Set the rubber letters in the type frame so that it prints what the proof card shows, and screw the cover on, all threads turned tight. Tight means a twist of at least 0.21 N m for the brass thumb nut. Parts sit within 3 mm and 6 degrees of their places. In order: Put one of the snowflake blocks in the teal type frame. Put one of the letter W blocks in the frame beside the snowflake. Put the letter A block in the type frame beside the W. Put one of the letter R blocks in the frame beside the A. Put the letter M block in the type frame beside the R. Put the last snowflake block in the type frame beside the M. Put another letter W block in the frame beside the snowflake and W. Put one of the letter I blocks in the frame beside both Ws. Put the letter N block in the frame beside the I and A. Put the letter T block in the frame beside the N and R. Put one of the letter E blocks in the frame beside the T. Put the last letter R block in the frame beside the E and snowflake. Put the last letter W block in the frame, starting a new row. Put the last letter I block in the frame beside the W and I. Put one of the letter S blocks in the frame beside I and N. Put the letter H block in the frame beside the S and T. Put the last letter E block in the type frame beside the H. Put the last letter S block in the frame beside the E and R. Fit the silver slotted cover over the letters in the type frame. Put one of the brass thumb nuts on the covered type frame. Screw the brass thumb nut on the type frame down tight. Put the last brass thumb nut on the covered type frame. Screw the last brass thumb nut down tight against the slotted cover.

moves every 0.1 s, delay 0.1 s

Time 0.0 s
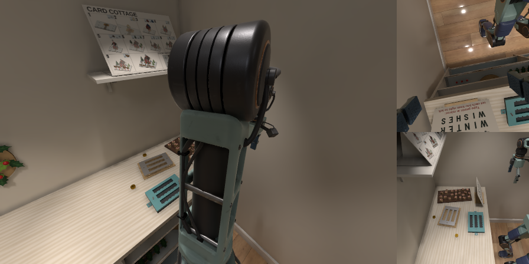C532 R547604361500600500430500429138e503509289 E454532

hold
R498501501
R494501502500502500500
R482504505500504500500
R469507509500507500500
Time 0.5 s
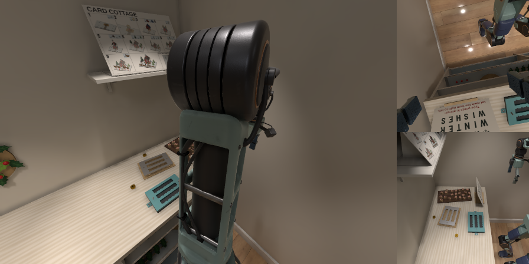C532 R545605362500600500428500430138e503509289 E454532

R458509512500510500500
R452511514500512500500
R450511514500512500500
R449512515500512500500
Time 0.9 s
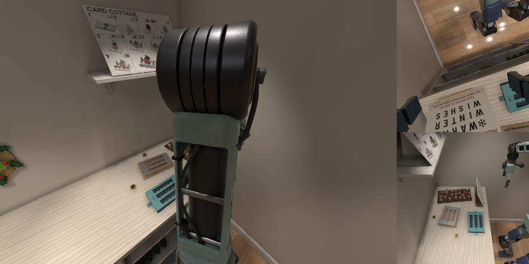C532 R524609368501600500417501444138e499509289 E454532

R449511515500512500500
R450511515500512501500
R450511515501512501500
R450512515501512501500
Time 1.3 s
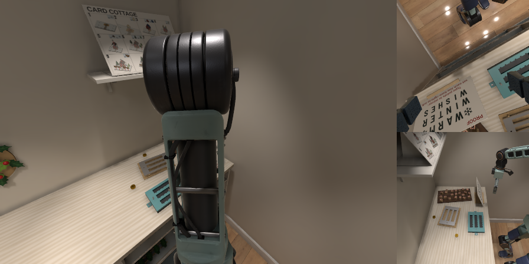C532 R503614375501600500408501460138e493511294 E454532

R449511515500512501500
R450511515500512501500
R449511515500512500500
R450511514501512500500
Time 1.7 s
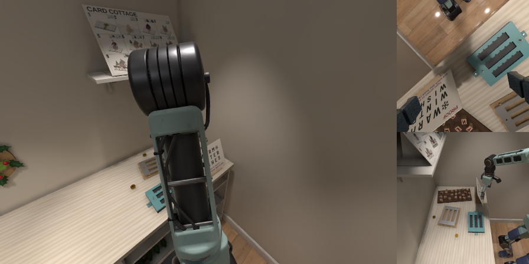C532 R483619381500600500403500476138e487513299 E454532

R450511514501512501500
R450511515501512501500
R449512515500512501500
R450512515500512501500
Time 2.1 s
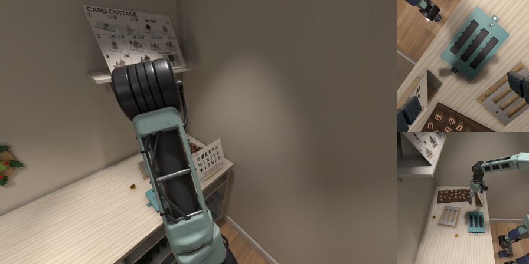C532 R458624388500600500400500496138e474521309 E454532

R451511515501512500500
R450511515501512500500
R450511515501512501500
R450512515500512501500
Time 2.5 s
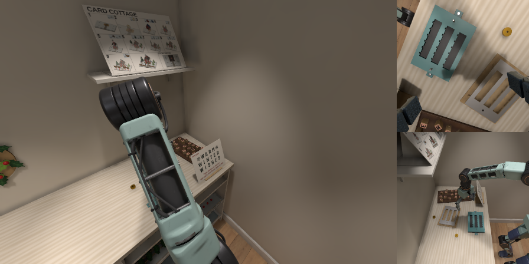C532 R439629394501600500401501512138e465528314 E454532

R451511514500512501500
R453511514501512501500
R459509512501510501500
R469507510501507500500
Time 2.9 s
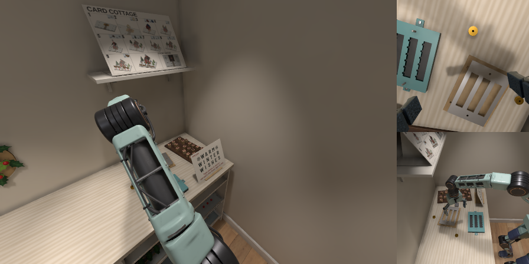C532 R417634401501600500405501532138e452544323 E454532

R479505507501505501500
R489502503
R496500501
R499500501500500500500
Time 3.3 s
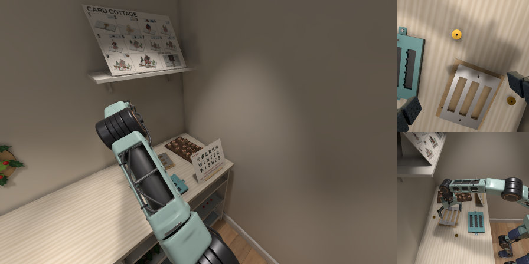C532 R411635403500600500407500536138e449548325 E454532

hold
hold
hold
B500499500
B501496500
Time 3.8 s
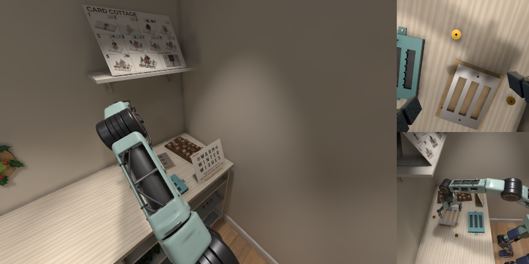C532 R411635403500600500407500536138e449549326 E454532

B502492499
B503487498
B503484498
B504480498
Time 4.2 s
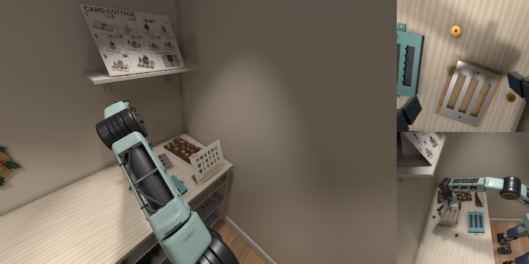C532 R411635403500600500407500536138e449549326 E454532

B505476498
B506473498
B506471497
B507469496
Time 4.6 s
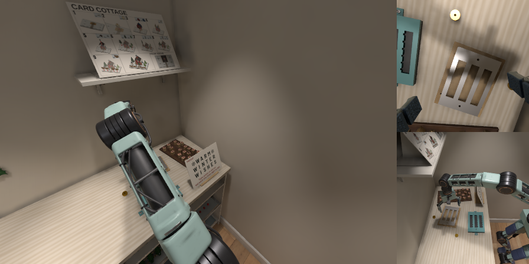C532 R411635403500600500407500536138e450549327 E454532

B507466496
B507464497
B508463497
B508462496
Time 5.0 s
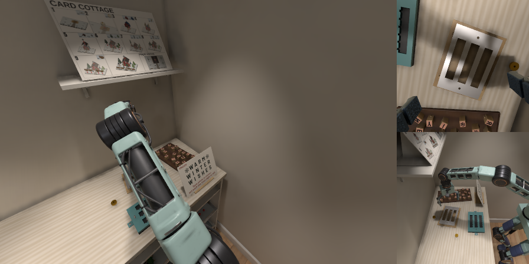C532 R411635403500600500407500536138e450549327 E454532

B508462496
B508462496
B508462496
B508463496
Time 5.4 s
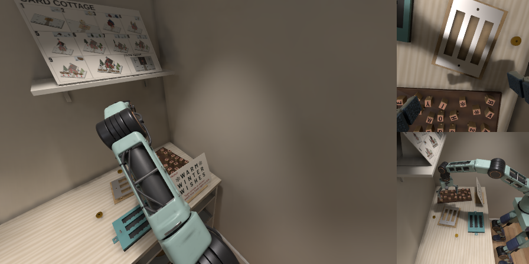C532 R411635403500600500407500536138e450549327 E454532

B507464496
B507466497
B506469497
B506471497
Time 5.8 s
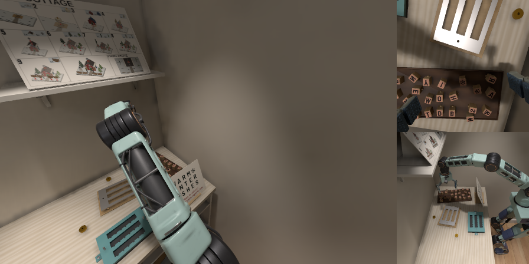C533 R411635403500600500407500536138e449549325 E454532

B506474497
B505478498
B504481498
B503485498
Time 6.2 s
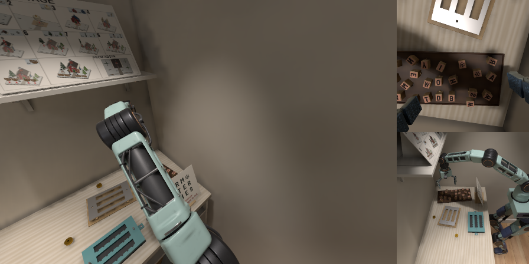C533 R411635403500600500407500536138e449549326 E454532

B503488499
B502493499
hold
hold
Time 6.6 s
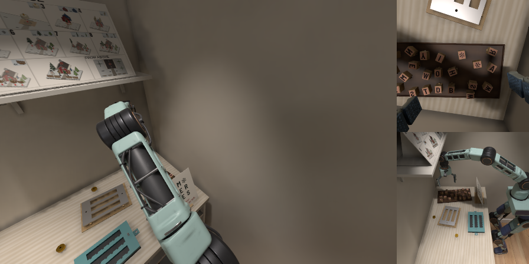C533 R411635403500600500407500536138e449549325 E454532

hold
hold
hold
E505502
E525511
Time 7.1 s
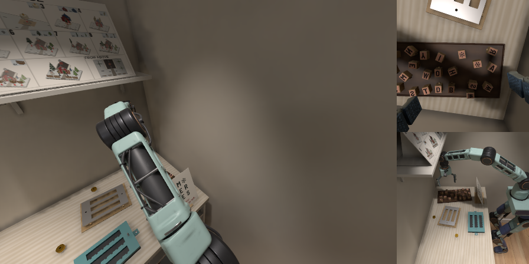C532 R411635403500600500407500536138e449549326 E454532

E557525
E591540
E617552
E627556
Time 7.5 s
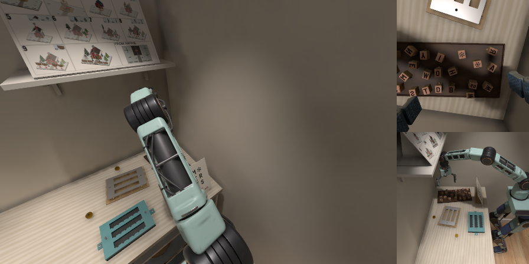C537 R447633417500600500415500553138e469547333 E465537

E622554
E600544
E566529
hold
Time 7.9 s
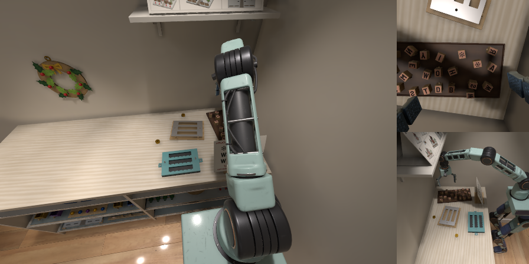C551 R555628416500600500456500590138e530541334 E497551

hold
hold
hold
hold
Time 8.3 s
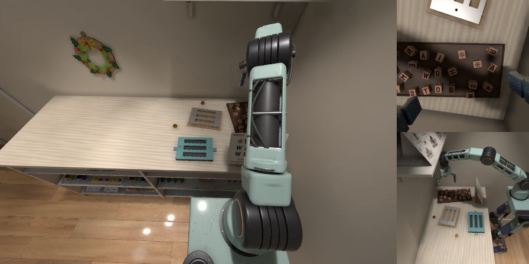C553 R569627412500600500464500593138e538540331 E502553

hold
R499501500500496500460
R498504500500490500460
R495512499500478500460
R492520498500465500460
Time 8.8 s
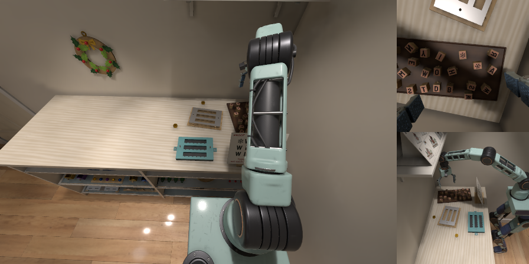C553 R568629411500600500448500585120e538540331 E502553

R490525498500457500460
R489528498500452500460
R489529498500452500460
R489530498500452501460
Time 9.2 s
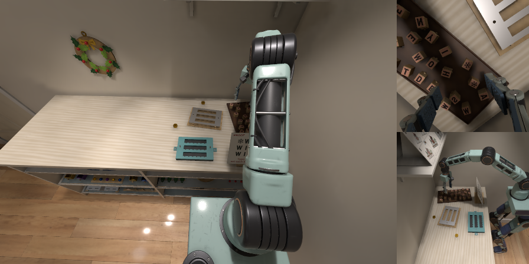C553 R564639411500600500409500541070e539541331 E502553

R491530498500457501470
R492530499500463500500
R494527499500475500500
R497524500500485500500
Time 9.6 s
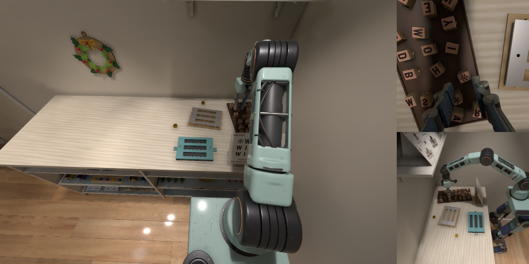C553 R560654410500600500402500480033e542545333 E502553

R499516499500493500500
R499509500
hold
R500501500
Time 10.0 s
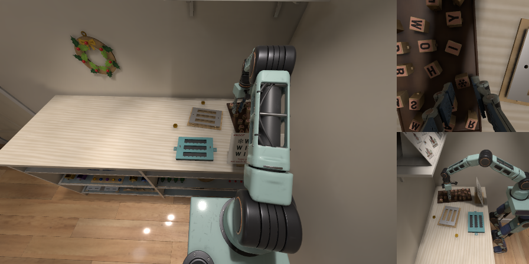C553 R560658410500600500404500474033e543547334 E502553

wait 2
R500505500
R500510500
R500513500
R501512500
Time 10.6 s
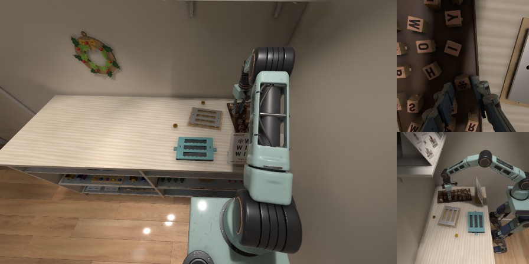C553 R560661410500600500403500474033e543548335 E502553

R500509500
R500506500
hold
hold
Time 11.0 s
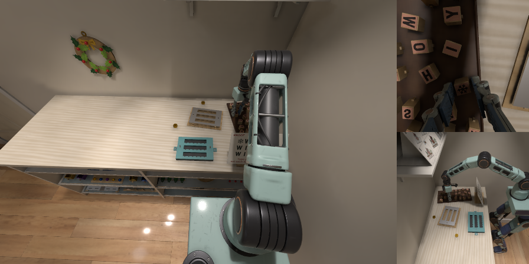C553 R560665410500600500403500474033e543550336 E502553

R500500500500499500481
hold
hold
hold
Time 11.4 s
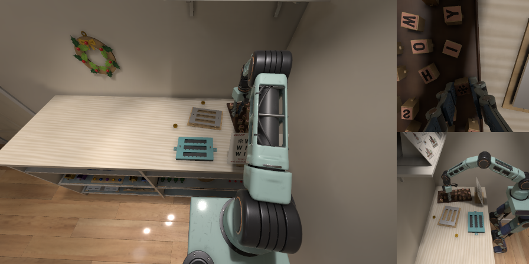C553 R560665410500600500404500473024e543550336 E502553

hold
hold
R500494500
R500487500
R499475499500502500500
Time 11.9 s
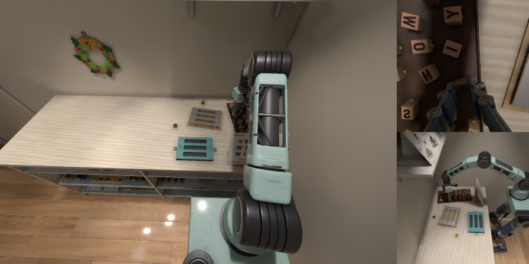C553 R560663410500600500404500473023e543549335 E502553

R496469495500505500500
R486472486500513500500
R475483476500524500500
R465493467500535500500
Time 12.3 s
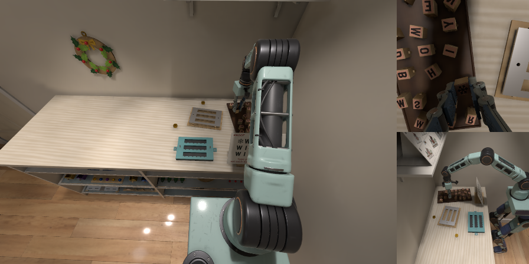C553 R557653407500600500402500482023e540541331 E502553

R459498460499541500500
R456500456499545500500
R455500455499546500500
R456500456499545500500e461480474
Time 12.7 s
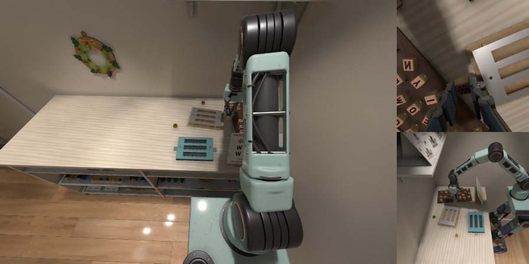C553 R540651391500600501409500541023e526528321 E502553

R456500457499545500500
R457500459499543500500
R461500461499540500500
R466500465499536500500
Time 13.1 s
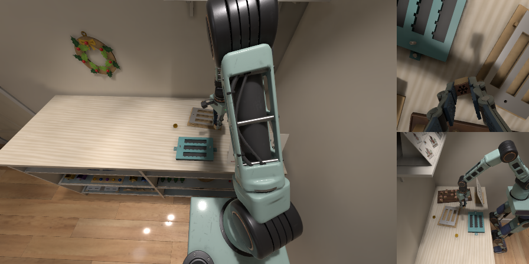C553 R521651372500600501453500588023e510520310 E502553

R471501471500530500500
R479504479500522500500
R486506486499515500500
R491507492499509501500
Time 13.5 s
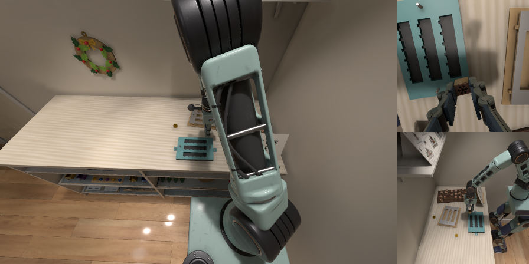C553 R507652359501600501499499600023e500517300 E502553

R496508497500504501500
R499506499
R500504499500500500500
hold
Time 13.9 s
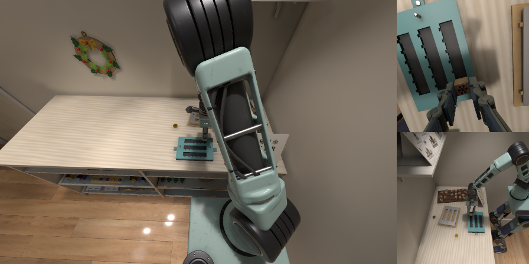C553 R506655357500600500505500600023e499518301 E502553

hold
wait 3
R500502500
R501505499
R501507499
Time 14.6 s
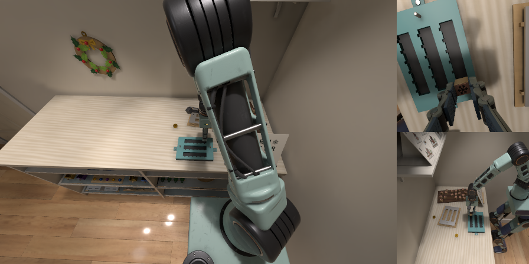C553 R506655357500600500505500600023e499518301 E502553

R501508500
R500508500
R500508500
R500508500
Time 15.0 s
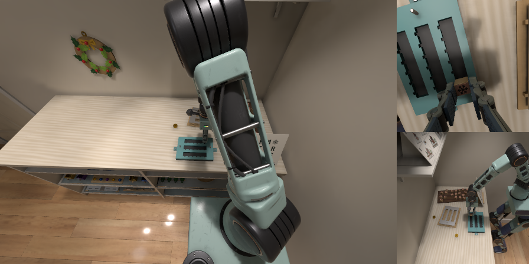C553 R506659357500600500505500600023e499519303 E502553

R500508500
R500508500
R500508500
hold
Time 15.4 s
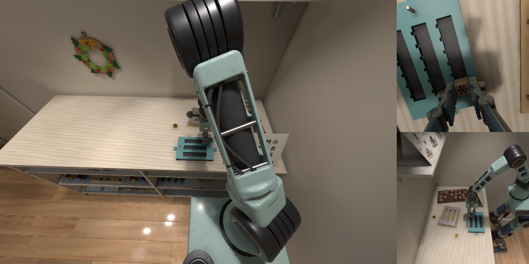C553 R506663357500600500505500600023e499522306 E502553

hold
hold
R500500500500500500510
R500500500500500500506
hold
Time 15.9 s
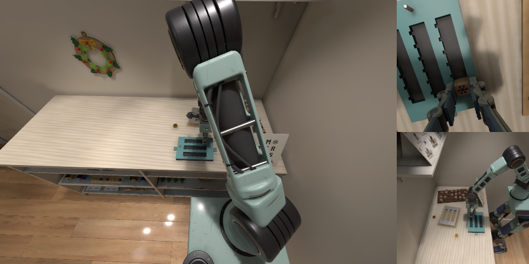C553 R506663357500600500505500600024e499522306 E502553

hold
R500497500
R500492500
R503485502
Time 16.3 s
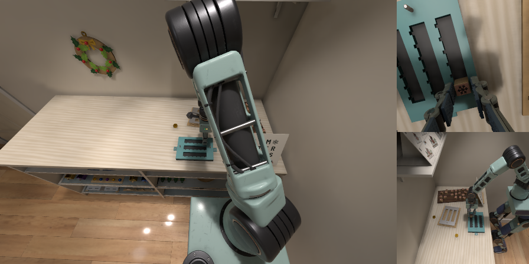C553 R506662357500600500505500600029e499521305 E502553

R509479507
R520482515500499500504
R534491526500498499500
R545498534500497499500
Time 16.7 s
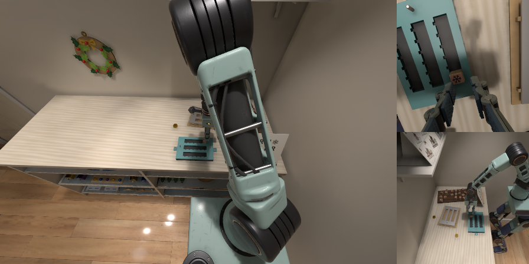C553 R512655362500600501504499600032e503519306 E502553

R550500537500496499500
R552500538500496499500
R552500538500497499500
R551501538500497499500
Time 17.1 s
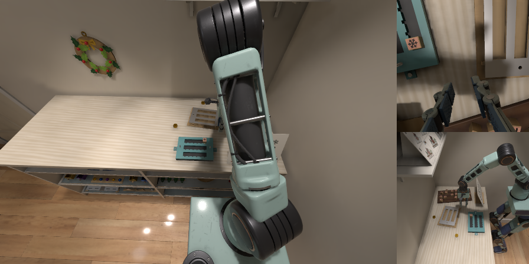C553 R531655376501600500499500600033e510524315 E502553

R552500539501496499500
R550500538501496499500
R551500538501497499500
R551501538501497499500
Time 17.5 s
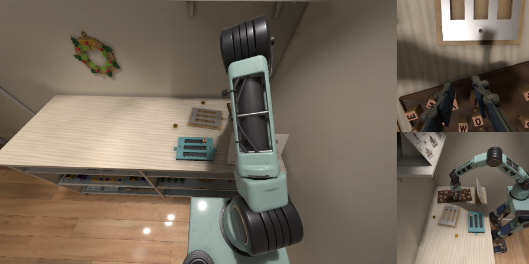C553 R556655394502600499493501600033e526538329 E502553

R552500538501496499500
R551500538501496499500
R548500537501497499500
R541501532502497499500
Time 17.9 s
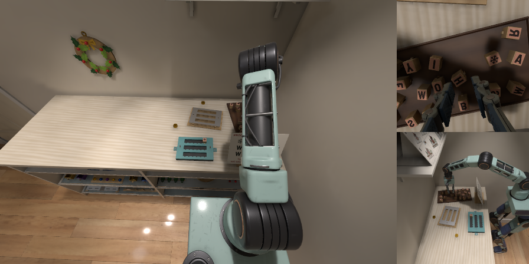C553 R579655410503600499488501599033e542555338 E502553

R533503526
R521505518501499499500
R511507511501499499500
R504506505
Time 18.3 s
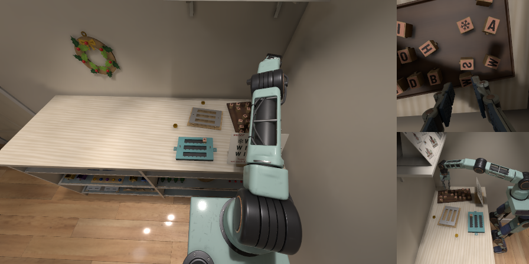C553 R591656419504600500485501599033e552569341 E502553

R501503502
hold
R500501501
hold
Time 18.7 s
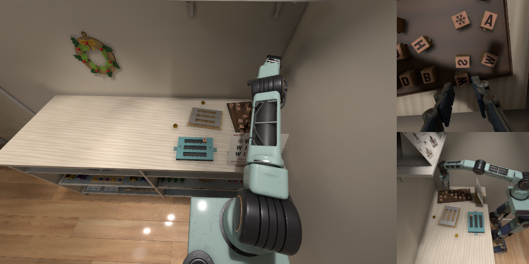C553 R592658420504600501485500599033e553572341 E502553

R500500500
hold
hold
R499505500
R499510500
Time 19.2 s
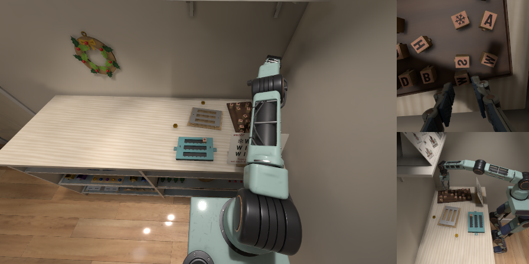C553 R592659420505600501485500599033e553572341 E502553

R499513500
R500513500
R500510500
R500506500
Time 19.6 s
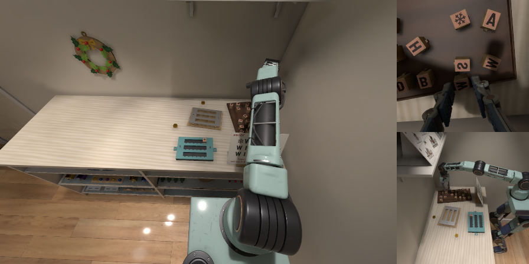C553 R592663420504600501485500599033e553574341 E502553

hold
hold
R500500500
R500500500500500500481
hold
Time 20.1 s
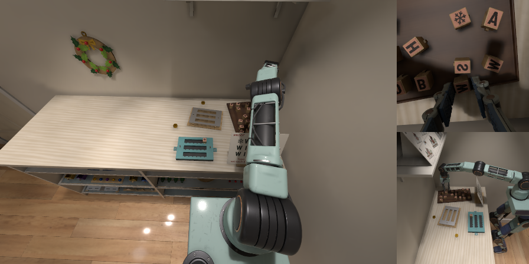C553 R592665420504600501485500599033e553574342 E502553

hold
hold
hold
hold
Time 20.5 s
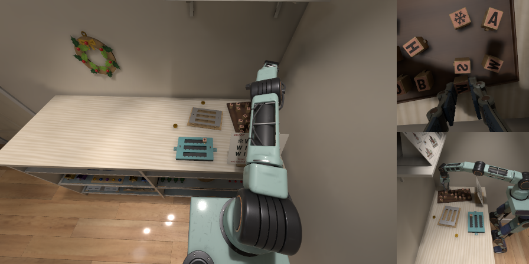C553 R592665420504600501485500599023e553574342 E502553

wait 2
R500495500
R500488500500499500500
R498476499500498500500
R495468496500496500500
R485471490499487500500
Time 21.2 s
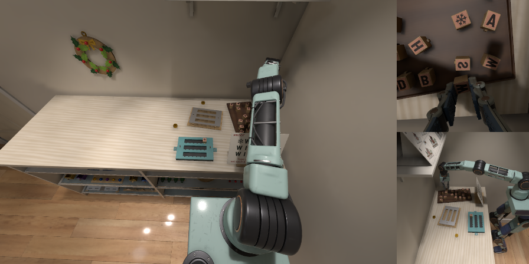C553 R591660420504600501483500599023e552571341 E502553

R473480482498475501500e474457490
R462491473498465501500
R454497467498458501500
R450500464498455501500
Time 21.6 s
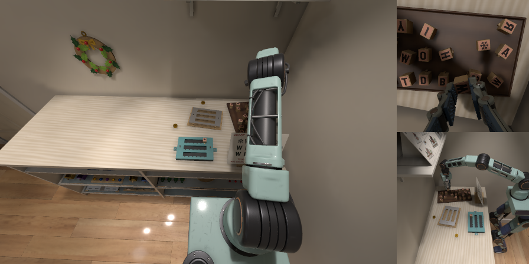C553 R578650411503600502445500583023e539546334 E502553

R449501464497453501500
R450501465497454501500
R450501464498453502500
R450500464499454502500
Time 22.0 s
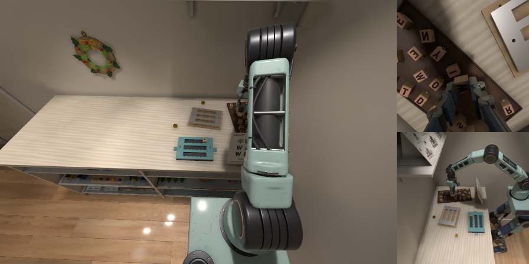C553 R559650398502600501407501536023e533534326 E502553

R451500465499454501500
R450500465499453501500
R450500466499454502500
R451500466499455502500
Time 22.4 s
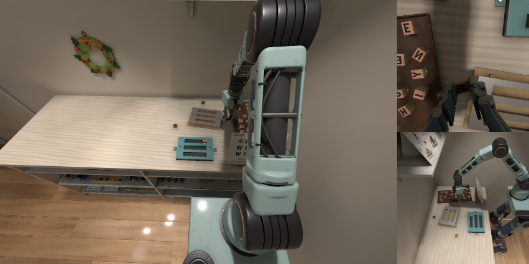C553 R537651383500600501406500467023e530522316 E502553

R452500466500455501500
R453500467501456501500
R458500471500461502500
R464501475500466502500
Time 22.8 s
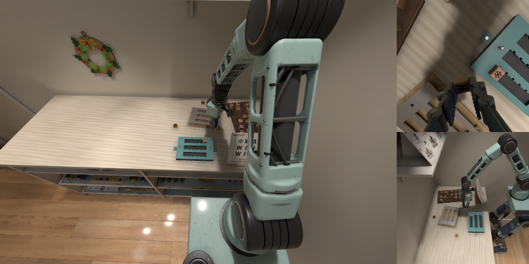C553 R514651367498600501453500412023e527515307 E502553

R470501479500472501500
R477503484500479501500
R485506490500486501500
R492508494500492501500
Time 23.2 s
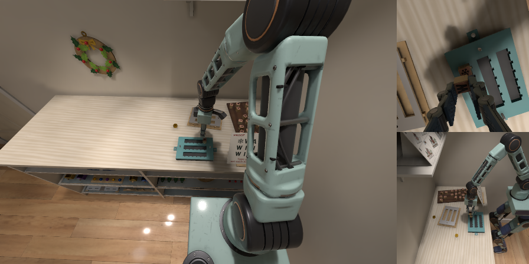C553 R502651359496600501487500401023e526514306 E502553

R496508498
R498506499500499500500
R500503500
hold
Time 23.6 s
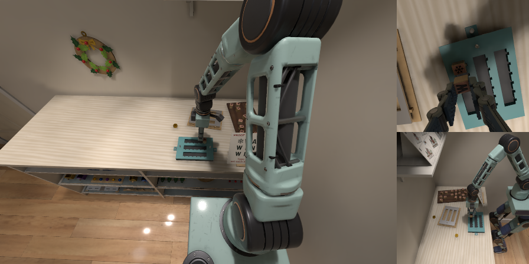C553 R500654357495600500495500400023e525515307 E502553

hold
hold
R500500500
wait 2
R500503500
R500506500
R500508500
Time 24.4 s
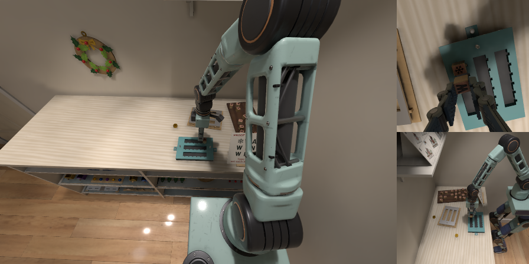C553 R500655357496600500495500400023e525516308 E502553

R500508500
R500509499
R500509500
R500508500
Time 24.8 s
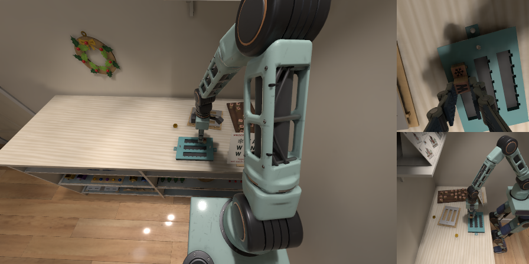C553 R500659357496600500495500400023e525517310 E502553

R500507500
R500507500
R500507500
R500505500
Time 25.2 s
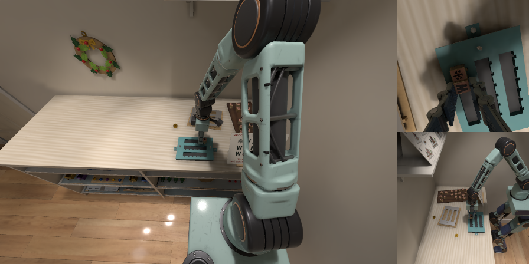C553 R500662357496600500495500400023e524520313 E502553

hold
hold
R500501500500500500510
R500501500500500500506
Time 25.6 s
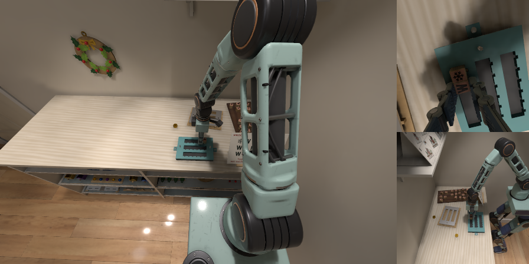C553 R500663357495600501495500400023e524520313 E502553

hold
hold
R500497500
R500492500
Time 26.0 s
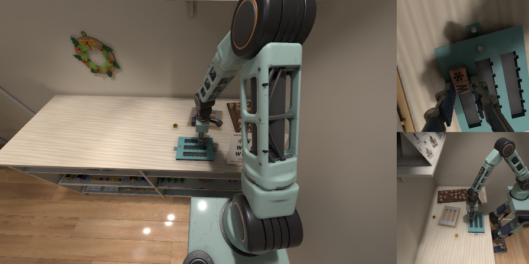C553 R500663357495600501495500400029e524520313 E502553

R502485502500502500500
R506479507500505500500
R515482517500512500504
R525491530500521499500
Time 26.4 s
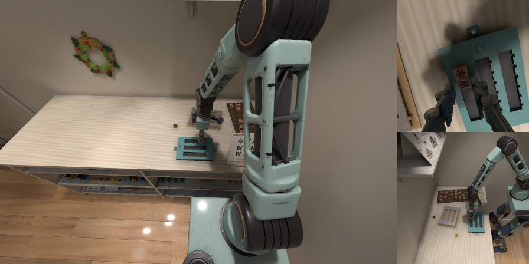C553 R501657358496600501492500400029e525517309 E502553

R534498539500528499500
R538500544501532499500
R541500546501534499500
R542500547502535499500
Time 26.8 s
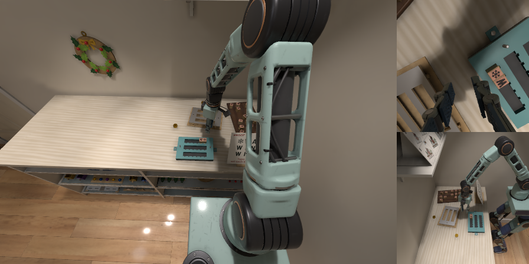C553 R514655374497600502455501411033e528520314 E502553

R541500546502534500500e501519520
R541500547502534500500e502522521
R540500547503534500500
R541500547503534500500
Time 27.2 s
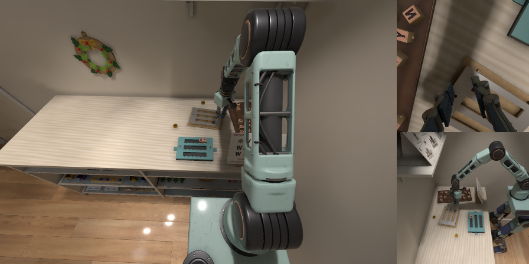C553 R535655396499600505413502450033e531532325 E502553

R541500547503534500500
R541500547503534500500
R539500545503532500500
R537500542504531500500
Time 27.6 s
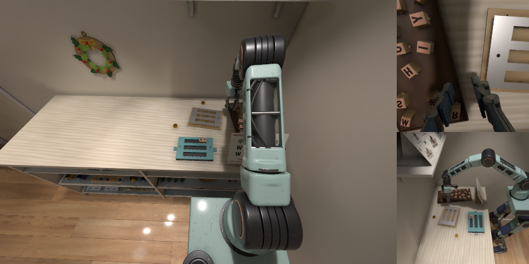C553 R550655414502600507400502493033e534543333 E502553

R532502537504527501500
R524504529503520501500
R516506519503513500500
R507507510502506500500
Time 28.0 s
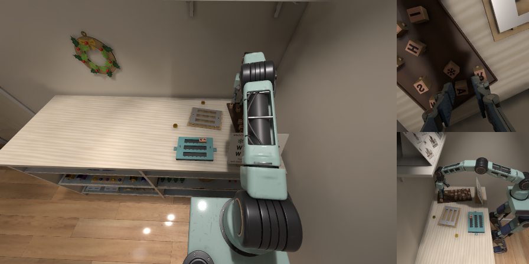C553 R564656429504600509406501533033e540562341 E502553

R503505504
R501504501
hold
hold
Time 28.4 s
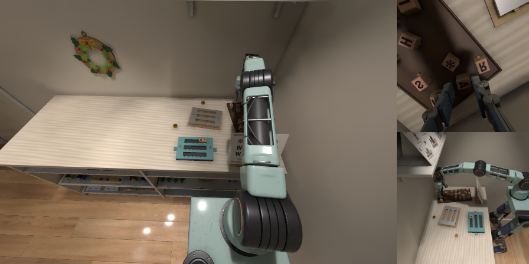C553 R566658431504599510407500538033e542567342 E502553

R500500501
hold
hold
hold
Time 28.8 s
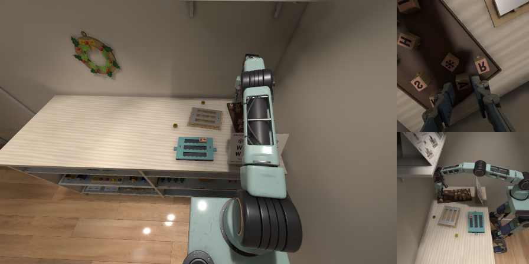C553 R566658432504599510407500538033e542567342 E502553

R500504500500502500500
R499509500
R499513500500502500500
R500514500
R500510500
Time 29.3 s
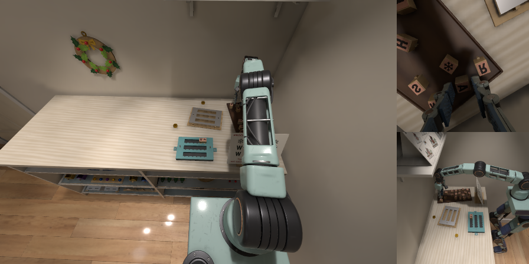C553 R566662432504599510408500540033e542569343 E502553

R500505500
R500502500
hold
hold
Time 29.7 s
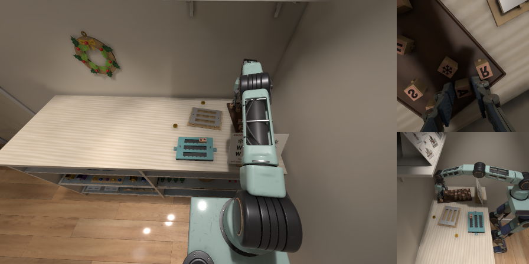C553 R566665432504599510409500540033e542570343 E502553

R500500500500500500481
hold
hold
hold
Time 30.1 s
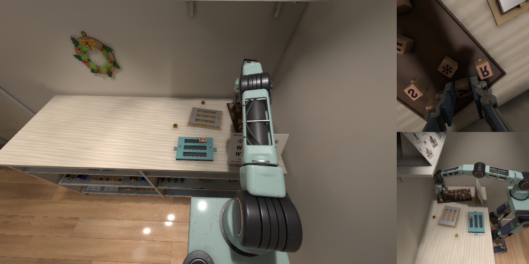C553 R566665432504599510409500540023e542570343 E502553

hold
hold
R500495499
R500488499
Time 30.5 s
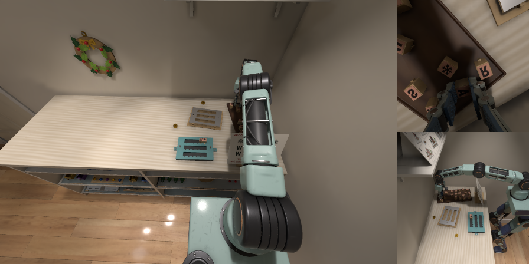C553 R566664432504599510409500540023e542570343 E502553

R498475499
R495466496500502500500
R486471485500507500500
R476482474499512500500
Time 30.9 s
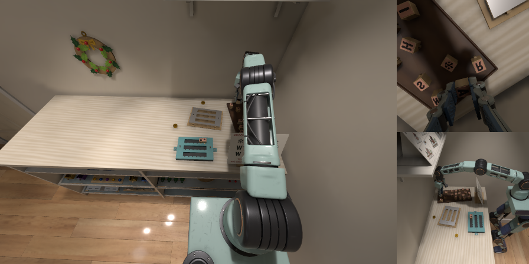C553 R565653430505599511410500543023e540563341 E502553

R465492464499517500500
R459497458499520501500
R457500453498521501500
R456501453498521501500
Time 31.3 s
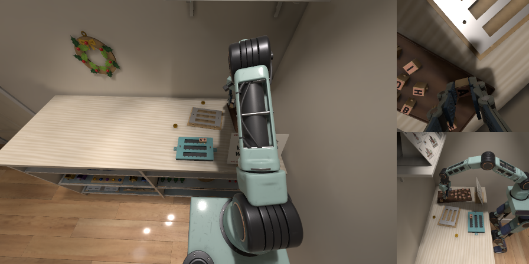C553 R546650412506599509426499568023e523539330 E502553

R457501454498521500500
R457501454498521500500
R456500454499521500500e463482473
R456500454499521500500
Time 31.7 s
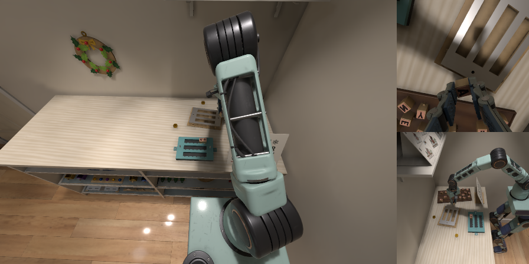C553 R527650392508600506451499587023e508529318 E502553

R456500455499521500500
R457501455499521499500
R459501457499520499500
R461500459499519500500
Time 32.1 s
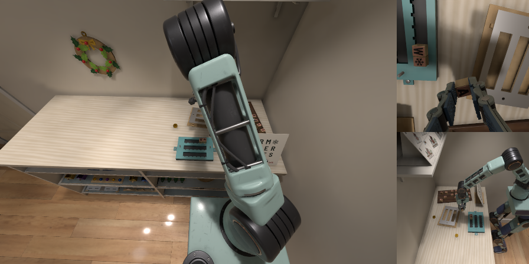C553 R509650373510599503480499598023e494523305 E502553

R467500466499516500500
R472501471500514499500
R479504479500510499500
R486506486499507500500
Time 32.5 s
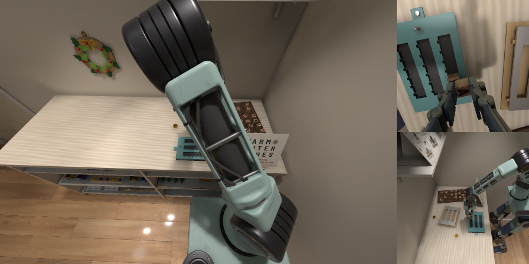C553 R497651361511599501500499600023e488521297 E502553

R492508492499504500500
R496508496500502500500
R498506498
R499503499
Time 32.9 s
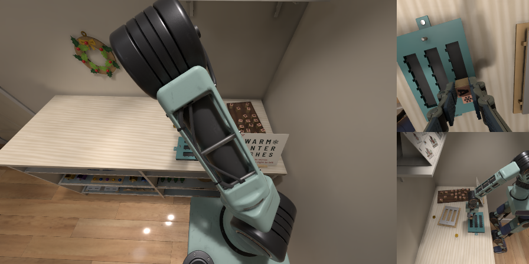C553 R494654358512599500505500600023e485522296 E502553

R500501500
hold
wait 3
R500503500
R500506500
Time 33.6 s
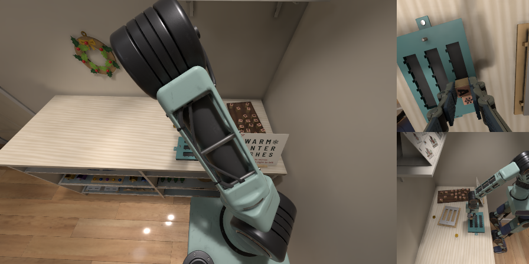C553 R494655358511599500505500600023e485523296 E502553

R500508500
R501509500
R501509500
R500508500
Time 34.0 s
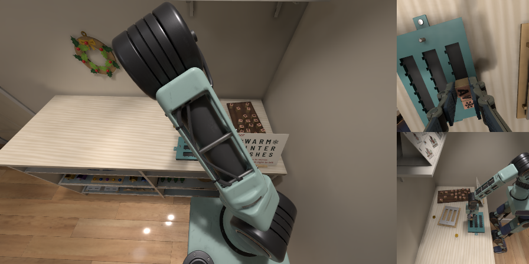C553 R494658358512599500505500600023e484524297 E502553

R500507500
R500507500
R500508500
R500508500
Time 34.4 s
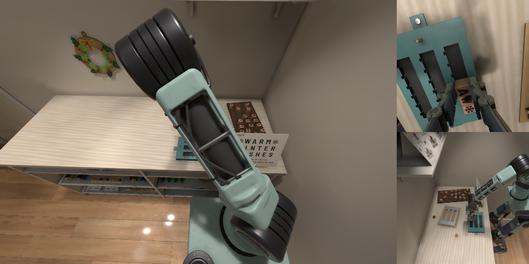C553 R494661358512599500505500600023e483526299 E502553

hold
R500501500
hold
hold
R500501500500500500510
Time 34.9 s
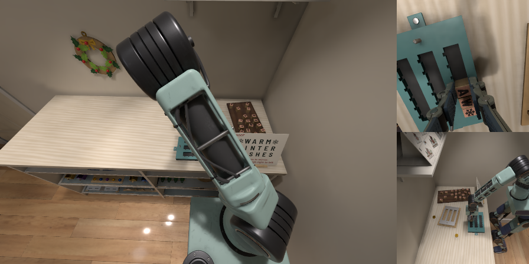C553 R494663358511599500505500600023e483527300 E502553

R500501500500500500506
hold
hold
R500497500
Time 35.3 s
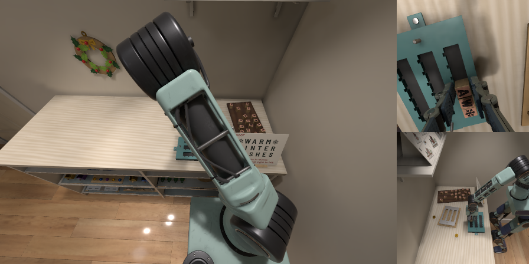C553 R494663358511599500505500600029e483527300 E502553

R500493500
R503486500500501500500
R509481500500504501500
R523482500500509501504
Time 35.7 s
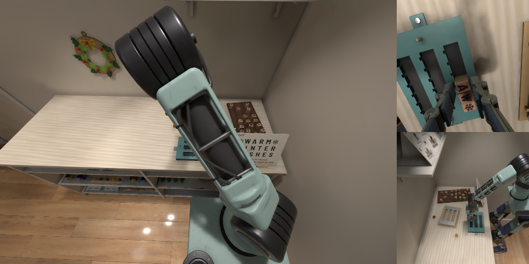C553 R495659358511599500506499600029e484525299 E502553

R539491501500514501500
R551497502500519500500
R556500501500521500500
R559500500500522501500
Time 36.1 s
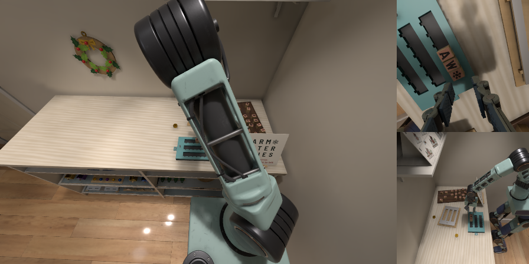C553 R516655358510599497533499594033e493521302 E502553

R560500500500522501500
R561499501500522500500
R560500501500522499500
R559500501500522499500
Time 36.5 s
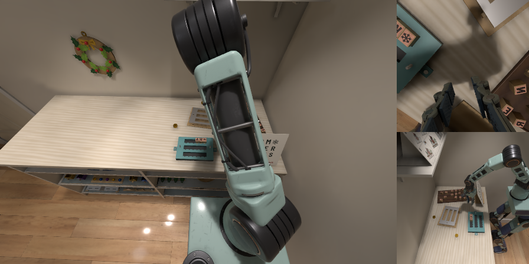C553 R539655358507600495559500581033e501522308 E502553

R560500501500522499500
R557500501500522500500
R552500501499520500500
R546501501499517499500e517515519
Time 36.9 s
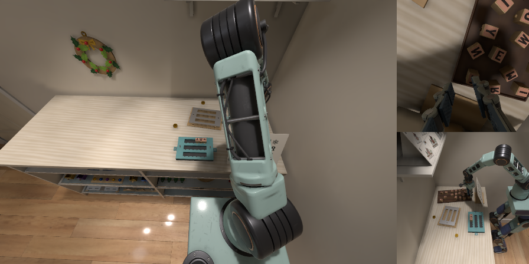C553 R564655358505600492582501557033e512526317 E502553

R534504500500512499500
R520506500500507499500
R510507500500504499500
R503506501
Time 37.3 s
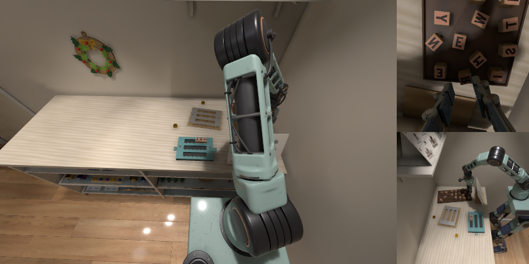C553 R577657358504599490590501543033e519531324 E502553

R501504500
hold
hold
hold
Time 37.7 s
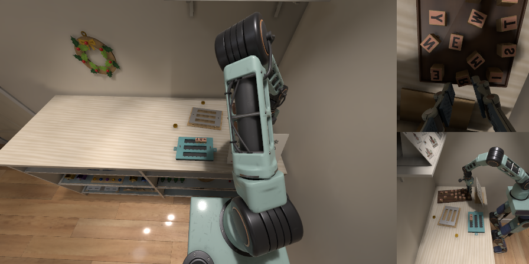C553 R578658358504599491591500542033e520533325 E502553

hold
R501505499
R502509498
R502512499
R501513500
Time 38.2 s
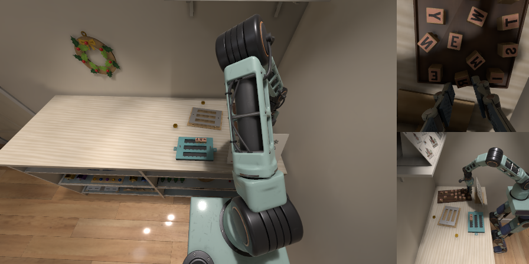C553 R578661357505599490591500542033e520534326 E502553

R500510500
R500506500
hold
R500500500
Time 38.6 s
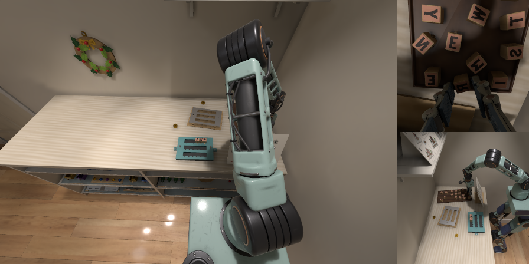C553 R578665357504599490591500542033e521536328 E502553

R500500500500500500481
hold
R500500500
hold
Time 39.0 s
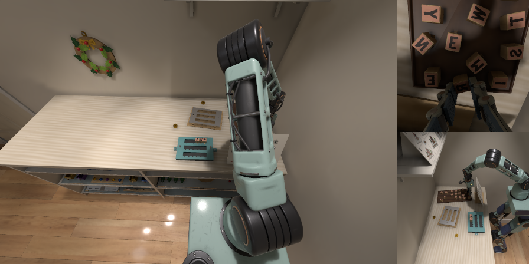C553 R578665357504599490591500542023e521536328 E502553

hold
hold
R500495500
R500488500
R499473500
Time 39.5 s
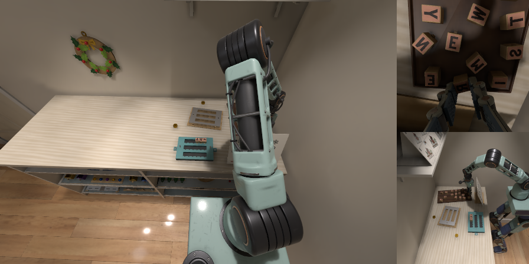C553 R578664357504599491591500542023e521535327 E502553

R497461502500499500500
R491458506500494501500
R486463511499489502500
R480476516499485502500
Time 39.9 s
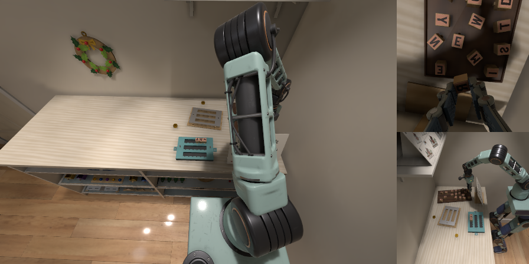C553 R576649359504600492589500546023e518528320 E502553

R476490519500482503500
R474498520500479503500
R474500519500478503500
R473500518500477504500
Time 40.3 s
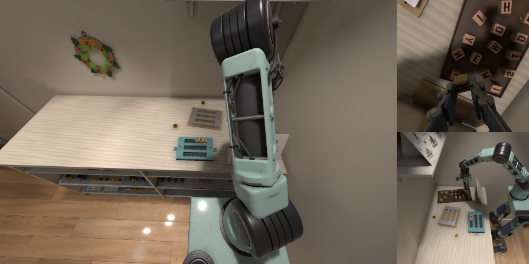C553 R565643367503600492571504570023e516525317 E502553

R474500517501475504500
R475500515501474504500
R475500513501474503500
R474500512501473503500
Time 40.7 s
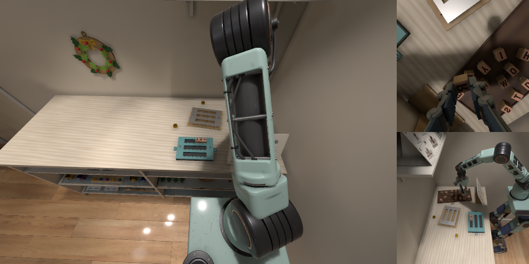C553 R555643374501600493544506590023e516525317 E502553

R474500511501472504500
R475500509501471504500
R475500507502470504500
R474500505502468503500
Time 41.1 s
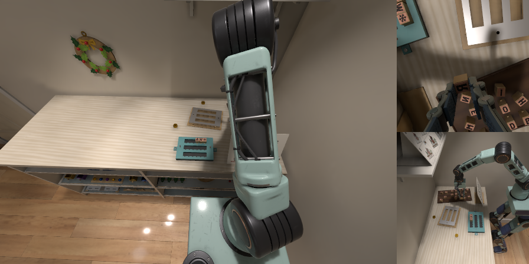C553 R543643379499600494497506600023e516523315 E502553

R475500503502467503500e498497496
R474500502502465503500
R474500500502465503500
R475500497502464503500
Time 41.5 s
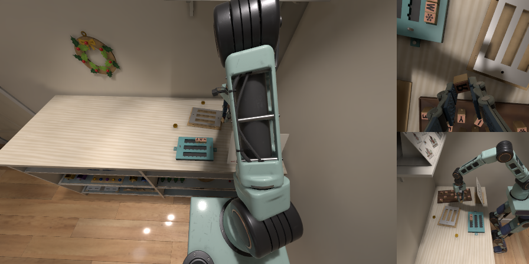C553 R533643380497600496454502589023e515522314 E502553

R475500495502463503500
R475500493502462503500
R474500491502460503500
R474500489503459503500
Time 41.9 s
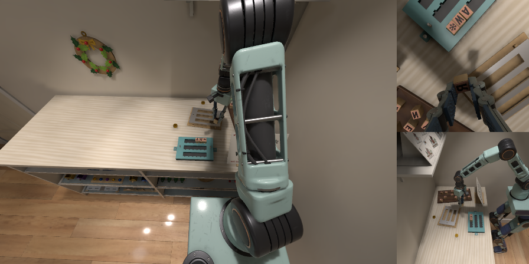C553 R522643378495600497414497551023e517519311 E502553

R474500488503458503500
R474500486504457502500
R475500486504456502500
R475500484504455502500
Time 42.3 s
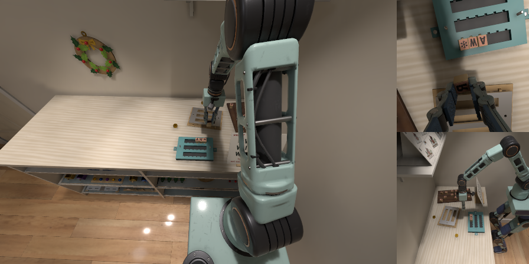C553 R509643372493600499402493482023e519515306 E502553

R474500483504453503500
R475500482504454502500
R476501482504454502500
R479505483504458501500
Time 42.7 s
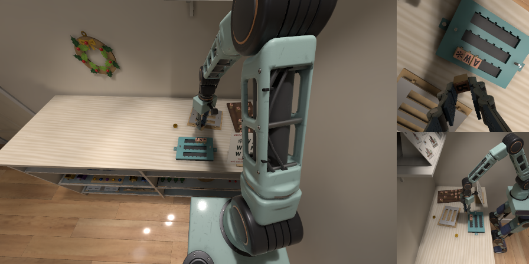C553 R499643366491600500430494429023e521513304 E502553

R481509485504462501500
R485514488503470501500
R489519491502477501500
R493520495502485501500
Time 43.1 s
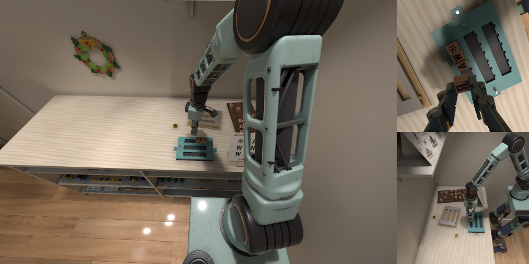C553 R491647360490600500479498402023e522513304 E502553

R496517496501492501500
R498511498501496500500
R499506500
hold
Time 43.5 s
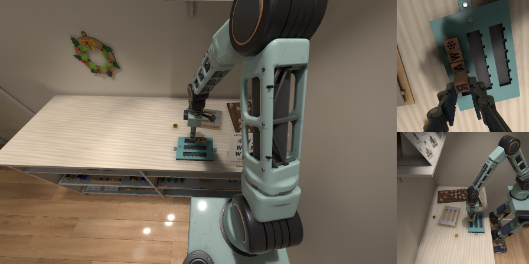C553 R489654358489599500495500400023e522516308 E502553

hold
hold
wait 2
R501504499
R501507499
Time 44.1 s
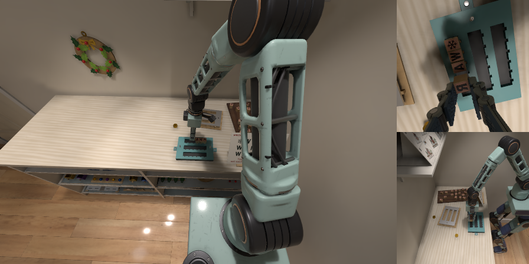C553 R489655358490599501495500400023e521516308 E502553

R501509499
R501508500
R500508500
R500508500
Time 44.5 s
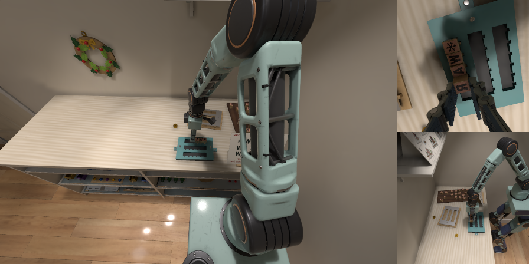C553 R489658358490599501495500400023e521518310 E502553

R500508500
R500508500
R500508500
R500507500
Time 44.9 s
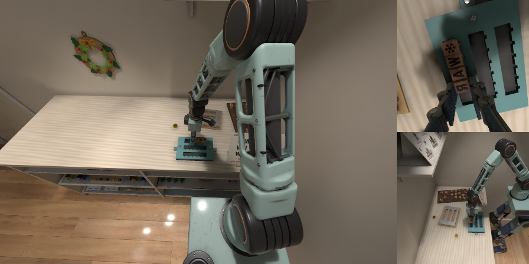C553 R489662358490599501495500400023e520520313 E502553

R500504500
hold
R500501500
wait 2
R500501500499500499510
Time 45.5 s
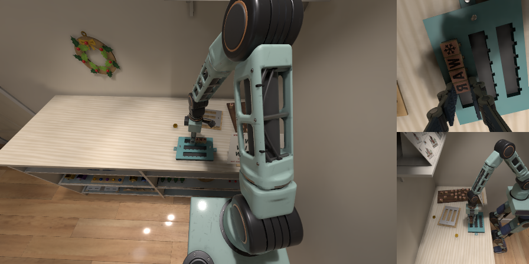C553 R489663358489599501495500400023e520521314 E502553

R500501500499500499506
R500501500500500500500
R500500500
R500497500
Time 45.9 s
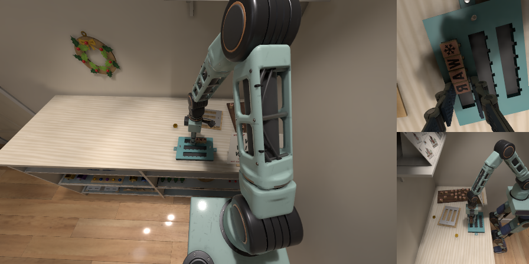C553 R489663358490600500495500400029e520521314 E502553

R500491500
R504484500500501500500
R511480501500502500500e504488486
R525482503499505499504e509489487
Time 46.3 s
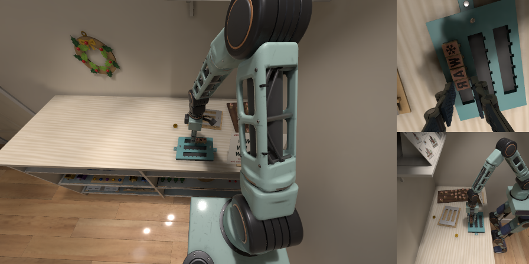C553 R490659358490599501494500400029e521519311 E502553

R543491505498508498500
R557498507498510498500
R563500508499511497500
R564500507499512497500
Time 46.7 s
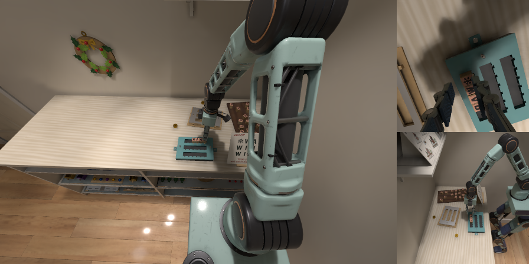C553 R510655360492600500482498402033e527516308 E502553

R563500507499512497500
R563500508499512497500
R565500508499512497500
R565500507499512497500
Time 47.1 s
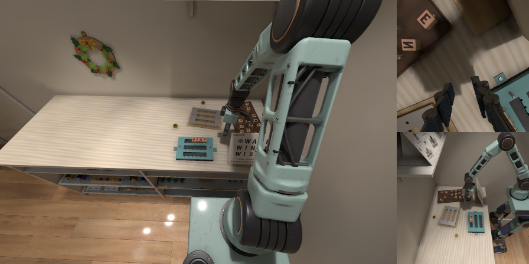C553 R542655363496600499462498407033e540517308 E502553

R564500507499512496500
R563500507500511496500
R560500507500511497500
R553502506500510497500
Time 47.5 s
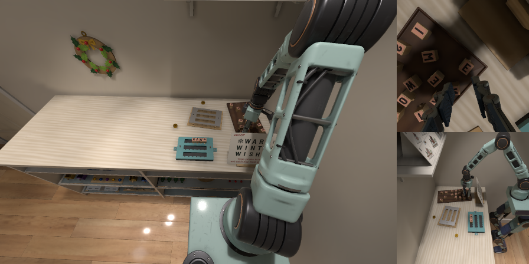C553 R566655366500600498449499414033e547519310 E502553

R541504506500507497500e510510509
R527506503500505498500
R514507502
R505507501
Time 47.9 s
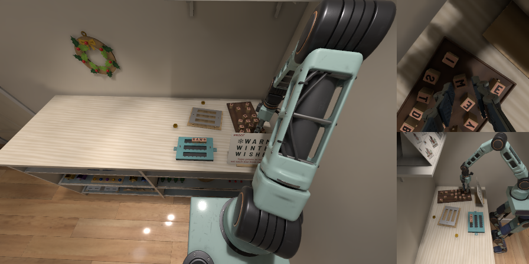C553 R582657367502600498440499420033e554524314 E502553

R501505500
hold
hold
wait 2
R499505501501501500500
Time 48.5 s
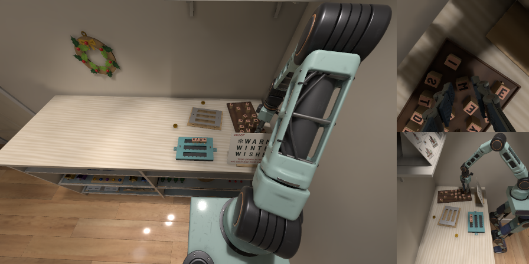C553 R582658367503600498440500420033e554525314 E502553

R499510501501501501500
R499513501
R500513501
R500510500
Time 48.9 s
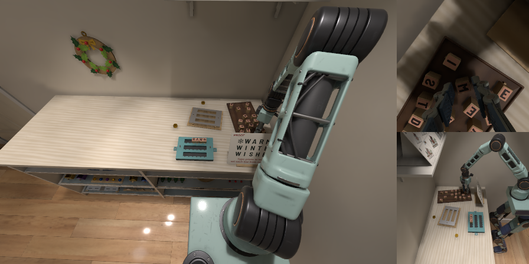C553 R582662368502600499440500420033e555527316 E502553

R500506500
hold
hold
R500500500500500500481
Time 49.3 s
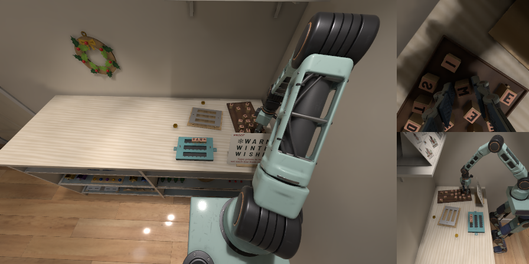C553 R582665368502600499440500420033e556528317 E502553

hold
hold
hold
hold
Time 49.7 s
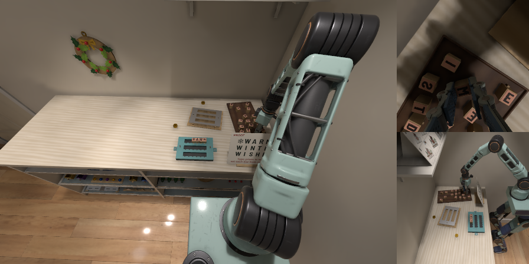C553 R582665368502600499440500420023e556528317 E502553

hold
R500495500
R500488500
R498476500500501500500
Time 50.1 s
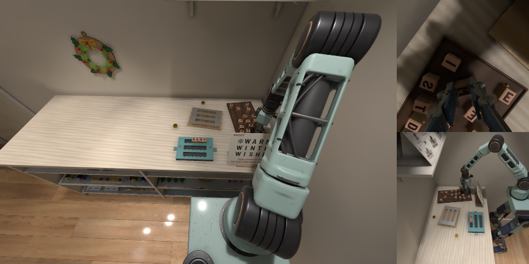C553 R582664368502600499440500420023e556528317 E502553

R495468499500504500500
R483472498500513500500
R469483497500523500500
R454493496500533500500
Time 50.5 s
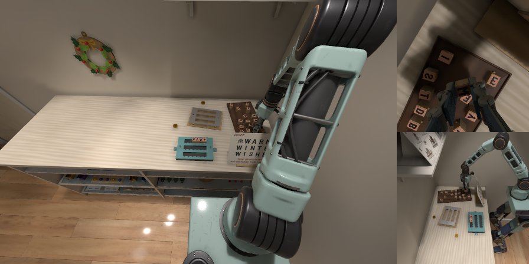C553 R577652367501600499429500429023e551521311 E502553

R444498494501541500500
R440500493501545500500
R439500493500546501500
R440500493500545501500
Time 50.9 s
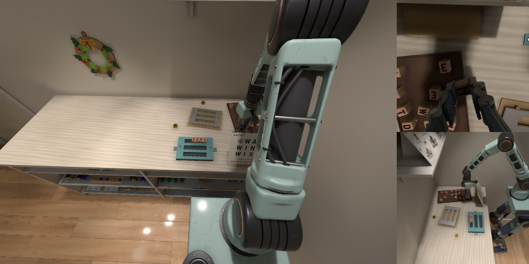C553 R550651365501600500400501491023e531516308 E502553

R439500494500546501500
R439500494500546501500e457500491
R439501493500547501500e456501489
R439501494500546500500
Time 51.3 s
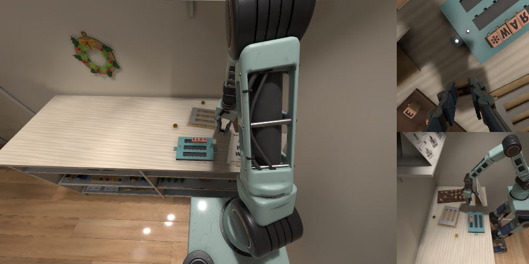C553 R526651362500600500413500549023e518515306 E502553

R440500494500545501500
R442500494500543501500
R446500494500541501500
R455500495500535501500
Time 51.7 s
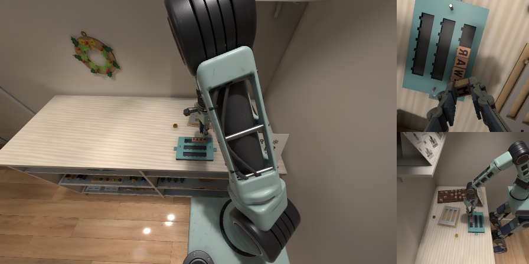C553 R498651360499600500468500595023e496518299 E502553

R464501496500528501500
R473504497500521501500
R481506498500515501500
R490508499500508500500
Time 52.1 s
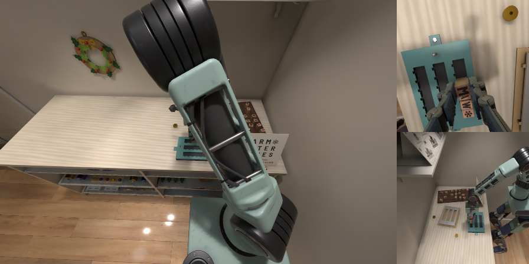C553 R486653358498600500501500600023e488520296 E502553

R495508500500504500500
R498506500
hold
hold
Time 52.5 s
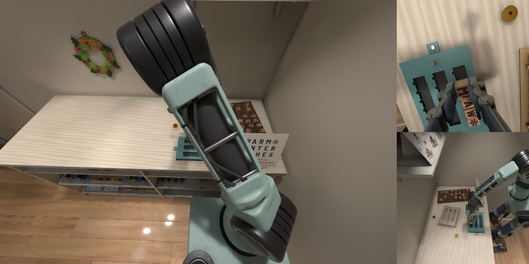C553 R484655358498600501505500600023e487522297 E502553

R500500500
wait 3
R500502499
R500505499
R501508499
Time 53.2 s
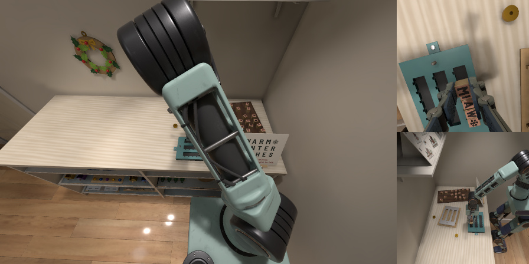C553 R484656358498600500505500600023e487522297 E502553

R501509500
R500509500
R500508500
R500507500
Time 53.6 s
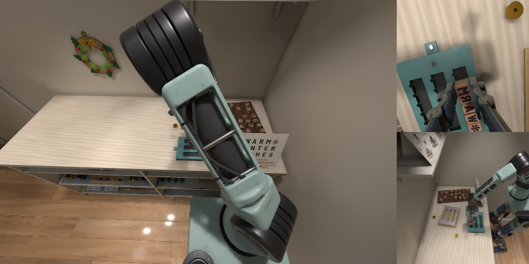C553 R484660358498600500505500600023e486524299 E502553

R500507500
R500508500
R500508500
hold
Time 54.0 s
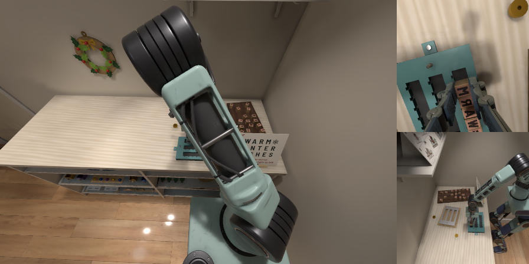C553 R484663358498600500505500600023e485525301 E502553

hold
hold
R500502500500500500510
R500502500500500500506
hold
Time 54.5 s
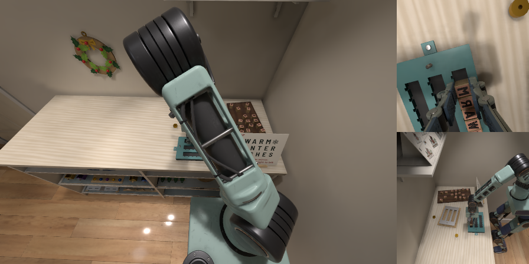C553 R484664358498600500505500600026e485526301 E502553

hold
R500497500
R500492500
R503485502
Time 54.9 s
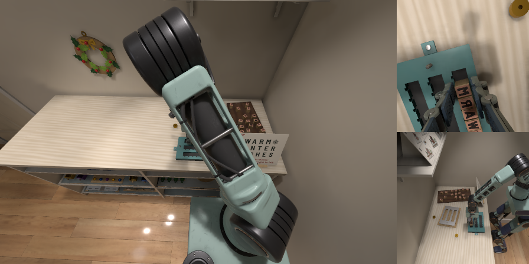C553 R484663358498600500505500600029e485526301 E502553

R508479506
R519481516500498500504
R533491526500496500500
R543498535500495500500
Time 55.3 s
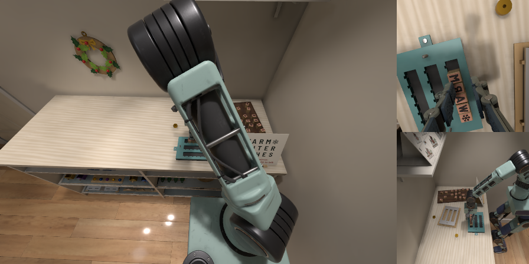C553 R493655365498600501502499600033e491523302 E502553

R547500538500494499500
R549500540500494499500
R548500540500495500500
R549500540500495500500
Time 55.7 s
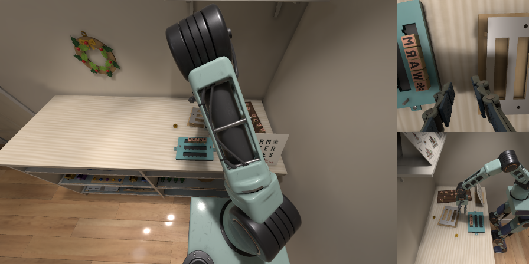C553 R511655379499600500494500600033e497527312 E502553

R549500539501494499500
R549500539501494499500e523522527
R548500539501494500500
R548500540501495500500
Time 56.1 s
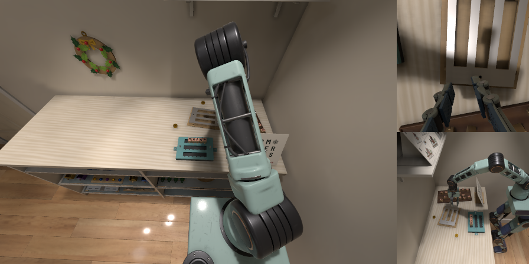C553 R533655396499600499486500599033e509536325 E502553

R549500540501495499500
R548500539501495499500
R546500537501495499500
R539501531501495500500
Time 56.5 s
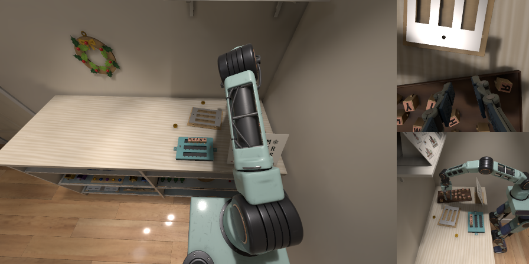C553 R554655413500600499478501598033e523549336 E502553

R528503524501496500500
R518505516
R508506509
R503506504
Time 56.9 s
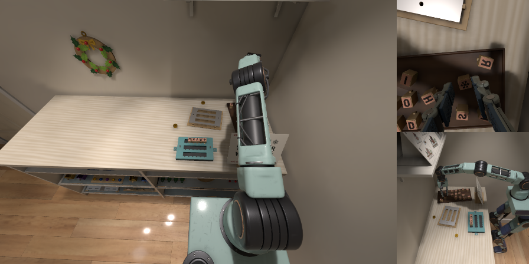C553 R565657421500600499473501596033e536564342 E502553

hold
R500502500
hold
R500500500500499500500
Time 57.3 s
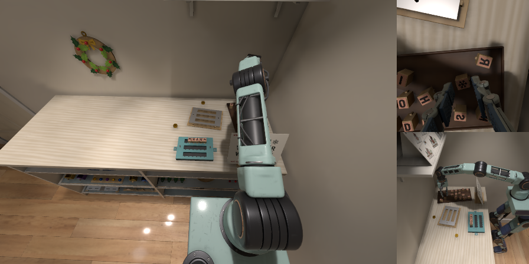C553 R565658422500600500473500596033e536565342 E502553

hold
hold
hold
R502505500
R503510500
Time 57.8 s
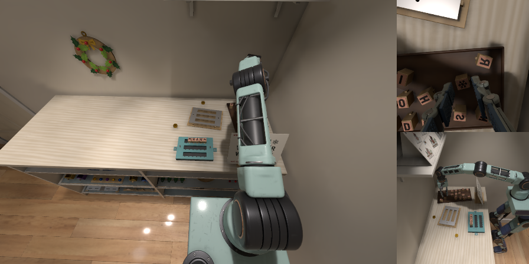C553 R566659422500600500473500596033e537565342 E502553

R503514500
R502513501
R501510501
R500506500
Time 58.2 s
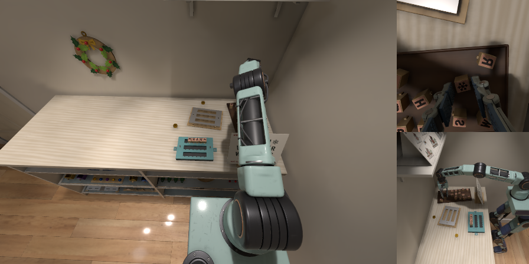C553 R566664422500600500473500596033e538568343 E502553

hold
hold
hold
R500500500500500500481
hold
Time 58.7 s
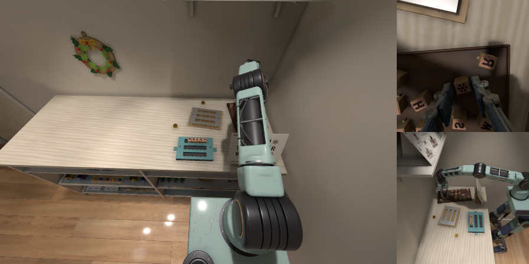C553 R566665422500600500473500596033e538569343 E502553

hold
hold
hold
hold
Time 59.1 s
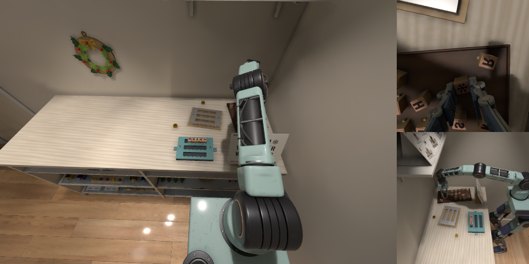C553 R566665422500600500473500596023e538569343 E502553

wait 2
R500494500
R500487500
R498474499500498500500
R494466495500494500500
R481471486500483500500
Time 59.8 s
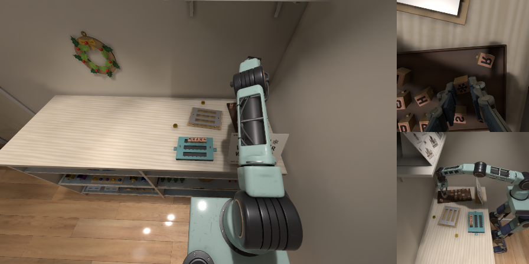C553 R566657421500600500470500596023e536562341 E502553

R468484476499471500500
R457494469499461499500
R451498464499455500500e470458476
R448499461499452500500
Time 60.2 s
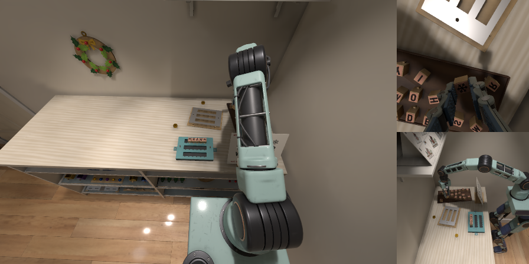C553 R554651413500600501437500577023e528547335 E502553

R447500460499451500500
R448500461499451500500
R449501462498452500500
R447501461498451500500
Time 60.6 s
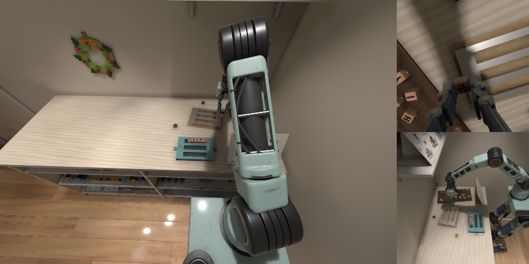C553 R528651394501600501400501507023e517529321 E502553

R447500461499452500500
R448500461499452501500
R449500462499452501500
R451500463499453500500
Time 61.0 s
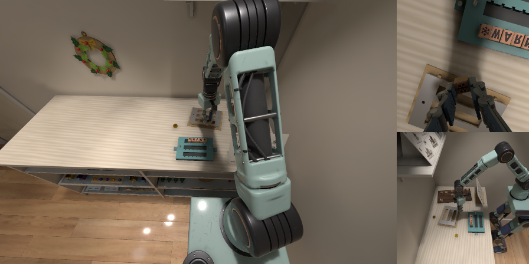C553 R508651380501600501416501446023e514522314 E502553

R454500465499457500500
R459501470499462500500
R465501475499468501500
R474503481499476501500
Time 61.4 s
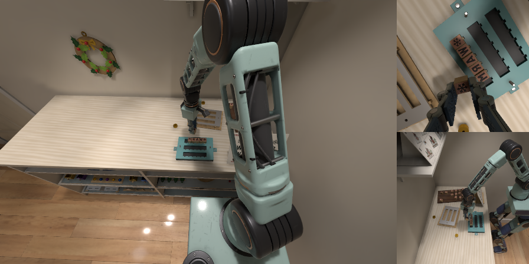C553 R488651365501600501467501406023e511518308 E502553

R482505487499484501500
R489507492500490500500
R495508496500495500500
R498507498
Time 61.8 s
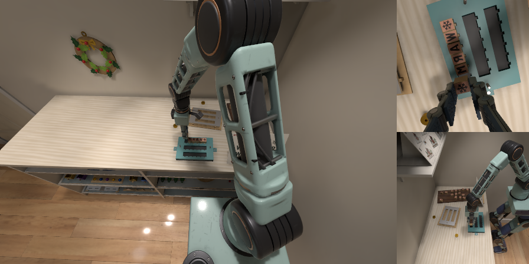C553 R479653358500600500494500400023e509519308 E502553

R500504500
hold
hold
hold
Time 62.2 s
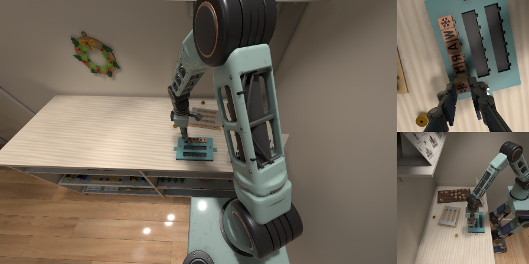C553 R478655358500600500495500400023e509519308 E502553

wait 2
R500503500
R501506500500499500500
R501508499
R501509499
R500509500
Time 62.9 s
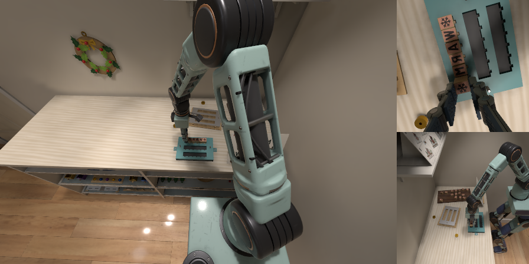C553 R479657358500600500496500400023e508521310 E502553

R500508500
R500507500
R500507500
R500508500
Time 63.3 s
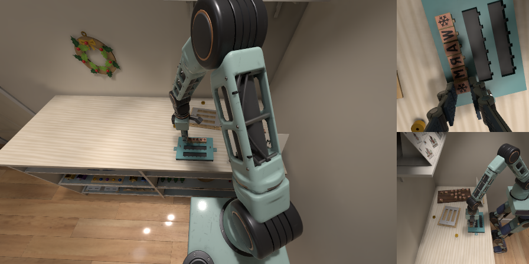C553 R479661358500600500496500400023e507522312 E502553

R500508500
R500505500
hold
hold
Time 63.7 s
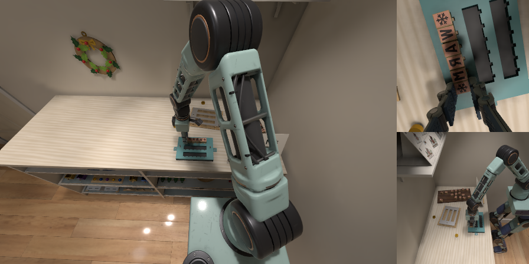C553 R479663358500600500496500400023e507523313 E502553

R500501500500500499510
R500501500500500499506
hold
hold
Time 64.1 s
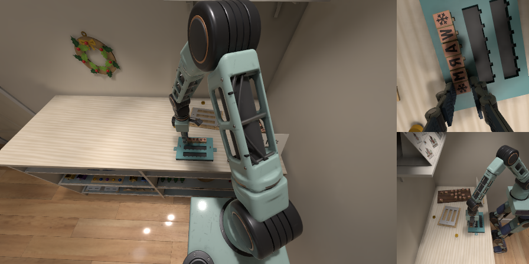C553 R479664358501600500496500400029e506523312 E502553

R500497500
R500492500
R503485501500502500500
R510479503500505500500
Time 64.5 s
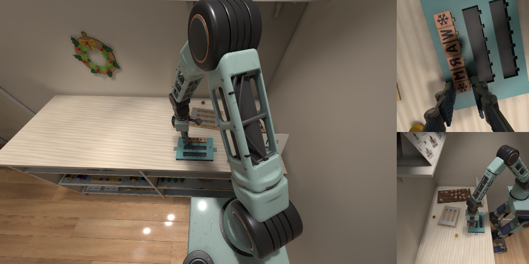C553 R479661358501600500495500400029e507522311 E502553

R523482506500512500504
R539491511500520501500
R552498515500526500500e517497501
R559500516500529500500e517499503
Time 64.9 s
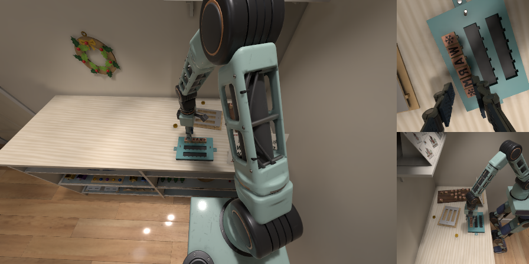C553 R492655362500600500473500404033e514518309 E502553

R560500516500530500500e518500505
R561500517500531500500
R561500518500531500500
R560500517500530499500
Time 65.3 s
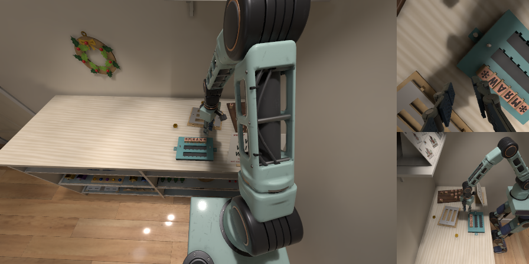C553 R517655369500600500433500425033e523519312 E502553

R561500516500530499500
R560500516500530500500
R561500517500531500500
R561500517501530499500
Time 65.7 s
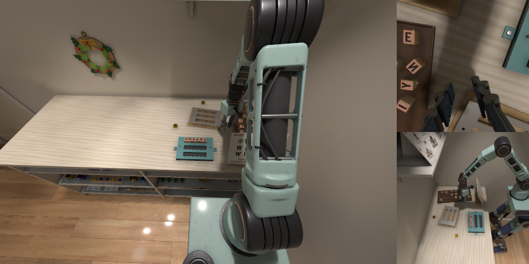C553 R544655376499600499407499463033e532523317 E502553

R558500516501529499500
R556500516500528499500
R547501514500524499500
R536504510501519499500
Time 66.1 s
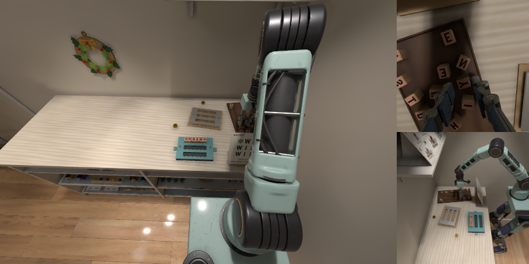C553 R566655382500600499400500501033e538528321 E502553

R524505506501512499500
R513507503500506500500
R504507502500502500500
R500505501
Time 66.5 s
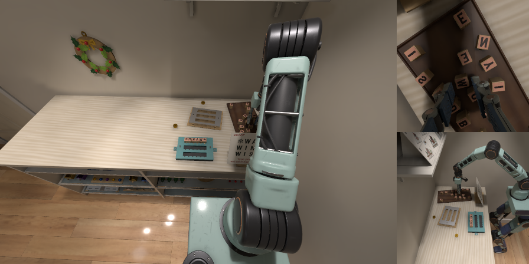C553 R578657384500600499402500521033e543533325 E502553

hold
hold
R500500500
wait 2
R500504500500499500500
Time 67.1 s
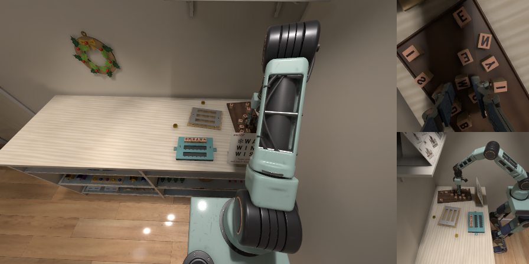C553 R578658385500600500402500521033e543534326 E502553

R501509500500498500500
R501513500
R501514500
R500510500
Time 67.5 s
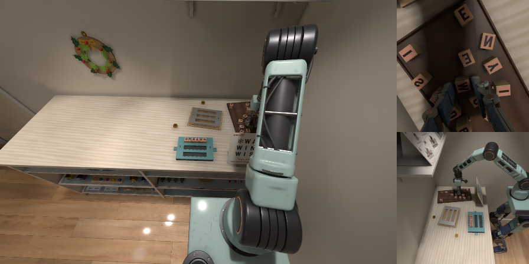C553 R578663385500600500402500520033e544535327 E502553

R500506500
hold
hold
R500500500501499500481
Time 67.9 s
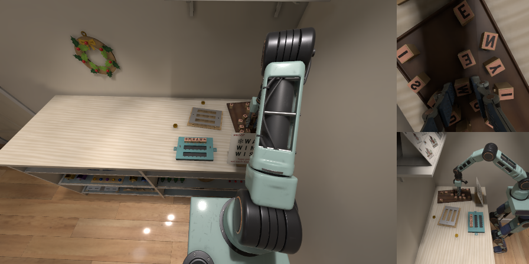C553 R579665385500600500402500520033e545537328 E502553

hold
R500500500500500500500
hold
hold
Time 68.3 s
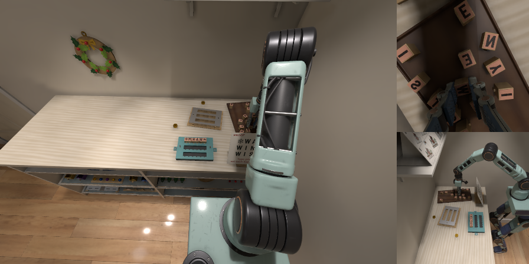C553 R579665385500600500402500519023e545537328 E502553

hold
R500495500
R500488500e494494497
R499476499500501500500
R496468498500502500500
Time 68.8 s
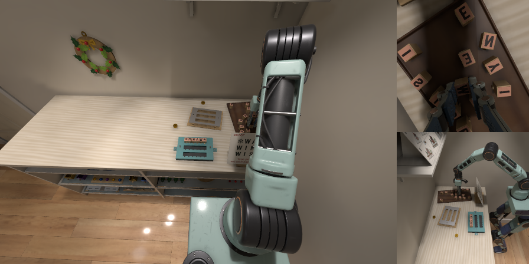C553 R578660384500600500402500520023e543534326 E502553

R486473492500508500500
R474483486499515500500
R460492480499522500500
R452498474499526500500
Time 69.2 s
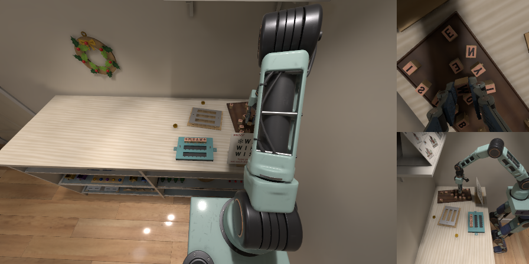C553 R570651380500600501406500535023e537528321 E502553

R448500472500529500500
R446500471500530500500
R447500472499530500500
R447500472499530500500
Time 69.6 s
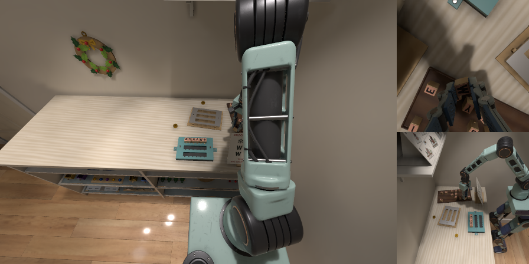C553 R545651367501600501434500575023e519518310 E502553

R447500472500530501500
R448500472500529501500
R451500473499528500500
R455501476499526500500
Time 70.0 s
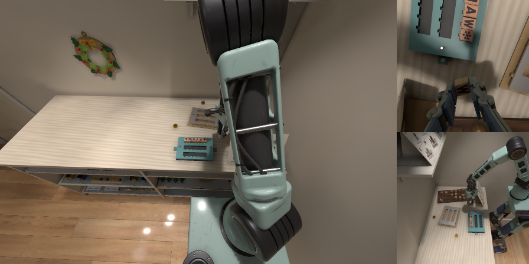C553 R522651355501600501472500596023e506514300 E502553

R461501479500523500500e476498480
R468501483500518501500e481500483
R477503488500513501500
R484506492500509500500
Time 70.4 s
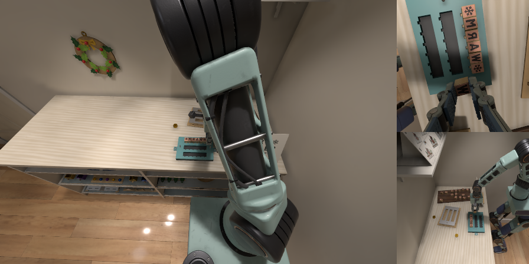C553 R509651348500600501498499600023e498514293 E502553

R491508496500505500500
R496508498499502501500
R499506499
R500503500
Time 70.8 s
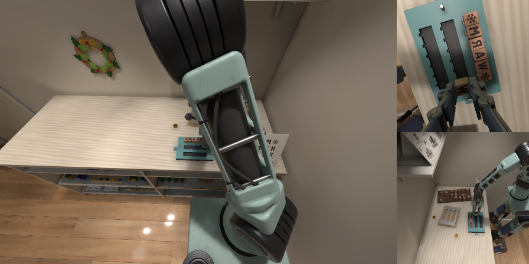C553 R505655346500600500505500600023e495515293 E502553

hold
hold
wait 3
R500502501
R500504501
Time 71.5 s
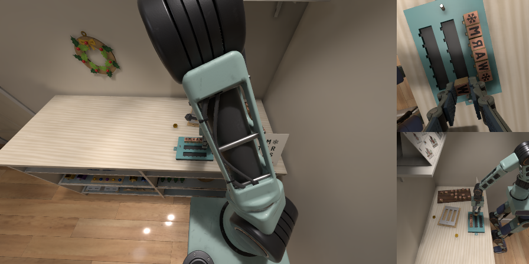C553 R505655346500600500505500600023e495515294 E502553

R501507501
R501509500
R500509500
R500508500
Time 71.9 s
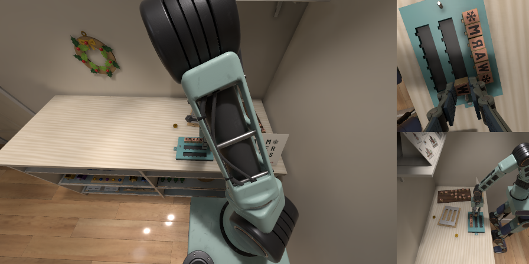C553 R505659347500600500505500600023e495517297 E502553

R500507500
R500507500
R500508500
R500509500
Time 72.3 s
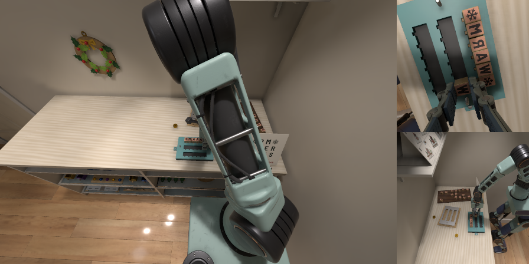C553 R505661347500600500504500600023e494519299 E502553

R500508500
R500501500501500500500
hold
hold
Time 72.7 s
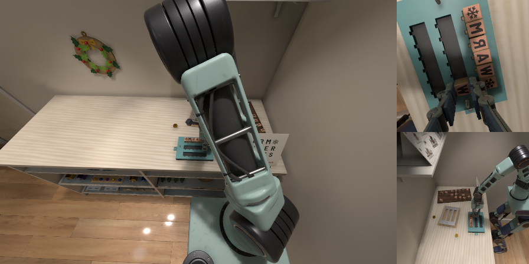C553 R505663347500600501505499600023e494519300 E502553

R500500500500500500510
R500500500500500500506
hold
hold
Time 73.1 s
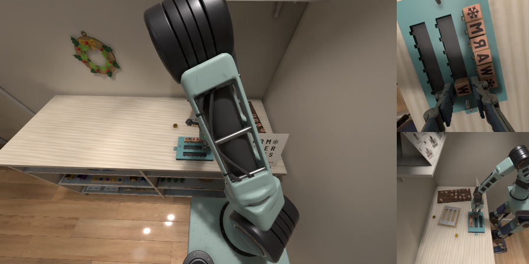C553 R505663346500600500505500600030e494519300 E502553

hold
R500495500
R501489501
R505482504500497500500
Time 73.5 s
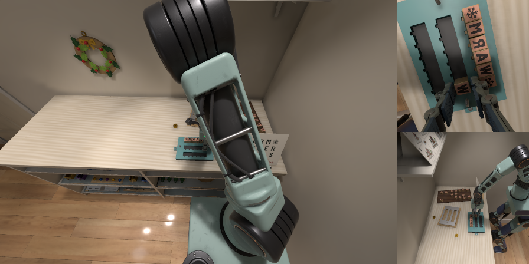C553 R506662347500600500505500600029e494519299 E502553

R511479510500493500504
R524486520500485500500
R537494530499477500500
R545499537499472500500
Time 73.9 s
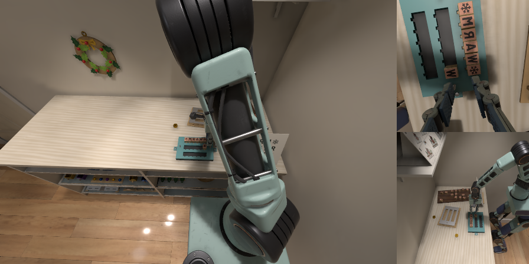C553 R513655353500600501488499599033e499516298 E502553

R548500540500470500500
R549500540501469500500
R548500539501469500500
R548500540501469499500
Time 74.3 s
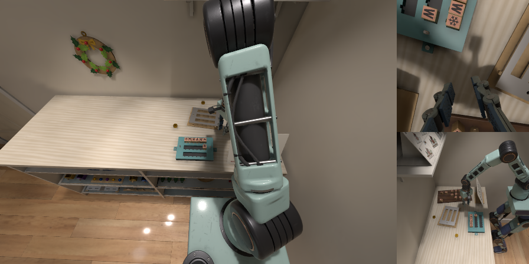C553 R536655372500600500441500581033e515522314 E502553

R547500539500469499500
R546500538500470500500
R543500535501473500500
R534503528501479500500
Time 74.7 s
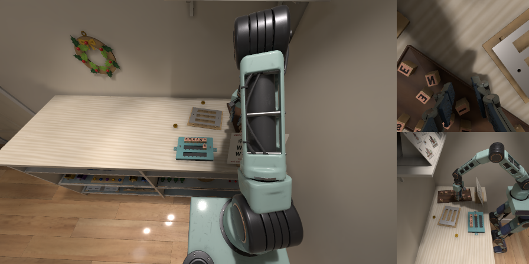C553 R554655386500600499415500552033e526528322 E502553

R523505520501485500500
R513506511501491500500
R506507505501496500500
R502505502
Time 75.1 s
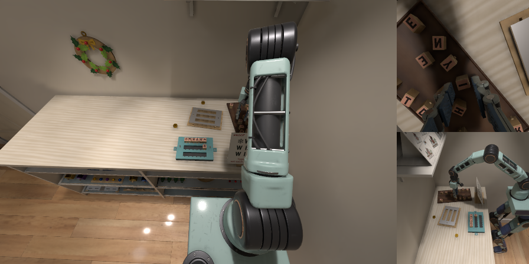C553 R563657393500600500406500534033e535535328 E502553

R501503501
R500501500500500499500
hold
hold
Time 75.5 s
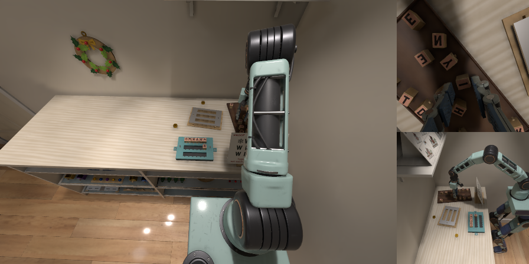C553 R564658394501600500406500534033e535536328 E502553

hold
R500505499
R499510499
R499514499500501500500
R500514500
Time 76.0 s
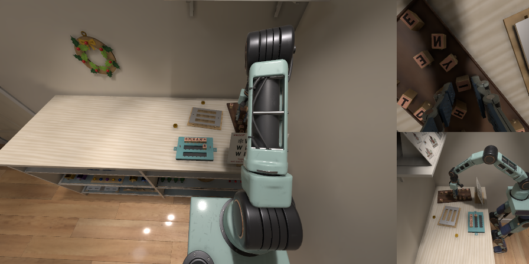C553 R563661393501600500406501534033e535538330 E502553

R500510500
R500505500
R500502500
hold
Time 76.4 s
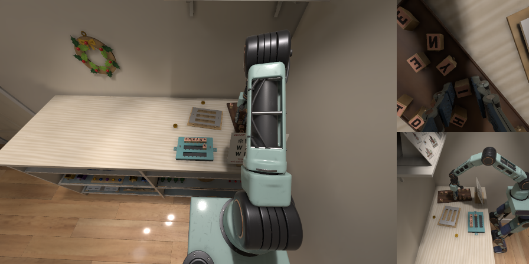C553 R563665393501600500406501535033e535539331 E502553

R500500500500500500481
hold
hold
hold
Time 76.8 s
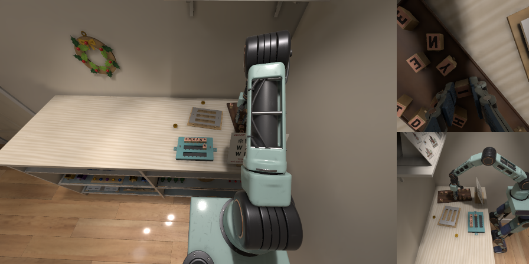C553 R563665393501600500406501535024e535540331 E502553

hold
hold
R500494500
R500487500
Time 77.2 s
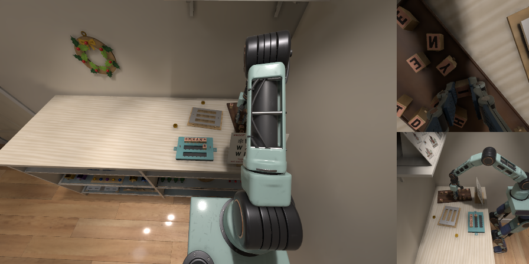C553 R563665393501600500406501535023e535540331 E502553

R498475499500501500500e494487491
R494467496500503501500e490481486
R482471487500510500500e483477482
R469483476500518500500e476476480
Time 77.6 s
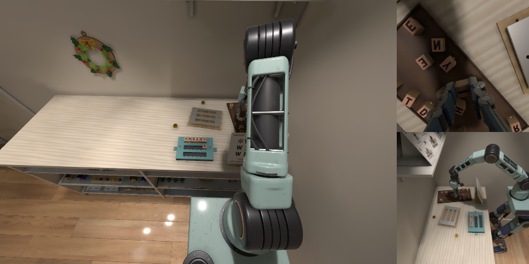C553 R562653392500600501408500538023e533534327 E502553

R457493469500524500500
R451498464499528500500
R448501461499529500500
R448501461499530501500
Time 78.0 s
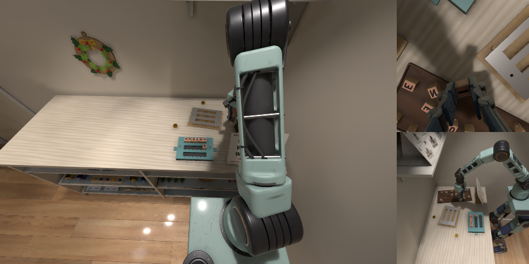C553 R540651376501600501431500573023e517522314 E502553

R448500461499530501500
R448500462499530501500
R451500464499528500500
R454500466499527500500
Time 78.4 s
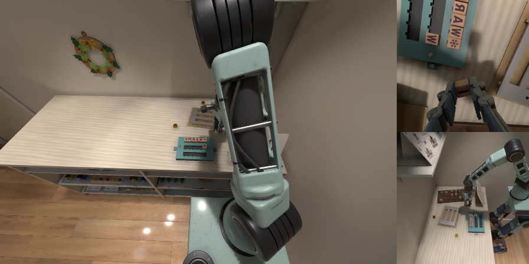C553 R520651362500600501465499594023e507517305 E502553

R460500470500523500500
R466501475500520500500
R474503481499515501500
R482506487499511501500
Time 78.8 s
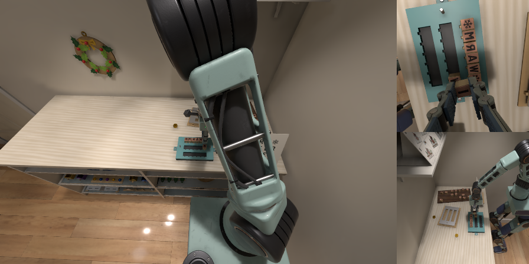C553 R503651350500600501497499600023e497514293 E502553

R490508492500506501500
R495508496500503500500
R498506499
R499504501
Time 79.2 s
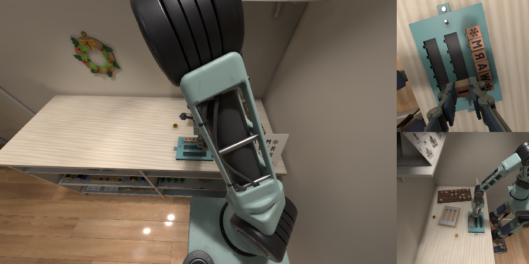C553 R499654347500600500505500600023e494515292 E502553

hold
hold
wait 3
R500502500
R501505499
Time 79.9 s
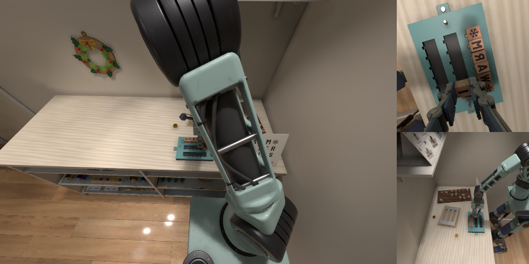C553 R499655347500600500505500600023e494516293 E502553

R501508500500499500500
R500509500
R500509500
R500508500
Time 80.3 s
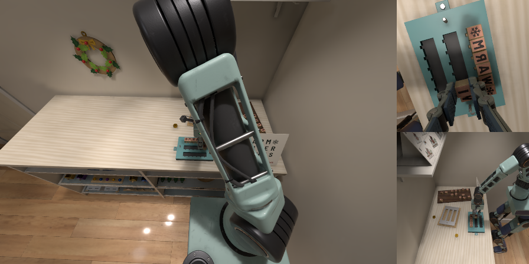C553 R499658347500600500504500600023e493517295 E502553

R500507500
R500507500
R500508500
R500507500
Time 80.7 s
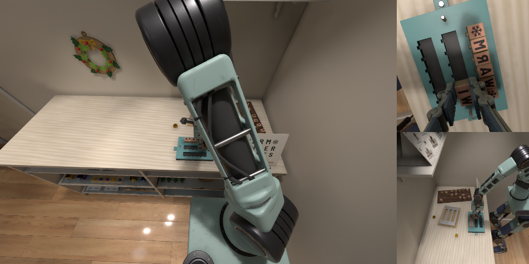C553 R499662347500600500504500600023e493519297 E502553

R500504500
hold
R500501500
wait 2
R500501500500500500510
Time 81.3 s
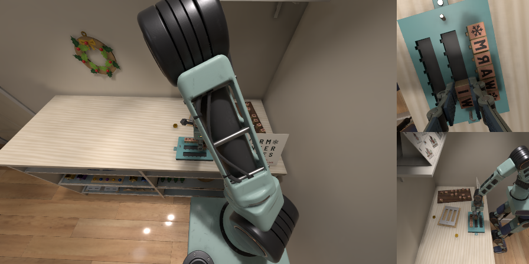C553 R499663347500600500504500600023e492520299 E502553

R500501500500500500506
hold
hold
R500497500
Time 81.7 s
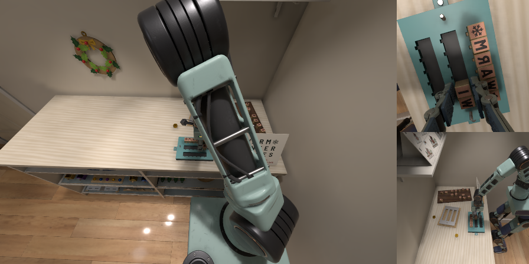C553 R499663347500600500504500600029e492520299 E502553

R500492500
R502486501500498500500
R505480503500494500500
R512482507500484500503
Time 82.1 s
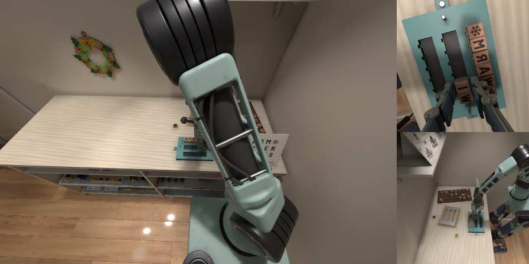C553 R501658347500600500500500600029e494517295 E502553

R522490513500472500500
R531497518500462500500e522499516
R535499520500457500500
R536500519500455500500
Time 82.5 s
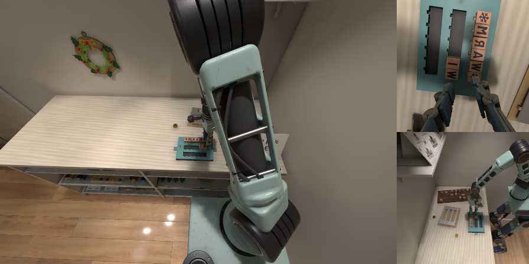C553 R510655353500600500458500591032e501515298 E502553

R538500519500453500500
R538500519500453500500
R538500517500454499500
R539500516500454499500
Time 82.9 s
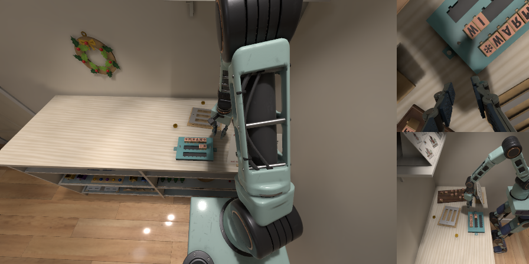C553 R527655361500600500410500543032e515516306 E502553

R539500515500454500500
R540500514500453500500
R540500512501454500500
R539500511500455500500
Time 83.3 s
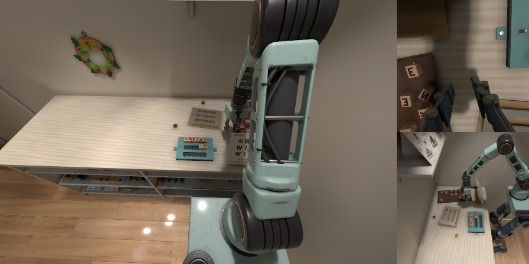C553 R546655368500600500406500467032e533518312 E502553

R536500510500459500500
R530501509500465500500
R524503506501473500500
R515506504500482500500
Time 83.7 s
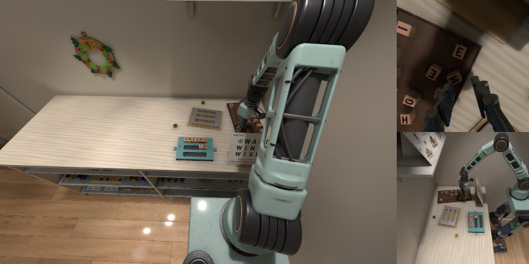C553 R560656371500600500435500424032e545521313 E502553

R507507502500491500500
R502506501
R501504500
hold
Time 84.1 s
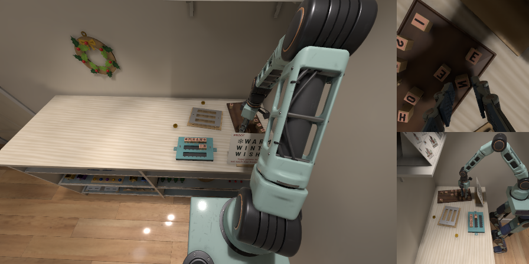C553 R562658372500600500441500419032e547523315 E502553

R500501500
hold
hold
R500505500
R500510500
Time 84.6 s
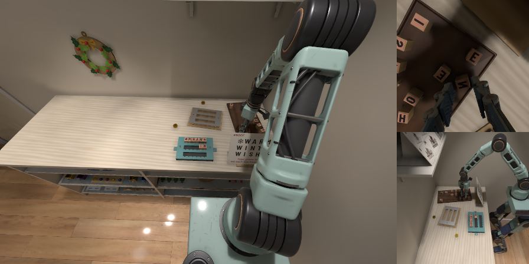C553 R562659372500600500441500419032e547523315 E502553

R500513500
R500513500
R500510500
R500506500
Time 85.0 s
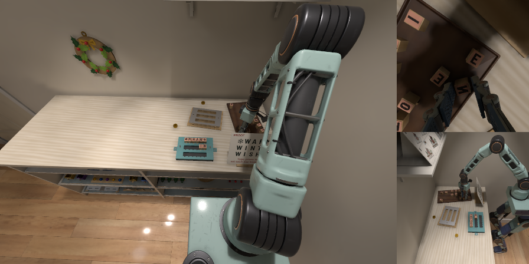C553 R562664372500600500441500419032e548526317 E502553

hold
hold
R500500500500500499482
hold
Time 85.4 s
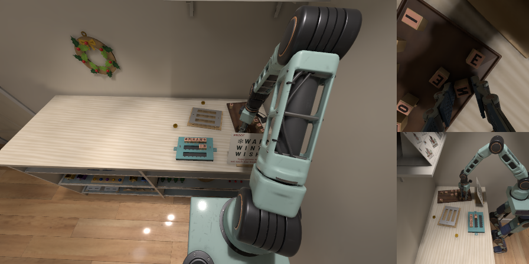C553 R562665372500600500441500419032e548527318 E502553

hold
hold
hold
hold
R500495500
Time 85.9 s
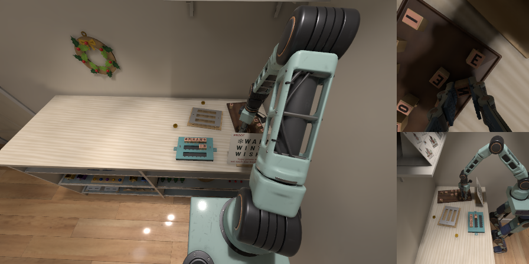C553 R562665372501600500441500419023e548527318 E502553

R500488500
R499476500500501500500
R497468499500504500500
R488472495500513500500
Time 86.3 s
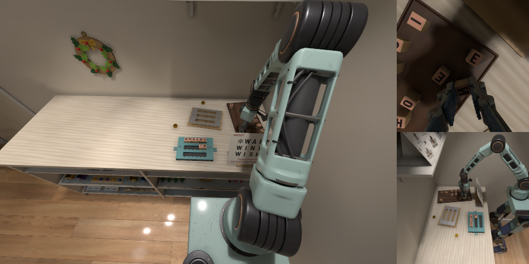C553 R562658372501600500440501420023e546521313 E502553

R479483491500523501500e478487488
R469492488500533500500
R462497486499541500500
R458500485499545500500
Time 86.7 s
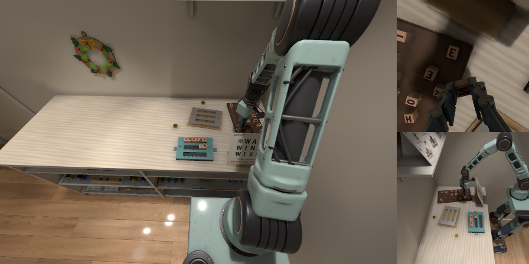C553 R553651368500600501418501443023e538517309 E502553

R458501484500546500500
R458500484500546500500
R458500484500547501500
R457500484500547501500
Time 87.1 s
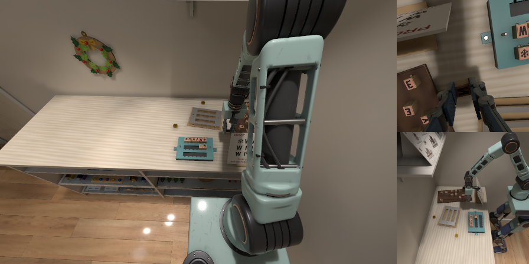C553 R535651362501600500400501507023e524514305 E502553

R457500484500547500500
R458501484500546500500
R458501484500546500500
R461500485500544501500
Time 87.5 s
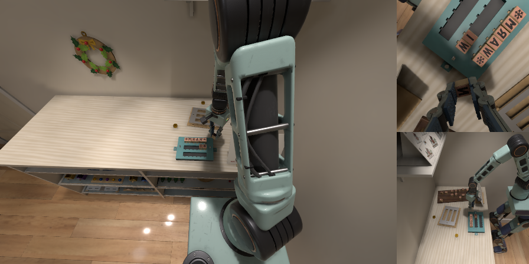C553 R514651354500600501434500575023e507513298 E502553

R464500486499540501500
R469501488499534500500
R474501491500528500500
R481503494501521500500
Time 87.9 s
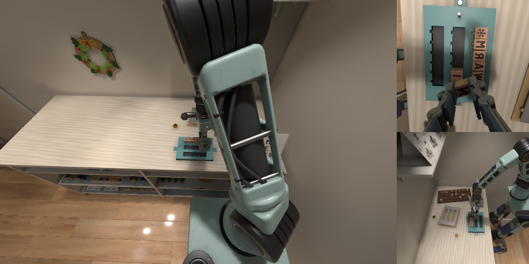C553 R499651349500600500484500599023e497514292 E502553

R488506496500515501500
R493508497500509501500
R496508499500504500500
R499506499
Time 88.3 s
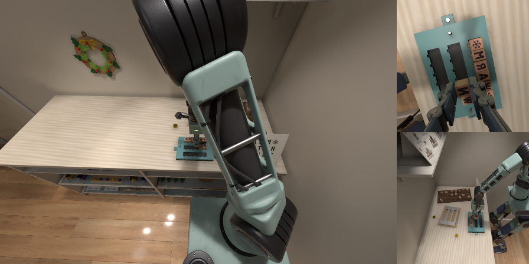C553 R494653347500600500504500600023e494515292 E502553

hold
R500501500
hold
hold
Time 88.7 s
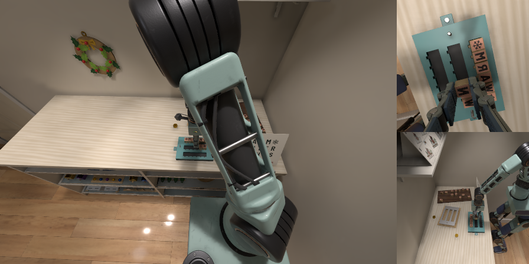C553 R494655347500600500505500600023e493516293 E502553

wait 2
R501502500
R501505500
R501507500
R501509500
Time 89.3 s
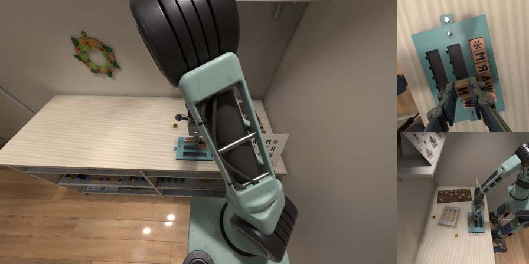C553 R494656347500600500504500600023e493516293 E502553

R500509500
R500508500
R500507500
R500507500e496505504
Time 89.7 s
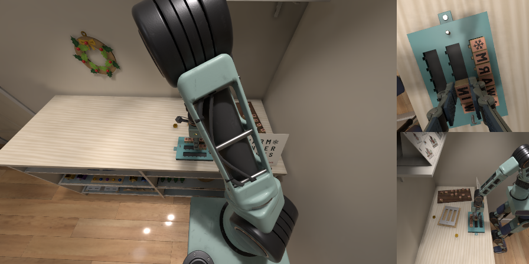C553 R494660347500600500505500600023e492518296 E502553

R500508500e496505504
R500508500e498504505
Re499502503
hold
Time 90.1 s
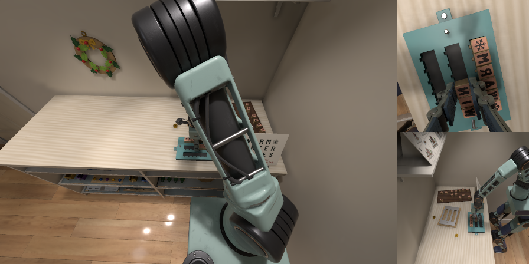C553 R494663347500600500504500600023e491520298 E502553

hold
R500501500500501500510
R500501500500501500506
R500500500500500500500
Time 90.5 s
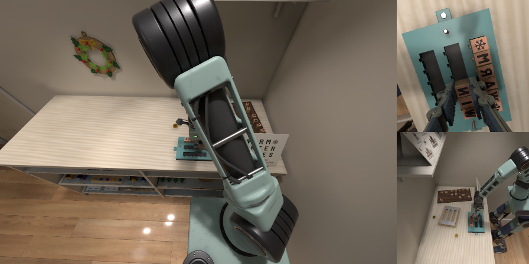C553 R494663347500600500505500600027e491520298 E502553

hold
R500497500
R500492500
R504485502500498500500
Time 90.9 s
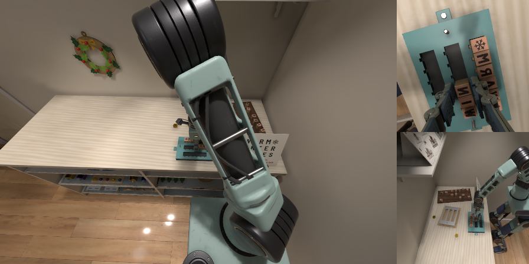C553 R494662347500600500505500600029e491519297 E502553

R510480504500494500500
R522482509500487500504
R539490515500477500500
R551498520500470500500
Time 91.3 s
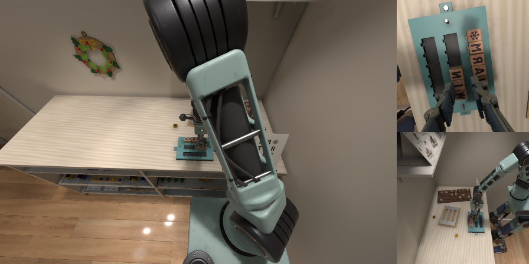C553 R502655350500600501490499600031e496516295 E502553

R557500523500467500500
R559500524500465500500
R558500523500465500500
R560500524500465499500
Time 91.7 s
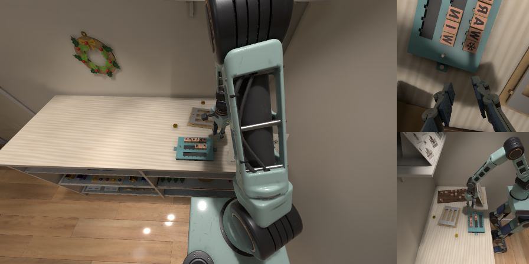C553 R526655359499600500444499583033e511516305 E502553

R560500523500465499500
R559499523500465500500
R559499523500465500500
R560500524501465499500
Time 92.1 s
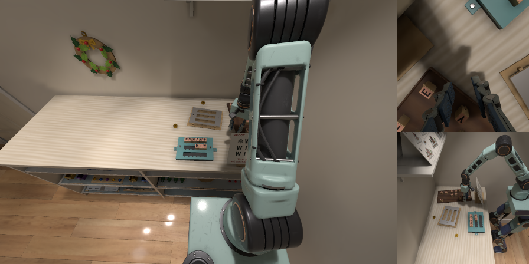C553 R552655369500600500410500543033e528519313 E502553

R558500523501465499500
R556500522501466500500
R554500521500468500500e534519511
R546501518500473499500
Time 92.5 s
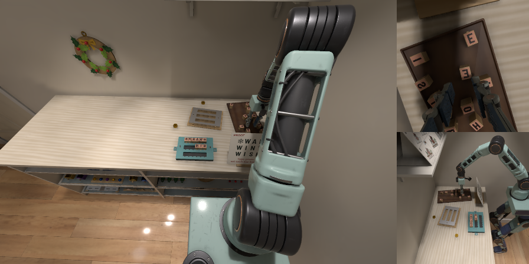C553 R577655379500600500400500493033e546526318 E502553

R534503514501479499500
R522505509501487500500
R511507505501494500500
R503507502
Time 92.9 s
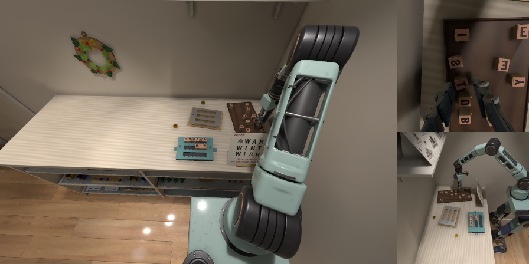C553 R591657384500600500406500466033e557534322 E502553

R500504500500499499500
hold
R500501500
hold
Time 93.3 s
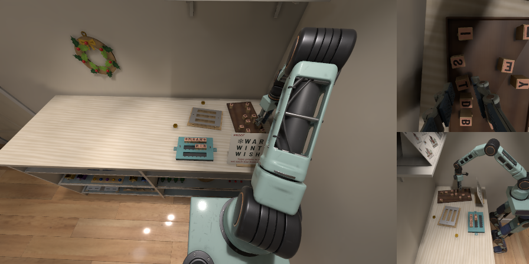C553 R591658384500600500406500465033e557535322 E502553

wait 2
R500505500
R500510501500501500500
R500514501
R500513500
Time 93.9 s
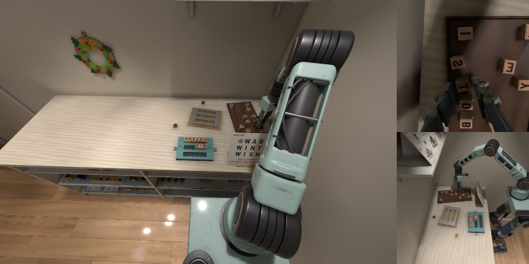C553 R591661384500600500406500466033e558537324 E502553

R500510500
R500506500
hold
R500501500
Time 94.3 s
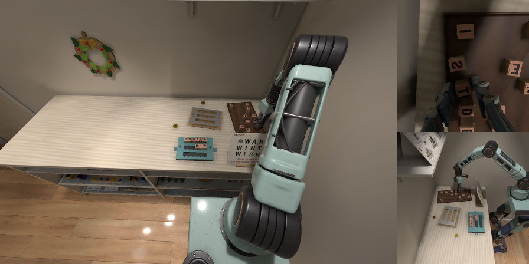C553 R591665384500600500406500466033e558539325 E502553

R500500500500500500481
hold
hold
hold
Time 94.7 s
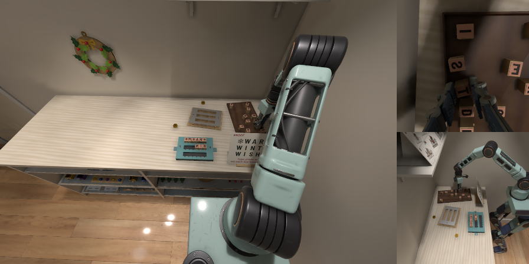C553 R591665384500600500406500466024e558539325 E502553

hold
hold
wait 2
R500494500
R500487500
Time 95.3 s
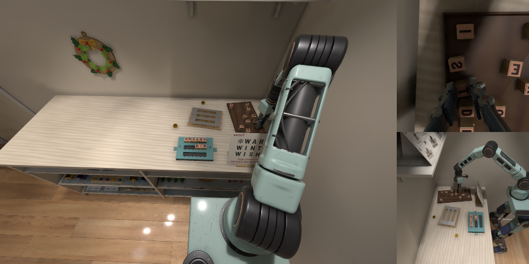C553 R591665384500600500406500466023e558539325 E502553

R498474499500501500500
R493466497500504500500
R478471492500512500500
R463484487500520500500
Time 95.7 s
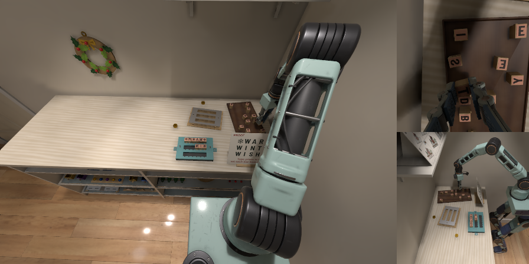C553 R589653384501600501404501471023e556533321 E502553

R450494482500527500500
R442498478499532501500
R440500477499534501500
R440500478499534500500
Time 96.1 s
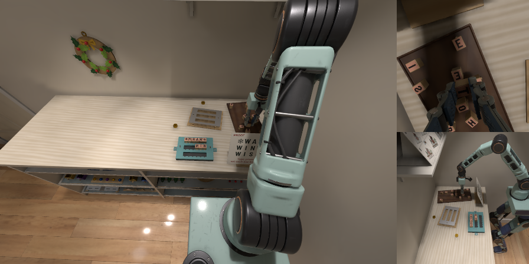C553 R563650374500600501402500520023e538521314 E502553

R440500477500533500500
R439501477500533500500
R440501477499534501500
R439500478499535501500
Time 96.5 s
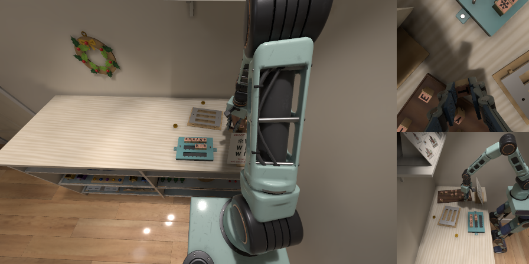C553 R540651366501600501419500559023e525516309 E502553

R440500478500534501500
R440500477500533500500e463496479
R442500478500532500500e464498479
R444500480500531501500e467500479
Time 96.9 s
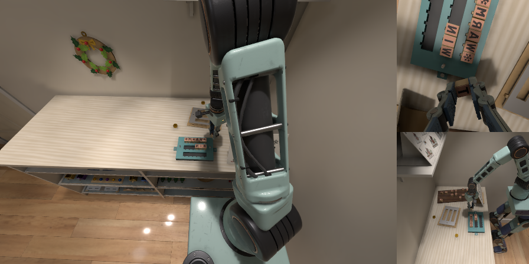C553 R514651356501600501458500591023e509514300 E502553

R451500482500528501500e473501481
R459501485500523500500
R470503489500517500500
R479506492500512501500
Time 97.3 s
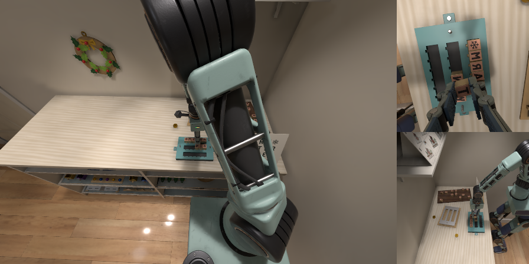C553 R493651349501600501498499600023e495514291 E502553

R488508496499507501500
R494508498499504501500
R498506499
R500503499
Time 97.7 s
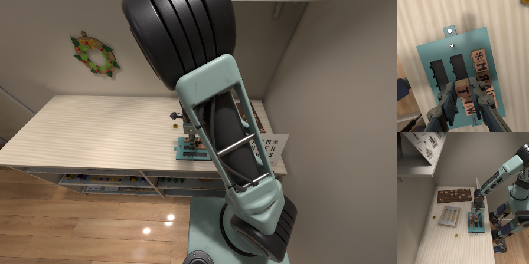C553 R489654347500600500505500600023e492516292 E502553

R500501500
hold
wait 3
R500503500
R500506500
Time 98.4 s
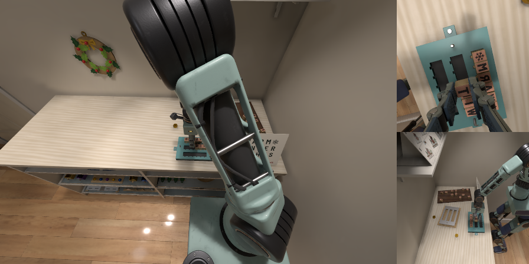C553 R489655347500600500505500600023e492516293 E502553

R500508500
R500509500501499500500
R500509500
R500508499
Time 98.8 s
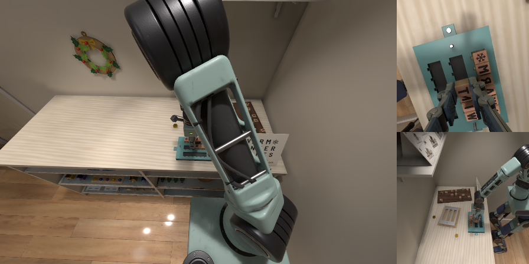C553 R489659347500600501504499600023e491518295 E502553

R500508500
R500507500
R500507500
R500507500
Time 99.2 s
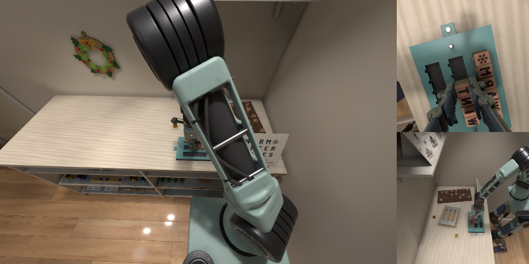C553 R489662347500600501504499600023e490519296 E502553

R500505500
hold
hold
R500501500500500500510
R500501500500500500506
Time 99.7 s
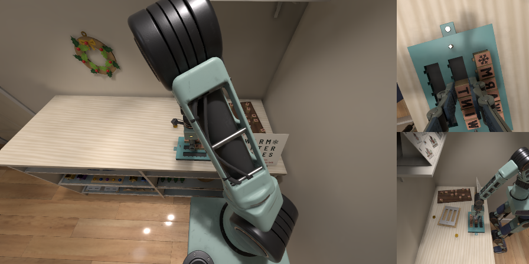C553 R489663347500600501504499600023e490520298 E502553

hold
hold
R500497500
R500492500
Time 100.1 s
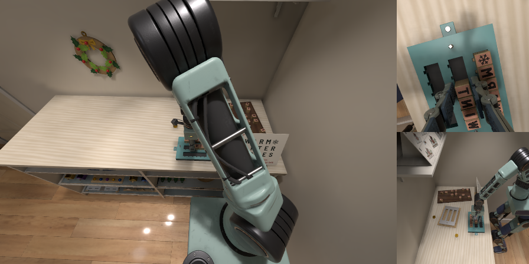C553 R489663347500600501504499600029e490520298 E502553

R504485502
R511480504
R524482510500498500504
R540490517499496499500
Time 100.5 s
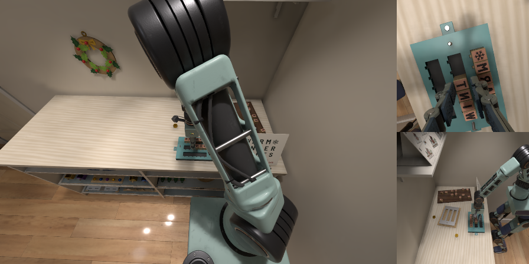C553 R492656349500600501504499600029e494516295 E502553

R552497521499495499500
R559500522500496500500
R561500519500496500500
R562500515500496500500
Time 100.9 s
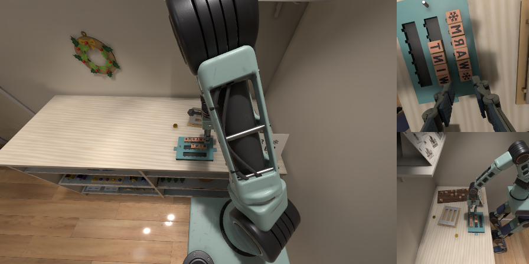C553 R512655356500600500498500600033e502517301 E502553

R561500510500496500500
R563500506501496499500
R563500502501497499500
R559500500500498499500
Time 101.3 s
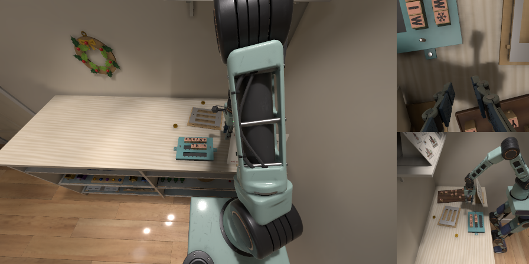C553 R539655361500600500492500600033e516518309 E502553

R551501498500498499500
R539503497
R526505498
R513507500
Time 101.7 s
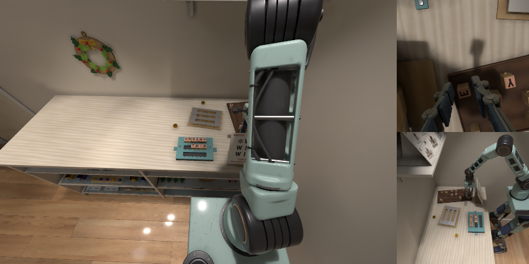C553 R561655360500600500489500599033e528519312 E502553

R504506500
R500504500
hold
R500501500
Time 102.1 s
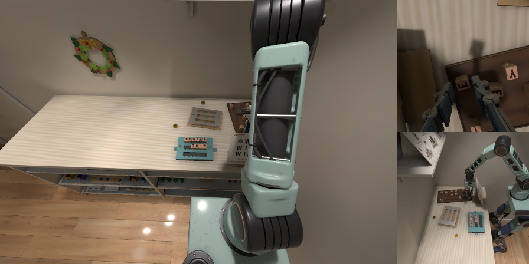C553 R565658360500600500489500599033e530521314 E502553

hold
hold
hold
R500505500500499500500
R501510499
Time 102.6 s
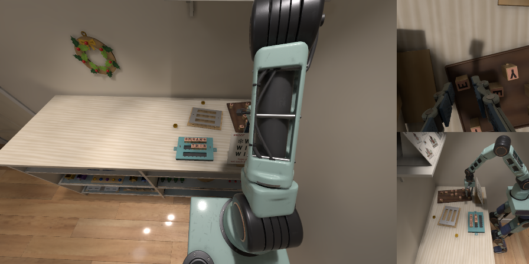C553 R565658360501600500489500599033e530521314 E502553

R501513499
R500513499
R500510500
R500506500
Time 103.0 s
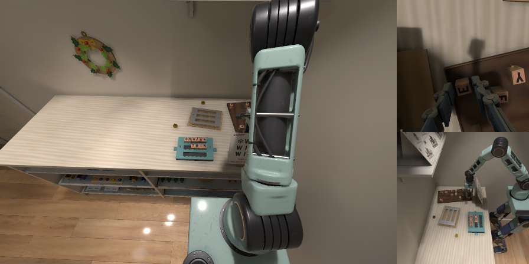C553 R565664359501600500488500599033e531524318 E502553

R500503500
hold
hold
R500499500500500500481
hold
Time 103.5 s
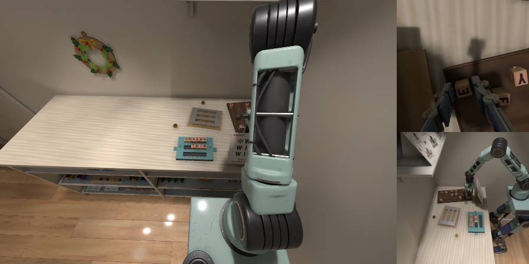C553 R565665359501600500488500599033e532524318 E502553

R500500500
hold
hold
hold
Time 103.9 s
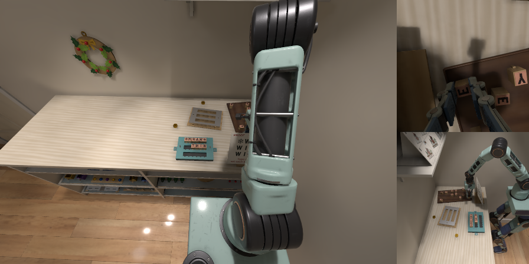C553 R565665359501600500488500599023e532524318 E502553

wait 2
R500495500
R500489500
R499477500
R495468500
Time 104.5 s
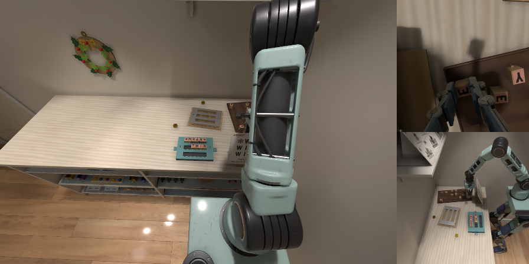C553 R565661359501600500488500599023e530521315 E502553

R482471501
R468481502499502500500
R455491503499503500500
R445498503500503500500
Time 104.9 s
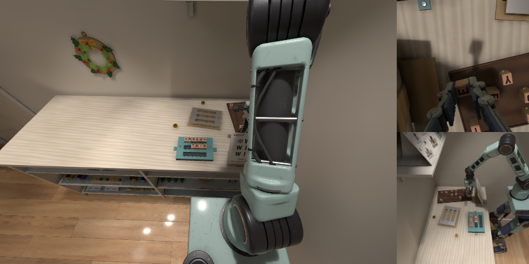C553 R557651360501600500489500599023e525517309 E502553

R440501501500503500500
R439500498500504501500e469499489
R441500495500504501500e471499487
R441500492500503501500
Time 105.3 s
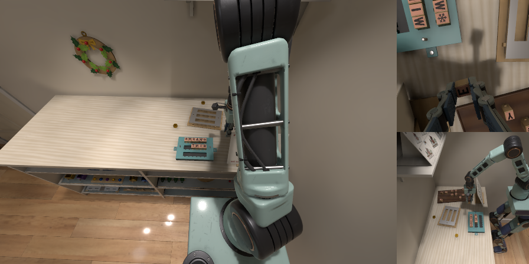C553 R533650360501600500495500600023e512515304 E502553

R443500488500503501500
R444500486500503501500
R447500484500503501500
R452501484500503500500
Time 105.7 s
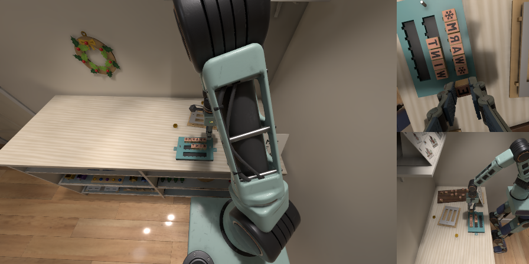C553 R507650356500600500500500600023e501515297 E502553

R459501485500503500500
R467501487
R475503490499501501500
R484506494500501501500
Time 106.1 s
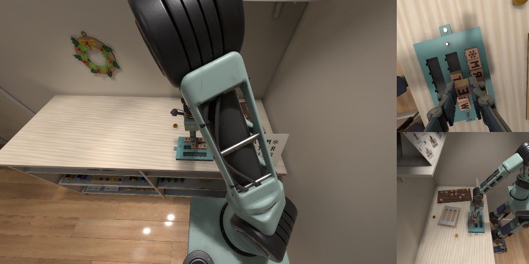C553 R488651349501600500504500600023e492515291 E502553

R491508497500501501500
R495508498
R498506499
R500503500
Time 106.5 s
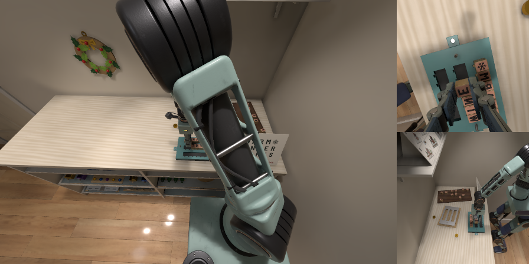C553 R484654347500600500505500600023e491516291 E502553

hold
hold
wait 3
R500503500500500499500
R500506500
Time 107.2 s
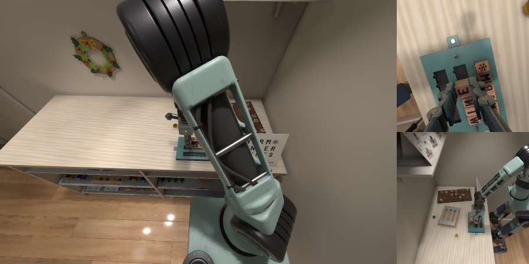C553 R484655347500600500505500600023e491517292 E502553

R499508501
R500509500
R500509500
R500508500
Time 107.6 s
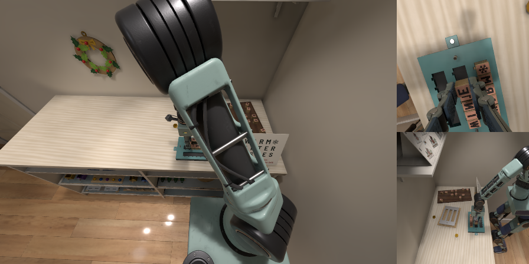C553 R484658347501600500505500600023e489519293 E502553

R500507500
R500507500
R500508500
R500507500
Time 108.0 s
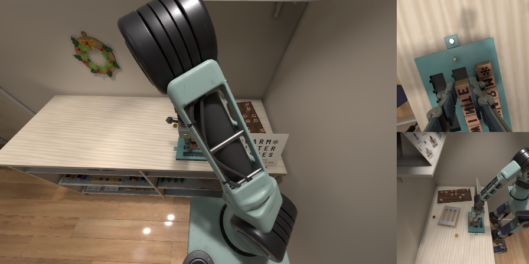C553 R484662347501600500505500600023e488521296 E502553

R500504500
hold
hold
R500501500500500500510
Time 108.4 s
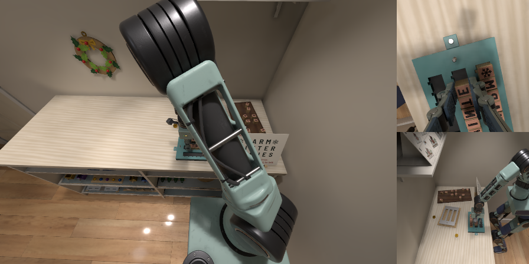C553 R484663348501600500505500600023e487521297 E502553

R500501500500500500506
hold
hold
R500497500
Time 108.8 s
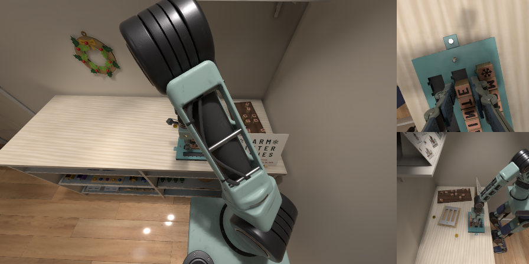C553 R484663347501600500505500600029e487521297 E502553

R500493500
R502486502
R506480507
R514482517500501500504
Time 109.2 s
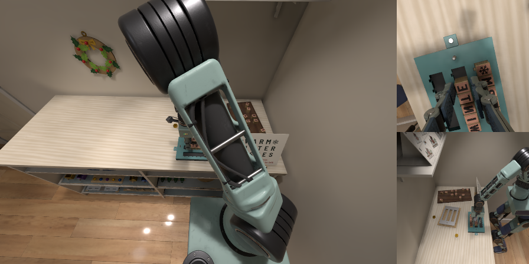C553 R484659348500600500505500600029e489520295 E502553

R524490530500502500500
R533497539500503500500
R537500544500503501500
R539500547501504501500
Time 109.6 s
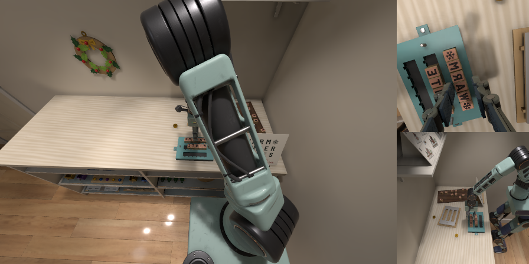C553 R498655364500600500509500600033e495521303 E502553

R539500548501504501500
R538500546501503500500
R540500547501503500500
R539500547501503501500
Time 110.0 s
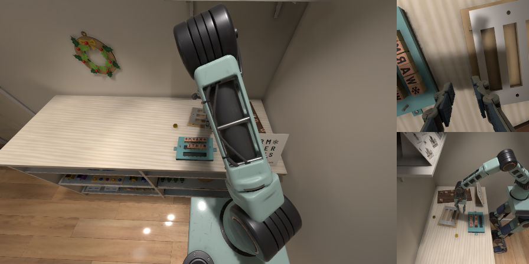C553 R515655384499600500514500599033e502529317 E502553

R539500548501504501500
R538500546501504500500
R538500546502503500500
R539500547502503501500
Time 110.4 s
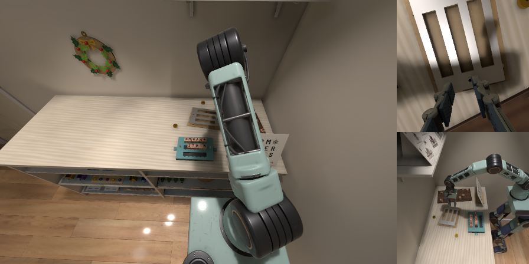C553 R532655405498600501519499598033e513542330 E502553

R539500547502503501500
R538500546502504501500
R535500543
R528501536501502500500
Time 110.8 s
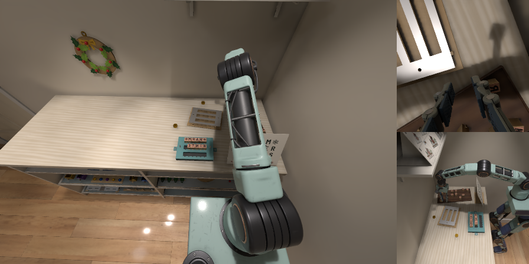C553 R547655422497600502524499597033e524555339 E502553

R520503527501502500500
R513505518
R506506510502501500500
R502505505
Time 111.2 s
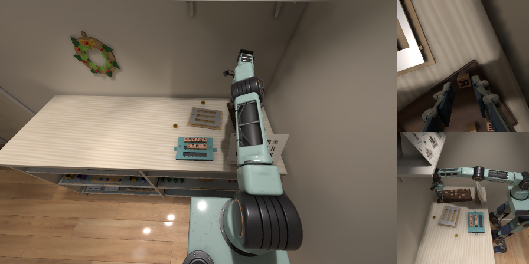C553 R555657431497600502526499597033e538576344 E502553

R499502502
R500502501
hold
hold
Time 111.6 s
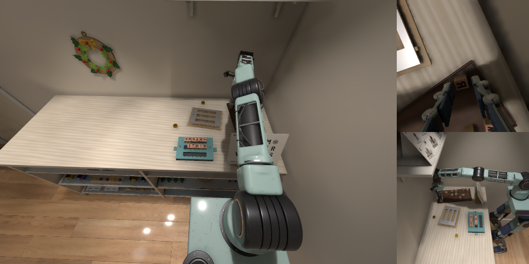C553 R555658432497600503526498597033e539578344 E502553

hold
R499505499499501500500
R498510498
R499514499499501500500
R499513500
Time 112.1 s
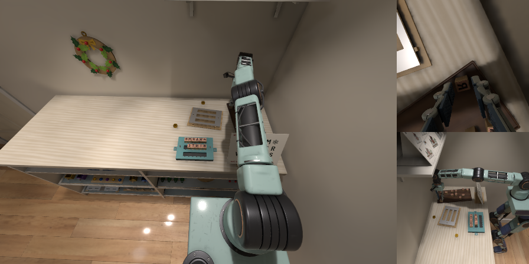C553 R555661431497600502527499596033e539580345 E502553

R500511500
R500506500
R500502500
hold
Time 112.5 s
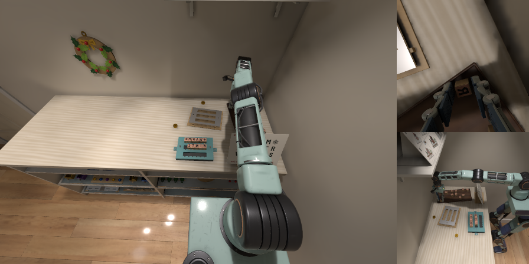C553 R555665431497600502527499596033e539582345 E502553

hold
R500500500500500500481
hold
R500500500
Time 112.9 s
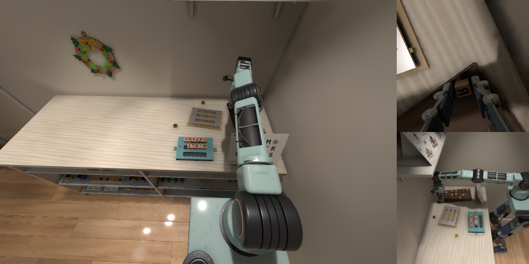C553 R555665431497600502527499596025e539582345 E502553

hold
hold
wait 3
R500495500
R500487500
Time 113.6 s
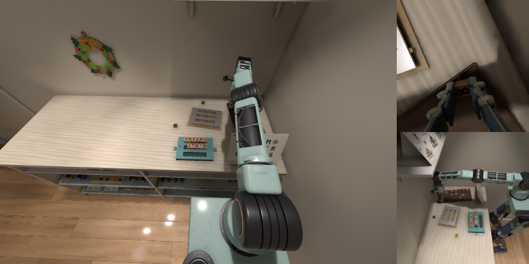C553 R555664431497600502527499596023e539582345 E502553

R498475499
R496468496
R488471487500499499500
R480481477e464447489
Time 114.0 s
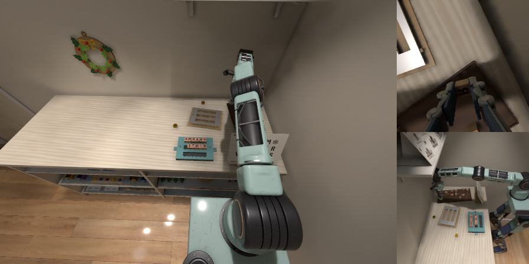C553 R553654430497600502527499596023e537575344 E502553

R471490468500498500500e458447482
R466497460499497500500e461451477
R462501455499496500500e464455474
R459501452499496500500
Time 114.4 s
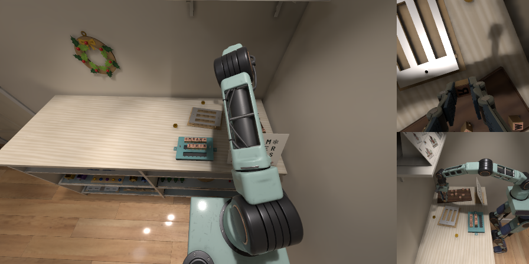C553 R540650416497600503524498597023e521551337 E502553

R460501453498497500500
R460501453498496500500
R460501453498496500500
R460500453498497500500
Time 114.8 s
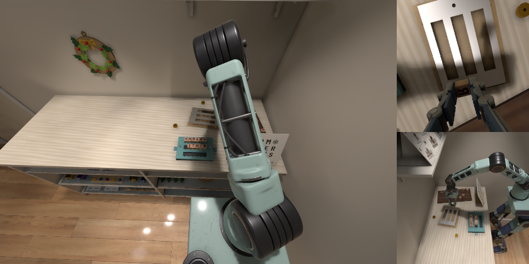C553 R522650396497600502518498598023e508535324 E502553

R459500453499497500500
R459501454499496500500
R459501454499496500500
R460500455499497500500
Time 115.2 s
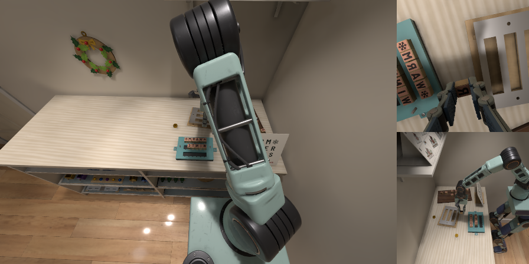C553 R502650373497600502512499599023e498522307 E502553

R461500456499497500500
R464500459499496500500
R468500463
R473501469499498501500
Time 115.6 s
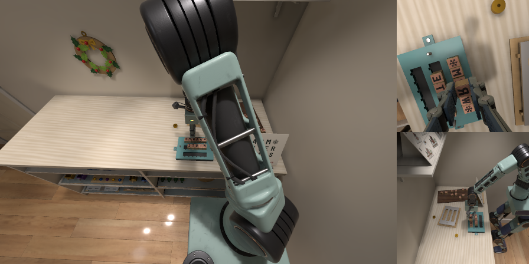C553 R488650357497600501507499600023e494518297 E502553

R480503477499498501500
R485505484
R491507491
R495508495499499500500
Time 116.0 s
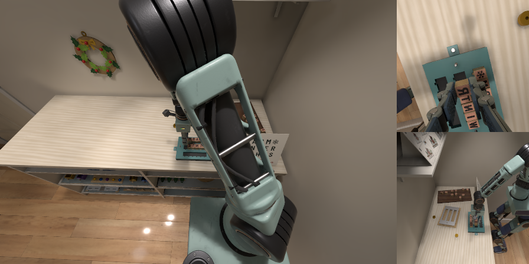C553 R479652348497600501505500600023e491516291 E502553

R499507498
R500504500
R500502500
hold
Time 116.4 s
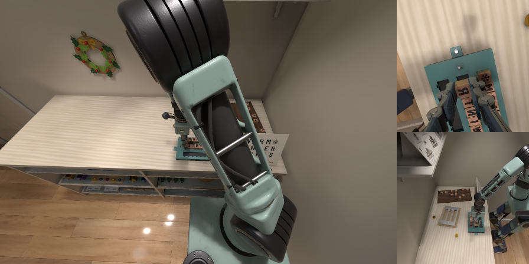C553 R479654348496600500505500600023e490517292 E502553

hold
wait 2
R499503500501500500500
R499506500
R499508500
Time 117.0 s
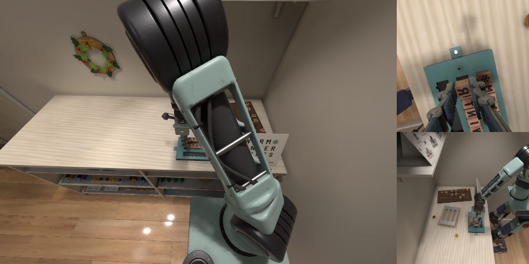C553 R478655348496600501505500600023e490517292 E502553

R500508500
R500508500
R500508500
R500508500
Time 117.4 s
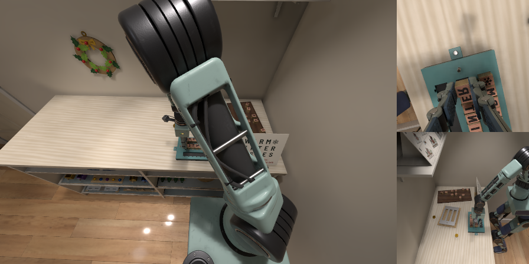C553 R478659348497600501505499600023e489519294 E502553

R500507500
R500508500
R500508500
R500505500
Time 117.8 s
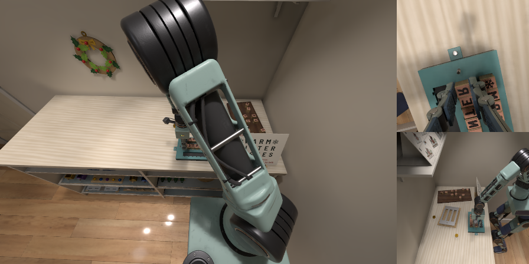C553 R478663348497600501505500600023e488521297 E502553

hold
hold
R500501500500500499510
R500501500500500499506
R500501500500500500500
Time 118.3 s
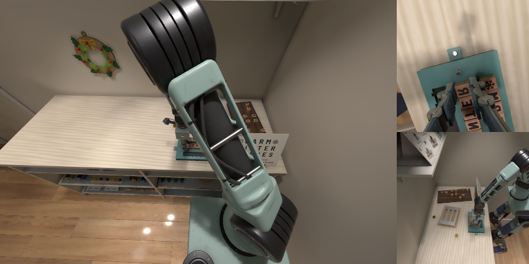C553 R478663348497600501505499600026e487521297 E502553

hold
R500496500
R500491500
R503485503500499500500
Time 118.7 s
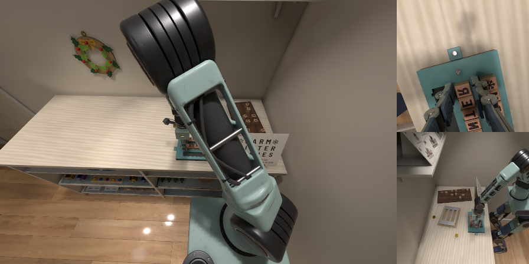C553 R478663348497600501505499600029e488521296 E502553

R509480507500497500500
R520483517501494499500
R533491528502489499500
R543498536502486499500
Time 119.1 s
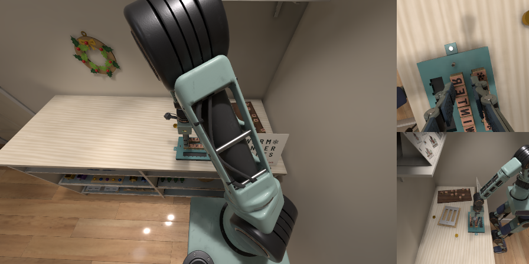C553 R483655351497600502500498600029e492518295 E502553

R548500540501484498500
R549500540502484498500
R550500541502484498500
R550500540502484498500
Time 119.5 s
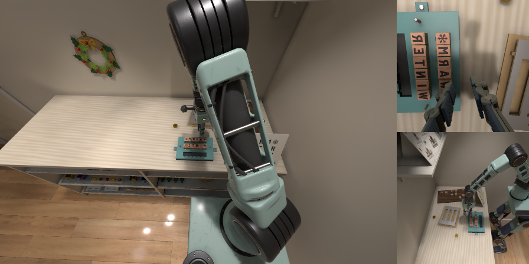C553 R503655368499600504477496597029e501520306 E502553

R550500541503483498500
R550500541503483497500
R548499541502484497500
R548499541502484497500
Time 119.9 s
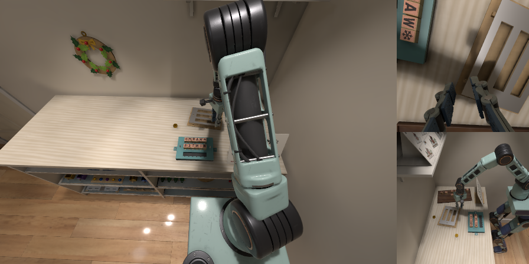C553 R525655385501600506453495588029e513525317 E502553

R549500541502484498500
R551500541502484497500
R550500541502484497500
R549500541502484497500
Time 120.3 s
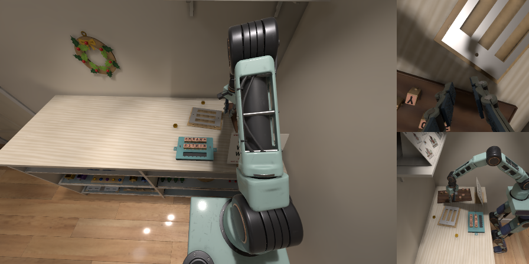C553 R546655403503600508433496574029e525535327 E502553

R549500541502484497500
R549500540502484497500
R546500539502485497500
R540500533502487497500
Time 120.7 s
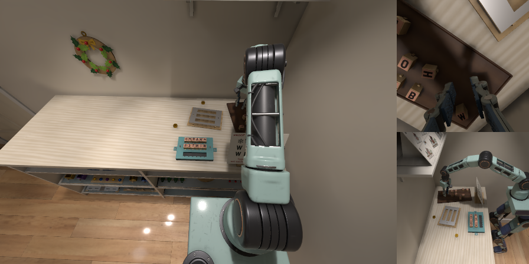C553 R570655422505599511416498554029e543555338 E502553

R530502526502490498500
R519504518502494498500
R509506510502497499500
R503506505
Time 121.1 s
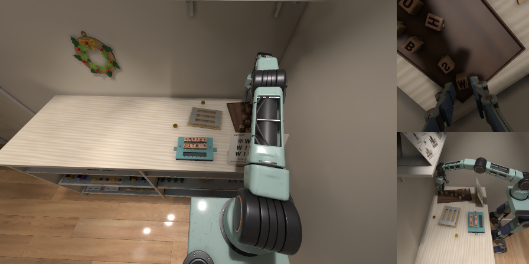C553 R582656431506599513410500543029e550567341 E502553

R501504502
R500502501
hold
hold
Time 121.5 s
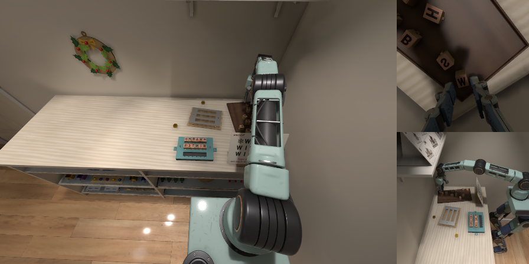C553 R583658432506599514409500542029e551569341 E502553

hold
R500505500500500499500
R501510500
R500514500
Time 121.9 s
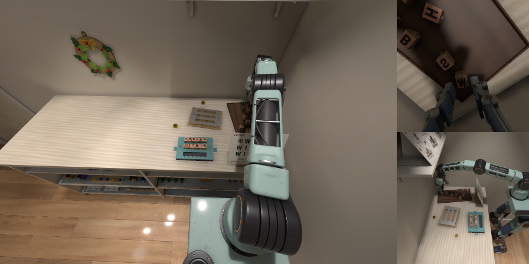C553 R583659432507599514409500542029e551569341 E502553

R500514500
R500510500
R500505501
R500502500
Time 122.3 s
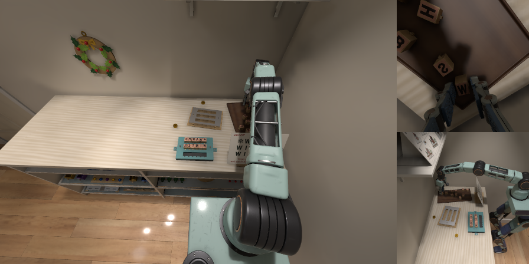C553 R583664432507599514409500542029e551573342 E502553

hold
hold
R500500501501500500483
hold
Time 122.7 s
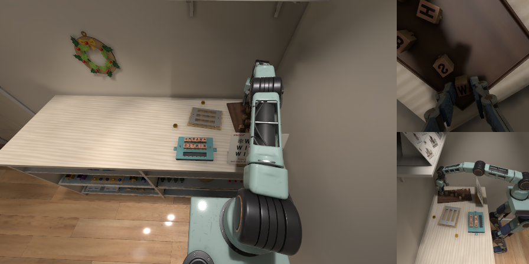C553 R583665432507599514409500542029e551572342 E502553

R500500500500500500500
hold
hold
hold
R500494500500500500492
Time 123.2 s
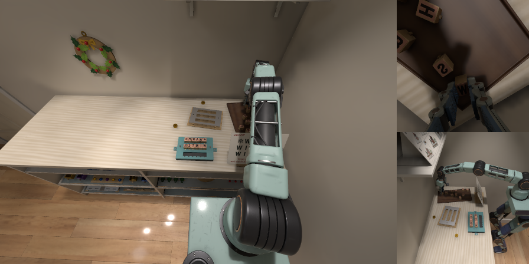C553 R583665432507599514409500542019e551572342 E502553

R500487500
R499474498500498500500
R496467494499495499500
R487471484497484498500
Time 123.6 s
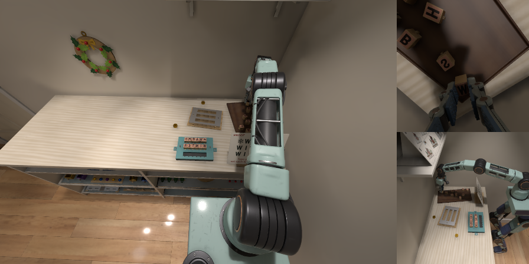C553 R583657431507599515408500540019e551568341 E502553

R477483473495472497500
R470493463494462496500e482452483
R466498457493456496500
R463501454492453497500
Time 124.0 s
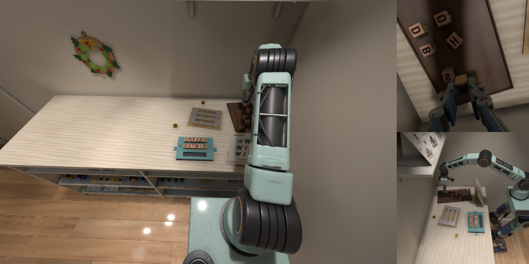C553 R572650419506599512400507495019e545549335 E502553

R463501453492452498500
R464501453492451498500
R464500454492452499500
R464501454492452500500
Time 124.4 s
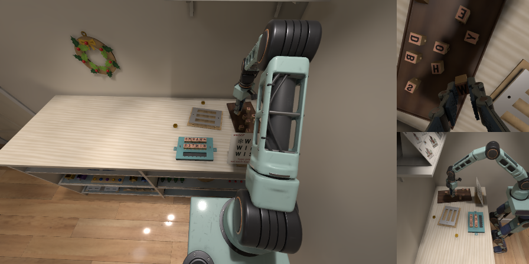C553 R556650399505600505430507429019e541532325 E502553

R464501454493452501500
R463501453493451501500
R464500454494452502500
R465500455494453503500
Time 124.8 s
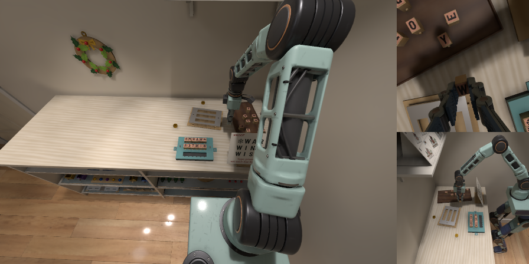C553 R539650379503600499495499400019e540523316 E502553

R464500454494452504500
R463500454494452504500
R464501455494453505500
R465501457494454505500
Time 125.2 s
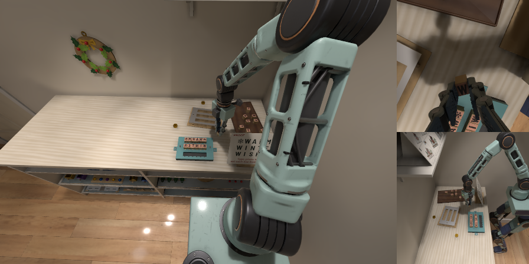C553 R522651357501600492569493428019e541516307 E502553

R467500459495456506500
R471500464496462506500
R476501469496468506500
R482503478497477504500
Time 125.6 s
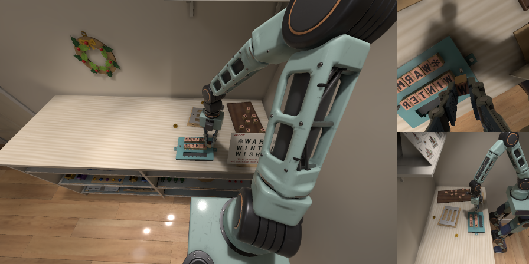C553 R510651343500599487596496473019e541514304 E502553

R488506485498484503500
R493508491499490502500
R496508495499495501500
R498506498
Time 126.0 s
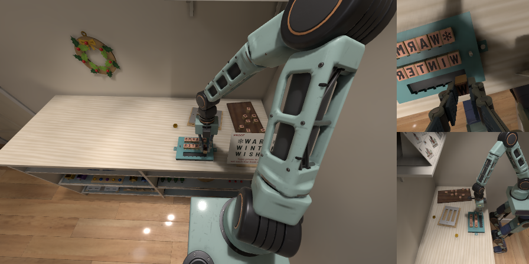C553 R505653337500599485600500495019e541515305 E502553

R500504500
hold
hold
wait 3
R500502500
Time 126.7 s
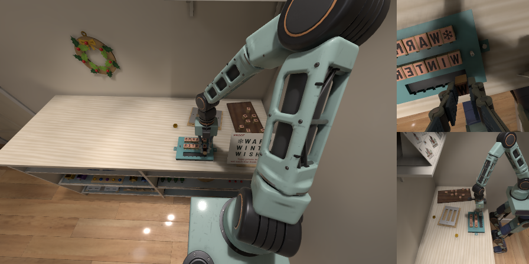C553 R505655336500599484600500495019e541516307 E502553

R500504500501500501500
R499506500
R500508500
R500509500
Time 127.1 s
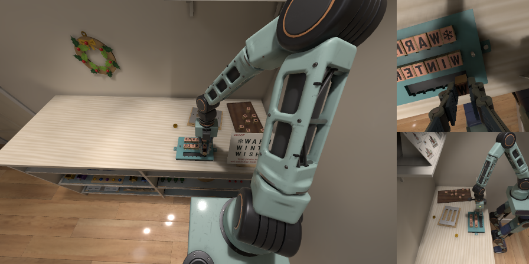C553 R505657336499599485600501495019e541516308 E502553

R500508501
R500507500
R500507500
R500508500
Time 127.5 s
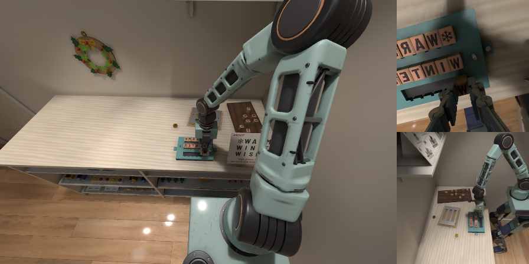C553 R505660336499599485600501495019e540518311 E502553

R500508501
hold
hold
hold
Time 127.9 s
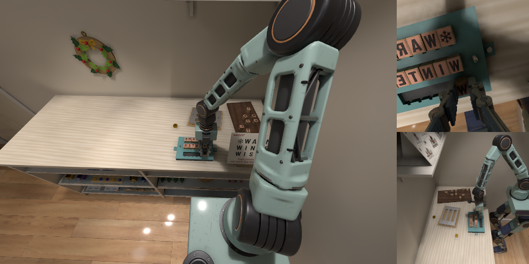C553 R505663336499599485600500495019e540520313 E502553

R500500500500500500510
R500500500500500500506
R500500500
hold
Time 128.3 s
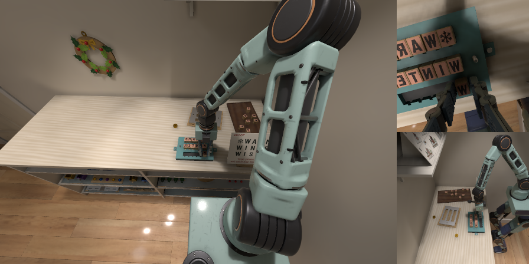C553 R505663336499599485600500495025e540520313 E502553

R500497500
R500492500e497494492
R502486502500503500500e499491488
R505481506500507499500e503489486
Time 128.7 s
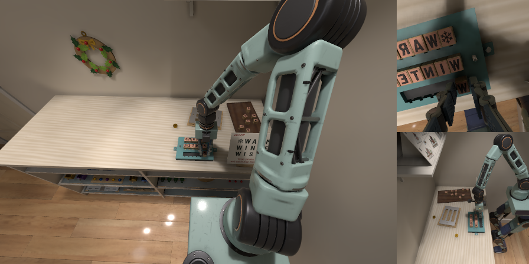C553 R505659337499599485600500494025e540518310 E502553

R514482515500517497508
R525491527500529495500
R533498535499538494500
R537500537499543493500
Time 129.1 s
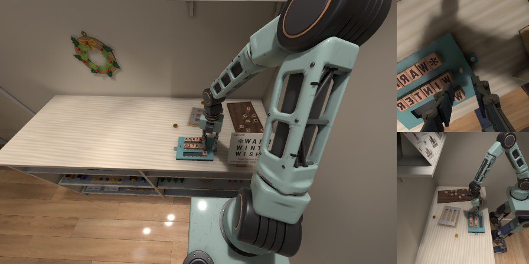C553 R513655345499599485593495463033e541516308 E502553

R540500536500546492500
R541500532500546492500
R542500528500545492500
R543500525500545491500
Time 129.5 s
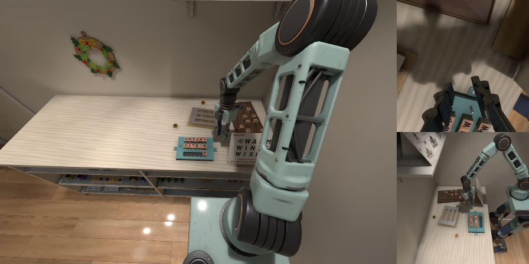C553 R531654360499599484547486413033e543520312 E502553

R545500519500545491500
R546500514500545491500
R548500508501546491500
R550500504501546491500
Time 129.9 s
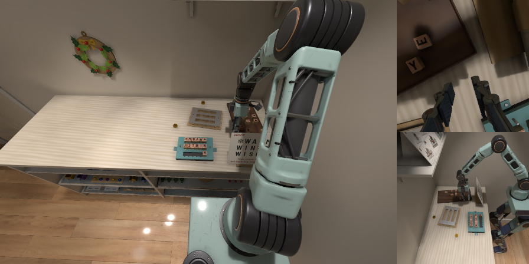C553 R550654367501599483479484404033e545524316 E502553

R551500499501545492500
R553500495500545492500
R552500492500545491500
R549500491501542491500
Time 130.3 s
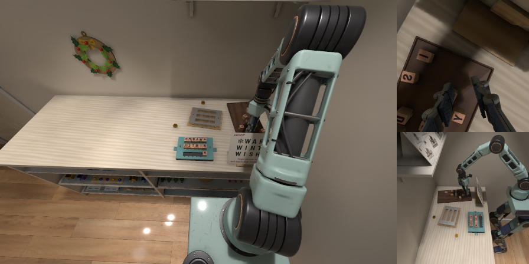C553 R576654366501599483416492446033e549526318 E502553

R541501491501535493500
R533503492500526495500
R521506495500517496500
R510508497500509497500
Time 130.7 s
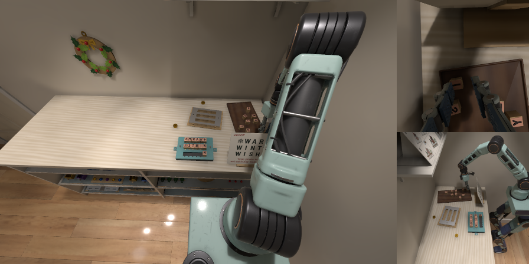C553 R590656362502598483401499485033e553529319 E502553

R504506499
R501504500
R500502500500500500500
hold
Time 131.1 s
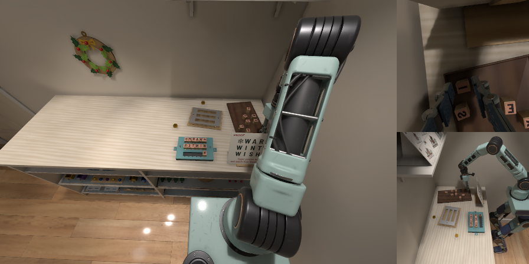C553 R591658362502598483401500488033e553530320 E502553

hold
hold
R501505500
R502510500
R502513500
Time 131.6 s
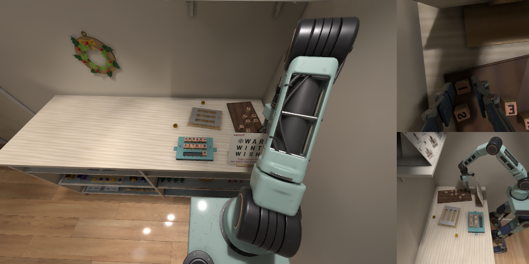C553 R592659362502598483401500488033e553530320 E502553

R501513501
R500510500
R500506500
hold
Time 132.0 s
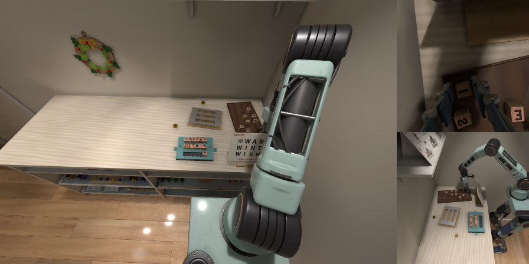C553 R592664362502598483401500488033e555534322 E502553

hold
R500500500500500500481
hold
hold
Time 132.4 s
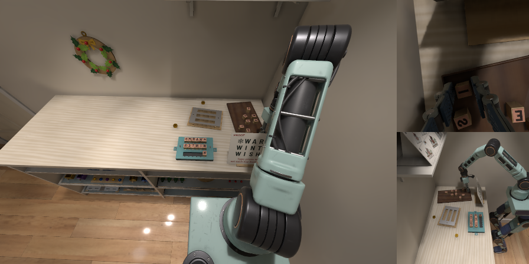C553 R592664362502598483401500488028e555534323 E502553

hold
hold
hold
R500494500
R499487500
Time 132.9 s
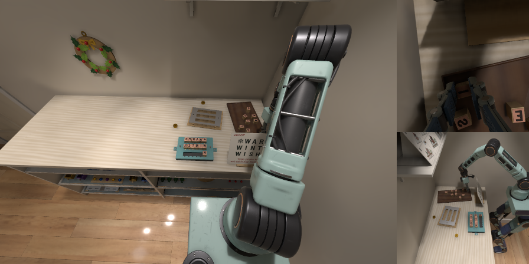C553 R592664362502598483401500488023e555534323 E502553

R498475500500501500500
R494468501500503500500e488483489
R480472505501510500500
R464483508502517499500
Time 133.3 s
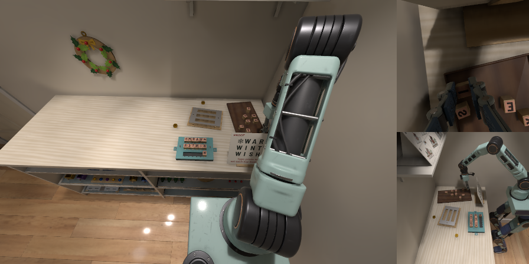C553 R591655362502599483400500490023e552529319 E502553

R450493510502523499500
R440498511502528499500
R436500508502530499500
R437501504502530500500
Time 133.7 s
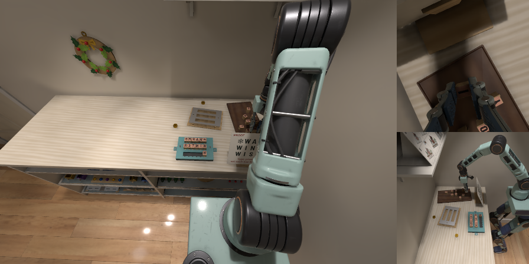C553 R567651367498599487404502528023e537523317 E502553

R439500499502531501500
R440500493502531501500
R443500486501531501500
R445500480501531502500
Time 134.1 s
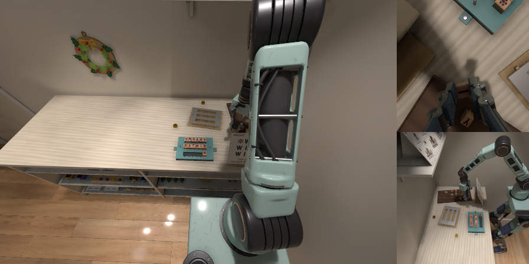C553 R544651366494599491423501564023e527520313 E502553

R448500473500530502500
R449500468499530503500
R452500465499529503500
R456500463499527503500
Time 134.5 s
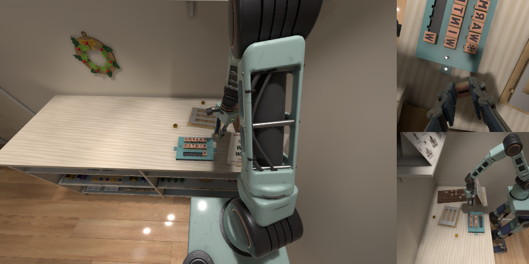C553 R518651354487599497465498593023e516512300 E502553

R463500465499523503500
R470500470498519502500
R478503477498515502500
R484506484499510502500
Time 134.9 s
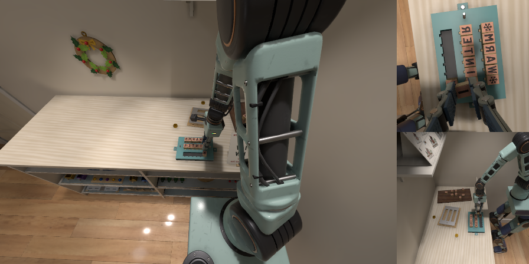C553 R504651341484599500494499600023e513508292 E502553

R491508491499506501500
R496508496
R498506499500501501500
R499503500
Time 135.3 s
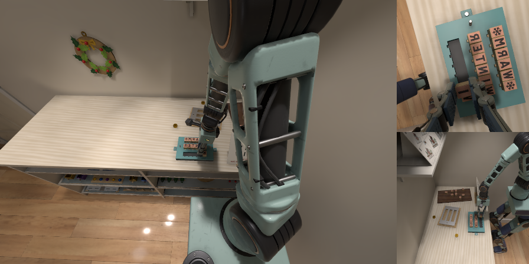C553 R499654336483599501504500600023e512509292 E502553

R500501500500500500500
hold
hold
hold
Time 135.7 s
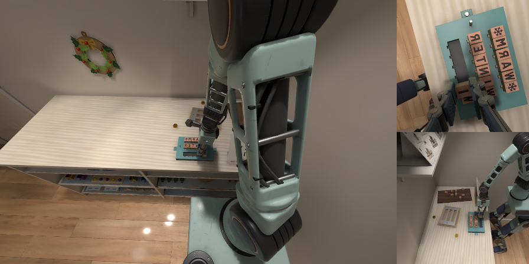C553 R499655336483598501505500600023e512509293 E502553

hold
R501502500
R501504501
R501507501
R501508501
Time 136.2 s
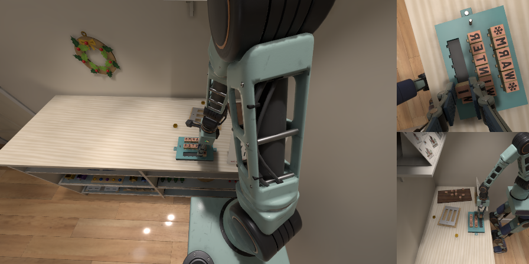C553 R499656336483598501505500600023e512509294 E502553

R500508500
R500508500
R500508500
R500507500
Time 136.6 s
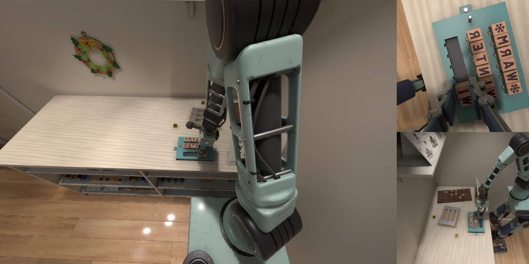C553 R499660336483598501505500600023e511512298 E502553

R500507499
R500508500499500500500e496505507
R500505500e495504504
hold
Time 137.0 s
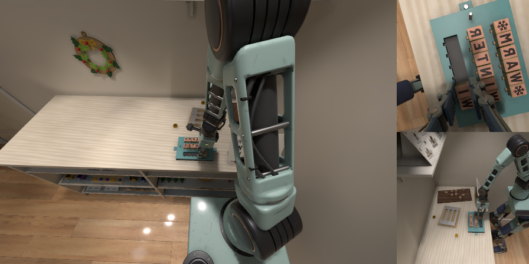C553 R499662336482598500505500600023e511513300 E502553

hold
R500500500500500500510
R500500500500500500506
hold
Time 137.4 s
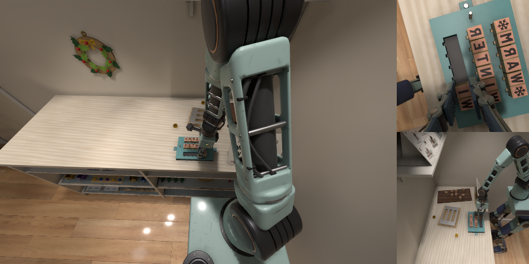C553 R499663336483598500505501600026e510513300 E502553

hold
R500497500
R500492500
R503484503
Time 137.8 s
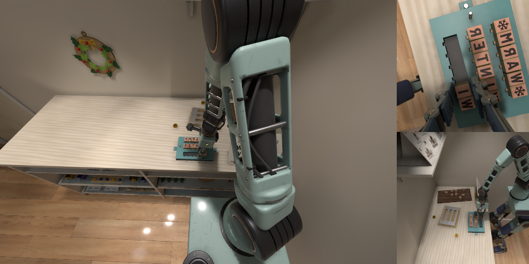C553 R499662336483598500505501600029e510513300 E502553

R508473508
R517473518500500499504
R529482530500501498500
R537493540500501497500
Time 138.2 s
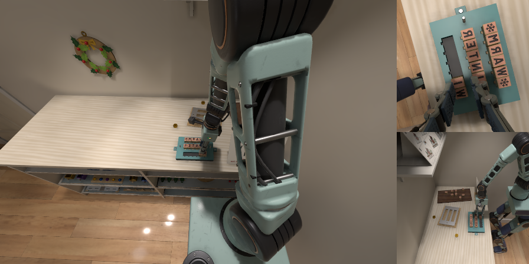C553 R503653340483599501505500600029e512509294 E502553

R541498543500500497500
R543500545500500496500
R543500545500501496500
R542500544500501497500
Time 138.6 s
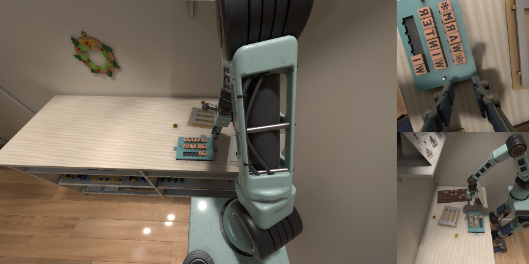C553 R520651358487599500505501600033e514514303 E502553

R543500544501501497500
R543500545501501497500
R542500544501501497500
R543500544501501497500
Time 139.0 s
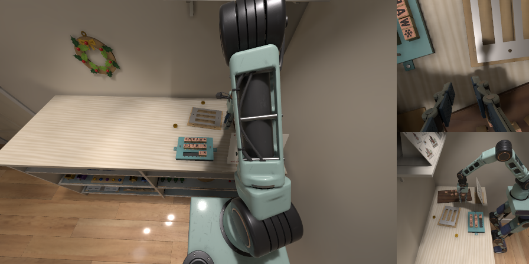C553 R542651380492600500507501600033e520527320 E502553

R542500544501500497500
R543500545501500496500
R543500545501501496500
R543501545501501497500
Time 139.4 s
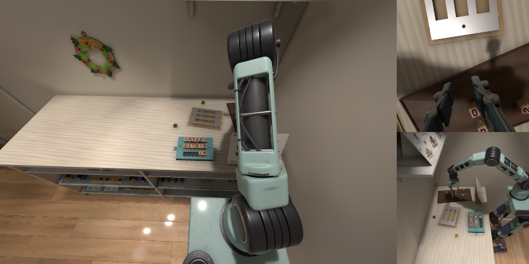C553 R558651396496600499507501600033e526537329 E502553

R541502544501501497500
R536506539
R530510533501500498500
R521513524502500498500
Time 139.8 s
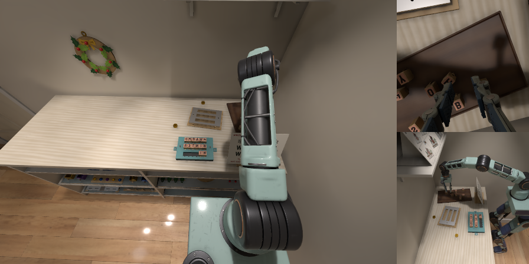C553 R578652416500600499509501600033e543562341 E502553

R511513515
R504510507
R501506503
R500503502
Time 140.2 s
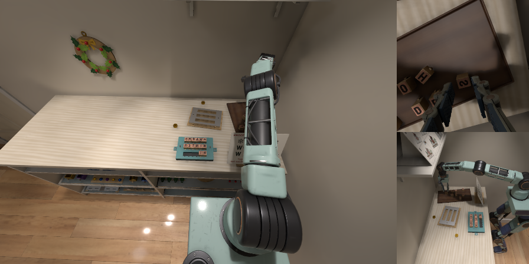C553 R582657421502600500509500600033e547570342 E502553

hold
R500500500
hold
hold
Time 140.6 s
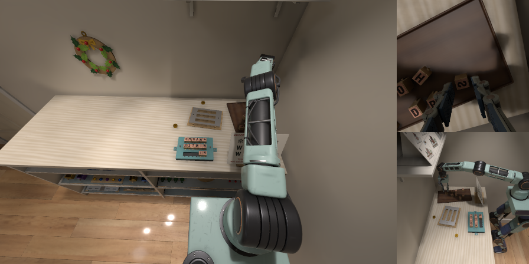C553 R582658421502600500509500600033e547570342 E502553

hold
R499505500
R499510499500499501500
R499514499
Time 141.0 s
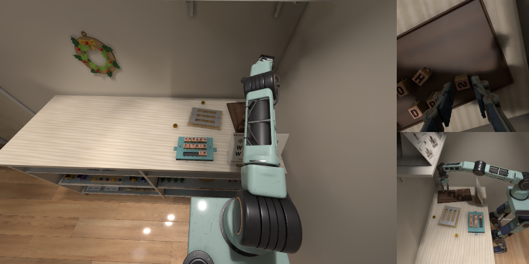C553 R582660421501600500508500600033e547570342 E502553

R500514500500500501500
R500510500
R500506500
hold
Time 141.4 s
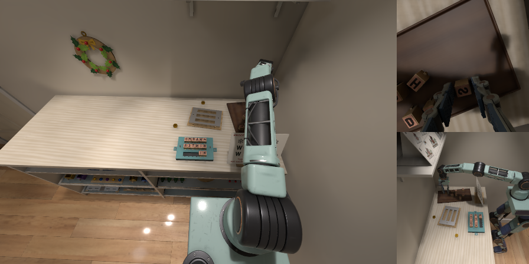C553 R582664421500600500508500600033e547573342 E502553

hold
R500500500500500500481
hold
hold
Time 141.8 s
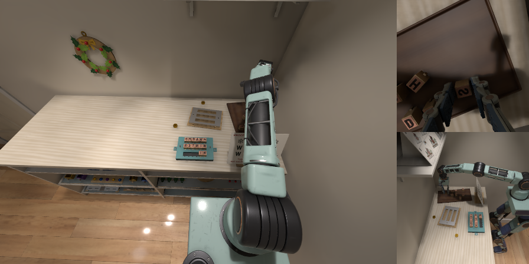C553 R582665421500600500508500600024e547573342 E502553

hold
hold
hold
R500494500
R500486500
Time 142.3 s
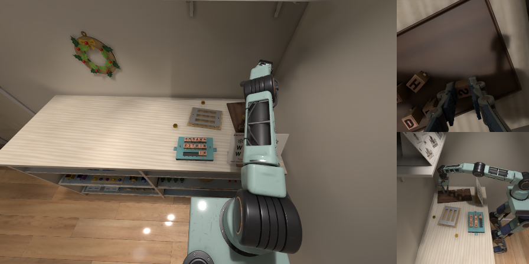C553 R582665421500600500508500600023e547573342 E502553

R498474499
R495466495
R484471485
R472482473e464452488
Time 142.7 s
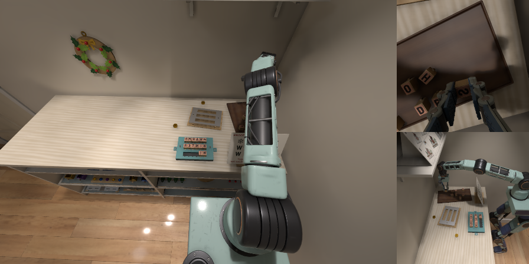C553 R579652418500600501508499600023e543561340 E502553

R461492462
R456497457499499500500
R454501453
R454501453
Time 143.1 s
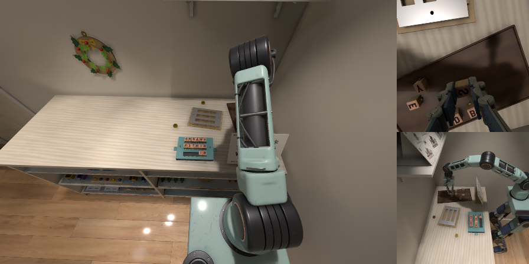C553 R561650401500600502507498600023e525539330 E502553

R453501453498500500500
R454501454
R453501454
R453500454499499501500
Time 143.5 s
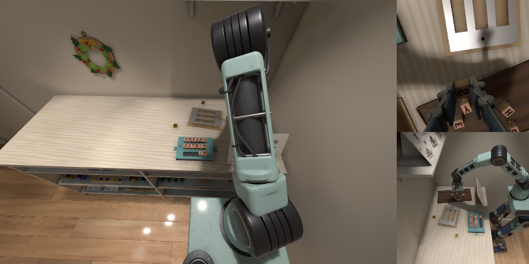C553 R543650383501600501507499600023e516529321 E502553

R455500455
R454501455
R454501455498500500500
R454500455
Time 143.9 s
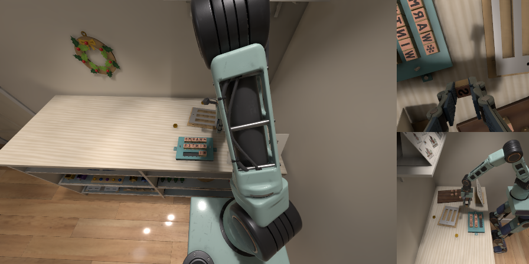C553 R520651361500600500506500600023e505516303 E502553

R457500458499499500500
R458500459
R463500464
R469501470
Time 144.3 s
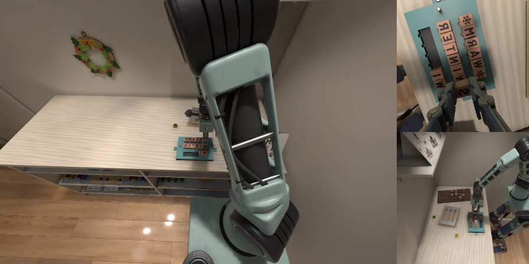C553 R502650344501600500505500600023e500511290 E502553

R477503478
R484505484
R491507491
R496509496
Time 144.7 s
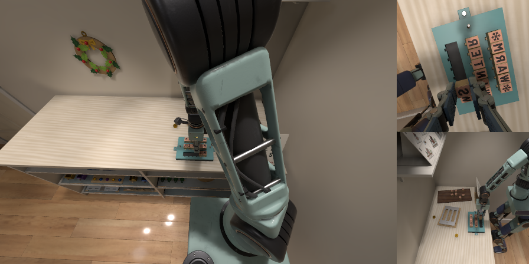C553 R494652337500600500505500600023e498511286 E502553

R499507499
R500503500
R500501500
hold
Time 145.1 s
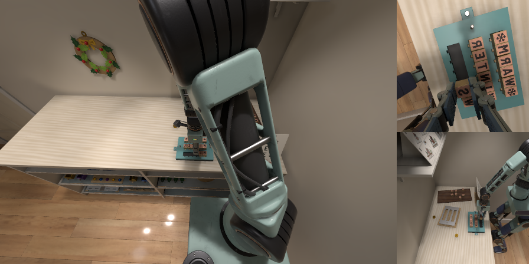C553 R494654337500600499505501600023e497512288 E502553

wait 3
R499502500
R499505500500499500500
R499508501
R500509501
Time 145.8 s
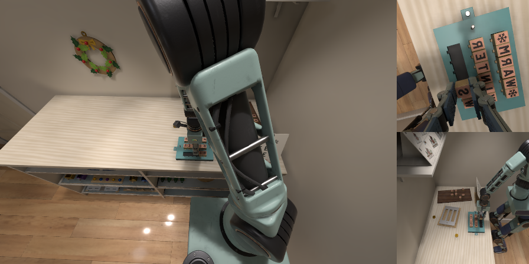C553 R494656337500600499504501600023e496513289 E502553

R500509500
R500508499
R500507500
R500507500
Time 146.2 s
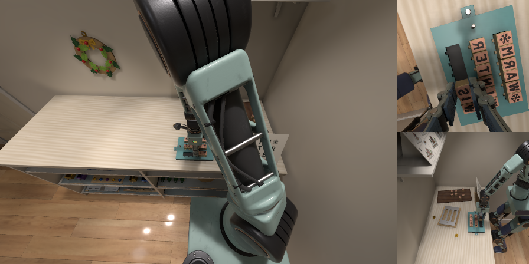C553 R493660337500600499504501600023e495515292 E502553

R500508500
R500508500
hold
R500501500
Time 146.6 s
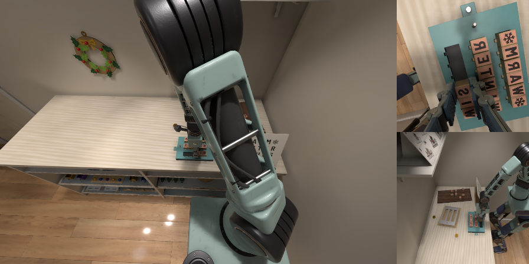C553 R493663337500600499504501600023e494516294 E502553

hold
hold
R500500500500500500510
R500500500500500500506
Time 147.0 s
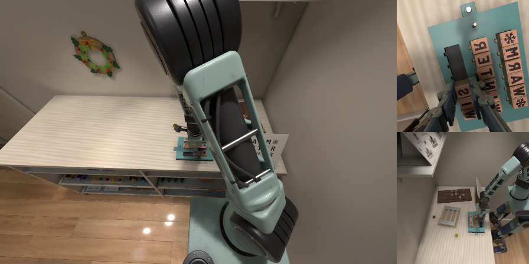C553 R493663337500600499504501600023e494516294 E502553

hold
hold
R500497500
R500492500
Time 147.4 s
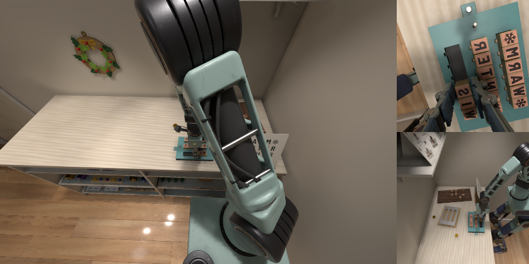C553 R493663337500600499504501600029e494516294 E502553

R503485503
R508480507500498500500
R519482516500496500504
R532491528500494500500
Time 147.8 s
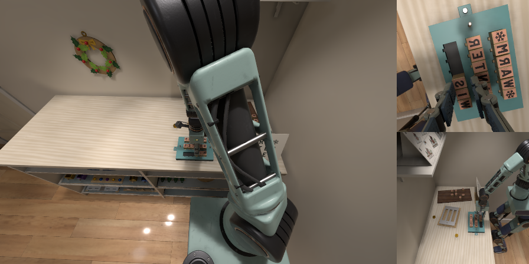C553 R496656339500600500502500600029e496513291 E502553

R542498537500493500500
R546500540500492500500
R548500541500491500500e516512530
R548500541500491500500
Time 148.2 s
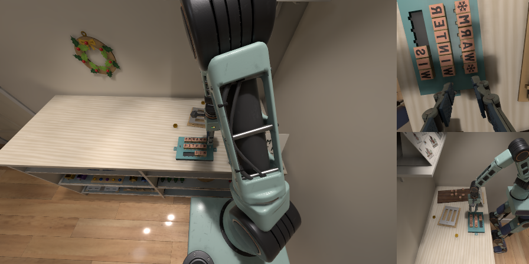C553 R514655354500600499491501600033e504515300 E502553

R548500542501491499500
R549500542501491499500
R547500541501491500500
R548500541501491500500
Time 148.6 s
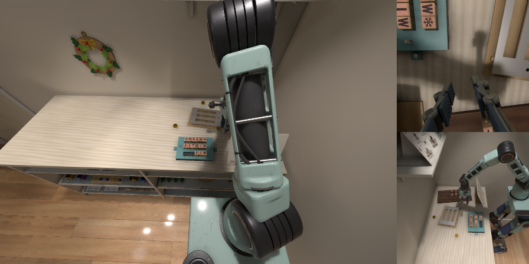C553 R536655372500600499478501597033e513522313 E502553

R548500541501492500500
R548500542501492500500
R547500541501491499500
R545500538501492499500
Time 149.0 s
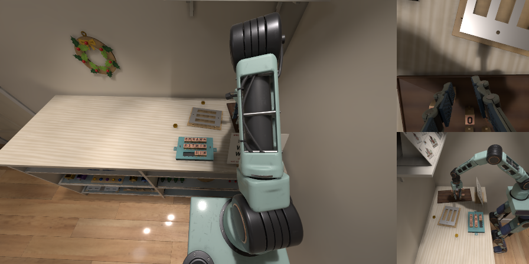C553 R557655390500600499465501594033e525532325 E502553

R538501533501493500500
R530504526501495500500
R519505518501496500500
R510507510
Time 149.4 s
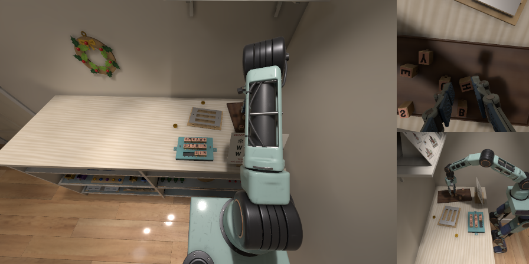C553 R572656403500600499456501590033e536544333 E502553

R504506504
R501505501
hold
hold
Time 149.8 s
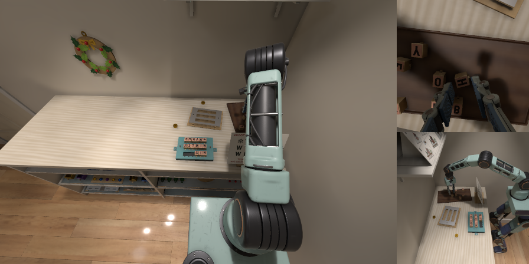C553 R574658405500600500455500589033e539548335 E502553

hold
hold
R500505500
R501510500500499500500
R501514500
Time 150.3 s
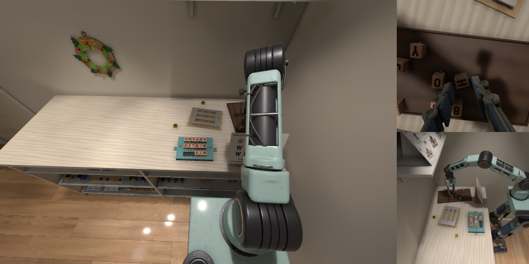C553 R574659405500600500455500589033e539548335 E502553

R500514500
R500511500
R500506500
hold
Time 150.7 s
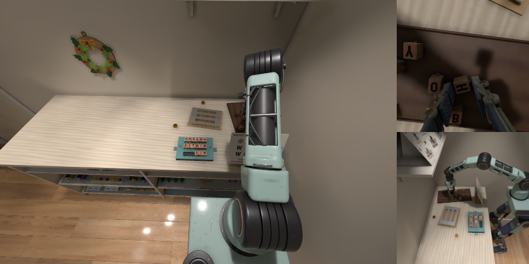C553 R574664405500600500454500589033e540551336 E502553

hold
R500500500500500500481
hold
hold
hold
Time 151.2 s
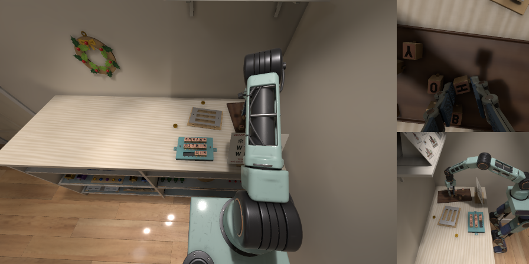C553 R574665405500600500454500589026e540551337 E502553

hold
hold
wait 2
R500494500
R499487499
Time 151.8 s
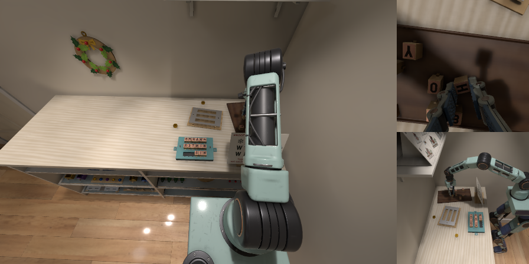C553 R574665405500600500454500589023e540551337 E502553

R498474498500498500500
R494465495500494500500
R482471485500484500500
R469484475500473500500
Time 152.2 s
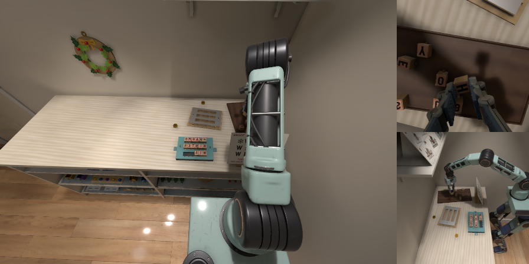C553 R570652401500600501444499583023e537540331 E502553

R458494467500464499500
R451498462499458500500
R450500459498456500500
R450500459499455500500
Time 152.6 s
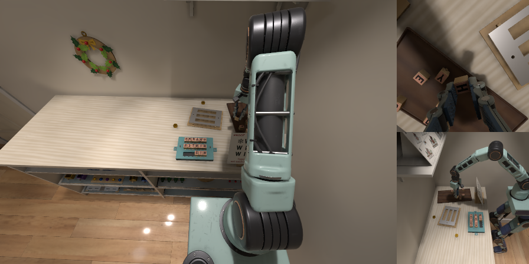C553 R553650388501600501411500545023e532529323 E502553

R449500459499455500500
R449500459499455501500
R450501459498456501500
R450500460499456500500
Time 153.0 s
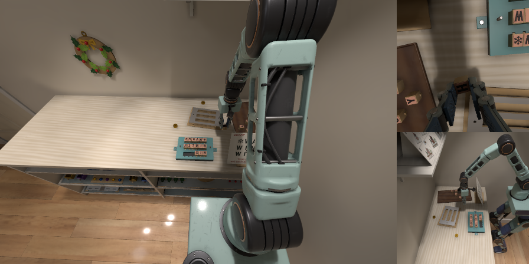C553 R528651368500600501404500471023e526516308 E502553

R449500460499455500500
R450500460499456500500
R453501461499458501500
R454500462499459501500
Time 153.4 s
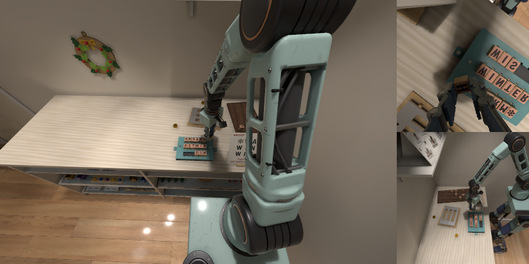C553 R506651351501600501443501418023e522511300 E502553

R459500467499464500500
R466501473499470500500
R474503480499478501500
R483505486499485501500
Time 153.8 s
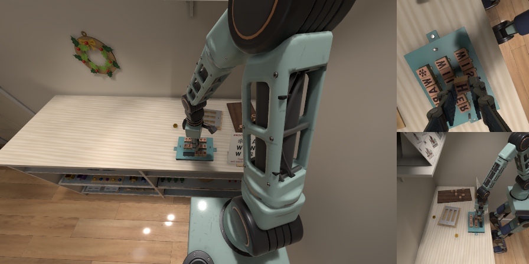C553 R492651340501600500483501401023e519509296 E502553

R490508491499491500500
R495509496500495500500
R498507499
Re496501501
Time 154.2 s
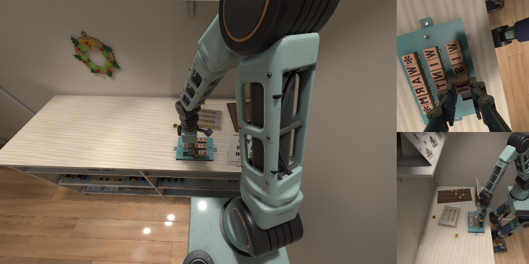C553 R488654336500600500496500400023e517510298 E502553

R500501501
hold
hold
R500500500
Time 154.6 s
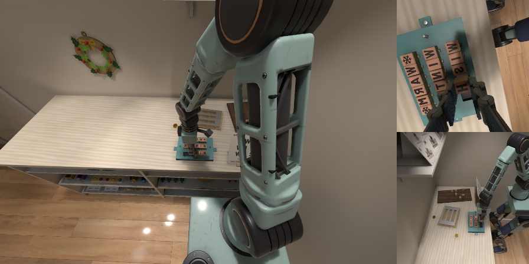C553 R488655337500600500495500400023e516511298 E502553

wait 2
R500502500
R501504500
R501507500
R500508500
R500509500
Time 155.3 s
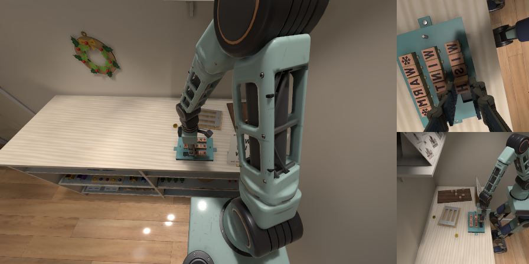C553 R488657337500600500495500400023e515512300 E502553

R500508500
R500508500
R500508500
R500508500
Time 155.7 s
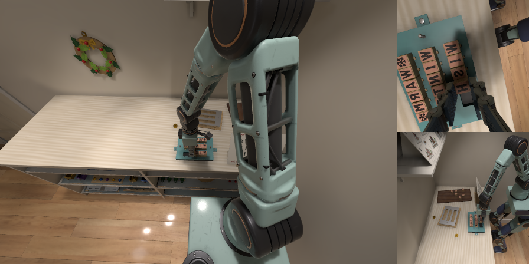C553 R488660337500600500495500400023e514514302 E502553

R500507500
R500504500
hold
hold
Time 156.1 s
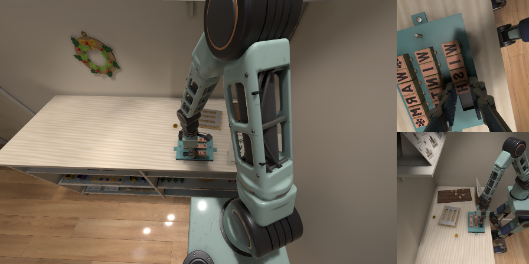C553 R488663337500600500495500400023e513515304 E502553

R500500500500501500510
R500500500500501500506
hold
hold
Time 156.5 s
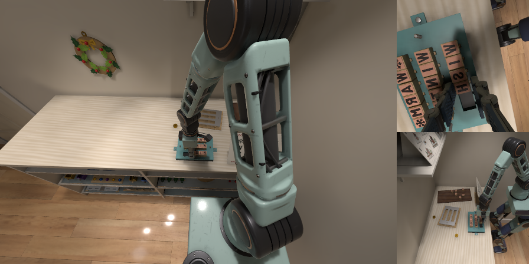C553 R488663337500600500494500400029e512515304 E502553

R500497500
R500492500
R503485502
R510480507
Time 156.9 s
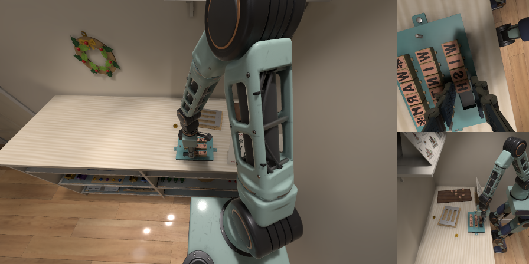C553 R488662337500600500495500400029e513514303 E502553

R521483516500499500504
R535491527
R546498533
R552500535
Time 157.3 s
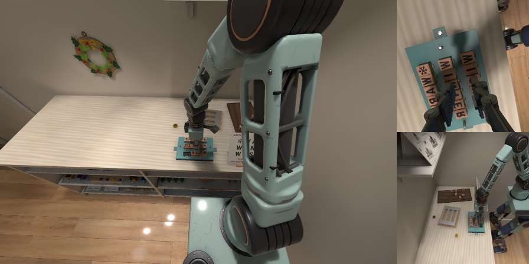C553 R497655343500600500495500400029e521512301 E502553

R555500534500500500500
R555500532
R556500528
R557500526
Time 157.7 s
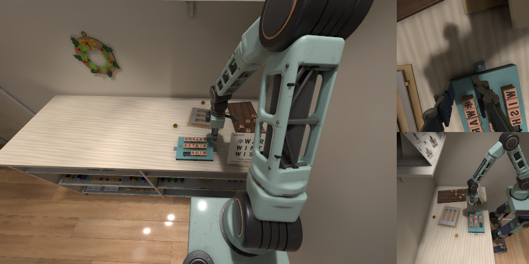C553 R521655358500600500495500400033e534515307 E502553

R558500523
R560500522500499499500
R559500519
R558500516
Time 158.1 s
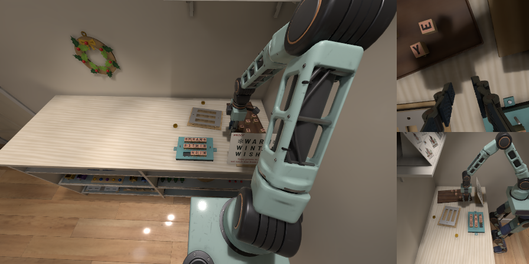C553 R550655369500600499496499400033e550520311 E502553

R551501513
R540503510
R526506506
R514508503
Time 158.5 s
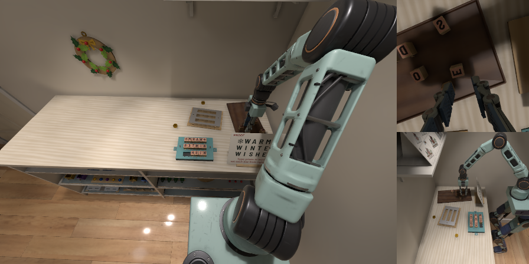C553 R570656374500600499496499400033e559525312 E502553

R506507502e500504504
R501504501e497501502
R499502500e498500501
Re499500500
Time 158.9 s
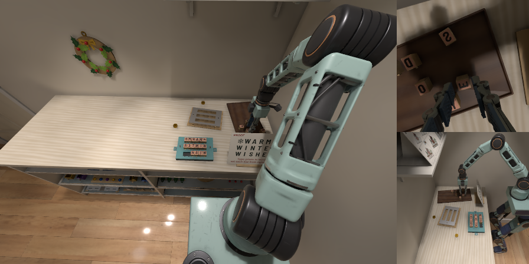C553 R572658375500600500496500400033e559526313 E502553

hold
hold
hold
R500505500500499500500
R501510500
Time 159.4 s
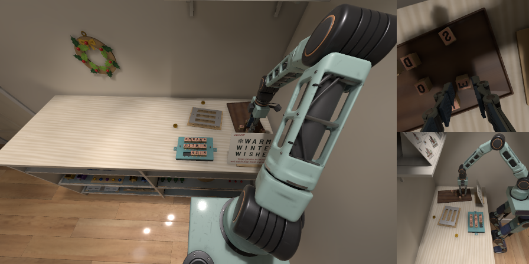C553 R572658375501600500496500400033e559527314 E502553

R501513500
R500513500
R500510500
R500506500
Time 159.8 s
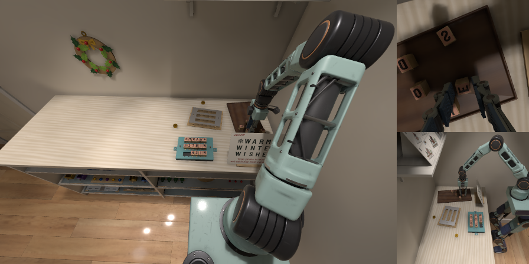C553 R572664375500600500497500400033e560529316 E502553

hold
hold
R500500500500499500481
hold
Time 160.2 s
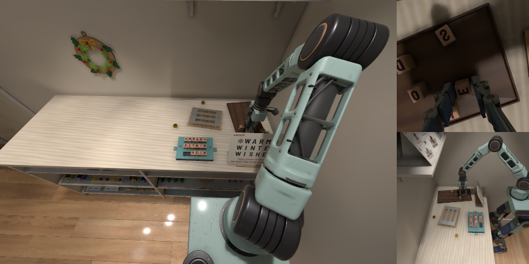C553 R572665375501600500497500400033e561530316 E502553

hold
hold
hold
hold
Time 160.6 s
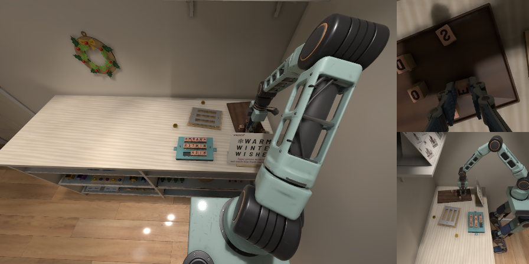C553 R572665375500600500498500400023e561530316 E502553

R500494500
R500487500
R498474499500502500500
R494466498500506500500
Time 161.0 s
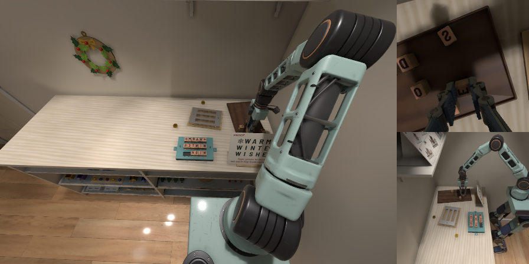C553 R572661374501600500498500400023e560528315 E502553

R484471493500517500500
R472484488500528501500
R462493484500539500500
R456498481499545500500
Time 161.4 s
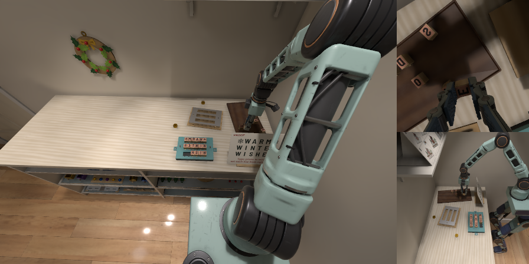C553 R561650370500600501459501409023e549518308 E502553

R453500480499548500500
R453501480500548500500
R453500479500548500500
R453500479500549501500
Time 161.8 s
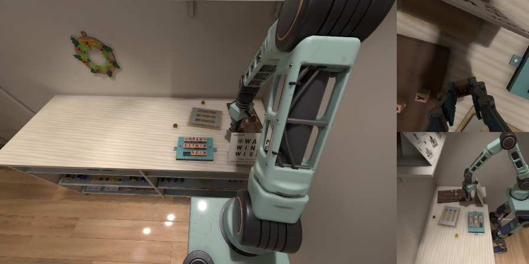C553 R540650361501600500409501459023e534513304 E502553

R454500480499548501500
R453500479499549500500
R453500480499548500500
R452500480500549500500
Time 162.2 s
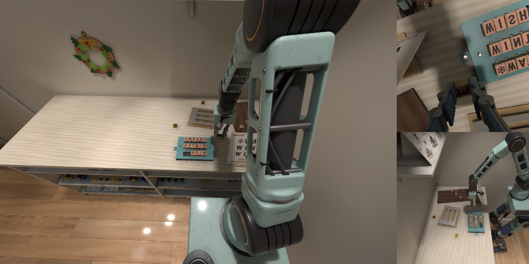C553 R520650353500600500404500529023e520511299 E502553

R453500480500550500500e465498483
R454501479500549500500
R454500480500547500500
R457500481500544500500
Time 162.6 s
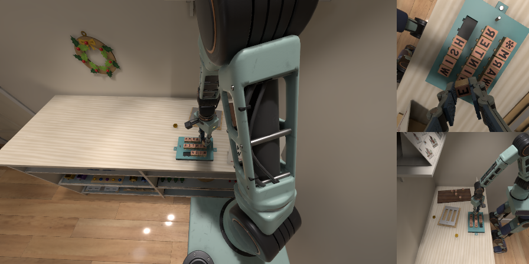C553 R500650344500600500448500585023e505510291 E502553

R462500484499539501500
R469501487499532501500
R477503490500524500500
R483505493500517500500
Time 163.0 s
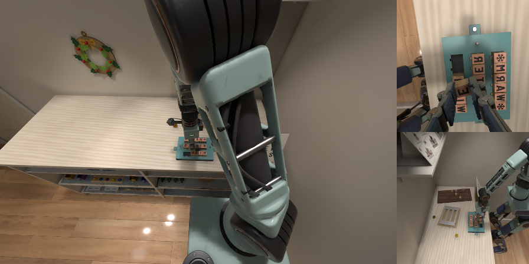C553 R487651339500600499491501600023e498511287 E502553

R491508496500510500500
R496509499500505500500
R498506499500502501500
R499503500
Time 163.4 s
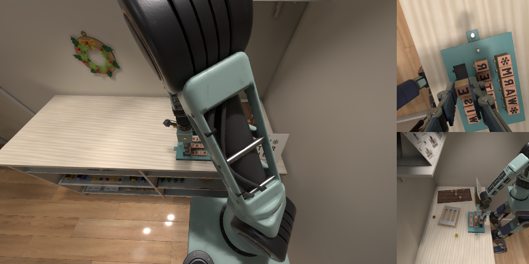C553 R483654337500600499505501600023e494513287 E502553

R500501500500500500500
hold
hold
hold
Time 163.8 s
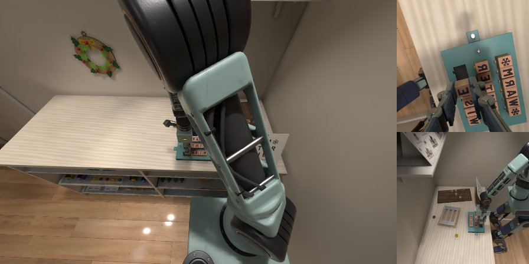C553 R483654337500600499505501600023e493513287 E502553

hold
R501503500
R501507500
R500509500
R500508500
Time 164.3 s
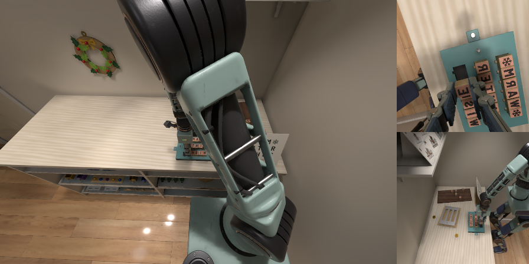C553 R483657337500600499505501600023e492514289 E502553

R500508500
R500508500
R500508500
R500507500
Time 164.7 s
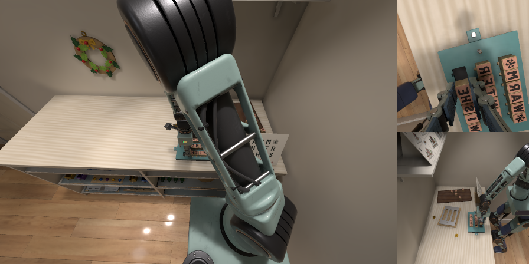C553 R483660337500600499505501600023e491516290 E502553

R500508500
R500508500
hold
R500501500
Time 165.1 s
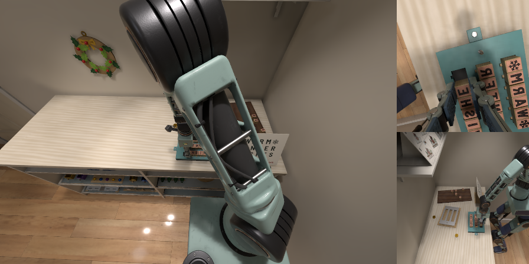C553 R483663337500600499505501600023e490517293 E502553

hold
hold
R500501500500500500510
R500501500500500500506
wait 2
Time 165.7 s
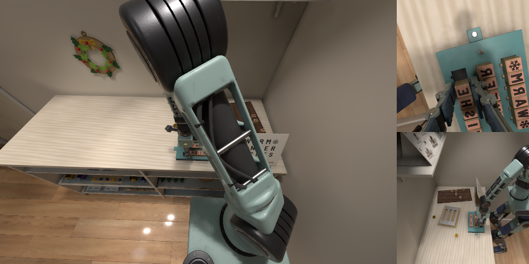C553 R483663337500600499505501600029e490518293 E502553

R500497500
R500491500
R503485502500498500500
R509480505500493500500
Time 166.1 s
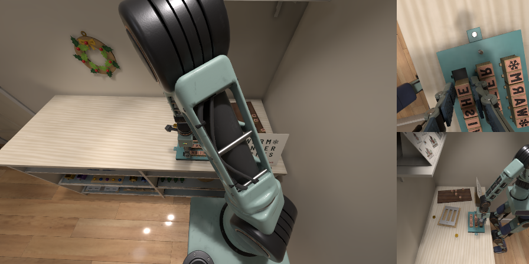C553 R483662337500600500505500600029e491517292 E502553

R521482511500484500504
R537490519500473500500
R548498526500466500500
R554500529500463500500
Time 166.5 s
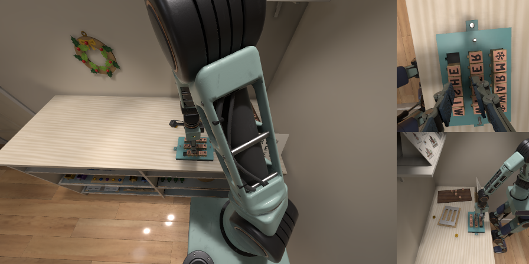C553 R493655342500600500481500598033e499513292 E502553

R556500528500464500500
R557500527500464500500
R558500525500465500500
R558500524500467500500
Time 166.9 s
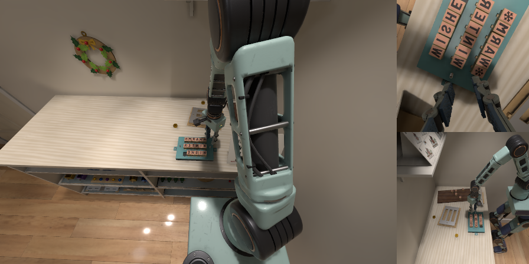C553 R517655354500600500433500574033e514514302 E502553

R559500523501469500500
R559500521501471500500
R560500518501473499500
R561500517500475499500
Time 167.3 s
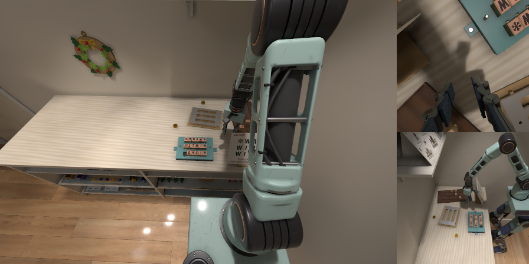C553 R542655363499600500407499536033e530517309 E502553

R560500515500477500500
R562500514500478500500
R561499512501479500500
R557500511501482499500
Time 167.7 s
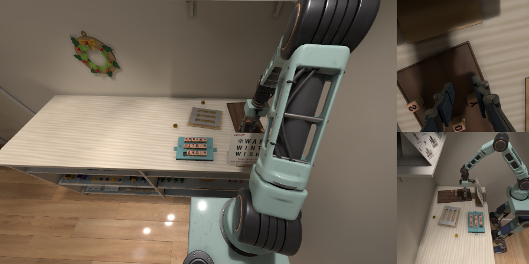C553 R569655370499600499400500501033e547522313 E502553

R550501509501486499500
R538504507501490499500
R526506504500494499500
R512507503500497500500
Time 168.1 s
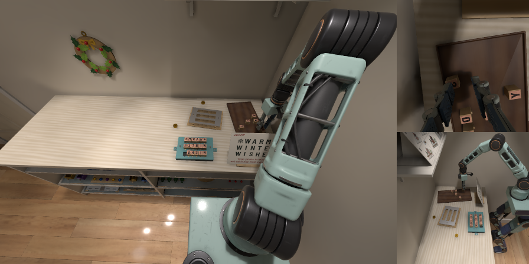C553 R591655373500600500402500479033e560528315 E502553

R504506501
R501504500
R500502500
hold
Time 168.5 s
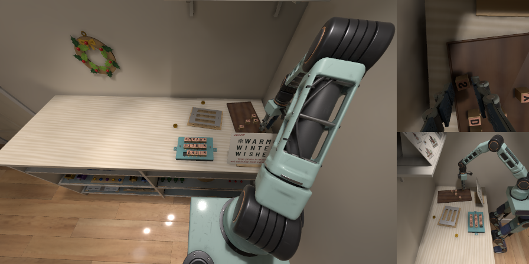C553 R594658374500600500403500476033e562530316 E502553

hold
hold
R500505500500499500500
R500510501
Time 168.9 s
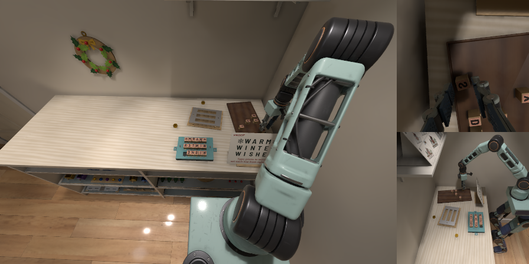C553 R594658374500600500403500476033e562530316 E502553

R501514501
R501514500
R500510500
R500506500
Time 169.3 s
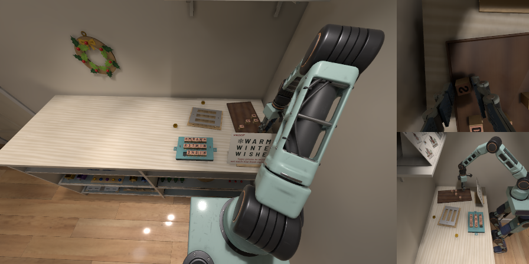C553 R594664374500600500403500476033e564534318 E502553

hold
hold
R500500500500500499481
hold
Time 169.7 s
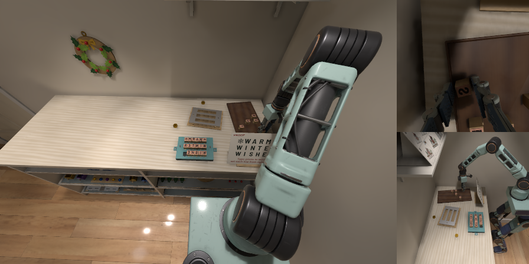C553 R594665374500600500403500476033e564534319 E502553

hold
hold
hold
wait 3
R500494500
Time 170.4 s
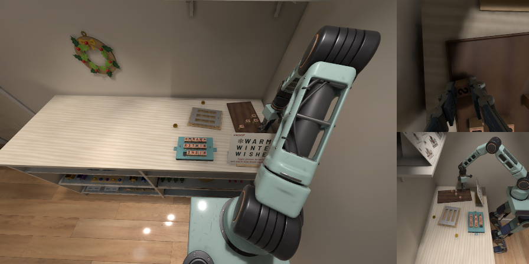C553 R594665374501600500403501476023e563534319 E502553

R499486500
R497474499500501500500
R492467498500503501500
R477471496500510501500
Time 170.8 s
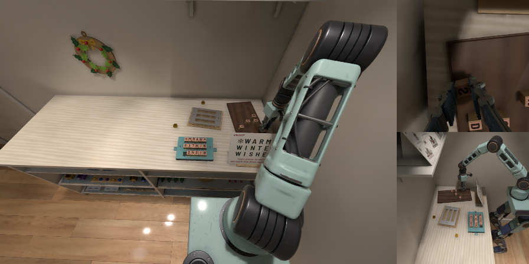C553 R594659374501600500403501476023e562530316 E502553

R461483493500517500500
R446494491499523500500
R439499490499526500500
R437501488500528500500
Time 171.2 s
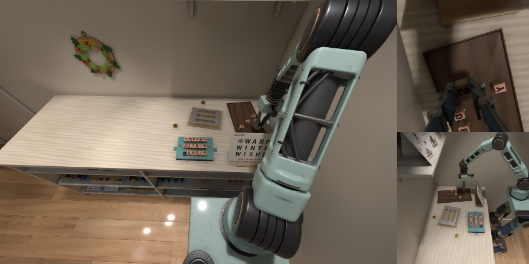C553 R578650372500600501400500499023e551522312 E502553

R437500486500529500500
R437500485500529501500
R438500484499528501500
R438500482499529501500
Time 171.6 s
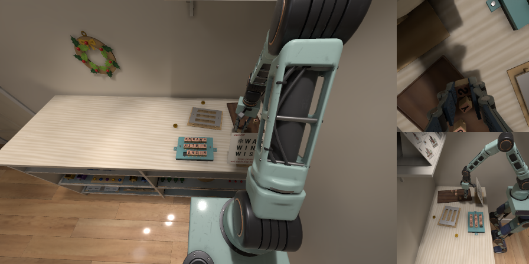C553 R551651366501600501408500540023e534516308 E502553

R438500480500529500500
R440501478500528500500
R440500477500529501500
R441500476500529501500
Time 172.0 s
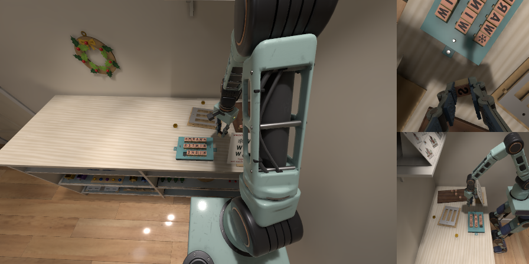C553 R524651358501600500433500574023e519513302 E502553

R442500475500528500500
R443501473499528500500
R447500474499526501500e471500479
R454500476500523501500e475500481
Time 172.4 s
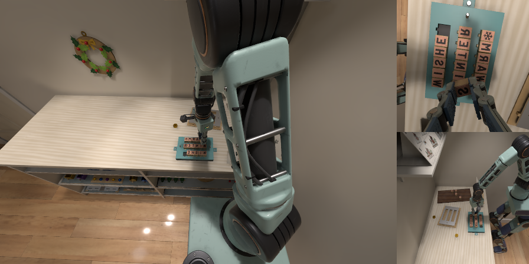C553 R499651347501600500470500595023e505511294 E502553

R461501480500519501500e480501485
R471503486500514501500e485503490
R479506490500510500500e488504495
R488507494500506500500e492504500
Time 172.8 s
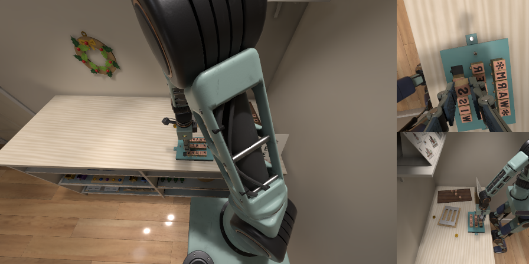C553 R482652339500600500498500600023e495512287 E502553

R494508497500503501500
R498507499
hold
R500501500
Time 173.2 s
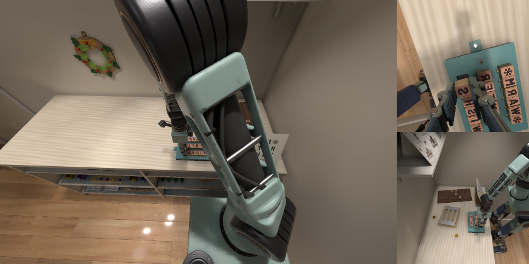C553 R478655337499600500505500600023e493513287 E502553

hold
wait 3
R500502500
R500505501499500500500
R500507501
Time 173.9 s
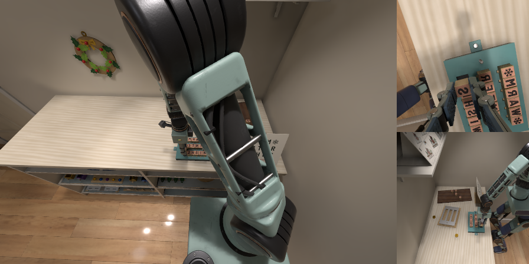C553 R478656337499600500504500600023e492514288 E502553

R500508501
R500509500
R500508500
R500508500
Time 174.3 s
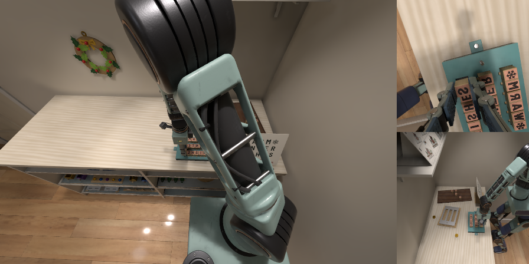C553 R478659337499600499504501600023e491516291 E502553

R500507499
R500508500
R500508500
R500505501
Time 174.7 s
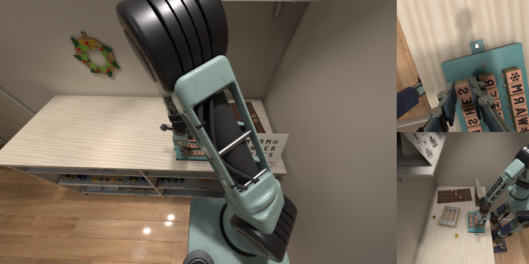C553 R478662337500600499505501600023e490518293 E502553

hold
hold
R500500500500500499510
R500500500500500499506
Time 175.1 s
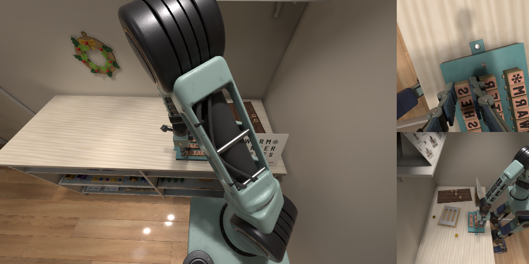C553 R478663337499600499505501600023e489518293 E502553

R500500500500500500500
hold
R500497500
R500492500
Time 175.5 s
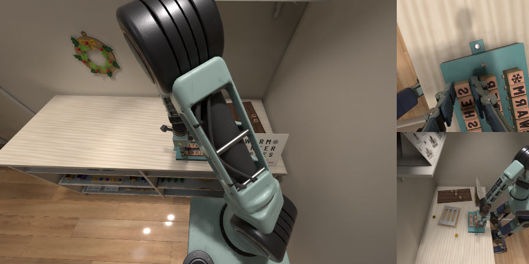C553 R478663337500600499505501600029e489518293 E502553

R500485501500497500500
R500479505500492500500
R501481511500482499516
R502490518499469498500
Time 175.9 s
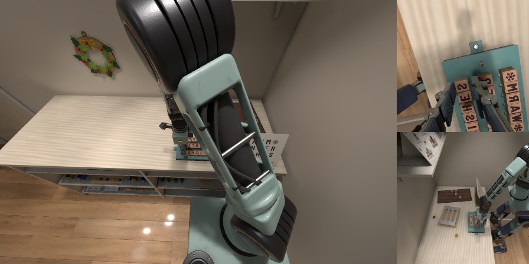C553 R478657338500600499499501600029e492515290 E502553

R502498523499459498500
R503500527498454498500
R504500527498452498500
R504500527498452498500
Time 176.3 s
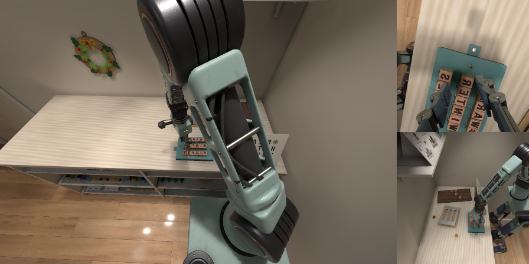C553 R479654347503600499446503584045e495516296 E502553

R503500527497451499500
R503500527496452499500
R503500527496452499500
R503500527496451499500
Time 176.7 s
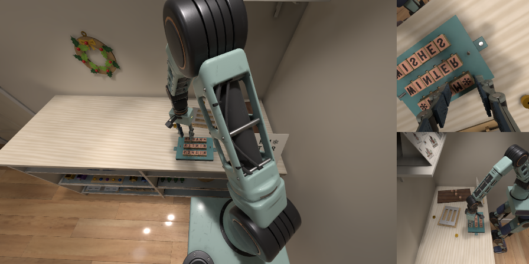C553 R481654361507600497402508518045e500522307 E502553

R503500527496452499500
R504500527495452499500
R503500527495452499500
R503500527494453499500
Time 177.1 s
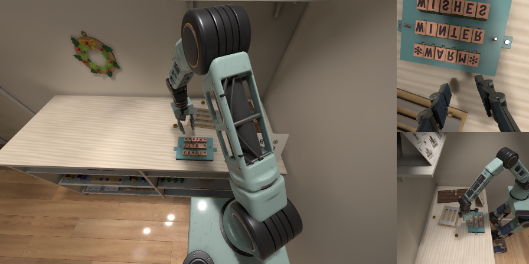C553 R482654371511599497411508455045e504526314 E502553

R503500527494452499500
R503501527493452499500
R503500527493452499500
R503500527492452499500
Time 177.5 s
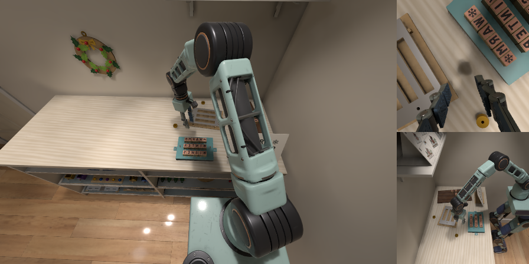C553 R484654384515599496472501404045e510536325 E502553

R503500527492452499500
R503501527491452500500
R503500527491453500500
R503500527491453500500
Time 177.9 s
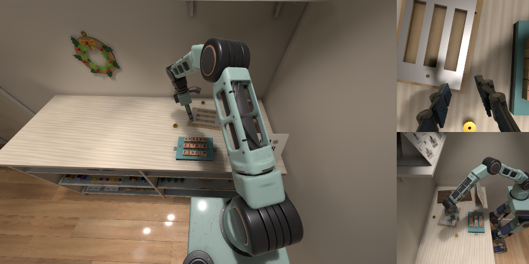C553 R485654394519598496534489407045e512544331 E502553

R503501526491453499500
R503502525490456499500
R502504521491463500500
R502509516494472500500
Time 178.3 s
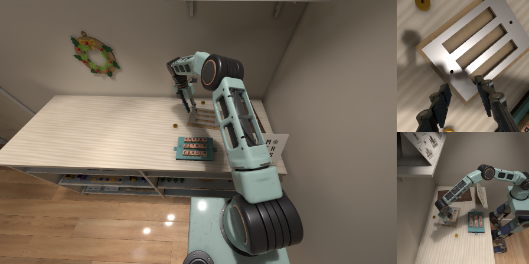C553 R487655407523597495587477457045e512560339 E502553

R501512510496481500500
R500513505498491500500
R500511502500497500500
R500507501501499500500
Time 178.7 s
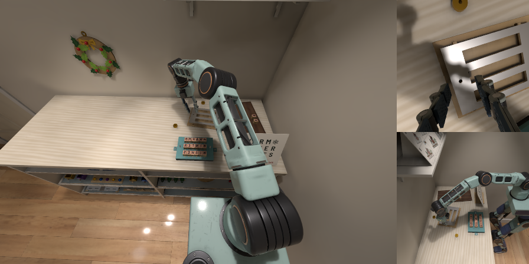C553 R487659410524597494595476480045e511566340 E502553

hold
R500501500
hold
hold
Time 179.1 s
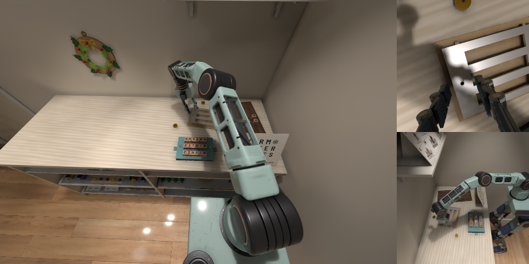C553 R487661411524597496595476481045e511566340 E502553

hold
R500503499
R501506499500500501500
R502508499
R502509500
R502508500
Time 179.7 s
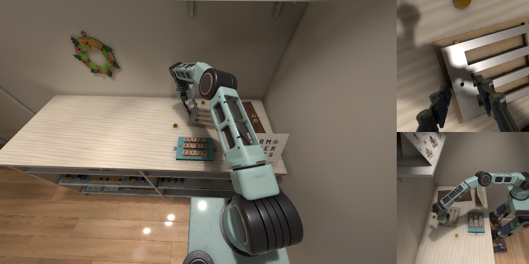C553 R488663410523597496595477481045e512566341 E502553

R502507500
R501505500
hold
R500501500
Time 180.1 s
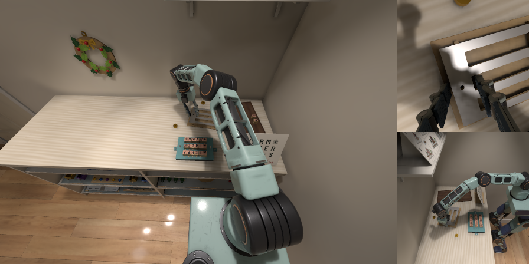C553 R489666410523597495595477481045e512568341 E502553

R500501500500500500477
hold
hold
hold
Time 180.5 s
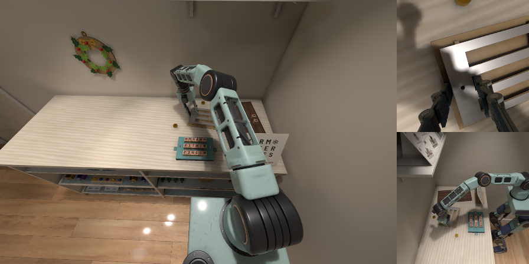C553 R489667410523597495595477481036e512568341 E502553

hold
hold
R500498500
R500495500
R500487500
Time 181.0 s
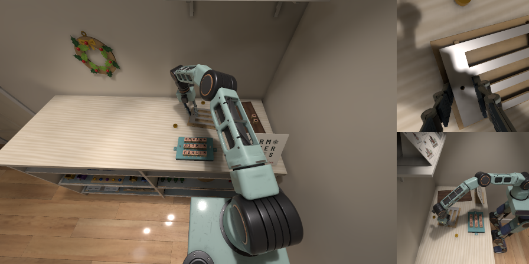C553 R489666410523597496595477481036e512568341 E502553

R500481499
R499477498
R499477494500499499500
R495483481
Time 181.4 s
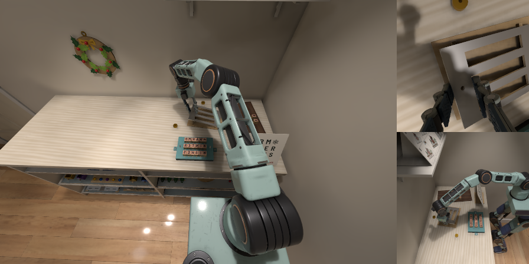C553 R488658410523597496595477481034e513563340 E502553

R490491467500498500500
R487497454499497500500
R485499446499497500500
R483500442499497500500
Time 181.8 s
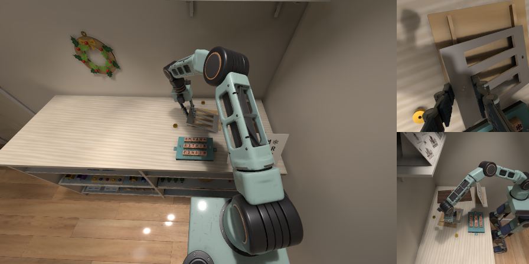C553 R484655394524597497596476485032e515549335 E502553

R483500442499498501500
R484500443499497501500
R486501444498498500500
R488502447498498501500
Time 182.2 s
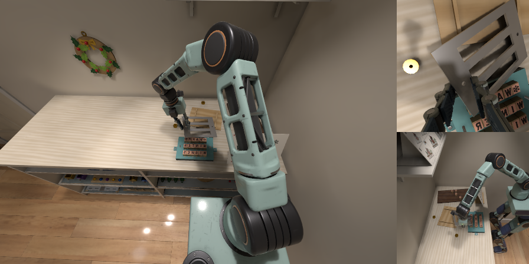C553 R477654370525597499596475490024e513535325 E502553

R489502456498498502500
R492502470499498501500
hold
hold
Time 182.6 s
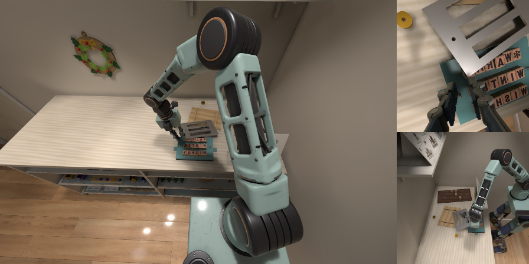C553 R472655354524597499597476494022e511528319 E502553

R501500501
R500500500499500500500
R500500500
hold
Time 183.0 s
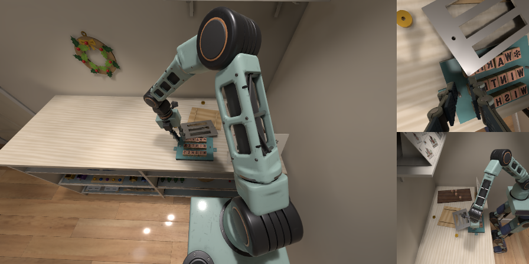C553 R473655354524597498597476494022e511528319 E502553

R500498500
R500494500
R500491503499499500500
R501490510497496501500
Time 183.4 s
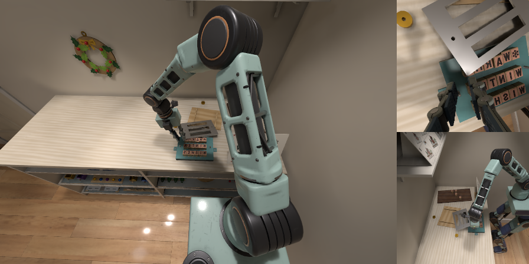C553 R473654354524597498597476494022e511528319 E502553

R503492519495493502523
R505497530492489503500
R506502536490486503500
R506507535490486503500
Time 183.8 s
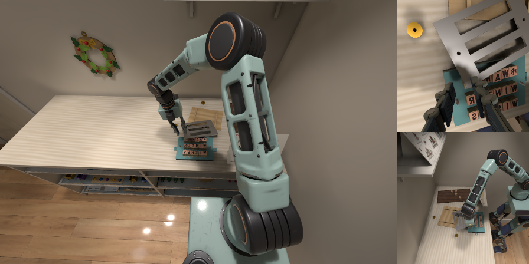C553 R474651364521597492598480509036e515531323 E502553

R504510528493489503500
R503512519495492503500
R501511511498495502500
R501507505
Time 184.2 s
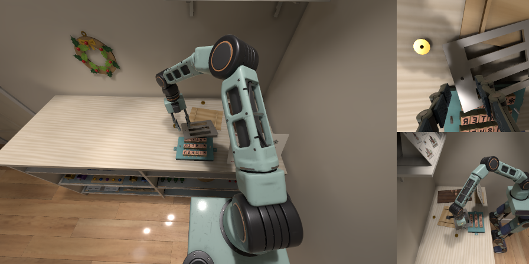C553 R476655374519597484596486525045e518543332 E502553

R500503501
R500501500500500500500
hold
hold
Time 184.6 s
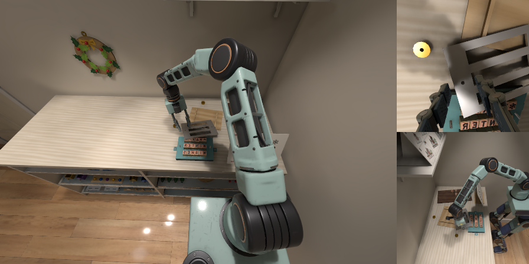C553 R476657375518597485595486526045e518545333 E502553

hold
hold
R501503499501500500500
R502506498503501500500
R502508498
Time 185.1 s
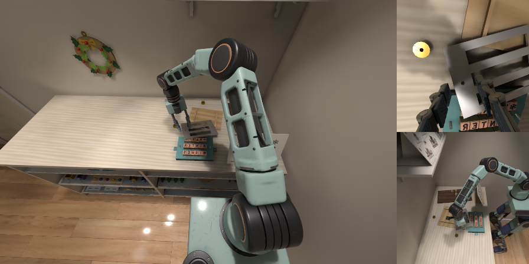C553 R476658375518597486596486526045e518545333 E502553

R502508499
R501508499
R501507499
R501504499
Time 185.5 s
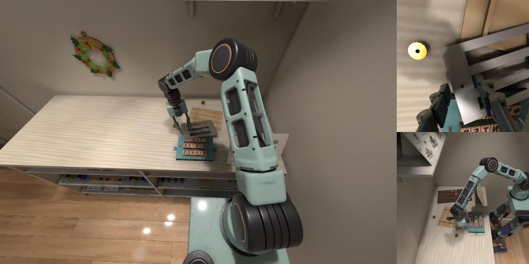C553 R477661374518597487596485525045e518545333 E502553

R500503500
R500501500
hold
R500500500500500500477
hold
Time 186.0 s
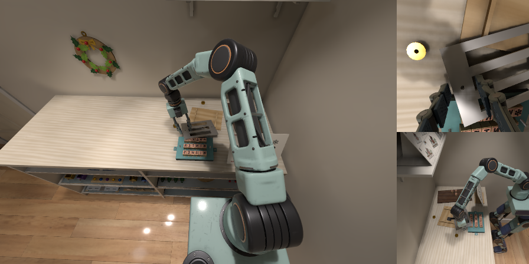C553 R477662374518597487596485525045e518545333 E502553

hold
hold
hold
hold
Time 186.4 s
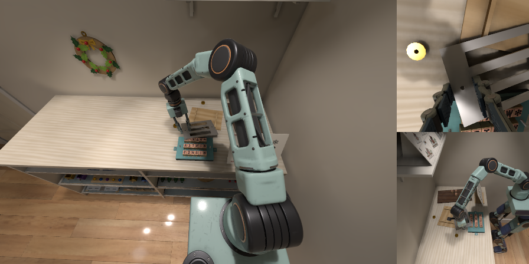C553 R477662374518597487596485525036e518545333 E502553

R500500501
R500499501
R500497502501500499500
R500494502503499499500
R500491501504500499500
R500489500505500498500
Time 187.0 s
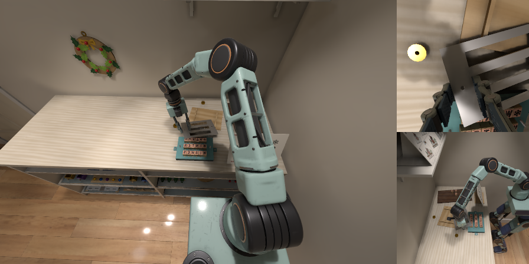C553 R477661375519598490596484525036e518543332 E502553

R499489500506501498500
R497489499506502498500
R494489500505504498500
R492489501505507498500
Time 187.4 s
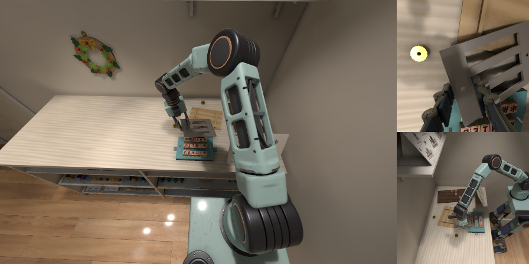C553 R476656375521598497596480521033e515538328 E502553

R490492501505509499500
R489494501504510499500
R488497501502511500500
R490499501501511500500
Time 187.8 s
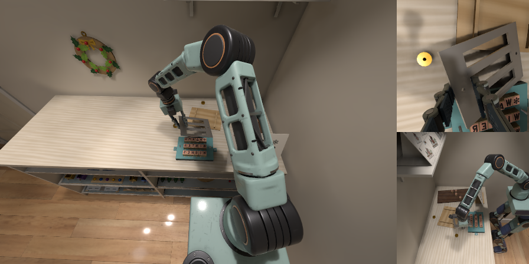C553 R473653376524597501597476509030e511537326 E502553

R494500502501508500500
hold
hold
hold
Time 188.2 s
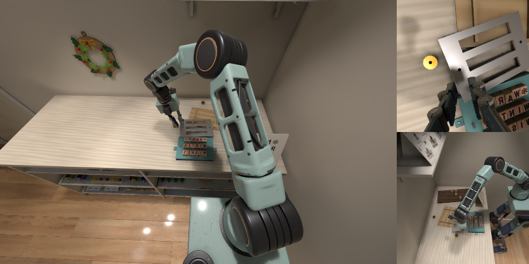C553 R470652376524597500597476498022e509538327 E502553

R500500500
R500500500500500500478
R502500498
R508500494500500502500
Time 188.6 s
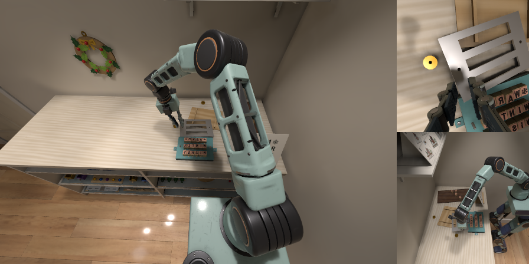C553 R470653376524597500597476498015e509538327 E502553

R516500488500500505500
R524499483500501507500
R528500479500501508500
R531500476500501509500
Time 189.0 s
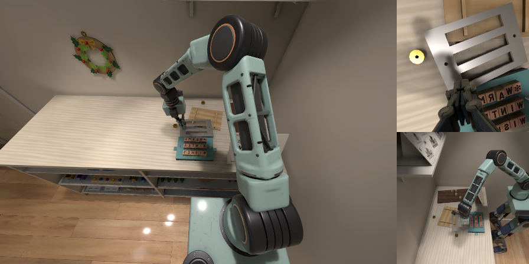C553 R478653370517599500599483497000e516532324 E502553

R531501476500501509500
R529503478500501508500
R524506482499500507500
R519508486499500505500
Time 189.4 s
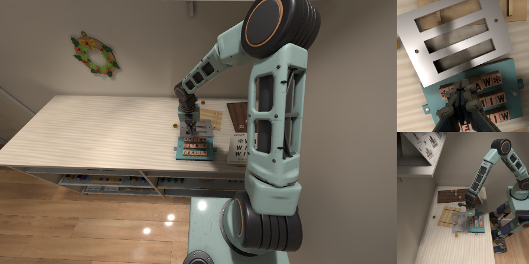C553 R490653360504600501600496496000e530522316 E502553

R511508491499500503500
R505507495
R503505498
R501504500
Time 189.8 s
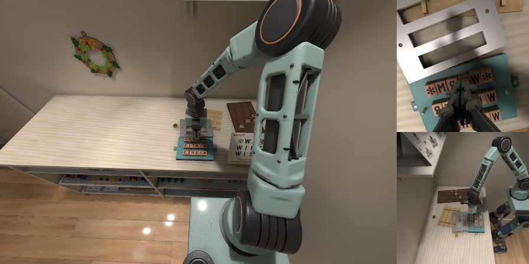C553 R495657357500600500600500496000e536521314 E502553

R500503501
R500503502
R500503502
R500502502
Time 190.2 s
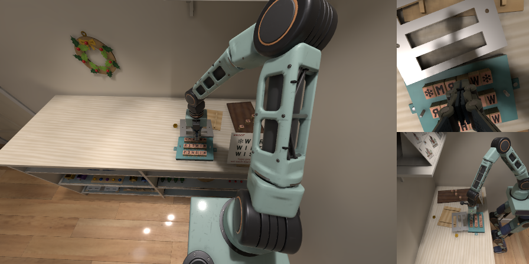C553 R495658357500600500600500496000e535522315 E502553

R500502503
R500502502
R500503501
R500503500
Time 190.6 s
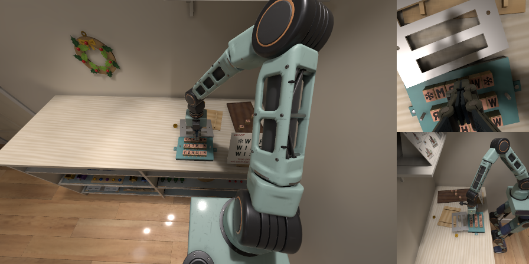C553 R495659358500600500600500496000e535523316 E502553

R500503500
R500502500
hold
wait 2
R500497500
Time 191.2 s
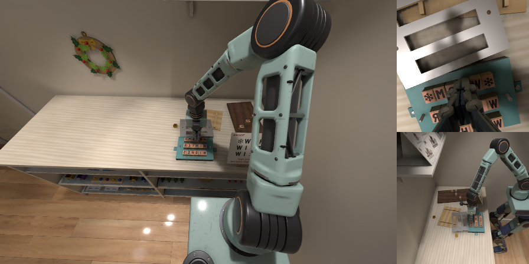C553 R495660358500600500600500496000e535523317 E502553

R499493501
R495490505
R490489511500499500540
R481493520499497501540
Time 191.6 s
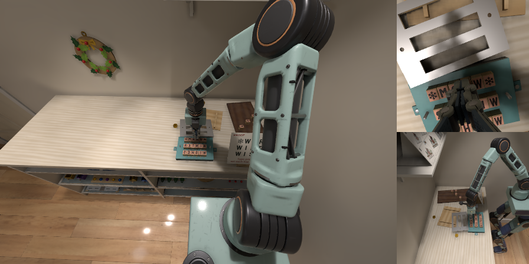C553 R493657360500600500600500496000e535522316 E502553

R474498528498496501540
R470501533498496500540
R469501533499496500530
R472502529500496501500
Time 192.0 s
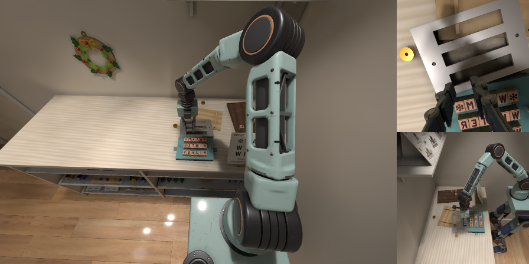C553 R481656374500600497600500503043e530533326 E502553

R478503524500497501500
R485504517500498500500
R491505509
R497504504501499501500
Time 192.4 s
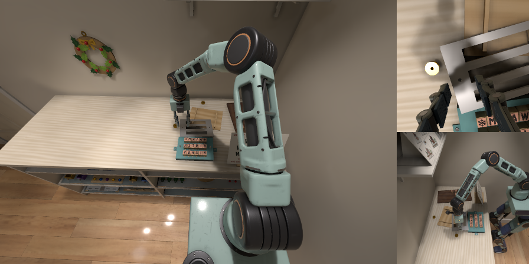C553 R474657381500600496600500506045e526539330 E502553

R499502502
R500501500
hold
hold
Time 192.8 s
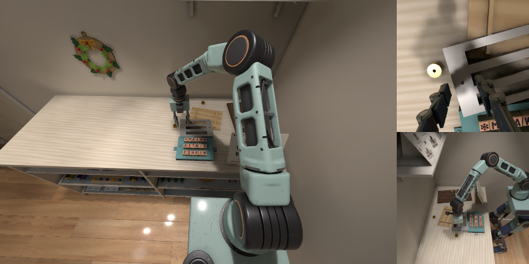C553 R473658382499600497600501506045e526540331 E502553

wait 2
R500503500
R500506500500500499500
R500509499
R500509499
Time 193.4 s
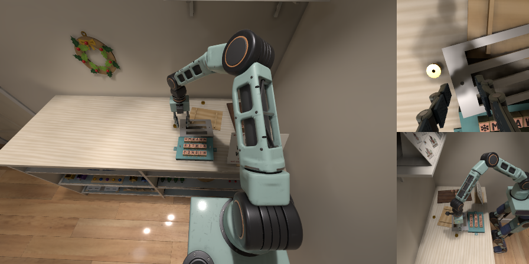C553 R473660382500600497600501506045e525541332 E502553

R501508500
R500506501
R500505500
hold
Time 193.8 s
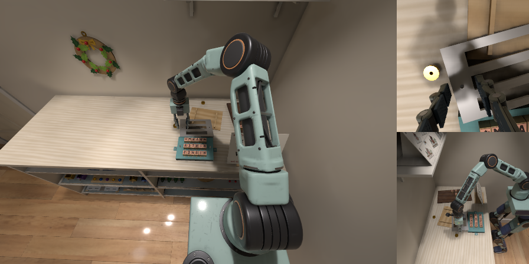C553 R473663382500600497600501506045e525543332 E502553

hold
R500500500
R500500500500500500477
hold
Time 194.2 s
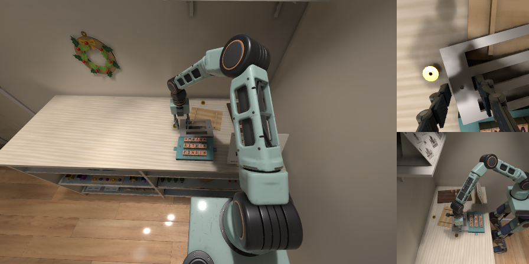C553 R473663381500600497600501506045e525543333 E502553

hold
hold
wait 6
R500499500
R500497501
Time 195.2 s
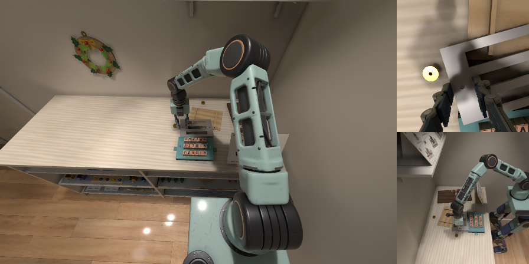C553 R473663381500600497600501506036e525543333 E502553

R500496501
R500495501
R500496501
R500496501
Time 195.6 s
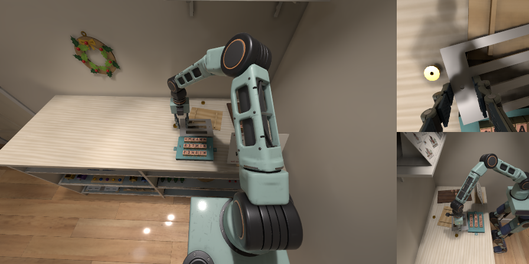C553 R473662382499600497600501506036e525542332 E502553

R500497500
hold
R500498500
hold
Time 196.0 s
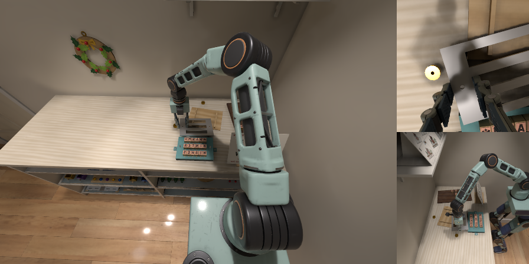C553 R473661382499600497600501506036e525542332 E502553

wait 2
R500500500500500499500
R500499500
R500498500500500498500
R500496500501500498500
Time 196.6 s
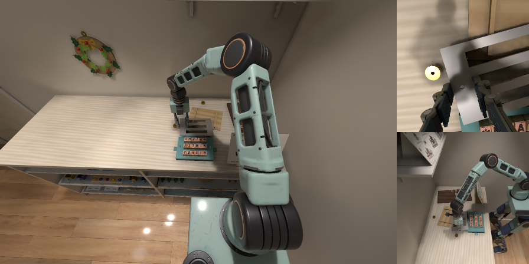C553 R473661382499600497600501506036e525542332 E502553

R500495500501500497500
R500494499501500496500
R499494499502500496500
R499493499502500496500
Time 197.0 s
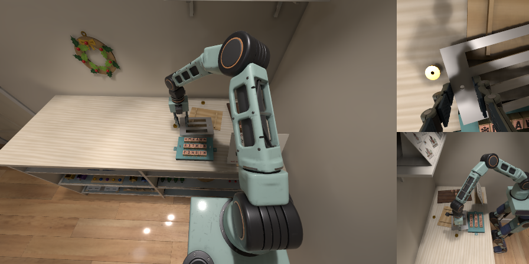C553 R473659382504600498600496506036e522540331 E502553

R499494499501500497500
R499495499501500497500
R500496497501500497500
R500497494
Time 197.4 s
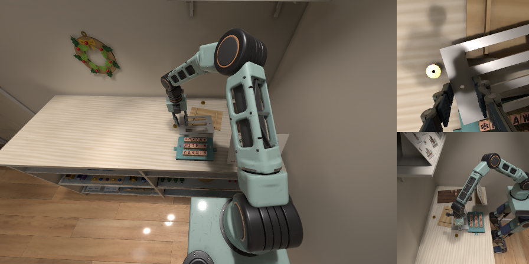C553 R473657381507600500600493506036e520539330 E502553

R500499489500501499500
R499499484500502499500
R499499479500502499500
R499499476500502499500
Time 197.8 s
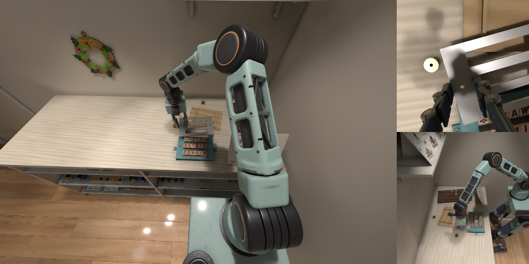C553 R473657377508600500600492505036e520536328 E502553

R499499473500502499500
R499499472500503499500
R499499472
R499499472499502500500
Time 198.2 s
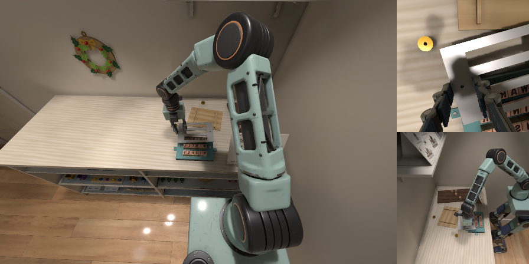C553 R472657366509600501600491501036e519531323 E502553

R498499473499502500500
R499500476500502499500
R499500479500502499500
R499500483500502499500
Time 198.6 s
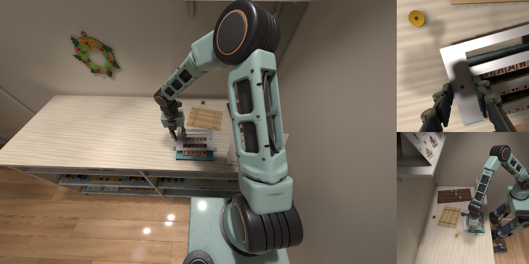C553 R471657353508600500600492498037e517525317 E502553

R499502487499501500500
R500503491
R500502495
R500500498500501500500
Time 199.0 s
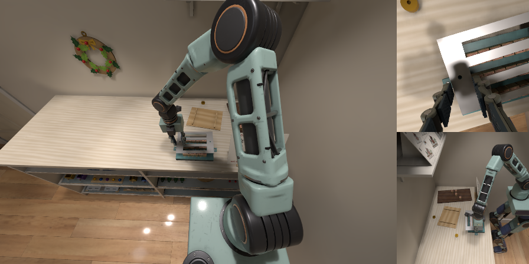C553 R471657348508600500600492496028e517524316 E502553

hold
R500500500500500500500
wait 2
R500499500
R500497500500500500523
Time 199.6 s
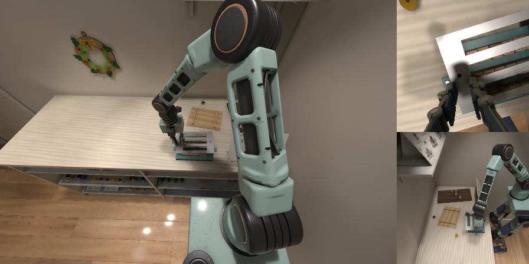C553 R471657348508600500600492496022e517524316 E502553

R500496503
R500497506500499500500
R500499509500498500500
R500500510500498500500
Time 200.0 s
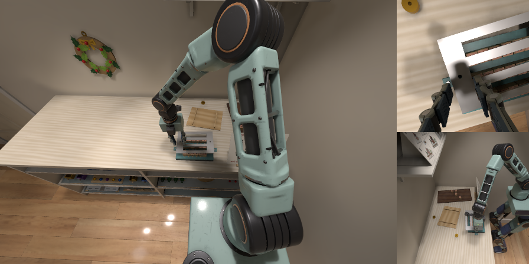C553 R471656349508600500600492496045e517524316 E502553

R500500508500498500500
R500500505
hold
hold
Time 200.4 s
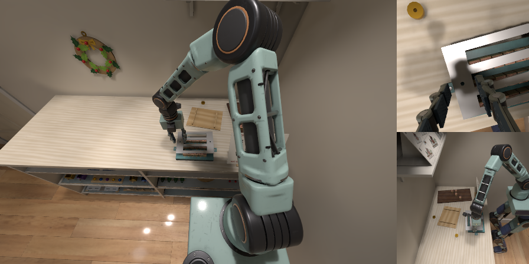C553 R471656352508600500600492499045e518525318 E502553

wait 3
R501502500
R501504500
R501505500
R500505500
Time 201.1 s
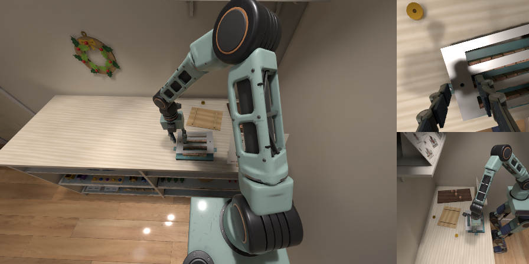C553 R471657353508600500600492499045e518525318 E502553

R500504500
R500503500
R500502500
R500502500
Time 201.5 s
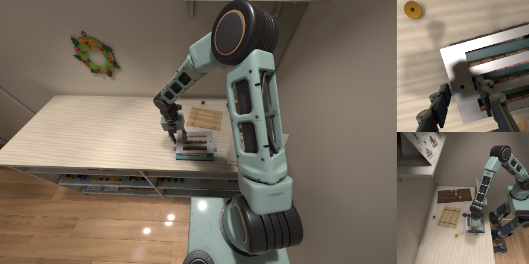C553 R471659353509600500600491499045e517526319 E502553

R500501500
hold
R500500500500500501477
hold
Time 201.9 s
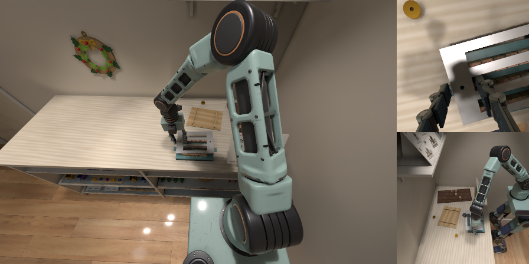C553 R471659353508600500600492499045e517526319 E502553

hold
hold
hold
hold
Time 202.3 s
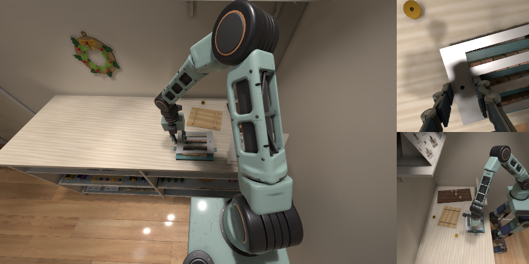C553 R471659353508600500600492499036e518526319 E502553

R500499500
hold
R500498500
R500497499
R500497498
R500498498
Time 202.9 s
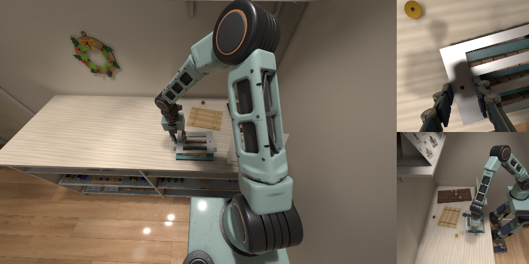C553 R471659352507600500600493499036e518526319 E502553

R500499497500501499500
R500500496
R500500495500501499500
R500499496
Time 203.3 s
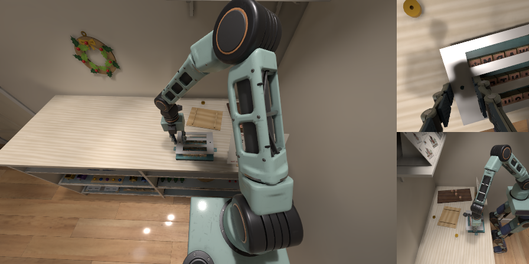C553 R471659351507600500600493498036e518525318 E502553

R500498496499501499500
R500498496
R500499497500501499500
R499500498
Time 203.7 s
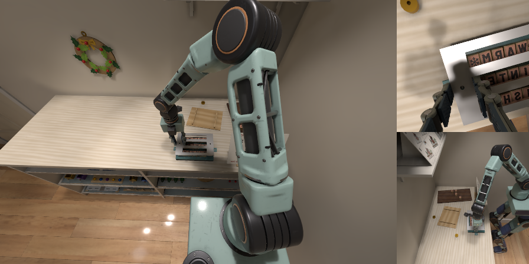C553 R471658349508600499600492497036e518525317 E502553

hold
R500499499
hold
hold
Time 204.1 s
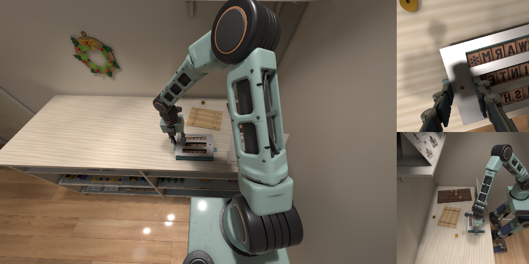C553 R471658349508600499600492496036e517525317 E502553

hold
R501499498
R502499496500501499500
hold
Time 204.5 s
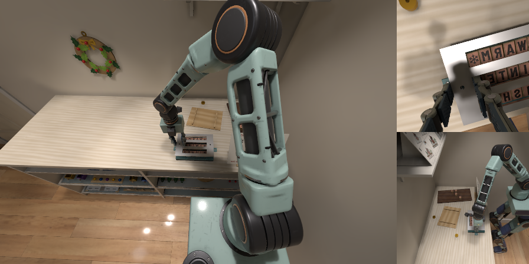C553 R471658348508600499600492496036e517524317 E502553

hold
hold
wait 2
R499500500
R499500499500499500500
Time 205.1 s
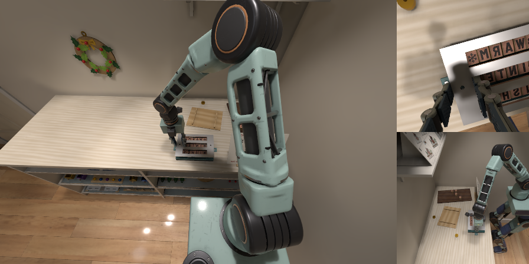C553 R471658348508600499600492495036e517524317 E502553

R499500499
R500501500
hold
hold
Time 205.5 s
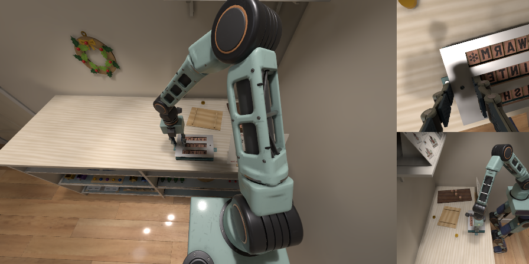C553 R471659348508600499600492496036e517525317 E502553

R500499500500500500500
R500499500500500501500
R501499500500500502500
R501499500500500503500
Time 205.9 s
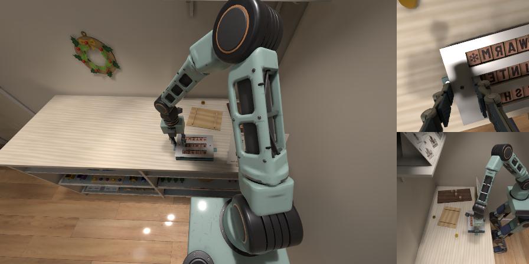C553 R471659348505600499600495496036e518524317 E502553

R501499500500500503500
R500499500500500502500
hold
hold
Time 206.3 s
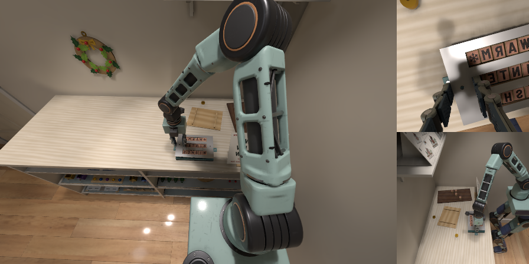C553 R471659348502600499600498496036e521524317 E502553

hold
R500499500500500501500
R501499500501501502500
R501499500501501503500
R501499499500500503500
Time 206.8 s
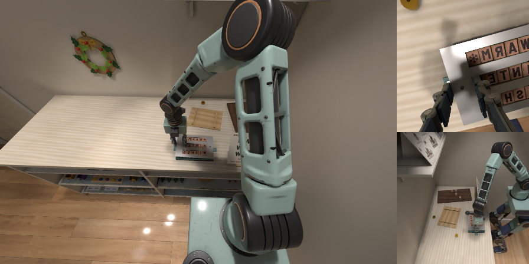C553 R472659348499600500600501495036e521523316 E502553

R502499499
R503499500500500501500
R503499500
R503499500
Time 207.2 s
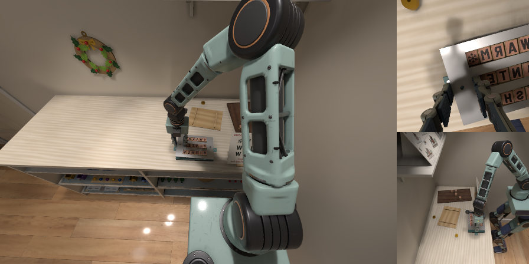C553 R472658348495600501600505495036e524522316 E502553

R503500500
R503501500500500500510
R503501499500500500504
R503500499500500499500
R500501500500500496500
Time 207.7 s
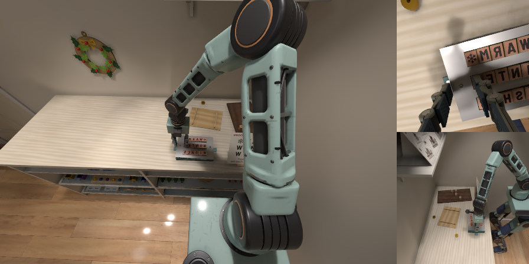C553 R473659347495600501600505495040e525522316 E502553

R499501501500500494500
R498502500499500491500
R498502500499500488500
R497503500500500486500
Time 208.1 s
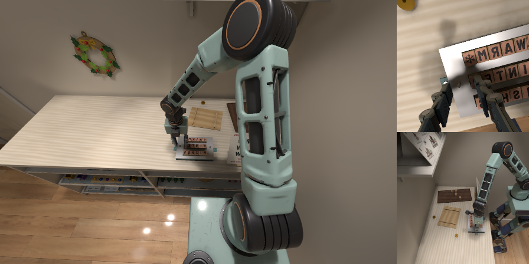C553 R473659348503600500600497495040e520523316 E502553

R496503500500500486500
R497503500500500486500
R497503501500500486500
R497503500500500487500
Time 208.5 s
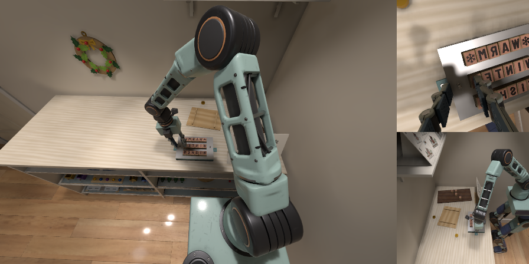C553 R471660348526597499596474495040e505530319 E502553

R496503500499500488500
R497502500500500491500
R498503500500500494500
R499502500
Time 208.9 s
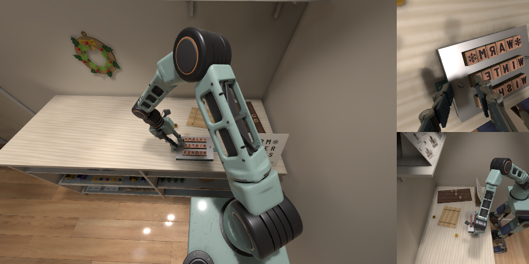C553 R470661348540592498592460496040e498535320 E502553

R499502500
R499502500
R498501500
R497501500
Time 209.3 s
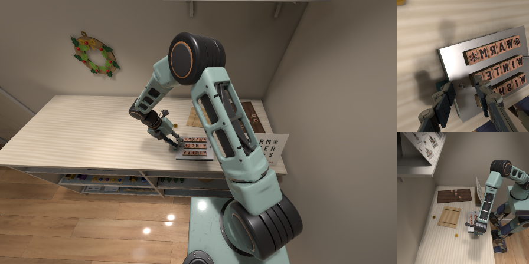C553 R469662348542591498590458496039e496537321 E502553

R496501500
hold
hold
hold
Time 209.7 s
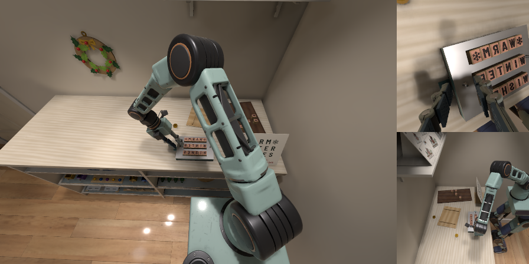C553 R468662348542591498591458496040e495537321 E502553

R500494501
R499488502
R498483508501502502500
R497483517503506505503
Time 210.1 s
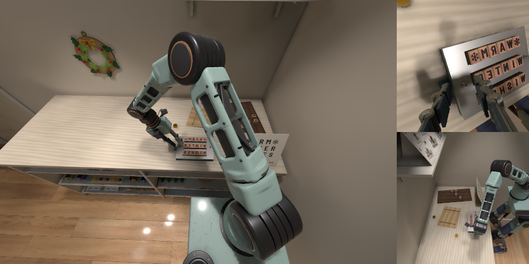C553 R468659348542591498591458496040e496536320 E502553

R494488531505511510500
R491496543505515513500
R490501551505518515500
R489502554505520516500
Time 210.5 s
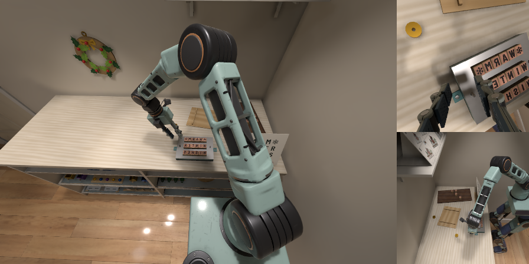C553 R465654360530595498593471480043e502534321 E502553

R490502551505519515500
R491504546504517514500
R492509535502513511500
R495513524501509508500
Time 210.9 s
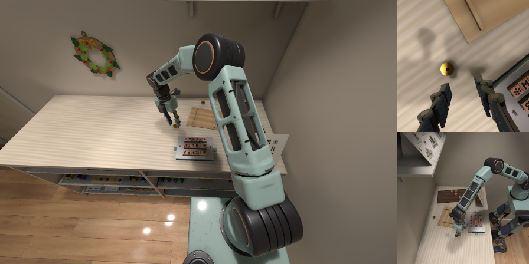C553 R461655382508600499588493453043e509541329 E502553

R496516513501505505500
R498515506
R499510501
R500505500
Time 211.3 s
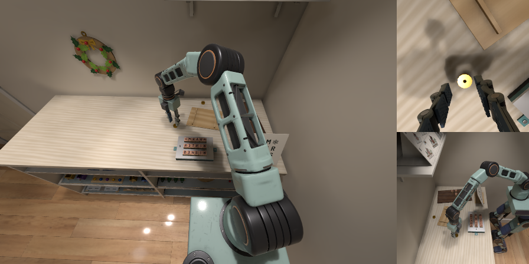C553 R460662390500600499583500445043e510548333 E502553

hold
hold
hold
R500496500500500500540
R500491500500500500540
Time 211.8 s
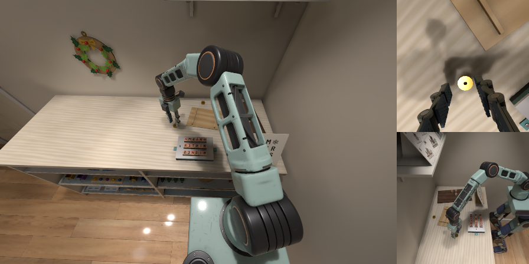C553 R460663390500600500583500445043e510548333 E502553

R500483500500500500540
R500477499500500500540
R500480500500500500540
R500488500
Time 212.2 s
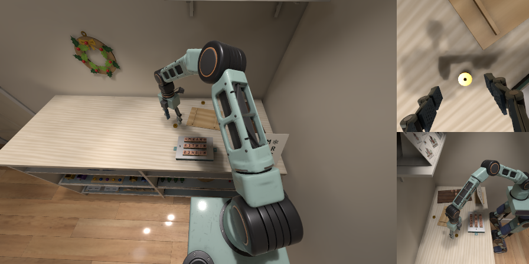C553 R460656389500600500583500445084e511544331 E502553

R500495500
hold
hold
hold
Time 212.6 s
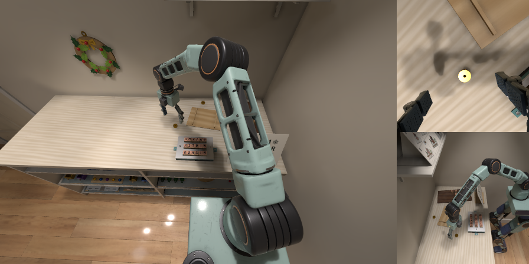C553 R460653389500600500583500445110e512543330 E502553

hold
R500501500500502500500
R501503500500504500460
R501507499500507500460
R501511498500510500460
R501514498500509500460
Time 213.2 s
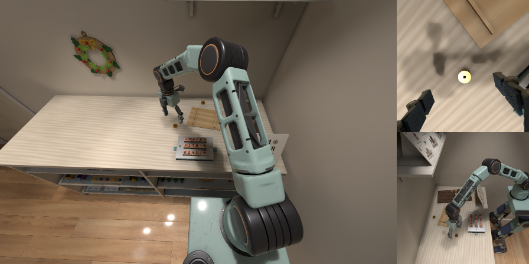C553 R460654389500600500580500440098e511543331 E502553

R501516499500507500460
R500516500500505500471
R500512500
R500508500
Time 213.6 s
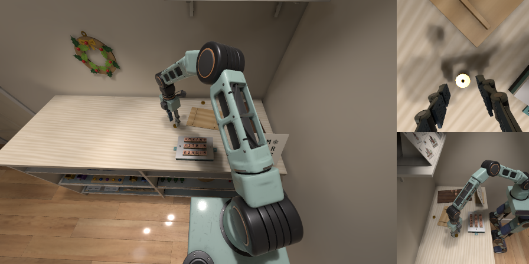C553 R460661389500600500572500431042e510546332 E502553

hold
R500501500
hold
hold
R500503500
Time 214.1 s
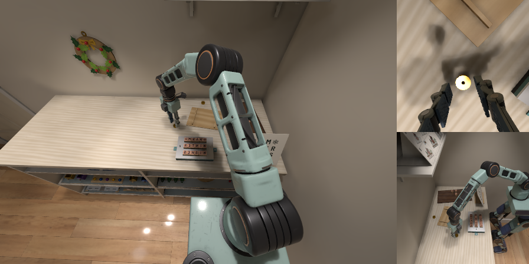C553 R460663389500600500572500431041e509547332 E502553

R500505499
R499508499
R499509499
R500509500
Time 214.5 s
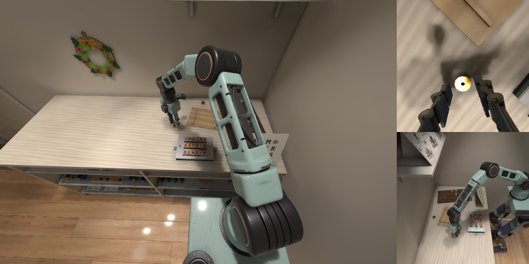C553 R460665388500600500573500431041e509548333 E502553

R500507500
R500504500
hold
hold
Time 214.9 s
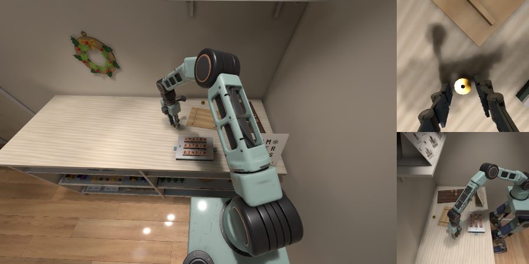C553 R460668388500600500573500431041e509549333 E502553

R500500500500500500474
hold
hold
hold
hold
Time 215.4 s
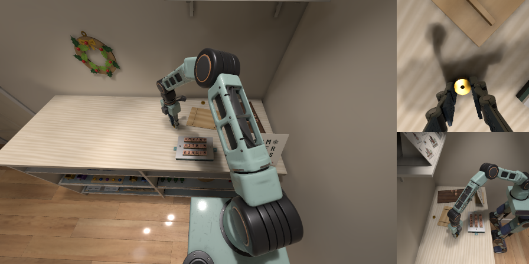C553 R460668388500600500573500431026e509549333 E502553

hold
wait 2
R500495500
R500489500
R500477499
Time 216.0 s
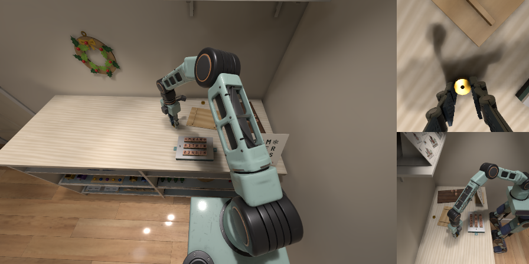C553 R460666388500600500573500431025e509549333 E502553

R501468498500501500500
R503470491500503500500
R505480481500506499500
R508490467500510499500
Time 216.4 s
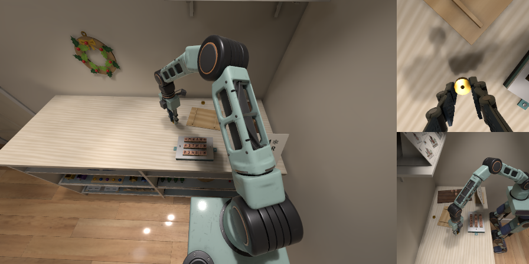C553 R461654384500600500569500428025e511539328 E502553

R512496454500514500500
R515499449500516500500
R515500450499516500500
R512500454499515500500
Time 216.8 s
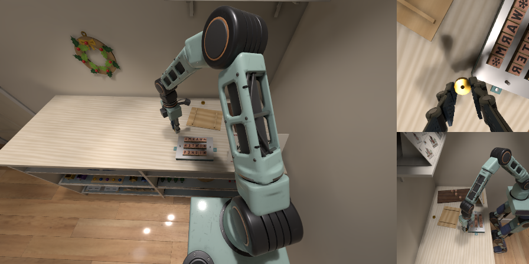C553 R467653363500600501551501414025e513525316 E502553

R511501461499513499500
R508502470499510499500
R506504478499507500500
R504506486499504500500
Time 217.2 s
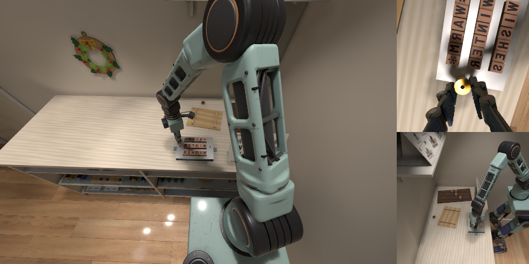C553 R470654350500600501537500407025e513519309 E502553

R502506493499502500500
R501505497
hold
hold
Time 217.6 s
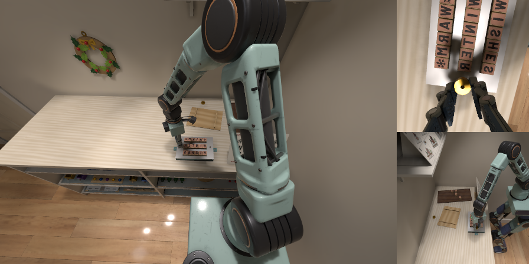C553 R471656347500600500535500406025e512519309 E502553

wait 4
R499501500
R499502500
R500503500
R500503500
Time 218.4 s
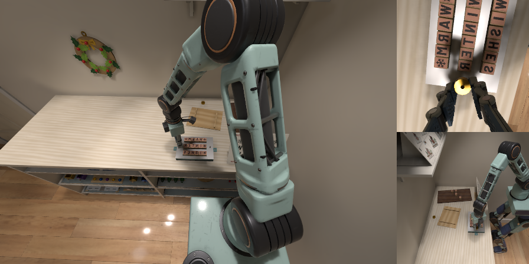C553 R471657348500600500535500406025e512519309 E502553

R500503500
R500504500
R500505500
R500505500
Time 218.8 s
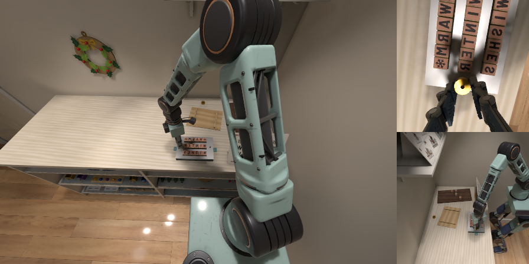C553 R471658348500600500535500406025e512520310 E502553

R500504500
R500503500
hold
hold
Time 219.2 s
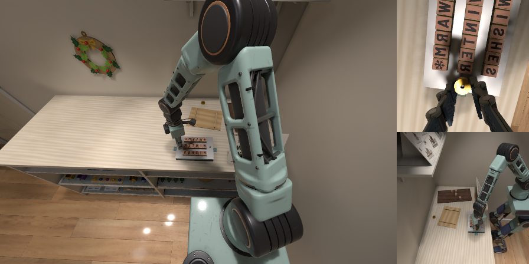C553 R471660348500600500535500406025e511521311 E502553

hold
R500500500501513500500
R500500500501526500500
R500500501500537500500
R500500501500543500500
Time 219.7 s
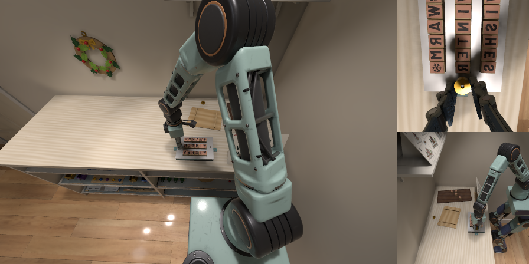C553 R471660348500600500517500401025e509520310 E502553

R500500500501540500500
R500500500501531500500
R500500500500517500500
R500500500500506500510
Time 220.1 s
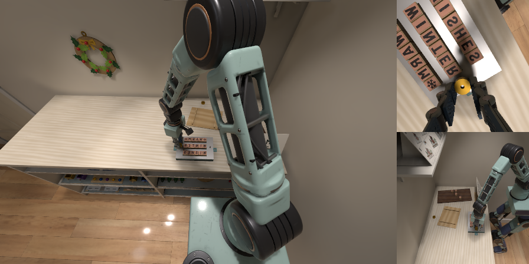C553 R471660348500600500462500408025e505520307 E502553

R500500500500501500509
hold
hold
R500500500
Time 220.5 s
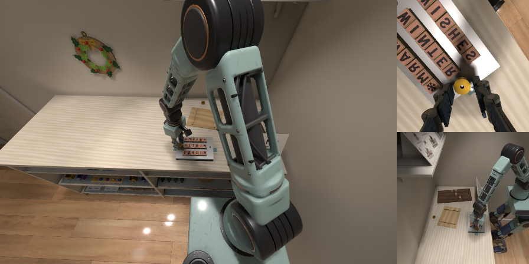C553 R471660348500600500456500410034e504520307 E502553

R500498500
R500495500500499500500
R501492500500494500500
R502490499500487500478
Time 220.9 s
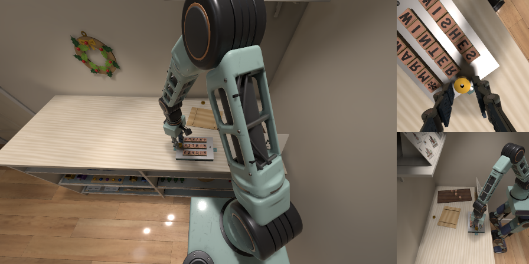C553 R471659348500600500458500409034e505519307 E502553

R501493499500474500500
R500497500500463500500
R500500500500455500500
R500500500500449500500
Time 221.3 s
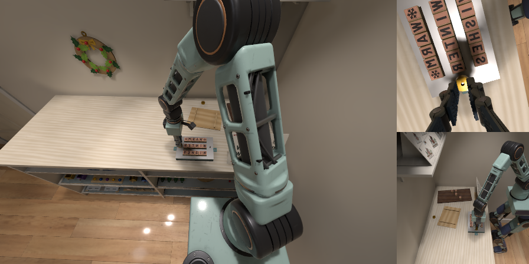C553 R471656348500600500510500401012e511518308 E502553

R500501500499447499500
R500501500499446500500
R500500500500447500500
R501500500500448500500e512504508
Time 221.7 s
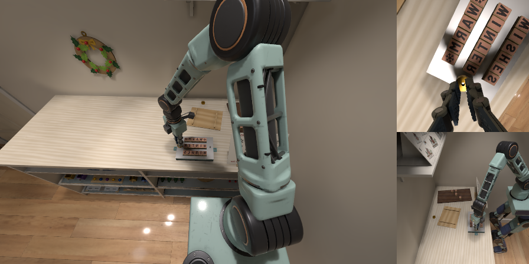C553 R471656348500600500572500430012e516520311 E502553

R499500500500446500500
R499501500500447500500
R501501500499447500500
R500500500499448500500
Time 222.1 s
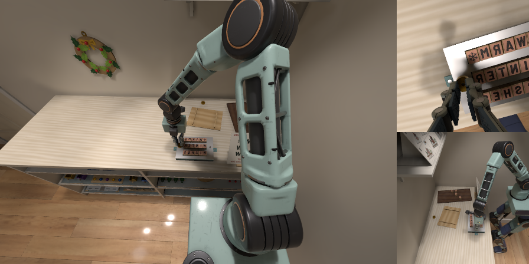C553 R471657348501600500600499503012e521522315 E502553

R500500500500458500500
R500500500500470500500
R500500500500484500500
hold
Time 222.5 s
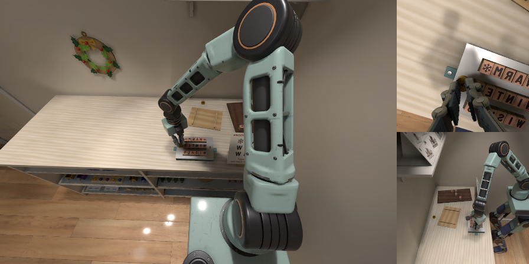C553 R471656348501600500583499556012e527525319 E502553

hold
R500505500
R500508500500502500500
R500506500500510500500
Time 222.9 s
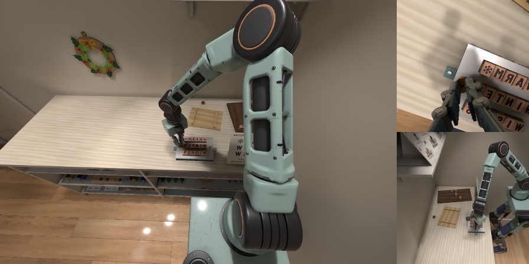C553 R471658348500600500582499557012e527526320 E502553

R500503500500521500500
R500503500500536500500
R500503500500550500500
R500503500500557500500
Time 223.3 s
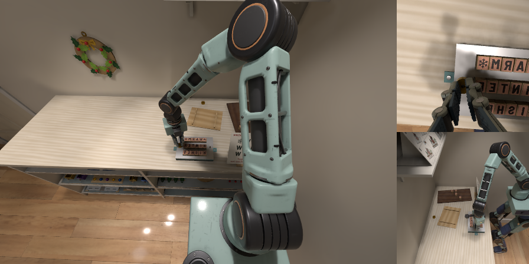C553 R471658348500600500598500521012e524525319 E502553

R500503500500559500500
R500503500500559500500
R500503499500558500500
R500503499500558499500
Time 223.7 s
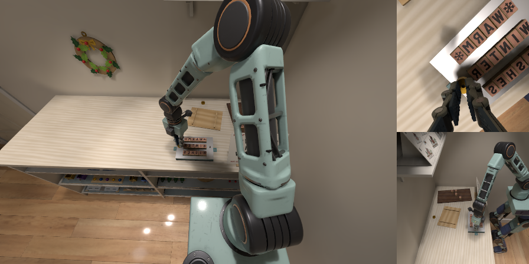C553 R471658348500600500580500440012e517522314 E502553

R500503499500559499500
R499503500500558500500
R500503500500558500500
R500503499500558500500
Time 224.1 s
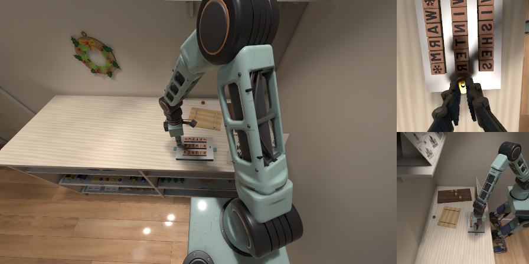C553 R471658348500600500506500400012e510519309 E502553

R500503499500558499500
R500503499500558499500
R500503499500557500500e479500488
R500503499500558500500
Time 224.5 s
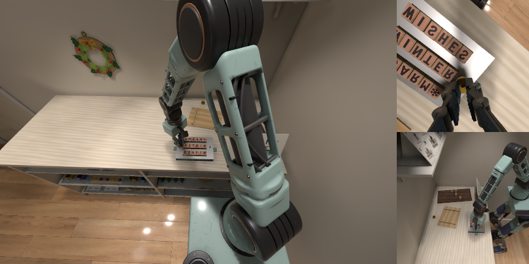C553 R471658348500600500422500438012e501518303 E502553

R500503499500559500500
R499503499500559499500
R499503499500557499500
R500503499500558500500
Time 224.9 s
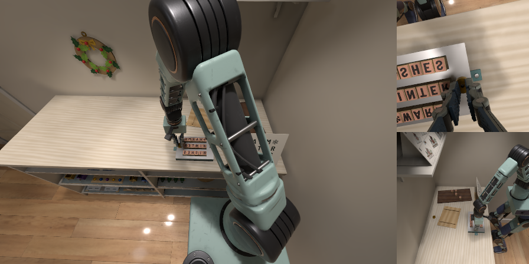C553 R471658348500600500402500518012e493519299 E502553

R501503499500558500500
R500503500500559500500
R500503499500558499500
R500503499500559499500
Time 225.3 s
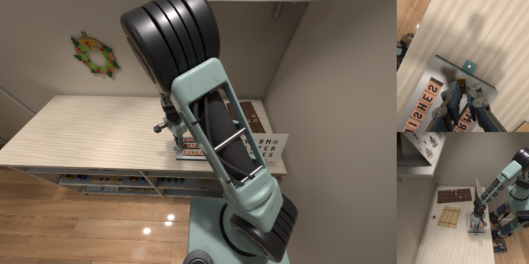C553 R471658348500600500440500580012e489520296 E502553

R500503499500559500500
R500503499500558500500
R500503499500558500500
R500503499500559499500
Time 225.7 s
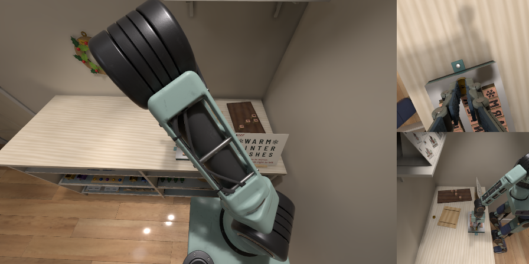C553 R471658348500600500532500595012e479523290 E502553

R500503499500556499500
R500503499500549500500
R499503499500538500500
R499503499500522500500
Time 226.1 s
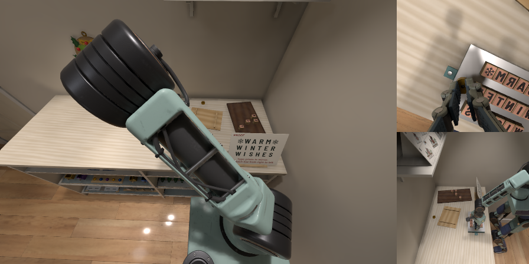C553 R471658348500600500583500556012e474526287 E502553

hold
hold
R499499499
R499496499499498499500
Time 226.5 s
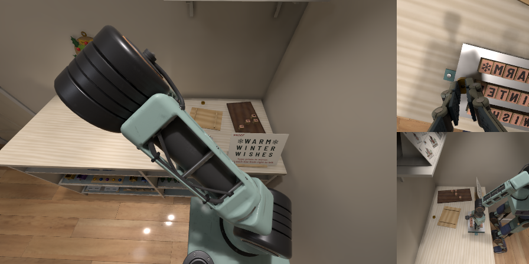C553 R471658348500600500589500545012e472526285 E502553

R500495500500489500500
R500496500500476500500
R501498500500460500500
R500499500500449500500
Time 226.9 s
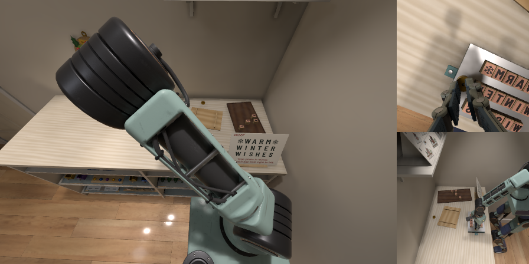C553 R471657348500600500568500573012e476524286 E502553

R500500500500445500500
R500500500499443500500e515494510
R500500500499443500500
R500500500500442500500
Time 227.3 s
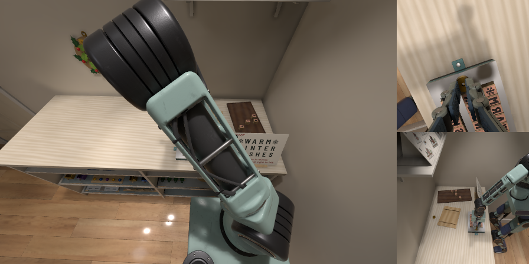C553 R471657348501600500501500600012e481521289 E502553

R500500500500443500500
R500500500499443500500
R500500501499443500500
R500500501500443501500
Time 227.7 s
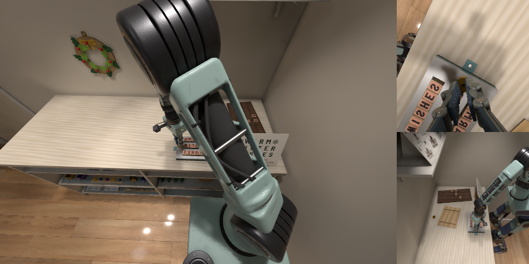C553 R471657348501600500425501566012e489519294 E502553

R500500500500444501500
R500500499499443500500
R500500500499443500500
R500500500500443500500
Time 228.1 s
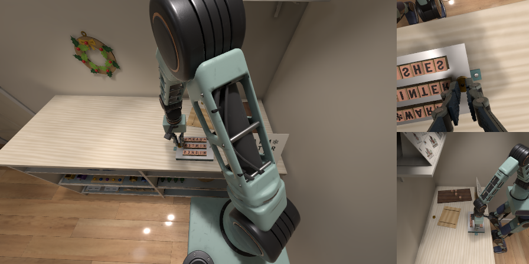C553 R471657348500600500401500487012e496518299 E502553

R500500500500443500500
R500500500500443500500
R500500501499444500500
R500500500499443500500
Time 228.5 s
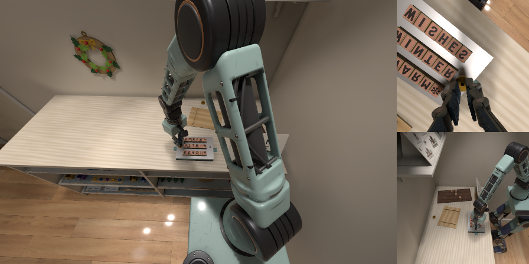C553 R471656348500600500445500417012e503517303 E502553

R500500500500443500500
R501500500500443500500
R500500500500444500500e513502509
R500501500499444500500
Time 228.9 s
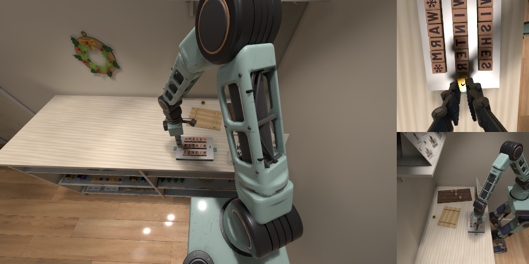C553 R471656348500600500527500404012e510518308 E502553

R500501499499443500500
R500500500500443500500
R500500500500443500500
R500500500500444500500
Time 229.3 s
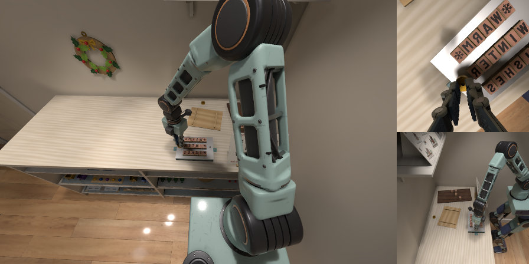C553 R471657348500600500590500457012e516520312 E502553

R500500501499443500500
R501501500499445500500
R500502500500455500500
R500503500500467500500
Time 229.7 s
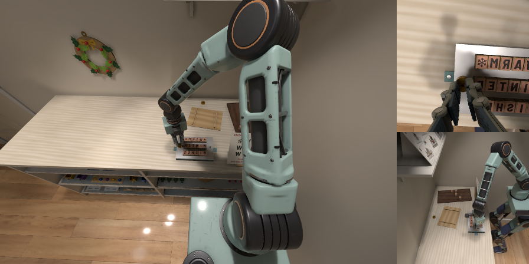C553 R471657348500600500593500537012e524524317 E502553

R499502500500482500500
R500501500
hold
hold
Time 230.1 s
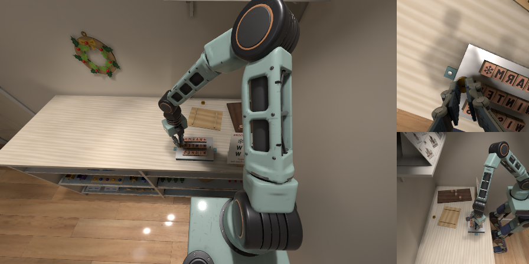C553 R471658348500600500582499557012e526525319 E502553

R500503500
R500506500500502500500
R500505500500510500500
R500503500500520500500
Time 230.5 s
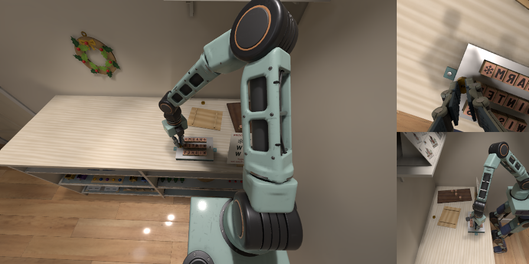C553 R471658348500600500586500552012e526526320 E502553

R500503500500536500500
R500503500500550500500e481493489
R500503500500557500500
R500503500501559500500
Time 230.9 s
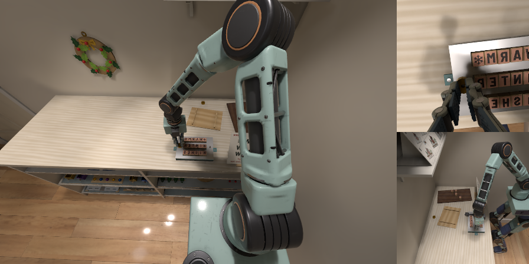C553 R471658348500600500599500489012e520522316 E502553

R500503500501559499500
R500503500500558499500
R500503499500558500500
R500503499500557500500
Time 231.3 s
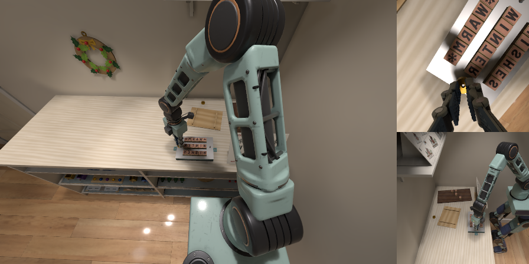C553 R471658348500600500564500424012e514520312 E502553

R500503499500558500500
R500503499500558500500
R500503499500558500500
R499503499500559499500
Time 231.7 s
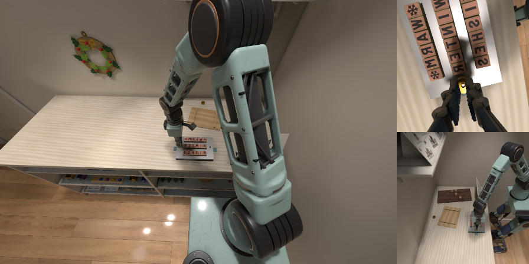C553 R471658348500600500474500403012e506519306 E502553

R499503499500558499500
R499503499500557500500
R499503499500558500500
R499503499500558500500
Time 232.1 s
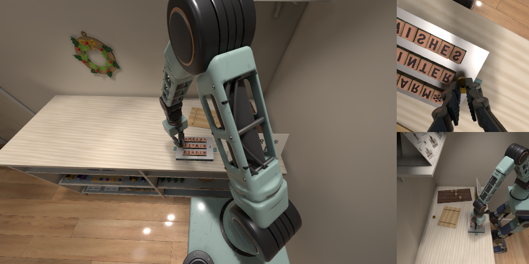C553 R471658348500600500415500447012e500519303 E502553

R499504499500558500500e479503488
R499504499500558500500
R499504499500558499500
R499504499500558500500
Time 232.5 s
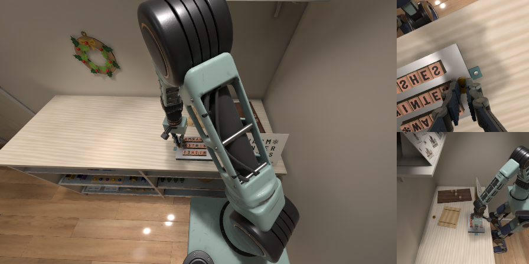C553 R471658348500600500408500539012e490519297 E502553

R499504499500558500500
R500504499500559500500
R500504499500558499500
R500504499500558499500
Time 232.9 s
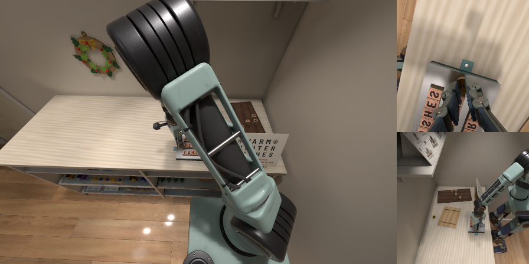C553 R471658348500600500460500591012e485521294 E502553

R499504499500558500500
R499504499500558500500
R499504499500558500500
R499504499500556499500
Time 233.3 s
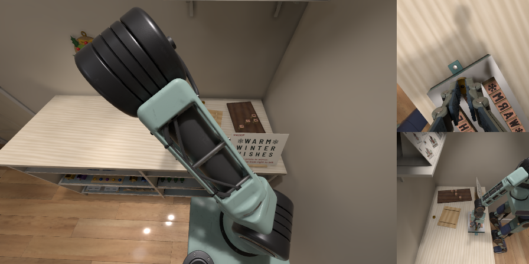C553 R471658348500600500552500585012e476525288 E502553

R499504499500548499500
R499504499500537500500
R500504499500521500500
R499503499500508500500
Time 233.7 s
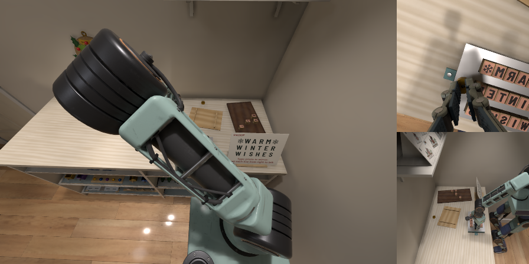C553 R471658348500600500589500546012e471528285 E502553

hold
hold
R499500499
R500496499500498500500
R500495500500489500500
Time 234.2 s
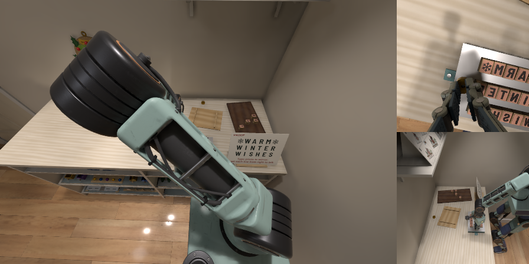C553 R471658348500600500589500545012e471527284 E502553

R500496500500476500500
R500499500500460500500e509494506
R500499500500449500500
R500500500500445500500
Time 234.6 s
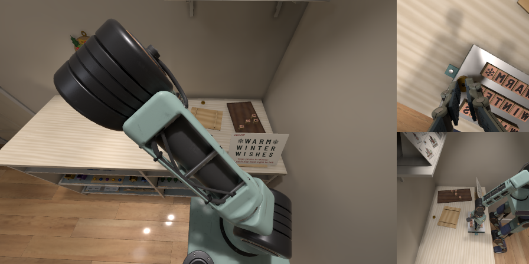C553 R471657348500600500561500579012e476524286 E502553

R500500501500443500500
R500500500499443500500
R500500500499443500500
R500500500500443500500
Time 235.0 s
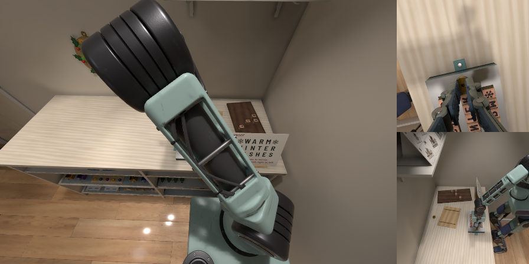C553 R471657348500600500481500598012e483521291 E502553

R500500500500443500500
R500500500500443500500
R500500501500443500500
R500500500499443500500
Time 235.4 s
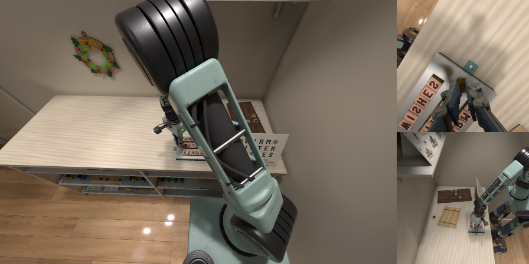C553 R471657348500600500419500558012e489519295 E502553

R500500500499444500500
R500500500499444500500
R500500500500443500500
R500500500500443500500
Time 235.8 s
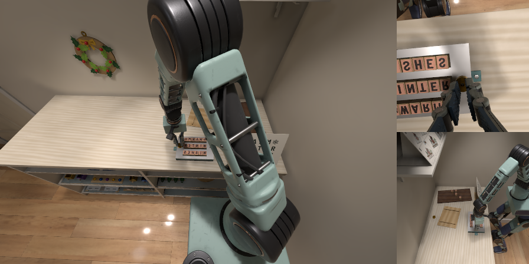C553 R471657348501600500406501467012e498518300 E502553

R500500500499443500500
R500500500499443500500
R500500500500444500500
R500500500500443500500
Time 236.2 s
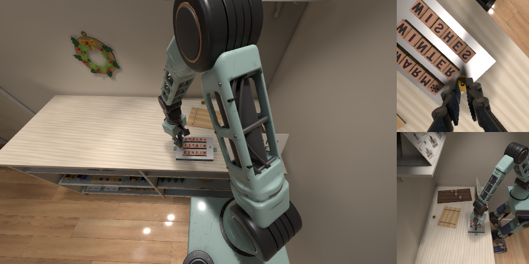C553 R471657348501600500454500411012e503518304 E502553

R501500500499443500500e514502509
R501500500499444500500
R500500500499443500500
R500501500499443500500
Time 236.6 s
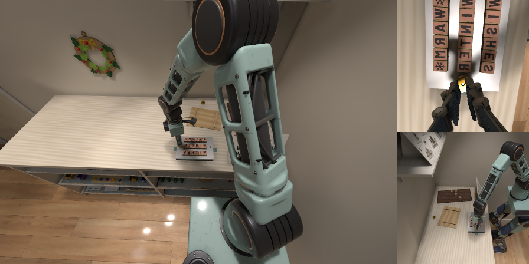C553 R471657348500600500546500411012e511519309 E502553

R500501500500443500500
R500500500500444500500
R500500500499443500500
R500500500499443500500
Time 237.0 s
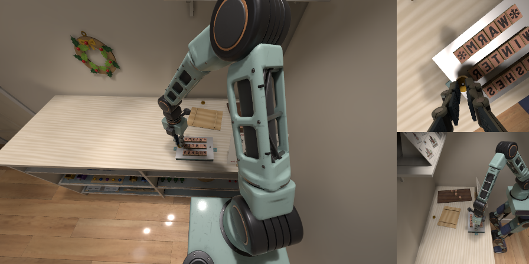C553 R471657348501600500594499467012e517520312 E502553

R500500500500446501500
R500502500500454501500
R500503500500467500500
R500502500500482500500
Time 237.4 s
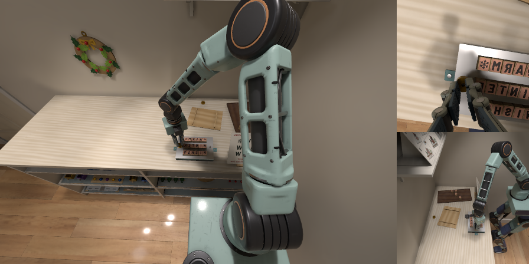C553 R471657348500600500587500549012e525524318 E502553

hold
hold
hold
R500504500
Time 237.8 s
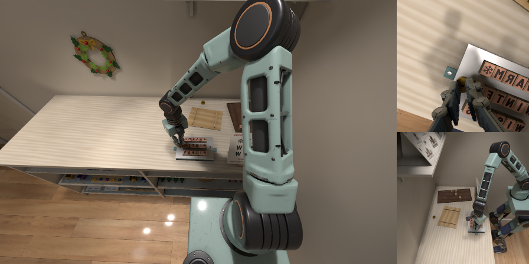C553 R471657348500600501582500557012e526524318 E502553

R500507500500502500500
R500505500500510500500
R500504500500521500500
R500504500500537500500
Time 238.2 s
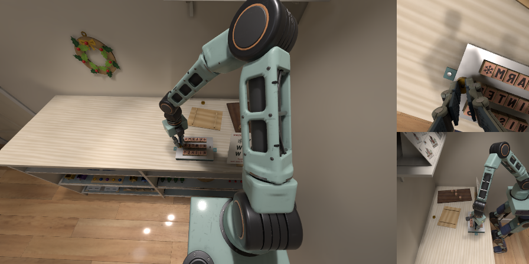C553 R471659348500600501585500552012e524525319 E502553

R500504500500550500500
R500504500500556499500e478493489
R500504500500558499500e477494488
R500504500500559500500e479495489
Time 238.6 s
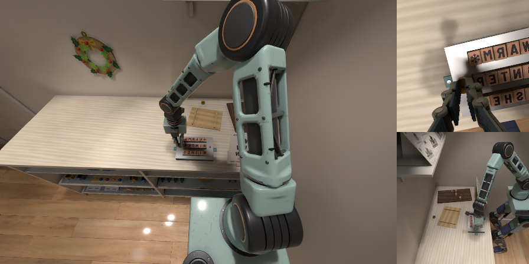C553 R471659348500600500599500489012e518522315 E502553

R500504499500558500500
R500504499500558499500
R500504499500557499500
R500504499500558500500
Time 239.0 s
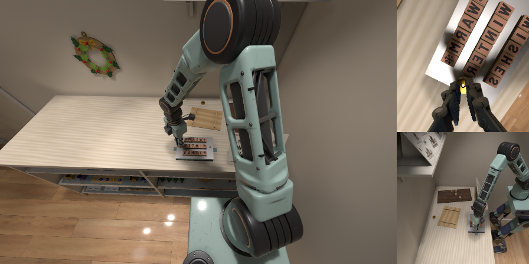C553 R471659348500600500547500412012e509520309 E502553

R500504499500558500500
R499504499500558500500
R499504499500559499500
R499504499500559499500
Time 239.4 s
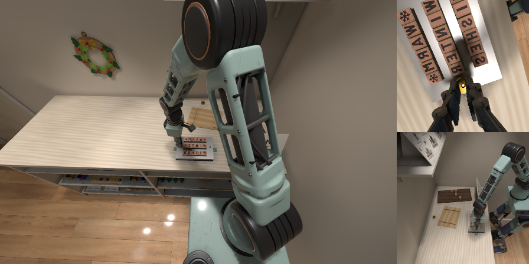C553 R471659348500600500464500407012e502519305 E502553

R499504499500557500500
R499504500500558500500
R499504500500558500500
R499504499501558500500
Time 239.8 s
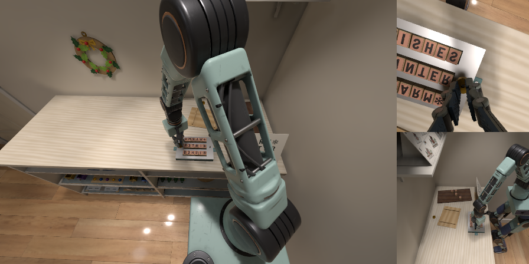C553 R471659348500600500410500456012e497519302 E502553

R499504499501558500500
R499504500500559500500e478506488
R499504500499559500500
R499504500500558500500
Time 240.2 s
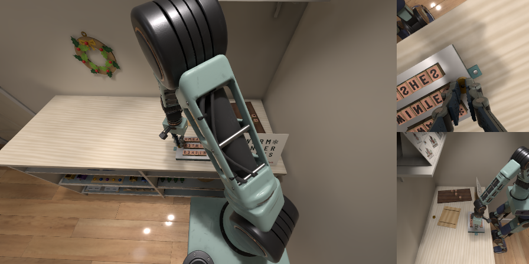C553 R471659348500600500408500539012e489520297 E502553

R499504499500557499500
R499504499500558499500
R500504499500558500500
R500504499500558500500
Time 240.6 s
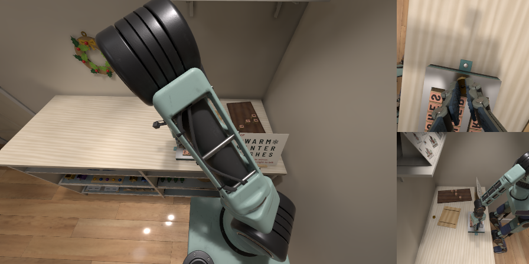C553 R471659348500600500469500595012e482522292 E502553

R500504499500558499500
R500504499500559499500
R500504499500557500500
R500504499500548500500
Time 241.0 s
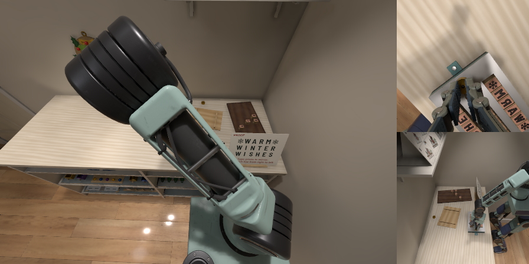C553 R471659348500600500552500585012e474526287 E502553

R500504499500537499500
R500504499500522499500
hold
hold
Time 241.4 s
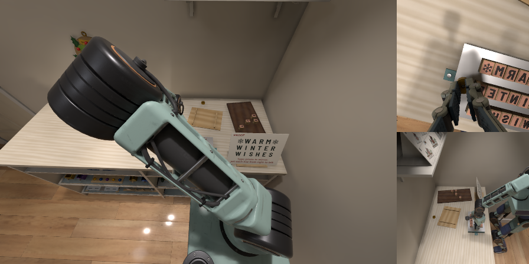C553 R471659348500600501589500546012e470529284 E502553

R500500499
R500496499499498500500
R500495500500488500500e503497499
R500496500500476500500e506495501
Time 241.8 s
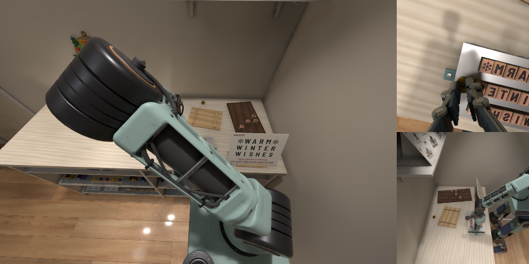C553 R471658348500600500588500548012e470528283 E502553

R500499500500461500500e511492506
R500499501500449500500
R500500500500444500500
R499500500499442500500
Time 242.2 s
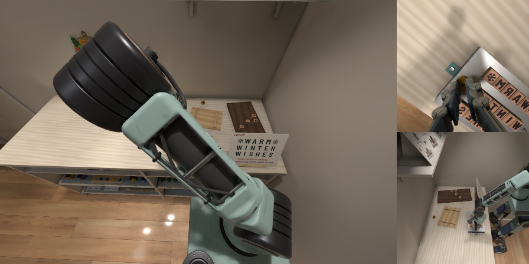C553 R471657348500600500543499590012e476524287 E502553

R500500500499442500500
R500500500500444501500
R500500500500443501500
R500500500500443500500
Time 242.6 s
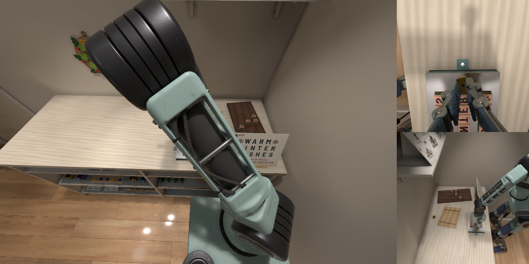C553 R471657348500600500460500592012e484520292 E502553

R500500500500443500500
R500500500499443500500
R500500500499444500500
R500500500500444500500
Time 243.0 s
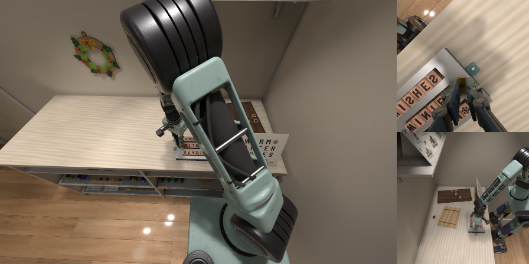C553 R471657348500600500404500530012e492519297 E502553

R500500500500443500500
R500500500500443500500
R500500500499443500500
R501500500499443500500e513500509
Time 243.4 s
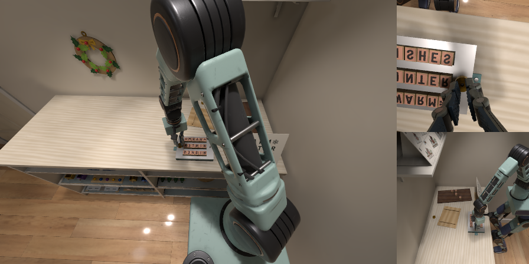C553 R471657348500600501415501447012e499518301 E502553

R500500500500444500500
R499500500500443500500
R500500500499443500500
R501500500499443500500
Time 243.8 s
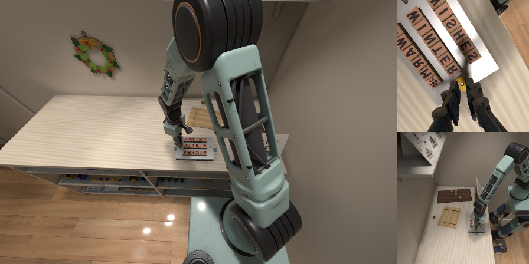C553 R471657348500600501474501403012e503518304 E502553

R500500500500443500500
R500501500500443500500
R500501500499443500500
R500500500499444500500
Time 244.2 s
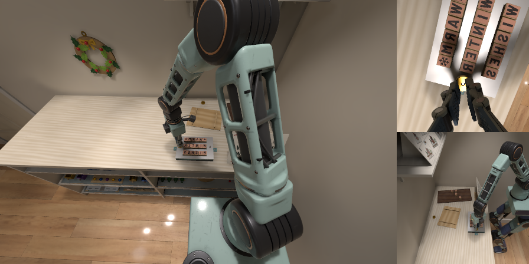C553 R471657348501600500565500424012e512519310 E502553

R500500500500443500500
R500500500500443500500
R500500500499444500500
R500500500499446500500
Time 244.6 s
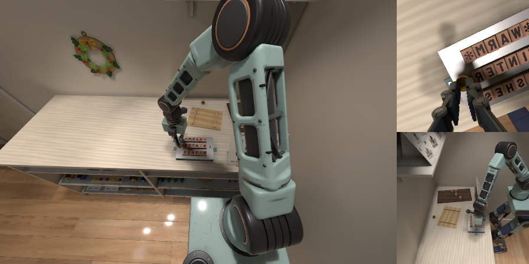C553 R471657348501600500600499499012e520522315 E502553

R501502500500455500500e511506509
R500503500500468501500
R499502500500482501500
hold
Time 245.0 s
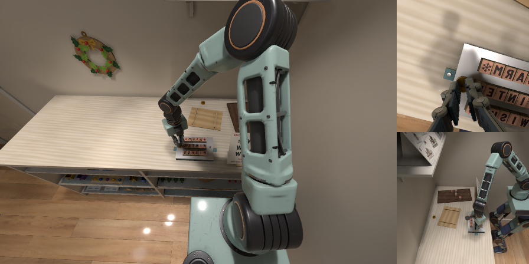C553 R471658348500600500585500553012e523524317 E502553

R500500499
hold
R500501500
R500504500
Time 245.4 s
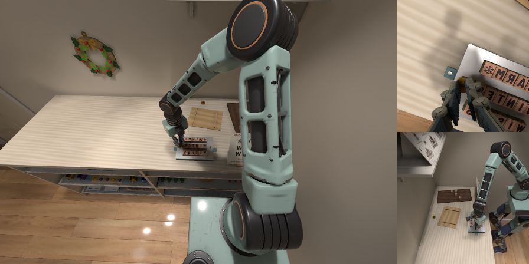C553 R471658348500600501582500557012e524524318 E502553

R500506500500502500500
R500505500500510500500
R500504500500520500500
R500504500499536499500
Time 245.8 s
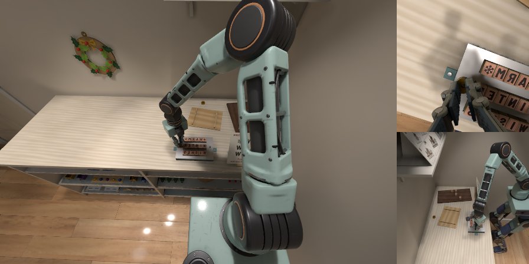C553 R471659348500600501586500552012e523524318 E502553

R500504500500551499500
R500504500500557500500
R501504500500558500500
R501504500500559499500
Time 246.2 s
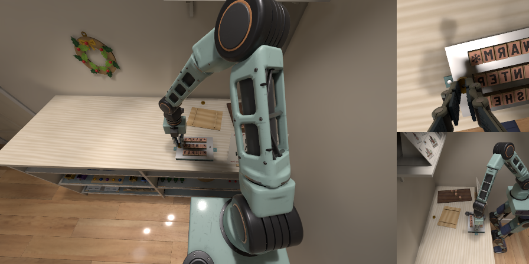C553 R471659348499600500598501478012e516521314 E502553

R500504499500559499500e477496487
R500504499500558500500
R500504499500558500500
R500504499500558499500
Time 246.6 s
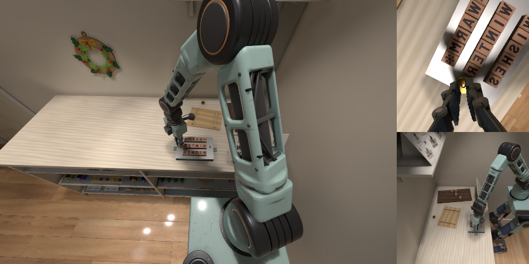C553 R471659348500600500556500417012e510520310 E502553

R500504499500559499500
R500504499500559500500
R499504499500558500500
R499504499500558500500
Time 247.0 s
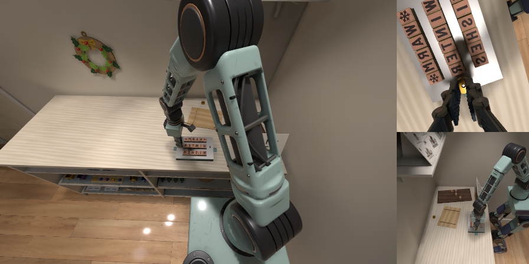C553 R471659348500600500464500407012e501519304 E502553

R499504499500557500500
R499504499500558500500
R499504499500558499500
R499504499500559499500e477505488
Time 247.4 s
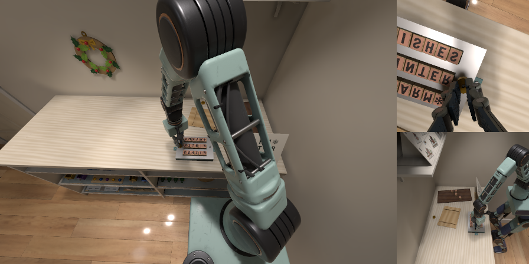C553 R471659348500600500406500466012e494519300 E502553

R499504499500559500500e478505489
R500504500500559500500
R500504499500558500500
R500504499500558499500
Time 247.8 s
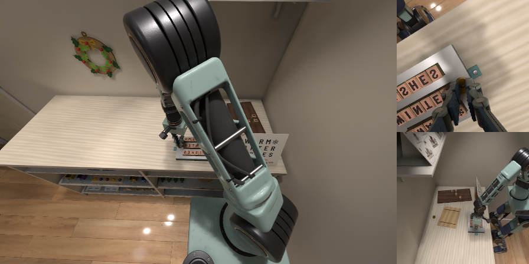C553 R471659348500600500408500539012e488520296 E502553

R499504499500558499500
R499504499500558500500
R500504499500559500500
R500504499500559500500
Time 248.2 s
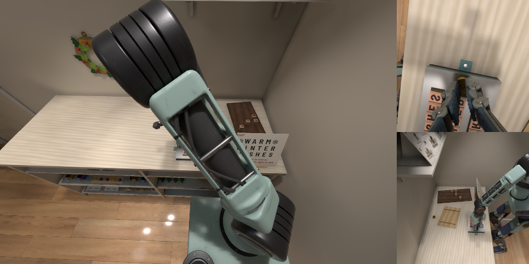C553 R471659348500600500480500598012e479523290 E502553

R500504499500558499500
R500504499500558499500e477515487
R500504499500557500500e478515488
R500504499500548500500
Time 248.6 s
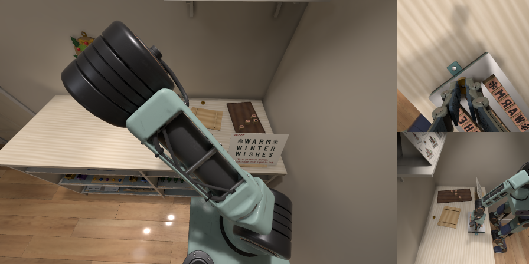C553 R471659348500600500552500585012e473527286 E502553

R500504500500538500500
R500504499499522500500
hold
hold
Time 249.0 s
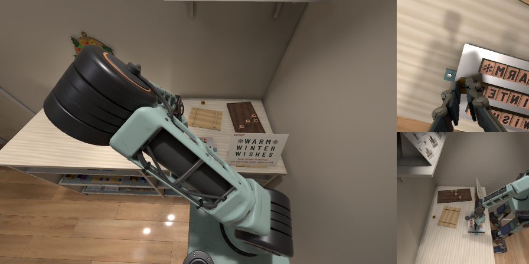C553 R471659348500600500589500545012e467530283 E502553

hold
R500501499
R500498499500499500524
R500496499500490500500
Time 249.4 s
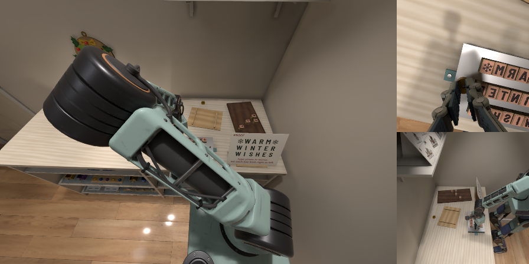C553 R471659348500600500589500545012e468530283 E502553

R500496500500479500500
R500498501500466500500
R500499500500457500500
R500500500500453500500
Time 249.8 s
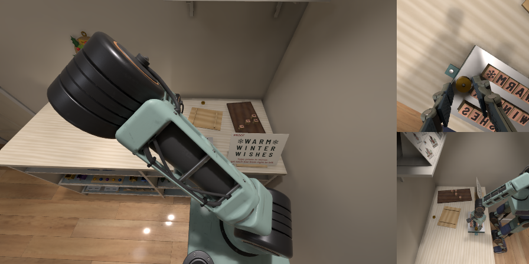C553 R471658348500600500566500576036e471527284 E502553

R500500500500451500500
R500500500499451500500
R500500500499453500500
R499501500500461500500
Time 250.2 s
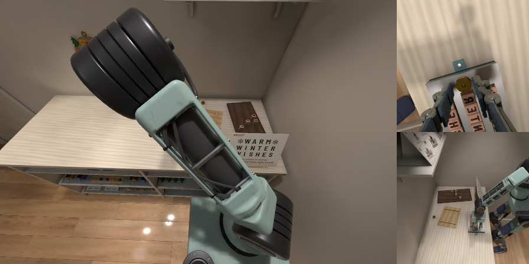C553 R471658348500600500499500600036e478524288 E502553

R499502499500472500500
R499505499500486500500
R499507500500495500500
R500507500
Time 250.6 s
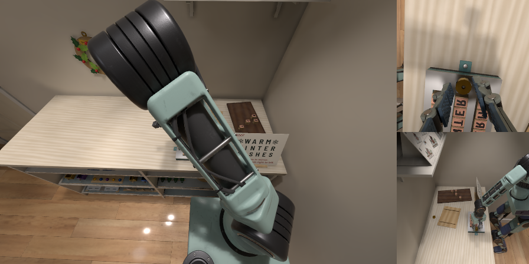C553 R471659348500600500465500594036e481522291 E502553

R500506500
hold
R500501500500501500479
hold
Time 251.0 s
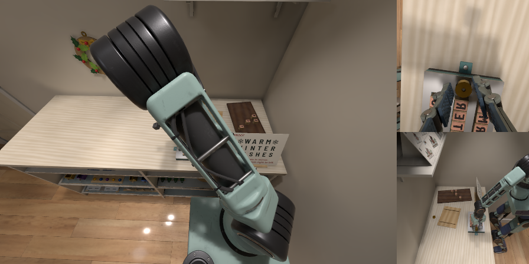C553 R471661347501600500465500594036e480524292 E502553

hold
hold
hold
hold
R500500500500506500500e496502497
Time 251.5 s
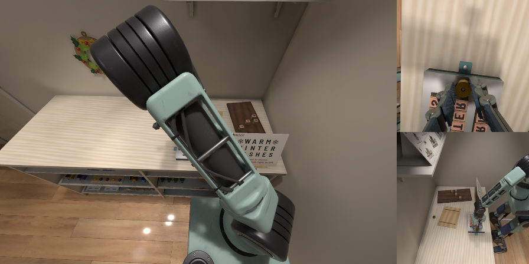C553 R471661348501600500465500594026e480524292 E502553

R500500500500513500500
R500500500500515500500
R500500500500513500500
R500500500500509500500
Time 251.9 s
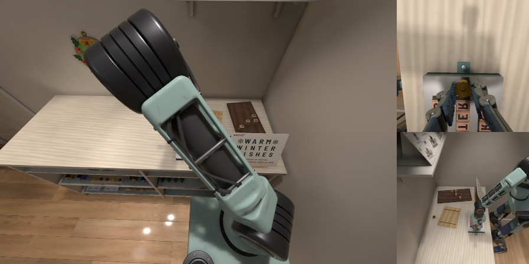C553 R471661348500600500481500598026e478525291 E502553

hold
R500500500500502500500
hold
R500500500500502500500
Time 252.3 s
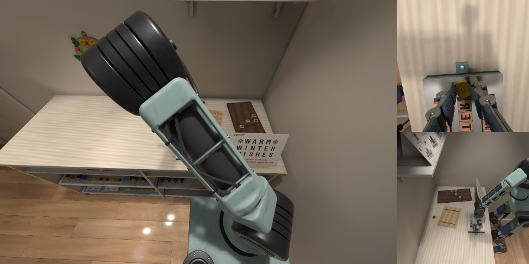C553 R471661348500600500486500599026e478525291 E502553

R500500500500507500500
R500500500500512500500
R500500500500514500500
R500500500500514500500
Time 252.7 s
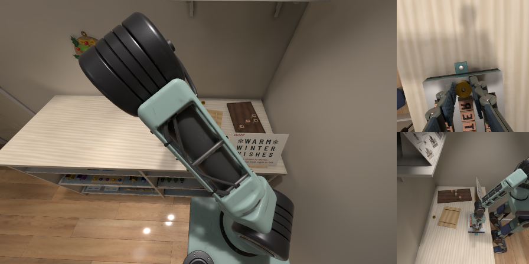C553 R471661348500600500497500600027e477525290 E502553

R500500500500509500500
hold
hold
R500500499500506500500
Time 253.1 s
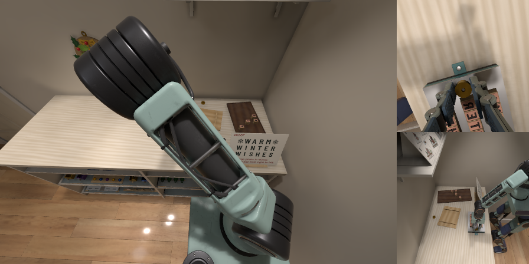C553 R471661348500600500507500600027e476526290 E502553

R500500499500512500500
R500500499500514500500
R500500499500512500500
R501500499500507500500
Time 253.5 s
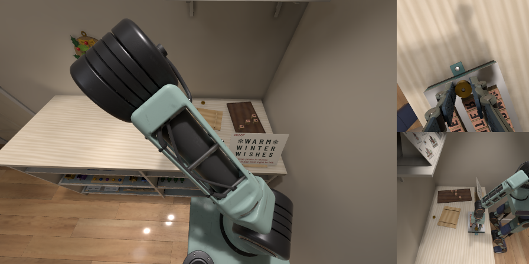C553 R471661348500600501523499597027e475526288 E502553

hold
R500500499
hold
R500500499499501500500
R500500499499506500500
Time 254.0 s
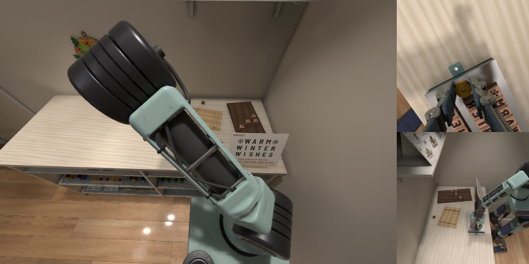C553 R471661348500600501527499596027e474526288 E502553

R500500499500511500500
R500500499500511500500
R500500499500509500500
R500500499500506500500
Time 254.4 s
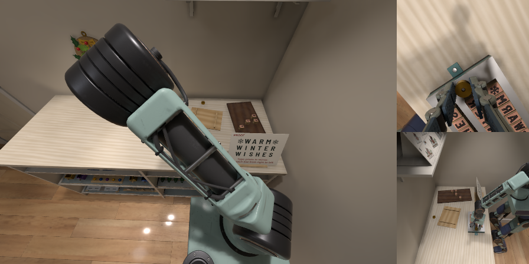C553 R471661348500600500540500592026e473527288 E502553

hold
hold
R500500499499499500510
hold
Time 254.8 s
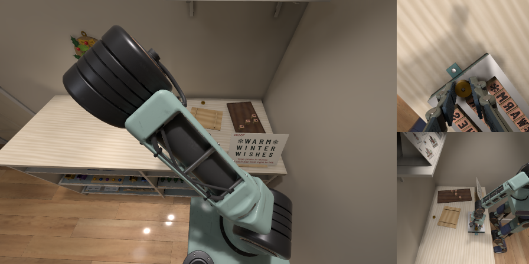C553 R471661348500600501544499590026e473527287 E502553

hold
hold
R500499501
R500495501
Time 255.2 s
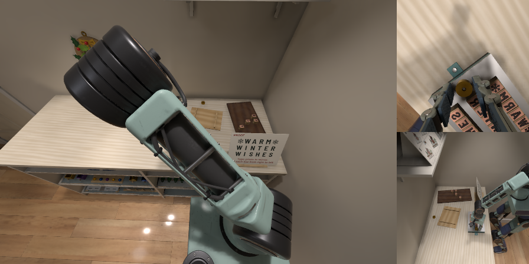C553 R471661348500600500543500590036e473527288 E502553

R500491502
R503486509501496499500
R507485519501490499506
R513490534502483499500
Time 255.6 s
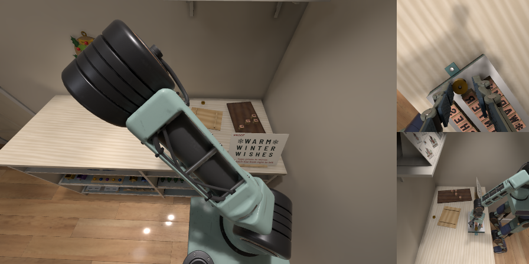C553 R472656352501600501536499593036e475525288 E502553

R517497548503477499500e507510528
R520500555503473498500
R521500556503472497500
R521499557503472497500
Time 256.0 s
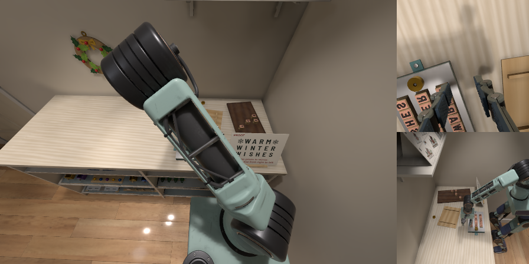C553 R479655371502600505504495600042e478529297 E502553

R521500558503472497500
R521500557503472497500
R521500558503471496500
R521500558503471496500
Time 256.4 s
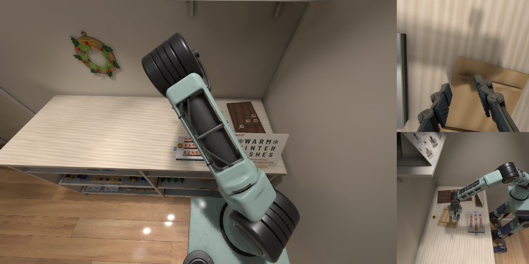C553 R489655396505599509463493592042e485537313 E502553

R521500558503472496500
R521500557503472495500
R520500557503473495500
R519503554502474495500
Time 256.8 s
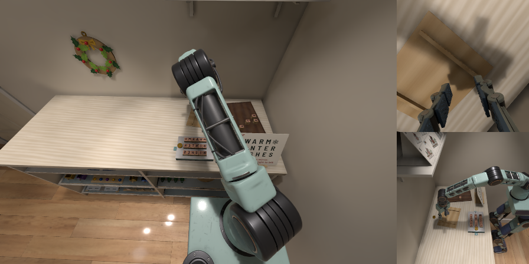C553 R498655421507599514427495568042e495549328 E502553

R517506548502477495500
R512511536502483497500
R507514525502488498500
R504515514502493499500
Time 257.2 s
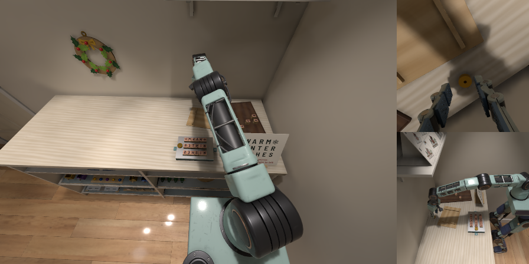C553 R506659440508598518409500542042e508573341 E502553

R501514507
R500509503501499500500
R499504501
R499501500
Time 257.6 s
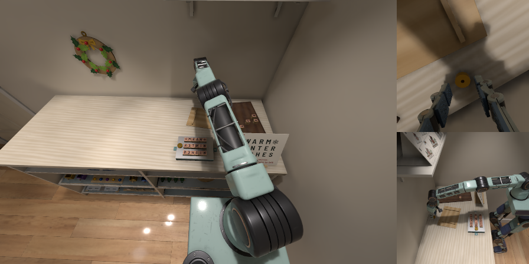C553 R506663442508598519408500539042e509578342 E502553

hold
hold
R500502501
R500504501
R500507500
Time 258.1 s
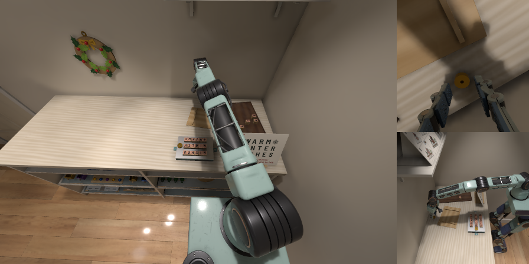C553 R506664442508598520408500539042e509578342 E502553

R500508500
R500508500
R500507501
hold
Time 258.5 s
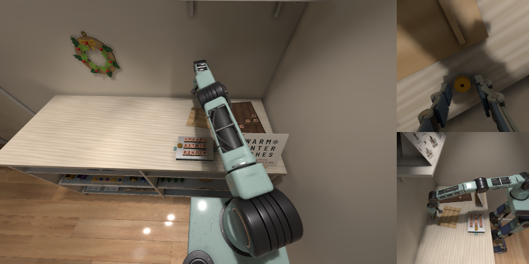C553 R506667442508598519408500539042e509580343 E502553

R500501500
hold
R500500500500500500473
hold
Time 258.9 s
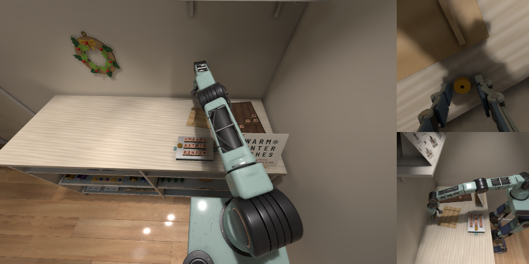C553 R506668442508598520408500539042e510581343 E502553

hold
hold
hold
hold
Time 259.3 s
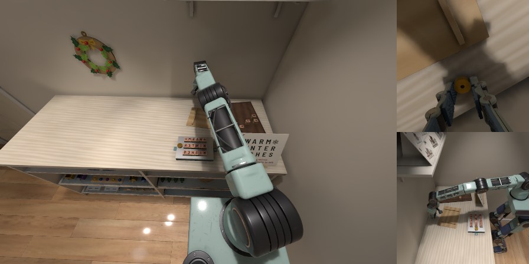C553 R506668442508598520408500539025e510581343 E502553

hold
hold
R500494500
R500486499
R499473499
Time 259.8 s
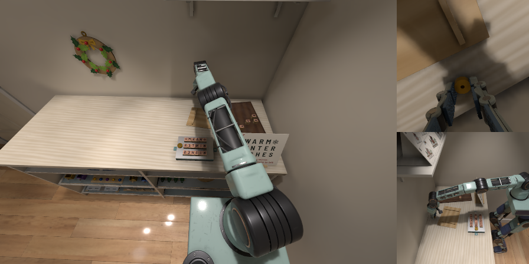C553 R506667442508598519408500539025e510580343 E502553

R500465497500501500500
R501472485499504500500
R502484471499507500500e479451481
R503493457499510500500
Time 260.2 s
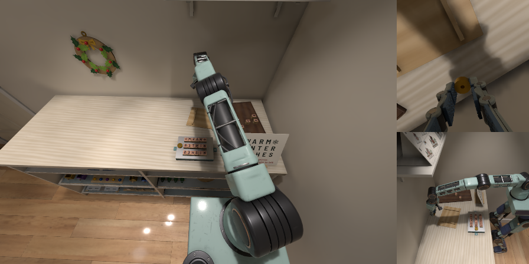C553 R506655437508598519409500542025e504563337 E502553

R504497448499513500500
R506500439499515500500
R506501435498516500500
R505501434498516499500
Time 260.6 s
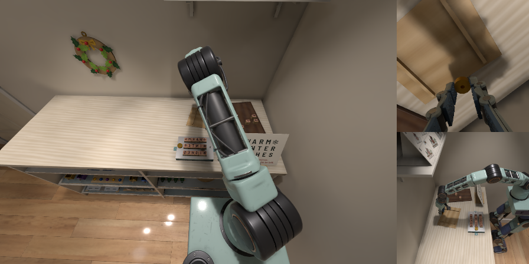C553 R508653415511598518419498559025e496541323 E502553

R505501434498516499500
R506501434498516500500
R506501434498516500500
R505501434498516499500e487480464
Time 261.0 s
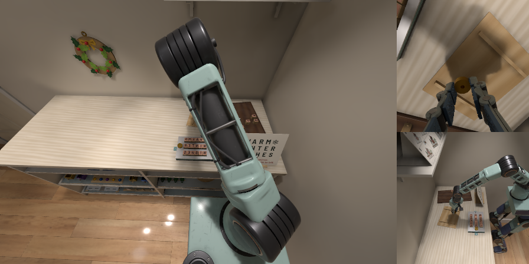C553 R509653390514598515433499574025e492530311 E502553

R505501436499516499500
R505501441499515499500
R505500447499513499500
R503502457499511499500
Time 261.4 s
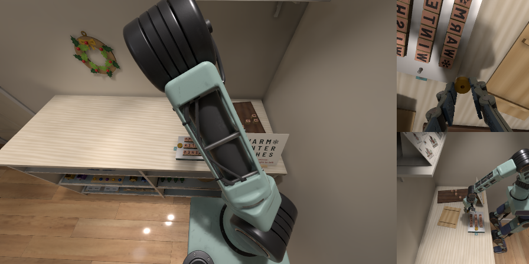C553 R511653360517598510454499589025e488519293 E502553

R502504467499508499500
R502506478499506499500
R502507486
R501506493499502499500
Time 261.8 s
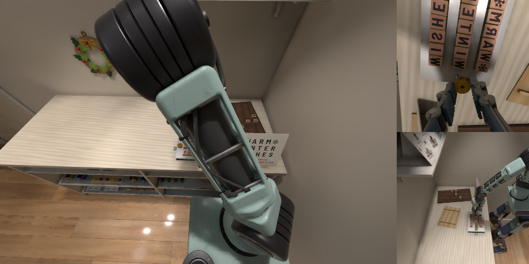C553 R512655347519598508464500593025e486518288 E502553

R500503498
hold
hold
hold
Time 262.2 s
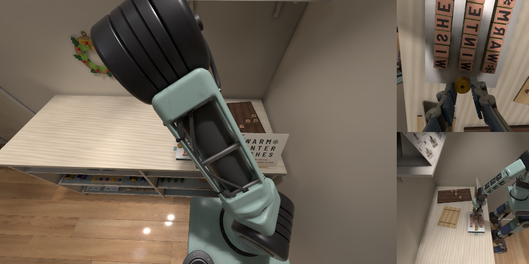C553 R512656346520598507465500594025e485518289 E502553

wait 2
R501501501
R501502502
R501502502
R500503501
R500504500
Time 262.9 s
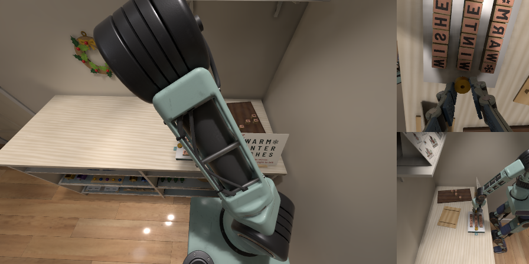C553 R513657346520598507465500594025e485519289 E502553

R500504500
R500505500
R500505500
R500504500
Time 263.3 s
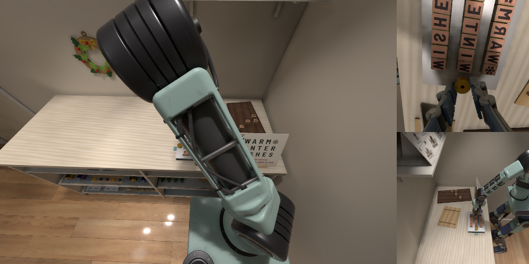C553 R513659346520598507465500594025e485520291 E502553

R500502501
R500501501
hold
hold
R500501501500512500500
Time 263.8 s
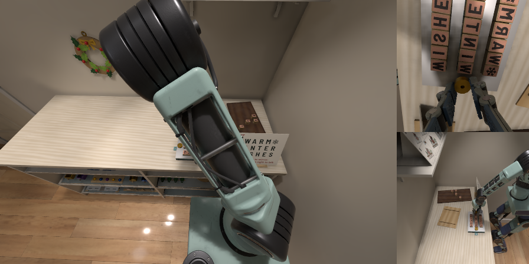C553 R513660346520598507465500594025e485520292 E502553

R500501501500525500500
R500501501501537500500
R500501501501544500500
R500501501501541500500
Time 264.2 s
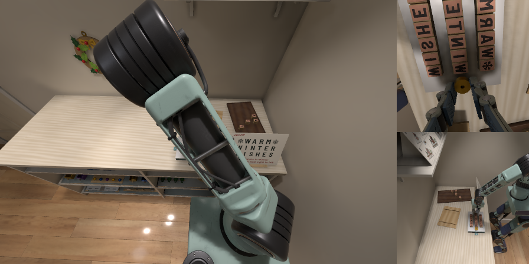C553 R513660346521598500497501600025e480524293 E502553

R500501501501532499500
R500501501501518499500
R500501501501506500510
R500501501501501500509
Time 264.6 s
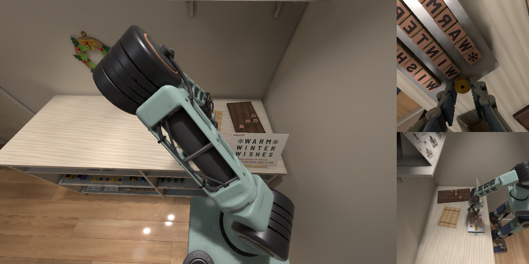C553 R513660346519598491542500591025e476530295 E502553

hold
hold
hold
R500497500
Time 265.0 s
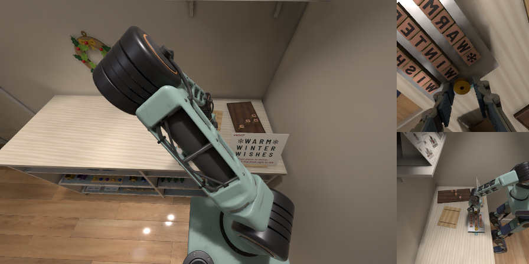C553 R513660347519598491543500590034e475530295 E502553

R500495500500499502500
R500493499504494511500
R501491498507487519478
R503492499505473515500
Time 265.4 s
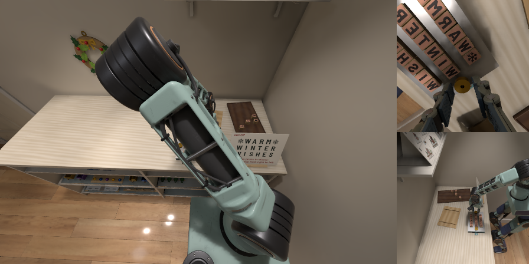C553 R513658346509600496537500593034e488520295 E502553

R501496500502460506500
R499499500500450501500e518492503
R500500500500445500500
R500500500500443500500
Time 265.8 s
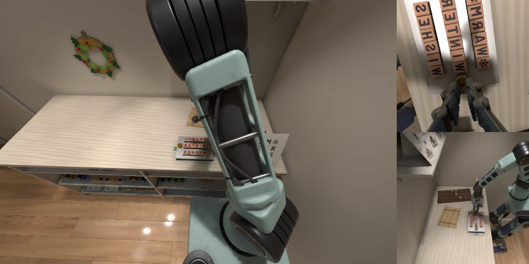C553 R513656346500600501486500599012e497515296 E502553

R500500501500443500500
R500500500499442500500
R500500500500442500500
R500500500500443500500
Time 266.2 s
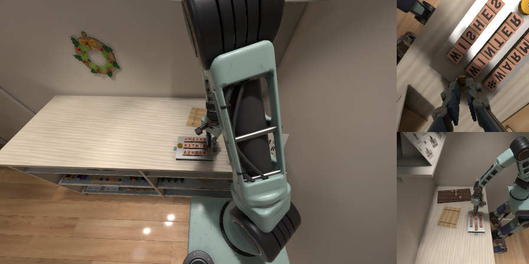C553 R513656346500600500416500554012e506513298 E502553

R501500500500443500500
R500500501500444500500
R500500500500443500500
R500500500500442500500
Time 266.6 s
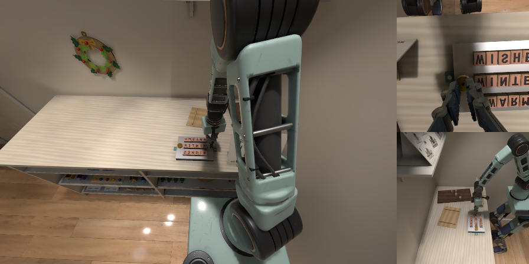C553 R513656346500600501408500461012e516512299 E502553

R500500500499444500500
R500500500499444500500e512500503
R500501500500442500500
R500501499500443500500
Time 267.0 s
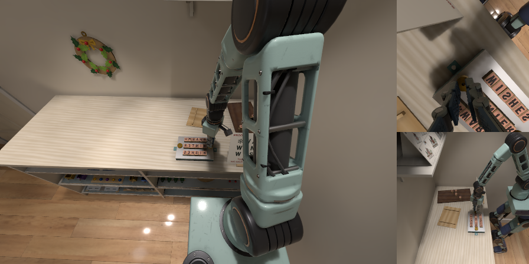C553 R513656346500600500469500405012e522512301 E502553

R501500500500443500500
R500500500500443500500
R500500500500443500500
R500500500500443500500
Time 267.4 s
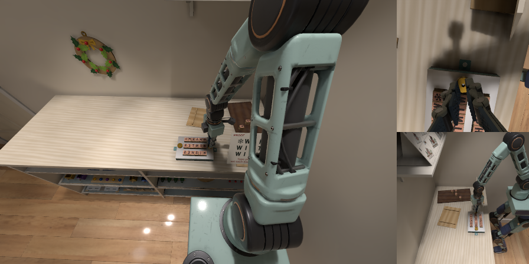C553 R513656346500600500552500415012e529512302 E502553

R500500500499443500500
R500500500499443500500
R500500500500444500500
R500501500500455500500e512502502
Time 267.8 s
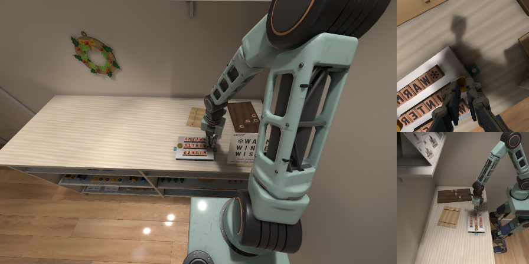C553 R513656346500600500599500484012e537513304 E502553

R500501499500468500500
R500500500500482501500
hold
hold
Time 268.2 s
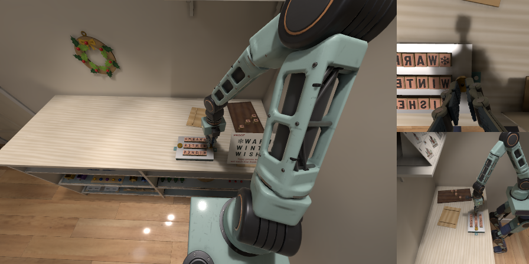C553 R513656346500600500597500524012e539513304 E502553

hold
R500505500
R500508500500502500500
R500506500500509500500
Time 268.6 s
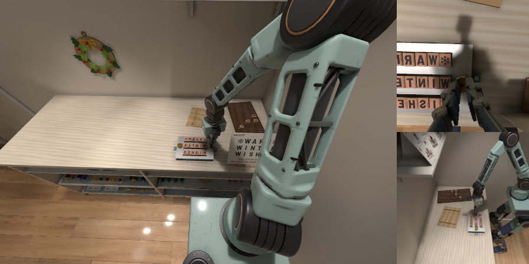C553 R513657346500600500597500524012e540514305 E502553

R500503500500520500500
R500503500500537500500
R500503500500551499500
R500503500500556499500
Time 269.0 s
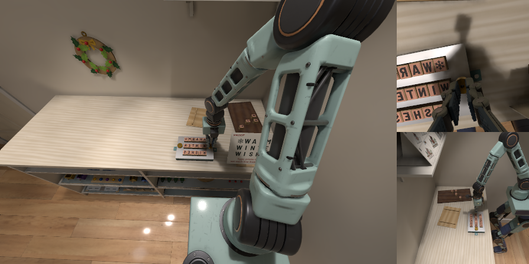C553 R513658346499600500599501484012e535513305 E502553

R500503500500558500500e478498498
R501503500500559500500
R500503501500558499500
R500503501500559499500
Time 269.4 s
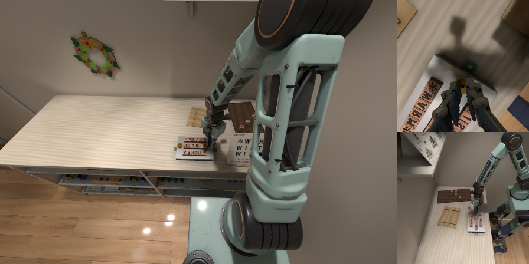C553 R513658346500600500553500415012e527513304 E502553

R500503501500558500500
R501503501500558500500
R501503500500558500500
R500503500500558499500
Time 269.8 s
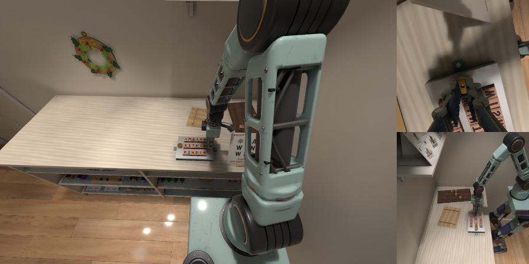C553 R513658346500600500481500402012e522512303 E502553

R500503500500558499500
R501503500500558500500e479503498
R501503500500559500500
R500503500500558499500
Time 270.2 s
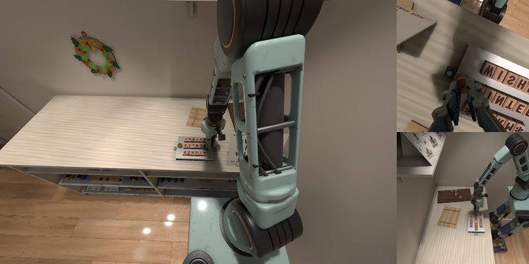C553 R513658346500600500413500450012e514513301 E502553

R500503500500557499500
R500503500500558500500
R500503500500558500500
R500503500500558500500
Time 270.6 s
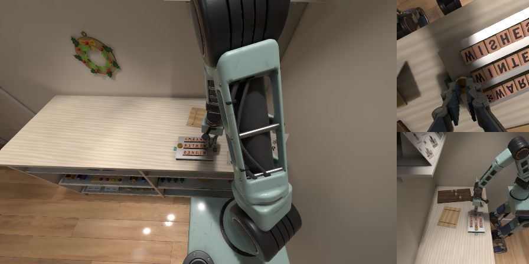C553 R513658346500600500409500542012e504515299 E502553

R500503500500558500500
R500503500500558500500e476510497
R500503500500558499500
R500503500500559499500
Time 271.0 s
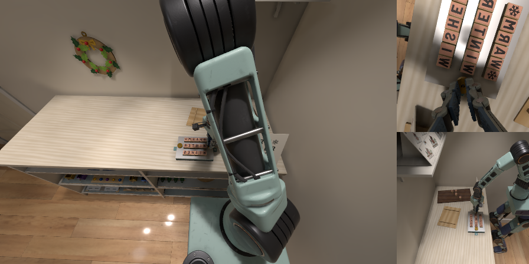C553 R513658346499600500473500596012e495517297 E502553

R500503500500558500500
R500503501500559500500
R500503500500558500500
R500503500500558499500
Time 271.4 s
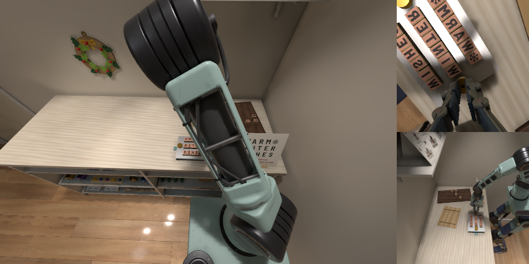C553 R513658346500600500546500589012e488520296 E502553

R500503500499557500500e474517497
R500503500499549500500
R500503500500538500500
R500503500500521499500
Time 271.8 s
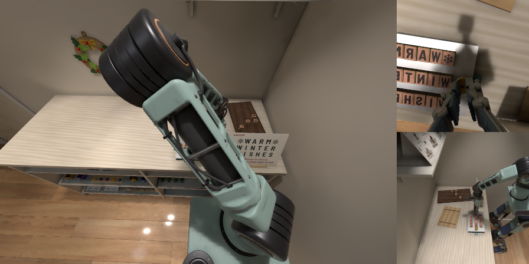C553 R513658346500600500596500529012e479526295 E502553

R500503500500508500500
hold
hold
R500499500
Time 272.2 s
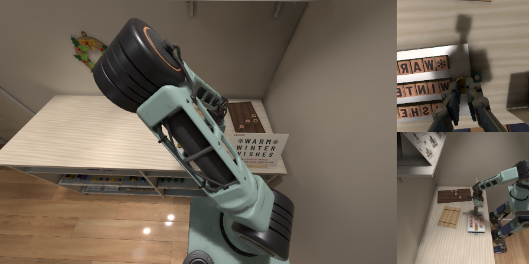C553 R513658346500600501599500510012e477527294 E502553

R500496500500498500500
R500495500500488500500
R500496500500476500500
R500498500500461500500
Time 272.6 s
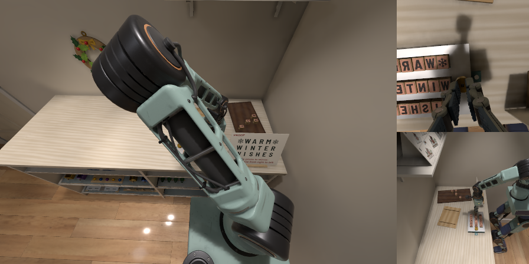C553 R513657346500600500598500518012e478526293 E502553

R500500500500449500500
R500500500500443500500
R500500500500443500500e519489504
R500500500500444500500
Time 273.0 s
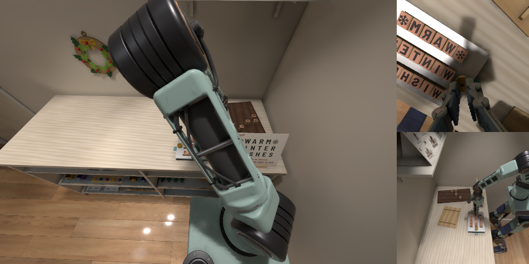C553 R513657346500600500555500584012e488520295 E502553

R500500500500444500500
R500499500500442500500
R500499500500443500500
R500500500500444500500
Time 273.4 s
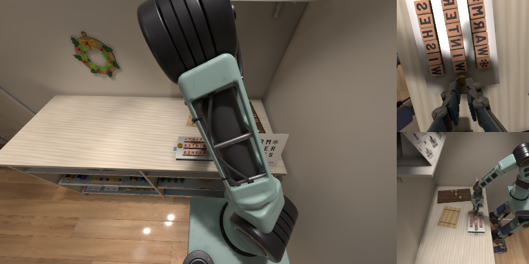C553 R513657346500600501473499596012e498516296 E502553

R500501500499443500500
R500500500499444500500
R500500500500443500500
R500500500500443500500
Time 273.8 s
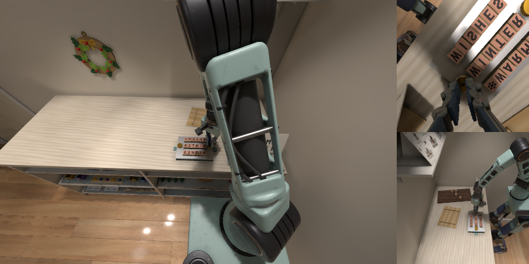C553 R513657346500600500410500543012e507513298 E502553

R500500500500444500500e515497503
R500500500500443500500
R500500499499443500500
R500500500499443500500
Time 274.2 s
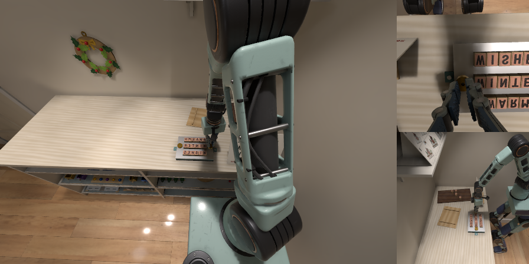C553 R513657346500600501405501470012e512512299 E502553

R500500501500444500500
R500500500500444501500
R500500499500443500500
R501500500500443500500e513500502
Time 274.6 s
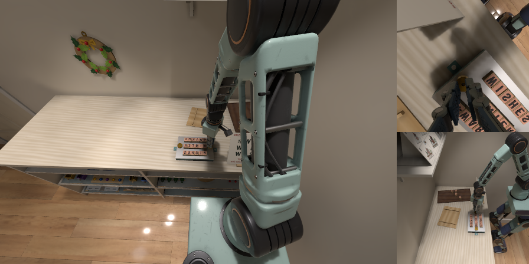C553 R513657346500600500471500404012e521512301 E502553

R500500500500444500500
R500500501499444500500
R500500500499444500500
R500500500500443500500
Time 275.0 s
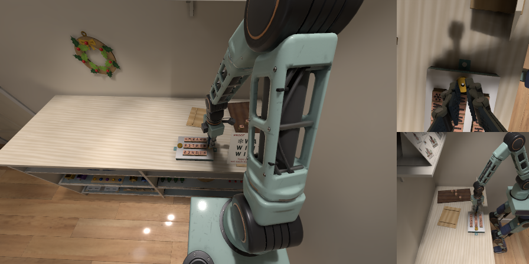C553 R513657346500600500553500415012e528512302 E502553

R500500499500443500500
R500500500500443500500
R500501500500445500500
R500502500500455500500
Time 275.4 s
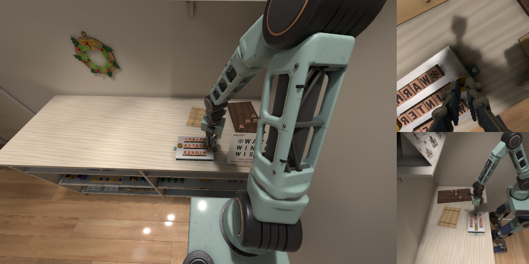C553 R513657346500600500596500474012e533512303 E502553

R500503500500467500500
R500502500500483501500
hold
R500500500500500500500
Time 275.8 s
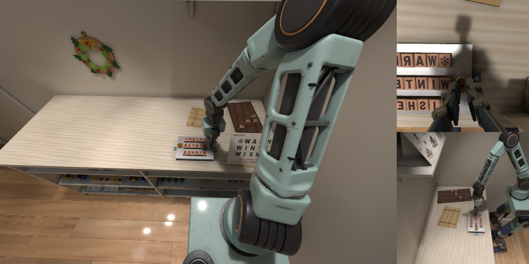C553 R513657346500600501597500524012e538514304 E502553

hold
hold
R501503500
R500506500500502500500
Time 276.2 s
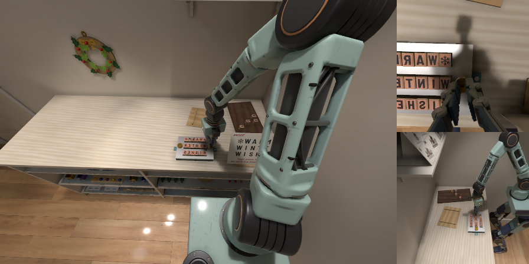C553 R513658346500600501597500524012e538514305 E502553

R500505500500510500500e493502503
R500503500500521500500e490500501
R500503500500537500500
R500503500500550500500
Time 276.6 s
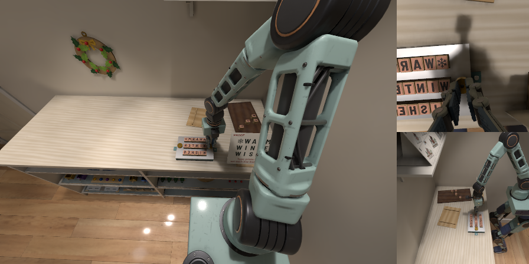C553 R513659346500600500600500502012e535514305 E502553

R500503500500556500500
R500503501500558500500
R500503501500558499500e478500498
R500503501500559499500
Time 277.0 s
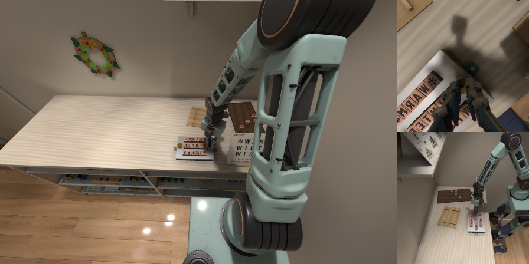C553 R513659346499600500577501437012e530513304 E502553

R500503501500558500500
R501503501500558500500
R500503501500558499500
R501504501500558499500e478502498
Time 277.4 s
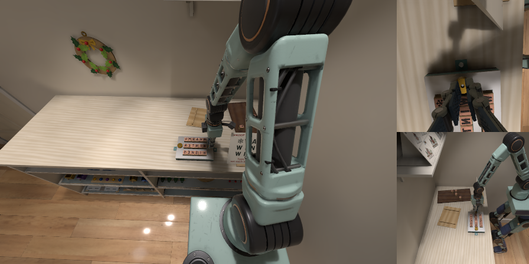C553 R513658346500600500492500400012e520513302 E502553

R501504501500558500500e478503498
R501504501500559500500e480503499
R501504500500559499500
R500504500500557499500
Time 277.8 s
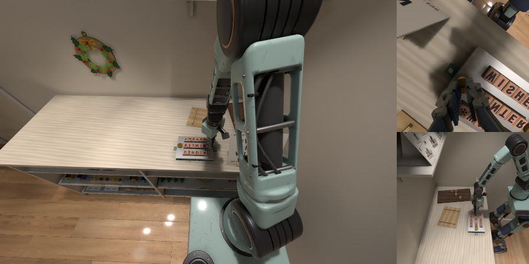C553 R513658346499600500426500433012e514513301 E502553

R501504500500558500500
R501504500500559500500
R500504500500558499500
R500504500500558499500
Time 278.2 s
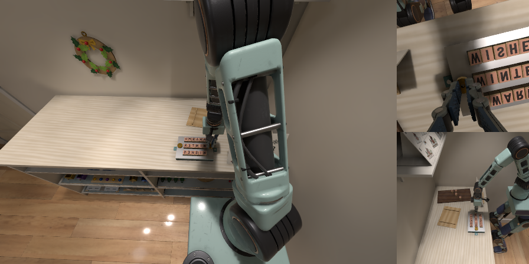C553 R513658346499600500401499512012e507514300 E502553

R500504500500558500500e477508498
R501504500500557500500e476509498
R500504500500558500500e476510498
R500504500500558500500
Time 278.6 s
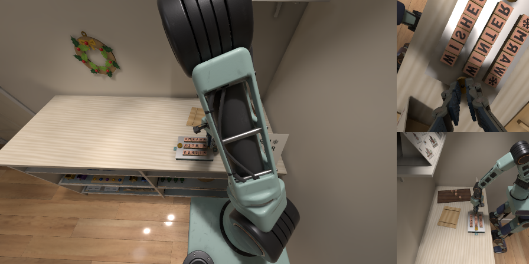C553 R513659346500600500444500583012e497517298 E502553

R500504499500559500500
R500504499500558500500
R500504499500558500500
R500504500500558500500
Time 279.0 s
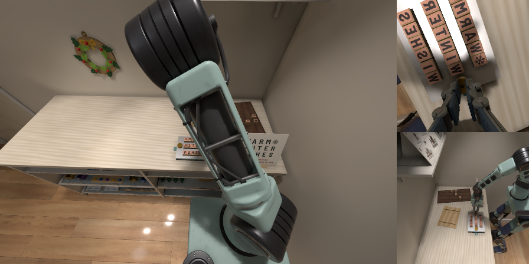C553 R513659346500600500526500597012e489520297 E502553

R500504500500558499500e474517497
R499504500500557499500e474518496
R499504500500549500500e479516497
R499504500500537500500
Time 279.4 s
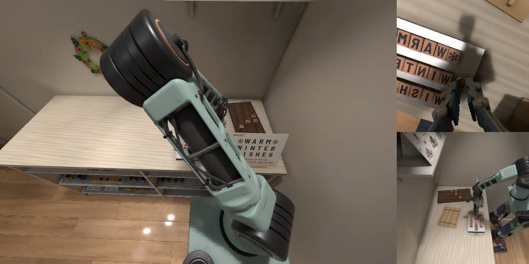C553 R513659346500600500593500536012e477528295 E502553

R499504500500522499500
hold
hold
hold
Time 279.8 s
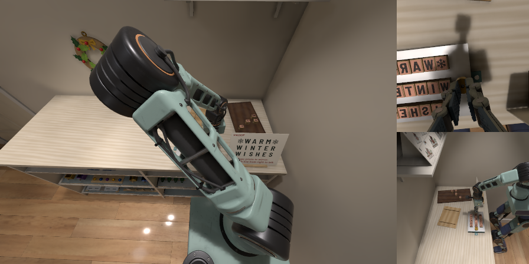C553 R513659346500600500599500511012e475529294 E502553

R500500500
R500496500500498500500
R500495500500488500500
R500496500500476500500
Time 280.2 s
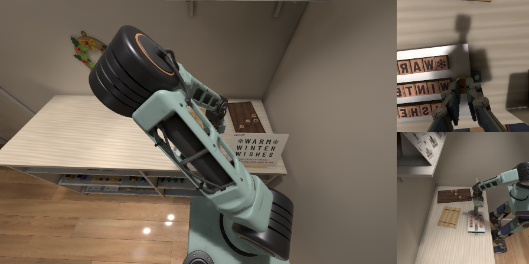C553 R513658346500600500599500512012e475529293 E502553

R500498500500461500500
R500500500500450500500
R500500500500444500500
R500500500500443500500e520488504
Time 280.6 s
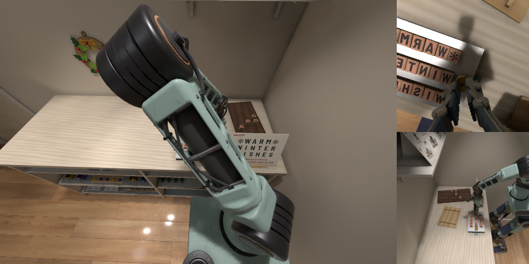C553 R513657346500600500572499570012e484522294 E502553

R500500500500443500500
R499500500499442500500
R500500500499443500500
R500500500500443500500
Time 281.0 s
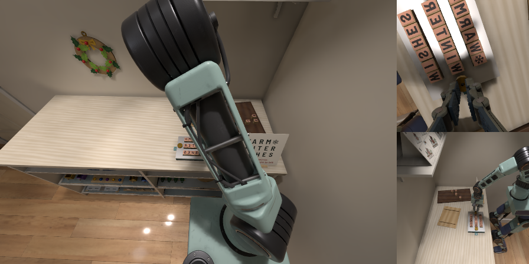C553 R513657346501600500494500600012e493518296 E502553

R500500500500443501500
R500500500500442501500
R500500500500443500500e517495503
R500500500500444500500
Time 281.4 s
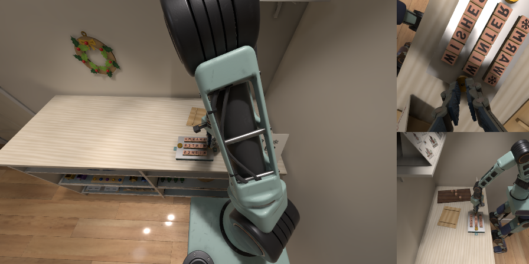C553 R513657346500600500427500569012e501515297 E502553

R500500500500443500500
R501500500500443500500
R500500500500443500500
R500500500500443500500
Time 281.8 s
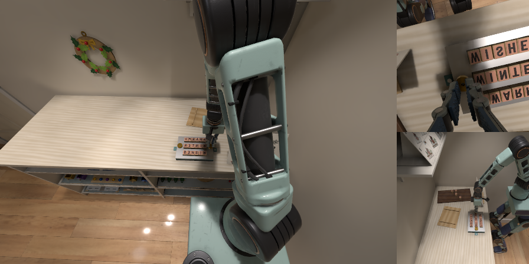C553 R513657346500600501402500481012e510513299 E502553

R500500500500443500500
R500500500499443500500
R500500500499442500500e513499503
R500500500500443500500
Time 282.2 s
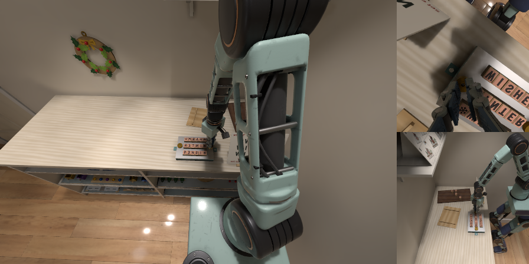C553 R513657346500600500442500419012e516512300 E502553

R500500499500443500500
R501500500500443500500
R500500501500444500500
R500500500500443500500
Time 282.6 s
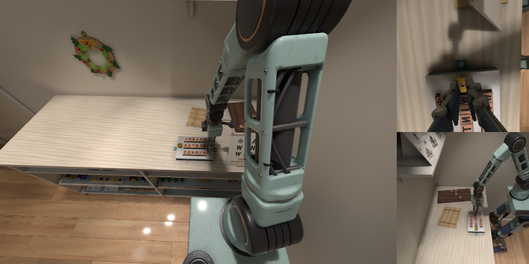C553 R513657346500600500523500403012e523512301 E502553

R500500500500444500500
R500500500500443500500
R500501500499443500500
R500501500499445500500e515502504
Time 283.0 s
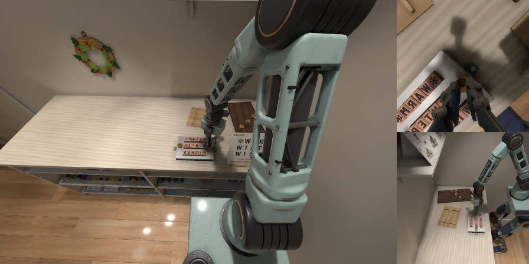C553 R513657346500600501589500454012e530512303 E502553

R500501500500455501500
R500502499500468501500
R501502500500483500500
R500501501500494500500
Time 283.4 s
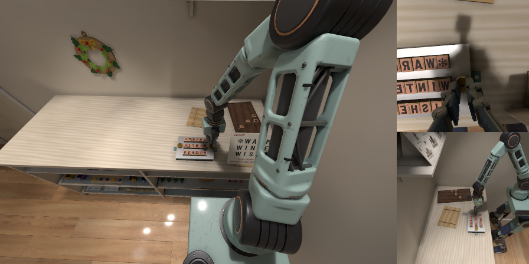C553 R513657346500600500597500522012e536513305 E502553

hold
hold
R500504500e503502504
R500507499500502500500e504504506
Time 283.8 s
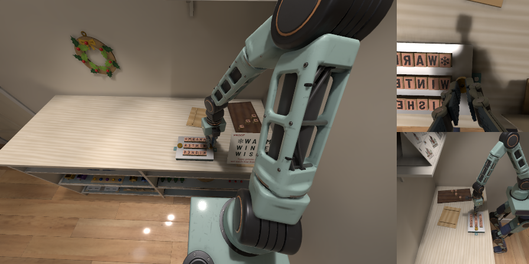C553 R513658346500600500597500524012e536514305 E502553

R501505500500510500500e503503504
R501504500500521500500e497501502
R501504500500537499500e489500500
R500504500500550499500e482499499
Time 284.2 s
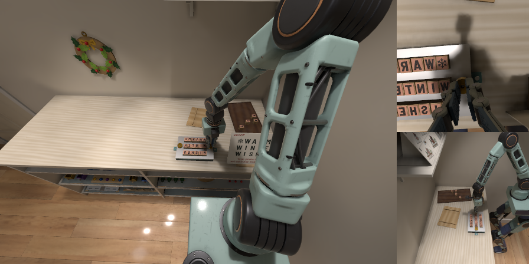C553 R513659347499600500600501503012e536514306 E502553

R500504500500557500500e480499499
R500504500500558500500
R500504500500558499500
R500504500500558499500
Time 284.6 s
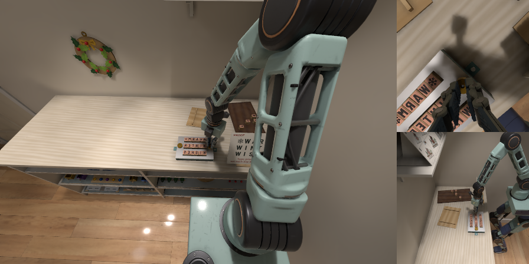C553 R513659346499600500577501436012e530513305 E502553

R500504500500559500500
R500504500500558500500
R500504501500558500500
R500504501500558500500
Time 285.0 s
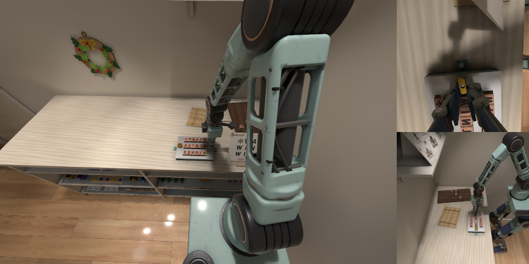C553 R513659346500600500502500400012e523513303 E502553

R500504501500558500500
R500504501500558500500e477503499
R500504501500559500500e477504498
R500504501500558499500
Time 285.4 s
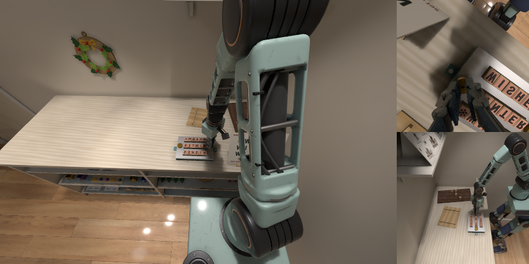C553 R513659346500600500426500433012e515513302 E502553

R500504501500558499500
R500504501500558500500
R500504501500558500500
R500504501500559500500
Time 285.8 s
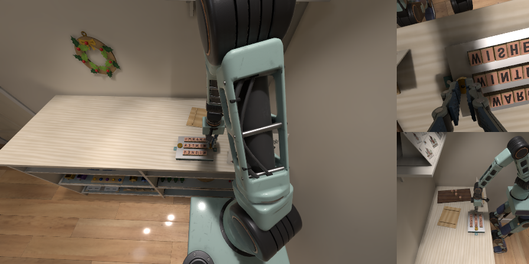C553 R513659346500600500401500511012e508514300 E502553

R500504500500559499500
R500504500500558499500
R500504500500558500500e475510498
R500504500500558500500e474511498
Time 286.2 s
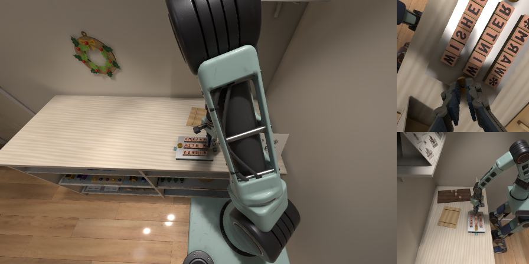C553 R513659346500600500444500583012e500516299 E502553

R500504500500558499500
R500504500500559499500
R500504500500558500500
R500504500500558500500
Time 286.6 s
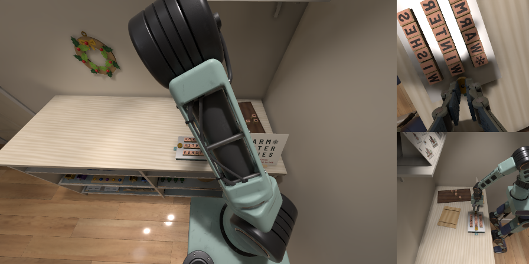C553 R513659346500600500526500597012e490520297 E502553

R500504500500558500500
R500504500499557500500
R500504500499548500500e478517498
R500504500500538499500
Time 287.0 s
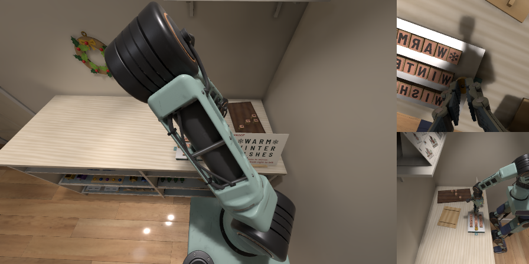C553 R513659346500600500590500544012e481525296 E502553

R499504500500522499500
R500504500500508500500
hold
hold
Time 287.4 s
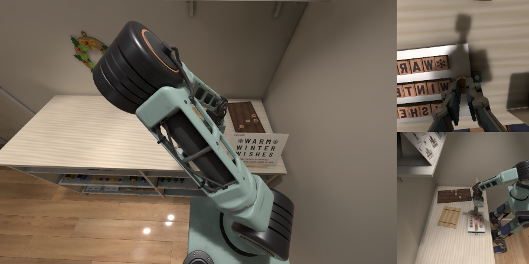C553 R513659346500600500599500510012e477528295 E502553

R499500500
R499497500500498500500
R500495500500488500500
R500496500500475500500
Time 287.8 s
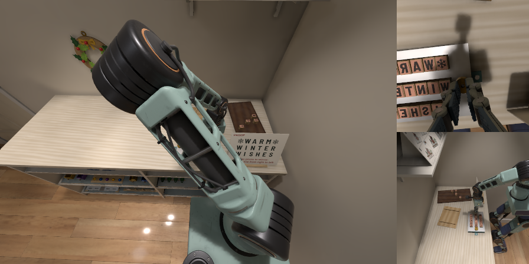C553 R513658346500600500599500514012e478527294 E502553

R500498501500461500500
R500499500500449500500
R500500500500444500500
R500500500500443500500e520489504
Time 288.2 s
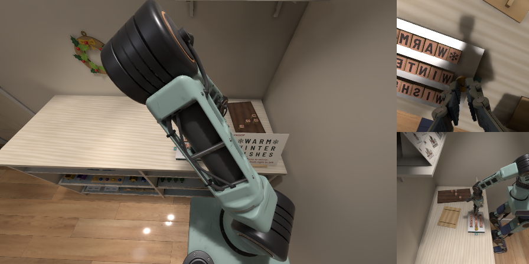C553 R513657346500600500579500562012e483523294 E502553

R500500501500443500500
R500500500500443500500
R500500500500443500500
R500500500500443500500
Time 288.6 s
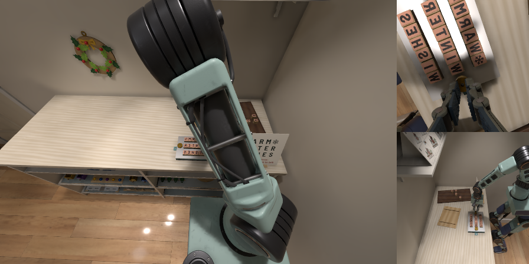C553 R513657346500600500494500600012e495517296 E502553

R500500500500443500500
R500500500500443500500
R500500500499443500500e517495505
R500500500499443500500
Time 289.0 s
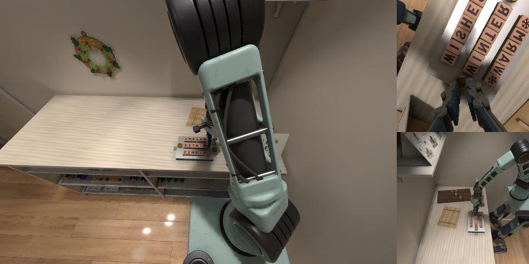C553 R513657346500600501421500561012e503514298 E502553

R500500500500444500500
R501500499500443501500
R500500500500443500500
R500500500500443500500
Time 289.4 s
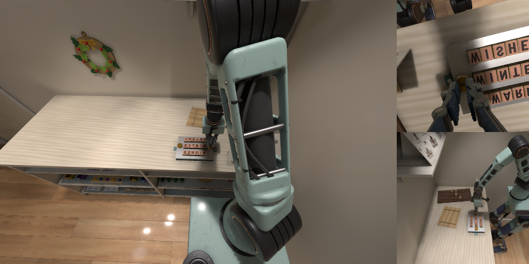C553 R513657346500600500400500491012e510513299 E502553

R500500500500444500500e514499503
R501500500499443500500
R500500500499442500500
R500500500500443500500
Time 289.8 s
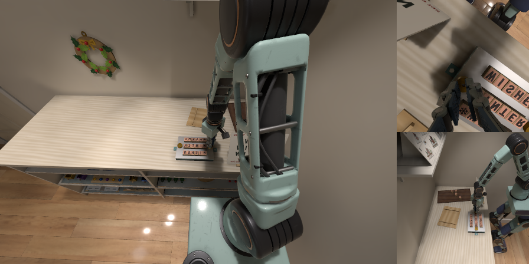C553 R513657346500600500442500419012e517512301 E502553

R500500500500444500500
R500500500500443500500
R500500500500443500500
R500501500500443500500
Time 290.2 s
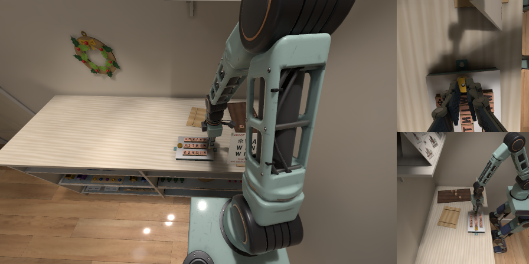C553 R513657346500600500523500403012e524512302 E502553

R500501500500444500500
R500500500499444500500e515502503
R500499500499443500500
R500500500500444500500
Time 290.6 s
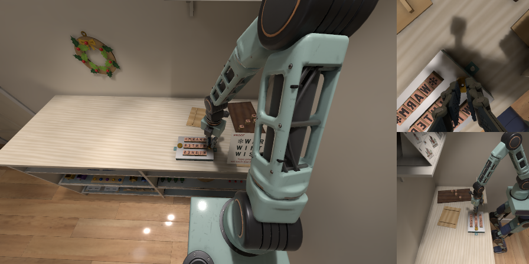C553 R513657346501600500593500463012e533513304 E502553

R501502500500455501500
R500503500500468501500
R500502500500483500500
hold
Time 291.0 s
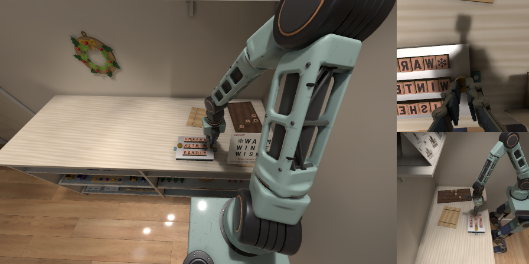C553 R513658346500600500598500522012e538514305 E502553

R500500500
hold
hold
R500504500
R500506500500501500500
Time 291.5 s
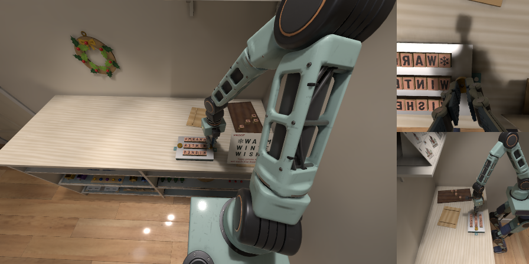C553 R513658346500600500597500524012e538514305 E502553

R500505500500509500500
R500504500500521500500
R500504500500537500500
R500504500500550500500e479499499
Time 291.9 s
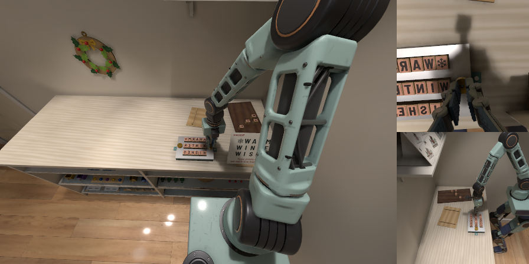C553 R513659346500600500600500510012e537514306 E502553

R500504500500557500500
R500504501500559499500
R500504501500559499500
R500504501500558500500
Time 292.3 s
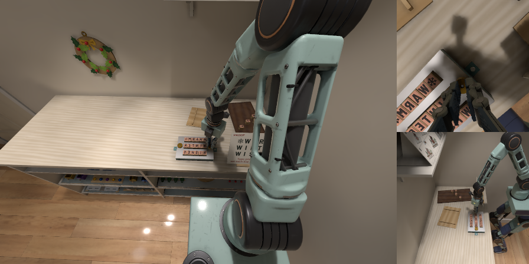C553 R513659346500600500570500429012e527513304 E502553

R500504501500559500500
R500504501500558499500
R500504501500558499500
R500504501500558500500
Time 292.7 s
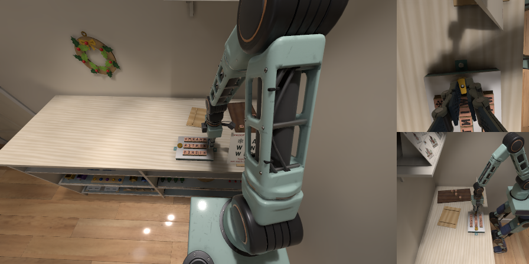C553 R513659346500600500502500400012e522513303 E502553

R501504501500558500500e479503499
R501504501500558500500
R501504501500557500500
R500504500500558499500
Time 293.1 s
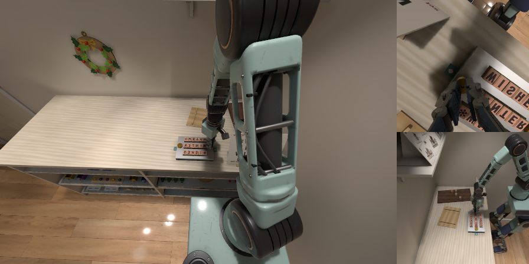C553 R513659346499600500419500441012e512513302 E502553

R500504500500559499500
R500504500500558500500
R500504500500558500500
R500504500500558499500e475508498
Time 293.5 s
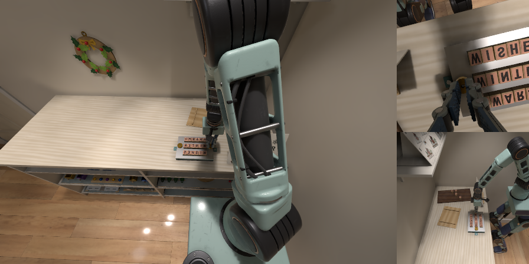C553 R513659346500600500401500512012e507514300 E502553

R500504500500559499500e474509498
R500505500500558500500e477510498
R500505500500558500500e478510498
R500505500500558500500e476511498
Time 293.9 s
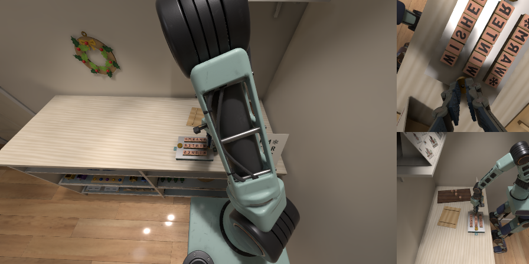C553 R513659346500600500444500583012e497517299 E502553

R500505500500558500500e476512498
R500505500500558499500e476513498
R500505500500558499500e476514498
R500505500500558500500e476515498
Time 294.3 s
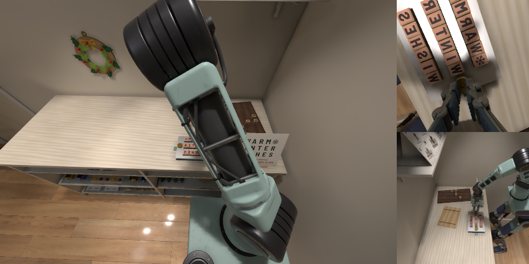C553 R513659346500600500536500593012e485522297 E502553

R500505500500557500500
R500505500500557499500
R499505499500550500500
R499505500500538500500
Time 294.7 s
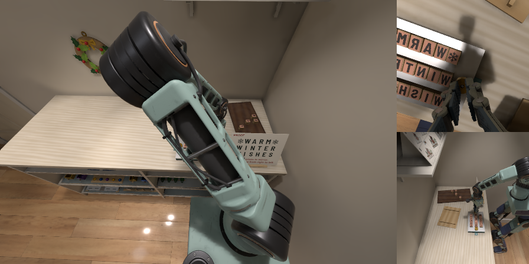C553 R513659346500600500590500544012e478527295 E502553

R500505501500522500500
hold
R499505501
hold
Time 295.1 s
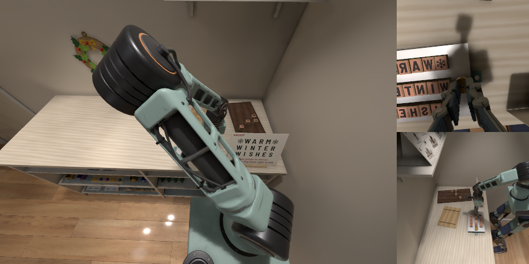C553 R513659346500600500599500511012e475529295 E502553

R499504501
R499501501
R499498501500499500524
R499496500500491500500
R500496500500479500500
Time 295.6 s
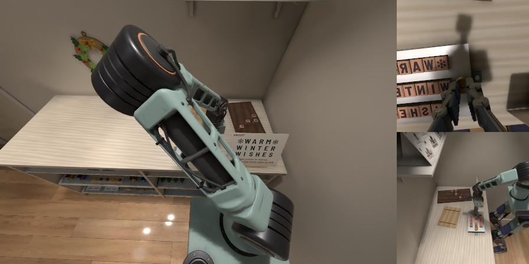C553 R513658346500600500599500513016e476528294 E502553

R500498500500466500500e510492500
R500499500500457500500
R500500500500453500500
R501500500500452500500
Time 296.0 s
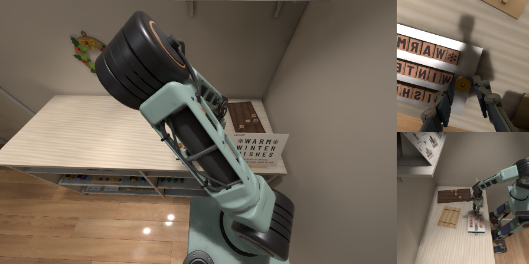C553 R513657346500600500583500555036e480525294 E502553

R500500500500452500500
R500500500500452500500
R500500500500452500500
R500501500500453500500e516492504
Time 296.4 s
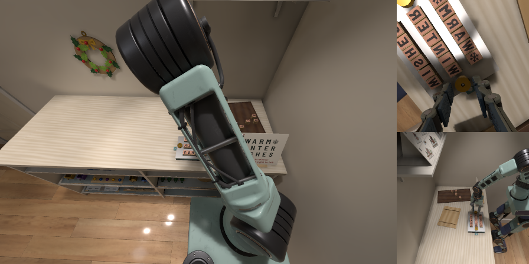C553 R513657346500600500526500597036e488520296 E502553

R501501500500462500500
R501502500500473500500
R501505501500486500500
R501508500
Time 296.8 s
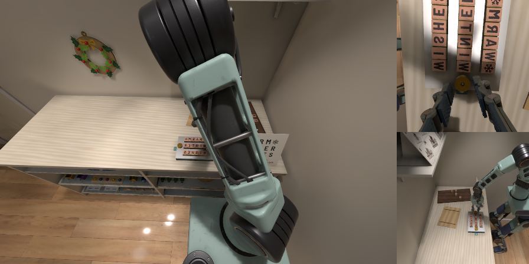C553 R513658346500600500469500595036e494517297 E502553

R500507500
R500505500500500501500
hold
R500501500500500500479
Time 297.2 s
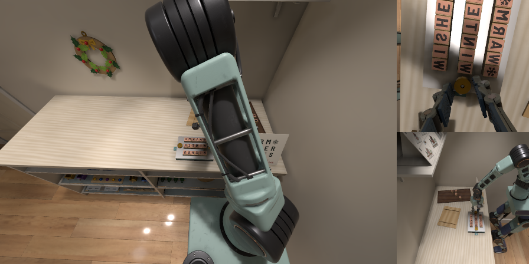C553 R514661346500600500465500594036e495519300 E502553

hold
hold
hold
hold
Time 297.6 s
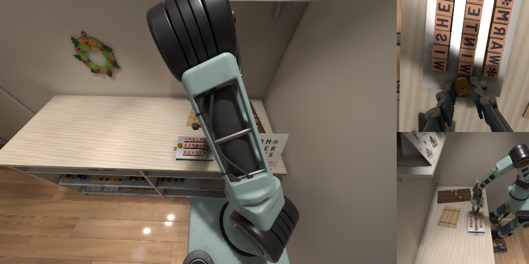C553 R514661346500600500465500594027e495519300 E502553

hold
R500500500500507500500
R500500500500514500500
R500500500500515500500
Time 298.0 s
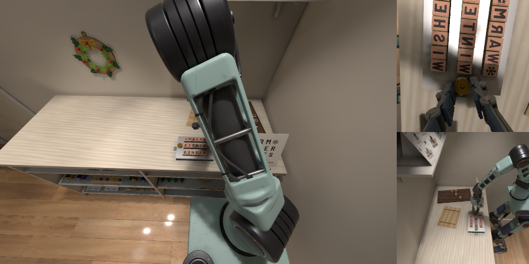C553 R514661346500600500475500597026e494519300 E502553

R500500500500513500500
R500500500500508500500
R500500500
hold
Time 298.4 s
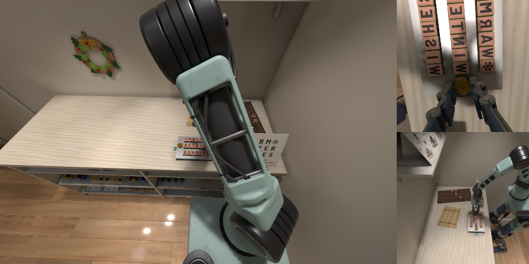C553 R514661346500600500486500599025e493520299 E502553

hold
R500500500500507500500
R500500500500512500500
R500500500500515500500e491504498
R500500500500514500500
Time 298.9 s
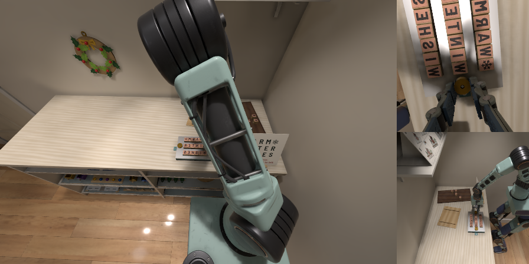C553 R514661346500600500494500600026e492520299 E502553

R500500500500510500500
hold
hold
R500500500500500500510
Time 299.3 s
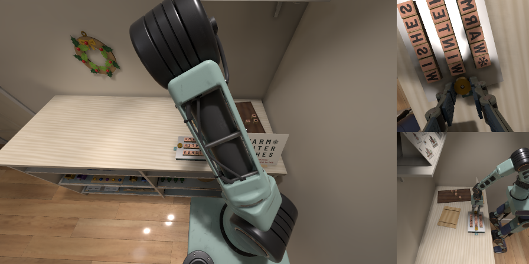C553 R514661346500600500508500600027e490521299 E502553

R500500500500500500509
hold
hold
hold
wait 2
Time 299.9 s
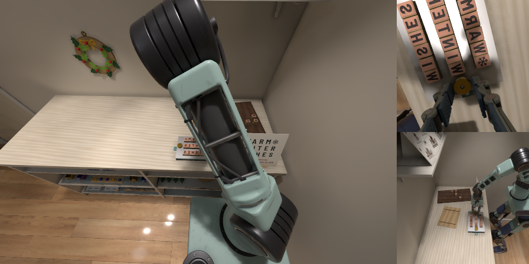C553 R514661346500600500508500600036e490521299 E502553

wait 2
R500496500
R500490500
R498476500
R493463501500500500540
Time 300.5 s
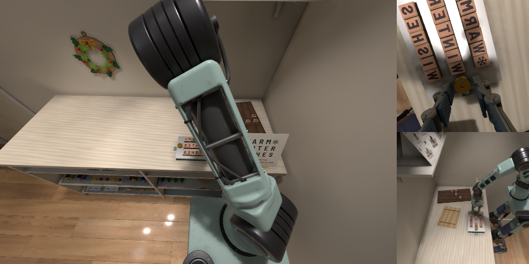C553 R514658346500600500508500600036e491518295 E502553

R480453503500500500540
R466451505500500499540
R453454507500500499540
R448461507499500500540e488498474
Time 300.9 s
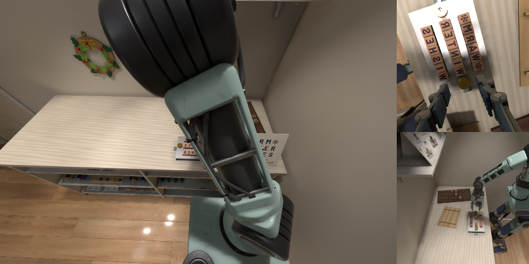C553 R506640348500600501508499600054e491512283 E502553

R454475506499500500540
R464490505500500500528
R478497503
R490499501
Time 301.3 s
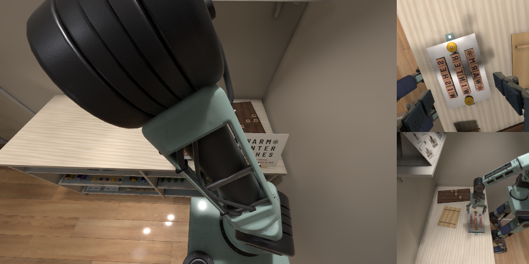C553 R485629350500600501508499600110e486513275 E502553

R496500501
hold
hold
hold
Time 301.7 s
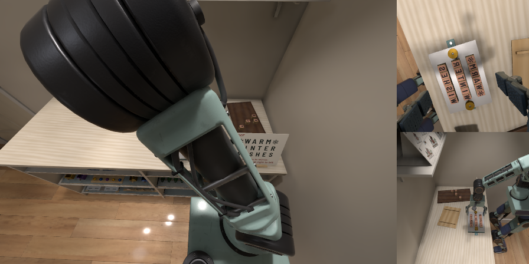C553 R484629351500600500508500600110e485513275 E502553

hold
hold
hold
hold
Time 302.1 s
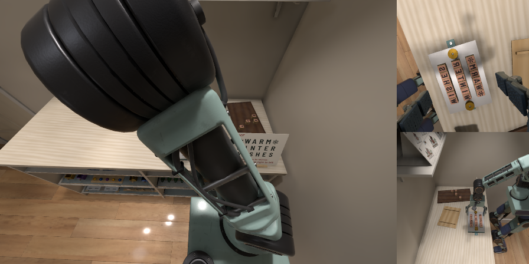C553 R484629351500600501508499600110e485513275 E502553

hold
hold
hold
hold
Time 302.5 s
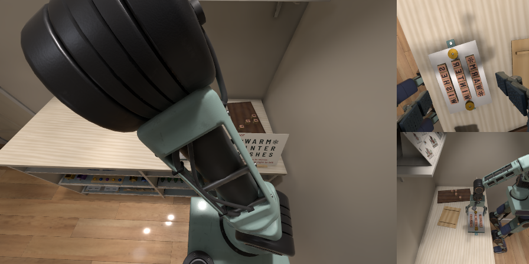C553 R484629351500600501508499600110e485513275 E502553

done
